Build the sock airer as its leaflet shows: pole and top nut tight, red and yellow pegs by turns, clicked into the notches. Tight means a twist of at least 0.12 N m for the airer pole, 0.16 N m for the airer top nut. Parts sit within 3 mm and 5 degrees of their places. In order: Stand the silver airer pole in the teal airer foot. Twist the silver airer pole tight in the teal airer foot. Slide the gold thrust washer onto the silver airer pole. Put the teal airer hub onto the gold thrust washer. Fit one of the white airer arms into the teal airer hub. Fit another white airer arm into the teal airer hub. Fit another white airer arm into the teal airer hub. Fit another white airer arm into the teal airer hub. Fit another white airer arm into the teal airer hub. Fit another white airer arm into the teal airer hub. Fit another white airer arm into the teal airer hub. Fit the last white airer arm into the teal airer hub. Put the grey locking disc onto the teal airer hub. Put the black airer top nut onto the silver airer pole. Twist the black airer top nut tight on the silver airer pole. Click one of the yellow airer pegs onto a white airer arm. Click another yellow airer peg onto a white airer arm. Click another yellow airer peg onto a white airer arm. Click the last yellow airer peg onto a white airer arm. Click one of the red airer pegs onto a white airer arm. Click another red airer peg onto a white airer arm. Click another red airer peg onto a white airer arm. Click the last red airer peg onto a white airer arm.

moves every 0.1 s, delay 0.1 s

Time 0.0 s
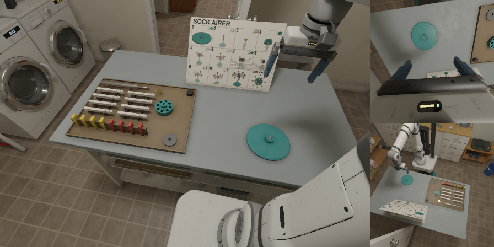C553 R574583356500600500402500521110e547513268 E512554

hold
B500500498
B499500492
B499500482
B498500470
R501500500 B497500458
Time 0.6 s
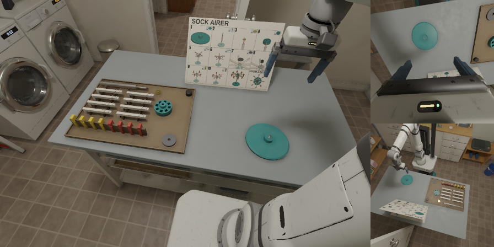C553 R574583356500600500402500521110e547513268 E512554

R501500500 B496500447
B496500435
R501500499 B495500424
B495500414
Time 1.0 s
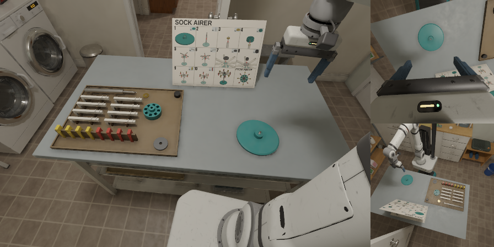C553 R575583356500600500402500521110e546513268 E512554

B494499407
R500500500 B494498399
B493498389
R501500500500501500500 B493498382
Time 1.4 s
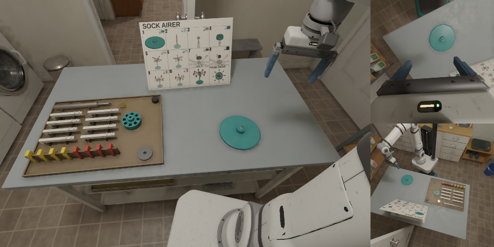C553 R575583356500600500402500521110e546513268 E512554

B493496376
R501500500 B493496369
R501500500 B492497367
B492496364
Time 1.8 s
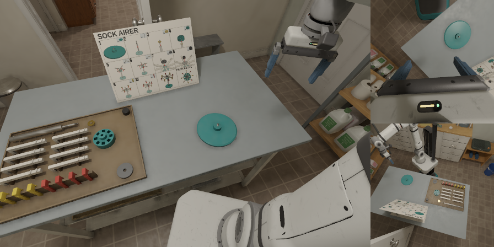C553 R575584356500600500402500522110e546513268 E512554

B494493368
B492496370
B492495370
B495491378
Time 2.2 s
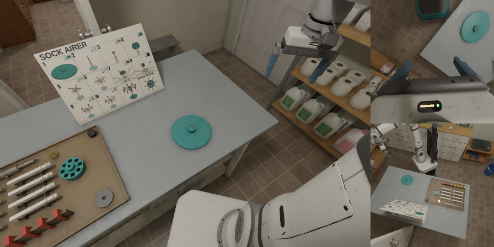C553 R575583356500600500402500522110e547513269 E512554

B493493383
B491495389
B494490402
B495490411
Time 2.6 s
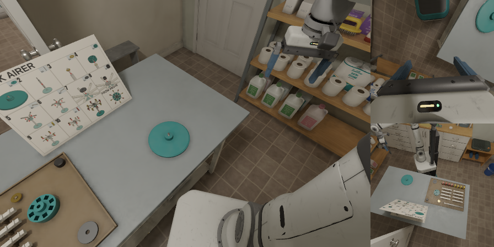C553 R576582356501600501402501522110e547513269 E512554

B493493419
R493497497 B495490430
B495489443
B495490450
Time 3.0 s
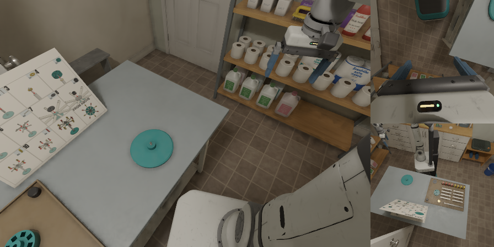C553 R575583356500600501402500522110e547513268 E512554

B497489461
R501501501500499500500 B497488475
R500501501 B492489484
R496499499 B483488490
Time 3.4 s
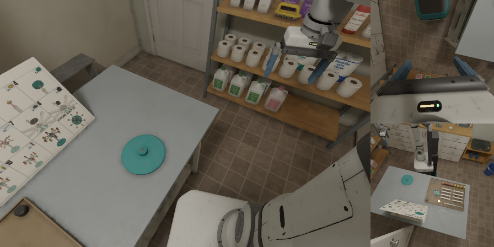C553 R575584356500600500402500521110e546513268 E512554

R499499499 B472488492
B461490488
B452491484
B446492482
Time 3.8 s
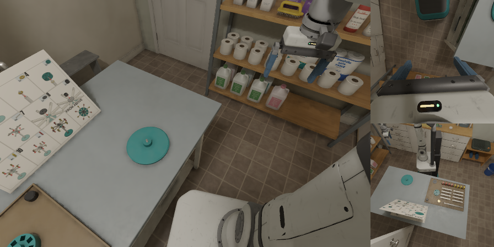C553 R574583356500600500402500521110e547513267 E512554

B443493481
B444493481
B448494481
B455495481
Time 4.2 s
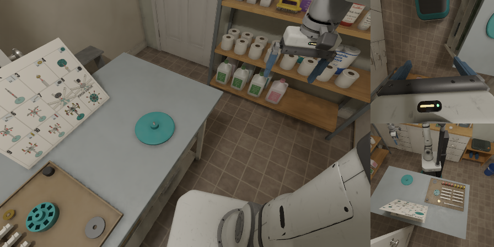C553 R574583356500600500402500521110e547513270 E512554

B464495481
B476495481
hold
hold
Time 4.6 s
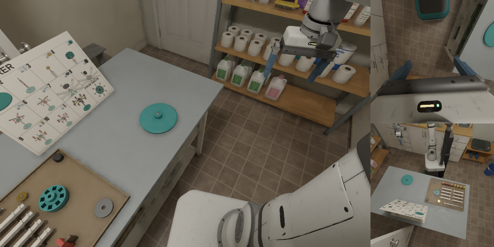C553 R575583356501600501402500521110e547513269 E512554

hold
hold
hold
hold
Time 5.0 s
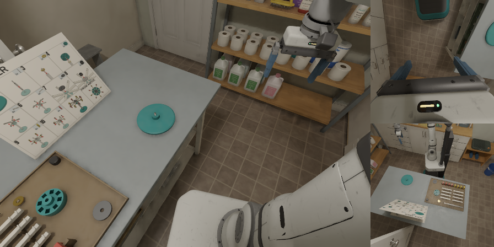C553 R574583356500600500402500521110e547513268 E512554

hold
hold
B500500500
B500500503
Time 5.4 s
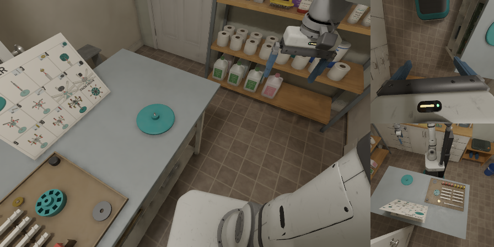C553 R574583356500600500402500521110e547513268 E512554

B499500509
B499500519
B499500532
R499500500 B500500545
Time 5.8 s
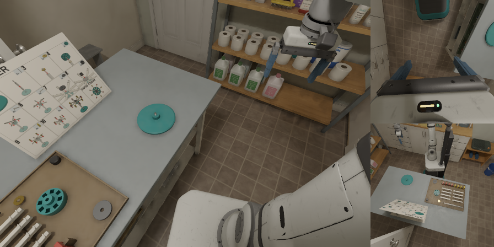C553 R574583356500600500402500521110e547513268 E512554

B500500557
R499500500 B501500568
B501501578
B501501589
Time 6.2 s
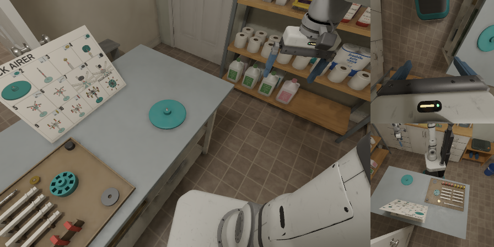C553 R574583356500600500402500521110e547513268 E512554

R500500500 B501501600
R499500500 B501502607
R499500500500499500500 B501503613
R499500500 B501503618
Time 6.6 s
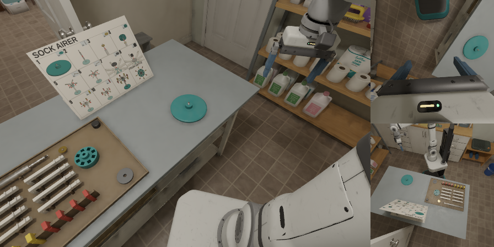C553 R574583356500600500402500521110e547513268 E512554

B503505623
B503505627
B500502628
B500505627
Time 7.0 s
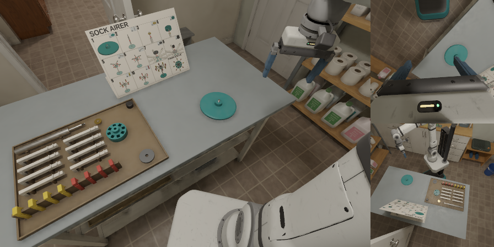C553 R574584356500600500402500520110e547513267 E512554

B502509618
B499505615
B499506613
B502512600
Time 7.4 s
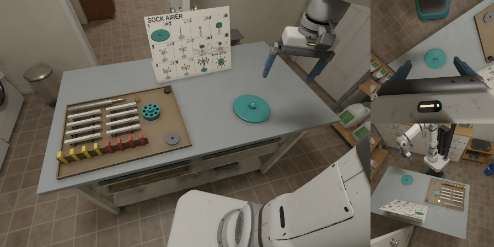C553 R574583357500600501402500520110e546513269 E512554

B500509590
B498507585
B499511578
R496502506 B497511572
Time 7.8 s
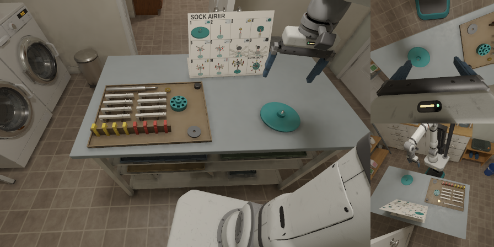C553 R573583357500600501402500520110e546513269 E512554

B495509568
B498512559
B499513547
R500501502 B497511536
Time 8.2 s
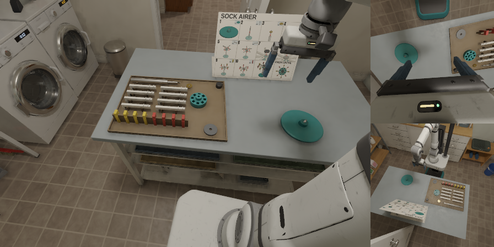C553 R574583356501600500402500520110e548513267 E512554

B497512527
R500500500500501500500
R499501502
hold
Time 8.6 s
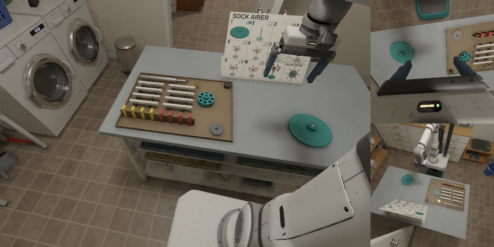C553 R574583356500600500402500521110e547513267 E512554

R501499498
hold
hold
hold
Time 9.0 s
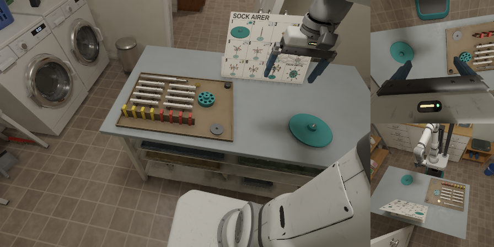C553 R575583356500600500402500521110e547513268 E512554

hold
B500500500 E492495
E472481
E448466
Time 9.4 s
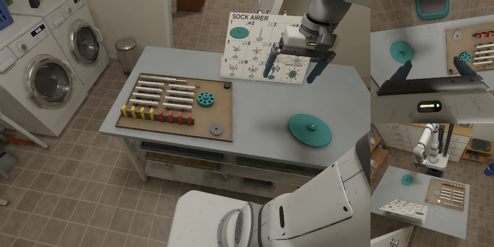C553 R574583356500600500402500521110e547513268 E512554

E436458
E446465
hold
hold
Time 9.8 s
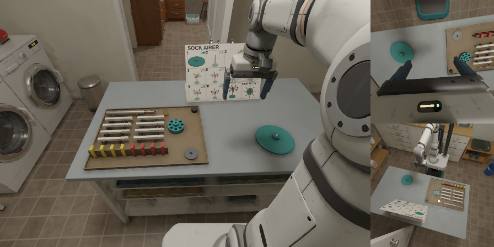C545 R547585367500600500400500500110e539515275 E500546

hold
hold
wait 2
R493500503500501500500
R483501507500503501500
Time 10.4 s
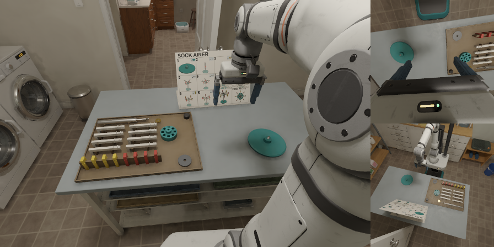C543 R540586369500600500400500494110e537516277 E497544

R467504513499507503500
R453509518499512504460
R444514522499517506460
R441519523498520507460
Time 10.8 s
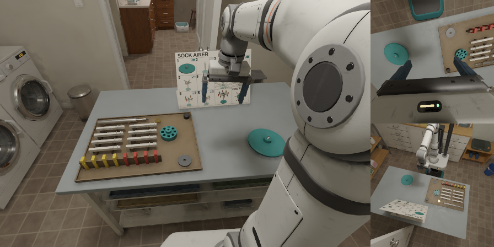C543 R531587373498600500400498501110e535516282 E497544

R441522523497522508460
R440524523497522508460
R440524523497522508462
R441525523496521507500
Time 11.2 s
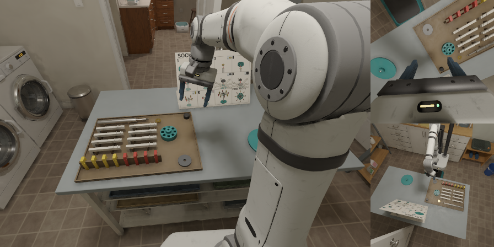C543 R507595382489599498405490528078e531519295 E497544

R441526523495521507500
R441527523495522508500
R442526523495522508500
R443526523494521508500
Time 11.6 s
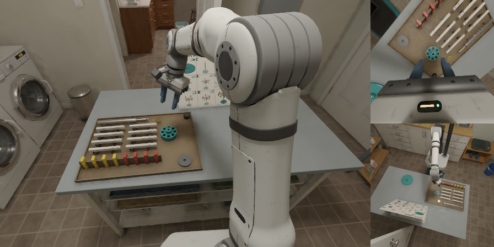C543 R484605391479598497418485555044e523524309 E497544

R442527524493521507500
R442528523493521507500
R442529523493521507500
R443529522492521507500
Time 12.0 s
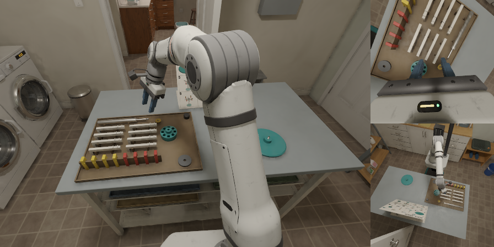C543 R460616400469595495439484578044e513534322 E497544

R443530523491520507500
R444530523491520507500
R445532523491519507500
R447533522492518507500
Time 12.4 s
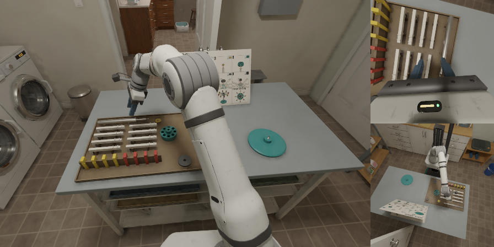C543 R435629409458591494468492594044e501548335 E497544

R453535519493514505500
R462534515496509504500
R476527510498504502500
R488518506
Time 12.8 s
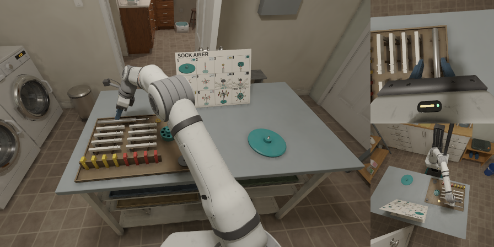C543 R416643416452587494487500599044e491566344 E497544

R496508503
hold
hold
hold
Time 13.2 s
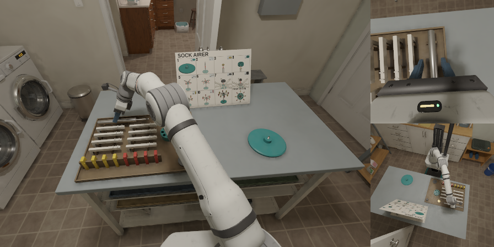C543 R412648418451587494488500599044e488571346 E497544

hold
R500503500
R499507501500501501500
R499513501
R499516501
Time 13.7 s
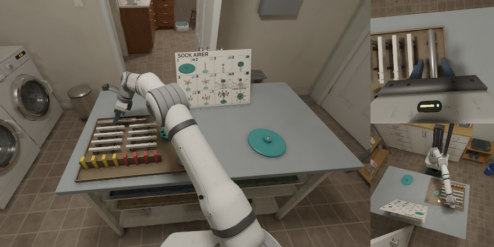C543 R412648418451587494488500599044e488571346 E497544

R500515500
R500510500
R500504500
hold
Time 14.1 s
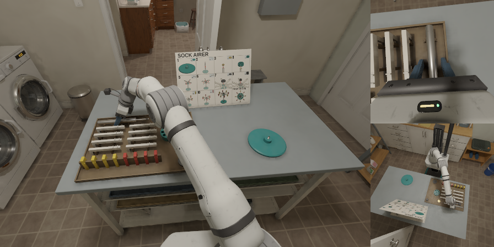C543 R412654418450586494489500599044e488574347 E497544

R500500499
R500500499500500500460
R500500499500500500460
R500500500500500500460
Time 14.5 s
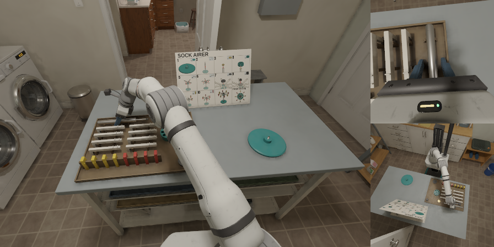C543 R412655418450586494489500599044e488574347 E497544

R500500500500500500460
R500499500500500500467
hold
hold
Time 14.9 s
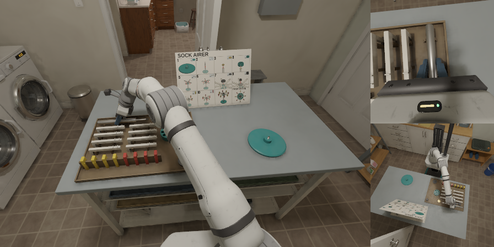C543 R412655418450586494489500599021e488574347 E497544

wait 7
R501494500
R501487500
R500475500
R500466500
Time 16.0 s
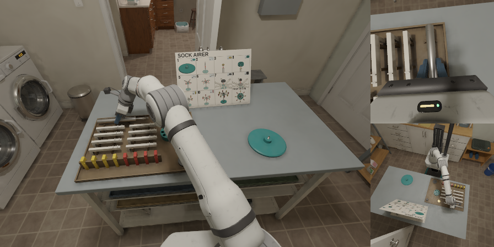C543 R412652418450586494489500599021e488573347 E497544

R500466500
R500474500
R500486500
hold
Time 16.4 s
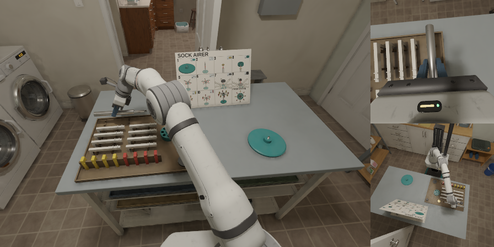C543 R412640419450586494489500599021e489569345 E497544

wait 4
R500500499
hold
hold
hold
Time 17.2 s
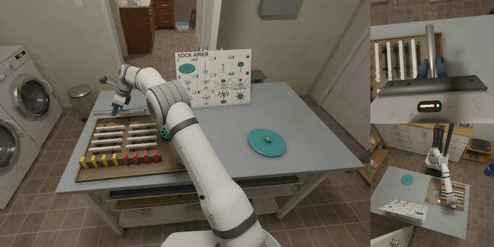C543 R412640418450586494489500599021e489568345 E497544

R508496503500500499500
R518492506501500498500
R536486509501500494500
R551483508501500490500
R564483503501500485500
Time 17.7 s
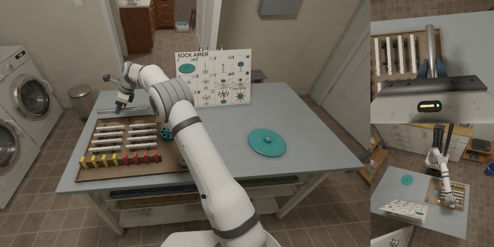C543 R417638420452587495489500599021e492566344 E497544

R570485497501500483500
R572487492501500481500
R573489491502500480500
R573489489502500480500
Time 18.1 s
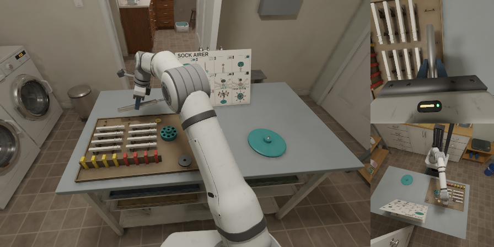C543 R442632421469595497489500599021e501554341 E497544

R573489488501500480500
R573489486501501480500
R573491486501501480500
R573490485502500480500
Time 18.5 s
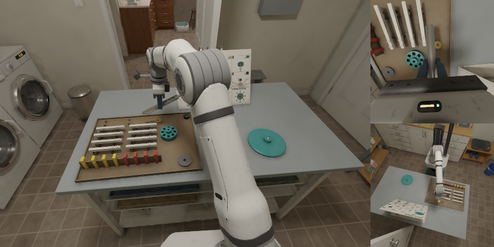C543 R471628417495600499490500599021e509543334 E497544

R573490485501500480500
R573490485501500480500
R573491484501500480500
R572491484502500480500
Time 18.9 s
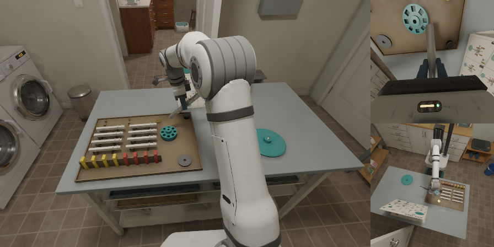C543 R503624411525597501491501600021e517536327 E497544

R572490483502500480500
R572490483502501480500
R572491483501501481500
R571492483501500481500
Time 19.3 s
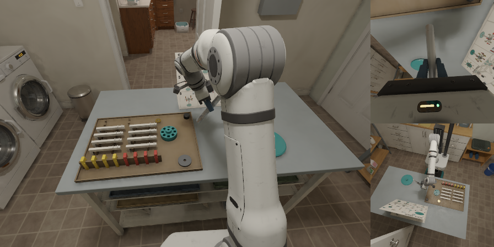C543 R532620404549587504491500600021e524530320 E497544

R571492483501500480500
R571492482502500480500
R570493482502500480500
R570495482502500482500
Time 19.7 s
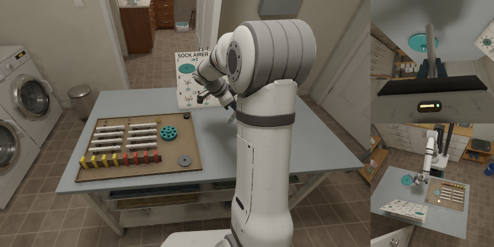C543 R557617399568573505492501600021e530527316 E497544

R568498482501500484500
R561504483501501488500
R550510485501501492500
R532513491500500496500
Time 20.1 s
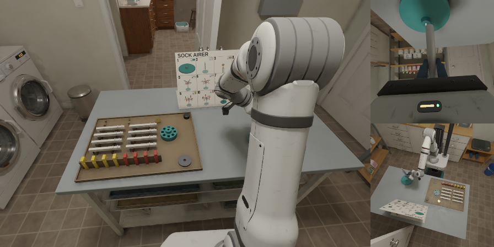C543 R588616391584554506493500600021e537526315 E497544

R517511495
R505506498
R501502499
R500500500
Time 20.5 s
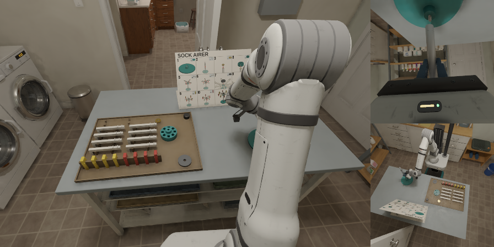C543 R597620388586551506493500600021e540527317 E497544

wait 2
R501501500
R501503501
R502506502501500499500
R502508502
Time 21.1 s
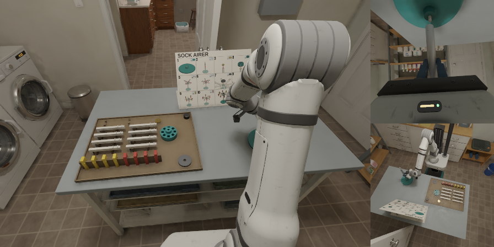C543 R597621389585552506493500600021e540528317 E497544

R502508501
R501506500
R500505499
R500505499
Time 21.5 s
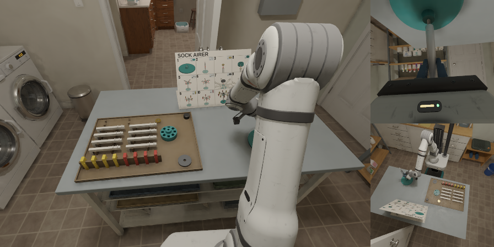C543 R598624389586551507493500600021e541529320 E497544

R500506500
R500505500
R499504500
R499502500
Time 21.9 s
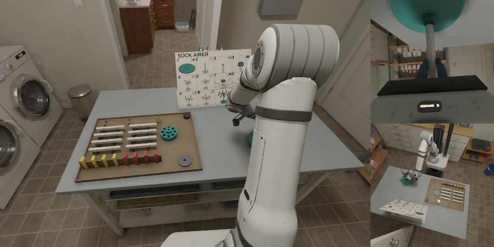C543 R598627389586551506493500600021e541530321 E497544

R500501500
hold
hold
R501501501499500501525
hold
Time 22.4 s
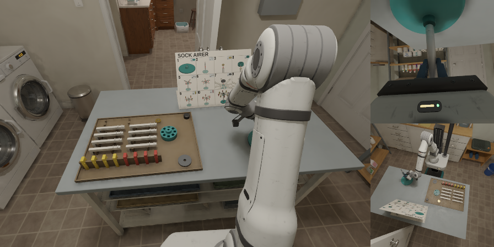C543 R597627389586550507493499600021e541530322 E497544

hold
hold
R500500499500500500500
hold
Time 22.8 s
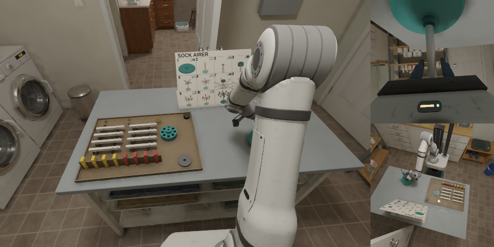C543 R598628389586551506493500600046e541530322 E497544

hold
hold
R500495500500500502500
R500489500500500504500
R500478500500500507500
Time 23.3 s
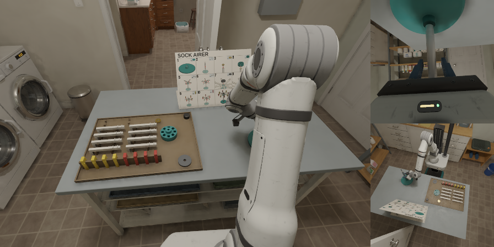C543 R598627389585552506493500600046e541530321 E497544

R499470500499500510500
R499464501499500514500
R500464501499500518500
R500466500499500522500
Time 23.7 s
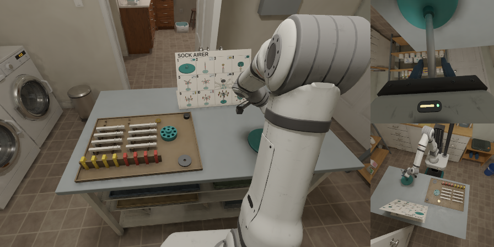C543 R597616389578562506493500600046e542525312 E497544

R499470500498500525500
R499477500498499527500
R499485501498499528500
R499491500497498528500
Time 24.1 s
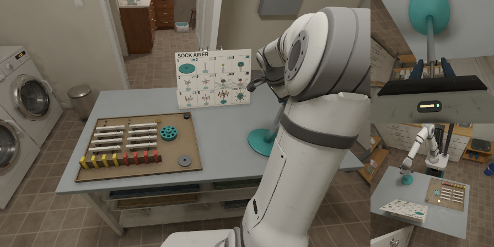C543 R597604389549587504492500600046e544521303 E497544

R498495501497496528500
R498498501497493526500
R498499501497491524500
R498500500498491518500
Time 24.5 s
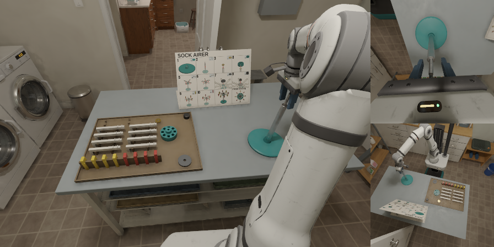C543 R597602389518598502487500599046e551523304 E497544

R499500500498493511500
R499500499499496505500
hold
hold
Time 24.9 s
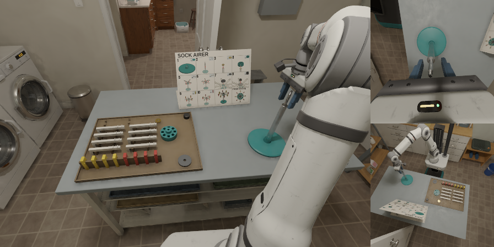C543 R596602389500600500477500597046e555525307 E497544

hold
R500502499
R500504498
R500507498
R499510498
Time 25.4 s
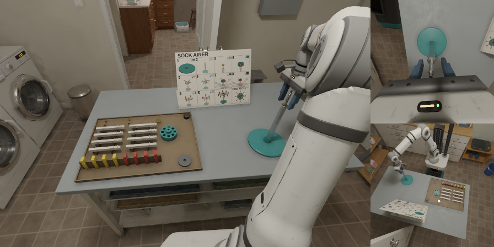C543 R596602389500600500477500597046e555525307 E497544

R499510499
R500508499
hold
hold
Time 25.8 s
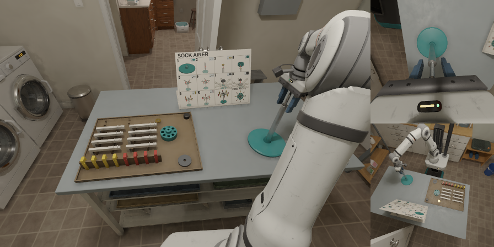C543 R596606388500600500477500597046e555525308 E497544

hold
R500500500500500500460
R500500500500500500460
R500500500500500500460
R500499500500500500460
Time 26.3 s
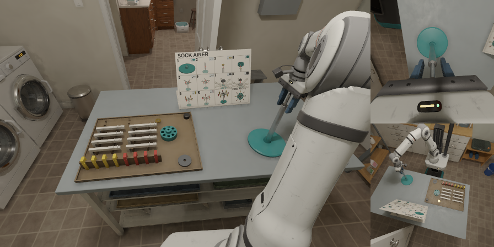C543 R596607388500600500477500597038e555525308 E497544

R500499500500500500467
hold
hold
hold
hold
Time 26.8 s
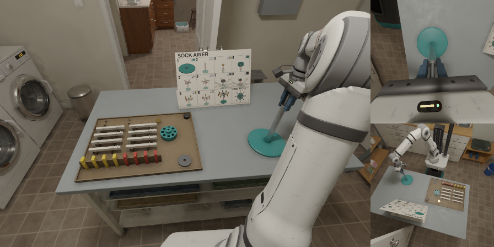C543 R596606388500600500477500597021e555525308 E497544

hold
R500500500500511500500
R500501500500524500500
R500501500500541500500
R500501500499552500500
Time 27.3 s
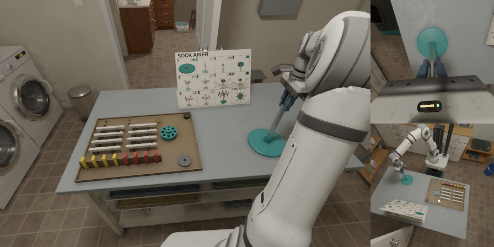C543 R596606389500600500492500600021e555525308 E497544

R500501500499559500500
R500501500499560500500
R500501500499561500500
R500501500499561500500
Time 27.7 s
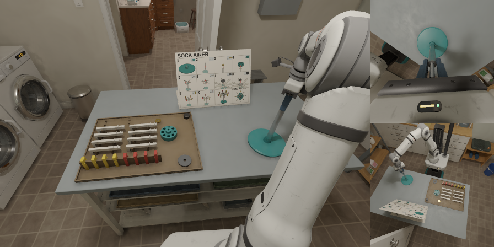C543 R596607389500600500563500578021e555525308 E497544

R500501500499561500500
R500501500499559500500
R500501500499548500500
R500501500499535500500
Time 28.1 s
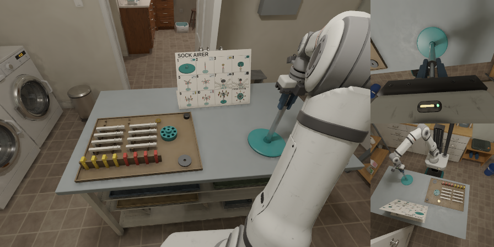C543 R596607388500600500600500496021e555525308 E497544

R500501500499519500500
R501501500500508500500
hold
hold
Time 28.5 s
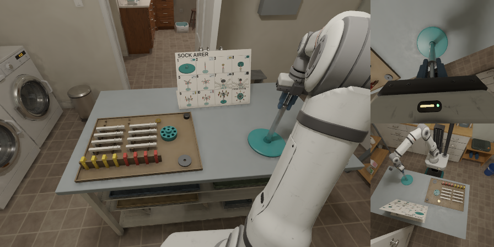C543 R596607388500600500596500473021e555525308 E497544

R501501500500499500515
R501501500500499500508
hold
hold
R500500500500498500500
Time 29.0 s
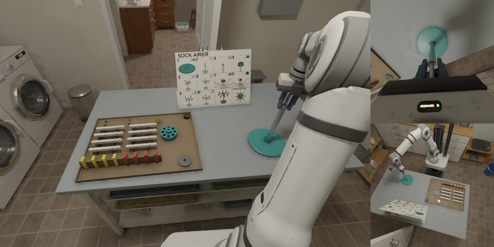C543 R596607388500600500596500473029e555525308 E497544

R499499500500489500500
R500500500500476500500
R500500500500460500500
R500500500500448500500
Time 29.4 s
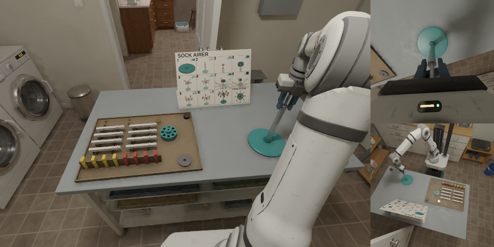C543 R596607388500600500599500488029e555525308 E497544

R500499500500441500500
R500499500500439500500
R500500500500439500500
R500500500500440501500
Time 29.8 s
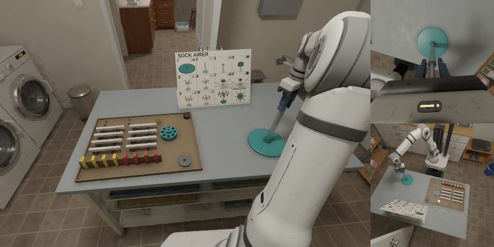C543 R596607388500600500586500551029e555525308 E497544

R500500500500440501500
R500500500500439500500
R500500500501439500500
R500500500500439500500
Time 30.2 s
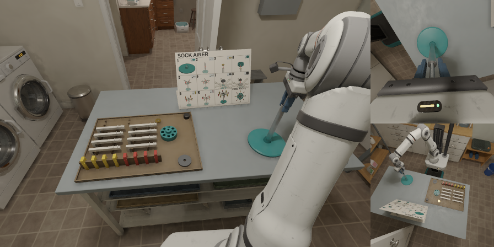C543 R596607388500600500509500600029e555525308 E497544

R500500500500440500500
R500500500500439500500
R500499500500439501500
R500499500500439501500
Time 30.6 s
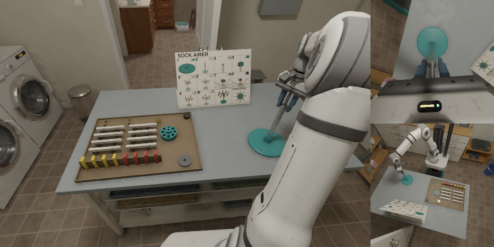C543 R596607388500600500432500573029e555525308 E497544

R500500500500440500500
R500500499500440500500
R500500499500439500500
R500500500500439500500
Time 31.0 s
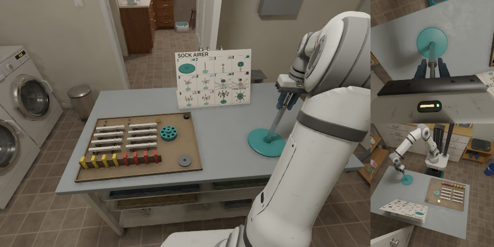C543 R596607388500600500400500509029e555525308 E497544

R500500500501439500500
R500499500501440500500
R500499500500440500500
R500500500500439500500
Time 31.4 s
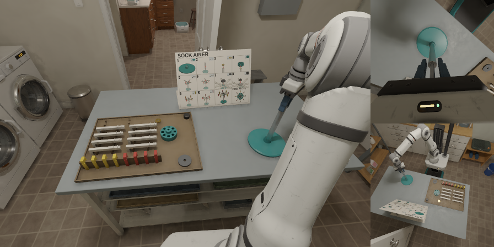C543 R596607388500600500427500431029e555525308 E497544

R500501500500439500500
R500500500500439500500
R500499500500440500500
R500500500500442500500
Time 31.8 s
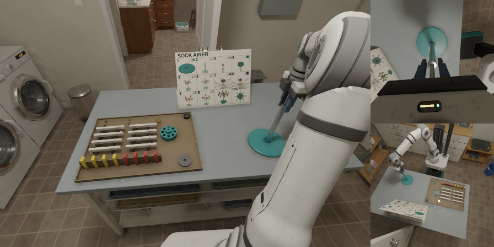C543 R596607388500600500513500401029e555525308 E497544

R500500499500452501500
R500500500500464501471
R500499500501480500500
R500500500
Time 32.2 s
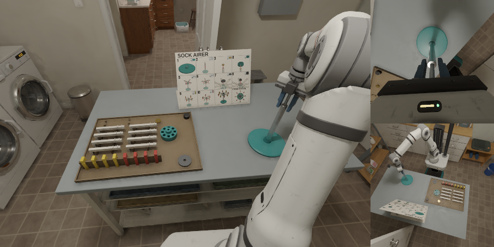C543 R596607388500600499572500431029e555525308 E497544

hold
hold
hold
R500500499500511500500
R500500499500525500500
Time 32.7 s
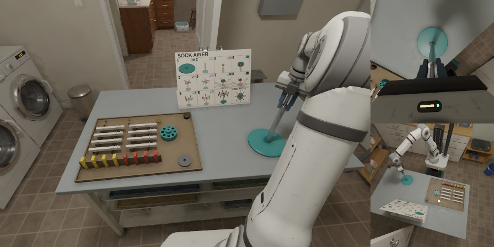C543 R596607388500600500577500436021e555525308 E497544

R500500499500541500500
R500500499499552500500
R500500500499559500500
R500500500499561500500
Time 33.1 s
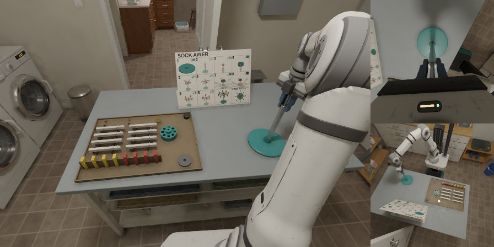C543 R596607388500600500537500407021e555525308 E497544

R500500500499561500500
R500500500499560500500
R500500500499560500500
R500500500499561500500
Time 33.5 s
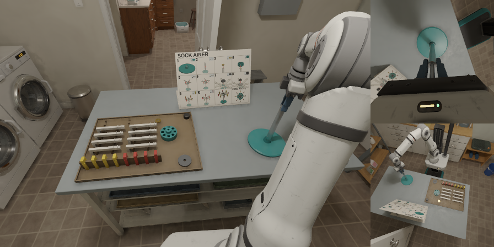C543 R596607389500600500456500410021e555525308 E497544

R500500500499561500500
R500500500499561500500
R500500500499561500500
R500500500500561500500
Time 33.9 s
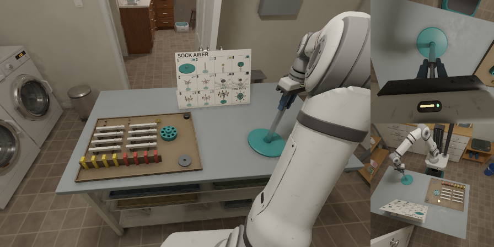C543 R596607388500600500404500473021e555525308 E497544

R500500500500560500500
R501500500500560500500
R501500500500561500500
R501500500500561500500
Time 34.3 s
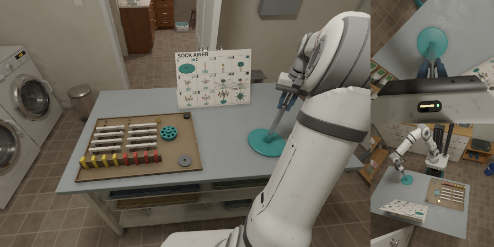C543 R596607388500600500416500554021e555525308 E497544

R501500500500561500500
R501500500500560500500
R501500500500561500500
R501500500500561500500
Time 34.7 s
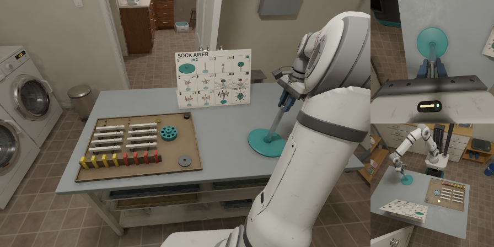C543 R596607388500600500484500599021e555525308 E497544

R501500500500561500500
R501500500500560500500
R501500499499560500500
R501500499499561500500
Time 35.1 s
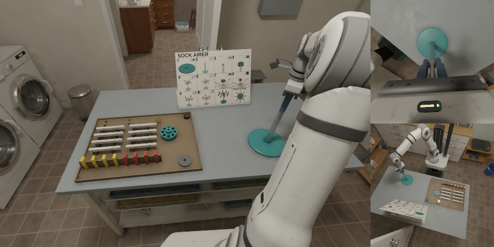C543 R596607389500600500554500584021e555525308 E497544

R501500499500561500500
R501500499500559500500
R501500499499548500500
R500500499500535500500
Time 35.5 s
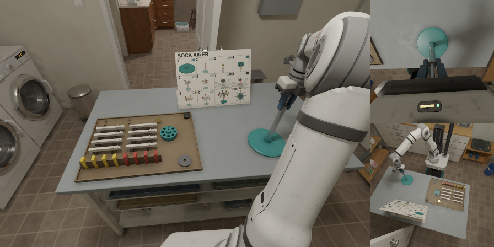C543 R596607389500600500600500506021e555525308 E497544

R500500499500519500500
R500500499500508500500
hold
hold
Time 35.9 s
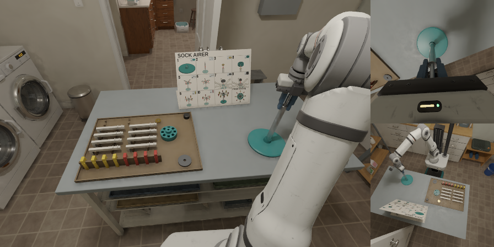C543 R596607389500600500597500474021e555525308 E497544

R500500499500499500514
R500500499500499500508
hold
hold
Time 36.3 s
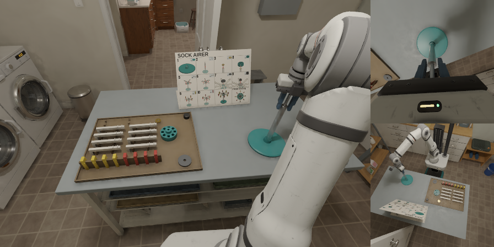C543 R596607388500600500596500474032e555525308 E497544

hold
hold
R500499500500499500500
R500499500500489500500
R500500500500477500500
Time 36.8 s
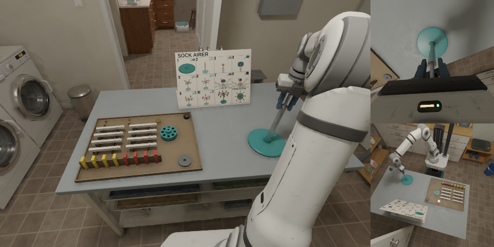C543 R596607388500600500597500474029e555525308 E497544

R500500500500460500500
R500500500500448500500
R500500500500441500500
R500500500500440500500
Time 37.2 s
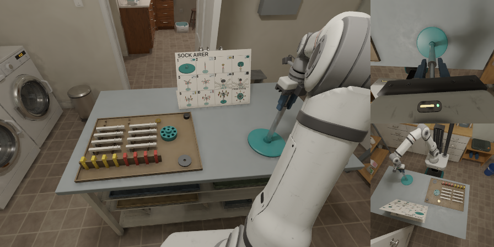C543 R596607388500600500595500532029e555525308 E497544

R500500500500439501500
R500499500500439501500
R501499500500439500500
R500500500500440500500
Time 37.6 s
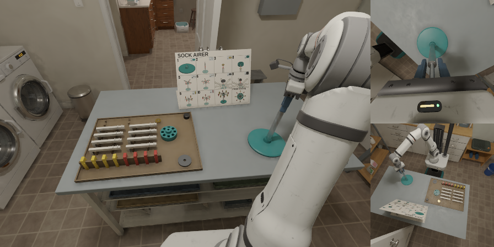C543 R596607388500600500539500592029e555525308 E497544

R500500500500440500500
R500500500500439500500
R500499500500439500500
R500500499500439500500
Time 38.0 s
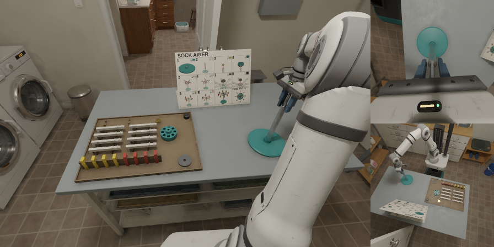C543 R596607388500600500467500594029e555525308 E497544

R500500500500440501500
R500500500500440501500
R500500500500439500500
R500500500501439500500
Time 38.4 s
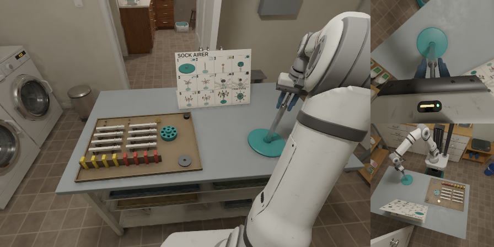C543 R596607389500600500404500529029e555525308 E497544

R500499500501439500500
R500499500500440500500
R500500500500440500500
R500500500500439500500
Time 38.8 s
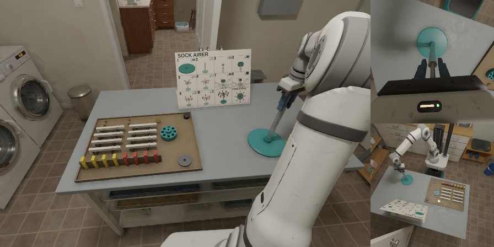C543 R596607389500600500410500457029e555525308 E497544

R500500499500439500500
R500500499500439500500
R500500500500440500500
R500500500500440500500
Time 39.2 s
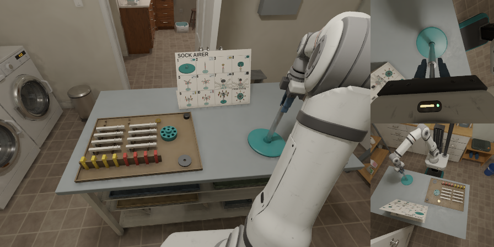C543 R596607388500600500482500402029e555525308 E497544

R500500500501439500500
R500499500501441501500
R500499500500452501500
R500500500500465500471
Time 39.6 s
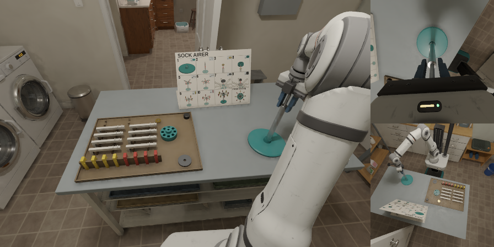C543 R596607388500600500559500420029e555525308 E497544

R500500500500481500500
hold
R500500500500499500500
hold
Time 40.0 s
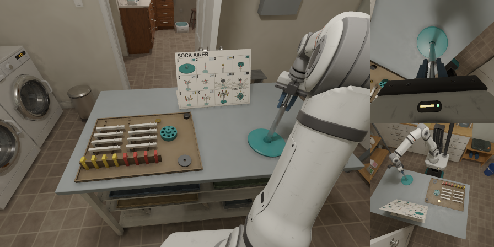C543 R596607389500600500577500436021e555525308 E497544

hold
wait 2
R501500500500511500500
R500500500500524500500
R500500500500541499500
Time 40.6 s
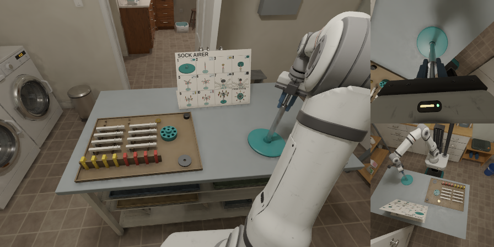C543 R596607389500600500574500433021e555525308 E497544

R500500500500553499500
R501500500500559500500
R501500500499560500500
R500500500499560500500
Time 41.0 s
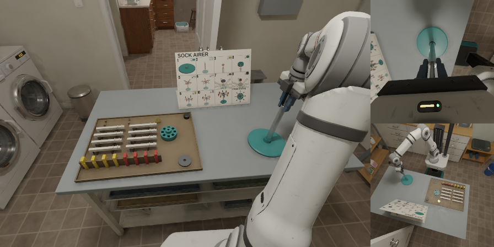C543 R596607389500600500517500401021e555525308 E497544

R500500500499561500500
R500500500499561500500
R500500500499561500500
R500501500499560500500
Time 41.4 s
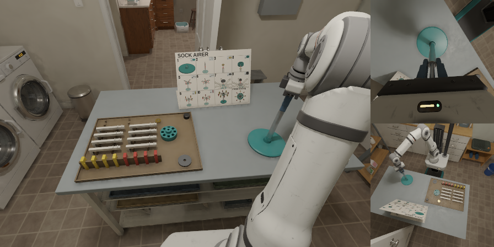C543 R596607389500600501438500422021e555525308 E497544

R500501500499560500500
R500500500499561500500
R500500500499561500500
R500500500499561500500
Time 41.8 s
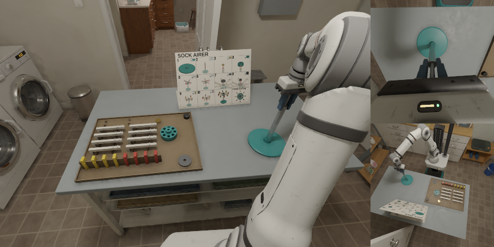C543 R596607389500600501400500494021e555525308 E497544

R500500500499560500500
R501500500499561501500
R501500500500561501500
R500500500500561500500
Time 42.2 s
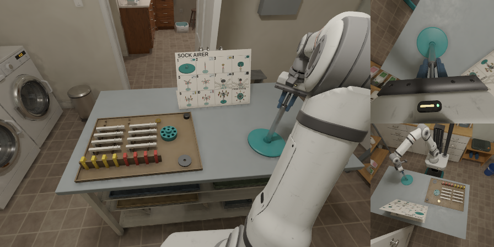C543 R596607389500600500429500570021e555525308 E497544

R501500500500560500500
R501500500500560500500
R501500500500561500500
R501501500499561500500
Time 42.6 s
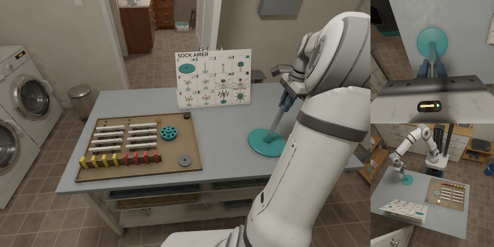C543 R596607389500600500494500600021e555525308 E497544

R501501500499561500500
R501500499499560500500
R501500499499561500500
R500500499499561500500
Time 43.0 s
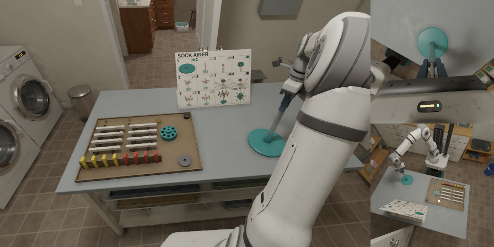C543 R596607389500600500577500563021e555525308 E497544

R500500499499559500500
R500500499499548500500
R500500499499535500500
R500500499499519500500
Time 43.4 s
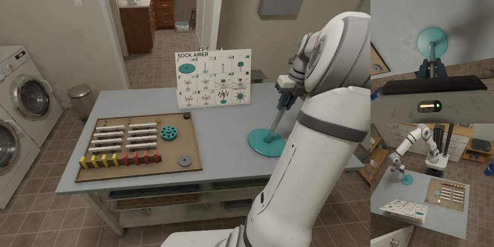C543 R596607388500600501600500497021e555525308 E497544

hold
R500500500499501500500
hold
hold
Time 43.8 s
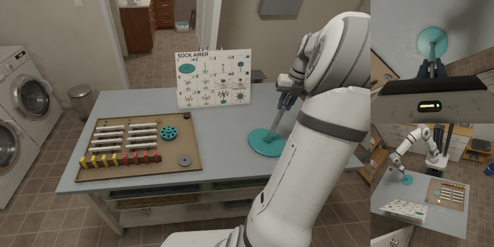C543 R596607388500600500597500474021e555525308 E497544

R500500499500500500514
R500500499500500500508
hold
hold
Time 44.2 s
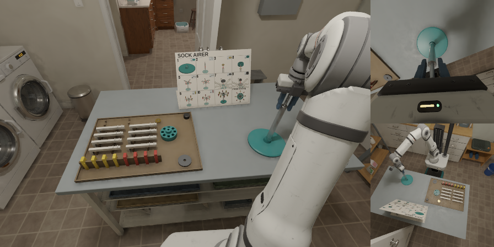C543 R596607388500600501596500474029e555525308 E497544

R500500500499494500500
R500500500500483500500
R500500500500468500500
R500500500500454500500
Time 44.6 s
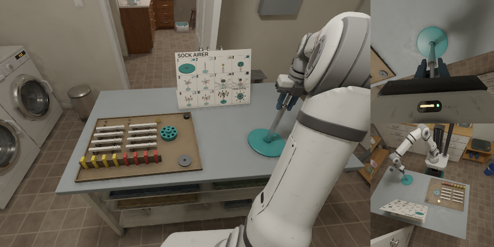C543 R596608388500600500599500488029e555525308 E497544

R500500500500444500500
R500500500500440501500
R500499500500439501500
R501499500500440500500
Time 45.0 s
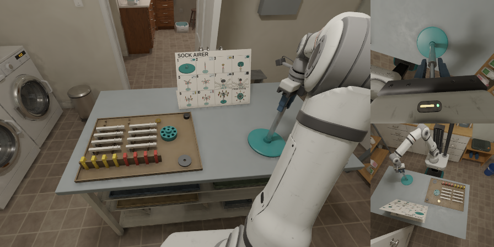C543 R596608388500600500580500560029e555525308 E497544

R500500500501440500500
R500500500501439500500
R500500500500439500500
R500500500500440500500
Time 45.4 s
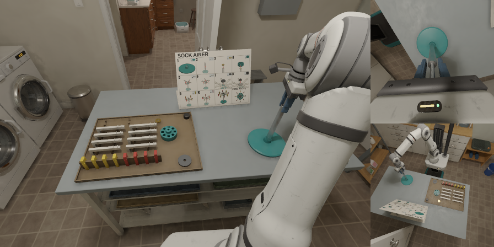C543 R596607389500600501508499600029e555525308 E497544

R500500500500440500500
R500500499500439500500
R500500499500439500500
R500500500500440500500
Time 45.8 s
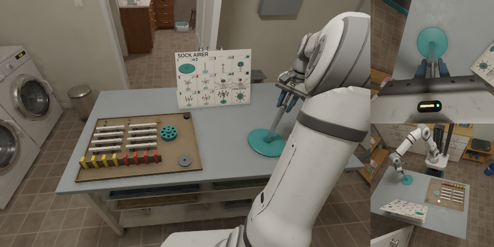C543 R596608388500600500440500580029e555525308 E497544

R500499500500440500500
R500499500500439500500
R500500500500439500500
R500500500500440500500
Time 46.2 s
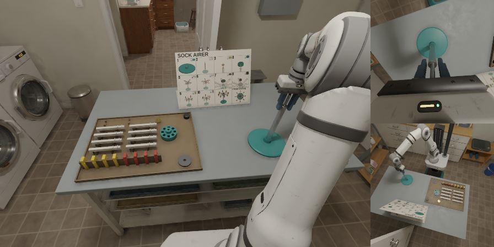C543 R596607388500600500400500498029e555525308 E497544

R500500500500440500500
R500500500500439500500
R500500500500439500500
R500500500500440500500
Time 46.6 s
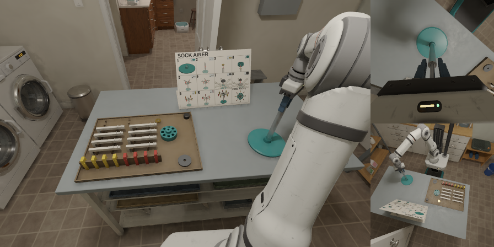C543 R596608388500600500435500424029e555525308 E497544

R500499500500440500500
R500500500500439500500
R500500500500439500500
R500500500500440501500
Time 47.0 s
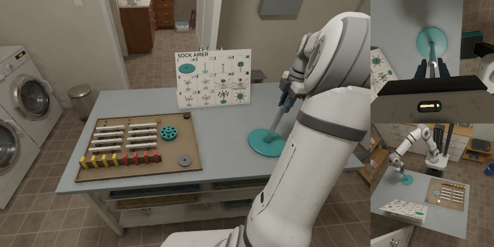C543 R596608388500600500513500401029e555525308 E497544

R500499500501446501500
R500500500501458500500
R500500499500473500471
R500500500500487500500
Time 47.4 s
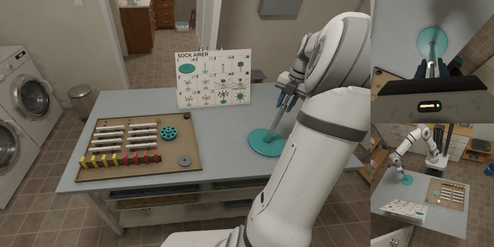C543 R596608389500600500572500431029e555525308 E497544

hold
hold
R500499499
hold
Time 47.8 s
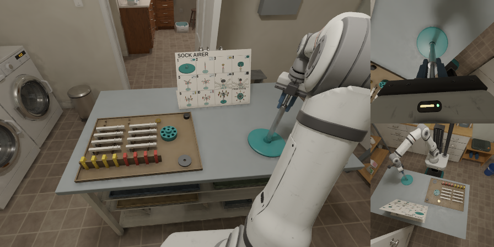C543 R596608388500600500577500436021e555525308 E497544

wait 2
R500499499500512500500
R500499499500525500500
R500499499500541500500
R500499499500552500500
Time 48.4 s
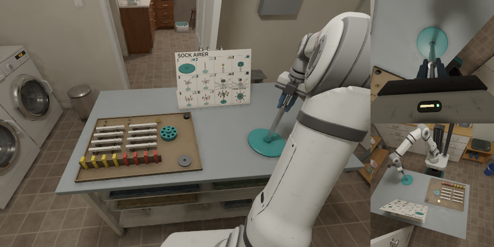C543 R596608388500600500570500428021e555525308 E497544

R500499499499559500500
R500499500499560500500
R500499500499560500500
R500499500499560500500
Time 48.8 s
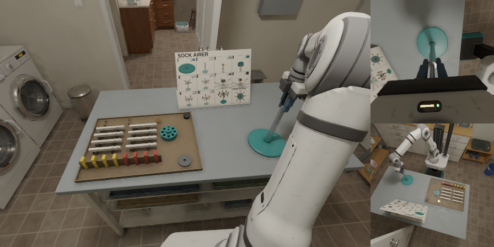C543 R596608388500600500505500400021e555525308 E497544

R500499500499561500500
R500499500499561500500
R500499500499561500500
R500499500499561500500
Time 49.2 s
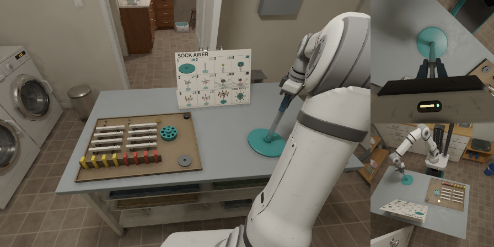C543 R596608388500600501422500437021e555525308 E497544

R500499500499560500500
R500499500499560500500
R500499500499561500500
R501499500500561500500
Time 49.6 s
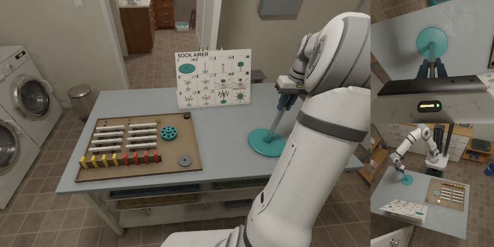C543 R596608388500600500400500505021e555525308 E497544

R501499500500561500500
R501499500500561500500
R501499500500561500500
R501499500500560500500
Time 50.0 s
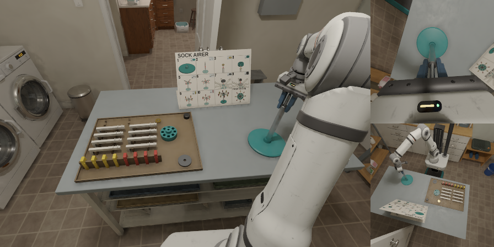C543 R596608388500600500446500584021e555525308 E497544

R501499500500560500500
R501499500500561500500
R501499500499561500500
R501499499499561500500
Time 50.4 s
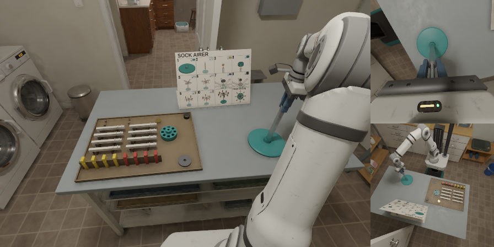C543 R596608388500600500516500599021e555525308 E497544

R501499499500560500500
R501499499500560500500
R501499499499561500500
R501499499499559500500
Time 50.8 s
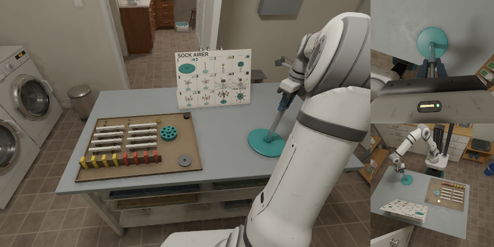C543 R596608388500600500584500555021e555525308 E497544

R501499499499549500500
R500499499500535500500
R500499499500519500500
hold
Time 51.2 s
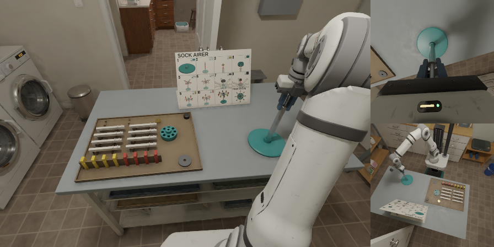C543 R596608388500600500598500479021e555525308 E497544

hold
hold
R500499499500500500515
R500499499500500500508
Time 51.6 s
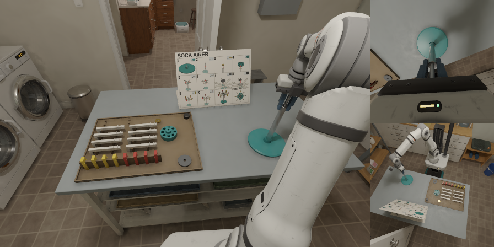C543 R596608388500600500596500473021e555525308 E497544

hold
hold
hold
hold
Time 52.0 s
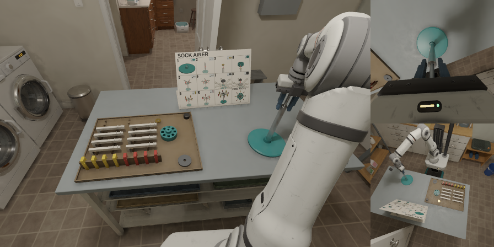C543 R596608388500600500596500473029e555525308 E497544

R500500500500494500500
R500500500500484500500
R500500500500468500500
R500500500500453500500
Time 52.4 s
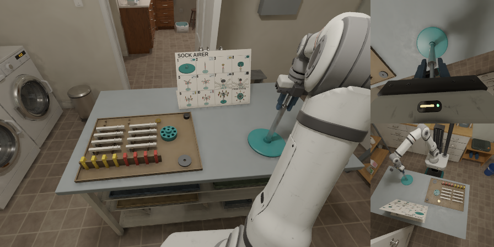C543 R596608388500600500599500487029e555525308 E497544

R500500500500444500500
R500500500500440500500
R500500500500439500500
R500499500500439500500
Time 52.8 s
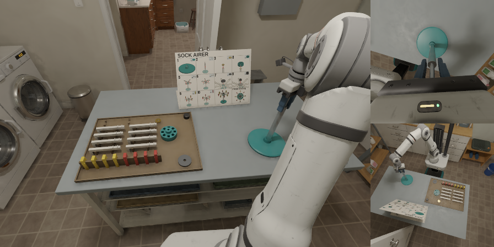C543 R596608388500600500580500560029e555525308 E497544

R500499500500440500500
R500499500500440501500
R500500500500440501500
R500500500500439500500
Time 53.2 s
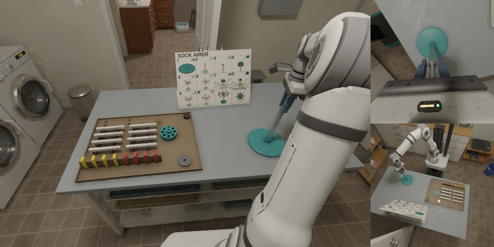C543 R596608389500600500509500600029e555525308 E497544

R500500500500439500500
R500500500500439500500
R501500500500440500500
R500500499500440500500
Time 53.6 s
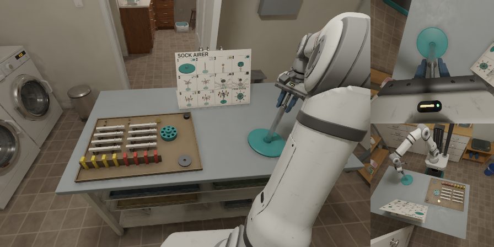C543 R596608389500600500432500573029e555525308 E497544

R500499499500439500500
R500500500500439501500
R500500500500439501500
R500500500500440500500
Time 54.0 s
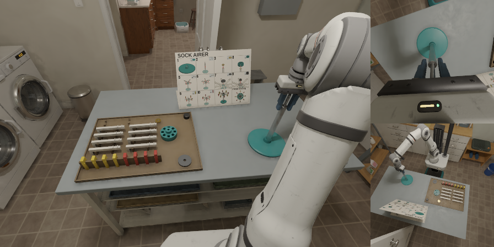C543 R596608388500600500400500498029e555525308 E497544

R500499500501440500500
R500499500501440500500
R500500500500439500500
R500500500500439500500
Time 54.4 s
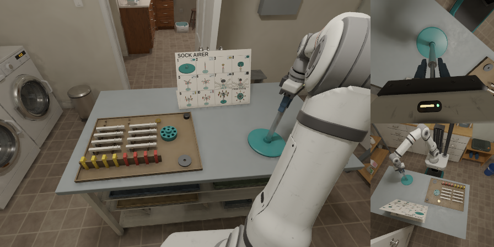C543 R596608388500600500434500425029e555525308 E497544

R500500500500439500500
R500500500500440500500
R500500500500440500500
R500500500500439501500
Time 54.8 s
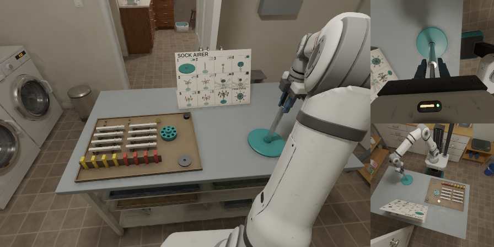C543 R596608388500600500512500401029e555525308 E497544

R500500500501446501500
R500500499501458500500
R500499499500473500471
R500499500500487500500
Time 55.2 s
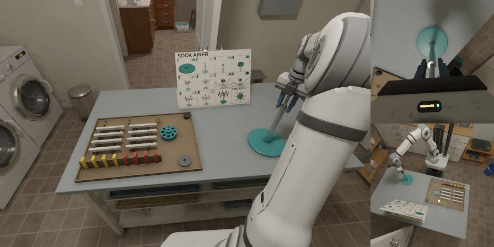C543 R596608388500600500572500431029e555525308 E497544

hold
R500500500
hold
hold
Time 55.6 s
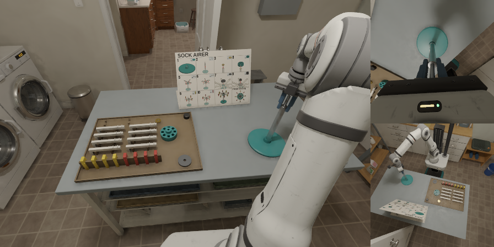C543 R596608388500600500576500435021e555525308 E497544

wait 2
R500500499500511500500
R500500499500524500500
R500500499500541500500
R500500500500553500500
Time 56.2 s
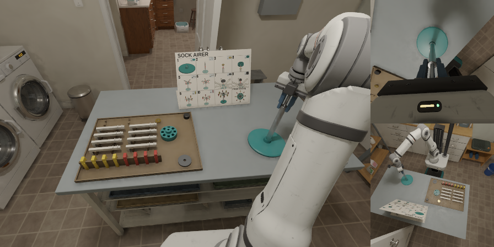C543 R596608388500600500570500429021e555525308 E497544

R500500500499559500500
R500500500499560500500
R500500499499561500500
R500500500499561500500
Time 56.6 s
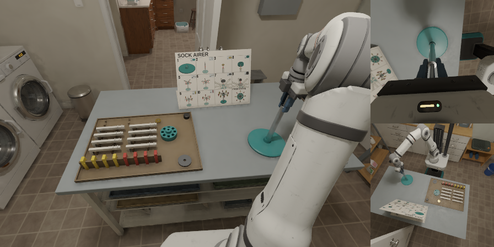C543 R596608389500600500495500400021e555525308 E497544

R500500500499561500500
R500500500499561500500
R500500500499561500500
R500500500499561500500
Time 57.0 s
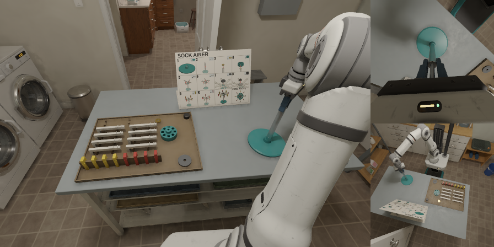C543 R596608389500600501429500429021e555525308 E497544

R500500500499561500500
R500500500499561500500
R500500500499561500500
R501500500500561500500
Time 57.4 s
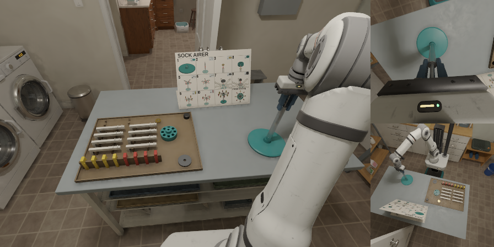C543 R596608388500600500401500517021e555525308 E497544

R501500500500561500500
R501500500500561500500
R501500500500561500500
R501500500500561500500
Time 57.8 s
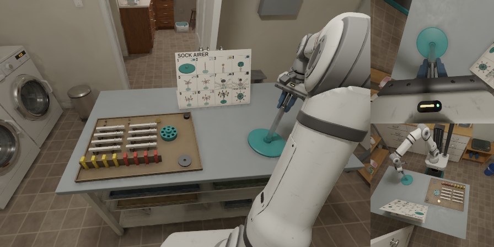C543 R596608388500600500447500585021e555525308 E497544

R501500500500560500500
R501500500499560500500
R501500500499561500500
R501500499500561500500
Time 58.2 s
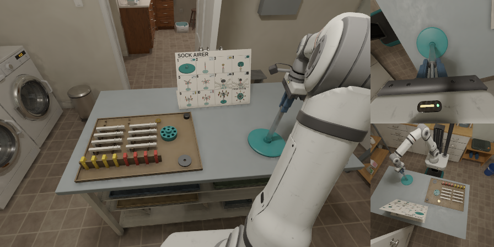C543 R596608389500600500527500596021e555525308 E497544

R501500499500561500500
R501500499499559500500
R501500499499552500500
R501500499499544500500
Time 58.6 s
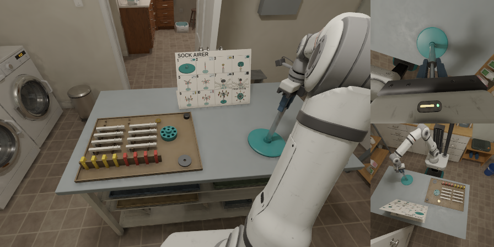C543 R596608389500600500590500544021e555525308 E497544

R500500499499535500500
R500500499499528500500
R500500500500521500500
R500500500500515500500
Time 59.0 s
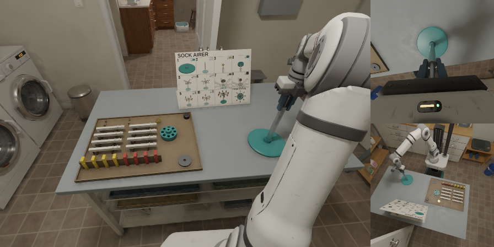C543 R596608388500600500600500499021e555525308 E497544

R501500500500508500500
hold
hold
R500500500500503500500
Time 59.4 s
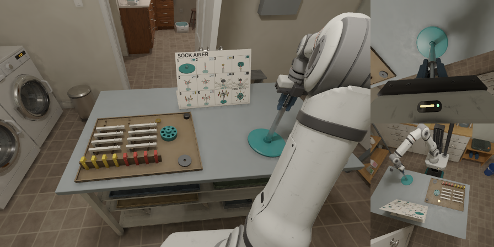C543 R596608388500600500598500482021e555525308 E497544

R500500500500505500500
R500500500500505500500
hold
hold
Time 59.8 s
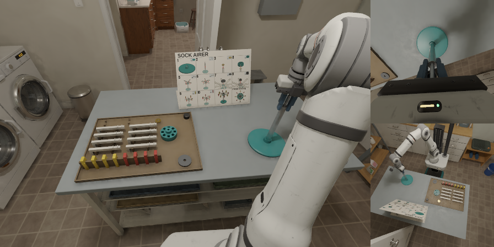C543 R596608388500600500598500478021e555525308 E497544

R501500500500501500516
hold
hold
hold
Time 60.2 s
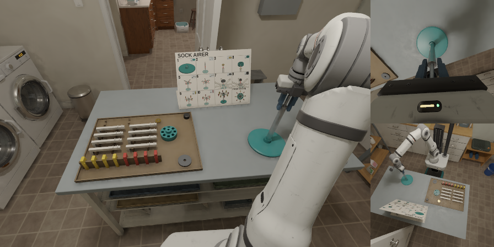C543 R596608388500600500597500477025e556525308 E497544

hold
hold
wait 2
R499493500
R500485500
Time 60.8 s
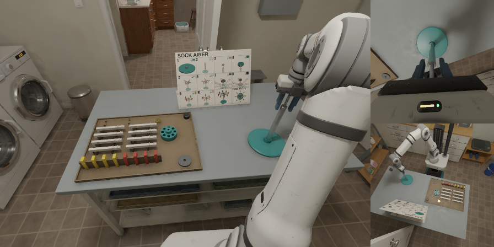C543 R596608388500600500597500477037e555525308 E497544

R500472500
R500463500
R498456500500499500500
R495456501500498500500
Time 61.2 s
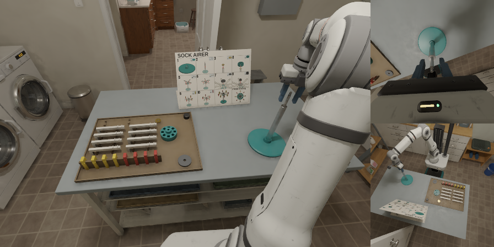C543 R596596389500600500597500477037e554524307 E497544

R485464504500492500500
R474476507500485500500
R466490509500474500500
R463501510500465500509
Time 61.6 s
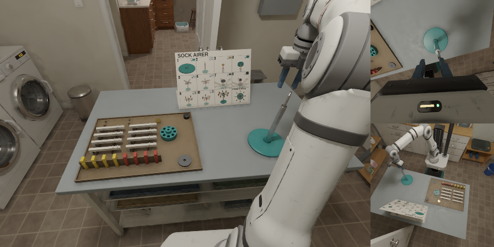C543 R589583390501600500600500491037e552523305 E497544

R464507509500459501500
R464509509500457501500
R466510509500457501500
R466511509500457500500
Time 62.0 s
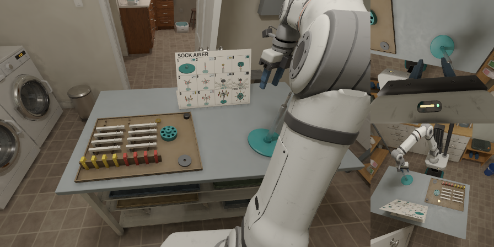C543 R574586394500600500589500546046e547523305 E497544

R466511508500457500500
R466511508500457501500
R466511508500457501500
R467512509500457501500
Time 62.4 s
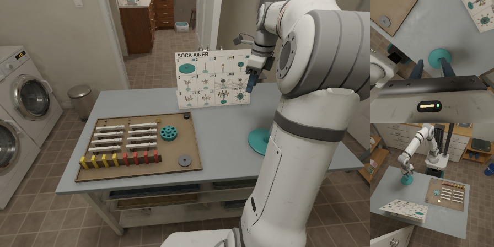C543 R560591397500600500547500588046e544523306 E497544

R467512509501457500500
R467513508501457500500
R467513508500457501500
R467514509500457501500
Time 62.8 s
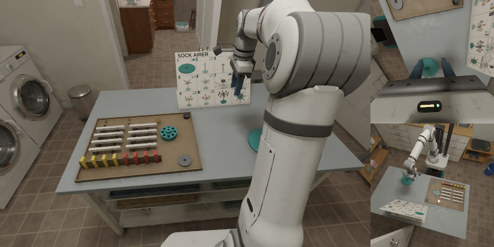C543 R547596401501600500489500599046e540523308 E497544

R467513509500457501500
R467513508500457500500
R467513508500457500500
R467514508500456500500
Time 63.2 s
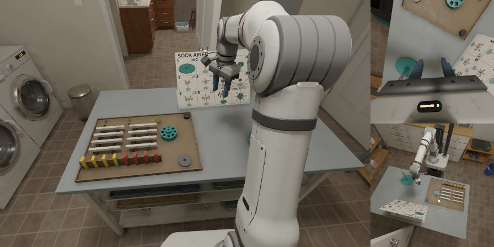C543 R534601404500600500435500576046e536525312 E497544

R467514508500456501500
R467515508500457501500
R468515508500457501500
R468515508500457500500
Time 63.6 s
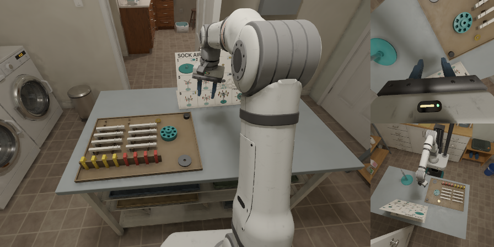C543 R520607408500600500403500525046e531527317 E497544

R468515509501457500500
R468516509500457500500
R468516508500457501500
R468516508500457501500
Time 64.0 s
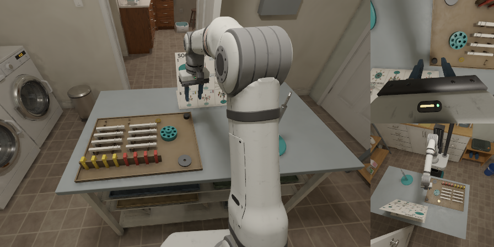C543 R507613411501600500406500466046e526531322 E497544

R468516507500457501500
R469516508500457500500
R469517508501456500500
R469518508501456501500
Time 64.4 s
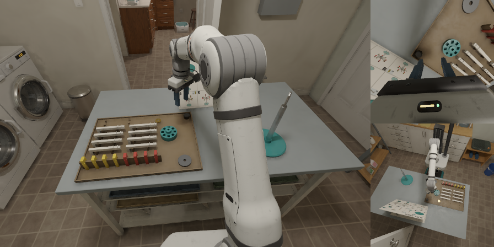C543 R495620414500600499442500419046e520535328 E497544

R470519508500457501500
R470519508500457500500
R470520508500457500500
R470520507500457501500
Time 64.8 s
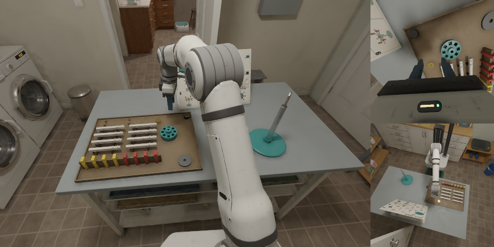C543 R484627417500600500491500400046e513541333 E497544

R471524507500458501500
R471527508501460501500
R473533507501468500500
R476535506500478500500
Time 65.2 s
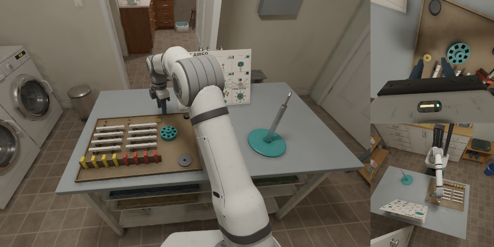C543 R470638421500600500553500415046e507549339 E497544

R485530503500489500500
R492520502
R498509500
hold
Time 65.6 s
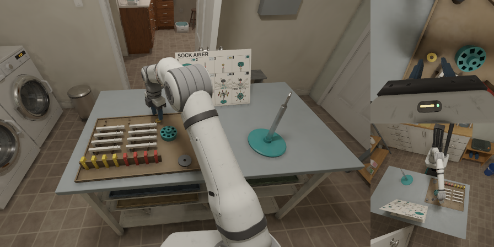C543 R465648422500600500565499424046e502556343 E497544

R500500500
hold
hold
R500503500
R500507500500499500500
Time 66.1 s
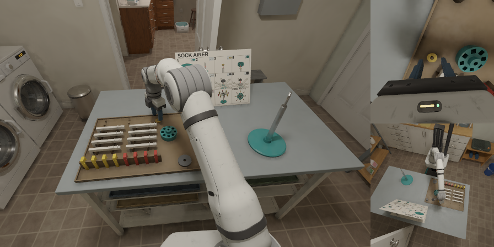C543 R465649422500600500564500423046e501557343 E497544

R500513500
R500516500
R501515500
R501511500
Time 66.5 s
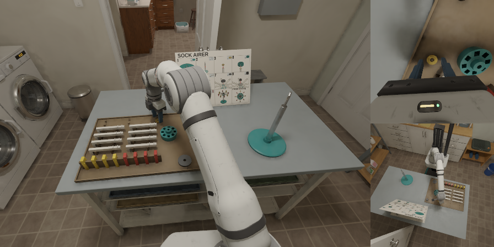C543 R465653422500600500565500424046e501559344 E497544

R500505500
hold
hold
R500499500500500500460
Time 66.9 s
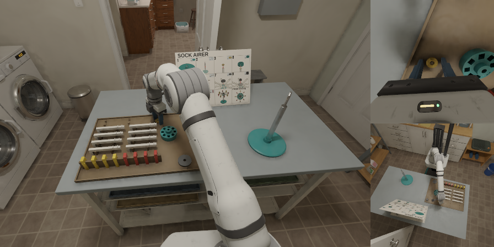C543 R465656422500600500565500424046e501560345 E497544

R500499500500500500460
R500500500500500500460
R500500500500500500460
R500500500500500500466
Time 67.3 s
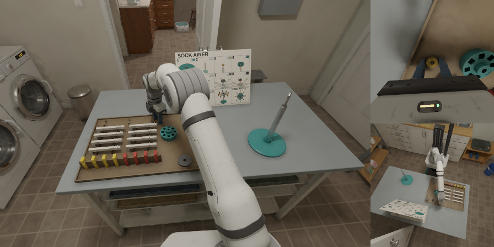C543 R465656422500600500565500424034e501560345 E497544

hold
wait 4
R500495500
R500489500
R500478500
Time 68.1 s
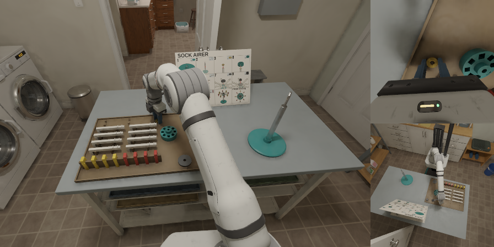C543 R465656422500600500565500424029e501560345 E497544

R500469500
R500469500
R501477499
R500488500
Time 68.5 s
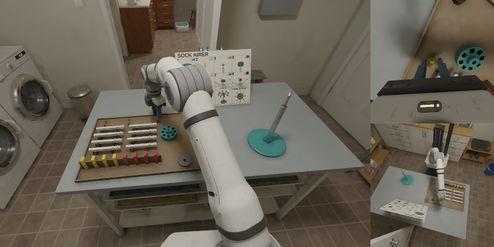C543 R465647422500600500565500424029e502556342 E497544

hold
hold
hold
R501500499
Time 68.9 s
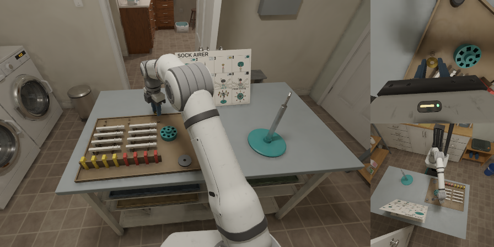C543 R465642422500600500565500424029e502555342 E497544

hold
hold
R506494498500501500500
R514487496500502500500
R530476492500505501500
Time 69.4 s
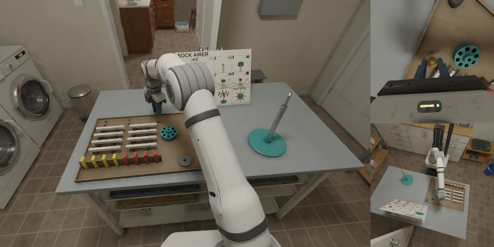C543 R466642422500600500565499424029e503554341 E497544

R543470488500508500500
R553467486500512500500
R557469485500514500500
R560471484500514500500
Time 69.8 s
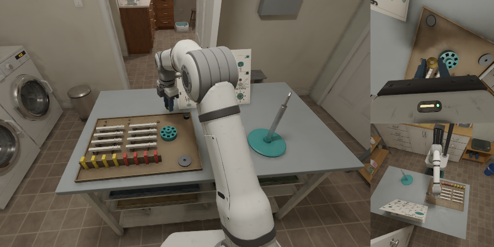C543 R484630417499600500554501416029e512543335 E497544

R561472484500514499500
R561472484499514499500
R561473484499515500500
R562474484499515500500
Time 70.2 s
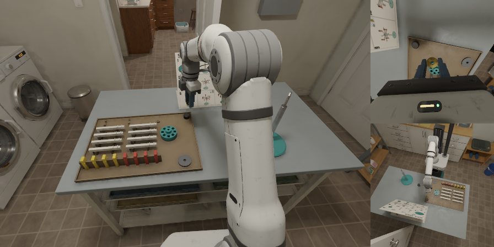C543 R505620412499600501539501408029e524533325 E497544

R562474483500515500500
R561474484500514499500
R562474484500514499500
R562475484499514499500
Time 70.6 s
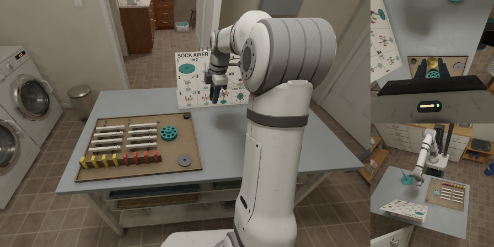C543 R533608405499600501517501401029e534526315 E497544

R562475484499515500500
R562475485500515500500
R562475484500514500500
R562476484500514499500
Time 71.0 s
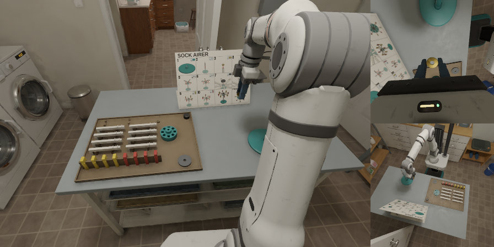C543 R558598398499600501496501400029e542523308 E497544

R562476484499514499500
R560477485499512500500
R556478486500509500500
R543484490500505499500
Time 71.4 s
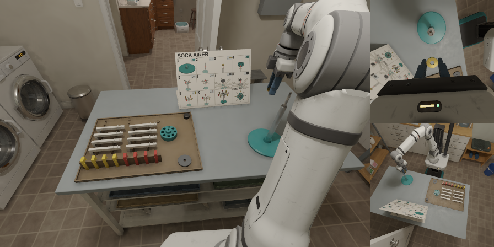C543 R579590392499600500480500402029e549523305 E497544

R528490493500503499500
R513496497
hold
hold
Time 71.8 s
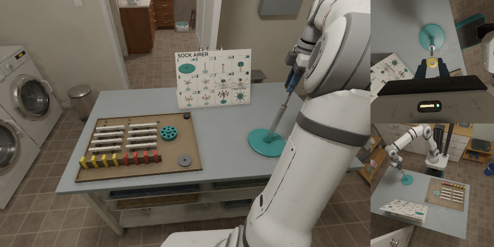C543 R592585389499600501475500403029e553523305 E497544

hold
hold
R504501499
R508503498
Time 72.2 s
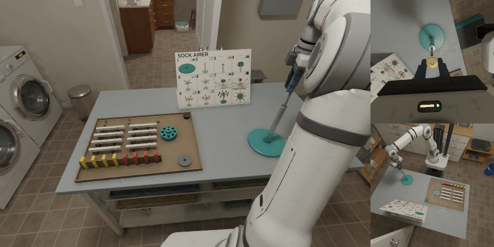C543 R592585389499600501475500403029e553523305 E497544

R509506498
R507508498
R503509499
R501510499
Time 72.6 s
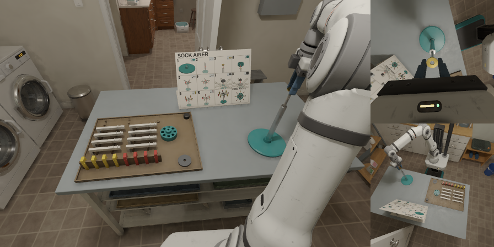C543 R595587389499600501475500403029e554524305 E497544

R500511500
R500511500
R500510499
R500508499
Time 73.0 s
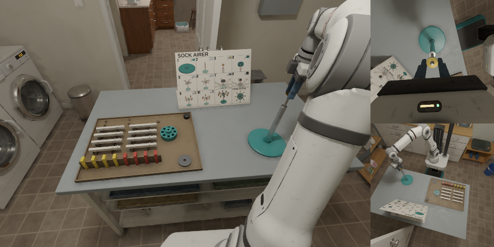C543 R595592388499600500475500403029e554524306 E497544

R500505500
R500504500
hold
hold
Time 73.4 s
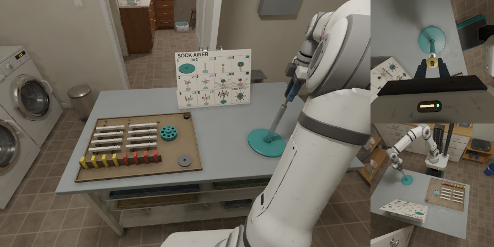C543 R595595388499600500475500403029e554524306 E497544

hold
R500503500
R500508500
R500514500
R500518500
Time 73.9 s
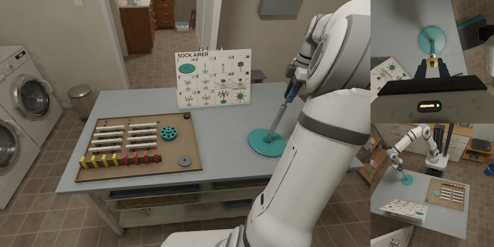C543 R596596388499600501475500403029e554524306 E497544

R500519500
R500517499
R500512499
R500507500
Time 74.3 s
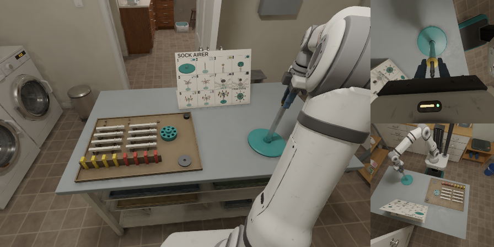C543 R596603388499600501475500403029e555525307 E497544

R500503500
hold
hold
R500501500500500500515
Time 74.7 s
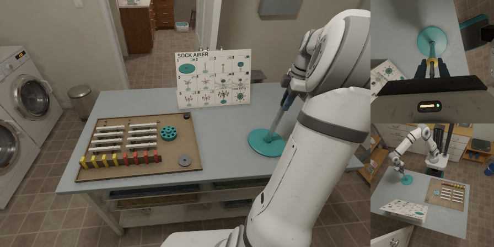C543 R596605388499600501475501403029e555525307 E497544

R500501500500500500513
hold
hold
hold
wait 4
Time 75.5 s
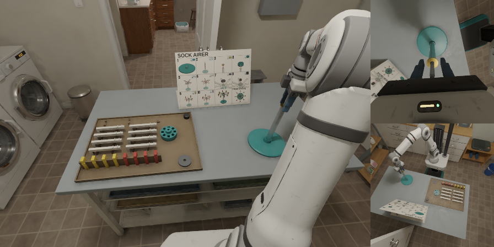C543 R596605388499600501475500403042e555525307 E497544

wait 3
R500494500
R500486500
R500474500
R499464500
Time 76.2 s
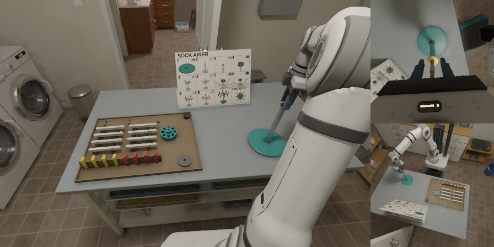C543 R596602388499600501475501403042e555524307 E497544

R496460501500499500500
R489462501500498500500
R473475502500495500500
R458490504500492500505
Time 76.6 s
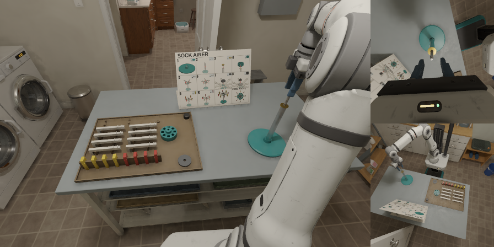C543 R593587389499600501477501403042e553523305 E497544

R446507505500488500500
R441517505500485500500
R439523505500483500497
R439524505500483500500
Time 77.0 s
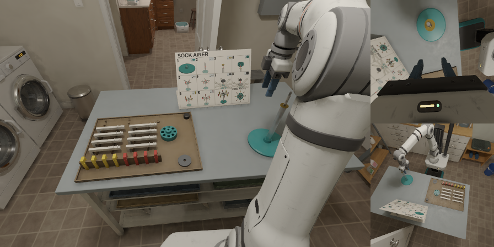C543 R571590391500600501494501400047e546521302 E497544

R440526505500483501500
R440527505500483501500
R440528505500483501500
R440529505500483500500
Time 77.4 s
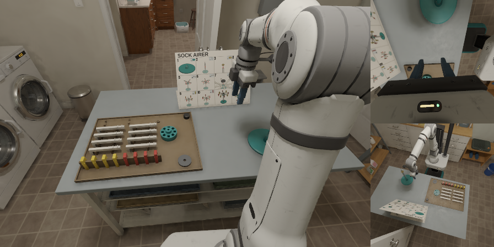C543 R547600393500600500518500402044e540521302 E497544

R441529505500483500500
R442529505500483500500
R442530505500483501500
R442531505500482501500
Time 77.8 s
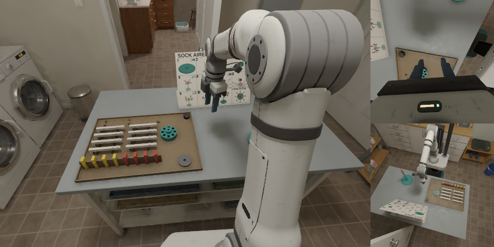C543 R526611394500600500538500408044e533522306 E497544

R443532505500482501500
R443532505500483500500
R444534505500484500500
R446535505500485501500
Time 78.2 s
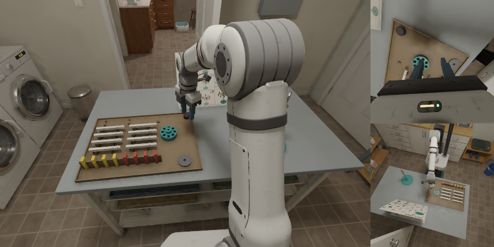C543 R500625396501600500562499421044e524527314 E497544

R454537505500488501500
R463536504501492501500
R476528503501496501500
R488517501
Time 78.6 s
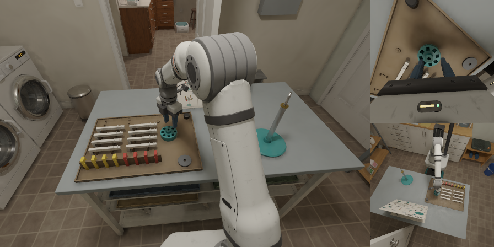C543 R482640398500600500573500432044e514534323 E497544

R496507500
hold
R500500500500500500500
hold
hold
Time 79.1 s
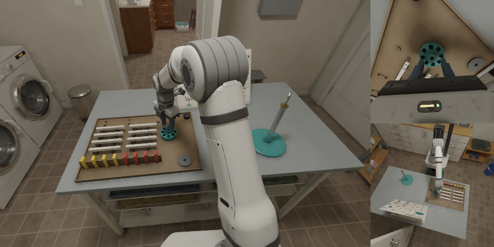C543 R480643398500600500573500432044e512536325 E497544

R501504500
R501508501
R500514501
R500516501
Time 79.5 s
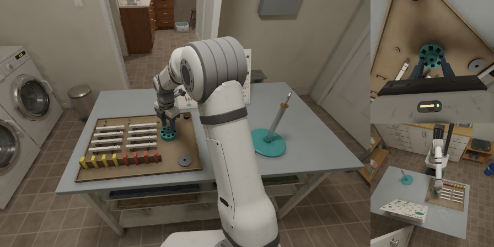C543 R481645399500600500573500432044e512536326 E497544

R500515500
R500510500
R500505499
hold
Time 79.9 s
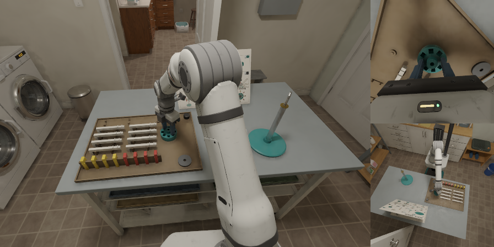C543 R480650399500600500573500432044e511538328 E497544

hold
R500500500500500500460
R500500500500500500460
R500500500500500500460
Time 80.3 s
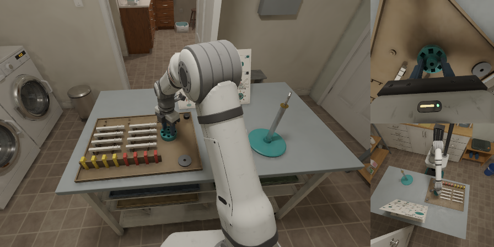C543 R480651399500600500573500432041e511538328 E497544

R500499500500500500463
hold
hold
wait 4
R500495500
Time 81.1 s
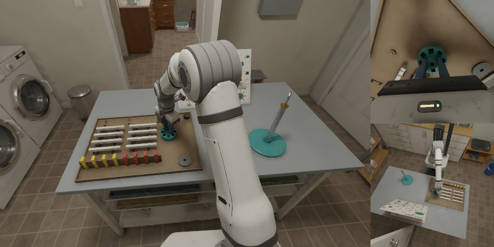C543 R480651399500600500573500432027e511539328 E497544

R500490500
R500478500
R500469500
R500469500
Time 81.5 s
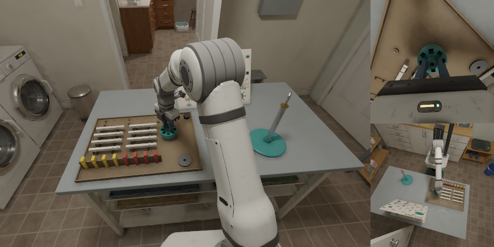C543 R480647398500600500573500432027e511537327 E497544

R500476500
R500488500
hold
hold
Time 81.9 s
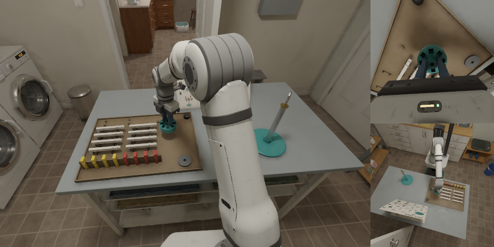C543 R480637399500600500573500432027e513534323 E497544

hold
R505494499500501500500
R512487499500502500500
R525476498500505500500
R536469497500509500500
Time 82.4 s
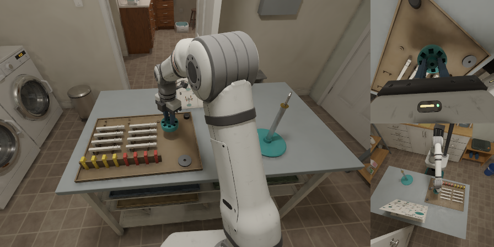C543 R484634398500600500572500431027e514533322 E497544

R547465495500512500500
R552465494500514500500
R555466495500515500500
R556468495500516499500
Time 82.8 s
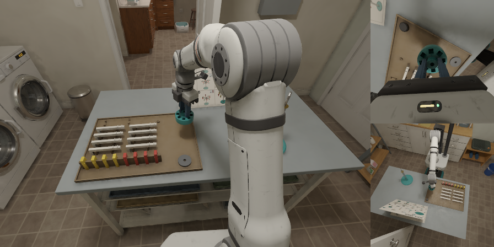C543 R502620397499600500559501419027e523527314 E497544

R556469495499516499500
R556469495499515499500
R557469495500515500500
R557470495500515500500
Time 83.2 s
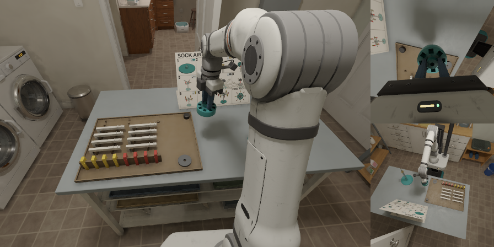C543 R525608395499600500540500409027e532523307 E497544

R557470495500516500500
R557471496499516499500
R557471495499515499500
R558471495500515499500
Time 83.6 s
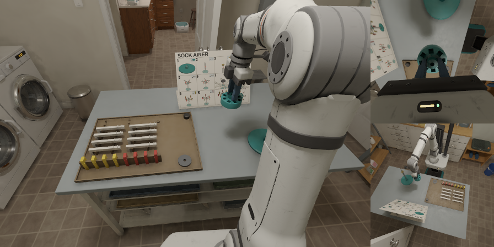C543 R548596393499600500519500402027e539521302 E497544

R558471495500515500500
R558472495500515500500
R555474496500513500500
R550476496500510499500
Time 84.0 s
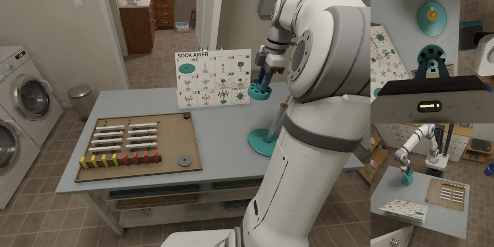C543 R571584390498600500499500400027e545521301 E497544

R538482497500506499500
R525488498
R511494499
R504498500
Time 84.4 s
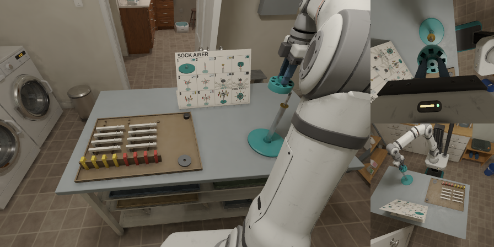C543 R584578389499600500491500400027e549522303 E497544

hold
hold
R504500499
R508500499
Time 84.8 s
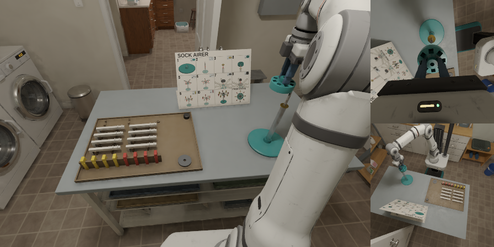C543 R585578389499600500492500400027e550522303 E497544

R516501498
R521502498
R521503498
R518504498
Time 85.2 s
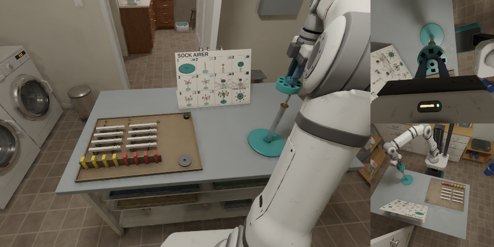C543 R591578389499600500492500400027e552523304 E497544

R511506499
R505507499
R501509500
R500510500
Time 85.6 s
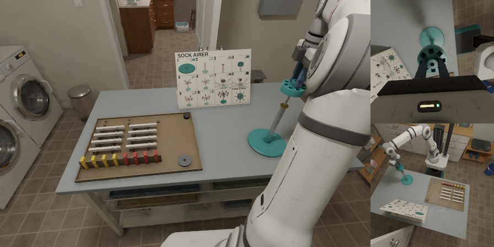C543 R596581388499600500492500400027e554524305 E497544

R500510499
R500509499
R500508500
R500507500
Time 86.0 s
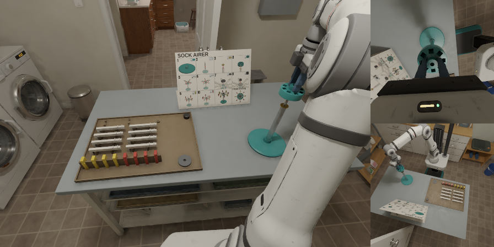C543 R596585388499600500492500400027e554524305 E497544

R500505500
hold
R500501500
hold
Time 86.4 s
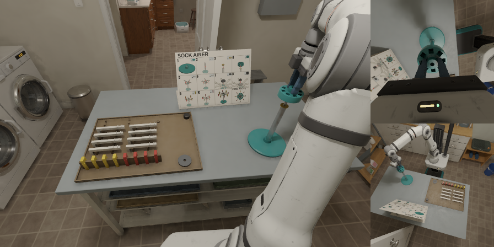C543 R596587388499600500492500400027e554524305 E497544

hold
hold
R500503500
R500507500
R500513499
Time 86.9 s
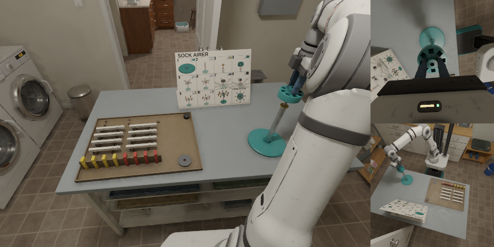C543 R596587388499600500492500400027e554524305 E497544

R500517499
R500518500
R500515500
R500510500
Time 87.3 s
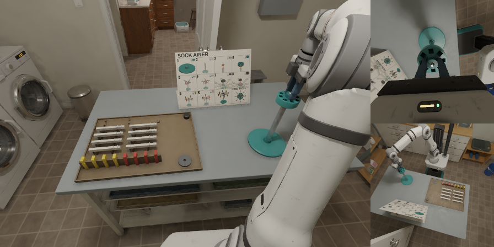C543 R596593388499600500492500400027e554524306 E497544

R500506499
hold
hold
hold
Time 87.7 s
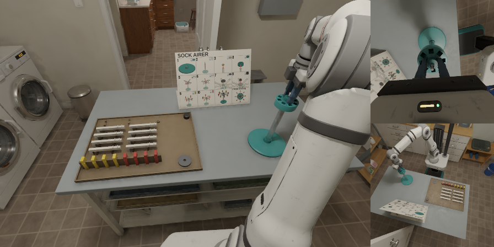C543 R596597388499600500492500400027e554524306 E497544

R500500500500500500514
R500500500500500500513
hold
hold
hold
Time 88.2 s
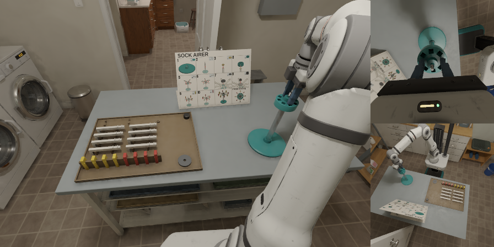C543 R596597388499600500492500400040e554524306 E497544

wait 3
R500494500
R499486500
R496475500500501500500
R490469499500502500500
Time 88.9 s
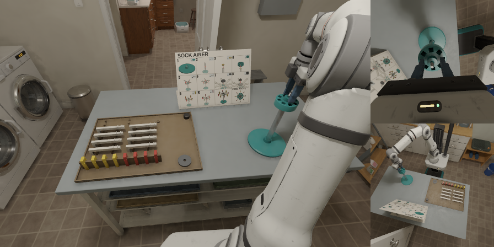C543 R596594388499600500492500400040e554524306 E497544

R475475498500508500500
R459486497500516500488
R444501496499526500500
R437511495499533500500
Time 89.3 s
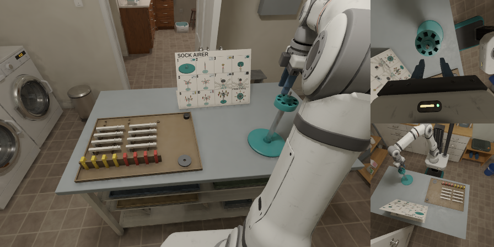C543 R584585387500600501476500403035e550522302 E497544

R435518494499537500500
R435520494500539500500
R436521494500540501500
R436522495500540501500
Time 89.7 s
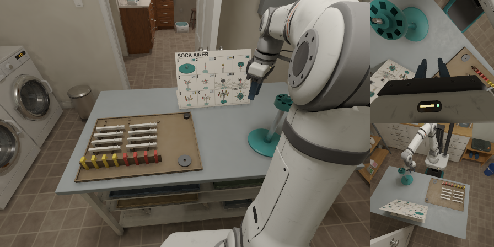C543 R558592385500600500432500427028e542519295 E497544

R436523495500540501500
R436524495500540500500
R437524495500540500500
R437524495500540501500
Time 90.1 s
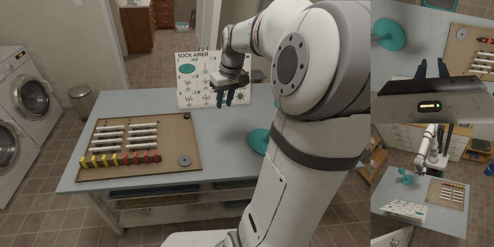C543 R536600383500600500405500467028e536518293 E497544

R437525495500540501500
R437526495500540501500
R437526496500540501500
R437526496500540501500
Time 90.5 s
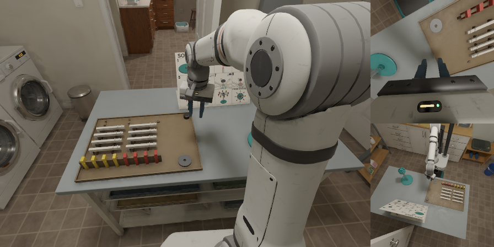C543 R507611381500600501404500529028e530519296 E497544

R437527496500539500500
R437528495500539500500
R438529496500540501500
R439529496500540501500
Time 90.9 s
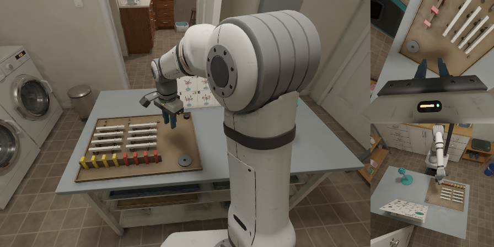C543 R485621379501600500428501569028e521522303 E497544

R439530496500538501500
R440532496500535500500
R447534497500527501500
R457534498500518501500
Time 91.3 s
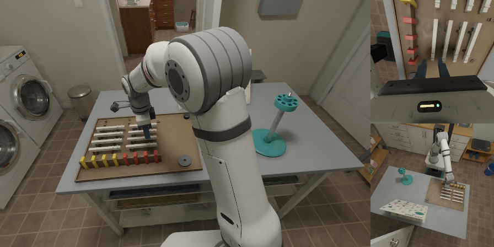C543 R458634377501600500478501597028e507529311 E497544

R472527499
R485518499
R494509500501500501500
hold
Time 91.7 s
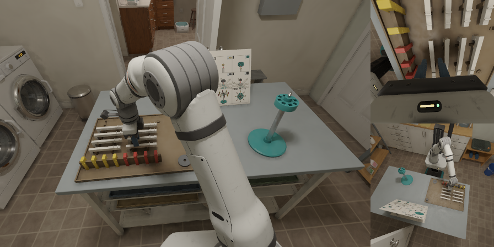C543 R448644376500600500488500599028e498535316 E497544

hold
hold
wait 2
R500504500
R500509500
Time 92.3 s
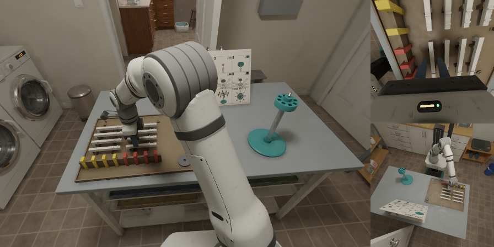C543 R448645376500600500488500599028e498535316 E497544

R500515500
R500518500
R500516500
R500511500
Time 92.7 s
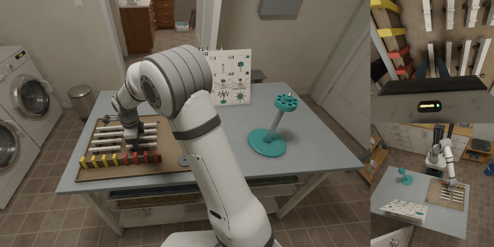C543 R448650376500600500488500599028e496537318 E497544

R500506500500501500500
hold
hold
R500499499500500500472
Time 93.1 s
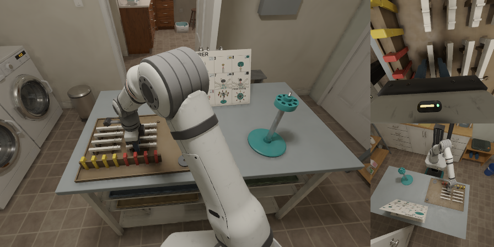C543 R448653376500600500489500599028e495539319 E497544

hold
hold
hold
hold
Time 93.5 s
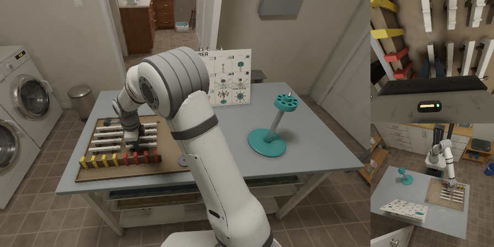C543 R448653376500600500489500599014e495538319 E497544

hold
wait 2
R500496500
R500490500
R500478500
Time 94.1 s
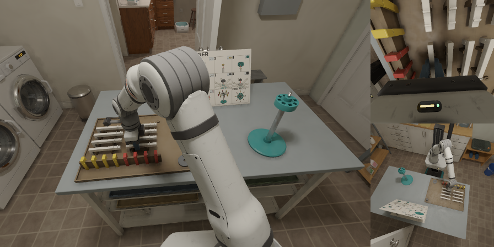C543 R448653376500600500489500599011e495538318 E497544

R500469500
R500469500
R500476500
R500488500
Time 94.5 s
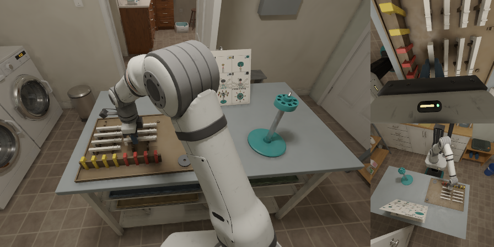C543 R448641376500600500489500599011e498535315 E497544

hold
R500500500
hold
hold
R505493501500499500500
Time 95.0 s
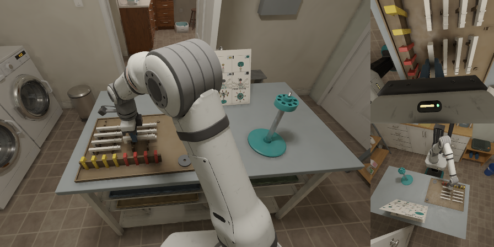C543 R448639376500600500489500599011e499534314 E497544

R511484502500498500500
R524472505500494500500
R536465507500490500500
R548463509500486500500
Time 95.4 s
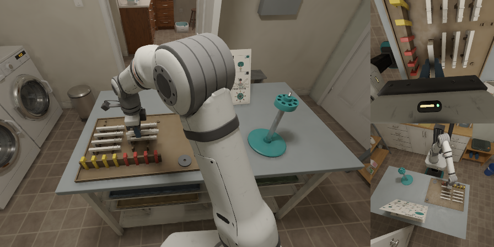C543 R452633377500600500485500599011e503531312 E497544

R555465510500484500500
R558469511500482499500
R560472512499482499500
R561474512499482499500
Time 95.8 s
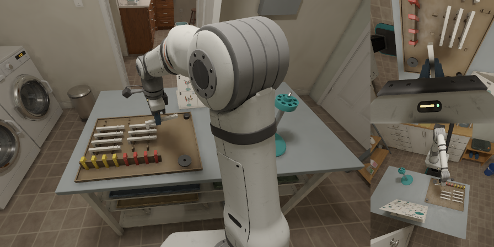C543 R476618382500600500462500592011e515525306 E497544

R562475513500482500500
R563477513500481499500
R563477513500481499500
R563479513500482499500
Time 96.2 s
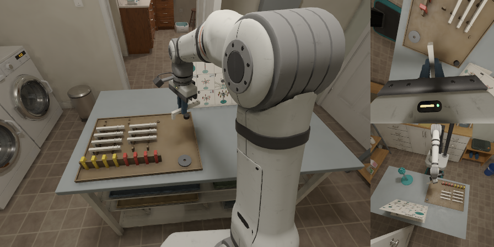C543 R501608387500600500440500580011e525522302 E497544

R564479513500482500500
R565481513500482500500
R564481513500482499500
R564482513500482499500
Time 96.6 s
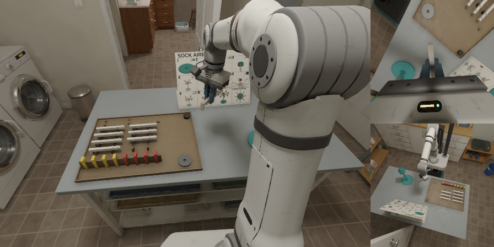C543 R526600392499600500422500562011e533521301 E497544

R564483513500481499500
R565484514500481500500
R566484514500482499500
R566485513500482499500
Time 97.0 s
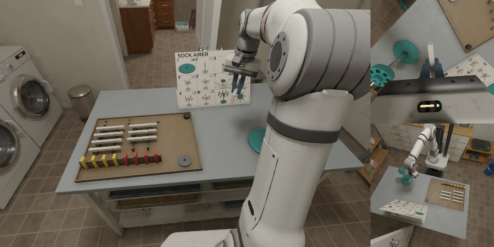C543 R552593397499600499408500540011e540522305 E497544

R565487513500482499500
R565489513500483500500
R565492514500485500500
R560498513500488500500
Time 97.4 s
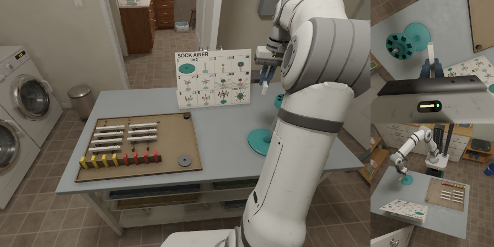C543 R578588402500600499401500517011e549526313 E497544

R551504511500492499500
R533508507501496499500
R518508503
R506505500
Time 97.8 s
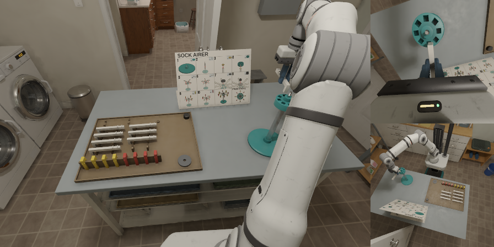C543 R596590406500600499400500507011e558532321 E497544

hold
hold
hold
hold
R500501500
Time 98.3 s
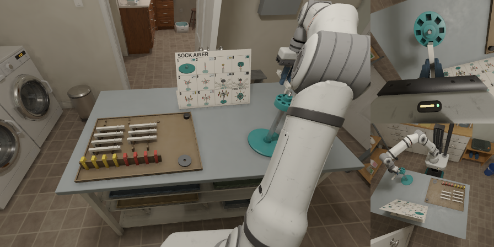C543 R597590406500600500400500507011e559533321 E497544

R500503500
R500505500
R500507500
R500508500
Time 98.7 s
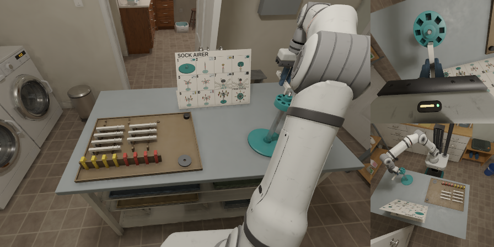C543 R597592406500600500400500507011e559533321 E497544

R500508500
R500509500
R500511500
R500510500
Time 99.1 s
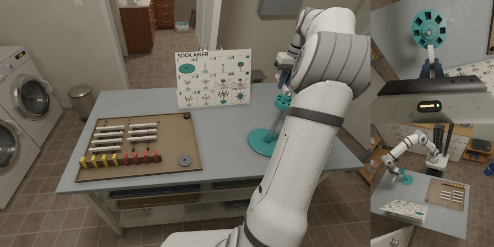C543 R597596406500600500400500507011e559533321 E497544

R500507499
R500503499
hold
hold
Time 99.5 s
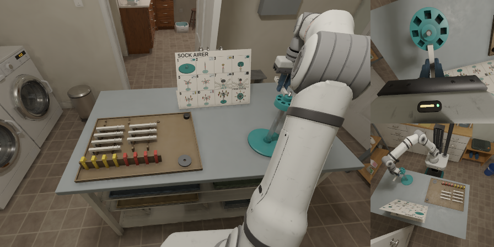C543 R597598406500600500400500507011e559533321 E497544

R500500500500500500515
hold
hold
hold
hold
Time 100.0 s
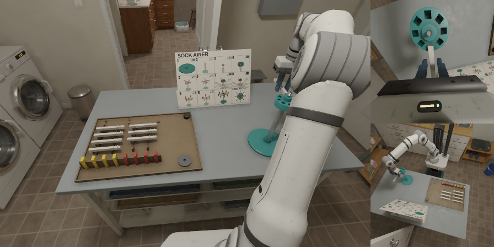C543 R597598406500600500400500507026e559533321 E497544

R500500500
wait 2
R499493500
R498485500
R491471499500502500500
R481463497500505500500
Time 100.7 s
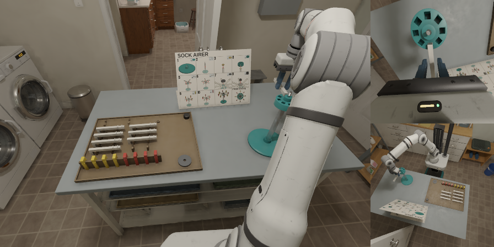C543 R596594406500600500400500507026e559533321 E497544

R464464495500509500500
R450474493500512500505
R439489493499515500500
R435501492500517500500
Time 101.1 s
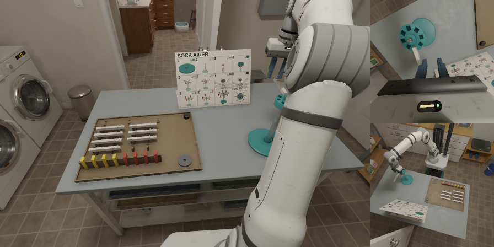C543 R581582404501600500402501521026e553529317 E497544

R434510491500518500500
R434514491500518500497
R434518491500517501500
R435521492500517501500
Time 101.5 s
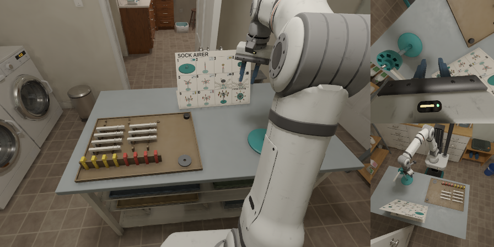C543 R554586401501600500410501544031e542524309 E497544

R436522491500517501500
R437523492500518500500
R437525492500518500500
R437527492500518501500
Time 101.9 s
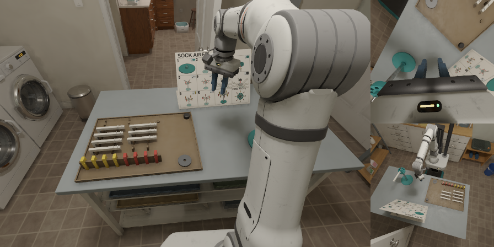C543 R529595397501600500423501564028e535522306 E497544

R438528492500517501500
R439528492500517501500
R439529492500518500500
R439530492500518500500
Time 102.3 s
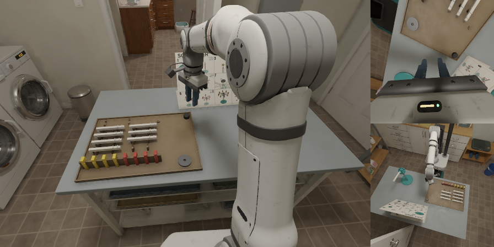C543 R504606394501600500441501581028e527523307 E497544

R439531493500517501500
R440531493501517501500
R441532493501518501500
R441533493500518501500
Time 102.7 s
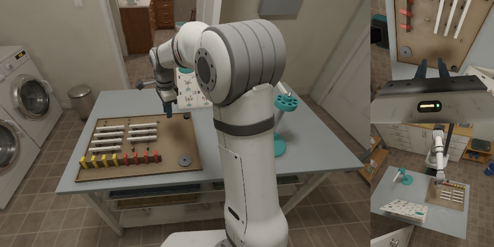C543 R479619391501600500462500593028e517527311 E497544

R442536493500517501500
R444537493500515500500
R450538494500511500500
R459537496500507501500
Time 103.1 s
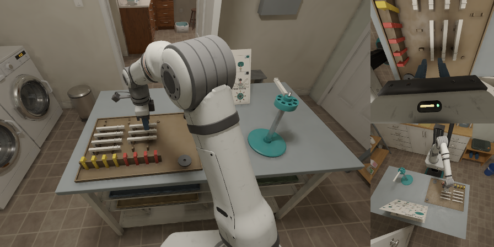C543 R456633388501600500484500599028e505533318 E497544

R474530498
R487519498
R495508499
hold
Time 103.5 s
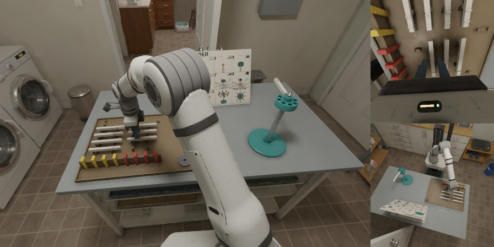C543 R447644387500600500488500599028e496540322 E497544

hold
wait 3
R500504500500501500500
R501509500
R501516500
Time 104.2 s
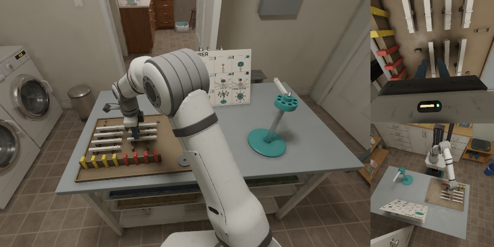C543 R446644387500600500488500599028e496540322 E497544

R501518500
R500516500
R500512500
hold
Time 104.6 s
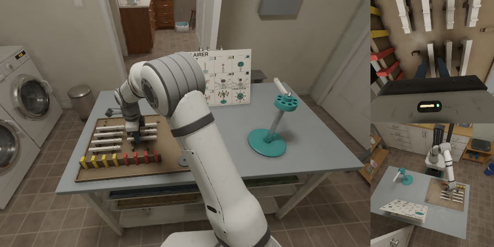C543 R447651387500600500489500599028e494543324 E497544

hold
hold
R500500500500500500472
hold
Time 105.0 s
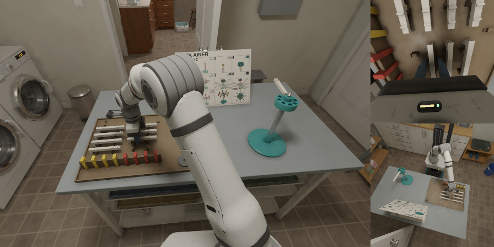C543 R447653387500600500489500599028e494543325 E497544

hold
hold
hold
hold
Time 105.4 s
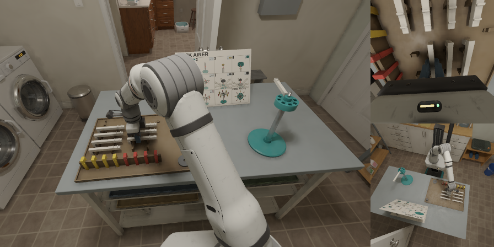C543 R447653387500600500489500599011e494543325 E497544

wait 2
R500496500
R500490500
R500478500
R500469500
R500469500
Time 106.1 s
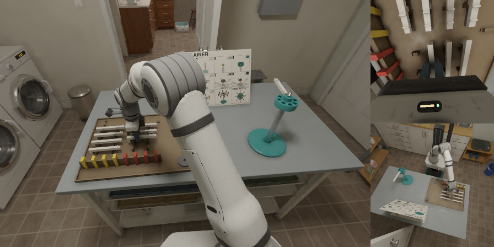C543 R447650387500600500489500599011e495542323 E497544

R500477499
R500487500
hold
R500499500
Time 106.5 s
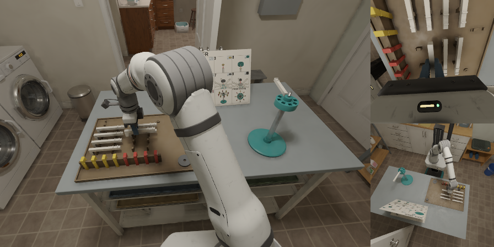C543 R447639387500600500489500599011e497539321 E497544

hold
hold
R506495499
R514489498500502500500
R529479496500507500500
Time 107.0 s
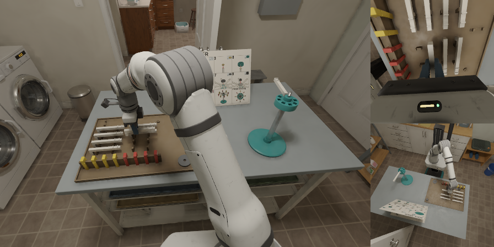C543 R447639387500600500489500599011e498538320 E497544

R542473495500513500500
R552470494500518500500
R557471493500521499500
R559473493500522499500
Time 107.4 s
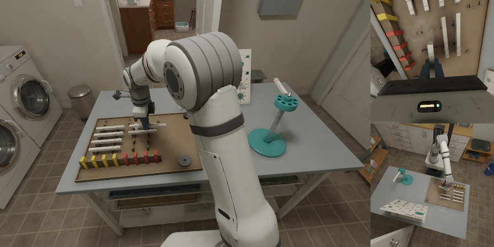C543 R462629385499600500504500600011e508530314 E497544

R560475493500523499500
R561475493500523499500
R561476493500523499500
R561476493500523499500
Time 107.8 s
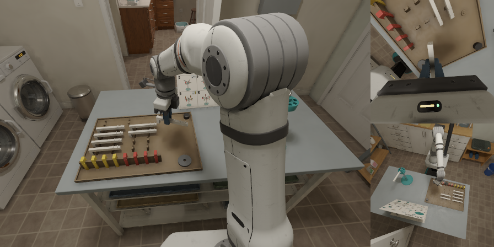C543 R486619382500600500535500594011e521523304 E497544

R562477493500524499500
R561477493500524499500
R562478493499523499500
R562478494499523500500
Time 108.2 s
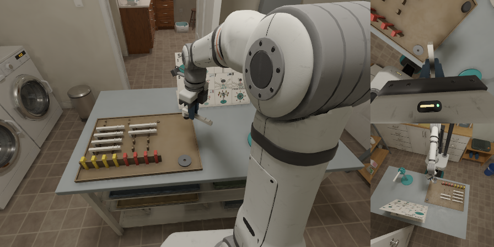C543 R508611380500600501560500580011e531519294 E497544

R562479494500523500500
R562480494500523499500
R562480493500523499500
R563480494500524499500
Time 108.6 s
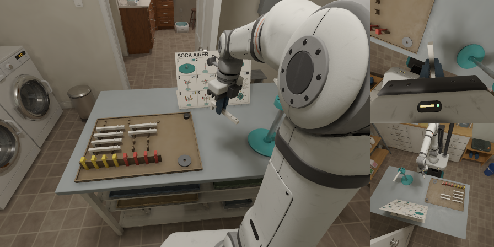C543 R532602377499600501582500557011e536517287 E497544

R563480494500523499500
R564481493499523499500
R564483494500523499500
R564485494500522499500
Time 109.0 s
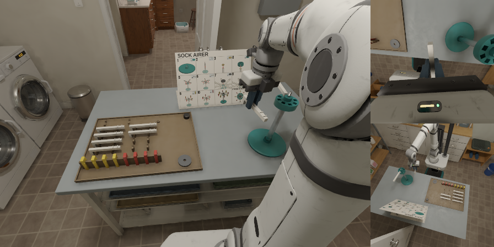C543 R560593374499600501597500524011e540517285 E497544

R563487493500520499500
R558493494499515499500
R550501495499510499500
R533505498500505499500
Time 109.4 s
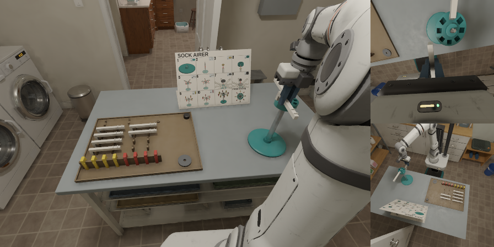C543 R585588371500600501600500497011e545517288 E497544

R518507499
hold
R502502500
hold
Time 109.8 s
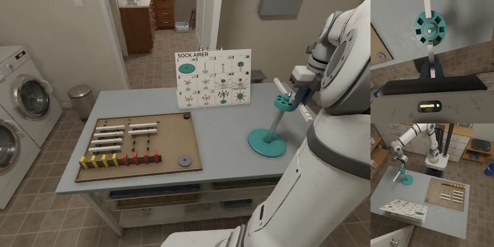C543 R594590370500600501600500493011e548518290 E497544

hold
R500501500
R500503501
R500505501
R500507500500501501500
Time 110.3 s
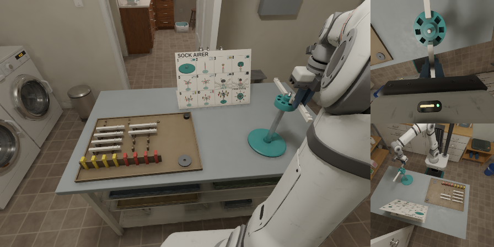C543 R594591370501600501600499493011e548518290 E497544

R500507500
R500508500
R500510500
R500511499
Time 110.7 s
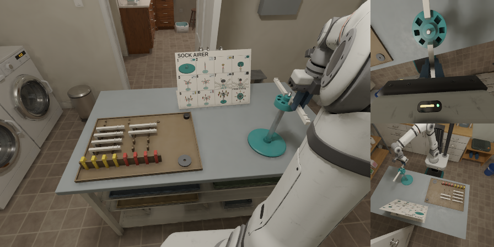C543 R594594371500600501600500492011e548519291 E497544

R500509499
R500507499
hold
hold
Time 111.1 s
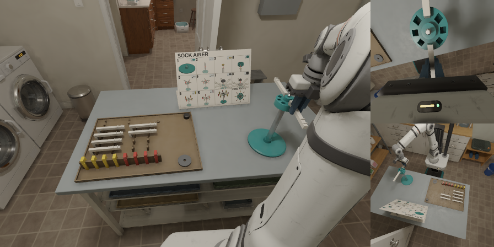C543 R594598370500600501600500492011e549519291 E497544

hold
R500500500500500500515
hold
hold
hold
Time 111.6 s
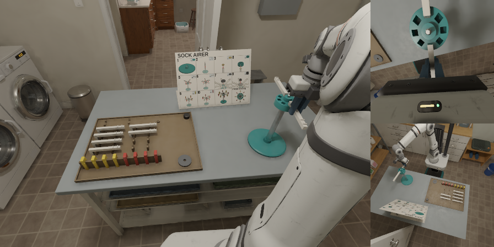C543 R594598370500600501600500492012e549519291 E497544

hold
hold
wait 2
R500494501
R498487503500499500500
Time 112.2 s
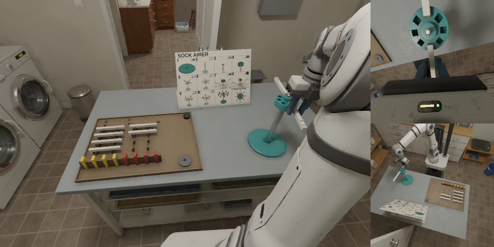C543 R594598370500600501600500492026e549519291 E497544

R490477509500497500500
R480473516499494500500
R464477523500489500500
R451487525500484500505
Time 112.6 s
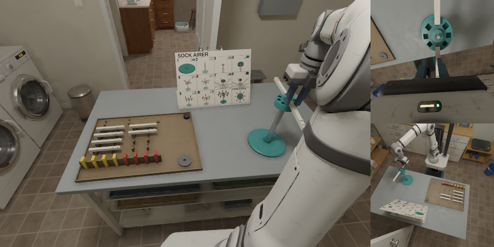C543 R591590374500600500600500496026e548519292 E497544

R440497522500480500500
R436504518500479500500
R435510515500478500500
R435513513500478501497
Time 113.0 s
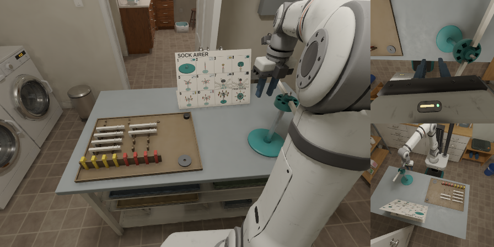C543 R565588383501600500597499524031e543519293 E497544

R435516511500477501500
R435517510500477501500
R435518509500477501500
R435519509500478501500
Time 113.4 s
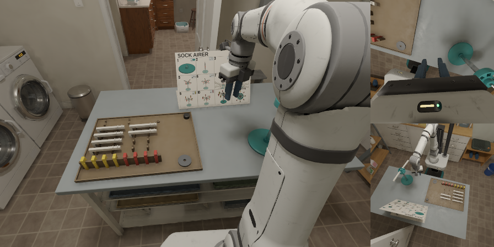C543 R539594388501600500585500553028e538519296 E497544

R436522508500478501500
R436522508500477501500
R436523507500477501500
R437524508500478501500
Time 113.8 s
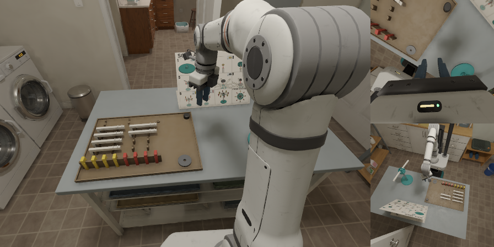C543 R514602391501600500564500577028e531521301 E497544

R437525507500478500500
R437526507501477501500
R438527506500477501500
R439529506500478501500
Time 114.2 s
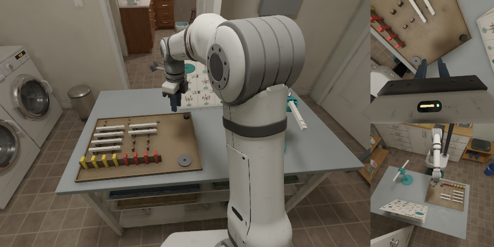C543 R488612394501600500537500593028e522525310 E497544

R440530506500478501500
R440532505500478501500
R443535505500479501500
R446539505500481501500
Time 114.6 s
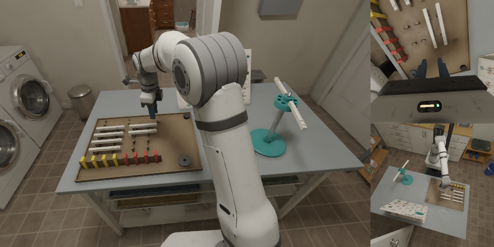C543 R464624396501600500507500600028e509533319 E497544

R454542504500485501500
R464541502501490501500
R479533501
R490521501
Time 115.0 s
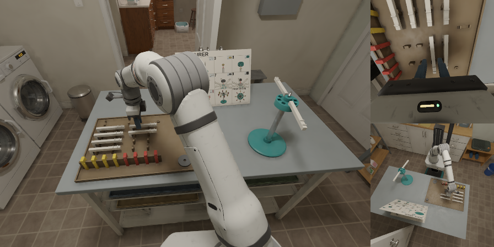C543 R447640397500600500489500599028e497543326 E497544

R497510501500500500500
hold
hold
hold
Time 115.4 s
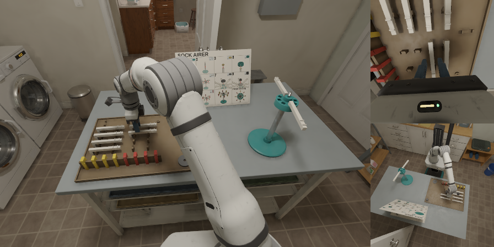C543 R445644397500600500489500599028e494546328 E497544

R501504500
R501509499
R501515499
R500518500
R500516500
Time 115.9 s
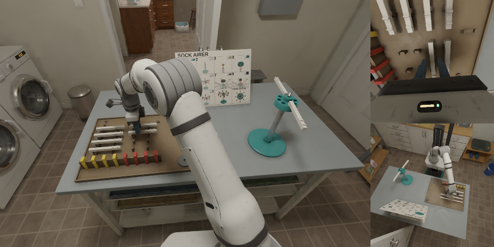C543 R446648397500600500489500599028e494547329 E497544

R500511500
R500505500
R500502500
hold
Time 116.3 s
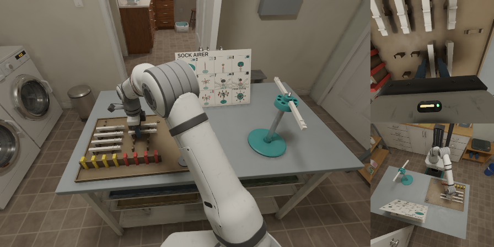C543 R446653397500600500489500599028e493549331 E497544

R500500499500500500472
hold
R500499500
hold
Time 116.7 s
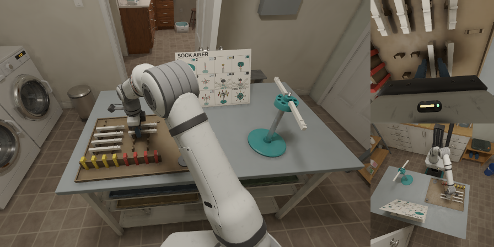C543 R445653397500600500489500599023e492549331 E497544

hold
hold
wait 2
R500496500
R500490500
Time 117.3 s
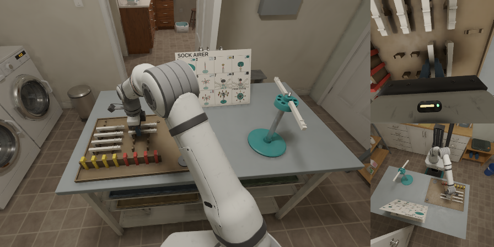C543 R446653397500600500489500599011e493549331 E497544

R500478500
R500469500
R500469500
R500477499
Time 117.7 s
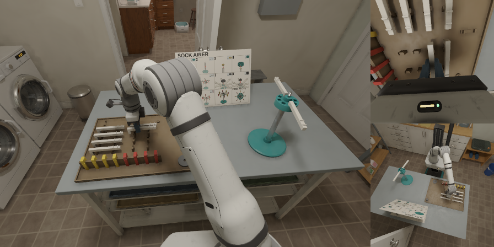C543 R446645397500600500489500599011e494546328 E497544

R500488500
hold
hold
hold
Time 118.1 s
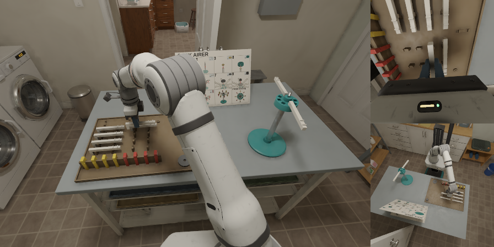C543 R446639397500600500489500599011e495544327 E497544

R506494499500498500500
R514488499500495500500
R528478498500486501500
R541472497500477500500
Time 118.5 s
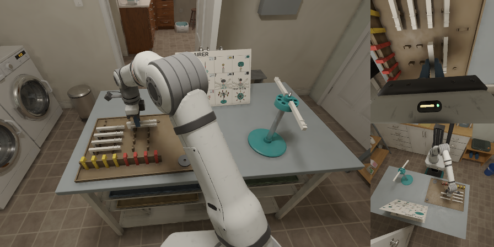C543 R448637397500600500486500599011e497543326 E497544

R551468497500467500500
R556469497500462500500
R557471497500459500500
R559472496500458500500
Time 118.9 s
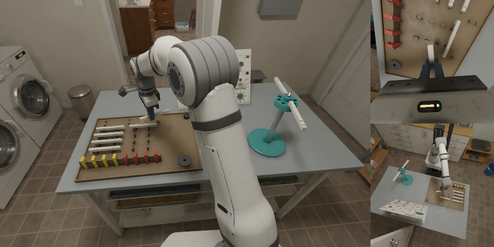C543 R466625396500600500447499585011e509533320 E497544

R559473496500457499500
R559474496500457499500
R559475497500458499500
R560476497500458499500
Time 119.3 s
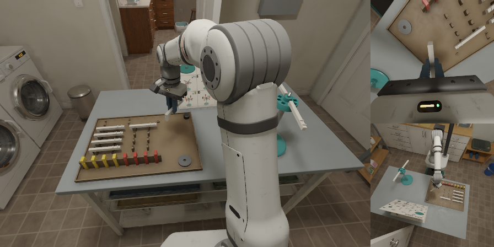C543 R487616395499600501412499548011e521526311 E497544

R560476497500458499500
R560476496500458499500
R560477497500458499500
R561477497500457499500
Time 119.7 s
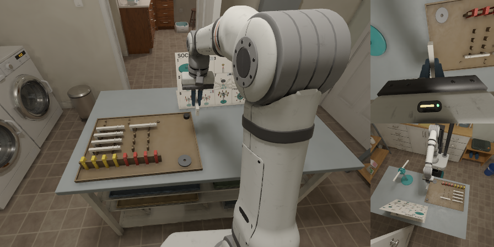C543 R511606393500600501400500492011e530522304 E497544

R561478498500457500500
R561478497500458500500
R561479497500458499500
R561480497500458499500
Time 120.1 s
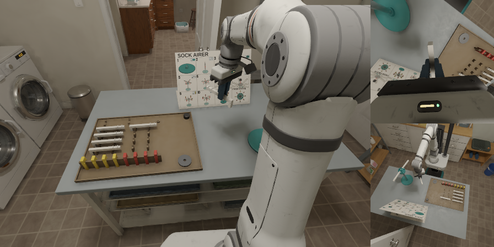C543 R538596392499600501426499432011e537520300 E497544

R562482497500459499500
R563485497500462499500
R558492497500470499500
R549499498500480499500
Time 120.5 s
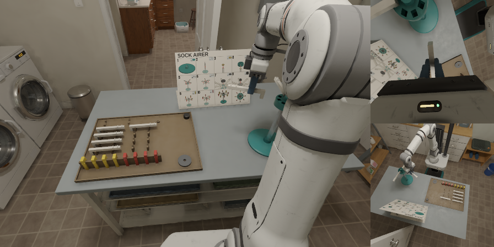C543 R563589390499600500474500404011e543520300 E497544

R533505499500490499500
R518506499
R506504500500499500500
hold
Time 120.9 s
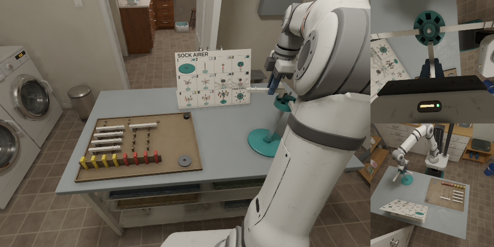C543 R578590390500600500492500400011e547522302 E497544

hold
hold
hold
R500501500
R499503499501500501500
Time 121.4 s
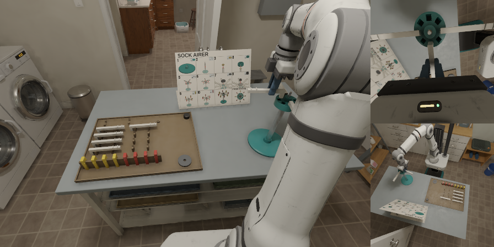C543 R578590390500600500492500400011e548522303 E497544

R499505499500500502500
R499507499500500502500
R500508500
R499509500
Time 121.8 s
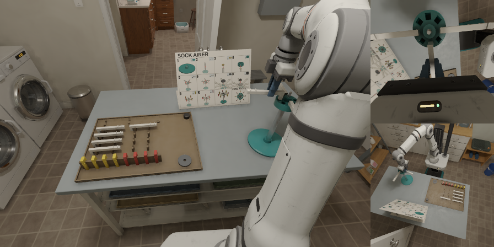C543 R578592390498600500492500400011e548522303 E497544

R500509500
R500511500
R500510500
R500508500
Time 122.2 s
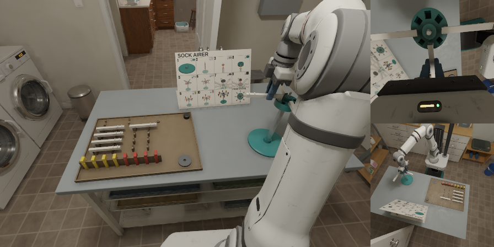C543 R578595390498600500492500400011e548522303 E497544

hold
hold
R500501499500500501515
hold
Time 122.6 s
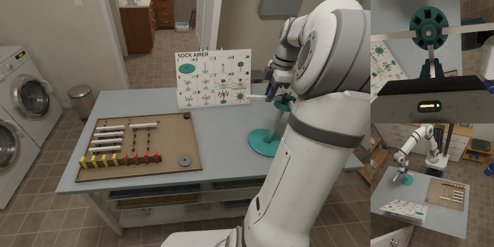C543 R578598390498600501492500400011e548522303 E497544

hold
R500500500
hold
hold
R499493500
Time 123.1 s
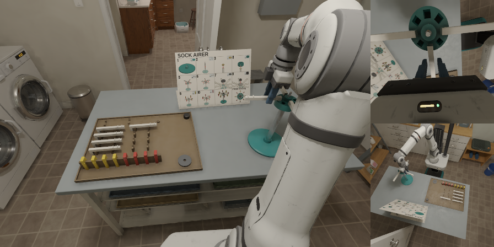C543 R578598390497600501492500400026e548522303 E497544

R498485500500501500500
R492471501500505500500
R483463503500511500500
R466465505499521499500
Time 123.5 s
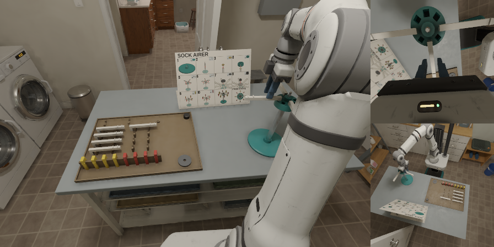C543 R576590390497600501488500401026e547522302 E497544

R451475507499529499505
R440490508499536500500
R436503509499539500500
R435513508499541500497
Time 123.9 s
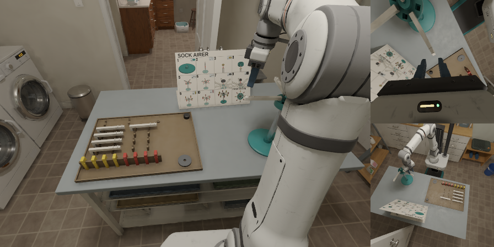C543 R559582392498600501455500411031e542521300 E497544

R435518509499541500500
R436522508499541500500
R437525508499541500500
R438528509499541500500
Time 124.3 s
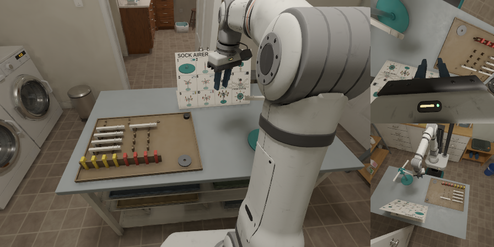C543 R533588396499600500414500449028e535521303 E497544

R439528508500541501500
R439530508500541501500
R439531508500541500500
R440532509500541500500
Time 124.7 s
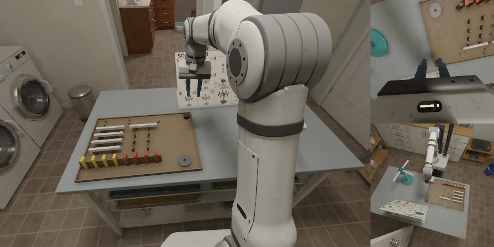C543 R505601399499600500401499510028e528524309 E497544

R441533509500541500500
R442533508500541500500
R441535508500541500500
R442536508500541500500
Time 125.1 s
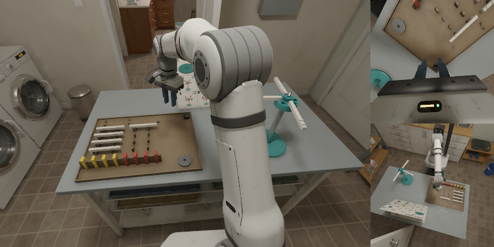C543 R484612402500600500417500556028e517530318 E497544

R443537508500541501500
R444539508500540501500
R446540508501536500500
R453541507501528500500
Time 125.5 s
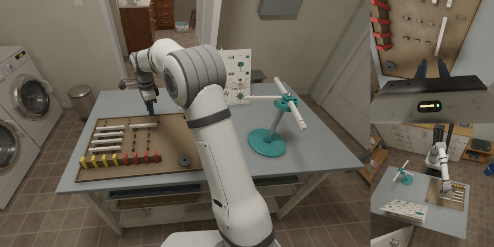C543 R461627405500600499460501592028e504540328 E497544

R461539505501519500500
R476531503500509501500
R487520502500503501500
R496509501
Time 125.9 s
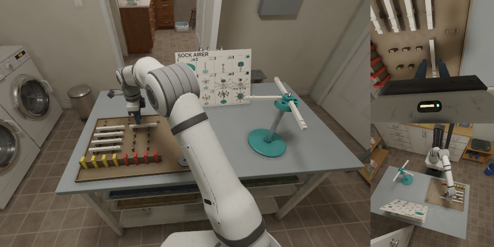C543 R445642407501600500488500599028e493552334 E497544

hold
hold
hold
hold
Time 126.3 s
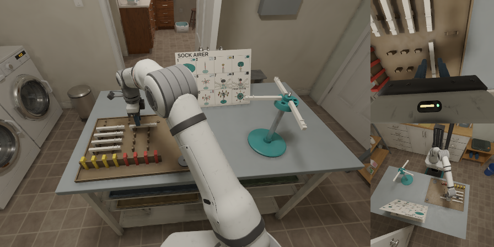C543 R444644407500600500488500599028e492553335 E497544

R501504500
R501509500
R501515500
R500518500
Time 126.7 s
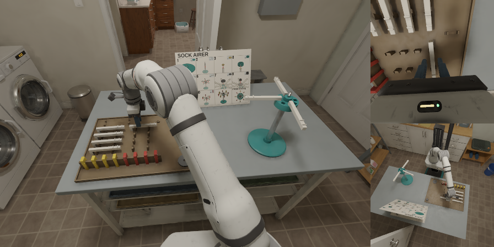C543 R444647407500600500488500599028e492554335 E497544

R500516500
R500512500
hold
hold
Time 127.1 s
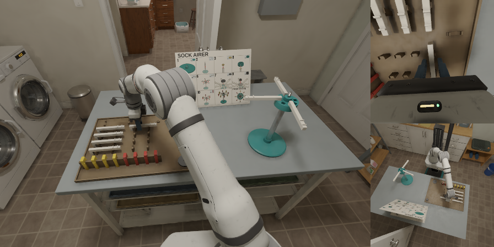C543 R444653407500600500488500599028e491556337 E497544

hold
R500500500500500500472
hold
hold
hold
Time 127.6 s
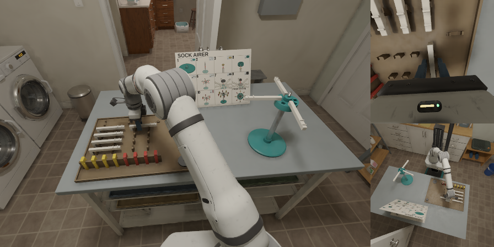C543 R444653407500600500488500599023e491556337 E497544

hold
hold
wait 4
R500495499
R500489500
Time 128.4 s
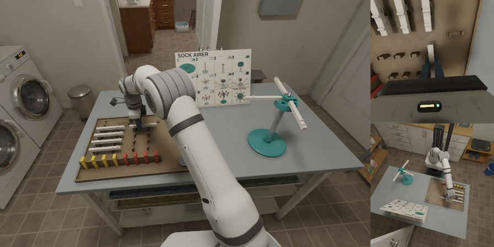C543 R444653407500600500488500599011e491556337 E497544

R500478500
R500470500
R500469500
R500476500
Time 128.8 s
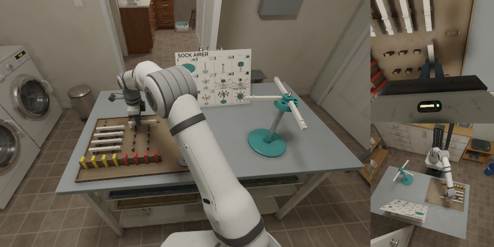C543 R444646407500600500488500599011e493553335 E497544

R500488500
R500495500
hold
hold
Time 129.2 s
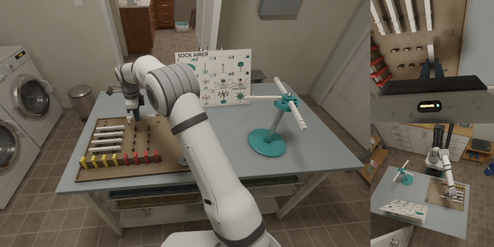C543 R444639407500600500488500599011e493552334 E497544

hold
R503492499
R506483499
R515468498500501500500
R524458497
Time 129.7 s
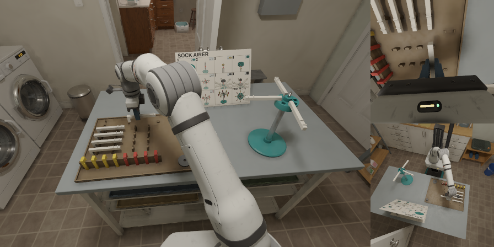C543 R446636407500600500488500599011e494550333 E497544

R535452496500502500500
R543453495500502500500
R548457494500502500500
R552461493500502499500
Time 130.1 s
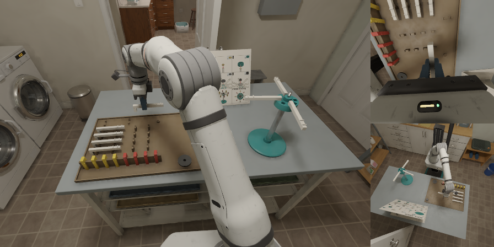C543 R458619406499600500491500600011e503540327 E497544

R555464493499502499500
R556466493499502499500
R557469493500502500500
R558471492500502500500
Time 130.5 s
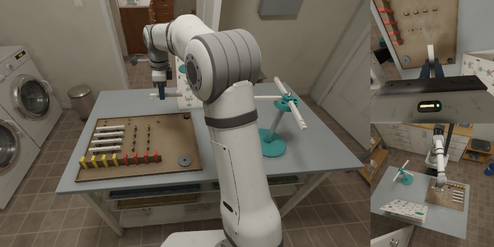C543 R477605404500600500493500600011e515531319 E497544

R559473492500502500500
R560474493499502499500
R561476493500502499500
R561477493500502499500
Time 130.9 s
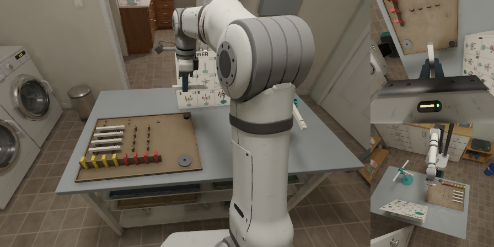C543 R503593400499600500496500600011e526525310 E497544

R562478492500502500500
R562479493499502500500
R562481492500502499500
R562483493500502499500
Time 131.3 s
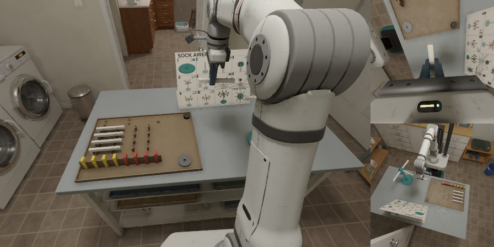C543 R528584397499600500499500600011e534522305 E497544

R563484492500502499500
R564486493500502500500
R564488493500502500500
R564489492500502499500
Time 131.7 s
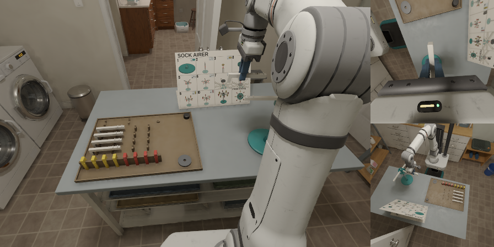C543 R553577394499600500502500600011e541521302 E497544

R565492492499502499500
R565495492499502499500
R565499493500502500500
R564503493500502500500
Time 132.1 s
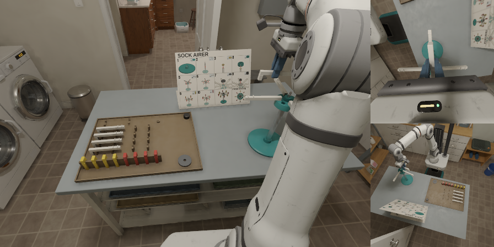C543 R579574391499600499504501600011e548522304 E497544

R562511492500502499500
R557521493
R546531494500501499500
R533535496
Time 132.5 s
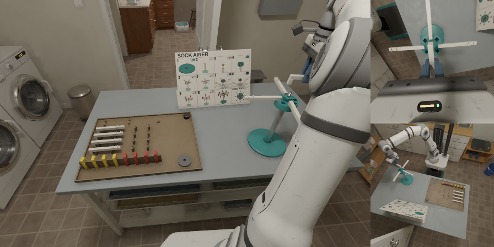C543 R604578388499600499507501600011e558526308 E497544

R518530498
R508519499
R502509500
hold
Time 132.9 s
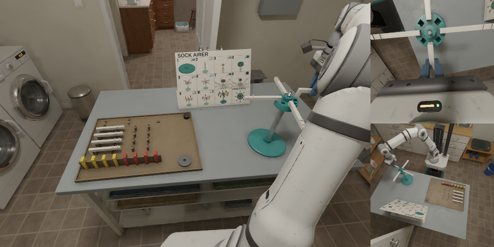C543 R613589387500600499507501600011e562527310 E497544

R500500500
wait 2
R500501500
R500503500
R500505500
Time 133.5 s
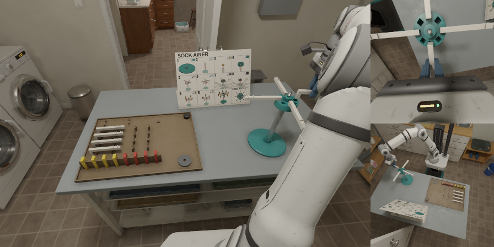C543 R613591387500600499507501600011e562527310 E497544

R500507500
R500508500
R500508499
R500509499
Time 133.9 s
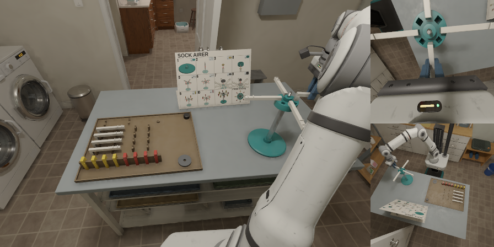C543 R613593387500600499507501600011e562528310 E497544

R501511499
R501510500
R500507500
R500503500
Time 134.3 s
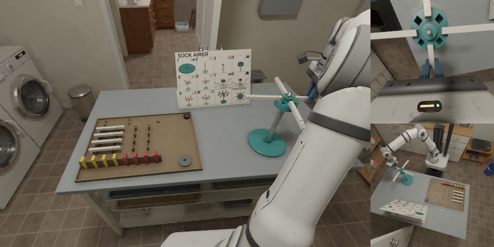C543 R614597387500600499507501600011e563528310 E497544

hold
hold
R500500500500500500515
hold
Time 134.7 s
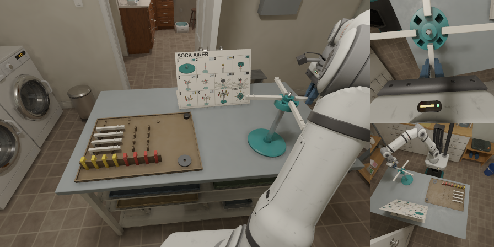C543 R614598387500600499507501600011e563528310 E497544

hold
hold
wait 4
R499493500
R498485500
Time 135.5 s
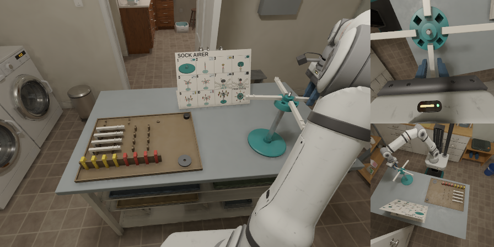C543 R614598387500600499507501600026e563528310 E497544

R490472499
R480464498
R464463498
R451470497500499500505
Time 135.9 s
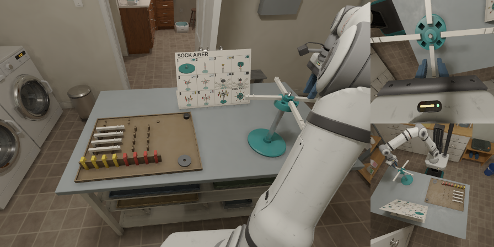C543 R610589386500600499507501600026e560526308 E497544

R440481496500498500500
R435491495
R433499494500498501500
R433503495500498501497
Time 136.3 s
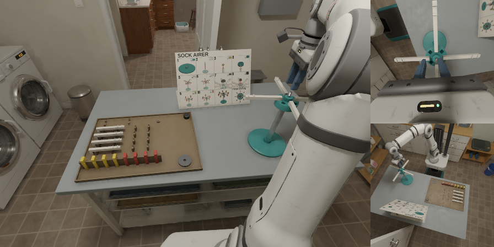C543 R588580385500600500506500600031e550521300 E497544

R433506495500498501500
R433509495500498500500
R433511495
R433513495500498501500
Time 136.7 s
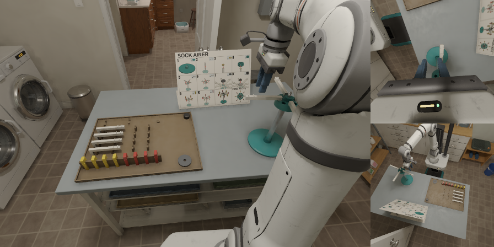C543 R561582383500600500503500600028e541518292 E497544

R434514495500498501500
R434515496500498501500
R434516496500498501500
R434517495
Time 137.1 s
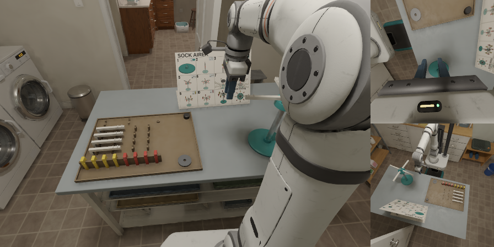C543 R538587381501600500501500600028e536517289 E497544

R435518496500498501500
R435519496
R435520496500498500500
R435521496500498500500
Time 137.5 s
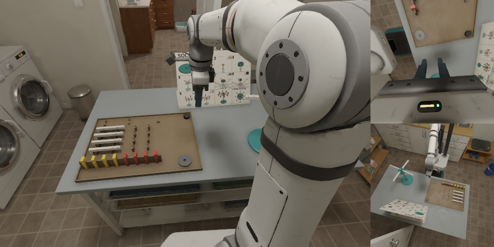C543 R508594379500600500498500600028e531518291 E497544

R435521496500498501500
R435522496500498501500
R436523496
R436524496500498501500
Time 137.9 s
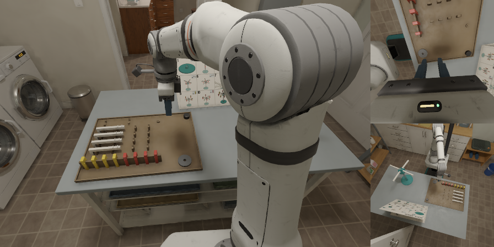C543 R482603377501600500495500600028e523520297 E497544

R436525497500498501500
R436526497500498501500
R436527497
R437528497500498501500
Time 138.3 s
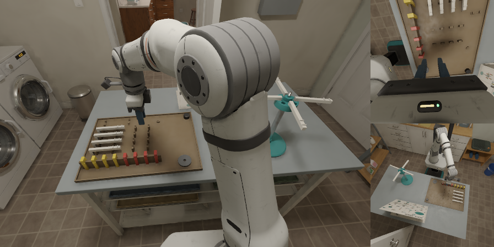C543 R460611375501600500493501600028e510525304 E497544

R439529496
R439531497500498500500
R441534497
R444538497501498501500
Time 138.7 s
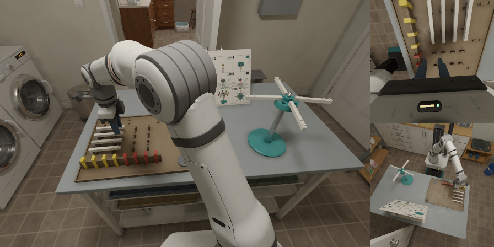C543 R432623373501600499490501600028e494535311 E497544

R452541498
R462540498
R476533500
R487522500
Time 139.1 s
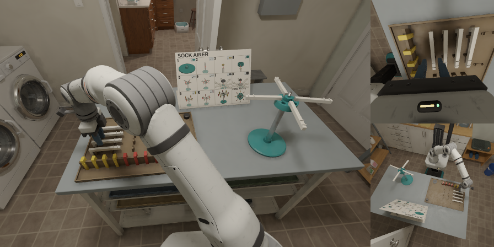C543 R413639372501600500489500599028e480547316 E497544

hold
R499503500
hold
hold
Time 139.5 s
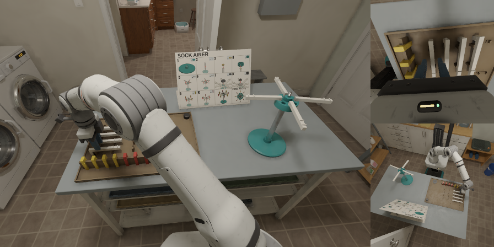C543 R410644371500600500489500599028e477550317 E497544

hold
R499504500
R499509500
R499515500
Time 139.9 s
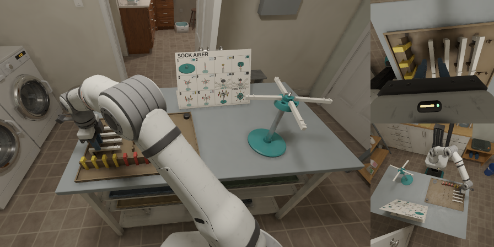C543 R409645372500600500489500599028e477551317 E497544

R500518500
R500516500
R500511500
R500506500
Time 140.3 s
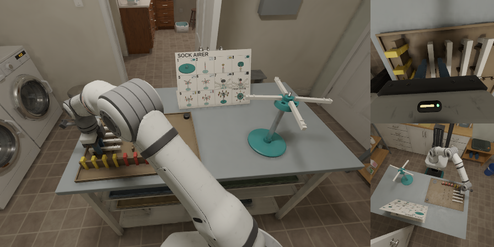C543 R409651372500600500489500599028e475553318 E497544

hold
hold
R500499500500500500472
hold
hold
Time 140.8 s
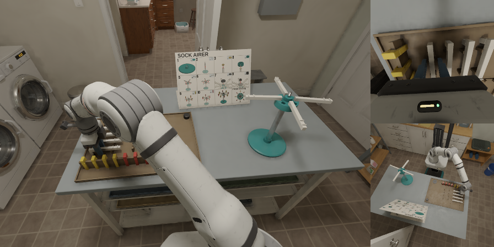C543 R409653372500600500489500599028e475554319 E497544

hold
hold
hold
hold
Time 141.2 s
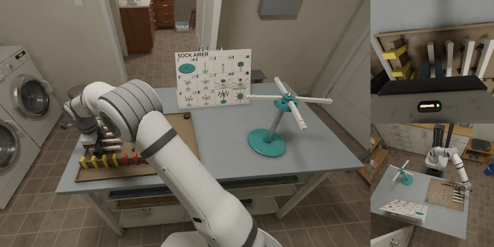C543 R409653372500600500489500599011e475554319 E497544

hold
R500496500
R500490500
R500478500
R500469500
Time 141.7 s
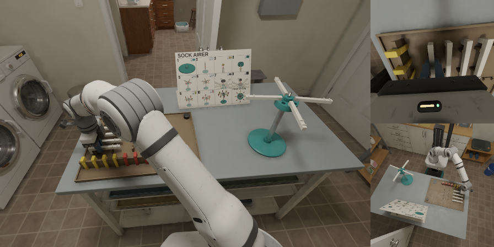C543 R409650372500600500488500599011e475553319 E497544

R500469500
R500476500
R500488500
R500495500
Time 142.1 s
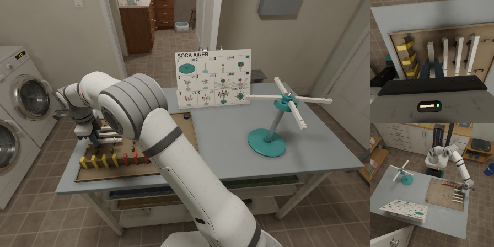C543 R409640372500600500489500599011e477550317 E497544

hold
hold
R505495505
R513489511
R526479519500499500500
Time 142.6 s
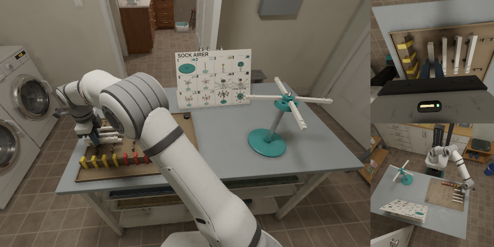C543 R410638373500600500488500599011e478549317 E497544

R539473523500497500500
R549469524500496500500
R556470521499495499500
R559471519500494499500
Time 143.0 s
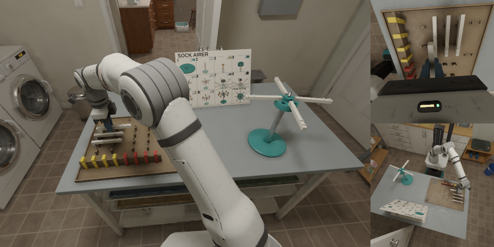C543 R424629381499600500485500599011e487543318 E497544

R560471517500494499500
R561472515500494500500
R561473514500494500500
R562474513500494499500
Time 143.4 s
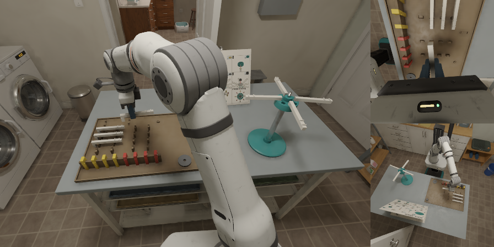C543 R447617388500600500477500597011e501534316 E497544

R563474512500494499500
R563475512500494499500
R563476511500494500500
R563476511500495499500
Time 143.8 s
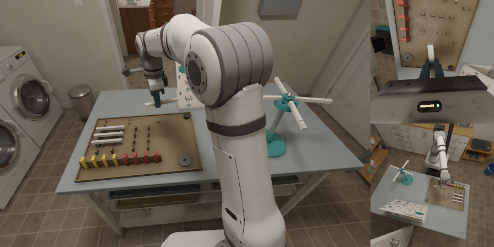C543 R473607393500600500469500595011e514528312 E497544

R563476510500495499500
R563477510500494499500
R564478510500494500500
R565479509500494500500
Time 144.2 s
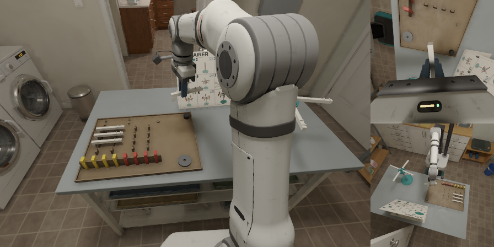C543 R501597398500600500461500592011e524524309 E497544

R565479509500494499500
R565479508500494499500
R565480508500494499500
R566482508500495499500
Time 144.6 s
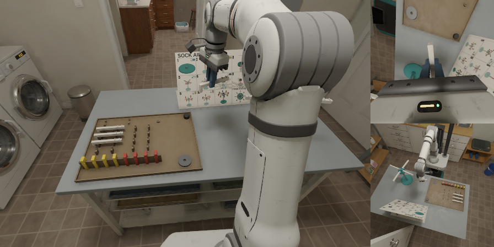C543 R524589401500600500454500589011e533523308 E497544

R566483507500495499500
R566484506500494500500
R566485505500494500500
R567487504500494499500
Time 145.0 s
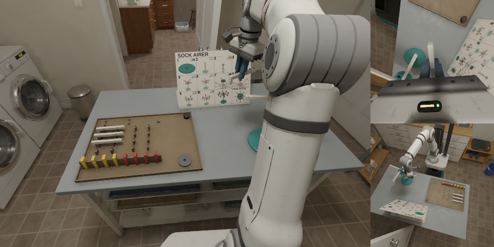C543 R554581404500600500446500584011e541524311 E497544

R567489504500494499500
R568492502500494499500
R568496500500495500500
R566503497500495499500
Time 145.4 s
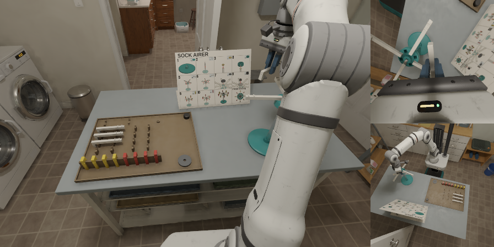C543 R581577405500600500439500580011e550528316 E497544

R562512494500495499500
R552523489
R540529487
R524527489500499500500
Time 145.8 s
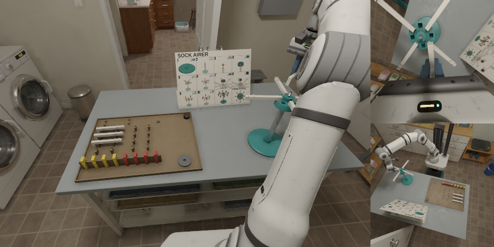C543 R604584402500600500435500576011e561532320 E497544

R511518494
R504509498
hold
hold
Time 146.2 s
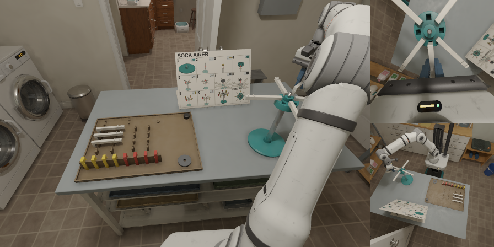C543 R609590400500600500435500576011e563532319 E497544

hold
hold
hold
R499499500
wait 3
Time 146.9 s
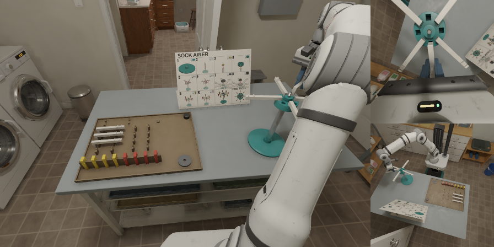C543 R609590400500600500435500576011e563532319 E497544

R500502499
R500503499500501500500
R500505499
R501507500
R501508500
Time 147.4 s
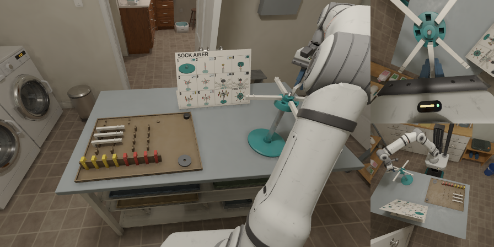C543 R609591400500600500435500576011e563532319 E497544

R500509500
R500510499
R499511500
R500510500
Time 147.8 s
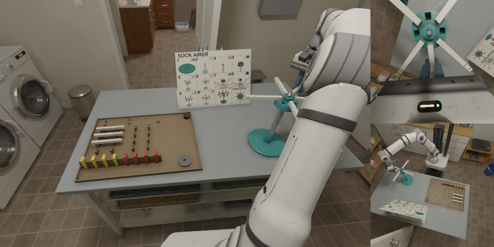C543 R609594400500600500435500576011e563532319 E497544

R500507500
R500503500
R500501500
hold
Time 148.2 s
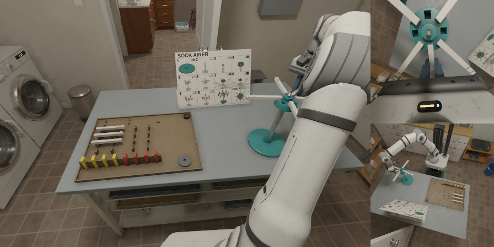C543 R609598400500600500435500576011e563533319 E497544

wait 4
R501501500
hold
hold
R500501500500500500515
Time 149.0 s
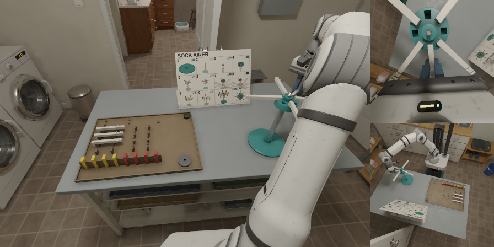C543 R609598400500600500435500576011e564533319 E497544

hold
hold
hold
hold
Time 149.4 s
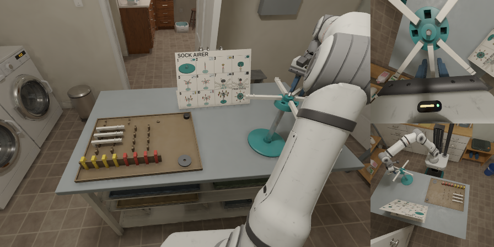C543 R609599400500600500435500576026e564533319 E497544

hold
R500494500
R498486501
R491473505500501500500
R481465509
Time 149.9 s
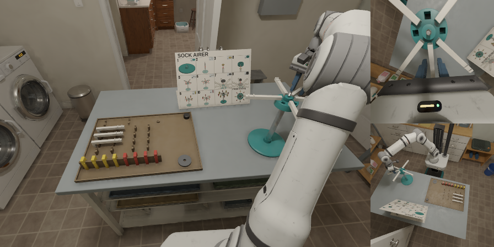C543 R609595400500600500435500576026e563533319 E497544

R466465511500502500500
R453472510500504500505
R442484506500505500500
R436494502499505500500
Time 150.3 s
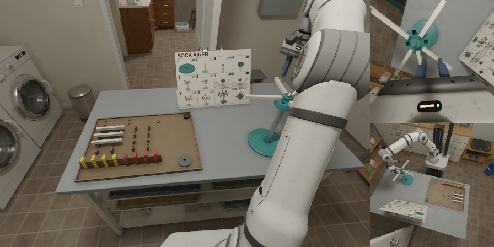C543 R597583404500600500438500578028e558531319 E497544

R434502499499505500497
R434505498500506500500
R435509496501506500500
R435511495500506501500
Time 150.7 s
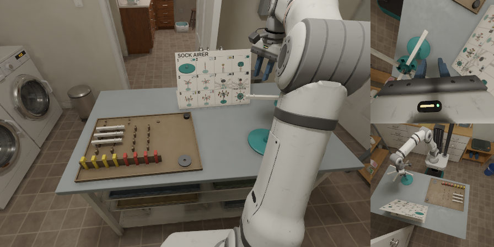C543 R568583404501600499445501583028e547527314 E497544

R435513494500505501500
R435514494500505501500
R436516493500506500500
R436516493500506500500
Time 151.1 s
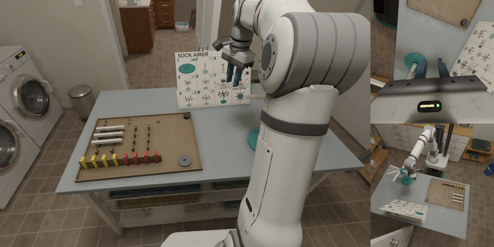C543 R542589401501600500451501587028e539524309 E497544

R437518493500506501500
R437518492500505501500
R437519492500505501500
R437520492500505501500
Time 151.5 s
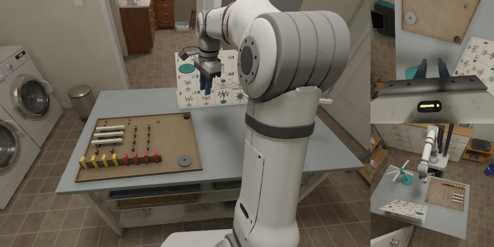C543 R516596398501600500458501591028e531523308 E497544

R437521492500506501500
R438521491500506500500
R438521491500506500500
R438522492500506501500
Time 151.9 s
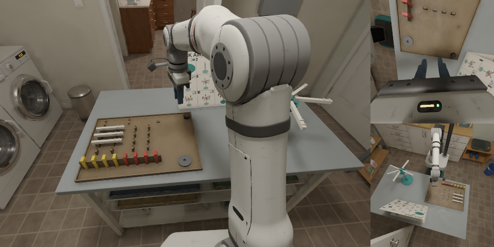C543 R491604395501600499466501594028e523525309 E497544

R438522492500505501500
R438523491500505501500
R439524491500506500500
R439524491501506501500
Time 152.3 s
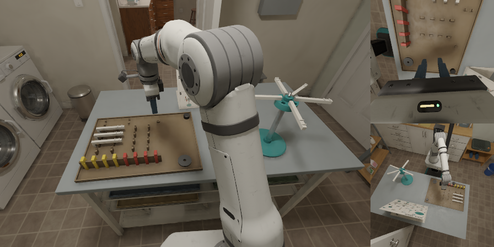C543 R469612392501600499472501596028e512529314 E497544

R439525491501505501500
R440525490500505501500
R440526491500506500500
R440527491500506500500
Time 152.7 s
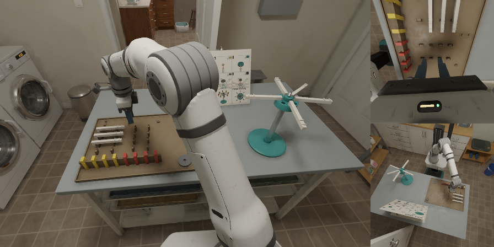C543 R444622388500600500480500598028e499536318 E497544

R441529491500505501500
R443530491500504501500
R450531492
R458531493
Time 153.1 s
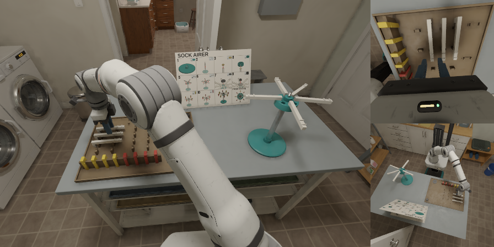C543 R418635384501600499488501599028e484548321 E497544

R473525496501501501500
R486516498
R495507499
hold
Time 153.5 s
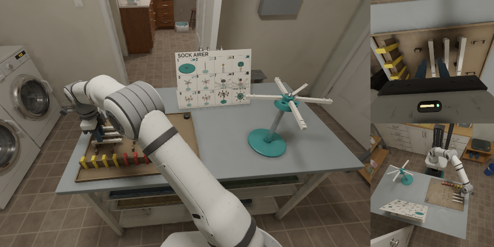C543 R408644382500600500489500599028e475557323 E497544

hold
hold
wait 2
R500504500
R501509500
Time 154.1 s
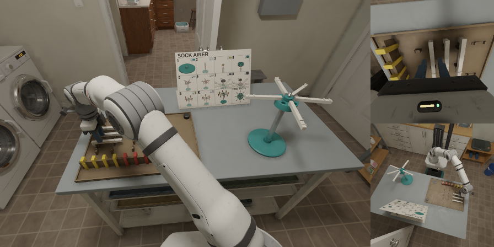C543 R408644382500600500489500599028e475557323 E497544

R501515500
R500518501
R500516500
R500512500
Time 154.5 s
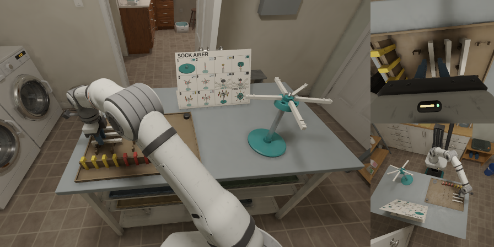C543 R408650382500600500489500599028e474559324 E497544

R500505500
hold
R500500500
R500500500500500500472
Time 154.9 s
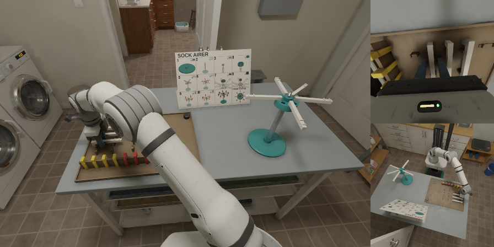C543 R408653382500600500489500599028e473560325 E497544

hold
R500500500
hold
hold
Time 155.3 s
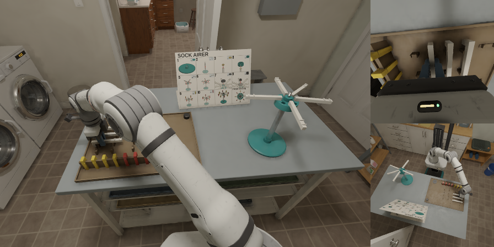C543 R408653382500600500489500599012e473560325 E497544

hold
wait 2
R500495500
R500489500
R500478500
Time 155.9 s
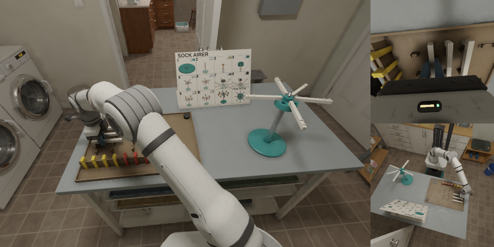C543 R408653382500600500489500599011e473560324 E497544

R500469500
R500469500
R500477499
R500488500
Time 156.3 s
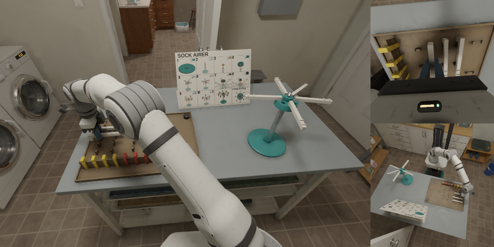C543 R408641382500600500489500599011e475557323 E497544

hold
hold
hold
R506496495500499500500
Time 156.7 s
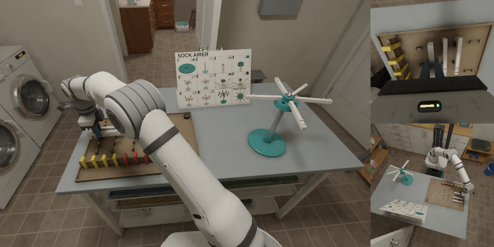C543 R408639382500600500489500599011e476556323 E497544

R513490490500496500500
R527482483500488500500
R539476479500479500500
R551474479499469500500
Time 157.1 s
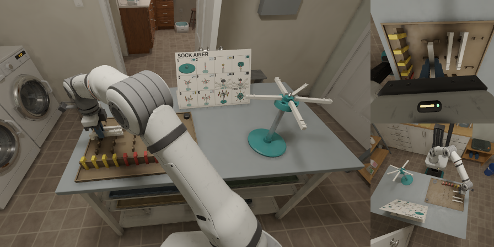C543 R415635378500600500478499598011e480549319 E497544

R557473482499463500500
R560475487499459499500
R562476489500458499500
R563477491500458499500
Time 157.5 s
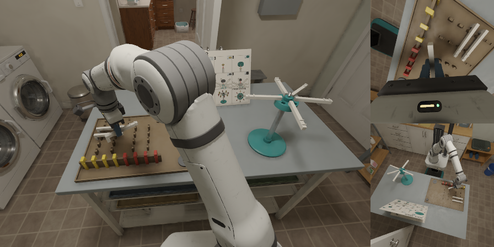C543 R435626372499600500439500579011e496533310 E497544

R563478492500458500500
R563479494499457500500
R563479494499457499500
R564479495500458499500
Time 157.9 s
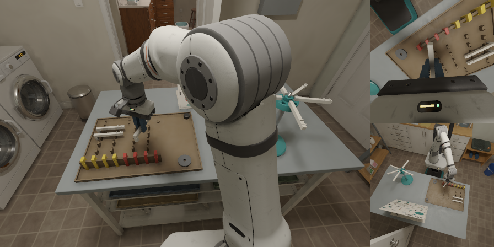C543 R460617368499600500405499532011e513523300 E497544

R564479496500458499500
R564480497500458500500
R564480498500457499500
R564481498500457499500
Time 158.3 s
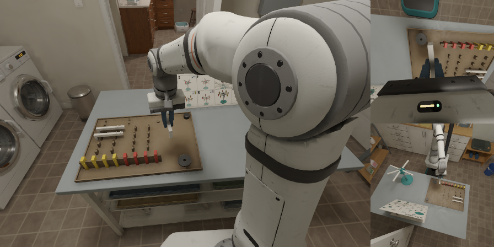C543 R488608367499600500406499467011e526518289 E497544

R564481499500458499500
R564482500500458500500
R565482501500458500500
R565482501500457499500
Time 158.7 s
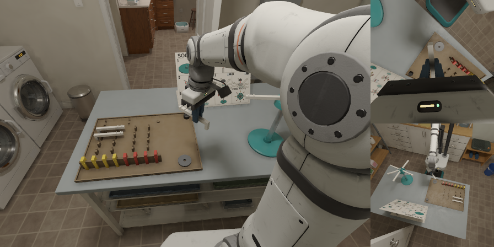C543 R514601366499600500439499420011e534516280 E497544

R565482503501457499500
R565483504501457499500
R566483504500458499500
R566484506500458499500
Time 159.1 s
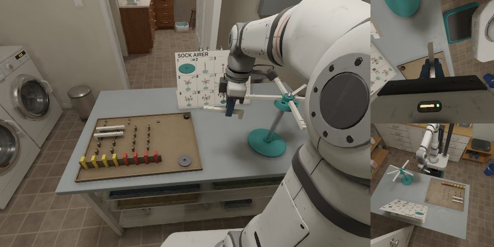C543 R540594367499600500494500400011e536516276 E497544

R565485508500458500500
R565487511500461500500
R564490514500465499500
R557497518500474499500
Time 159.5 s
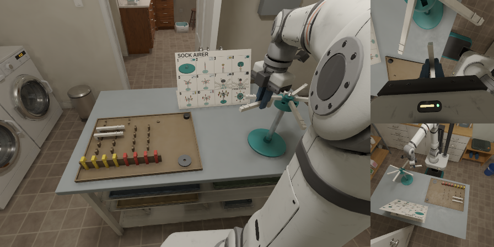C543 R562589369499600500542500409011e539516281 E497544

R547503520500484499500
R531507516500492499500
R516507510
R506504504
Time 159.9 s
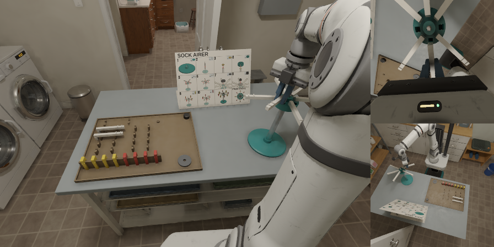C543 R581590376500600499565499424011e545518291 E497544

hold
hold
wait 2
R500501500
R499503501501501500500
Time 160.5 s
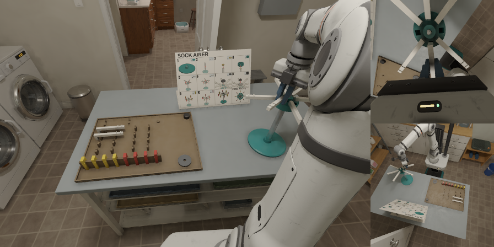C543 R582591377500600499565499424011e546519293 E497544

R499505501
R499506500
R500507500
R500508500
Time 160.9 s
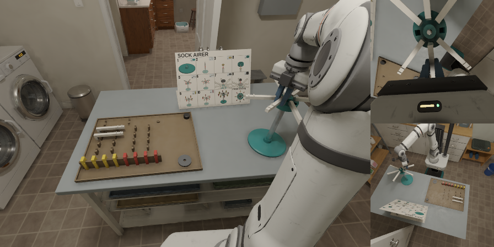C543 R582593377500600500564500423011e546519293 E497544

R500510500
R500511499
R500510500
R500507500
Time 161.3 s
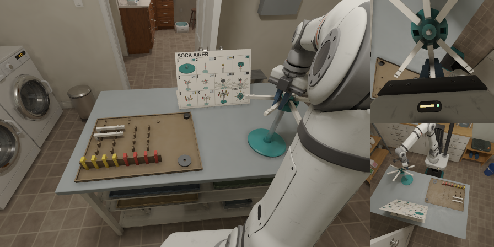C543 R582597377500600500564500423011e546519293 E497544

hold
hold
hold
hold
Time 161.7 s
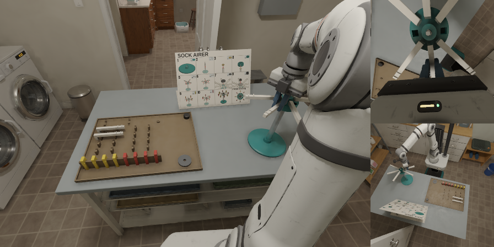C543 R582598377500600500564500423011e546519293 E497544

R500500500500500500515
hold
hold
hold
hold
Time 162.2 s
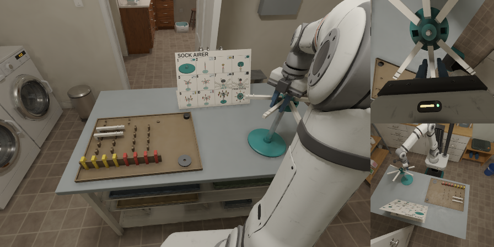C543 R582598377500600500564500423026e546519293 E497544

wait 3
R500494500
R498486500500501500500
R491473501500504500500
R481464502500508500500
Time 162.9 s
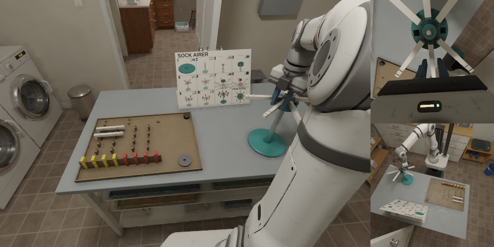C543 R581595377500600500563500423026e546519293 E497544

R466464503500518500500
R452473504500527500505
R441486505500535500500
R436497506500539500500
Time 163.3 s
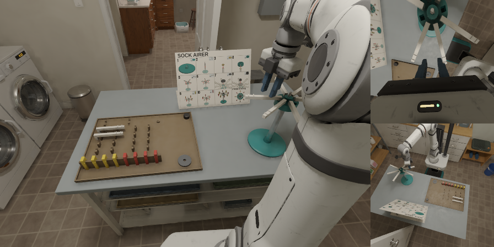C543 R569583378501600501545500411026e542518289 E497544

R434505506500541500497
R434510506500541501500
R435514506500541501500
R435517506500541501500
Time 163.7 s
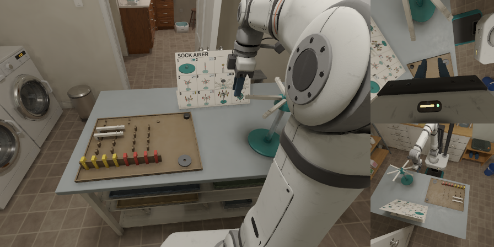C543 R540584381501600501484501401028e537517288 E497544

R435518506500541500500
R436519505500541501500
R437521506500541501500
R437522506500541501500
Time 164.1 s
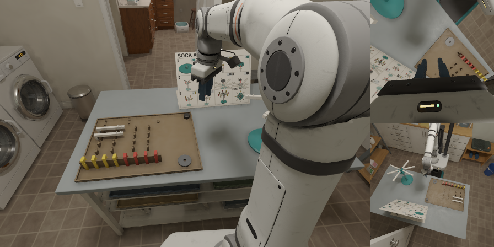C543 R518590383501600500439501421028e533518292 E497544

R436523506500541500500
R436524506500542500500
R437525506500542501500
R438526507501541501500
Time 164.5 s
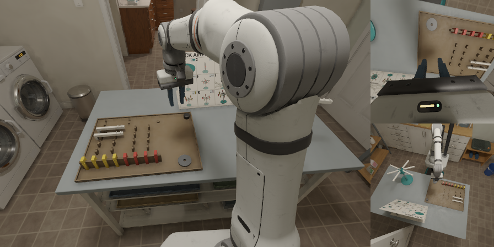C543 R492599385501600500406501466028e525521300 E497544

R438526506501541501500
R438526506500541501500
R438527506500541501500
R439528507500541500500
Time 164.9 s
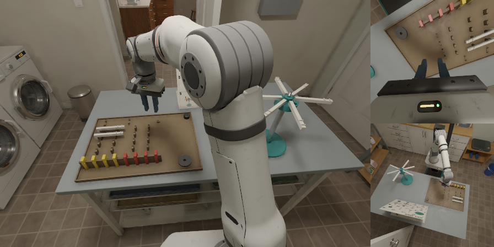C543 R464610387501600500404501529028e513527309 E497544

R439529506501541500500
R439530506501541500500
R439531506500541501500
R440532506500541501500
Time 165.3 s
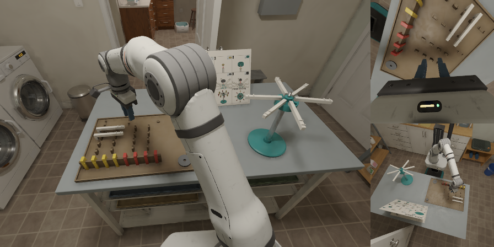C543 R443620389501600500430501571028e498537318 E497544

R441534506500538501500
R443535506501533500500
R449536506501524500500
R458536505501515501500
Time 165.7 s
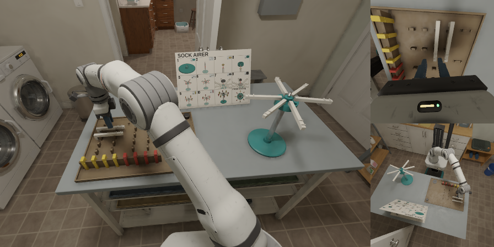C543 R419632391501600499475501597028e482553326 E497544

R473528503500507501500
R486519502
R495509502
hold
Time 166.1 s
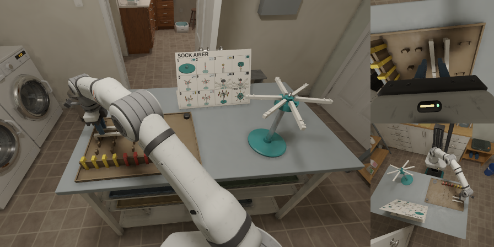C543 R407644392501600499489501599028e473566329 E497544

hold
R501500500
hold
R500502500
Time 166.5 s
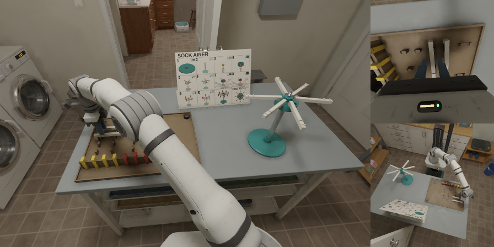C543 R407644392500600499489501599028e473567330 E497544

R500507500
R501513500
R501517500
R501517500
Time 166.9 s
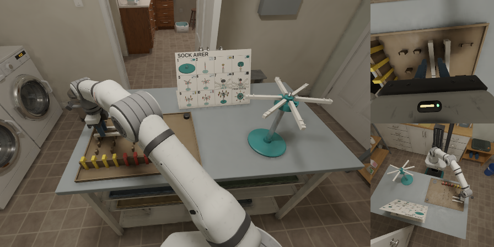C543 R407648392500600499489501599028e472567330 E497544

R500514499
R500509499
hold
hold
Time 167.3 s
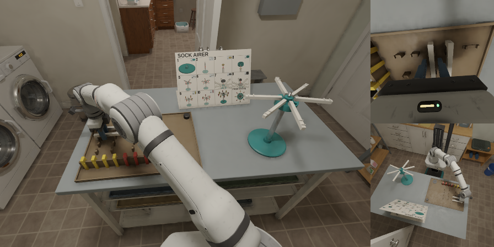C543 R407653392500600499489501599028e472569331 E497544

R500500500501500500472
hold
hold
hold
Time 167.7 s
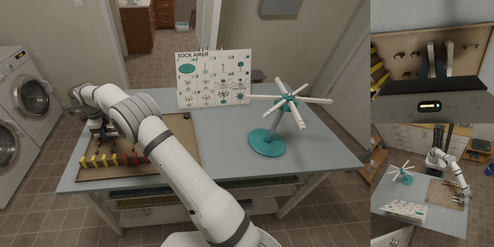C543 R407653392500600500488500599014e472569330 E497544

hold
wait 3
R500495500
R500489500
R500477500
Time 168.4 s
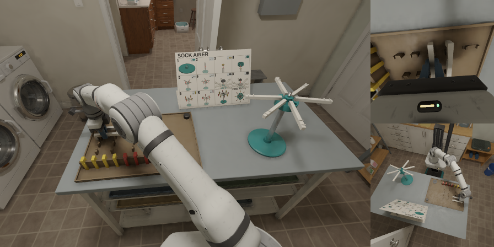C543 R407653392500600500489500599011e472569330 E497544

R500469500
R500469500
R500477500
R500488500
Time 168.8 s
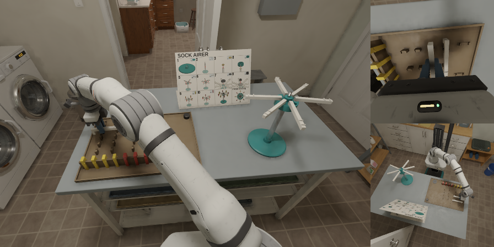C543 R407643392500600501489500599011e473565329 E497544

R500495500
hold
hold
hold
R507494500
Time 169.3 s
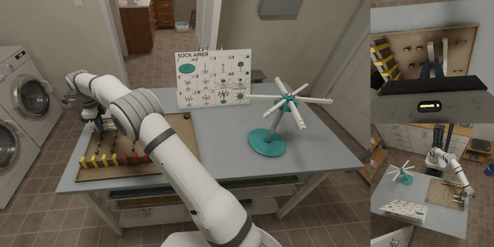C543 R407639392500600500489500599011e473565329 E497544

R515487501500498500500
R531475502500493501500
R544468502499488500500
R555464502500482500500
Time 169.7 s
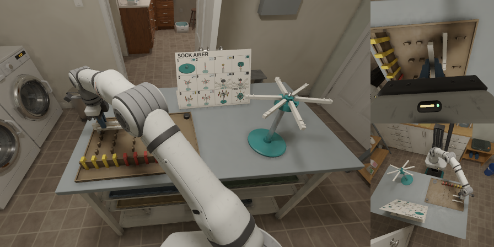C543 R413635393500600500485500599011e478559328 E497544

R559466502500478500500
R561468502500476500500
R562469503499476499500
R563469503500476499500
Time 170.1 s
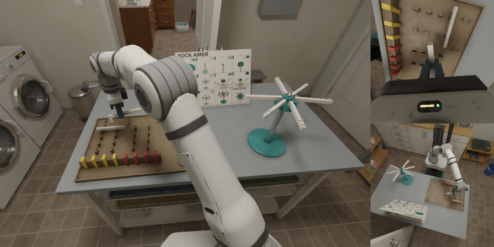C543 R436621394499600501458499591011e493542323 E497544

R563470503500476499500
R564471503500476499500
R563472503499476499500
R563473504500476500500
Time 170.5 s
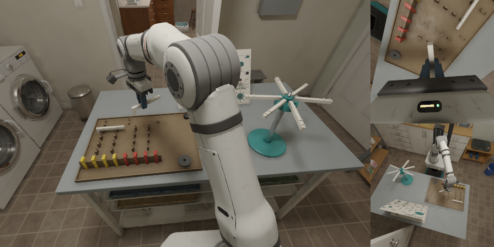C543 R461609395500600501430499572011e508532317 E497544

R564473504500476500500
R565474503500476499500
R564475503500476499500
R564476504500476499500
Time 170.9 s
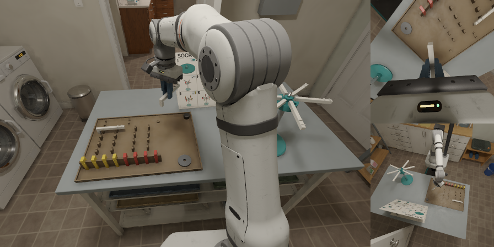C543 R486598397499600500411499545011e520526311 E497544

R565476504500476500500
R566477504500475499500
R566478504500475499500
R566480504500476499500
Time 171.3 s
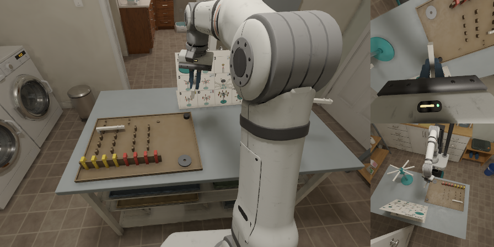C543 R512589398499600501401499513011e529523306 E497544

R566481504500476500500
R567483504500476500500
R568484504500476499500
R568488504500476499500
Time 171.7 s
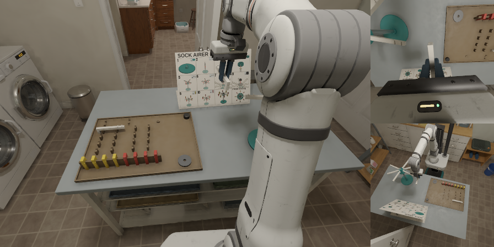C543 R539581399499600500402499479011e537522306 E497544

R568492504500476499500
R567500504500477499500
R564509504501480499500
R554522503501485500500
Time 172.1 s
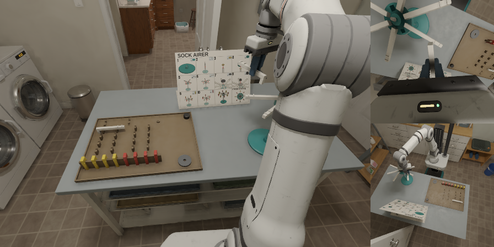C543 R566578401499600500414499449011e545525310 E497544

R541530502500490500500
R524528501
R511520501500499499500
R503510500
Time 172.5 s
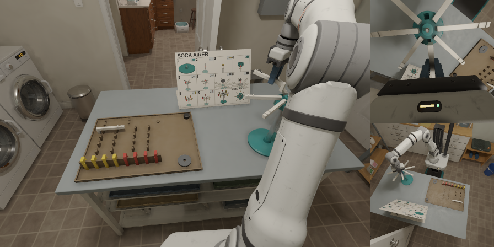C543 R583587402499600500423499436011e552527315 E497544

hold
R500500500
hold
hold
hold
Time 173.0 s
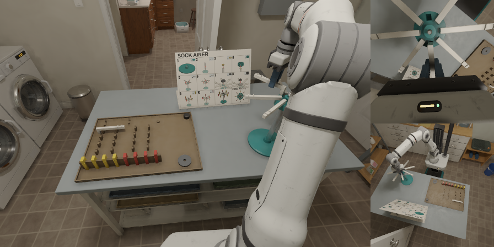C543 R584590402500600500423500436011e552527315 E497544

R500501500
R500503500
R500506500
R499507500
R499508500
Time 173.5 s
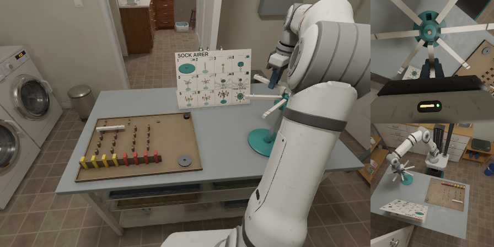C543 R584592402500600500423500436011e553528315 E497544

R500508500
R500510500
R500511500
R500509500
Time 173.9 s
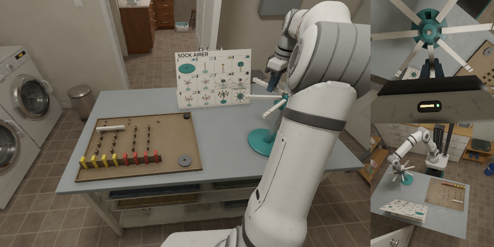C543 R584596402500600500423500436011e553528315 E497544

R500507500
hold
hold
hold
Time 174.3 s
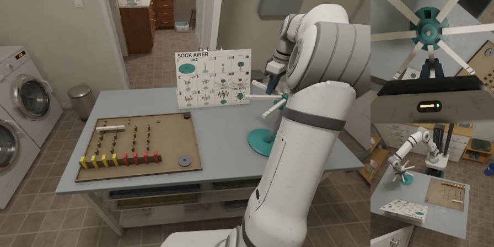C543 R584598402500600500423500436011e553528315 E497544

R500500500500500500515
hold
hold
hold
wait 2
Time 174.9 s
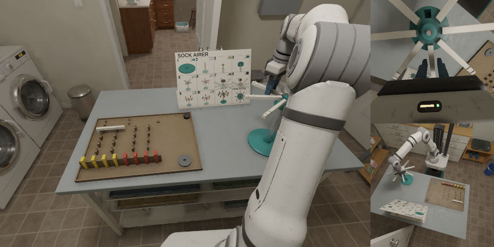C543 R584598402500600500423500436025e553528315 E497544

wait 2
R500494499
R498486500500501500500
R491472500500503500500
R480464500500505500500
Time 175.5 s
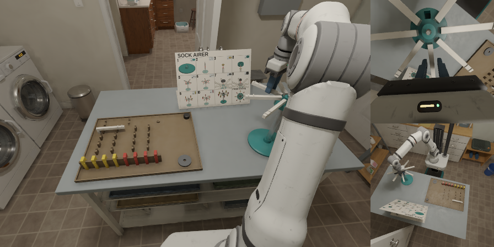C543 R584596402500600500423500436026e552528315 E497544

R464464500500510500500
R450473500500516501505
R440486501499520502500
R435497500499522502500
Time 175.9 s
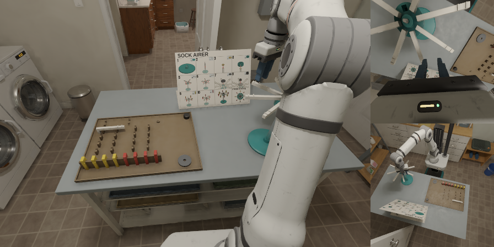C543 R568582402499600501413500451026e547525312 E497544

R434505500499523502500
R433510500499524502497
R434513500499524502500
R434515501499524502500
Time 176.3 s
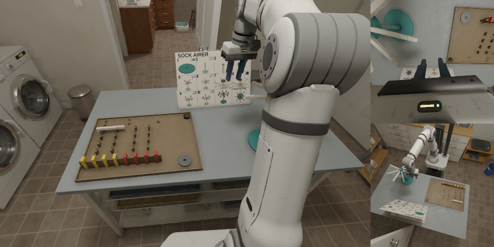C543 R542584402497600500402497481028e539524310 E497544

R434517500499523502500
R435519500499523502500
R435520501498524502500
R436521501498524502500
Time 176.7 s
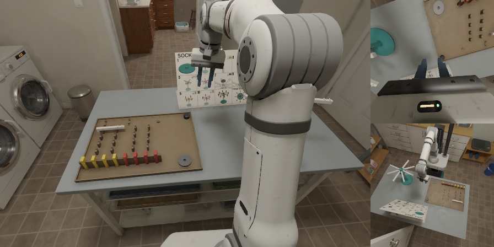C543 R518590402495600500400495509028e532524310 E497544

R436522501498524502500
R436522500499523502500
R436523500499523502500
R437524500498523502500
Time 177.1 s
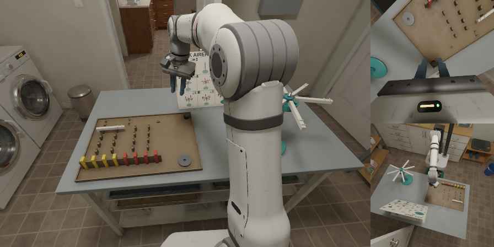C543 R489600402493600499411494544028e523527315 E497544

R438525501498524502500
R438526501498524501500
R437526501498524501500
R438527501498523502500
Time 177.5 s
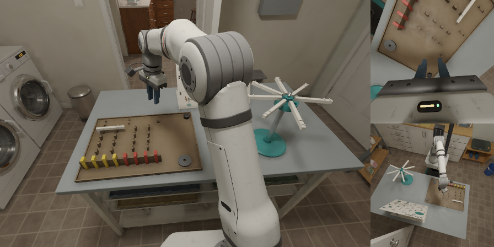C543 R464610402491600499430495571028e512533321 E497544

R438527501498523502500
R439528501497523502500
R439529501497524502500
R440531501497523502500
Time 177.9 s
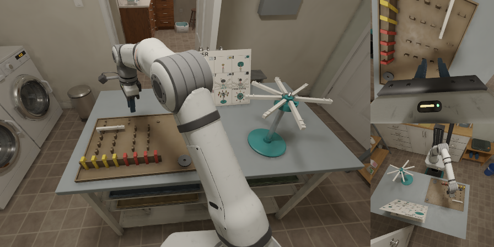C543 R442620403489599498452496588028e498543327 E497544

R440531501498522502500
R442533501498519501500
R449535501499514501500
R458534501499508501500
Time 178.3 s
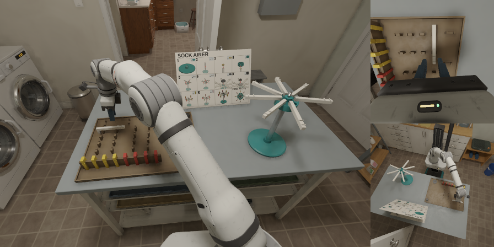C543 R418632403487599498481499598028e484558333 E497544

R473527501500504501500
R486517501
R496507501
R499502500
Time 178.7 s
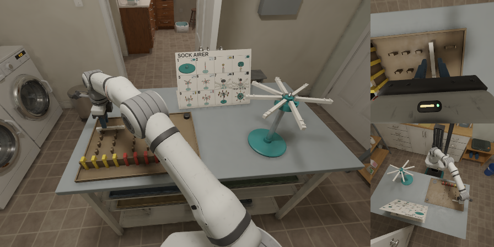C543 R406644403487599498489500599028e476571336 E497544

hold
R500500500
hold
hold
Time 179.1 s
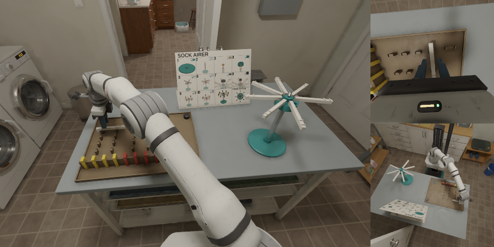C543 R405644403486599499489500599028e475571336 E497544

R501504500
R502509500
R502515500
R501517500
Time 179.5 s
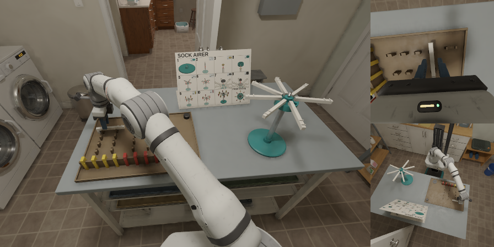C543 R406646403486599499489500599028e475571336 E497544

R501516499
R500512500
R500506500
hold
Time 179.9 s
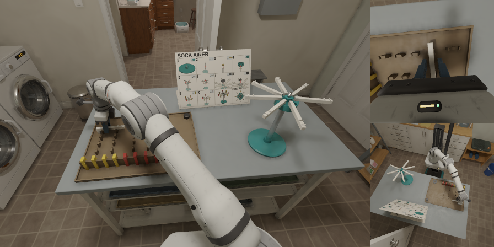C543 R406653403486599499489500599028e475573336 E497544

hold
R500499500500500500472
hold
hold
hold
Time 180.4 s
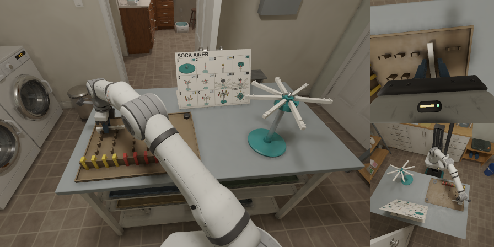C543 R406653403486599499489500599024e475573337 E497544

hold
hold
hold
hold
R500495499
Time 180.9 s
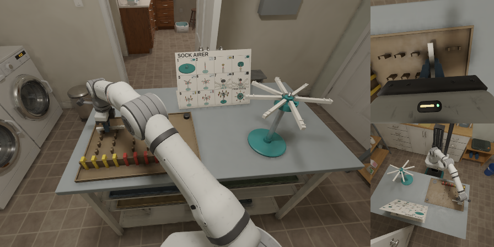C543 R406653403486599498489500599011e475573337 E497544

R500489500
R500478500
R500470500
R500469500
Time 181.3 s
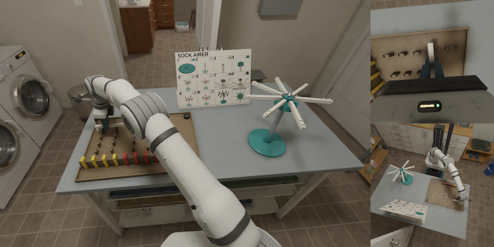C543 R406649403486599499489500599011e475572336 E497544

R500476500
R500487500
hold
hold
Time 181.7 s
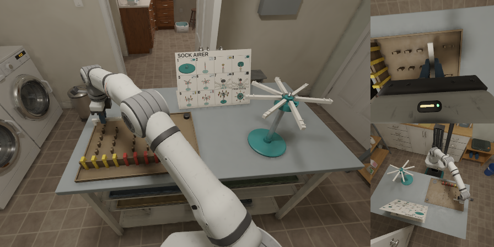C543 R406639403486599499489500599011e476569335 E497544

hold
R506495495
R513489490500501500500
R527479483500503500500
R539472479500505500500
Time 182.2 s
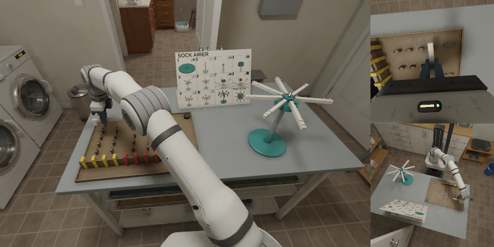C543 R408638402486599498489500599011e478565333 E497544

R551468479500507499500
R557468481500508499500
R560471485499509499500
R561472487499510499500
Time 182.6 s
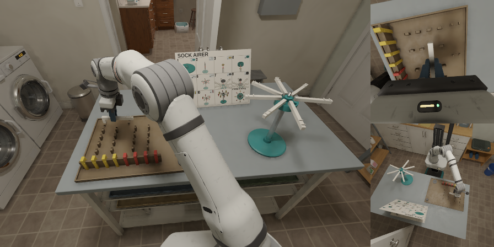C543 R426626393486599500498499600011e492544324 E497544

R562472489499510499500
R562473489500510499500
R563474491500510499500
R564474491499510499500
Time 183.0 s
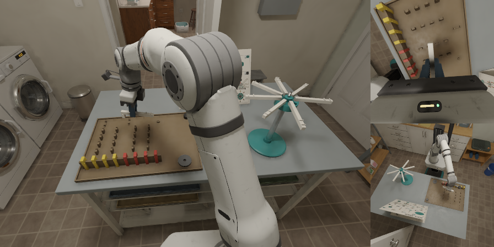C543 R451615389486599502511500599011e508530313 E497544

R564474492499509499500
R564475493499509499500
R564476493500510499500
R564477494500510499500
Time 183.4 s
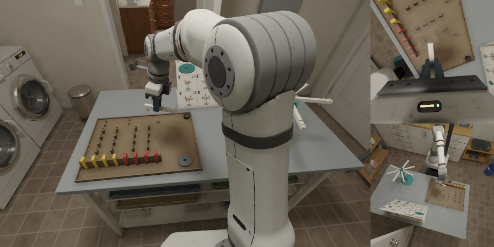C543 R476605385487599503524500597011e521522302 E497544

R564477493500510499500
R565477494500510499500
R565478494500510499500
R565479495500510499500
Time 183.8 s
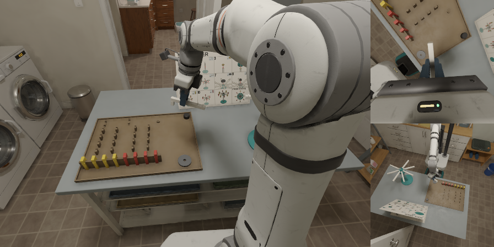C543 R502596383488599505538500593011e531518291 E497544

R565480495499510499500
R566480496499510499500
R567481496500510499500
R567482496500510500500
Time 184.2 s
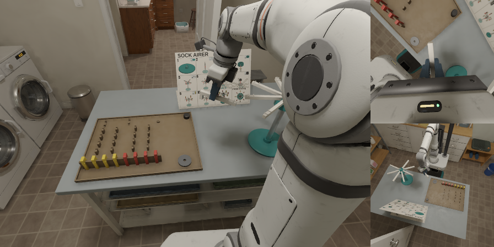C543 R525589380489599506548500587011e536517284 E497544

R567483496500510500500
R568484496500510500500
R568486496500509499500
R568488496500509499500
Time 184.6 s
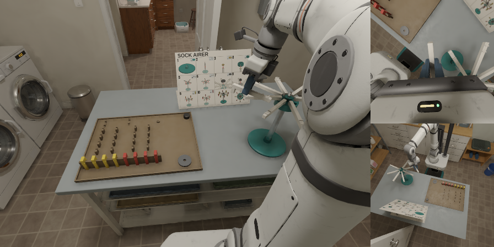C543 R554581378489599508561500579011e539516283 E497544

R569491497500510499500
R569495497500510500500
R568502496500509500500
R565510497500508500500
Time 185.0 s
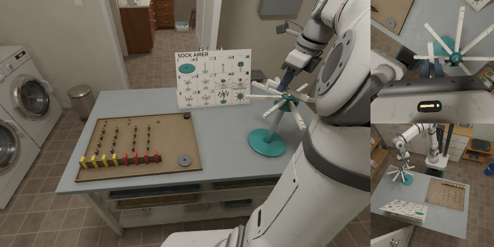C543 R578578377490599510570500571011e545517287 E497544

R555522498500506499500
R543530498
R526528499500501499500
R514519499
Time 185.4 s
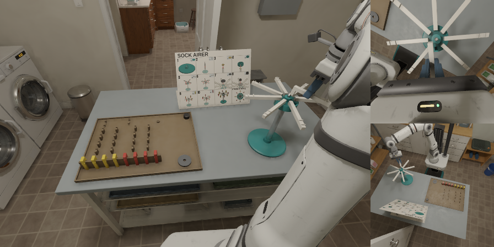C543 R603585375491599511577500564011e553520294 E497544

R505509500
hold
hold
hold
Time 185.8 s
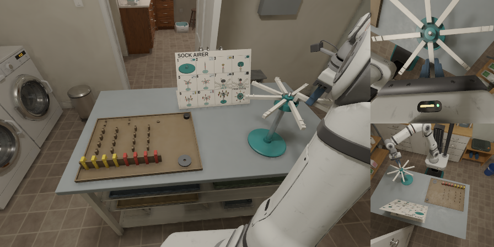C543 R607590375491599511577500564011e555521295 E497544

R500502500
R501504500
R501506500500501500500
R501507500
R500508500
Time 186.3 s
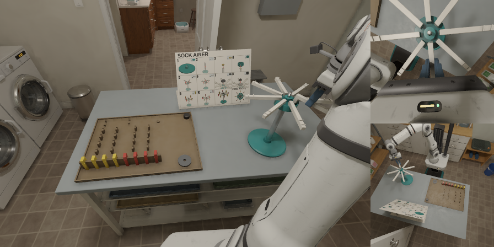C543 R607592375491599511577500564011e556521295 E497544

R500508500
R500512500
R500516500
R499516501
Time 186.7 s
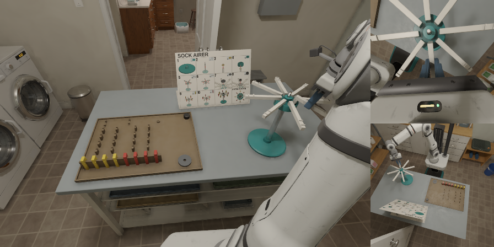C543 R607594375491599513578499563011e556521296 E497544

R498513501
R498510502
hold
hold
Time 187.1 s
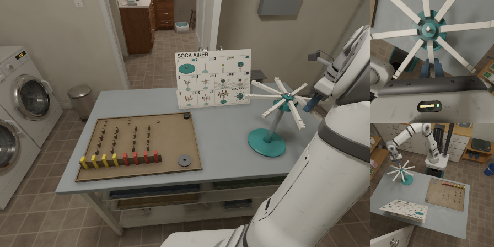C543 R607597375491599513578499563011e556521296 E497544

hold
R499503502
R499501502
R499498501498500499500
R500495500498500499500
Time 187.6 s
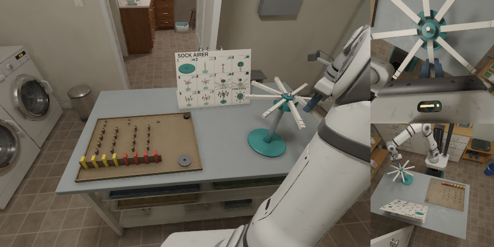C543 R607597375491599512577499563011e556521296 E497544

R500493499496500497500
R501492499494500495500
R501493500492500493500
R501495500491500493500
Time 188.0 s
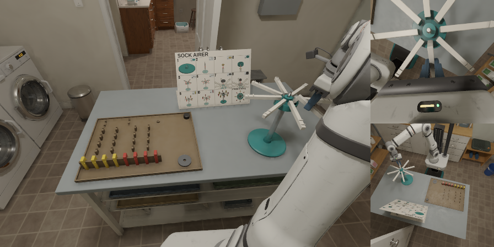C543 R607595374495600507578500563011e556521297 E497544

R501495499490500492500
R500495499490499492500
R500495500490499492500
R500497500491500493500
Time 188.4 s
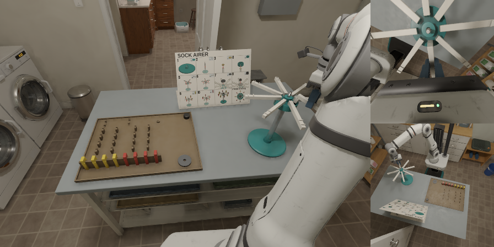C543 R608592374506600494577500563011e555522300 E497544

R500498500493500495500
R500498499496500496500
hold
hold
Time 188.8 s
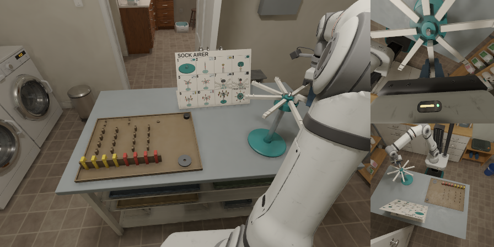C543 R608591374514598484577500564011e555523303 E497544

hold
R500501500
R500502500
R500504500
R500505500
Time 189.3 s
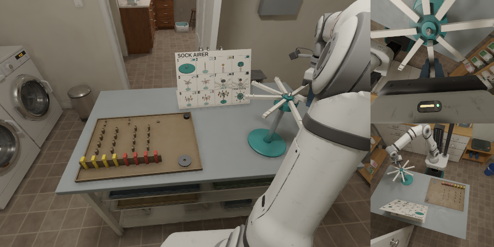C543 R608592374514598484577499563011e554523303 E497544

R500504500
R500503500
hold
hold
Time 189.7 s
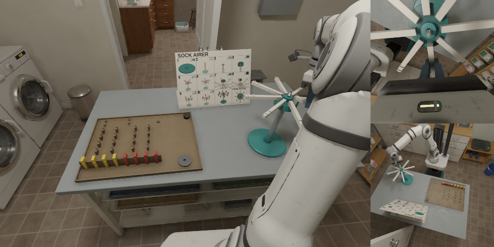C543 R608593374514598484577499564011e555523303 E497544

hold
R500501500
R500504500
R500507500
R500509500
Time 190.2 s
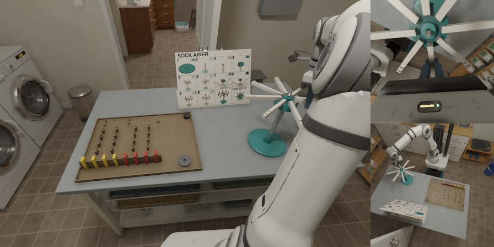C543 R608594374514598484577499564011e555523303 E497544

R500508500
R500505500
R500502500
hold
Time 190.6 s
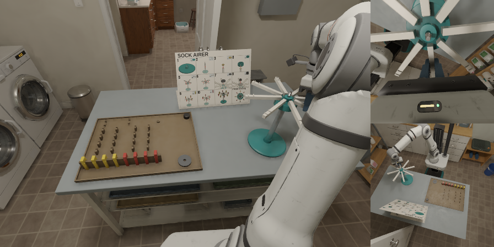C543 R608597374514598484577499564011e555523304 E497544

hold
R500501500500500500515
hold
hold
hold
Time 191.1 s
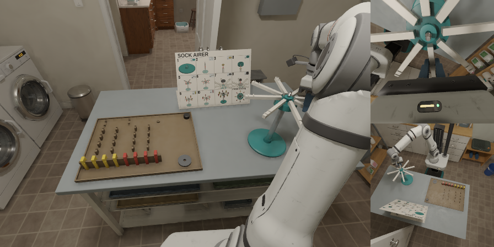C543 R608598374514598484577499564014e555523304 E497544

hold
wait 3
R500493499
R499486497499499500500
R495475492499494501500
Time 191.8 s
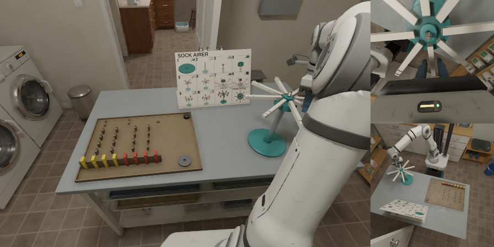C543 R608596374514598484577499564026e555523303 E497544

R489470486499488503500
R482470480498478505500
R475476478497469506540
R470484481496462507540
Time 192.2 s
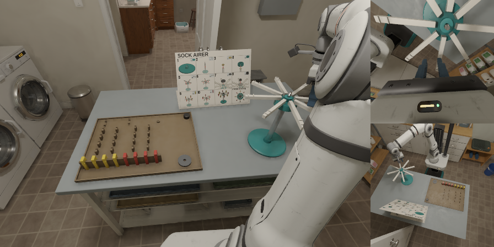C543 R602585368513598484561504579026e551520297 E497544

R467490484496460507540
R465495486496459508536
R464497488496459508500
R463499489496458507500
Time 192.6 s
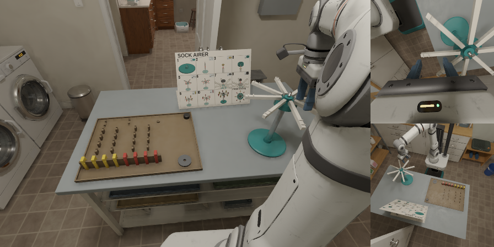C543 R589582361512598486509512599059e544517286 E497544

R463501491496458507500
R463503491497458507500
R463504492497459507500
R463506493497458507500
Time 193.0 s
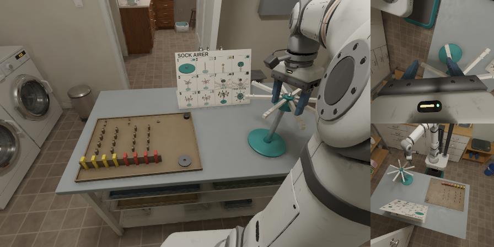C543 R574582358511599488452516586072e539516278 E497544

R463507494497458506500
R464509495497458506500
R464509494498459506500
R464511495498458506500
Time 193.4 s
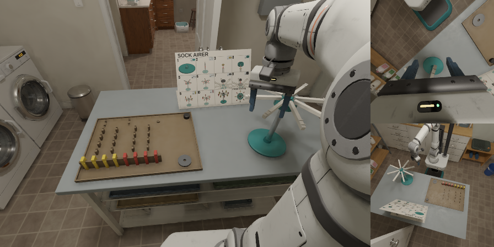C543 R559585355510599490411513545072e537516271 E497544

R464512496498458506500
R464514497498458506500
R465515498498458505500
R466516498498458505500
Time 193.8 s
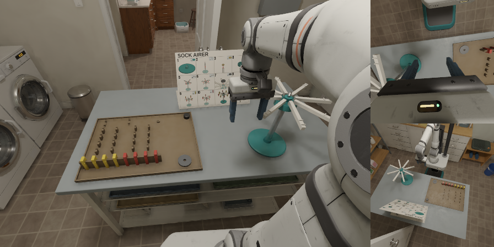C543 R547590354508599492400507495072e536516267 E497544

R466517498498458505500
R467518499499458505500
R467519499499458505500
R469521500499458504500
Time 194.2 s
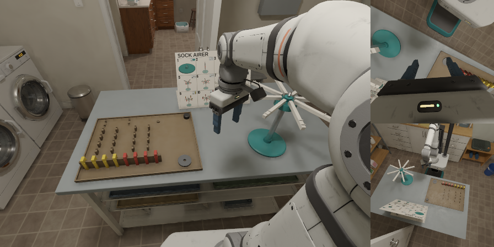C543 R533597353506600493420501440072e537516267 E497544

R470523501499458504500
R471524502500458504500
R472525502500458504500
R473527502500458504500
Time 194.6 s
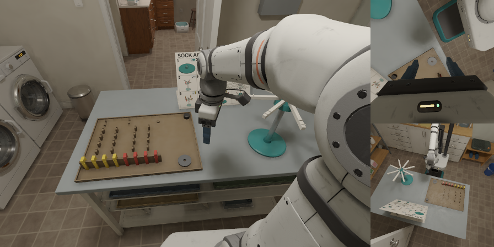C543 R519607354505600496474497404072e536516271 E497544

R475528504500458504500
R477529505500458503500
R479530505501458503500
R481532505501458503500
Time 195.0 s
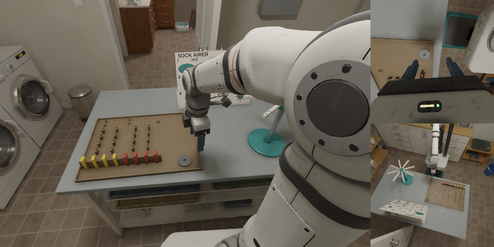C543 R509618355503600497532496405072e534516278 E497544

R484534506501458502500
R486536508501459502500
R487539509501461502500
R490542509501469502500
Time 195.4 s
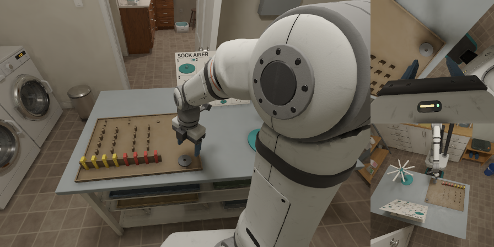C543 R503633358501600499578498438072e529517288 E497544

R493542509501479501500
R496533507501489501500
R498521504
R500509501
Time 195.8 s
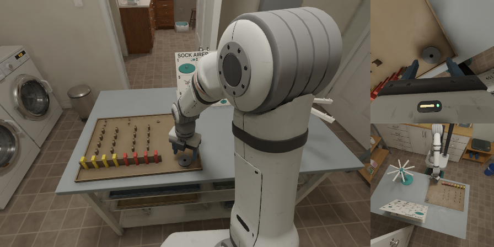C543 R500648361500600500592500461072e524521301 E497544

hold
R500500500
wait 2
R500503501
R500508501
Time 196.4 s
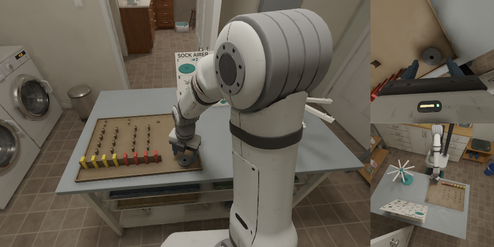C543 R500649361500600500592500461072e523522303 E497544

R500514501
R500517501
R500515500
R500510500
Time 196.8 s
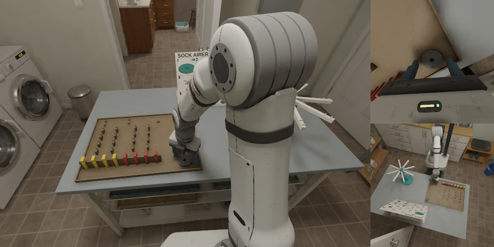C543 R500654362500600500592500461072e522524307 E497544

R500505500
hold
hold
R500499500500500500460
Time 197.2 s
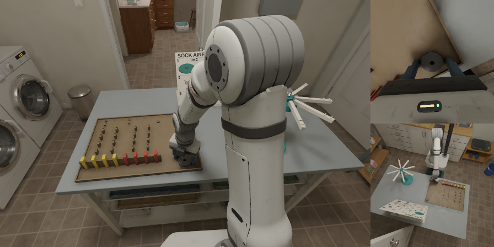C543 R500657362500600500592500461072e521525309 E497544

R500499500500500500460
R500500500500500500460
hold
R500500499500500500460
R500500500500500500490
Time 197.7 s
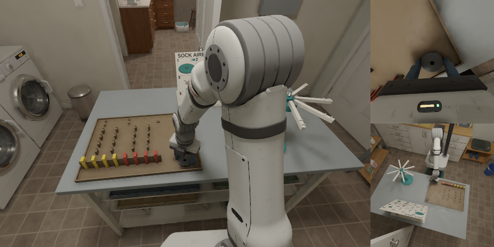C543 R500657362500600500592500461058e521525309 E497544

R500500500500500500490
R500500500500500500490
hold
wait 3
R500495500
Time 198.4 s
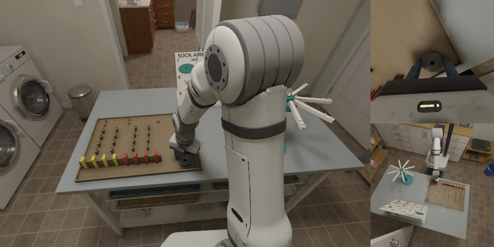C543 R500657362500600500592500461057e521525309 E497544

R500490500
R500478500
R500470500
R500469500
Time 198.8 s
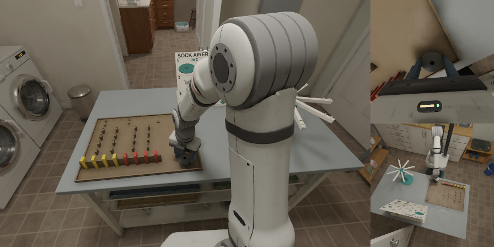C543 R500651362500600500592500461057e522523306 E497544

R500477500
R500488500
hold
hold
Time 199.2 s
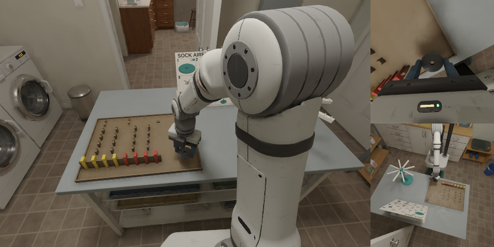C543 R500643362500600500592500461057e525521299 E497544

hold
R501492501500501500500
R503482502500502500500
R509465503500505500500
R516454504500509500500
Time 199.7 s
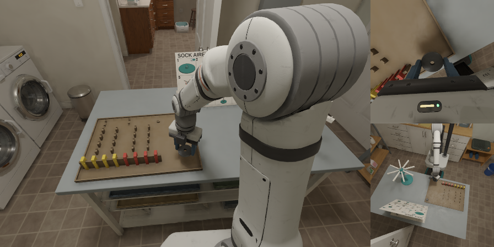C543 R500639362500600500591500459057e526520297 E497544

R524446507500512500500
R531446509499514500500
R538449511499515499500
R543452512500515499500
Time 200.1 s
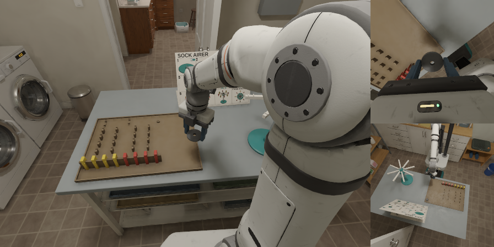C543 R511618365499600500583501444057e532517286 E497544

R546455513500515499500
R549458514500515499500
R551462515499515499500
R553464515499515500500
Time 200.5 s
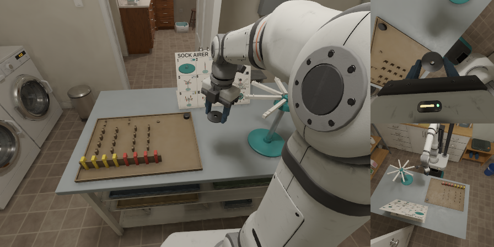C543 R529600370500600500569500428057e535516281 E497544

R555467516500515500500
R557469516500515499500
R558472516500515499500
R559475517500515499500
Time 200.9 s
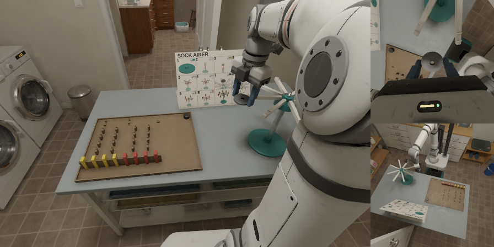C543 R548588375499600500555501417057e538517284 E497544

R561481518500515499500
R562487518499515499500
R558498516499513499500
R551508514500510499500
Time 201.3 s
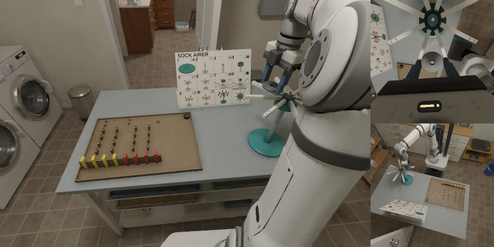C543 R575579383499600499534500406057e544519294 E497544

R535513510501506499500
R521513506
R509509503500501500500
hold
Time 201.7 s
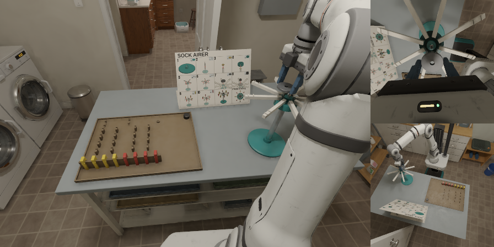C543 R588583386500600500527500404057e550522301 E497544

hold
hold
hold
hold
R504500501
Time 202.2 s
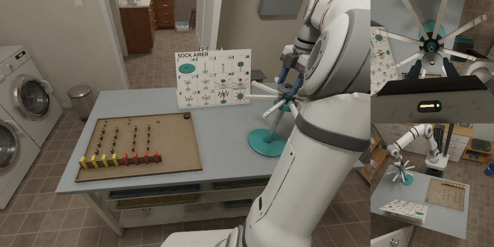C543 R589584387500600500527500404057e551522302 E497544

R509501502
R515503504
R518505504
R514505503
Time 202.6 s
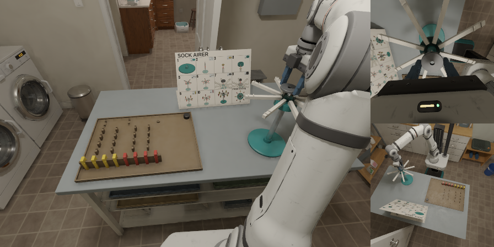C543 R592584387500600500527500404057e552523304 E497544

R508507502500500499500
R502508501
R500510500
R500511499
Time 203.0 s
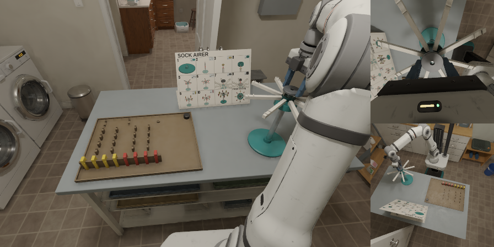C543 R596587388500600499527499404057e554524306 E497544

R500510499
R500509500
R500507500
R500505500
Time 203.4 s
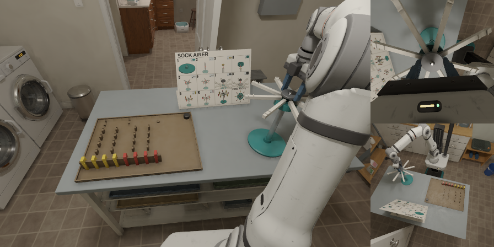C543 R596592388500600500527499404057e554524306 E497544

R500503500
R500502500
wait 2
R500500500500500500514
R500500500500500500513
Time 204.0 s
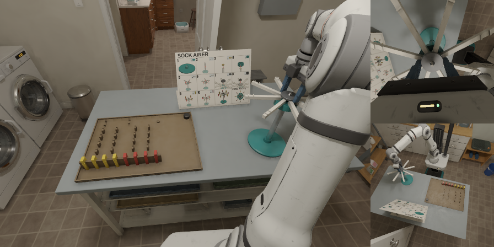C543 R596593388500600500527500404057e554524306 E497544

hold
hold
hold
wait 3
R499494499
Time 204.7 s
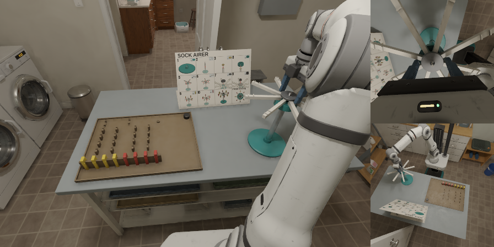C543 R596593388500600500527500404070e554524306 E497544

R497488498500501500500
R486480497501505500500
R474476496502511499476
R457480500503520498500
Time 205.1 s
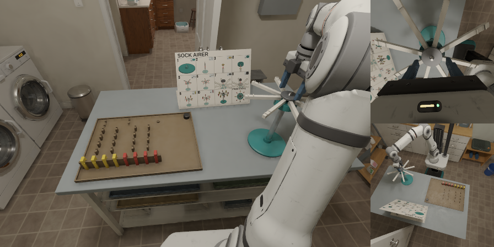C543 R594589388500600500524500403070e553523304 E497544

R446487507504530497500
R440497516504536497500
R439502522505539497500
R440508527507541498500
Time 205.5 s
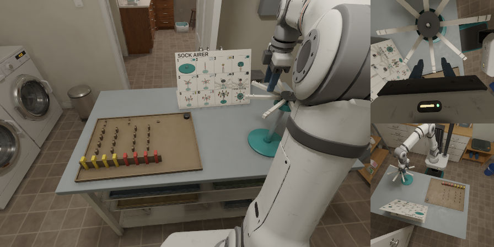C543 R571583391506600505481506402046e545520298 E497544

R442511529508541499500
R443515530509541500500
R444517530509540500500
R445521531510540501500
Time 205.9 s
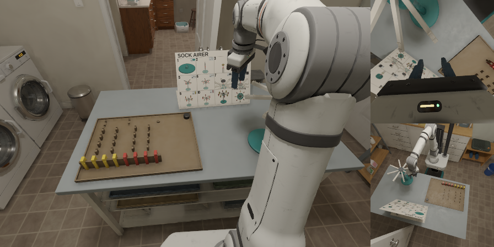C543 R550587401512599510437515424046e538521303 E497544

R447524531510540501500
R450529530511540502500
R452533530512540502500
R455538528513540503500
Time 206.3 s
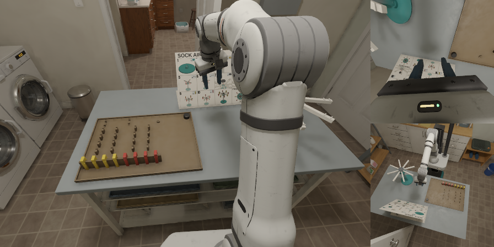C543 R529597413518597516407522470046e530526313 E497544

R458542527514540504500
R463547524514539504500
R467551522514538505500
R474556518515537505500
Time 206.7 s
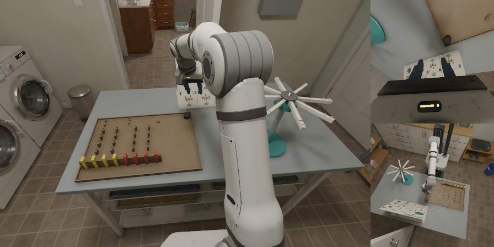C543 R511613424524595521405518527046e521533325 E497544

R480559514514534505500
R487559509511526504500
R493554506508518503500
R497539502
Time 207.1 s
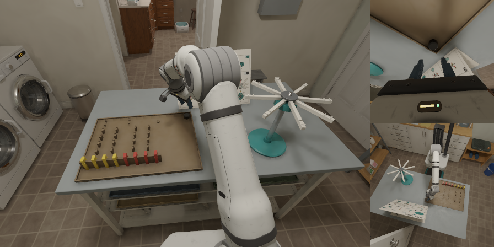C543 R502639431530592526429503570046e513543335 E497544

R499523500502503501500
R500509500
hold
hold
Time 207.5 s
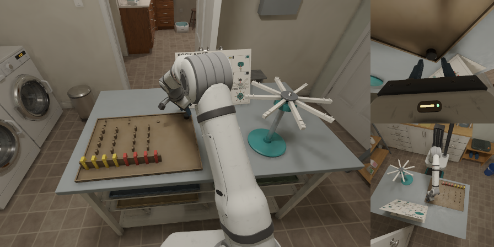C543 R501648431530591527433500574046e511548339 E497544

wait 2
R501504500
R502508499
R502513499
R501515499
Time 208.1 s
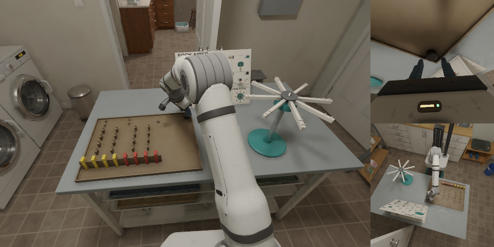C543 R502649431530591527433500574046e511548340 E497544

R500515500
R500511500
hold
hold
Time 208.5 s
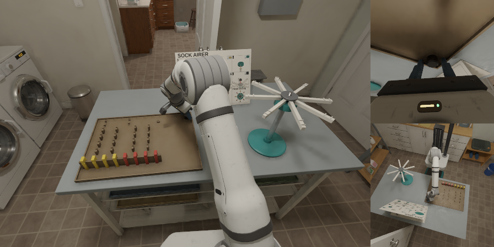C543 R502655431530591527433500574046e510550341 E497544

hold
R500500500500500500460
R500500500500500500460
R500500500500500500460
hold
R500500500500500500464
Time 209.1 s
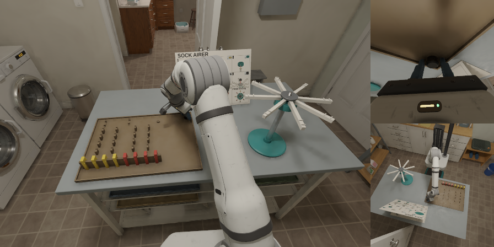C543 R502655431530591527433500574036e510551342 E497544

hold
hold
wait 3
R500495500
R500489500
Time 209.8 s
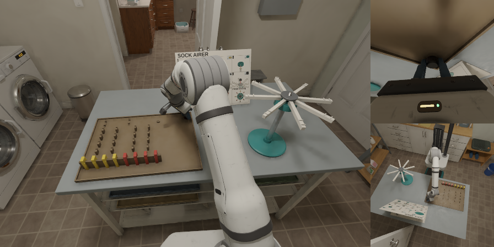C543 R502655431530591527433500574031e510551342 E497544

R500477500
R500469500
R500469500
R500477499
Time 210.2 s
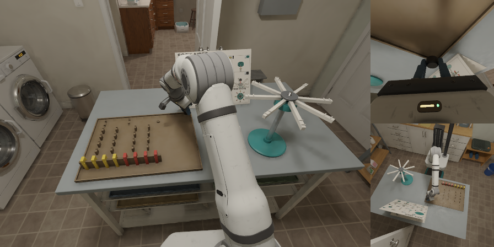C543 R502646431530591528433500574031e511547339 E497544

R500488500
hold
hold
hold
hold
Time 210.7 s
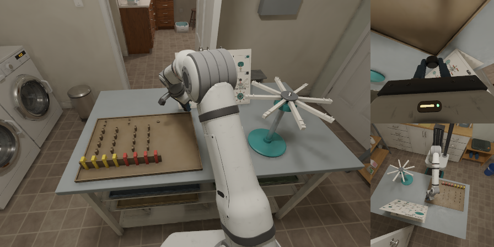C543 R502642431530591527433500574031e512545337 E497544

R501492499
R503483498500501500500
R509467496500504500500
R516456493500506500500
R524448489499508501500
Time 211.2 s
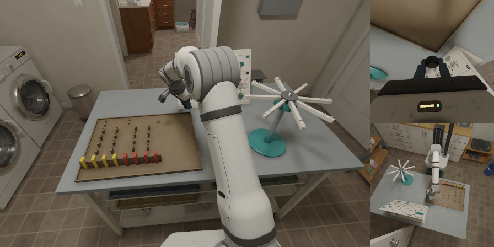C543 R503637431530591527433500575031e513543335 E497544

R531448485499510501500
R537451483499511501500
R541455482499511500500
R544458480499511500500
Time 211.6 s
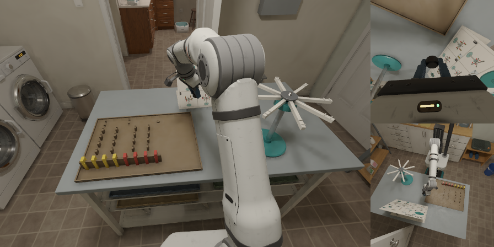C543 R515615425532592522444499583031e520534326 E497544

R547460479499511500500
R548463478500510500500
R549465477500510500500
R551467477500511500500
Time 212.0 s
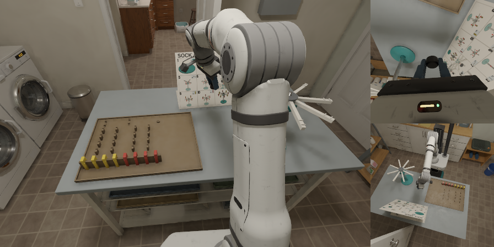C543 R531601418534592517456500590031e528527317 E497544

R552469477499511499500
R553472476499511499500
R554475475499511499500
R555477475500511499500
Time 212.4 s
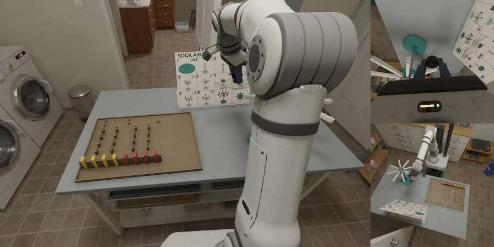C543 R554586407536592511471500596031e535523308 E497544

R556480475500510499500
R556484475500510498500
R557489474500510498500
R553500477500509498500
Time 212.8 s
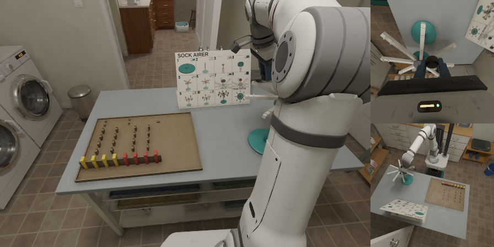C543 R577578397538592506485500599031e541521302 E497544

R546509480500507499500
R532513486500504499500
R518512491
R507508496
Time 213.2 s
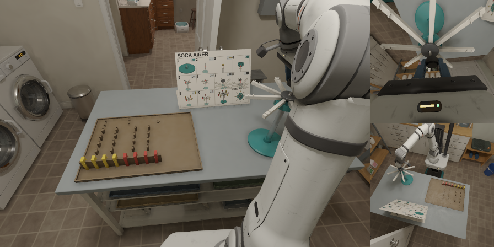C543 R595580389540592502495500600031e545520299 E497544

hold
hold
hold
R498502500
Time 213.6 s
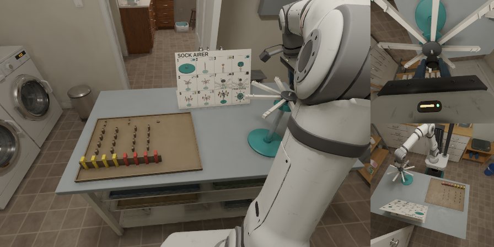C543 R597583388540591502495500600031e545520299 E497544

R497504500
R497506500
R497507500
R499508500
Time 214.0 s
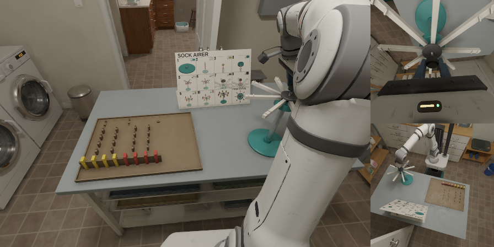C543 R596584388540591502495500600031e545520299 E497544

R499507500
R500506500
R500505500
R500504500
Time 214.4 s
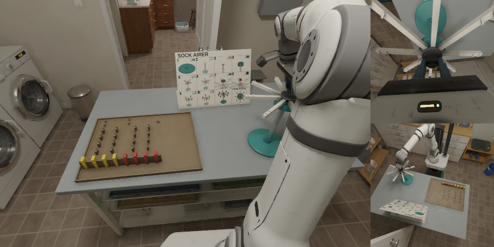C543 R596587388540591502495500600031e545520299 E497544

R500503500
hold
hold
R500500500500501500515
hold
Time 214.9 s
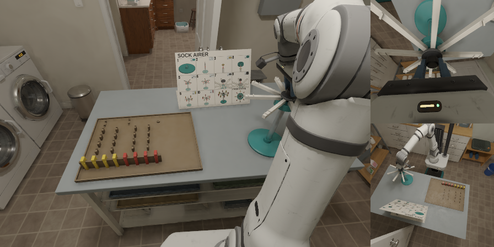C543 R596588388540591502495500600031e545520299 E497544

hold
hold
hold
hold
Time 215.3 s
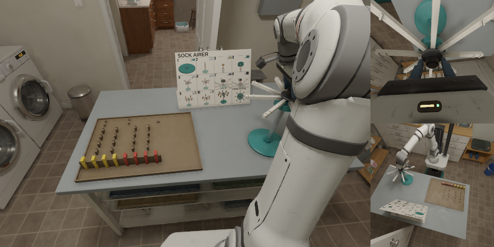C543 R596588388540591502496500600046e545520299 E497544

R500500500500500501500
R500500500500500503500
R500500500499500507500
R500500500499500511500
R501501500500500513500
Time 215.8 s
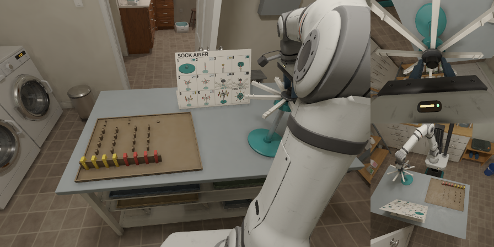C543 R596588388535594501496501600046e546521300 E497544

R500501500500500513500
R500500500500500514500
R500499500499500514500
R500500500499500513500
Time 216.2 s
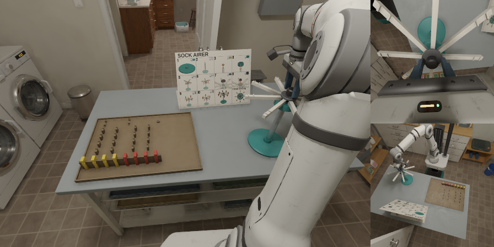C543 R596588388516599501496500600046e550522302 E497544

R500500500500500512500
R499500500500500509500
R500499500500500506500
hold
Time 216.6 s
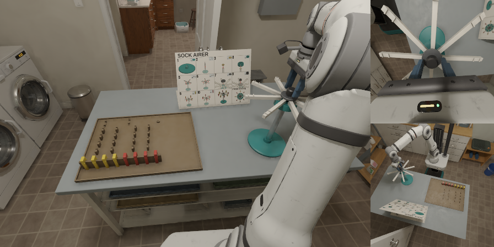C543 R596588388502600500495500600046e553523305 E497544

R500500500500500501500
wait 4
R500500500
R500501500
hold
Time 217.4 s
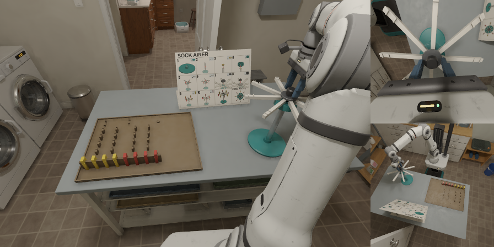C543 R596589388500600500495500600046e554524305 E497544

R500501499
hold
hold
hold
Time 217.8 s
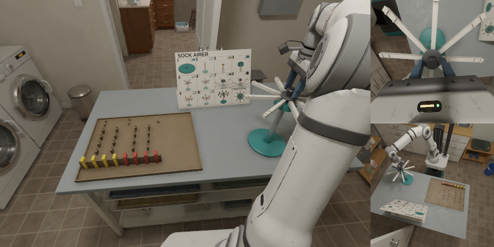C543 R596589388500600500495500600046e554524305 E497544

R500500500500500500460
R500500500500500500460
R500500500500500500460
R500500500500500500460
hold
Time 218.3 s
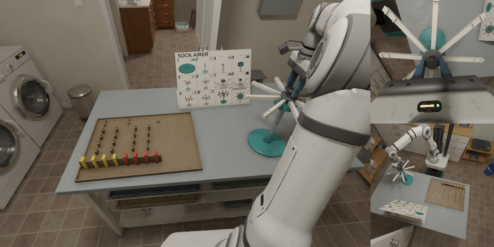C543 R596589388500600500495500600032e554524305 E497544

hold
hold
hold
R500500500500510500500
R500501500500521500500
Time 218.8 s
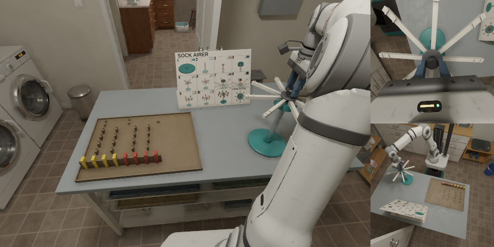C543 R596589388500600500495500600031e554524305 E497544

R500501500500536500500
R500501500500547500500
R500501500500554500500
R500501500500556500500
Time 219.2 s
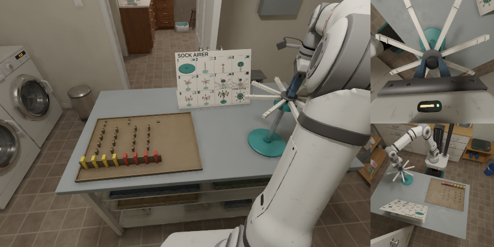C543 R596589388500600500547500588031e554524305 E497544

R500501500500556500500
R500501500500556500500
R500501500500556500500
R500501500499554500500
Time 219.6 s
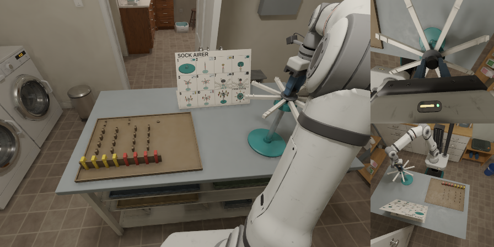C543 R596589388500600500595500530031e554524305 E497544

R500501500499544500500
R500501500500531500500
R500501500500517500500
hold
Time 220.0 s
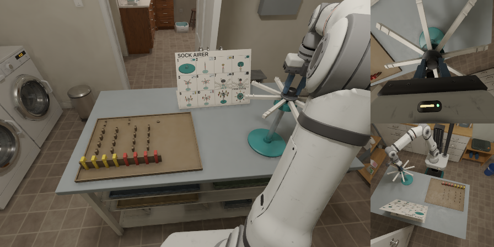C543 R596589388500600500597500476031e554524305 E497544

hold
hold
R500501500500500500515
R500501500500500500507
hold
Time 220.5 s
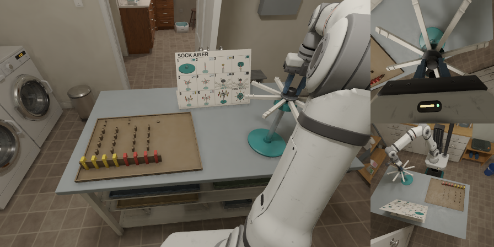C543 R596589388500600500596500473032e554524305 E497544

R500500500500499500500
R500499500500493500500
R500499500500482500500
R500500500500467500500
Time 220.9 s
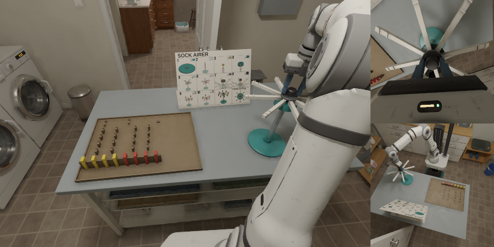C543 R596589388500600500597500476038e554524305 E497544

R500500500500452500500
R500500500500442500500
R500500500500438500500
R500500499500438501500
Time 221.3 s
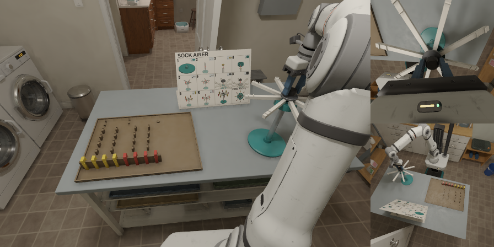C543 R596589388500600500594500534038e554524305 E497544

R500500500500438501500
R500499500500438500500
R500499500501438500500
R500499500500438500500
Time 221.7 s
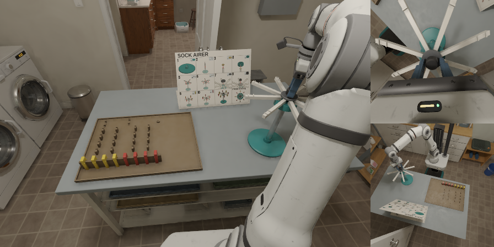C543 R596589388500600500535500594038e554524306 E497544

R500500500500438500500
R500501500500438500500
R500500499500438501500
R500499499500438501500
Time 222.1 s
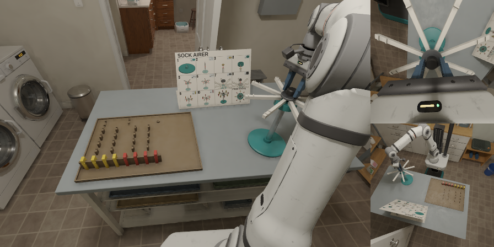C543 R596589388500600500452500588038e554524305 E497544

R500500500500438500500
R500500500500438500500
R500500500500437500500
R500500500500437500500
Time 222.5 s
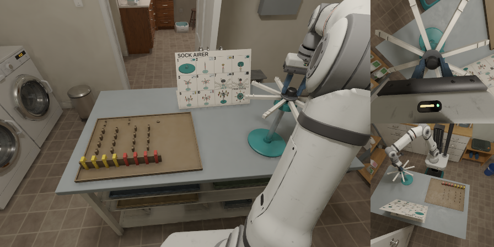C543 R596589388500600500402500521038e554524305 E497544

R500500500501438500500
R500499500501438500500
R500500500500438500500
R500500500500445500500
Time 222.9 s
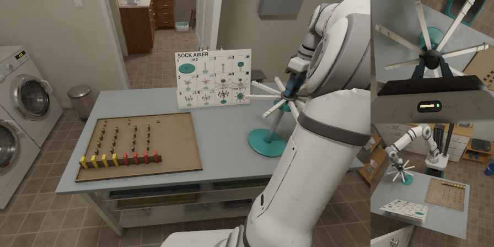C543 R596589388500600500414500448038e554524305 E497544

R500500500500456500500
R500499499500472500462
R500500500500487500500
hold
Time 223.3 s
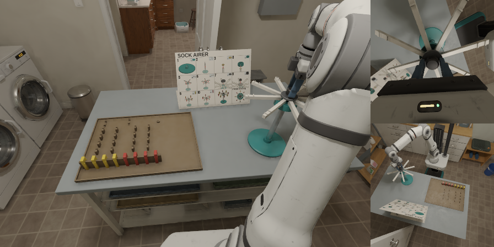C543 R596589388500600500468500405038e554524305 E497544

R500500500
R500500500500500500500
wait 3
R500500500500512500500
R500500500500525500500
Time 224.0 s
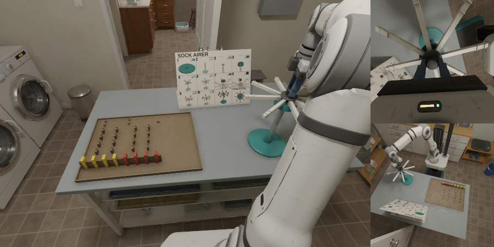C543 R596589388500600500474500403030e554524306 E497544

R500500500500542500500
R500500500500554500500
R500500500500561500500
R500500500500562500500
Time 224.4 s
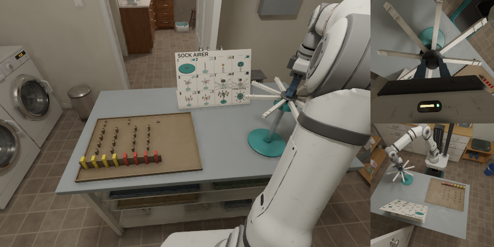C543 R596589388500600500430500429030e554524305 E497544

R500500500500562500500
R500500500499562500500
R500500500499562500500
R500500500499562500500
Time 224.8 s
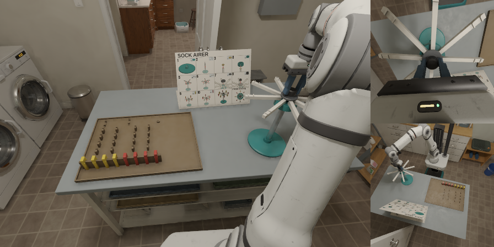C543 R596589388500600500400500506030e554524305 E497544

R500500500500562500500
R500500500500562500500
R500500500500562500500
R500500500499562500500
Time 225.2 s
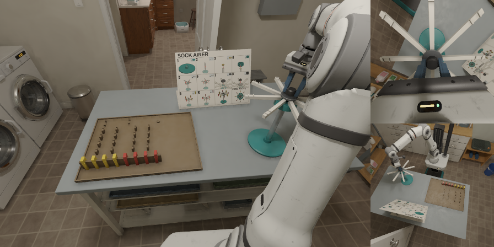C543 R596589388500600500439500580030e554524305 E497544

R500500500499563500500
R500500500499563500500
R500500500499562500500
R500500500499562500500
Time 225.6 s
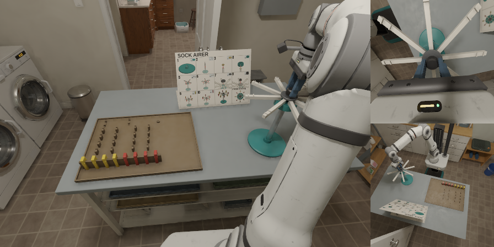C543 R596589388500600501521499598030e554524305 E497544

R500500500499562500500
R500500500499562500500
R500500500499562500500
R500500500499560501500
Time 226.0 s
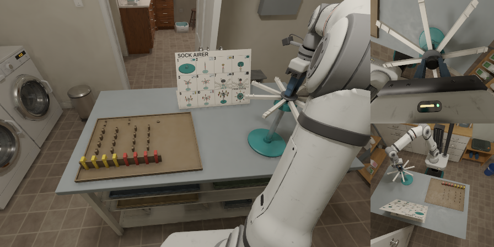C543 R596589388500600501582499557030e554524305 E497544

R500500500500550501500
R500500500500537500500
R500500500500521500500
hold
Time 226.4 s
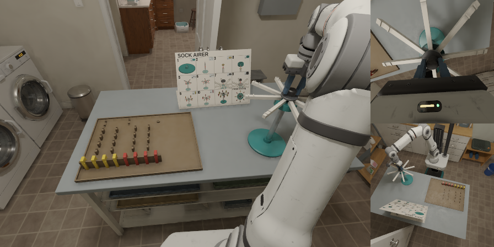C543 R596590388501600500598499480030e554524305 E497544

hold
hold
R500500500500500501514
R500500500500500501507
hold
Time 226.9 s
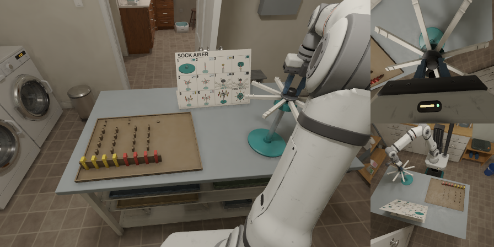C543 R596590388500600500596500473030e554524305 E497544

hold
R500500500500493500500
R500500500500482500500
R500500500500467500500
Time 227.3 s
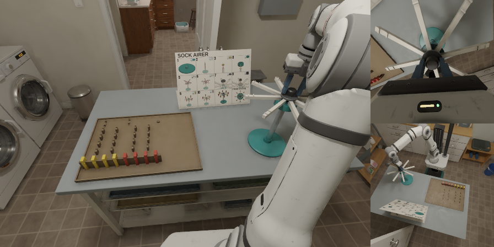C543 R596590388500600500596500474037e554524305 E497544

R500500500500452500500
R500500500500442500500
R500499500501439500500
R500499500501438500500
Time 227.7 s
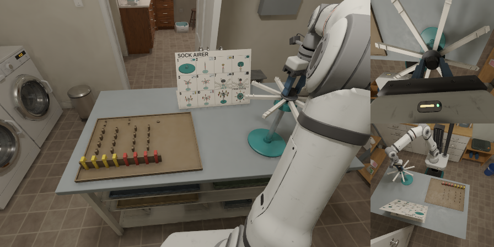C543 R596590388500600500597500525037e554524306 E497544

R500499499500438500500
R499500500500438500500
R500500500500438501500
R500500500500438501500
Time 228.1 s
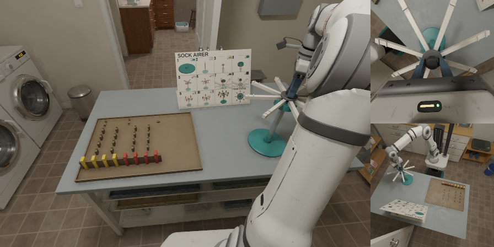C543 R596590388500600500535500594037e554524305 E497544

R500500499500438500500
R500500500500438500500
R500500500500437500500
R500500500500438500500
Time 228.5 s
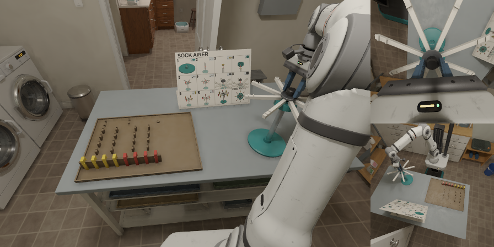C543 R595590388500600500462500592037e554524305 E497544

R500500500500438500500
R500499500500438500500
R500500500500438500500
R500500500500438500500
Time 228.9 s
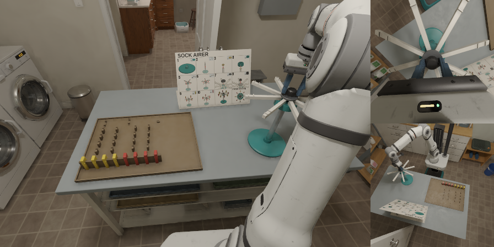C543 R596590388500600500402500521037e554524306 E497544

R500500499501438500500
R500499500500438501500
R500500500500438501500
R500500500500444500500
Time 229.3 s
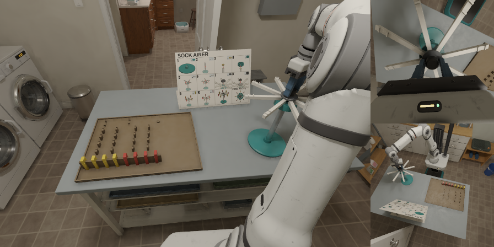C543 R596590388500600500414500448037e554524305 E497544

R500500500501456500500
R500499499500472500463
R500500500500487500500
hold
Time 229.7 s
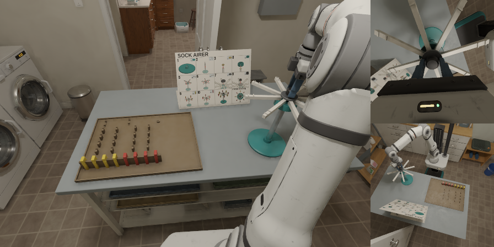C543 R596590388500600500471500404037e554524306 E497544

hold
R500500500500500500500
hold
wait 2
R500500500500512500500
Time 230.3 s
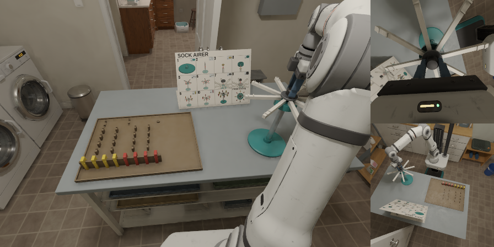C543 R596590388500600500475500403031e554524306 E497544

R500500500500525500500
R500500500500542500500
R500500500500554500500
R500500500500561500500
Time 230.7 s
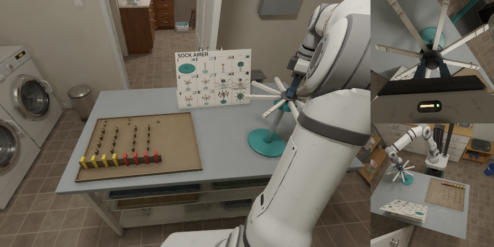C543 R596590388500600500438500422031e554524306 E497544

R500500500500562500500
R500500500499562500500
R500500500499562500500
R500500500499562500500
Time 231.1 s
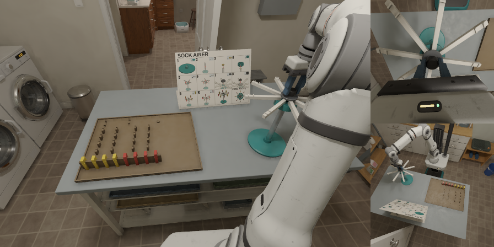C543 R596590388500600500400500495031e554524305 E497544

R500500500499562499500
R500500500499562500500
R500500500499562500500
R500500500499562500500
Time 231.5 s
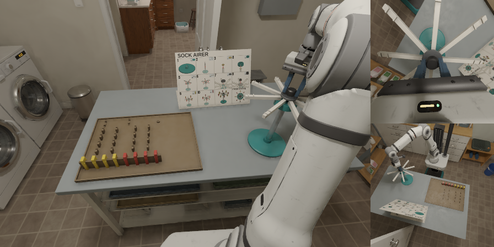C543 R596590388500600500424500565031e554524305 E497544

R500500500499562500500
R500500500499562500500
R500500500499563500500
R500500500499563500500
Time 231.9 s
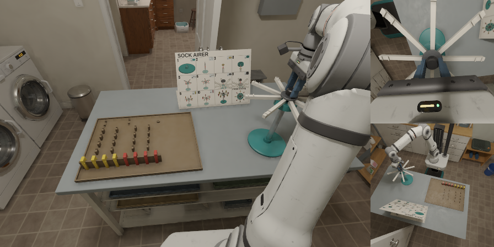C543 R596590388500600500510500600031e554524305 E497544

R500500500499562500500
R500500500499562500500
R500500500499562500500
R500500500499562500500
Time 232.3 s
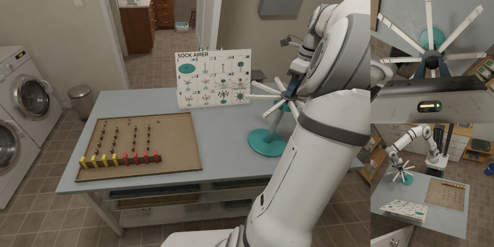C543 R596590388500600501582499557031e554524305 E497544

R500500500499560500500
R500500500499550501500
R500500500500537501500
R500500500500521500500
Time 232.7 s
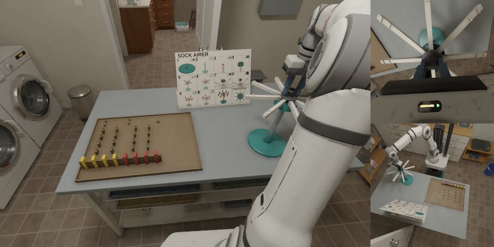C543 R596590388500600500600500492031e554524305 E497544

hold
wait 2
R500500500500500500515
R500500500500500500507
hold
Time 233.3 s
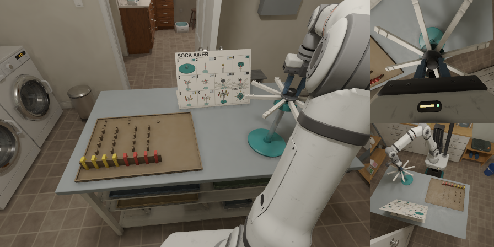C543 R596590388500600500596500473031e554524305 E497544

hold
hold
hold
R500500500500493500500
R500500500500482500500
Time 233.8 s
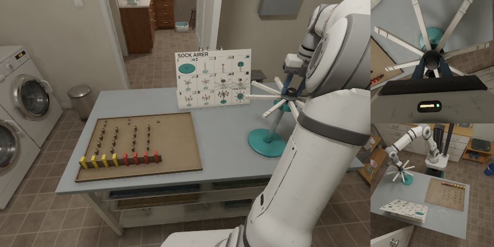C543 R596590388500600500596500473038e554524305 E497544

R500500500500467501500
R500500500500452501500
R500499500500442500500
R500499500501439500500
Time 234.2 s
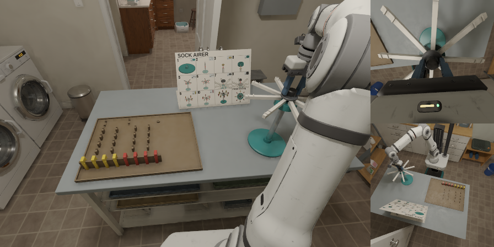C543 R596590388500600500599500515038e554524306 E497544

R499499500501438500500
R500500499500438500500
R500500499500438500500
R500500500500438500500
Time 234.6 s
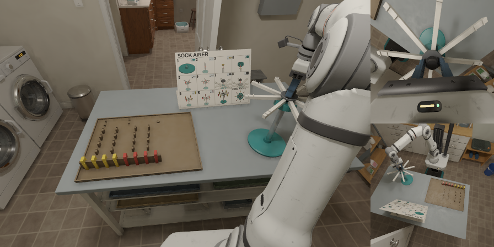C543 R595590388500600500554500584038e554524305 E497544

R500500500500438501500
R500500500500438500500
R500500500500438500500
R500500500500437500500
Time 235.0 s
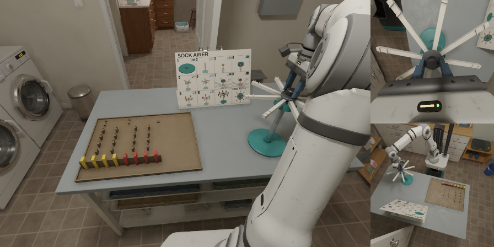C543 R595590388500600500482500598038e554524305 E497544

R500500500500438500500
R500500500500438500500
R500499500500438500500
R500499500500438500500
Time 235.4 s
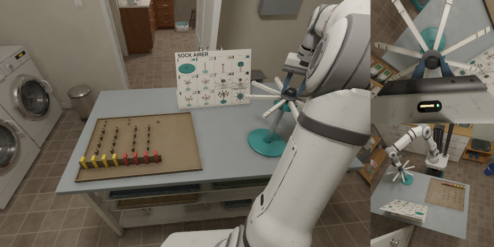C543 R596590388500600500414500551038e554524305 E497544

R500500500500438500500
R500500499500438500500
R500500499500438500500
R500500500500438500500
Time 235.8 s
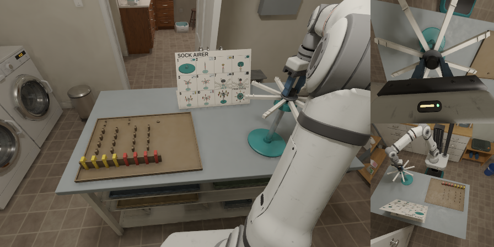C543 R596590388500600500409500458038e554524305 E497544

R500500500500444501500
R500500500500456501500
R500500500500472500462
R500500500501487500500
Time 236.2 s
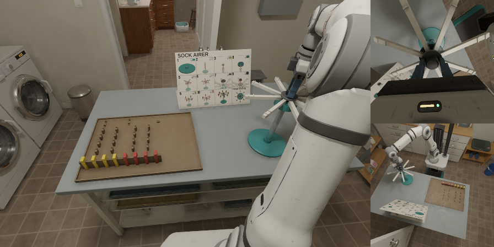C543 R595590388500600500464499407038e554524306 E497544

R500499500500496500500
hold
hold
hold
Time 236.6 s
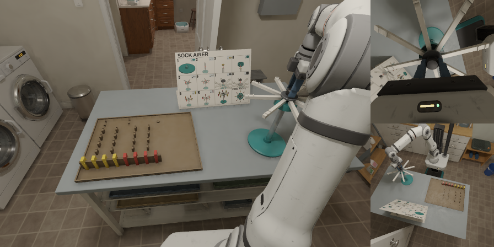C543 R595590388500600500475499403030e554524306 E497544

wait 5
R500498500
hold
hold
R500498499500512500500
R500498499500525500500
R500498499500542499500
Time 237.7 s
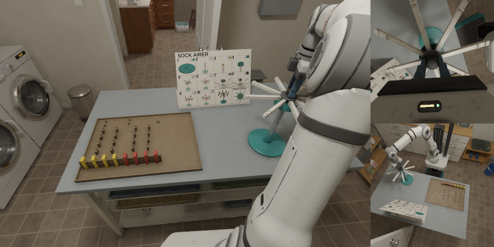C543 R595590388500600500465500406030e554524305 E497544

R500498500500554499500
R500498500500561500500
R501498500500562500500
R500498499500562500500
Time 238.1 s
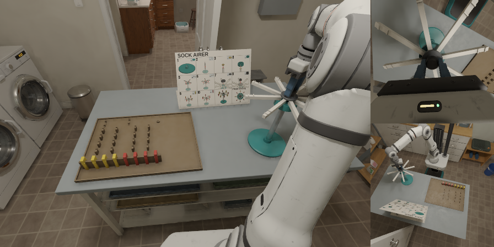C543 R595590388500600500417500445030e554524305 E497544

R500498499499562500500
R500498499499562500500
R500498499499562500500
R500498499500562499500
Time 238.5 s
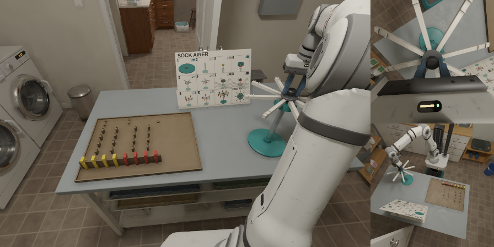C543 R596590388500600500407500537030e554524305 E497544

R500498499500562500500
R500498499499563500500
R500498500499563500500
R500498499499562500500
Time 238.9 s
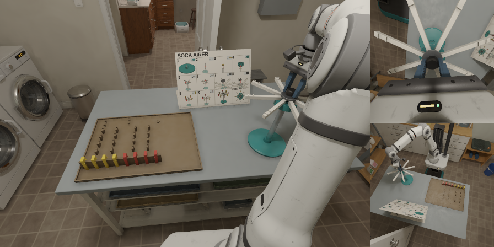C543 R596590388500600500468500595030e554524305 E497544

R500498499499562500500
R499498499499562500500
R499498500499562500500
R500498500499562500500
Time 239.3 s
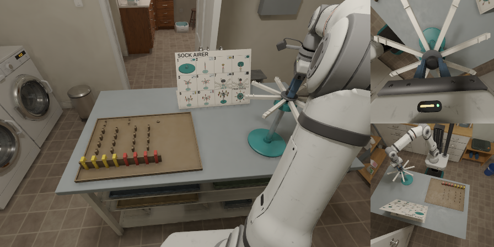C543 R596590388500600501551499586030e554524305 E497544

R500498500499562500500
R500498500499562500500
R500498500500561500500
R500498500500550500500
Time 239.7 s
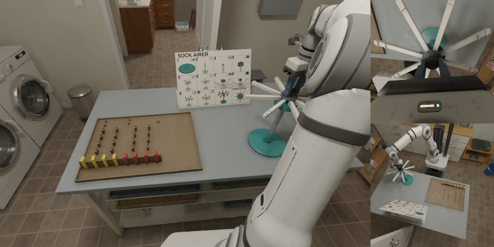C543 R596590388500600500598500518030e554524305 E497544

R500498500500537500500
R500498500500520500500
R500498500500508500500
hold
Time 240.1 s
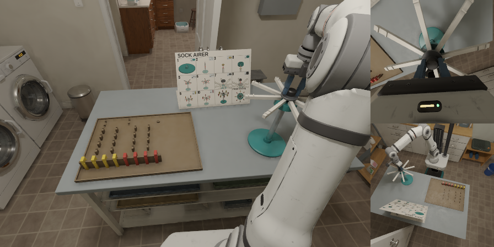C543 R596590388500600500597500474030e554524305 E497544

hold
R500498500500500500515
R500498500500500500507
hold
hold
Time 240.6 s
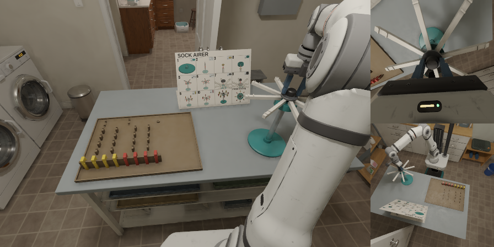C543 R596590388501600500596499474042e554524305 E497544

R500501500500498501500
R500500500500488501500
R500500500500476500500
R500500500500459500500
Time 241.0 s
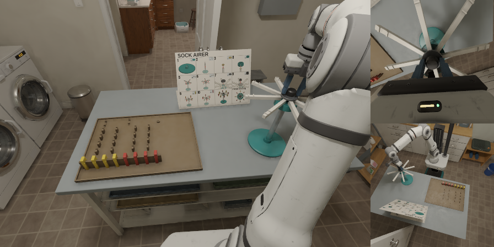C543 R596590388500600500598500479037e554524306 E497544

R500500499500446500500
R500500499500440500500
R500500500501438500500
R500499500501438501500
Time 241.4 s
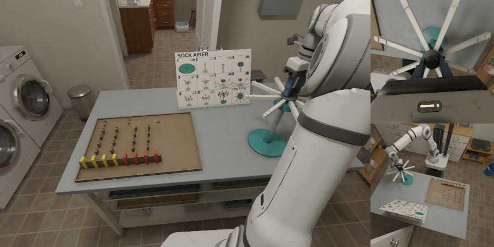C543 R596590388500600500590500545037e554524305 E497544

R500499500500438501500
R500500500500438500500
R500500500500438500500
R500500500500438500500
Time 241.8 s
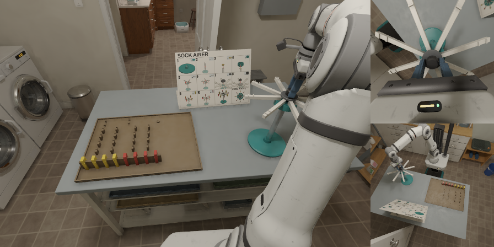C543 R596590388500600500535500594037e554524305 E497544

R500500500500438500500
R500500500500438500500
R500499499500438500500
R500499499500438500500
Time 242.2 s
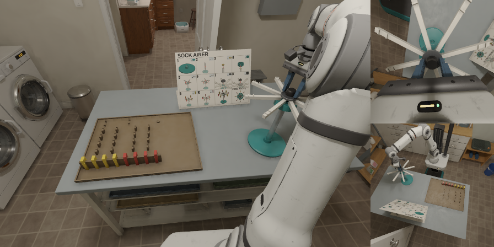C543 R596590388500600500452500588037e554524305 E497544

R500500500500438501500
R500500500500438501500
R500500500500438500500
R500500500501438500500
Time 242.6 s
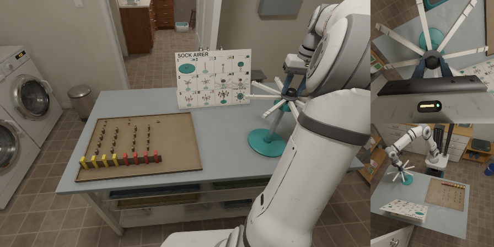C543 R596590388500600500401500510037e554524306 E497544

R500500500501438500500
R500500500500438500500
R500499500500440500500
R499499500500450500500
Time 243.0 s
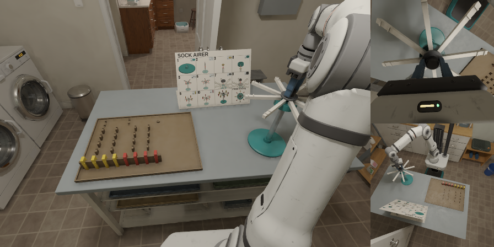C543 R596590388500600500427500431037e554524305 E497544

R500500500500463500463
R500500500500480500500
hold
R501500500500499500500
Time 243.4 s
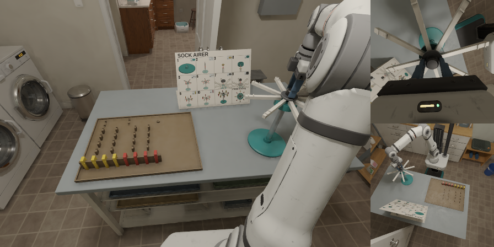C543 R595590388500600500473500404037e554524306 E497544

hold
hold
hold
hold
R500500500500512500500
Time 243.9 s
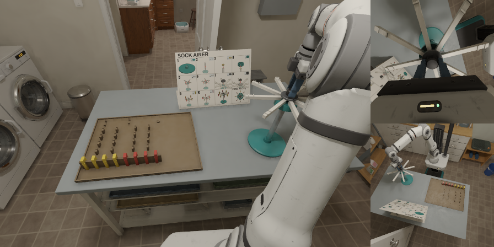C543 R596590388500600500474500403031e554524306 E497544

R500500500500525500500
R500500500500542500500
R500500500500554500500
R500500499500561500500
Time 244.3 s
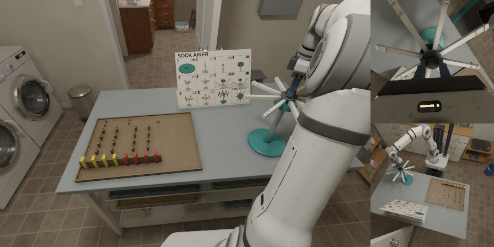C543 R596590388500600500446500416031e554524306 E497544

R500500499500562500500
R500500499499562500500
R500500499499562500500
R500500499499562500500
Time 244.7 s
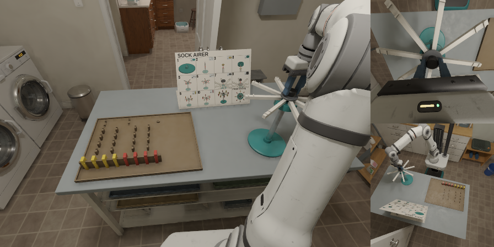C543 R596590388500600500400500496031e554524305 E497544

R500500499499562500500
R500500499499562500500
R500500499499562500500
R500500499499562500500
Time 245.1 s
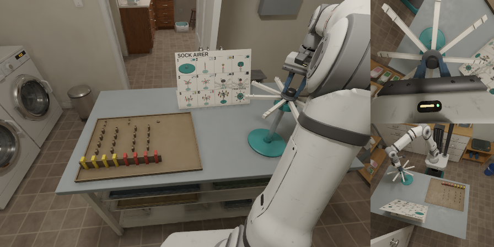C543 R596590388500600500431500573031e554524305 E497544

R500500499499562500500
R500500500499563500500
R499500500499563500500
R499500500499562500500
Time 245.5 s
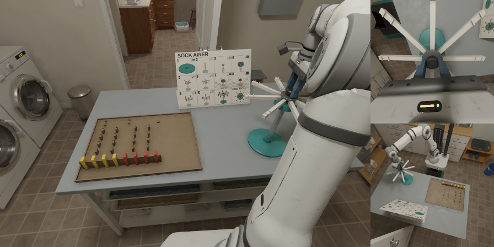C543 R596590388500600501500499600031e554524305 E497544

R499500500499562500500
R500500500499562500500
R500500500499562501500
R500500500499562501500
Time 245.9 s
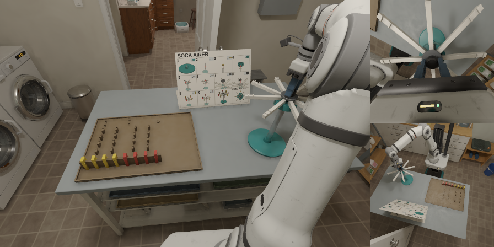C543 R596590388501600500582499557031e554524305 E497544

R499500500500560500500
R499500500500550500500
R500500500500537501500
R500500500500521501500
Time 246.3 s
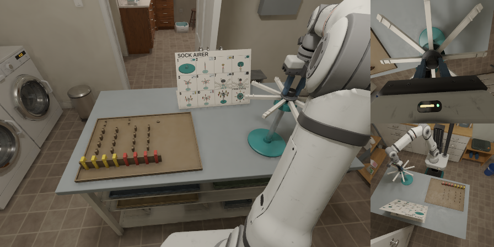C543 R596590388501600500599500485031e554524305 E497544

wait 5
R500501501
hold
hold
R500501500500500500514
R500501500500500500507
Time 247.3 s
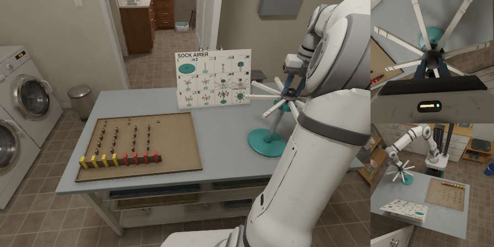C543 R596590388500600500596500473031e554524306 E497544

hold
hold
hold
hold
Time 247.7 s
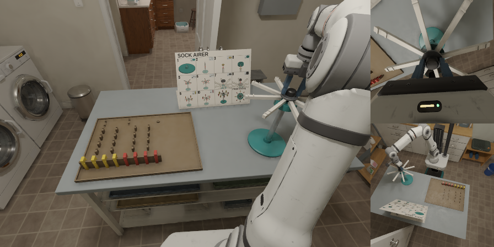C543 R596590388500600500596500473038e554524305 E497544

R500500500500494500500
R500500500500482500500
R500500500500467500500
R500499500500452501500
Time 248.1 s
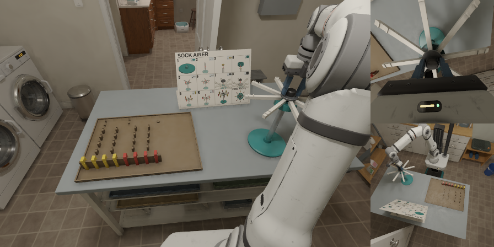C543 R596590388500600500599500489038e554524305 E497544

R500499500500442501500
R500500500500438500500
R500500500501438500500
R499500500500438500500
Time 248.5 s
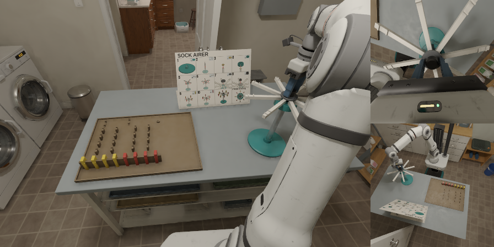C543 R596590388500600500578500563038e554524306 E497544

R500500500500438500500
R500500500500438500500
R500499500500438501500
R500499499500438501500
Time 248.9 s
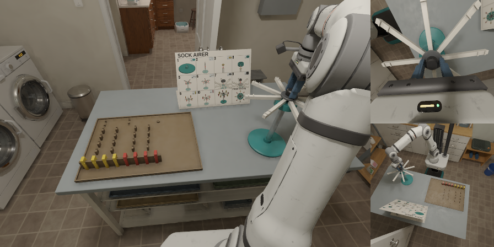C543 R596590388500600500514500599038e554524305 E497544

R500500500500438500500
R500500500500438500500
R500500500500438500500
R500500500500438500500
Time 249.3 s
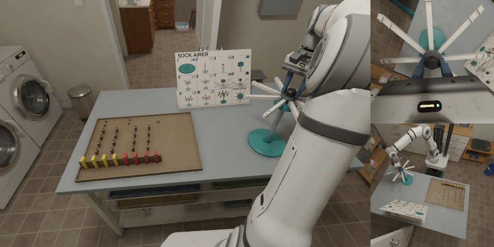C543 R595590388500600500434500576038e554524306 E497544

R500500500500438500500
R500499500500437500500
R500500500500437501500
R500500500500438501500
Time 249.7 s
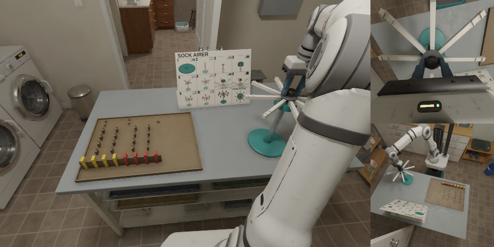C543 R596590388500600500401500488038e554524306 E497544

R500500499500438500500
R500500500501438500500
R500500500501444500500
R500500500500456500500
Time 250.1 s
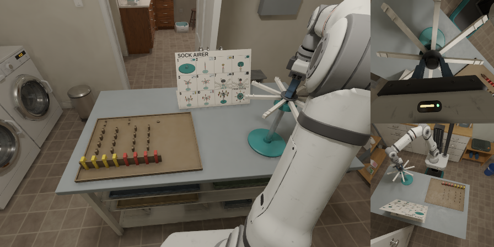C543 R595590388500600500444500417038e554524306 E497544

R500500499500472500462
R500499500500487500500
hold
R500500500
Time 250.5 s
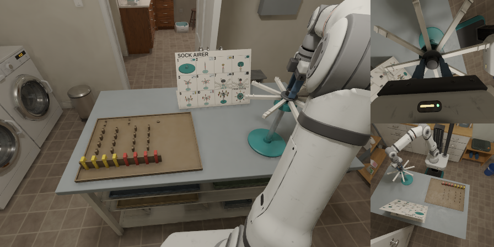C543 R596590388500600500475500403032e554524305 E497544

hold
hold
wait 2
R500500500500512500500
R500500500500526500500
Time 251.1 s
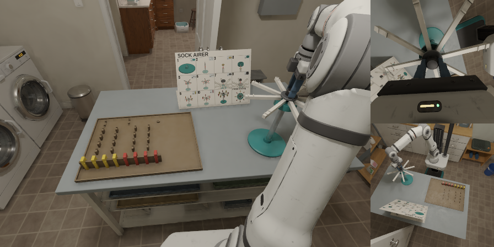C543 R596590388500600500475500403030e554524305 E497544

R500500500500542500500
R500500500500554500500
R500500500500561500500
R500500500499562500500
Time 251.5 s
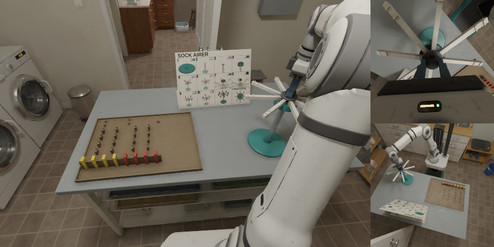C543 R596590388500600500430500429030e554524305 E497544

R500500500499562500500
R500500500500562500500
R500500500500562500500
R500500500500562500500
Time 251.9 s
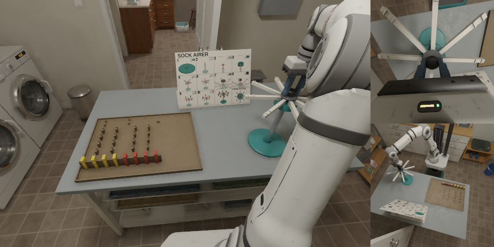C543 R596590388500600500400500507030e554524305 E497544

R500500500500563500500
R500500500500563500500
R500500500500562500500
R500500500499562500500
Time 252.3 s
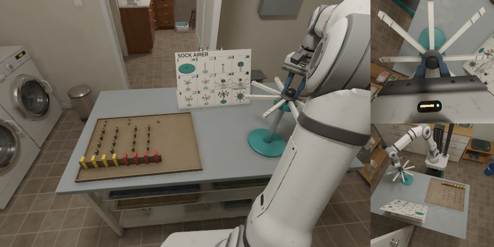C543 R596590388500600500440500580030e554524305 E497544

R500500500500562500500
R500500500500563500500
R499500500499563500500
R500500500499562500500
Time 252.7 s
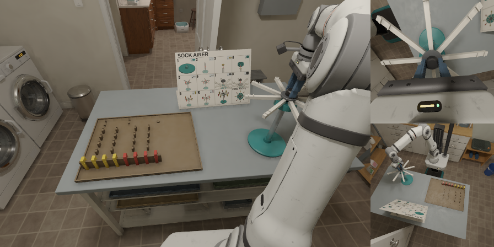C543 R596590388500600500522500598030e554524305 E497544

R500500500500562500500
R500500500500561500500
R499500500500555500500
R499500500500546500500
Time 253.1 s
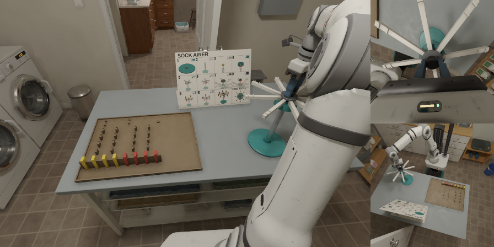C543 R596590388500600500588499547030e554524305 E497544

R500500500500536501500
R500500500500529501500
R500500500499522500500
R500500500499516500500
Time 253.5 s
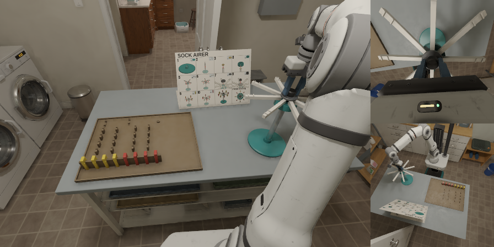C543 R596590388500600500600500501031e554524305 E497544

R500500500500510500500
hold
hold
hold
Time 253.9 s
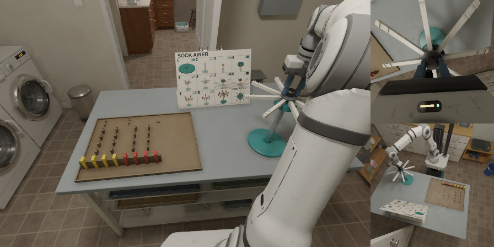C543 R596590388500600500599500483031e554524305 E497544

R500500499500501500515
hold
hold
R500500500
hold
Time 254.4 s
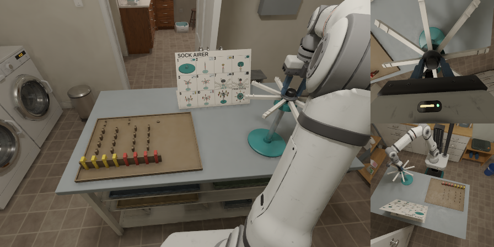C543 R596590388500600500599500483041e554524305 E497544

hold
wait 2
R500494500
R499486500
R494473499500497500500
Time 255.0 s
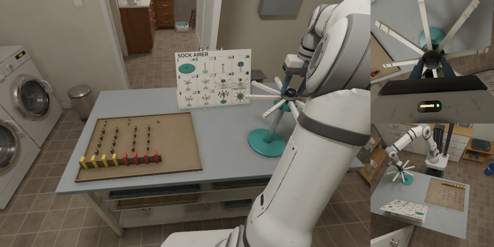C543 R596589388500600500598500482046e554524305 E497544

R487464498500492500500
R476463496500483501500
R466470494500474501500
R458481492500466501500
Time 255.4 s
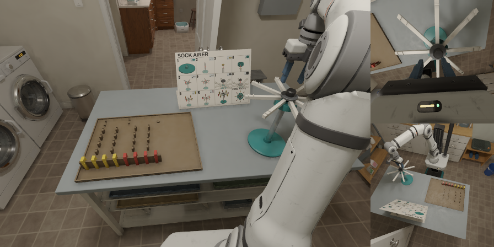C543 R589576387500600500600500498046e551522303 E497544

R454491491500461501492
R452500491500458502500
R452504491500458502500
R452507491501458502500
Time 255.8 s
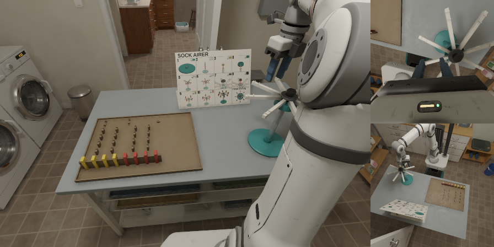C543 R570573384498600500586501550038e545519296 E497544

R453509490501458502500
R453511490501458502500
R454512491501459502500
R454513491501459502500
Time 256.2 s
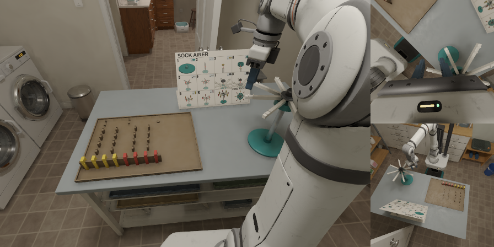C543 R551577380497600500544502590038e540517289 E497544

R454513491502458502500
R454515491502458502500
R454515491502458502500
R455516491502458502500
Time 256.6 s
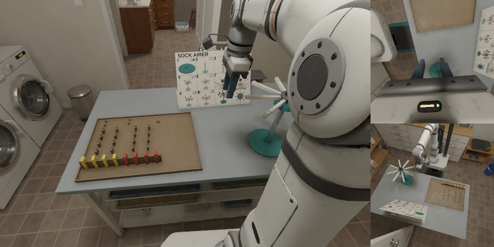C543 R535582377496600500495500600038e537517284 E497544

R455516491502458502500
R455517491502459502500
R455518492502459502500
R455518492503458503500
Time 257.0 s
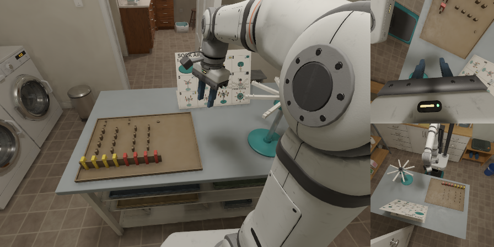C543 R517589373494600499441497580038e534516283 E497544

R456518492503458503500
R456518491503459502500
R456519491503459502500
R456520492503458502500
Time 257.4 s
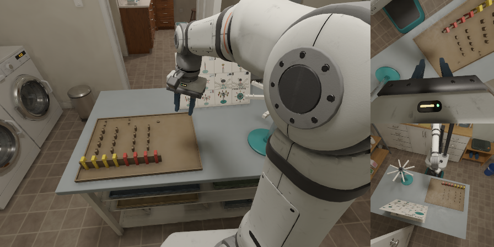C543 R497597369492600499404493527038e532517284 E497544

R457520492504458502500
R456520492504458502500
R456520491504459503500
R457521491504459503500
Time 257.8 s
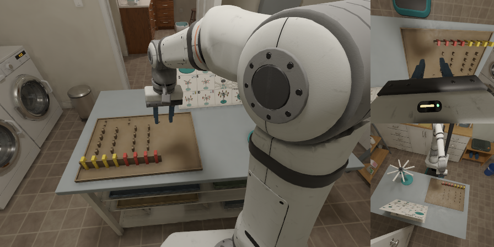C543 R481604367491600499403491476038e527518288 E497544

R458521492504459502500
R457522492504458502500
R457522492505458502500
R458523492505458503500
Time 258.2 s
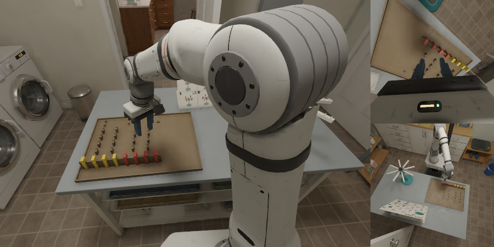C543 R462614363489599498438492422038e520520293 E497544

R458524492505459503500
R456526492505461502500
R455529492505464502500
R458532492503473502500
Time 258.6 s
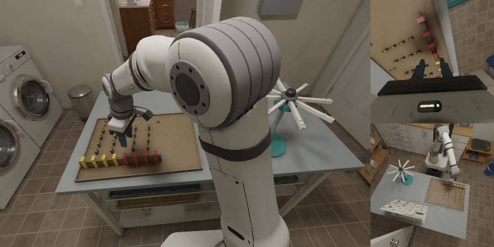C543 R444624359487599499489497401038e510523299 E497544

R465533493502483501500
R476526496501492501500
R487517497
R496507499
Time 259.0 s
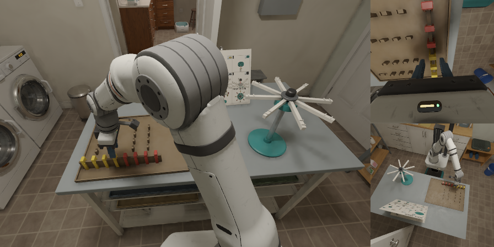C543 R432635357487599498511500401038e499529304 E497544

hold
hold
hold
R499504500500499500500
R498509499
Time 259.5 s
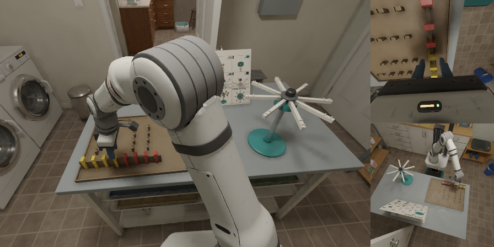C543 R431637357486599498511500401038e498530304 E497544

R498515499500499500500
R499517499500499500500
R499515500
R500511500
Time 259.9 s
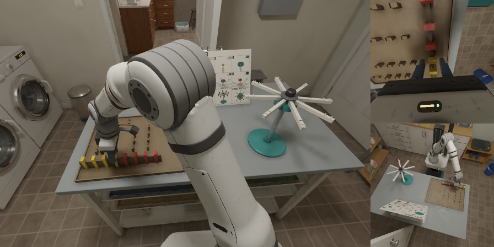C543 R430643356486599498513500401038e496532306 E497544

R500506500
hold
hold
R500499499500500500462
hold
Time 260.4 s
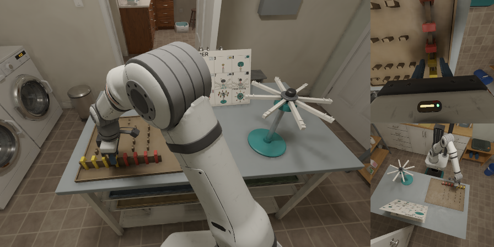C543 R430645356486599498513500401038e494533307 E497544

R500500500
hold
hold
hold
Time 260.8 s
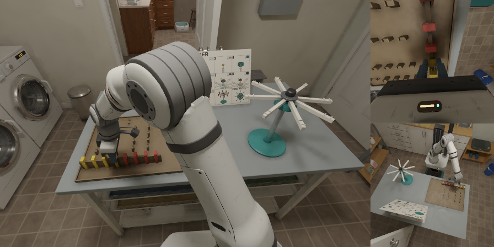C543 R430645356486599498513500401022e494533307 E497544

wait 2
R500495500
R500488500
R500475500
R500466500
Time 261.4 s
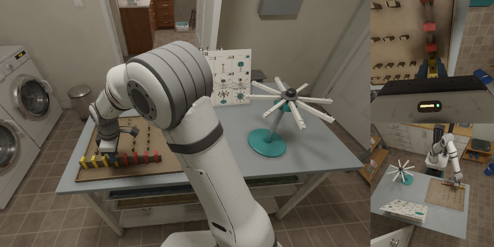C543 R430644356486599498513500401021e495532306 E497544

R500466500
R500474500
R500486500
hold
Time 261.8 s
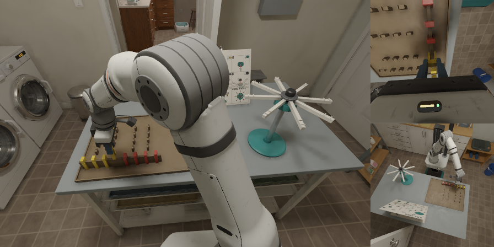C543 R430631356486599498513500401021e499529303 E497544

hold
hold
R505493502500501500500
R511485504500502500500
R524472509500506499500
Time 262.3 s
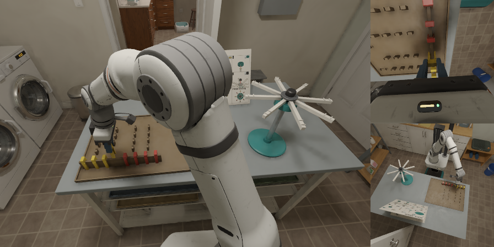C543 R430630356486599498513500401021e500528302 E497544

R536465513500510499500
R547462518500515498500
R553465520499518498500
R556468522499519498500
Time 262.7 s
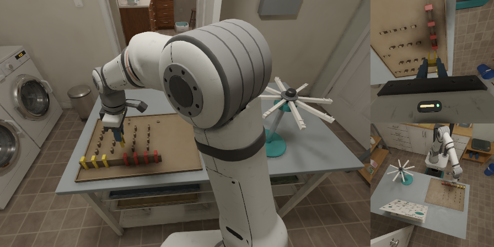C543 R443616362487599500500500400021e510523298 E497544

R558471523499520498500
R560472523500520498500
R560474523500521498500
R560475523500520498500
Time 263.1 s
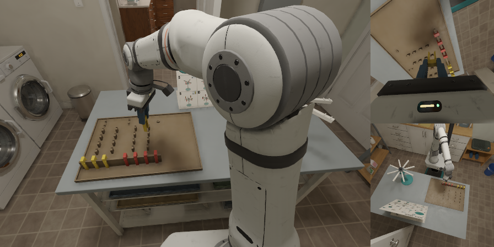C543 R463606369489599501476499403021e521520294 E497544

R560477524500520498500
R561478525500520498500
R562478525500521498500
R562479524500521499500
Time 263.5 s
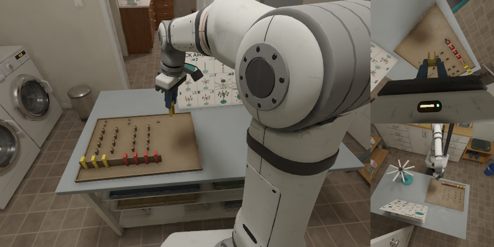C543 R487596379491599504451499413021e528518292 E497544

R562480524501521499500
R562481525501520499500
R562481525501520499500
R562482525501520499500
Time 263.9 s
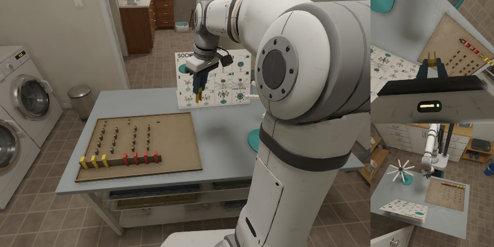C543 R512587388493600507428500431021e533518294 E497544

R563483525501521499500
R563484525501521499500
R564485526501520500500
R564486526501520500500
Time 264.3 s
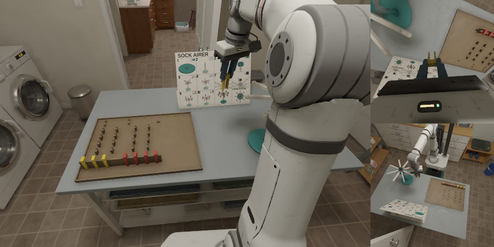C543 R540579399496599510410501457021e538520301 E497544

R564487525502520500500
R563489525502520500500
R563491525502520500500
R564495525502519500500
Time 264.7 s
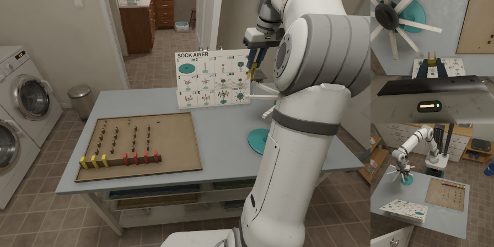C543 R566573409498599512401501483021e546525312 E497544

R563500525502517500500
R556509522501512500500
R546517518501508500500
R530519512
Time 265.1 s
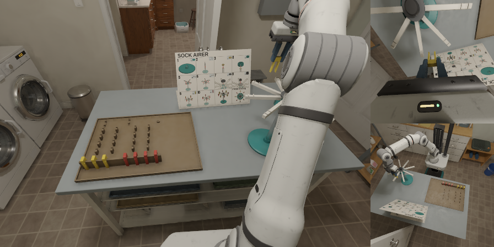C543 R590573419501599514400500506021e557535326 E497544

R516514506
hold
R501502500
hold
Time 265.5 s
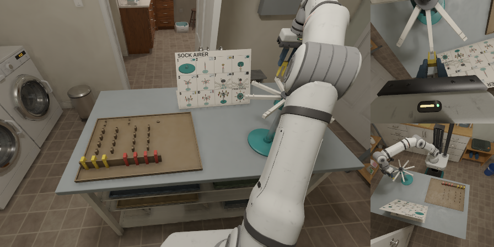C543 R599579422501599515400500509021e562540330 E497544

hold
R500502500499501500500
R500505500498501500500
R500510500497501501500
R500514500496500501500
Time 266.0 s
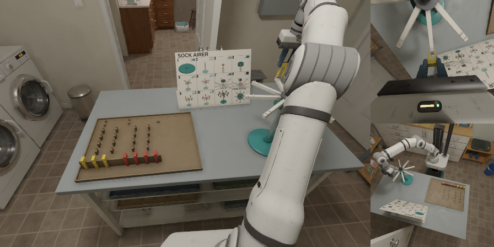C543 R599581422502599513401500510021e562540330 E497544

R500517500
R499518501497500500500
R499519500496500500500
R500519501495500500500
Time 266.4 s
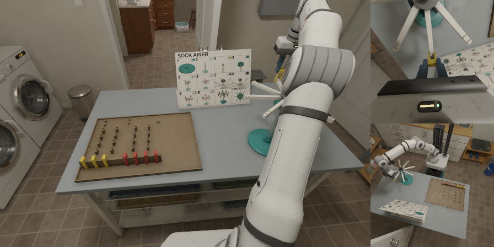C543 R599586422501600509401500510021e562542332 E497544

R501518501495500501500
R500516500496500501500
R500516499
R500516499498500500500
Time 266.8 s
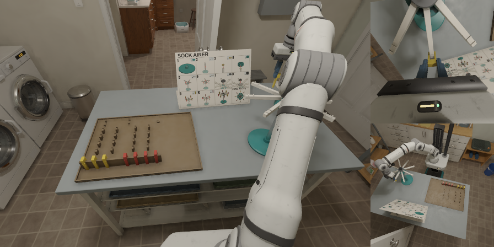C543 R599593423500600503401500510021e563545336 E497544

R500514499
R500511500
R500507500
hold
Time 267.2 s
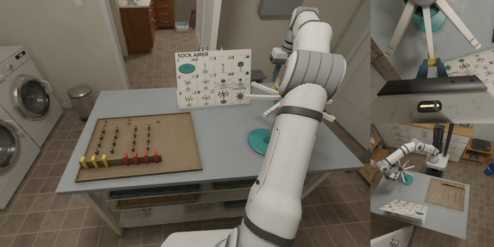C543 R599597423500600502401500510021e563545336 E497544

hold
R500502500501500500500
R500500500503500500500
R500495499506500499500
R500491499508500499500
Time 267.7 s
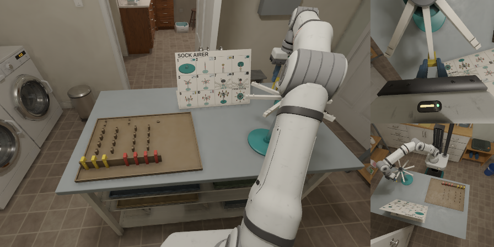C543 R599597423500600503401500510021e563544335 E497544

R500488498509500499500
R500487497509500499500
R500489498507500499500
R500491499505500500500
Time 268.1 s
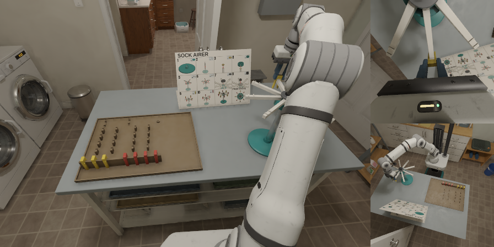C543 R599593422502599515401500510021e561538328 E497544

hold
hold
hold
R500501500499500500500
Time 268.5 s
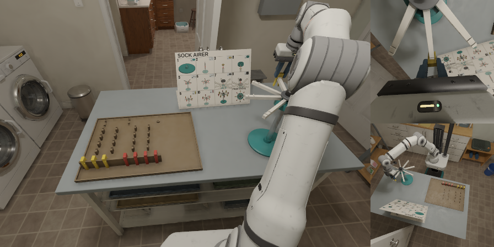C543 R599591422502598519401500510021e560536325 E497544

R500502500498500500500
R500505501496500500500
R500506501495500500500
R500505501496500500500
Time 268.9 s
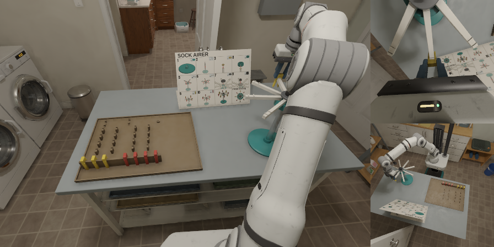C543 R599592422502599516401500510021e561537327 E497544

R500504501497500500514
hold
hold
hold
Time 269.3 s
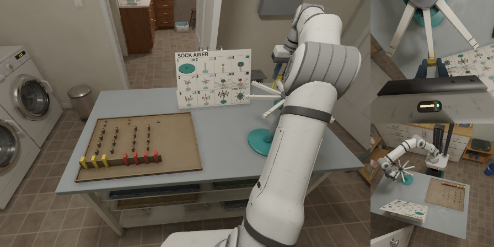C543 R599594422502599512401500510029e561539330 E497544

hold
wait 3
R499494499
R496486498
R485476494500502501500
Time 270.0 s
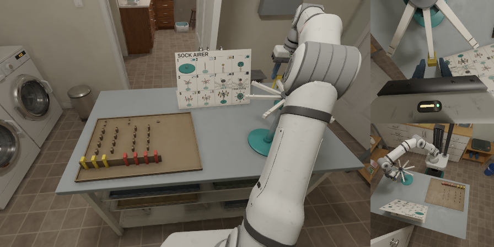C543 R599593422501599512401500510035e561539330 E497544

R472472489499504501500
R455477483499507501500
R443486479499510501505
R436495476499513501500
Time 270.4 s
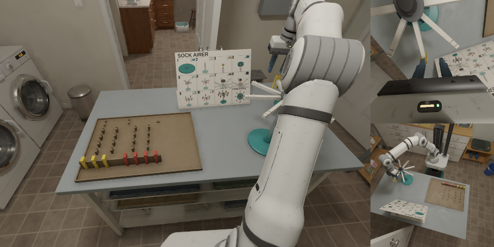C543 R591585419501599511401499514035e556534325 E497544

R435501476499514502500
R435506476499514502500
R436508476498514502500
R436510475498515502500
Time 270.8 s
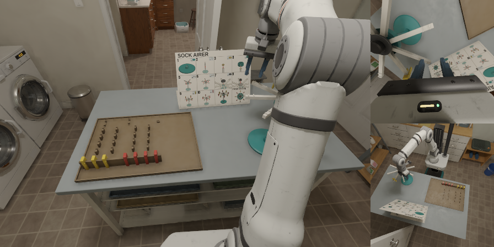C543 R563584409501599510406498534040e544525312 E497544

R436511475498515502500
R436512476499514502503
R436513476499514502500
R436514476499515502500
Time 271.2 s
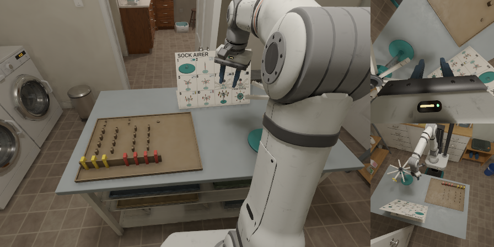C543 R540587400501600508414497550040e536521302 E497544

R437515476498515502494
R437516477498514501500
R437516477498514501500
R436517477499515501500
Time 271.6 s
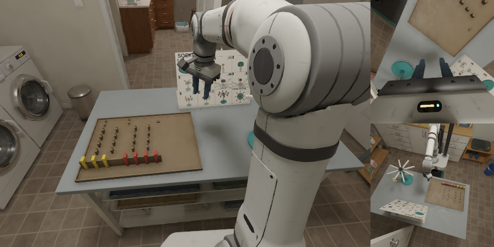C543 R512594389501600506427497568038e530519296 E497544

R437517476499515502500
R437519477499515502500
R438520477498514502500
R437521477498514501500
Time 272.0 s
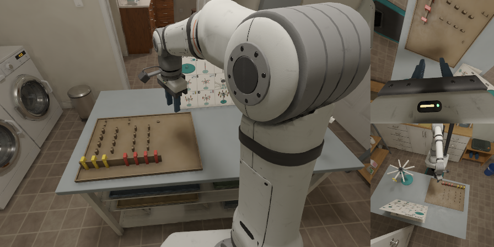C543 R490600381501600505441497580038e524520295 E497544

R437521478499515501500
R438522478499515501500
R439524478499515501500
R439526478499514501500
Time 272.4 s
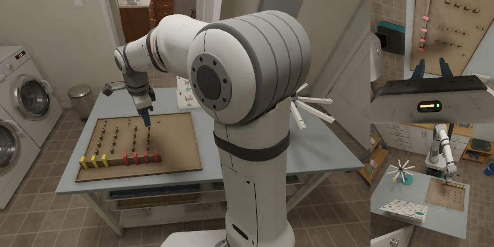C543 R462610370501600503461498592038e514522298 E497544

R439527479499514501500
R441530479498513501500
R444533481499512501500
R451538483499509501500
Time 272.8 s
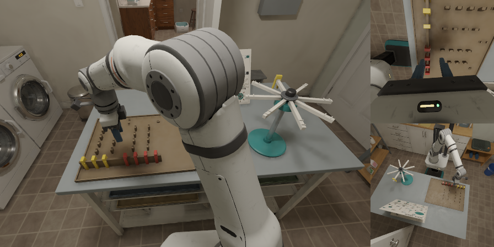C543 R438620361501600501479499598038e501528302 E497544

R460539487500506501500
R475532492
R487521497
R496509499
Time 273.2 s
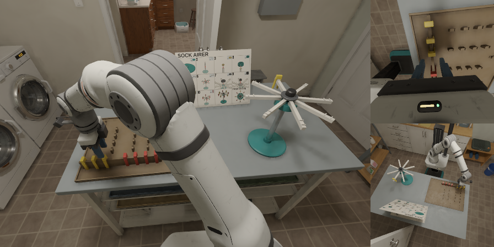C543 R422635355501600500489500599038e488535305 E497544

hold
hold
hold
hold
R500504500
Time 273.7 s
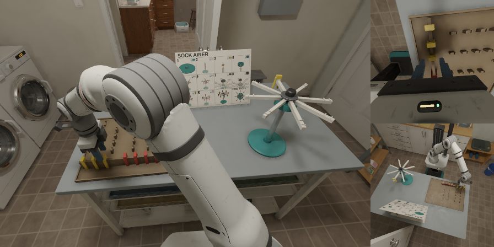C543 R420637355500600500488500599038e487536306 E497544

R500508500
R501514501
R501517501
R501516500
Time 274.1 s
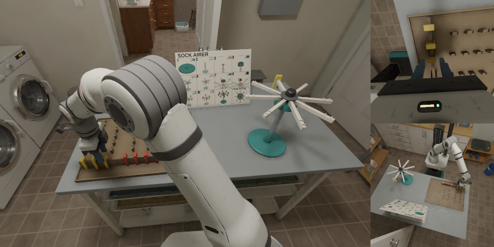C543 R420641355500600500488500599038e486537306 E497544

R500511499
R500505499
hold
hold
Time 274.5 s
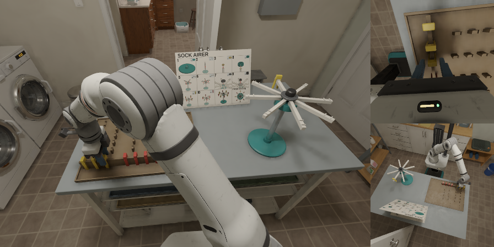C543 R421645355500600500488500599038e485539308 E497544

R500500500500500500462
hold
hold
hold
hold
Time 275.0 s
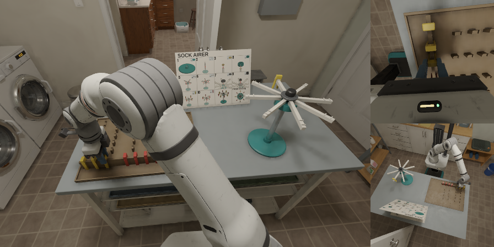C543 R421645355500600500488500599023e485539308 E497544

hold
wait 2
R500495500
R500488500
R500475500
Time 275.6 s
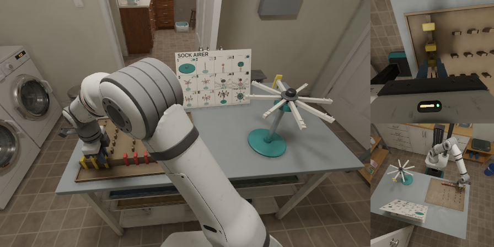C543 R421644355500600500488500599021e485538307 E497544

R500465500
R500466500
R500474500
R500487500
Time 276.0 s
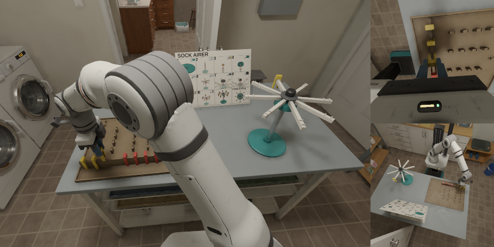C543 R420632355500600501488500599021e488535305 E497544

hold
R500499500
hold
hold
R507495500500501500500
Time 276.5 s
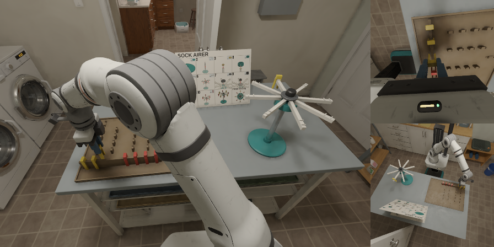C543 R421630355500600500488500599021e489534304 E497544

R516488500500503500500
R532477500500507501500
R546470499499511500500
R557468499499516500500
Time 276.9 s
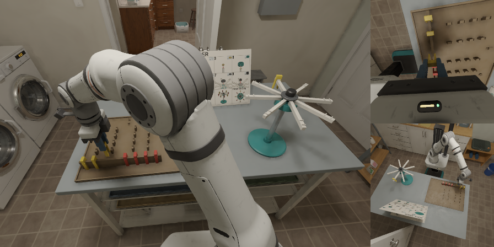C543 R429624355499600500495500600021e495531302 E497544

R561469499500519499500
R563471500500521499500
R565472500500522499500
R565473500500522499500
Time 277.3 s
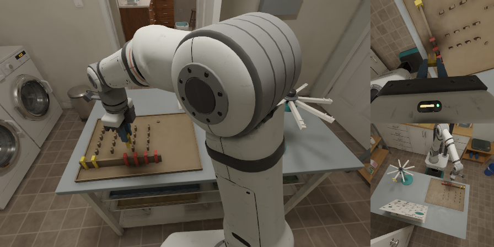C543 R453611355499600500521500598021e512521294 E497544

R565473500500522499500
R565474499499521499500
R565475500499521499500
R566475500500522499500
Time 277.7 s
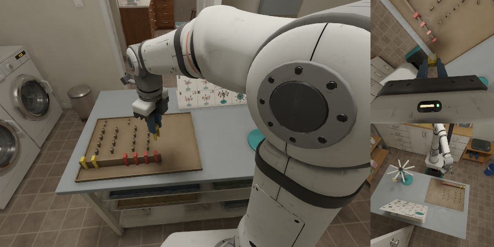C543 R479601355499600499549501587021e528517282 E497544

R566476500500522498500
R566476500500522498500
R566477500500521499500
R567478500500522499500
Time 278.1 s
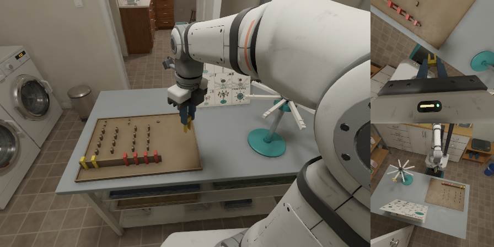C543 R505591355500600500573501569021e536516271 E497544

R568478500500522499500
R567479501500522498500
R567479501500521498500
R568481501499521498500
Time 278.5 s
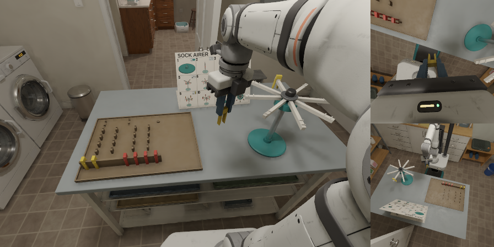C543 R532583355499600500590501544021e537516263 E497544

R569481501499522499500
R569484501499522499500
R569485501500521499500
R569489500500520498500
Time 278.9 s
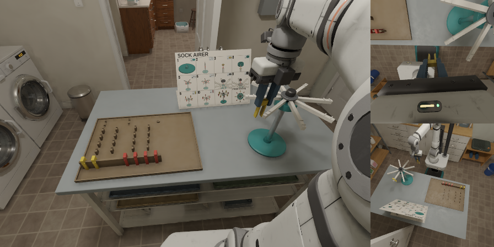C543 R556577355499600499598501520021e535516265 E497544

R569494501500519498500
R563504500500515499500
R553513500500510499500
R535516500
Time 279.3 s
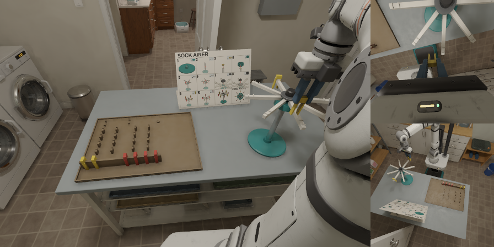C543 R585575355500600500600500493021e538516273 E497544

R519514501
R507508500
hold
hold
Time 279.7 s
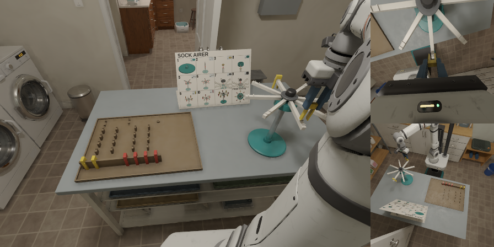C543 R592580355501600499600499491021e541516277 E497544

hold
R501502500501500500500
R501505500502500500500
R501509499503500500500
R501513499504500500500
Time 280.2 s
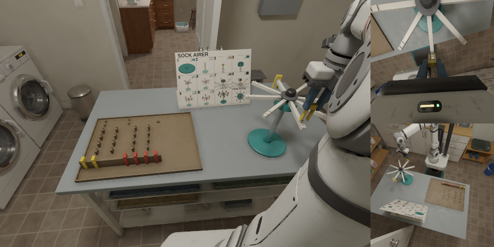C543 R592580355501600501600499491021e541516277 E497544

R501517498503500500500
R500519498503500500500
R500519499504500499500
R500519499505500499500
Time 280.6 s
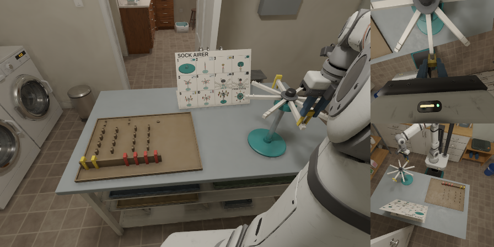C543 R593587354501600505600500491021e540516275 E497544

R500517499505500499500
R500517500504500500500
R500516500
R500516501501500500500
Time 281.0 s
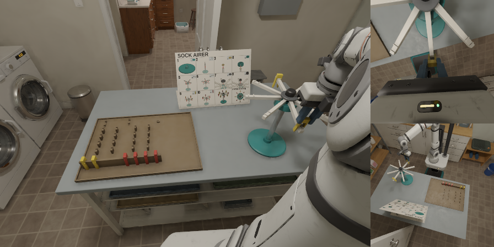C543 R593593354502599512600499491021e539516273 E497544

R500514501
R500511501
hold
hold
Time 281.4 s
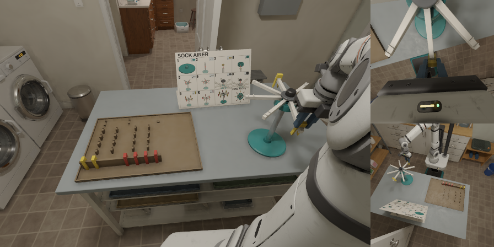C543 R593597355502599513600499491021e539516274 E497544

R500505500
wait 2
R500503501498500501500
R500500501496500501500
R500496502493500501500
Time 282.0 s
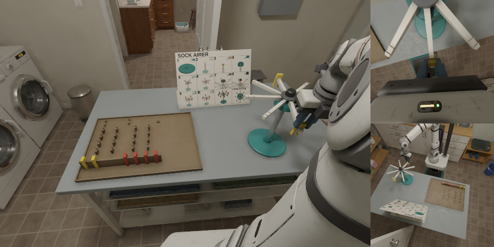C543 R593597355502599513600499491021e539516274 E497544

R500492502491500501500
R500489502490500501500
R501487502491500501500
R501489502493500501500
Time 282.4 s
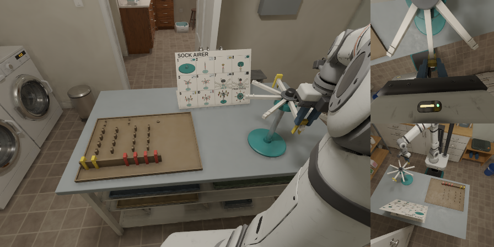C543 R593595355501600504600499491021e542516278 E497544

R500492501495500501500
hold
hold
hold
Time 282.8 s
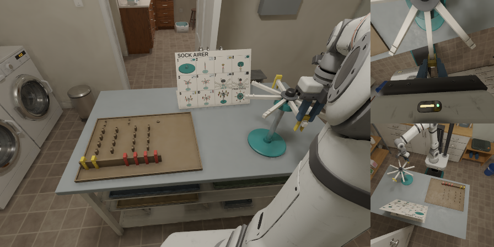C543 R593591355500600495600500490021e543516281 E497544

R500501500501500500500
R500502500502500500500
R500504499504500499500
R500506499506500499500
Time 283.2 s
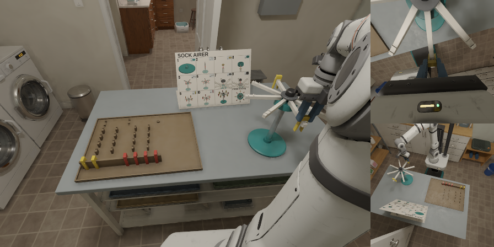C543 R593592355500600496600500490021e543516281 E497544

R500506499505500499500
R500504499503500500515
hold
R500500500501500500500
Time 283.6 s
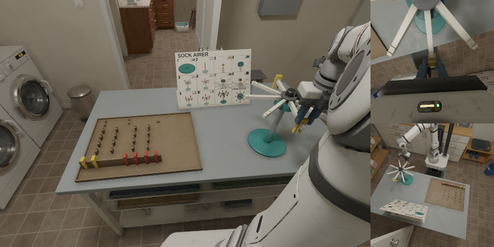C543 R593594355501600502600499490023e542516278 E497544

R500500500
hold
hold
R499494500
R496487500500499500500
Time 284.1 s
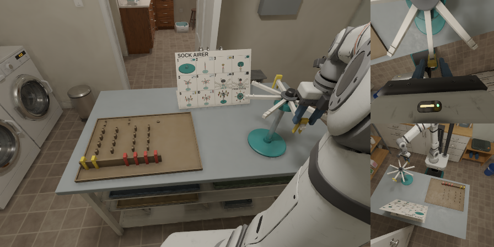C543 R593594355501600503600500490036e541516278 E497544

R486477500500495500500
R474472500500489500500
R460476500500479499500
R451485500499469499505
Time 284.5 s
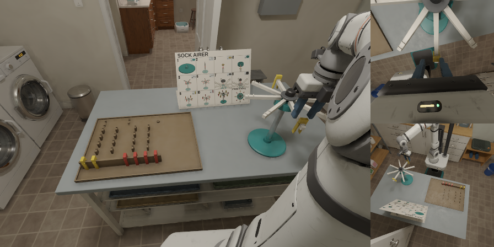C543 R587586355501600503600499497036e539516274 E497544

R447495500499462499500
R447500500499458500500
R446504500499457500497
R446505500499456500500
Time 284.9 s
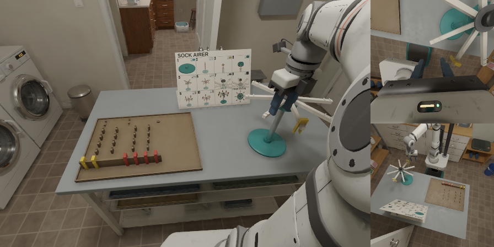C543 R570583355502600502593497537041e535516266 E497544

R446507500499456500500
R447508500500456501500
R447510500500457501500
R447510500499457501500
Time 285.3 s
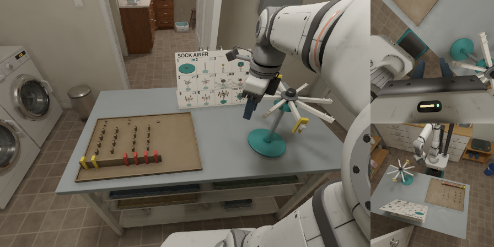C543 R548585355502600502555497584038e536516262 E497544

R446511500499456500500
R447511500499456500500
R447512500500456500500
R447512500499457501500
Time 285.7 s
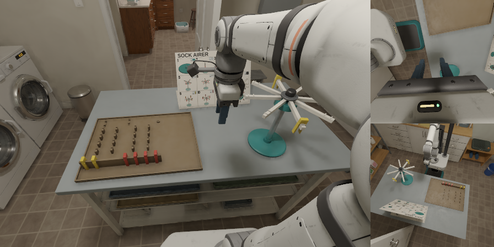C543 R525589355501600502490499600038e537516263 E497544

R447513500499457501500
R447514501499456501500
R447514501500456500500
R448514500500456500500
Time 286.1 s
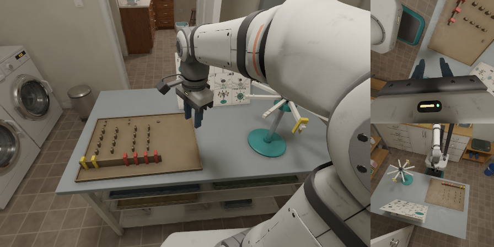C543 R504594354501600501436500577038e537516269 E497544

R448515500499457501500
R448516501499457501500
R447516501499456501500
R448516500500456500500
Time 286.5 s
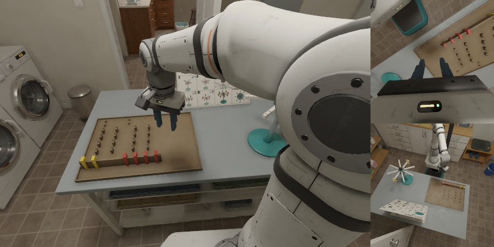C543 R483600354501600501404501527038e531516278 E497544

R448517500500456500500
R448518501500457501500
R448518501499457501500
R449518501499457501500
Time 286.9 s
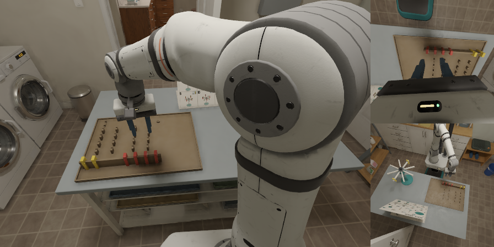C543 R465605354501600501403501474038e520518288 E497544

R449520500499456500500
R450521500500456500500
R450522500500457501500
R451522500500458501500
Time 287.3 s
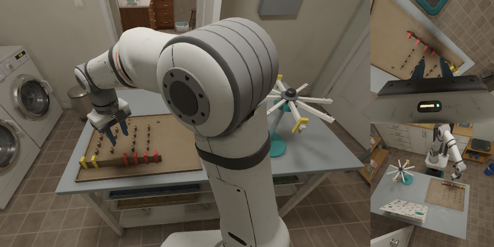C543 R442614354501600500441501419038e507524296 E497544

R450526500499459501500
R451531501499462501500
R456536501500471501500
R463537500500481501500
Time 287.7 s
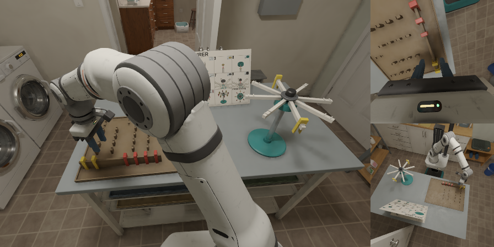C543 R422624354501600500494500400038e491532303 E497544

R476530500500491501500
R487520500
R497509500
R500503500
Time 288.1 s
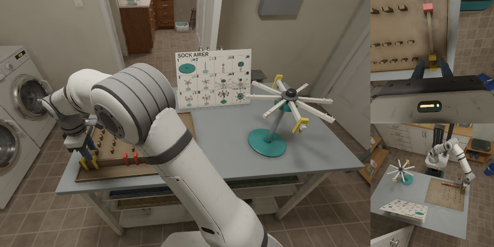C543 R411636354500600500512500401038e482540306 E497544

hold
hold
hold
R500503500
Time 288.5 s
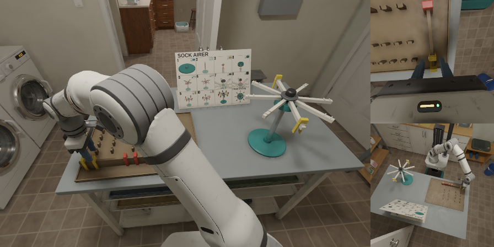C543 R411637354500600500511500401038e481541307 E497544

R500508500
R500515499
R500518499
R500516499
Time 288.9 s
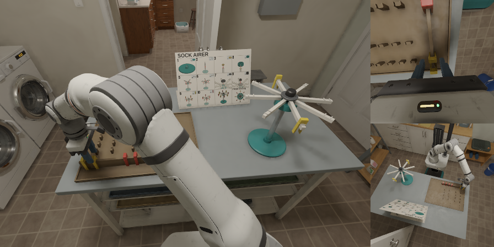C543 R411640354500600500511500401038e480541307 E497544

R500511500
R500505500
hold
hold
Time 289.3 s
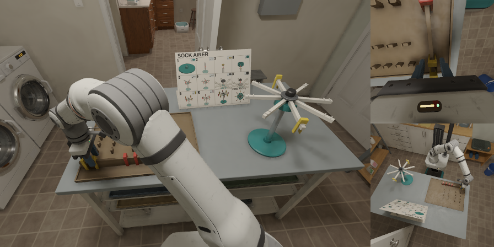C543 R411645354500600500511500401038e479543308 E497544

R500500500500500500462
hold
hold
hold
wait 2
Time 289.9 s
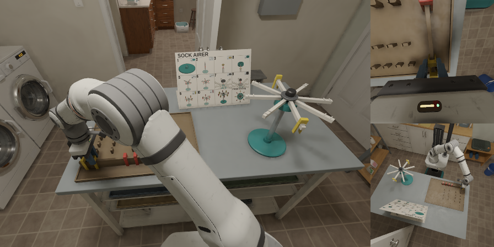C543 R410645354500600500511500401022e479543308 E497544

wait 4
R500495500
R500488500
R500475500
R500465500
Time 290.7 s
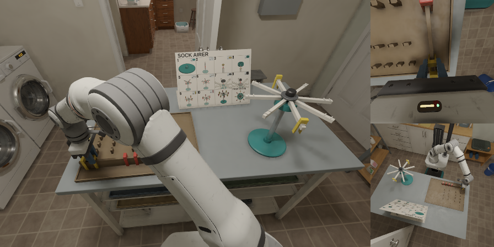C543 R411643354500600500511500401021e479542308 E497544

R500466500
R500474500
R500487500
R500495500
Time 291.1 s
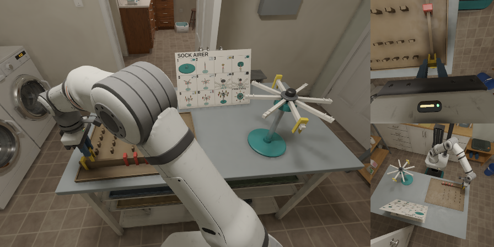C543 R410632354500600500511500401021e483539306 E497544

hold
hold
hold
R507494502
R515488504
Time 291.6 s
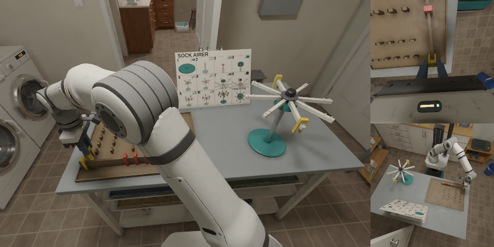C543 R411630354500600500511500401021e483539305 E497544

R531478507500501500500
R544473510
R554470513500502500500
R559471514500503499500
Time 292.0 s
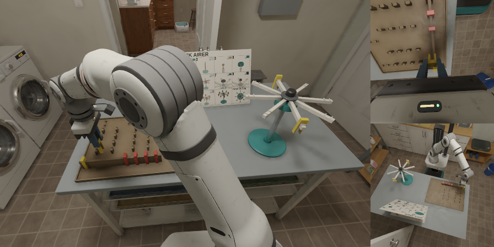C543 R424621358499600500510500401021e491533304 E497544

R561473514500503499500
R562474514500503499500
R562475515
R562475515500503499500
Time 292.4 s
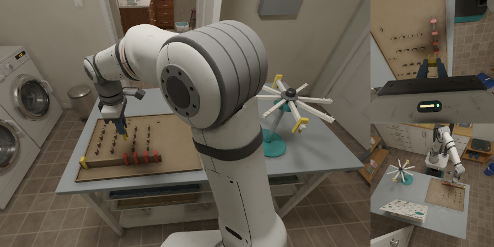C543 R448610364499600500506500400021e507524299 E497544

R562476515500503499500
R563476515500503499500
R563477515500502499500
R563478516500503499500
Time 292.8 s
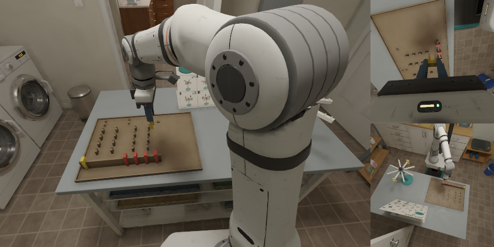C543 R473601370500600500502500400021e520520294 E497544

R563478516500503499500
R563478516500503499500
R563479516501503500500
R564479516
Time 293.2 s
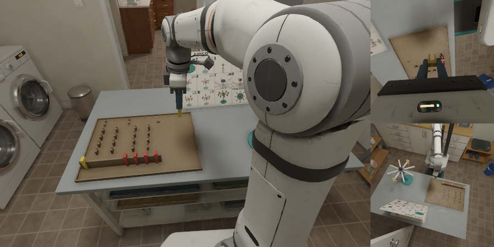C543 R498592376500600500498500400021e529518290 E497544

R564479516500502499500
R564480516500503499500
R564481517500503499500
R565482517500503499500
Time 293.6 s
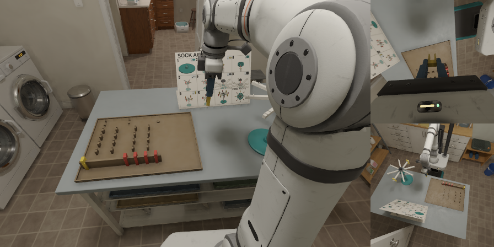C543 R521585381499600500495500400021e534517289 E497544

R565484517500503499500
R564487517
R560493515500502499500
R552500513
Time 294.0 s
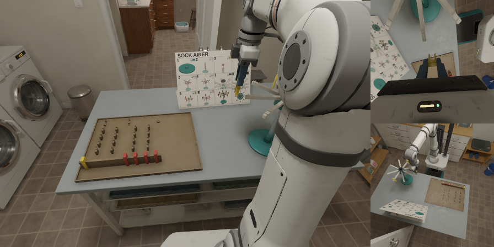C543 R549578388499600500491500400021e538519295 E497544

R535505509
R519506505
R507504502
R502502501
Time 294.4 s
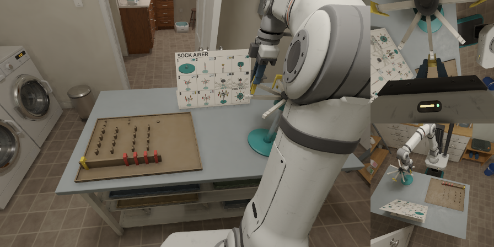C543 R562579391500600500490500400021e542520300 E497544

hold
hold
hold
R499502500500500499500
R499505500500500498500
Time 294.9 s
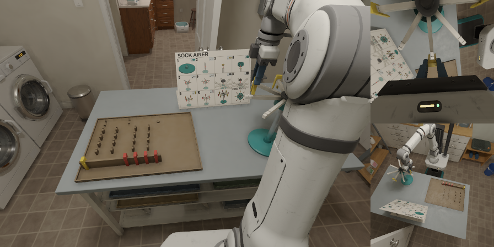C543 R562580391500600500490500400021e543520300 E497544

R499509500500500497500
R499514500500500497500
R499517500500500497500
R499518500500500497500
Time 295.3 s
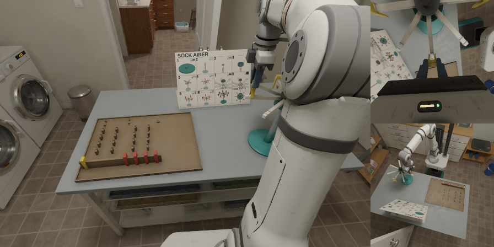C543 R562584392504600500490501400021e542520300 E497544

R500518500500500496500
R499518500499500495500
R499516500499500496500
R500515500500500497500
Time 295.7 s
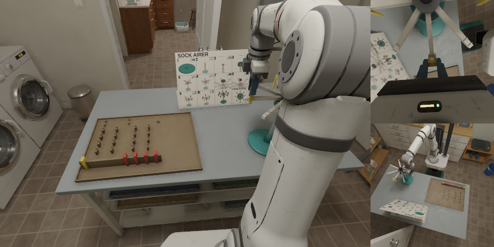C543 R562590392509600500490501400021e541521301 E497544

R501515499500500498500
R501516499
R501514500
R501511500
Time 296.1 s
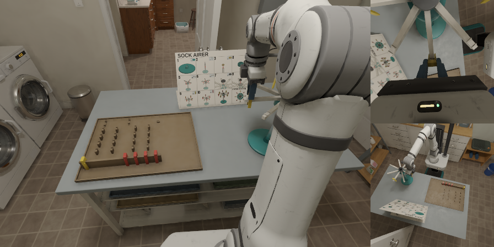C543 R562595392513599500491501400021e541521301 E497544

hold
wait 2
R501502500
R501499500500500503500
R502495500500501506500
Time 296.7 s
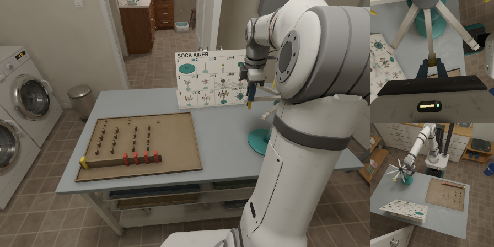C543 R562597392513599500491501400021e541521302 E497544

R502491500500501509500
R502489500501500510500
R502487500501500509500
R502489500501500507500
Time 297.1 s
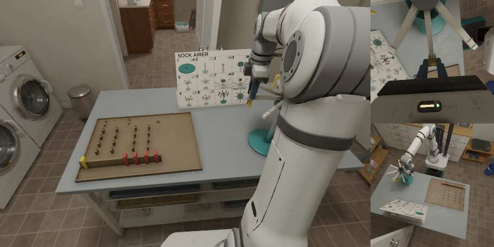C543 R562594392502600500490500401021e543521301 E497544

R501492500500500505500
R501496500
hold
hold
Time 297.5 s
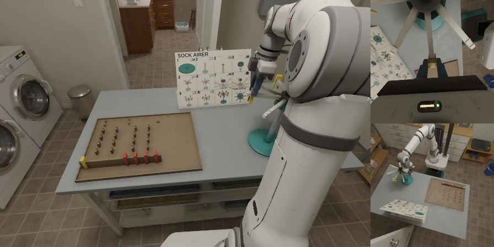C543 R563591392495600501490500401021e544521301 E497544

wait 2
R500501500500500499500
R500502500500500498500
R499504500500500496500
R499506500500500494500
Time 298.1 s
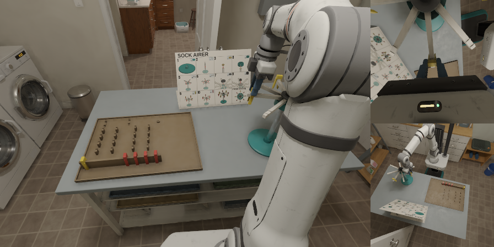C543 R563591392496600501490500400021e544521301 E497544

R499506500500500495500
R499504500500500497515
hold
R500500499500500499500
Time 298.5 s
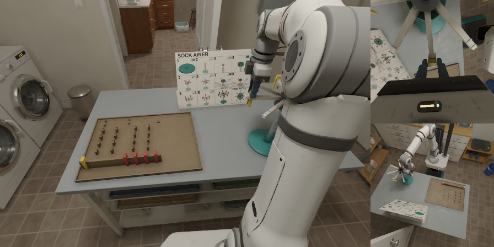C543 R562593392502600501490501401025e543521301 E497544

R500500500
R500500500
hold
hold
R499494499
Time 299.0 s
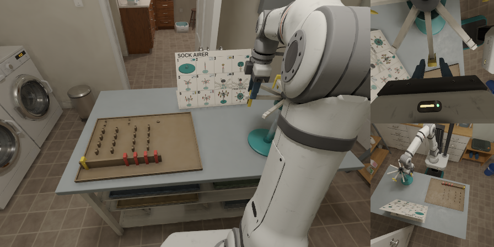C543 R562593392503600501490501401036e542521301 E497544

R496488499
R487479497500503500500
R475474494500508500500
R459479490500517500500
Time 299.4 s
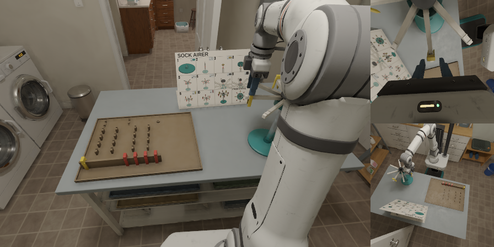C543 R560589391503600501489501401036e542520300 E497544

R446489487500524500505
R439500486500530501500
R437506485501533501500
R437511485501535501500
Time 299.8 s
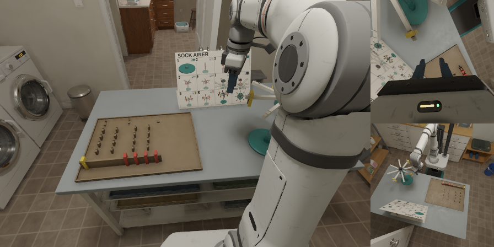C543 R541584387503600500460501408036e537518294 E497544

R437513484500535501497
R437516485500535501500
R438517485500534501500
R438518485500534501500
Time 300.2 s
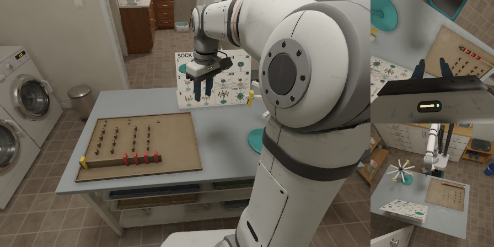C543 R512590380503600500418502442038e532518290 E497544

R438518486501535501500
R438519486501535501500
R438520486500535501500
R439521486500535501500
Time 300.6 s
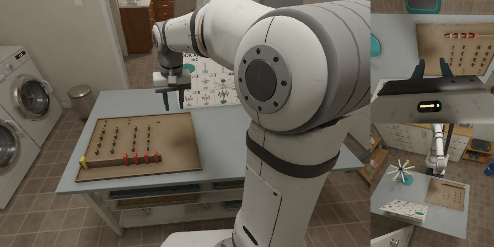C543 R488597374502600501401502486038e527518291 E497544

R439522486500535501500
R439522486501535501500
R439522486500535501500
R439523486500534501500
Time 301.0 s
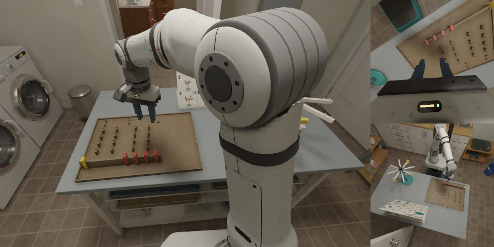C543 R463605368502600500406501534038e518521296 E497544

R439523486500534501500
R439524486501535501500
R440525487501535501500
R440526487500535501500
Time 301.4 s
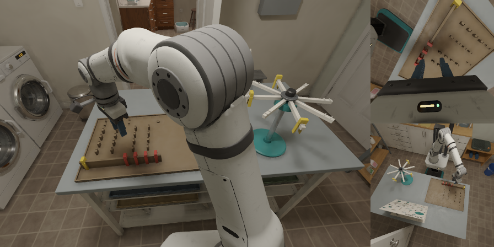C543 R442613363501600500428501569038e505526301 E497544

R440526487500534501500
R441528487500532501500
R443530487500529501500
R450532489500521501500
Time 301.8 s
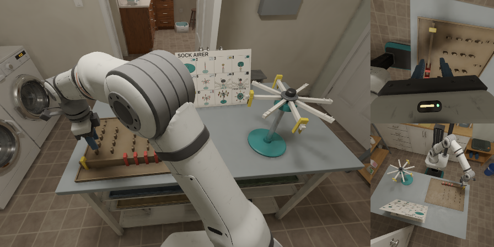C543 R416625356501600500472500596038e489535305 E497544

R459532491500513501500
R473526495500506501500
R486517497
R495508500
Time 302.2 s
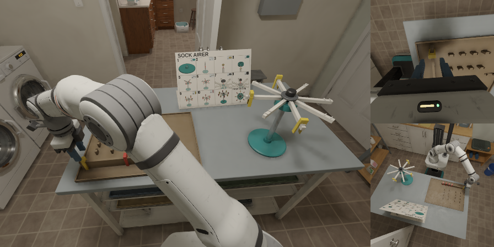C543 R401636353500600500488501599038e476545307 E497544

hold
hold
R501500500
hold
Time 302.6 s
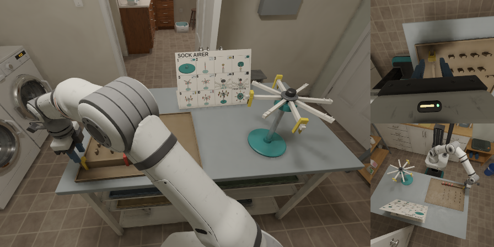C543 R400637353500600500488500599038e475546307 E497544

R501502500
R501506500
R501511500
R501516500
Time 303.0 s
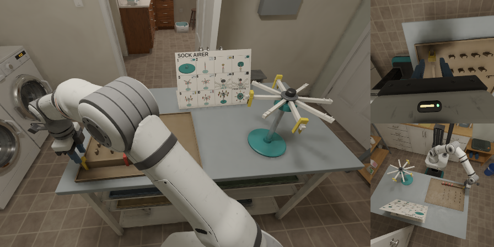C543 R401639353500600500488500599038e475546307 E497544

R500517500
R500514499
R500508499
hold
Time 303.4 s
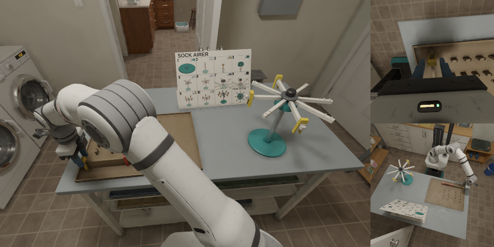C543 R401644353500600499488501599038e473548308 E497544

hold
R500500500500500500462
hold
hold
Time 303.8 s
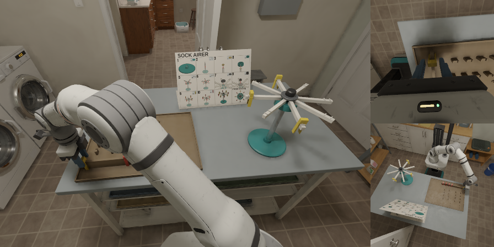C543 R401645353500600500488500599031e473548308 E497544

hold
hold
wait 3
R500494500
R500488500
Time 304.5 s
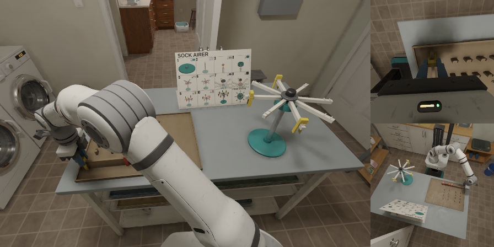C543 R401645353500600500488500599022e473548308 E497544

R500475500
R500466500
R500465500
R501474500
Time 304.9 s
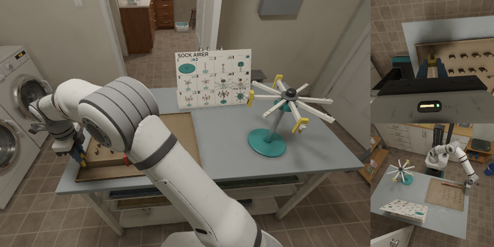C543 R401639353500600500488500599022e475546307 E497544

R500486500
hold
hold
hold
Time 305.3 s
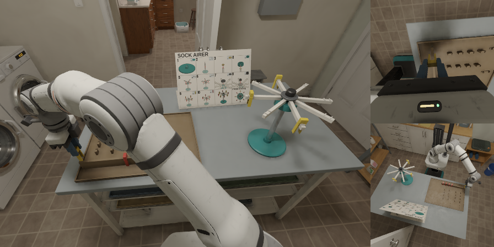C543 R401630353500600500488500599022e477544306 E497544

hold
R507495501
R516489502
R532480505
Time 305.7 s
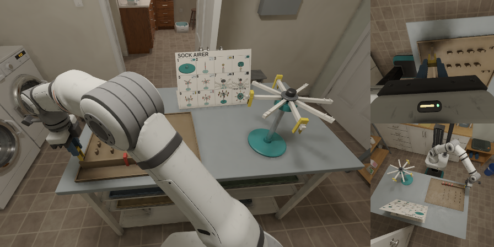C543 R403629353500600500488500599022e478543306 E497544

R545473506500501500500
R555470507
R560471508500502499500
R562473508
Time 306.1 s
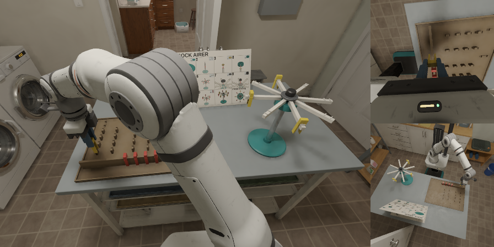C543 R420619356499600500489500599022e490533303 E497544

R562474508500502499500
R562474508500502499500
R563475508500502499500
R563476509500502499500
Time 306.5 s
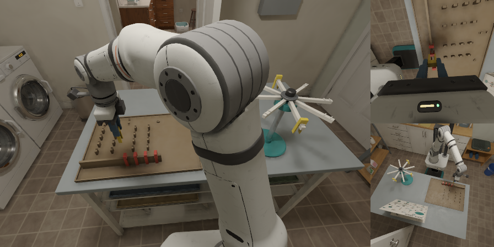C543 R445608359500600500492500600022e507524297 E497544

R563476509500502499500
R563477509500502499500
R564478509
R564478509500502499500
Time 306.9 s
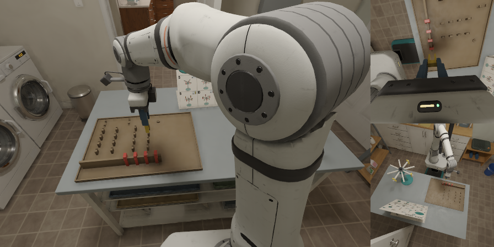C543 R470599363500600500495500600022e521519290 E497544

R564478509500502499500
R564479509500502499500
R564479509500502499500
R564479509500502499500
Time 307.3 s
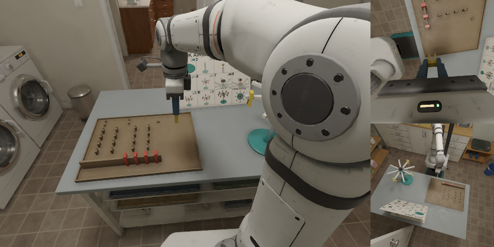C543 R493592366500600500497500600022e531516282 E497544

R564480510500502499500
R565481510
R565481510500502499500
R565481510500502500500
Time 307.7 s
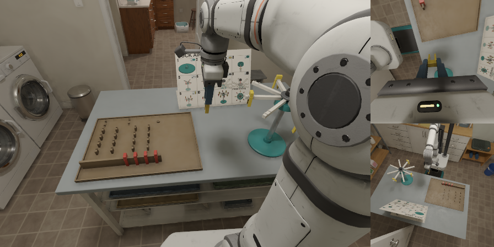C543 R519584369500600500500500600022e535516278 E497544

R565482510500502499500
R566483510500502499500
R566484510500502499500
R566484510500502499500
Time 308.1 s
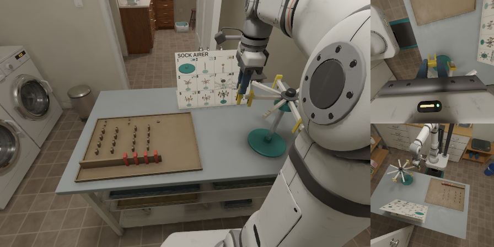C543 R548576373500600500503500600022e537516280 E497544

R567485511500502499500
R567486511500502499500
R567488510
R568490510500502499500
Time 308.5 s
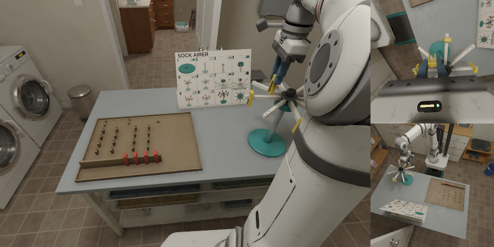C543 R574570377500600500506500600022e542517288 E497544

R568491510
R568494510500502499500
R568498510500502500500
R566505510500502500500
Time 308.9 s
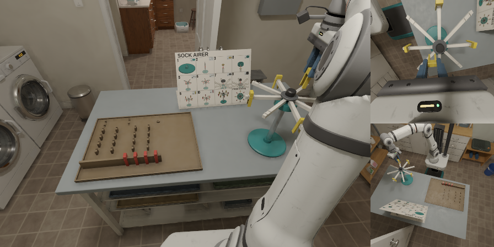C543 R600567381500600500508500600022e553521300 E497544

R563512510
R553523508500501499500
R542530506
R526527503
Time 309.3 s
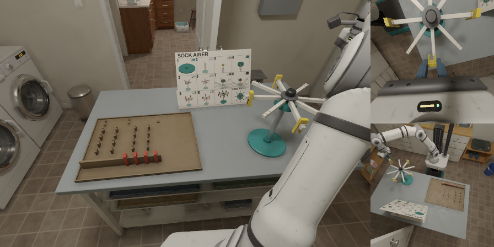C543 R624573384500600500510500600022e567530311 E497544

R513518502
R503508501
R500503500
hold
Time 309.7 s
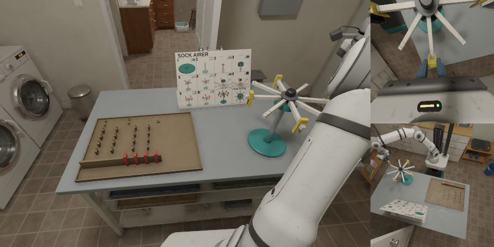C543 R629579385501600500510500600022e571532313 E497544

hold
hold
R501502500500500501500
R501505499500500502500
R501510499500501503500
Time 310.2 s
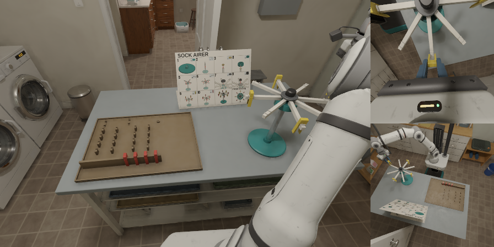C543 R629580385500600500510500600022e571532313 E497544

R501514499500501503500
R501517499500500503500
R501518500501500503500
R501519500501500504500
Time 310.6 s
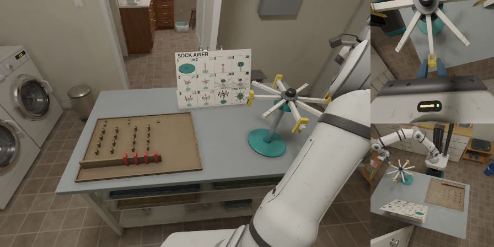C543 R629586385496600500510500599022e572533313 E497544

R501518500501500505500
R501518499500500504500
R500517499500500503500
R499516500500500502500
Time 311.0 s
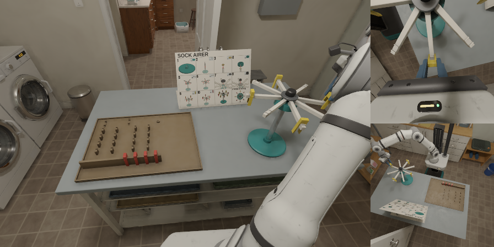C543 R630593385490599501511500599022e574534314 E497544

R499516500500500502500
R500515501
R500511500
R500507500
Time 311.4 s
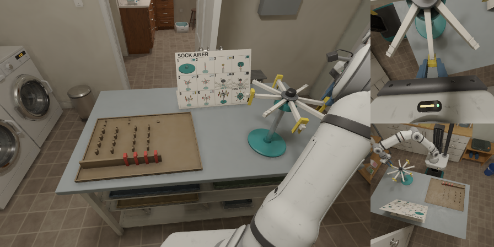C543 R630597385488599501511500599022e575535314 E497544

R500505500500500500500
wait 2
R500502500499500499500
R499499501499500497500
R499495501499500494500
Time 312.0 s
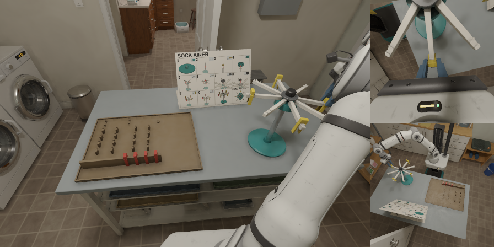C543 R630598385488599501511500599022e575535315 E497544

R498491500499500491500
R498488500499500490500
R498486500499500491500
R498489500499500493500
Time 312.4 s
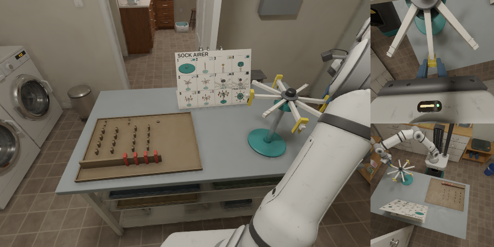C543 R629594385498600500511500599022e571532313 E497544

R499492500500500495500
hold
hold
hold
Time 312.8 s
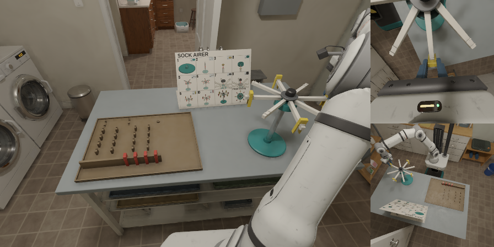C543 R629591385506600500511500599022e568530311 E497544

R500501500500500501500
R500502500500500502500
R501504500500500504500
R501506500500500506500
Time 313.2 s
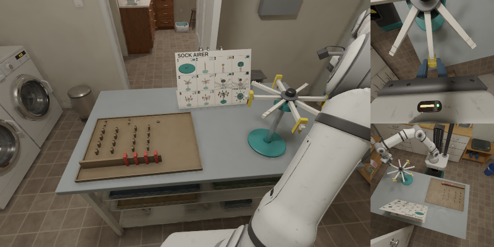C543 R629592385505600500511500599022e569531312 E497544

R501506500501500505500
R501504500501500503515
hold
hold
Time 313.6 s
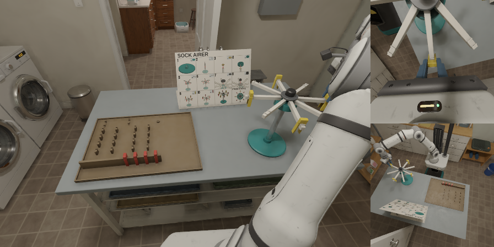C543 R629594385499600501511500599022e571532313 E497544

hold
hold
hold
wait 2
R499493500
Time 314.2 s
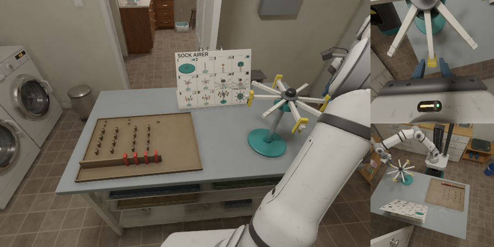C543 R629594385498600501511500599037e571532313 E497544

R497485499500499500500
R491470498500496500500
R482460497500490501500
R466458496500481501500
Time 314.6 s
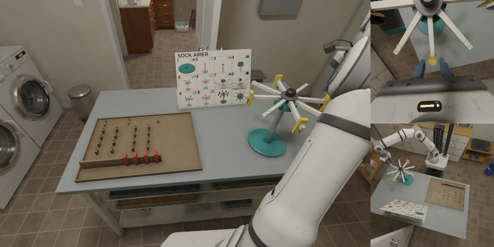C543 R627586384498600500507500600037e570531312 E497544

R451465494501472501504
R439477491501465501500
R434487489501462501500
R432497490501461501497
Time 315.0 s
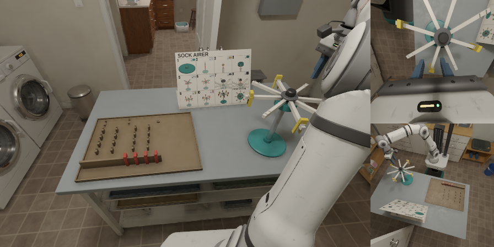C543 R610574382497600501474499597041e560525305 E497544

R432502490501461501500
R432506490501461502500
R432509489501460502500
R432512490502460502500
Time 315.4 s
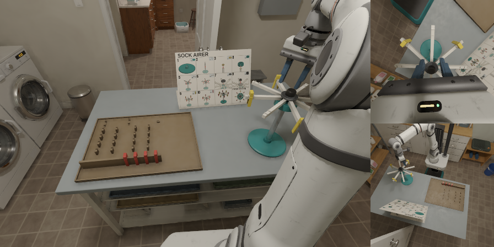C543 R580575377496600500423497564038e547519293 E497544

R432514490502461502500
R433516490502461502500
R434519490502461502500
R434520491502461502500
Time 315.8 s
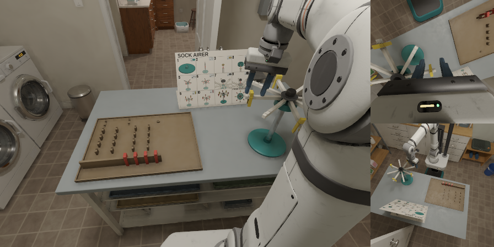C543 R556580374495600500402495521038e539516283 E497544

R435521491502461502500
R435524491502460502500
R436526490503460502500
R436527491503461502500
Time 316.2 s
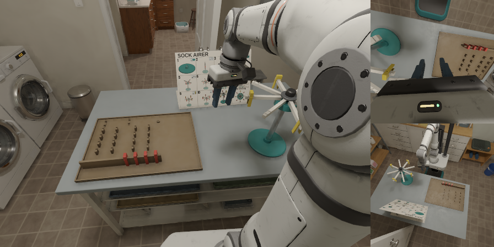C543 R530588370494600499406494466038e536516278 E497544

R437528491503461502500
R438532492503461502500
R440534492503461502500
R442537492503461502500
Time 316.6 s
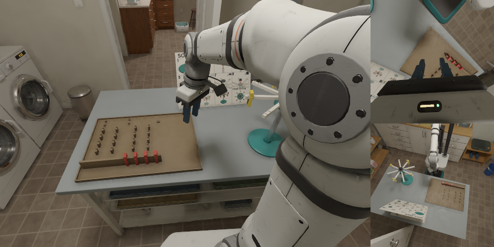C543 R502601366492600499443495418038e533516280 E497544

R444540492503461502500
R448545493503463502500
R454549494503467502500
R463552496502476502500
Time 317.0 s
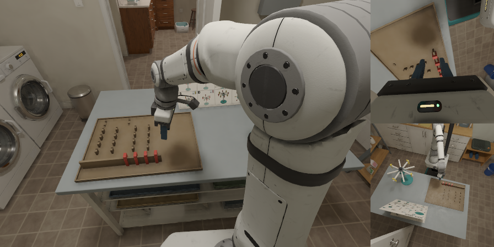C543 R480618362491600499492498400038e527518288 E497544

R473550497501485502500
R485539498501493501500
R493525499501498501500
R498511500
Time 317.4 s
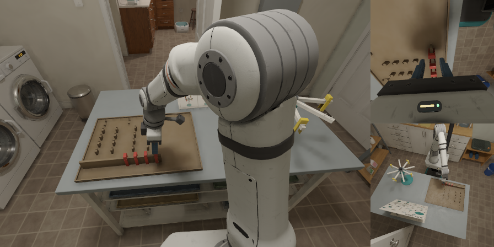C543 R471636361490600499512500401038e518522298 E497544

R500504500
hold
hold
hold
R499504501
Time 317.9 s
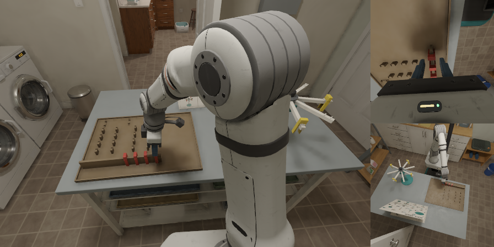C543 R470637361490599499512500401038e517522300 E497544

R499508501
R499514501
R500517500
R500516500
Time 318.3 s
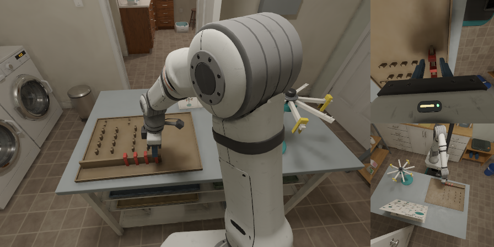C543 R470640361490599499511500401038e515523301 E497544

R500511500
R500505500
hold
hold
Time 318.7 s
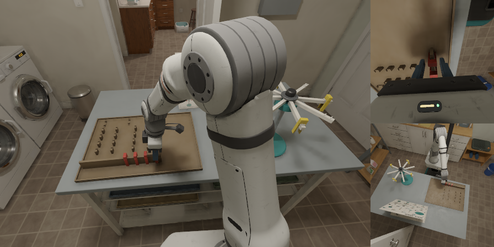C543 R470645361490599499511500401038e514524304 E497544

R500500500500499500462
hold
R500500500500500500500
hold
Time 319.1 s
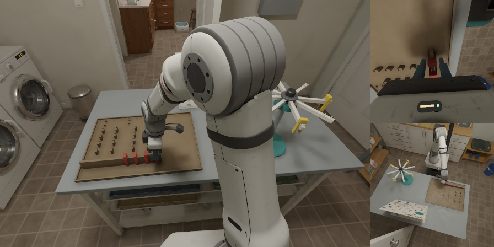C543 R470645361490599499512500401029e514524304 E497544

hold
hold
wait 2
R500495500
R500488500
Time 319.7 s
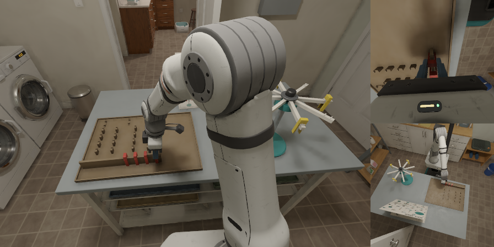C543 R470645361490599499512500401022e514524304 E497544

R500475500
R500466500
R500466500
R500474500
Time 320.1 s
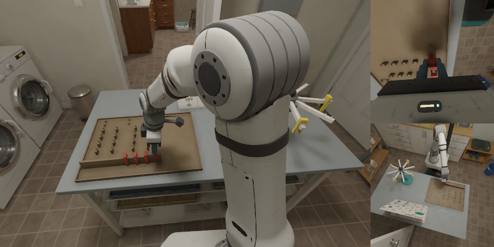C543 R470637361490599499512500401022e517522300 E497544

R499486500
hold
hold
hold
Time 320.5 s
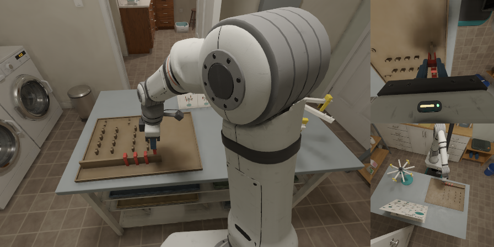C543 R470630361490599499512500401022e519521296 E497544

hold
R503492501500501500500
R506482502500503500500
R514467505499508500500
R522457507499514499500
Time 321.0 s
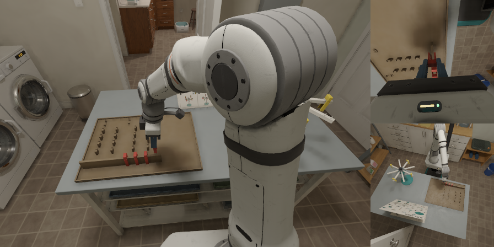C543 R471628361490599499511500401022e520520295 E497544

R533451511499521498500
R540452513498525497500
R546456515498528497500
R550460516498529497500
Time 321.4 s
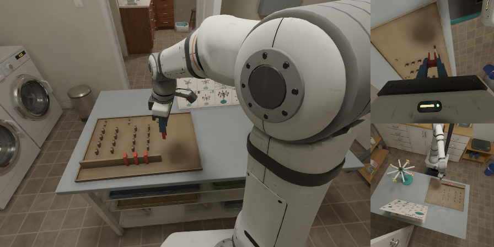C543 R483609366491600500484499401022e527518288 E497544

R553462517499529497500
R555465517499529498500
R556468519499529498500
R557470519499529498500
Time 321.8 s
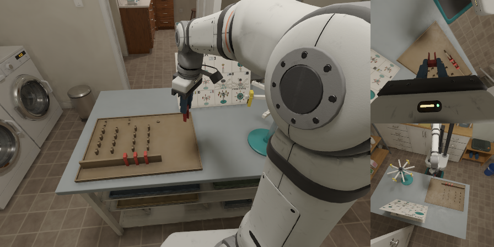C543 R503593372494600501447498415022e532517284 E497544

R558472519500529497500
R559473519500530497500
R560475519500530497500
R560477520500529498500
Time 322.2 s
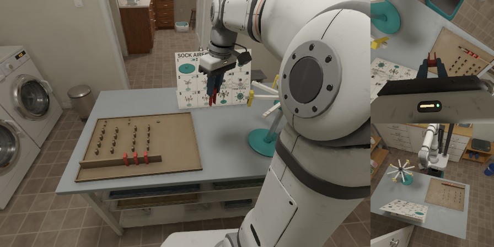C543 R523583378496600502421498439022e535517285 E497544

R560479520501529498500
R561480520501529498500
R562481521501529498500
R563483521501529499500
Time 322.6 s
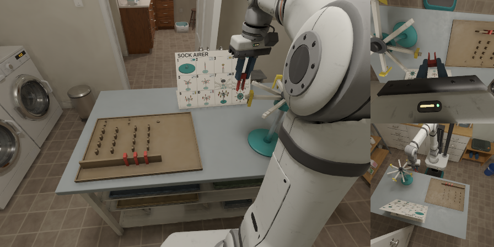C543 R550572387500600504402501480022e539518292 E497544

R563485521501529499500
R563487520502529498500
R563489521502529498500
R564492521502529499500
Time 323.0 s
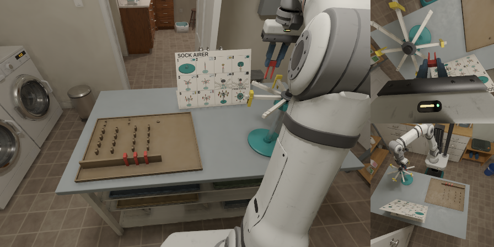C543 R575565395503600504402502521022e547522305 E497544

R564497521502529499500
R564502520502529499500
R561510519503527499500
R557519518503524499500
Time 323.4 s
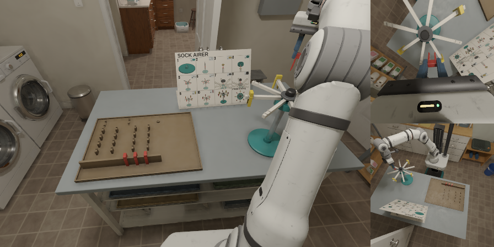C543 R598563402505600505416502554022e559532319 E497544

R546530515502517499500
R533536511501510499500
R518531506501504499500
R508520502
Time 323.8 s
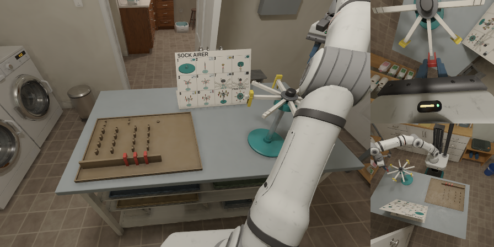C543 R618572408507600506435500576022e570542328 E497544

R502509500
R500503500500500500500
hold
hold
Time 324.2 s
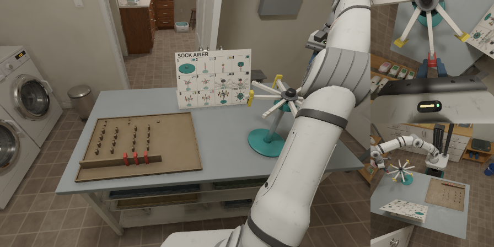C543 R622580410508599507437500577022e570541328 E497544

hold
R499502500499500501500
R499505500499500502500
R499510500498500502500
R500514499498500502500
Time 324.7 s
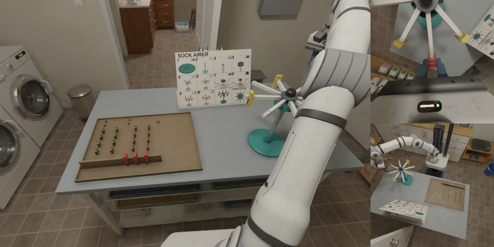C543 R622580410507600506437500577022e571542328 E497544

R500518499498500502500
R501519500499500502500
R501518501498500503500
R501518501497500504500
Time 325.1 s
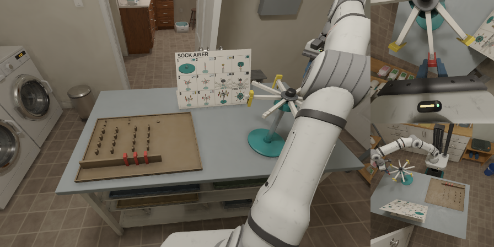C543 R622587410504600504437500577022e572543329 E497544

R500518500497500504500
R500517500498500503500
R499516499
R499517500498500501500
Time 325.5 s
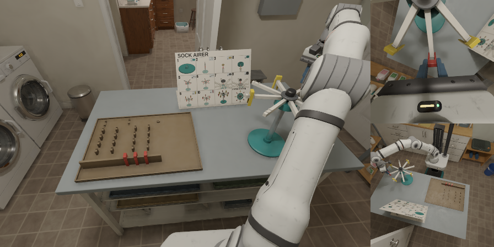C543 R622594410500600500437499577022e574546331 E497544

R500515500
R500511500499500501500
R500507500
hold
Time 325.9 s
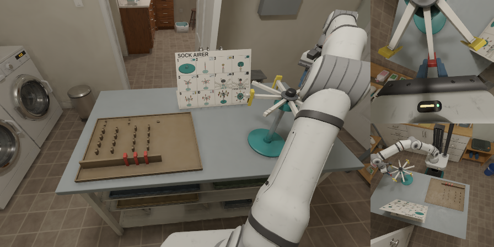C543 R622597410499600499437500577022e574546332 E497544

R500505500
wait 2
R500503500500500499500
R499500500502500498500
R499496499503500495500
R499491499505500494500
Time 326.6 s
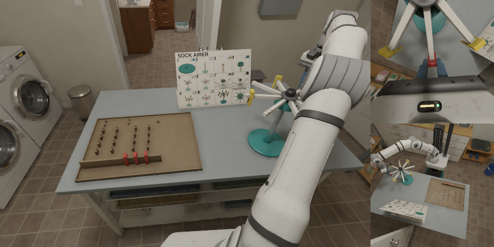C543 R622597410500600500437500577022e573545331 E497544

R498488498506500493500
R498486498506500493500
R498488498504500494500
R499492499503500496500
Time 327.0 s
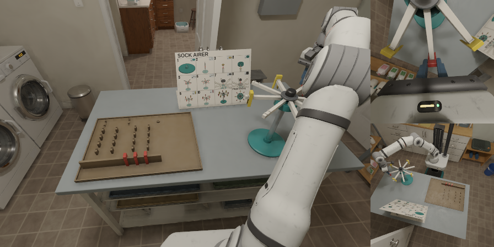C543 R621593409509599508437500577022e569538325 E497544

hold
hold
R500499500
hold
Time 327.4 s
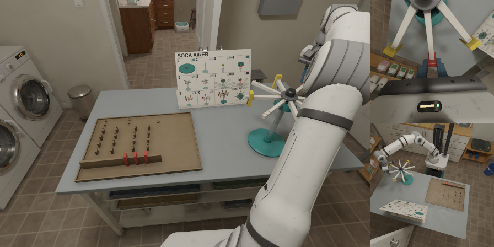C543 R621591409513599510437500577022e567536323 E497544

hold
hold
R500500500499500501500
R500502500499500502500
R501505500498500503500
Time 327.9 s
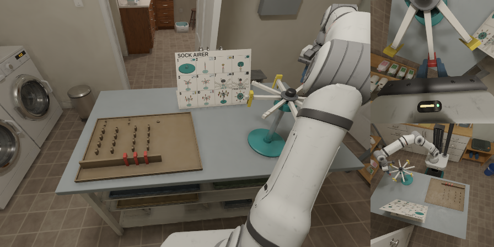C543 R621591409512599510437500577022e567537323 E497544

R501506500497500504500
R501506501497500504500
R500504501498500503515
hold
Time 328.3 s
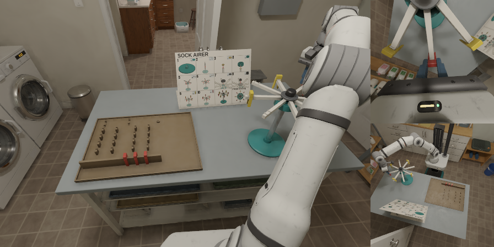C543 R622594409507600506437500577022e569539326 E497544

R500500500499500500500
R500500500
hold
hold
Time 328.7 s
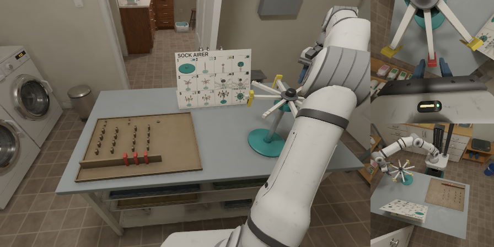C543 R622594410507600505437500577037e570541327 E497544

hold
hold
R500494500
R498487502
R492475509500497500500
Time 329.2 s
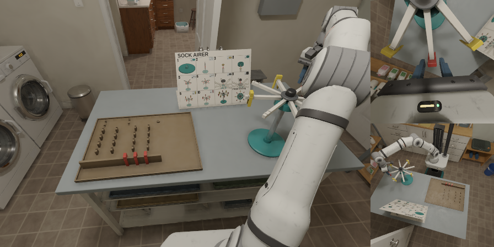C543 R622594410507600505437500577037e570540327 E497544

R483468517500494500500
R469467521499488500500
R456473520498482500504
R444482513498476499500
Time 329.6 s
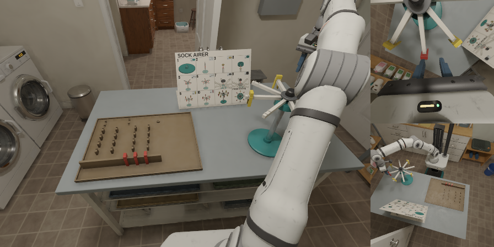C543 R615582415506600505431500572037e568544332 E497544

R438491504498473499500
R435499494498472500500
R435505489498472500504
R436511485498472500504
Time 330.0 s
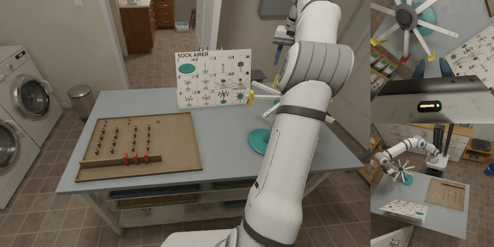C543 R591577418506600504410503543037e557538329 E497544

R436513482498471500504
R438515479498472500497
R440517478498472500500
R440519477498472501500
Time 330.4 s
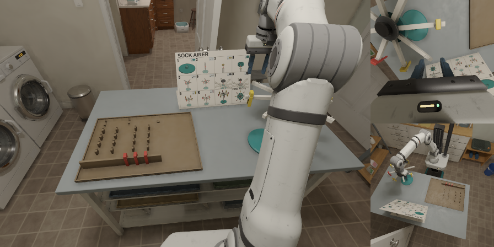C543 R569582412505600504401505510041e545528317 E497544

R441519476498472501500
R442520476498472501500
R442521475498472500500
R442523474499472500500
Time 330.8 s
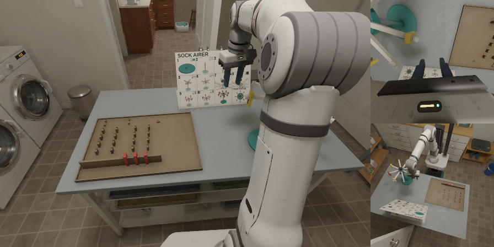C543 R545590403504600503404505471038e537523307 E497544

R443523474499472501500
R444524473498472501500
R445525473498472501500
R445526473499472501500
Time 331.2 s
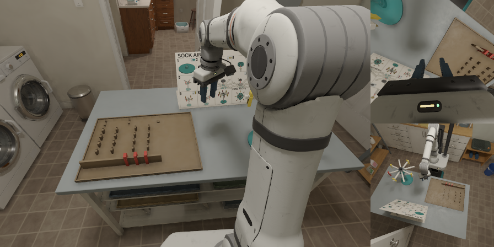C543 R522599393503600502423504436038e531520300 E497544

R446525473499472501500
R446526472499472501500
R446528473498472501500
R447529472499472501500
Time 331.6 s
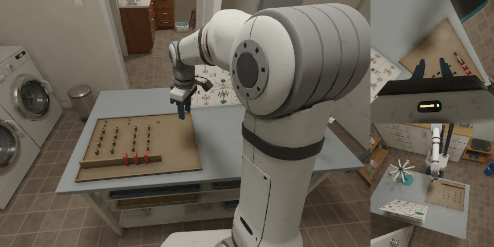C543 R497611380502600502458502409038e526520297 E497544

R448530472499472501500
R449530472499474501500
R450532473499478501500
R456534477499484501500
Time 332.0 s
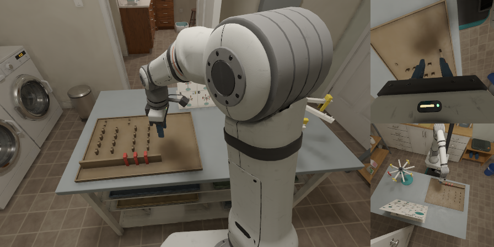C543 R476623369501600501495501400038e519521298 E497544

R464533480499490501500
R477526487
R488517493500499501500
R497508498
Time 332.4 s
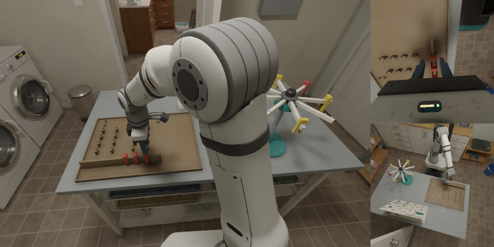C543 R462634361501600500511500401038e510524301 E497544

hold
hold
hold
hold
R500504500
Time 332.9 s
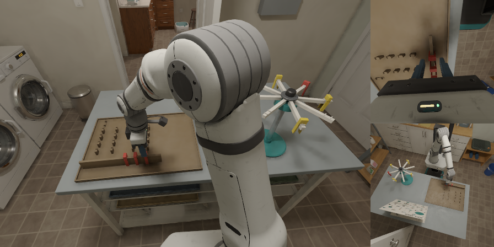C543 R460637360500600500512500401038e509525302 E497544

R500508500
R500514500
R500517500
R500516500
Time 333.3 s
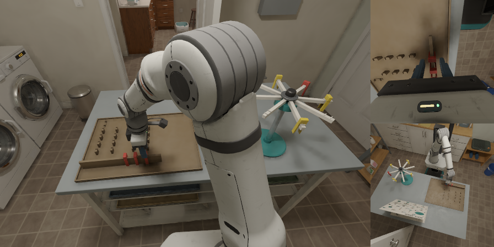C543 R460640360500600500512500401038e508526303 E497544

R500511500
R500505500
hold
hold
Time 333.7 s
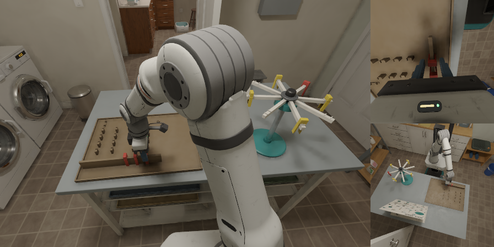C543 R460645360500600500512500401038e506527305 E497544

R500500500500499500462
hold
hold
hold
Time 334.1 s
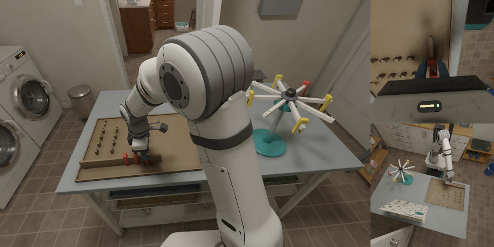C543 R460645360500600500512500401023e506527305 E497544

hold
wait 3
R500495500
R500488500
R500475500
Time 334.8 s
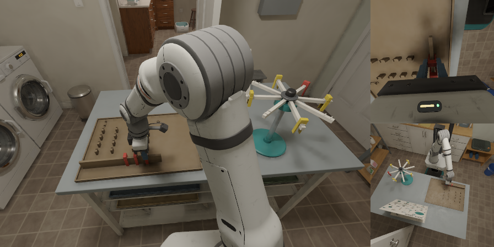C543 R460645360500600500512500401021e506527305 E497544

R500466499
R500466500
R500474500
R500486500
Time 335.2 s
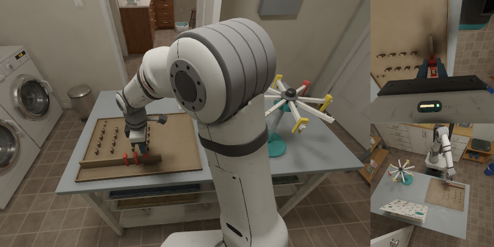C543 R460633360500600500512500401021e510524300 E497544

hold
hold
hold
R506494501
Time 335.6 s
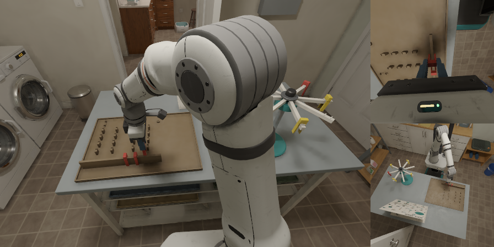C543 R460630360500600500512500401021e512523299 E497544

R513486501500499500500
R527475502500497500500
R540468502500494500500
R550464503500492500500
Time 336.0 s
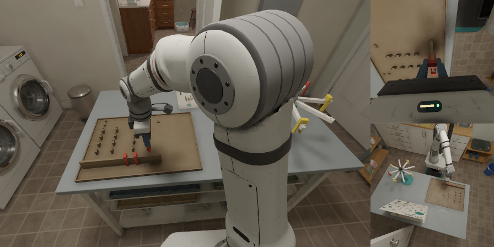C543 R467623361500600500515500401021e516521296 E497544

R555464503500491500500
R558466503500490499500
R559467504500490499500
R560468504500490499500
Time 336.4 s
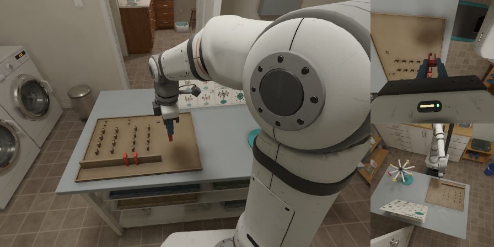C543 R486611362499600500526500403021e528517286 E497544

R560469504500490499500
R561470504500490499500
R561470504500490499500
R561471504500490499500
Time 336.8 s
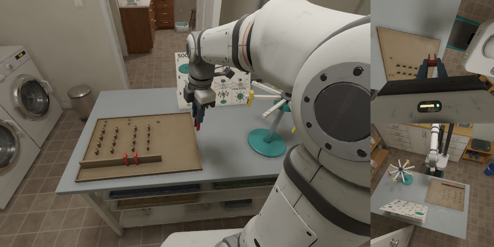C543 R514597364499600500540500409021e535516277 E497544

R561472504500490499500
R562473504500490499500
R563474505500490499500
R564476505500490499500
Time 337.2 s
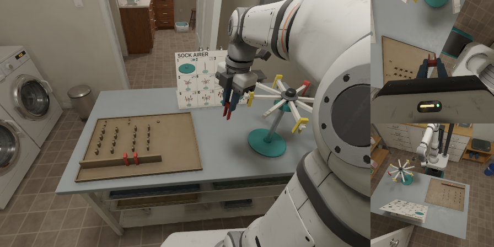C543 R538586365499600500553500415021e536516272 E497544

R563479505499491499500
R559487504499493499500
R551495503500495499500
R535502502
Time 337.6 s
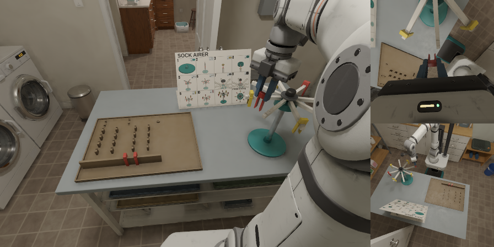C543 R559579366500600499561500421021e538516276 E497544

R519505502
R507505502
hold
hold
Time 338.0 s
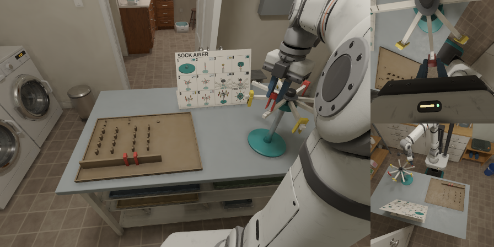C543 R569580367500600500563500422021e539516279 E497544

hold
R500502500501499499500
R500505499
R499510499502500498500
R500514500502501498500
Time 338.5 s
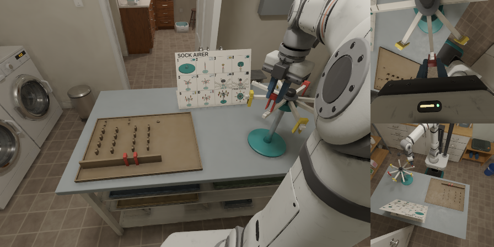C543 R569581367501600501564500423021e539516278 E497544

R500517499502500497500
R500518499502500497500
R499518499503500497500
R499518499503500496500
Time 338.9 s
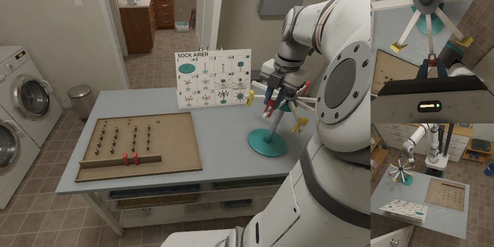C543 R569587367505600503563500423021e538516277 E497544

R500517499503500497500
R500516500502500498500
R500515500501500499500
R500516500500500499500
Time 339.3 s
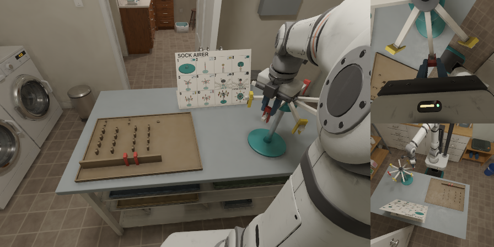C543 R569593367509599508563500422021e538516275 E497544

R500513500
R501510500
R501506501500500500500
hold
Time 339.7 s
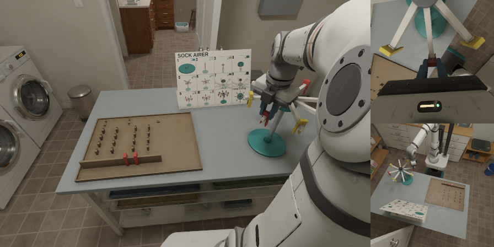C543 R569597367510599508563500422021e538516276 E497544

hold
R501502501499500501500
R501500501497500503500
R502495501496500505500
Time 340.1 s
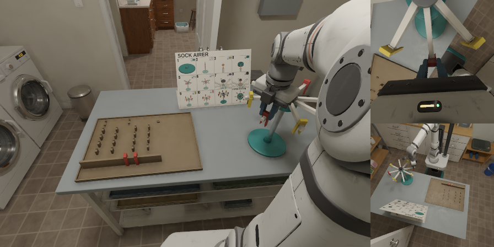C543 R569597367510599508563500422021e538516276 E497544

R502491502495500506500
R502488502494500507500
R502487502494500507500
R502489502495500506500
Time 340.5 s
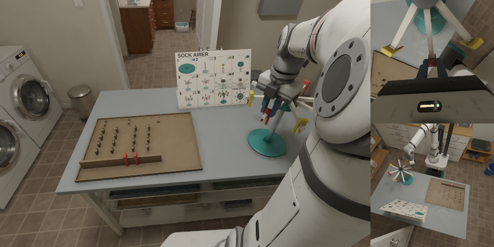C543 R569594367502600502563500422021e540516280 E497544

R501492501497500504500
hold
hold
hold
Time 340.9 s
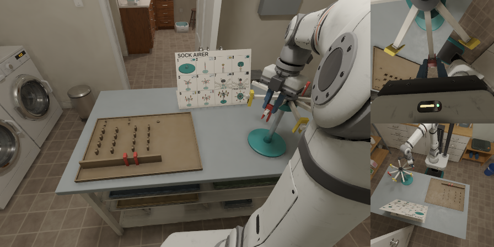C543 R570591367496600496563500423021e541517283 E497544

R501501500501500499500
R500502500502500498500
R500504500503500497500
R500506500503500496500
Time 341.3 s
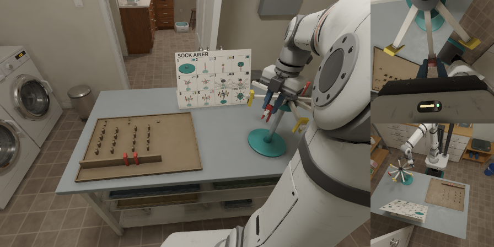C543 R570592367497600497563500423021e541516283 E497544

R500506499503500496500
R500504499502500497515
R500502500
hold
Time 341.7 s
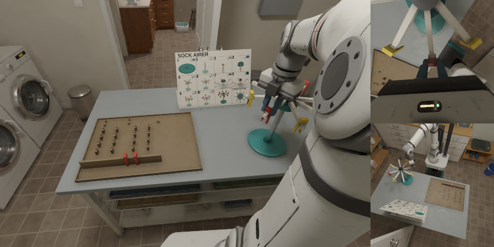C543 R570594367502600501563500423021e540516280 E497544

hold
hold
hold
R499494500
R497487500
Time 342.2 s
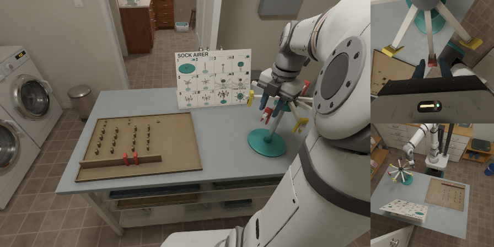C543 R570594367502600501563500423036e540516280 E497544

R488479499500501500500
R477476498500502500505
R461481497500505500500
R448492496500507500500
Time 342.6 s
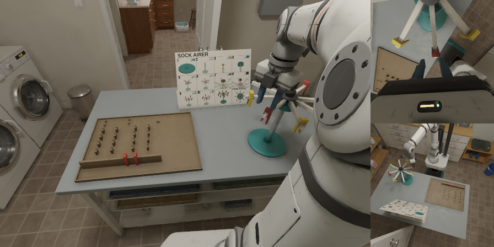C543 R563586367502600502562500421041e538516277 E497544

R440504496500508500497
R438512496500508501500
R438518496500508501500
R439521496500509501500
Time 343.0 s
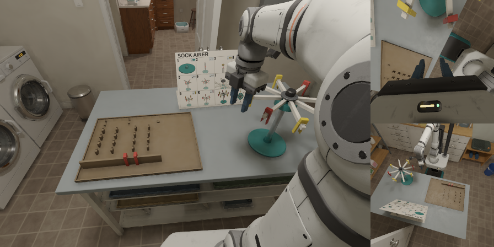C543 R540588365502600501553500415038e536516272 E497544

R439523496500509501500
R440525496499509502500
R440526496500509502500
R440527496500509501500
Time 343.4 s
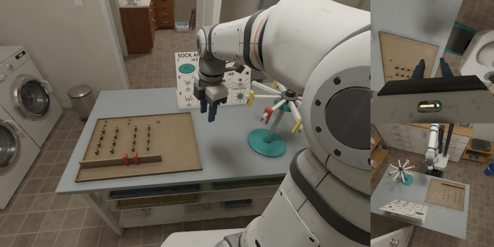C543 R519595364502600501544500410038e535516274 E497544

R441528496500509501500
R441529496499509501500
R442530496500509501500
R442530496500508501500
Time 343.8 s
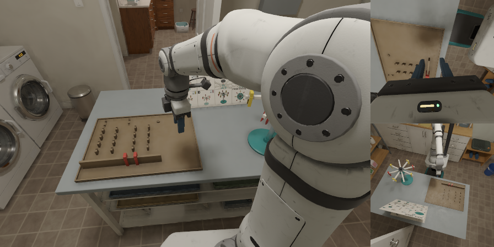C543 R492608362502600500531500405038e531516282 E497544

R443531496500509502500
R443532497500509502500
R445534497500509501500
R447536497500507501500
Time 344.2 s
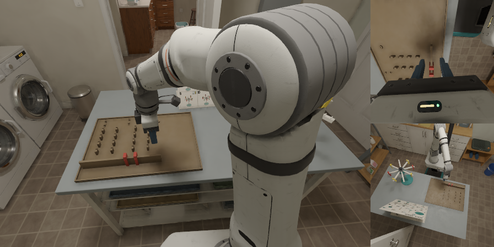C543 R472618360501600500520500402038e520519292 E497544

R454537497500506501500
R463536498500504501500
R476528499
R488519499
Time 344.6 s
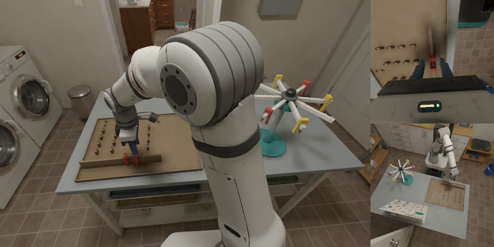C543 R452634359501600500512500401038e507525301 E497544

hold
R499503500
hold
hold
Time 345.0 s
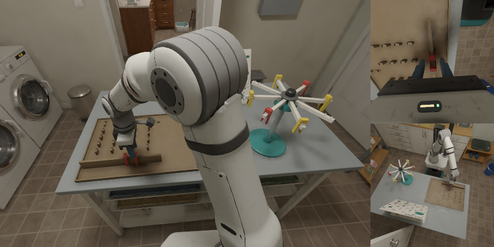C543 R450638359500600500512500401038e504527303 E497544

hold
R501503499
R501508500
R501515500
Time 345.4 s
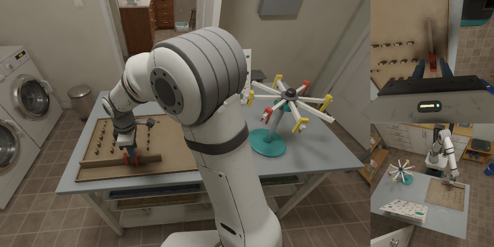C543 R450638359500600500512500401038e504527303 E497544

R500518500
R500516499
R500510500
R500505500
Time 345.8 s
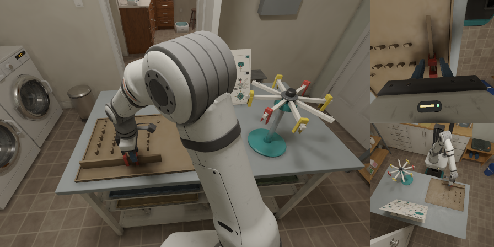C543 R450645359500600500512500401038e502529305 E497544

hold
hold
R500500500500500500462
hold
hold
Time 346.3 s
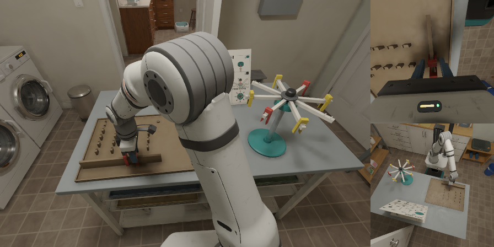C543 R450646359500600500512500401038e501529306 E497544

hold
hold
hold
hold
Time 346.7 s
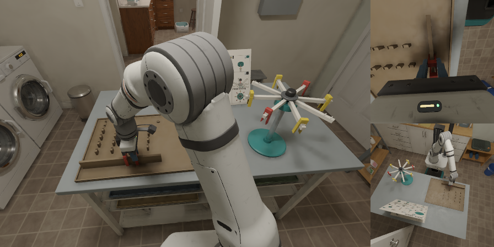C543 R450646359500600500512500401022e501529306 E497544

hold
R500495500
R500488500
R500475500
R500466500
R500466500
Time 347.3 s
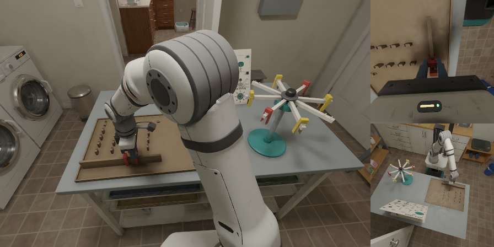C543 R450641359500600500512500401022e503528304 E497544

R500474499
R500486500
R500495500
hold
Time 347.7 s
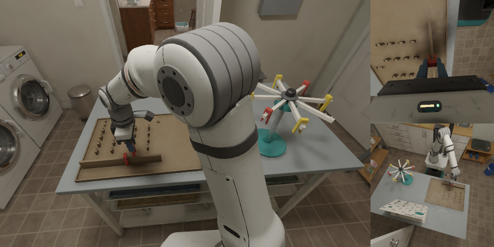C543 R450631359500600500512500401022e506525301 E497544

hold
R505494502500501500500
R513488506500502500500
R526478512500505500500
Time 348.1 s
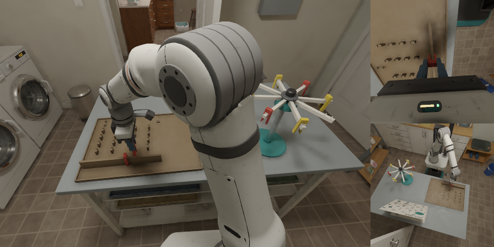C543 R451629359500600500511500401022e507525300 E497544

R538472517500508500500
R547468521500511500500
R552469522500513500500
R554471524500514499500
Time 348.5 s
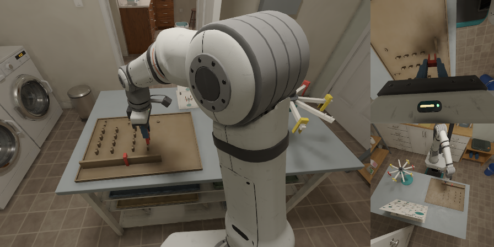C543 R467618366499600500499500400022e515522298 E497544

R555472525500514499500
R556473525500514499500
R556473525500514500500
R556474525500515499500
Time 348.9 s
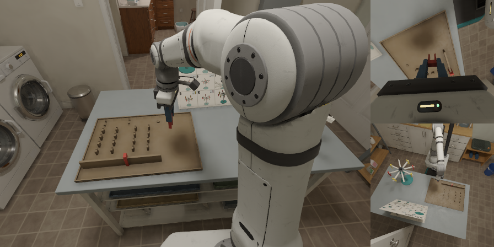C543 R486608375499600500482500402022e524520295 E497544

R556474526500515499500
R556476526500515499500
R557476526500514499500
R557477526500514499500
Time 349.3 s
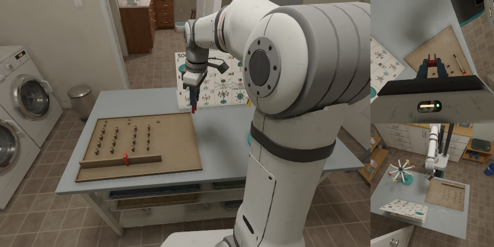C543 R511596386499600500460499408022e530519296 E497544

R557477526501514499500
R557478526501515500500
R558478526500515500500
R558479526500514499500
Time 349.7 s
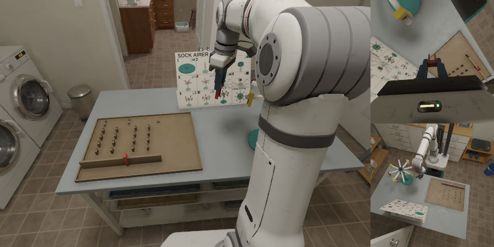C543 R534587397499600501443500418022e535521302 E497544

R558480526500514499500
R558481526500514499500
R558484526500513500500
R553492524500510500500
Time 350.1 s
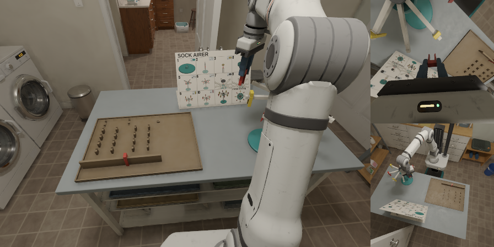C543 R558579407500600500428500431022e542526313 E497544

R545499520501506499500
R530504513501503499500
R516506507
R505505503
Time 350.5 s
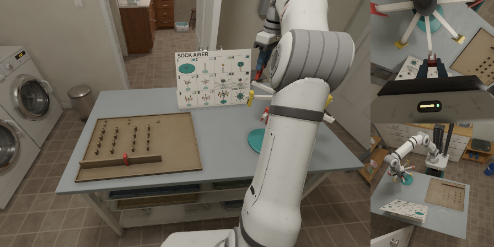C543 R574579414500600501422500437022e550532324 E497544

hold
hold
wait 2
R500502500499500499500
R499505500498500499500
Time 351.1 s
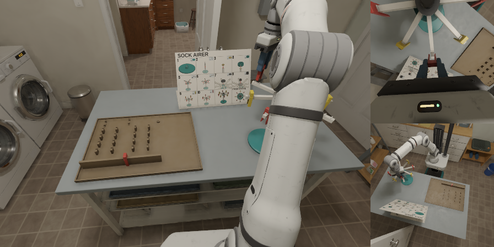C543 R574580414500600501422500437022e551533325 E497544

R499510500497500498500
R499514500
R500517500498500498500
R500518500498500498500
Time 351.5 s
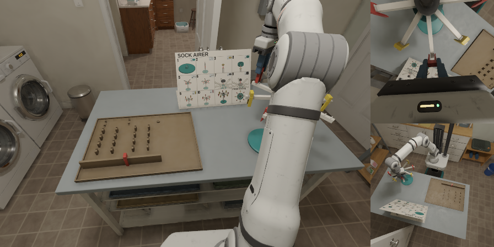C543 R574583414502600498422500437022e550534326 E497544

R500519500496500497500
R499519501496500497500
R499518500497500497500
R499515500498499498500
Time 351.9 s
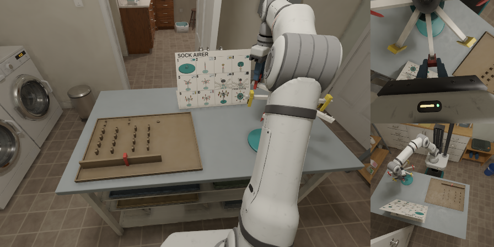C543 R574591415506600493422500437022e550535328 E497544

R500514499498500499500
R501516500
R501515500499500500500
R501511499
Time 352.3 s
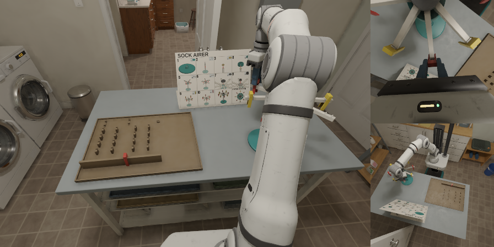C543 R574596415508599491423500437022e549536329 E497544

R500507499
hold
hold
R501502500501500501500
R501499499502500502500
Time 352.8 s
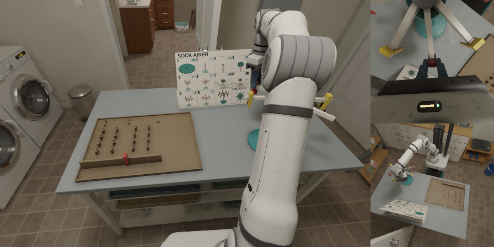C543 R574598415508599491423501436022e549536329 E497544

R502495499504500504500
R502491499506500505500
R502487498507500506500
R501486498507500506500
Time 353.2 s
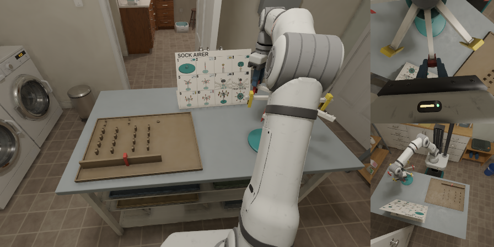C543 R574596414504600496423500436022e550534326 E497544

R501489498506500504500
R501492499504501503500
hold
hold
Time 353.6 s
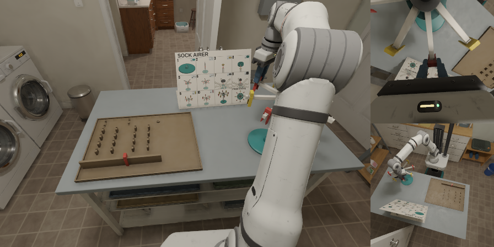C543 R574592414498600504423501436022e551531322 E497544

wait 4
R501499499
hold
hold
R500500499499499499500
R500502499498499498500
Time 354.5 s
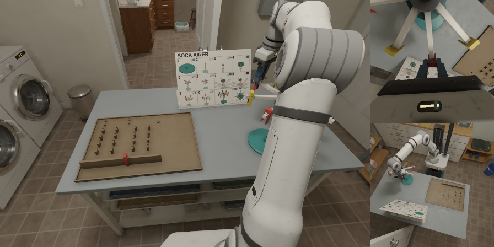C543 R575591414497600505422500437022e551531321 E497544

R500504500497500497500
R500506500496500497500
R500505500496500497500
R500504500497500498514
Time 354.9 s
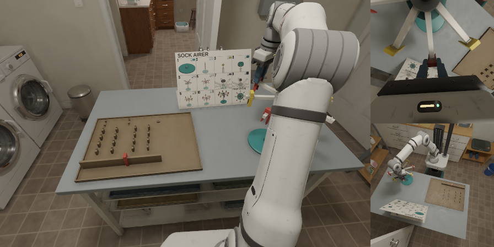C543 R575592414499600502423501437022e551532323 E497544

R500502500498500499500
hold
hold
hold
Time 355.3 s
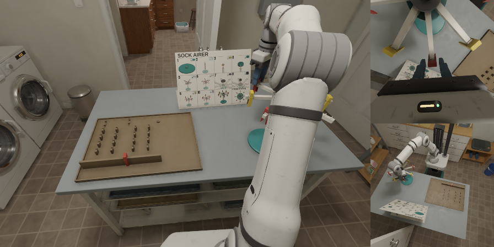C543 R574594414501600498423500436034e550533325 E497544

hold
R499494499
R496486498500501500500
R486477494500504500500
R474474489500508500500
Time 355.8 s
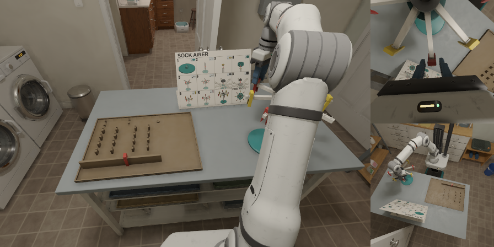C543 R574593414501600498423500436036e550533324 E497544

R458481482501516499500
R446492477501522499505
R439503474500527500500
R438510474500528500500
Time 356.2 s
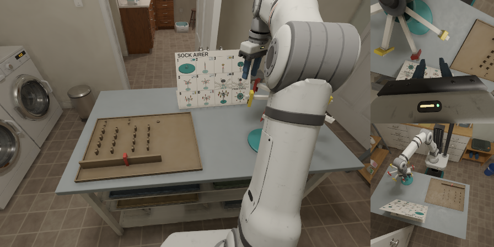C543 R559584407502600499412501453038e543527316 E497544

R439515474500529500497
R439517474500530500500
R440519474500530501500
R440520475501530501500
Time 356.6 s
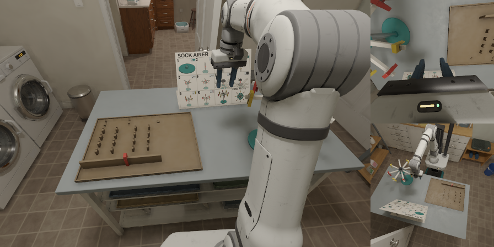C543 R534590397502600499400502491038e535522305 E497544

R440521475501529500500
R440522475500529500500
R441523475500530501500
R441524476500530501500
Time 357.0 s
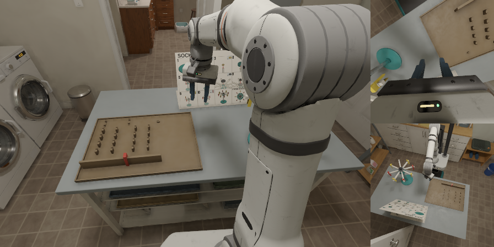C543 R513597388502600500404502527038e530520299 E497544

R441524475501530501500
R441526476500529500500
R442527476500529501500
R442527476500530501500
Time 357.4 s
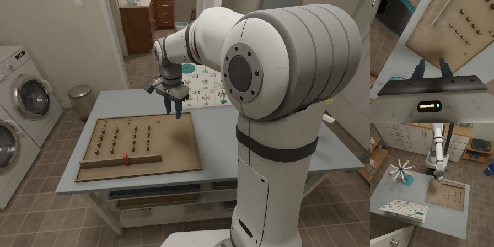C543 R487608377501600500426501567038e523520297 E497544

R442528476501530501500
R442529476500530501500
R443531477500528501500
R446532478500526501500
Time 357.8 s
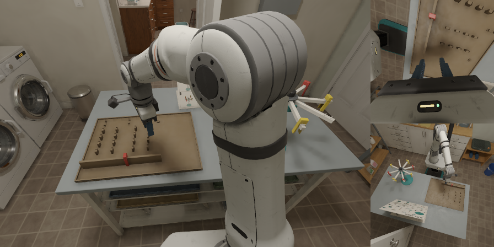C543 R463619367501600500459500591038e514523299 E497544

R451534480500520500500
R459534484500514501500
R473528491500507501500
R486518495
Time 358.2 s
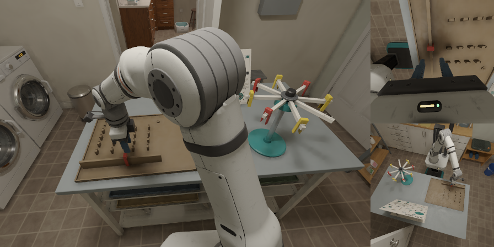C543 R446631360501600500485500599038e502528303 E497544

R496508498
R499503500
hold
hold
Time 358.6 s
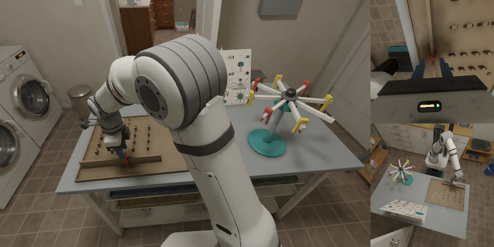C543 R440637357500600500489500599038e499529304 E497544

R500500500
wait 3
R500500500
hold
hold
R500504500
R501509500
R501514500
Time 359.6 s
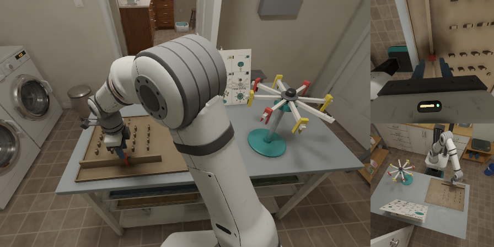C543 R440638358500600500489500599038e498530304 E497544

R501517500
R500515500
R500511500
R500505500
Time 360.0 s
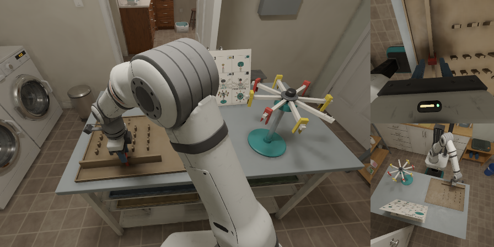C543 R441644358500600500489500599038e496531306 E497544

hold
hold
R500500500500500500462
hold
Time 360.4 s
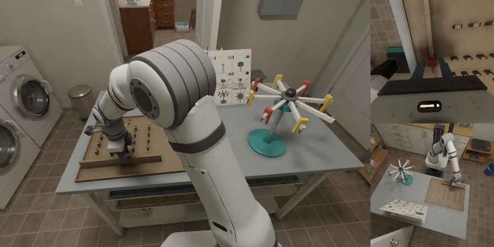C543 R440645358500600500489500599038e496532307 E497544

hold
hold
hold
hold
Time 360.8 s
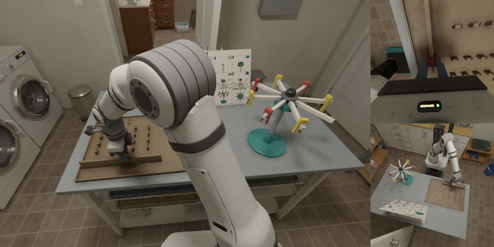C543 R440645358500600500489500599022e496532307 E497544

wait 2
R500495500
R500489500
R500475500
R500466500
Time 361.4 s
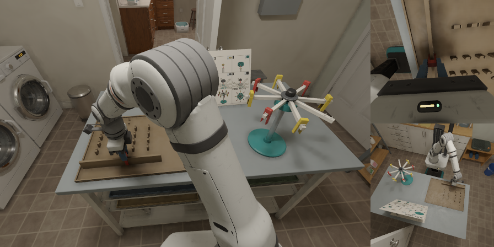C543 R440644358500600500489500599021e496531306 E497544

R500465500
R500474500
R500486500
hold
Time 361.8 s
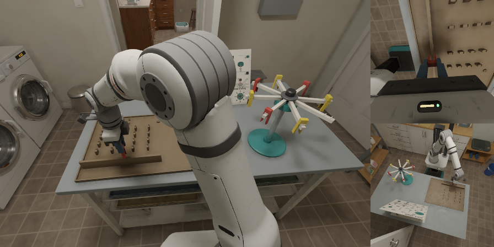C543 R440631358500600500489500599021e501528302 E497544

hold
hold
R504494500
R510485500500501500500
R522472501500503500500
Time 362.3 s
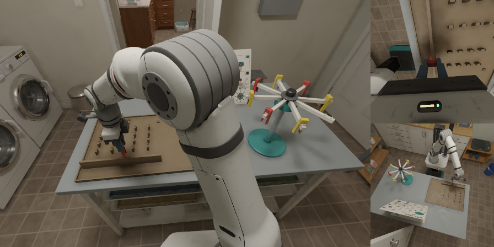C543 R441629358500600500489500599021e502527302 E497544

R534464501500505500500
R544460501500508500500
R551462500500509499500
R555464501500510499500
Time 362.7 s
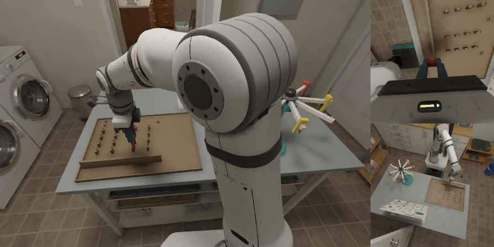C543 R456615358499600500497500600021e512522295 E497544

R557467501500510499500
R558468502500511499500
R558470502500511499500
R559471502500511499500
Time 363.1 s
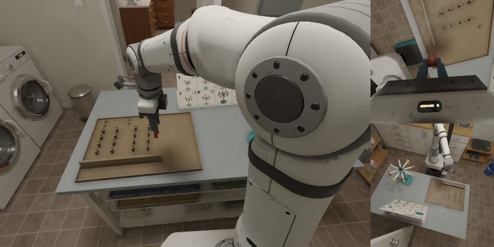C543 R478601359500600500511500599021e526517285 E497544

R560473501500510499500
R560473501500510499500
R561474502499511499500
R561475502500511499500
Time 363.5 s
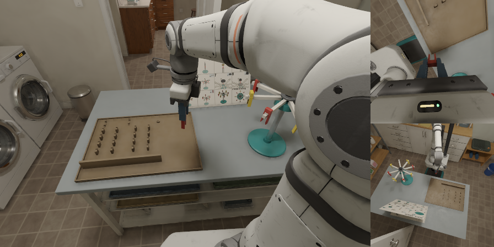C543 R502590359500600500525500597021e534516275 E497544

R562476502500510499500
R562477502500510499500
R562478502500511499500
R563479503500511499500
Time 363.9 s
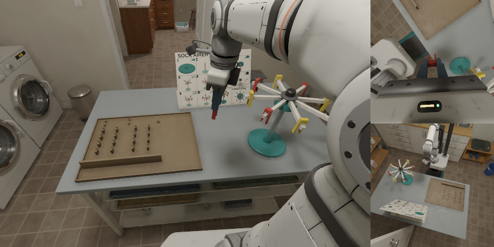C543 R527581360499600500539500592021e537516268 E497544

R563480502500511499500
R564481502500510499500
R564482503499510499500
R565483503499511499500
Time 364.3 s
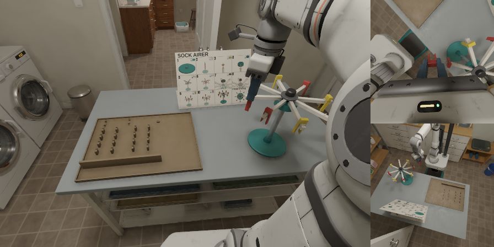C543 R552573360499600500552500585021e536516268 E497544

R565486503500511499500
R566488502500511499500
R566490502500510499500
R567493503500510499500
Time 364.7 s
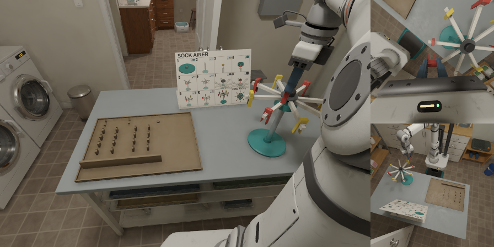C543 R578567361499600500565500576021e539516275 E497544

R567498503500510499500
R565506502499510499500
R561515502499509499500
R550526502500506499500
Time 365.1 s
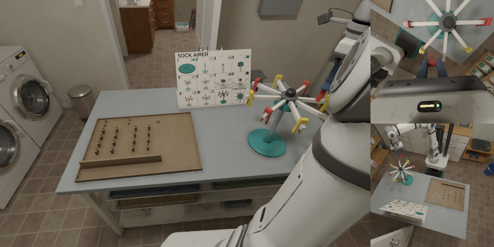C543 R603567362500600500574501567021e547517286 E497544

R537532501500503499500
R521529501
R510521501500501499500
R503510501
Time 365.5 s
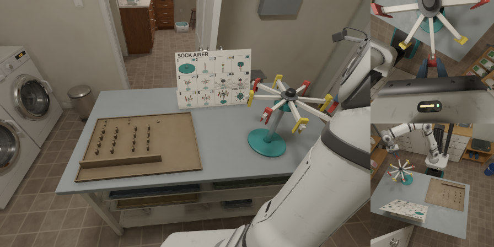C543 R616577362500600499577500564021e555520292 E497544

hold
hold
R501502500501500501500
R502505499502500501500
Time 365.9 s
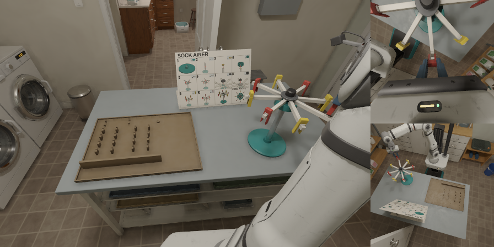C543 R617580362501600500577500563021e555520292 E497544

R502510499502500502500
R501514499502500502500
R501517500502500502500
R501518499503500502500
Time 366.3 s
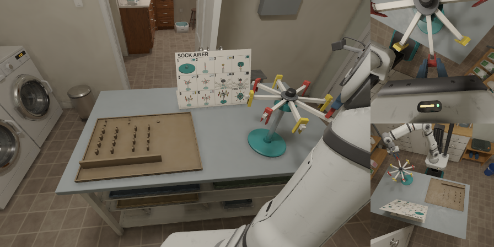C543 R617584362498600502577500563021e556520292 E497544

R500519499504500502500
R501518499504500503500
R500517499503501503500
R500517500502500502500
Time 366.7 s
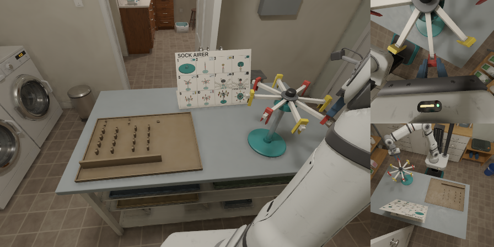C543 R618590362495600507577499563021e557520291 E497544

R500516500501500501500
R500516500501500501500
R500514501
R499511501
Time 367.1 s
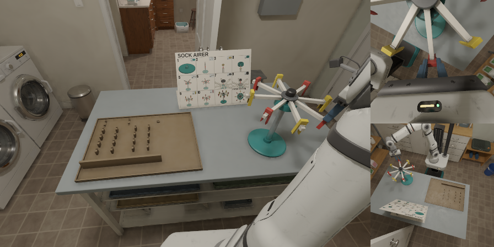C543 R618597362493599510578499563021e557520291 E497544

hold
hold
R500504501
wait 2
R500502501499500499500
R499499501497500498500
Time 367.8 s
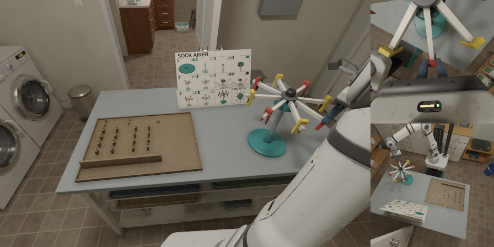C543 R618598362493599510578499563021e558520292 E497544

R499495502495500496500
R499491502493500495500
R498488502493500494500
R498487502493500494500
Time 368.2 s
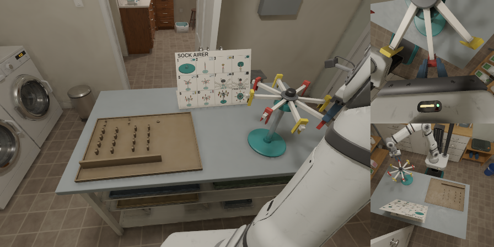C543 R617596362497600504578499563021e557520293 E497544

R498489501495500496500
R499492501496500497500
R500496501
hold
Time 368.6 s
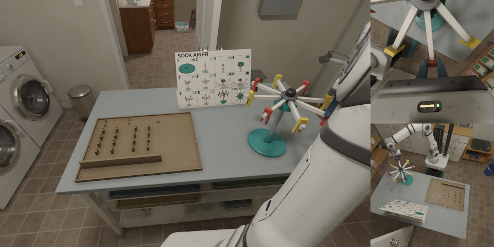C543 R617592363504600496578499563021e556520294 E497544

hold
hold
R500500500501500501500
R500502500502500502500
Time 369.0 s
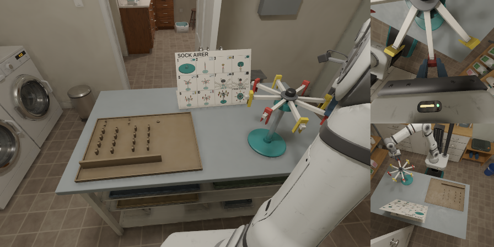C543 R617591363505600495578499563021e556520294 E497544

R500504500504500503500
R500506499504500503500
R500505499504500503500
R500504500503500502515
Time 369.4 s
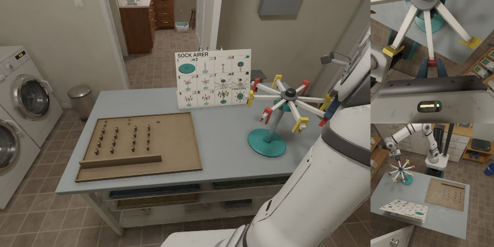C543 R617593363501600499578499563021e556520293 E497544

R500502500
hold
R500500500
hold
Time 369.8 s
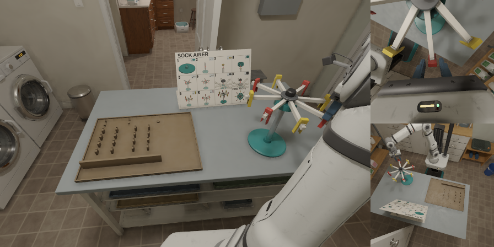C543 R617594362500600502578499563035e556520292 E497544

hold
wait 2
R500495500
R501488499
R504476493
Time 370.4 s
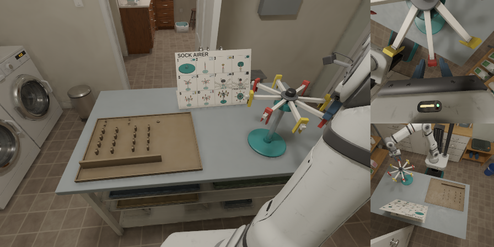C543 R617593362500600502578499563036e556520292 E497544

R508467485
R514463473499500500500
R519464464
R522468458
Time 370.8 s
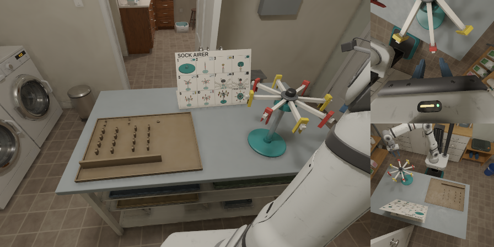C543 R620582357500600502578499563036e555519289 E497544

R522472458499500500500
R517480467
R511488479
R505495491
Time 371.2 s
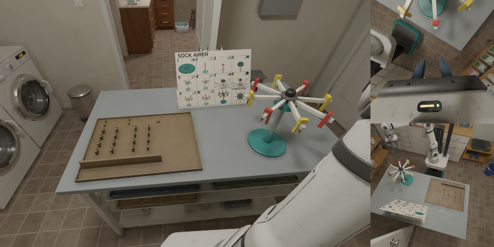C543 R628570341500600501578500563036e555518284 E497544

hold
hold
hold
R500500500
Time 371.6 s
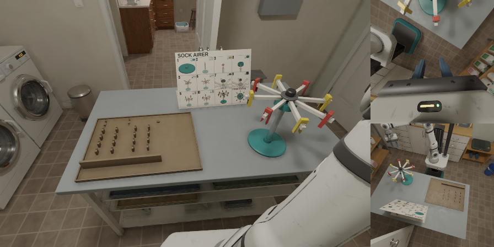C543 R630569339500600500578500563036e555518284 E497544

hold
hold
hold
hold
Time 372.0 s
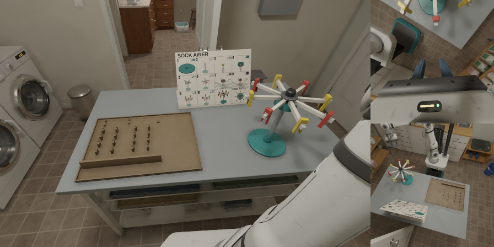C543 R630569339500600500578500563036e555518284 E497544

hold
hold
hold
hold
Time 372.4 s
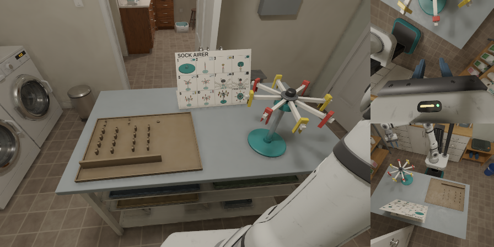C543 R630569339500600500578500563036e555518284 E497544

done
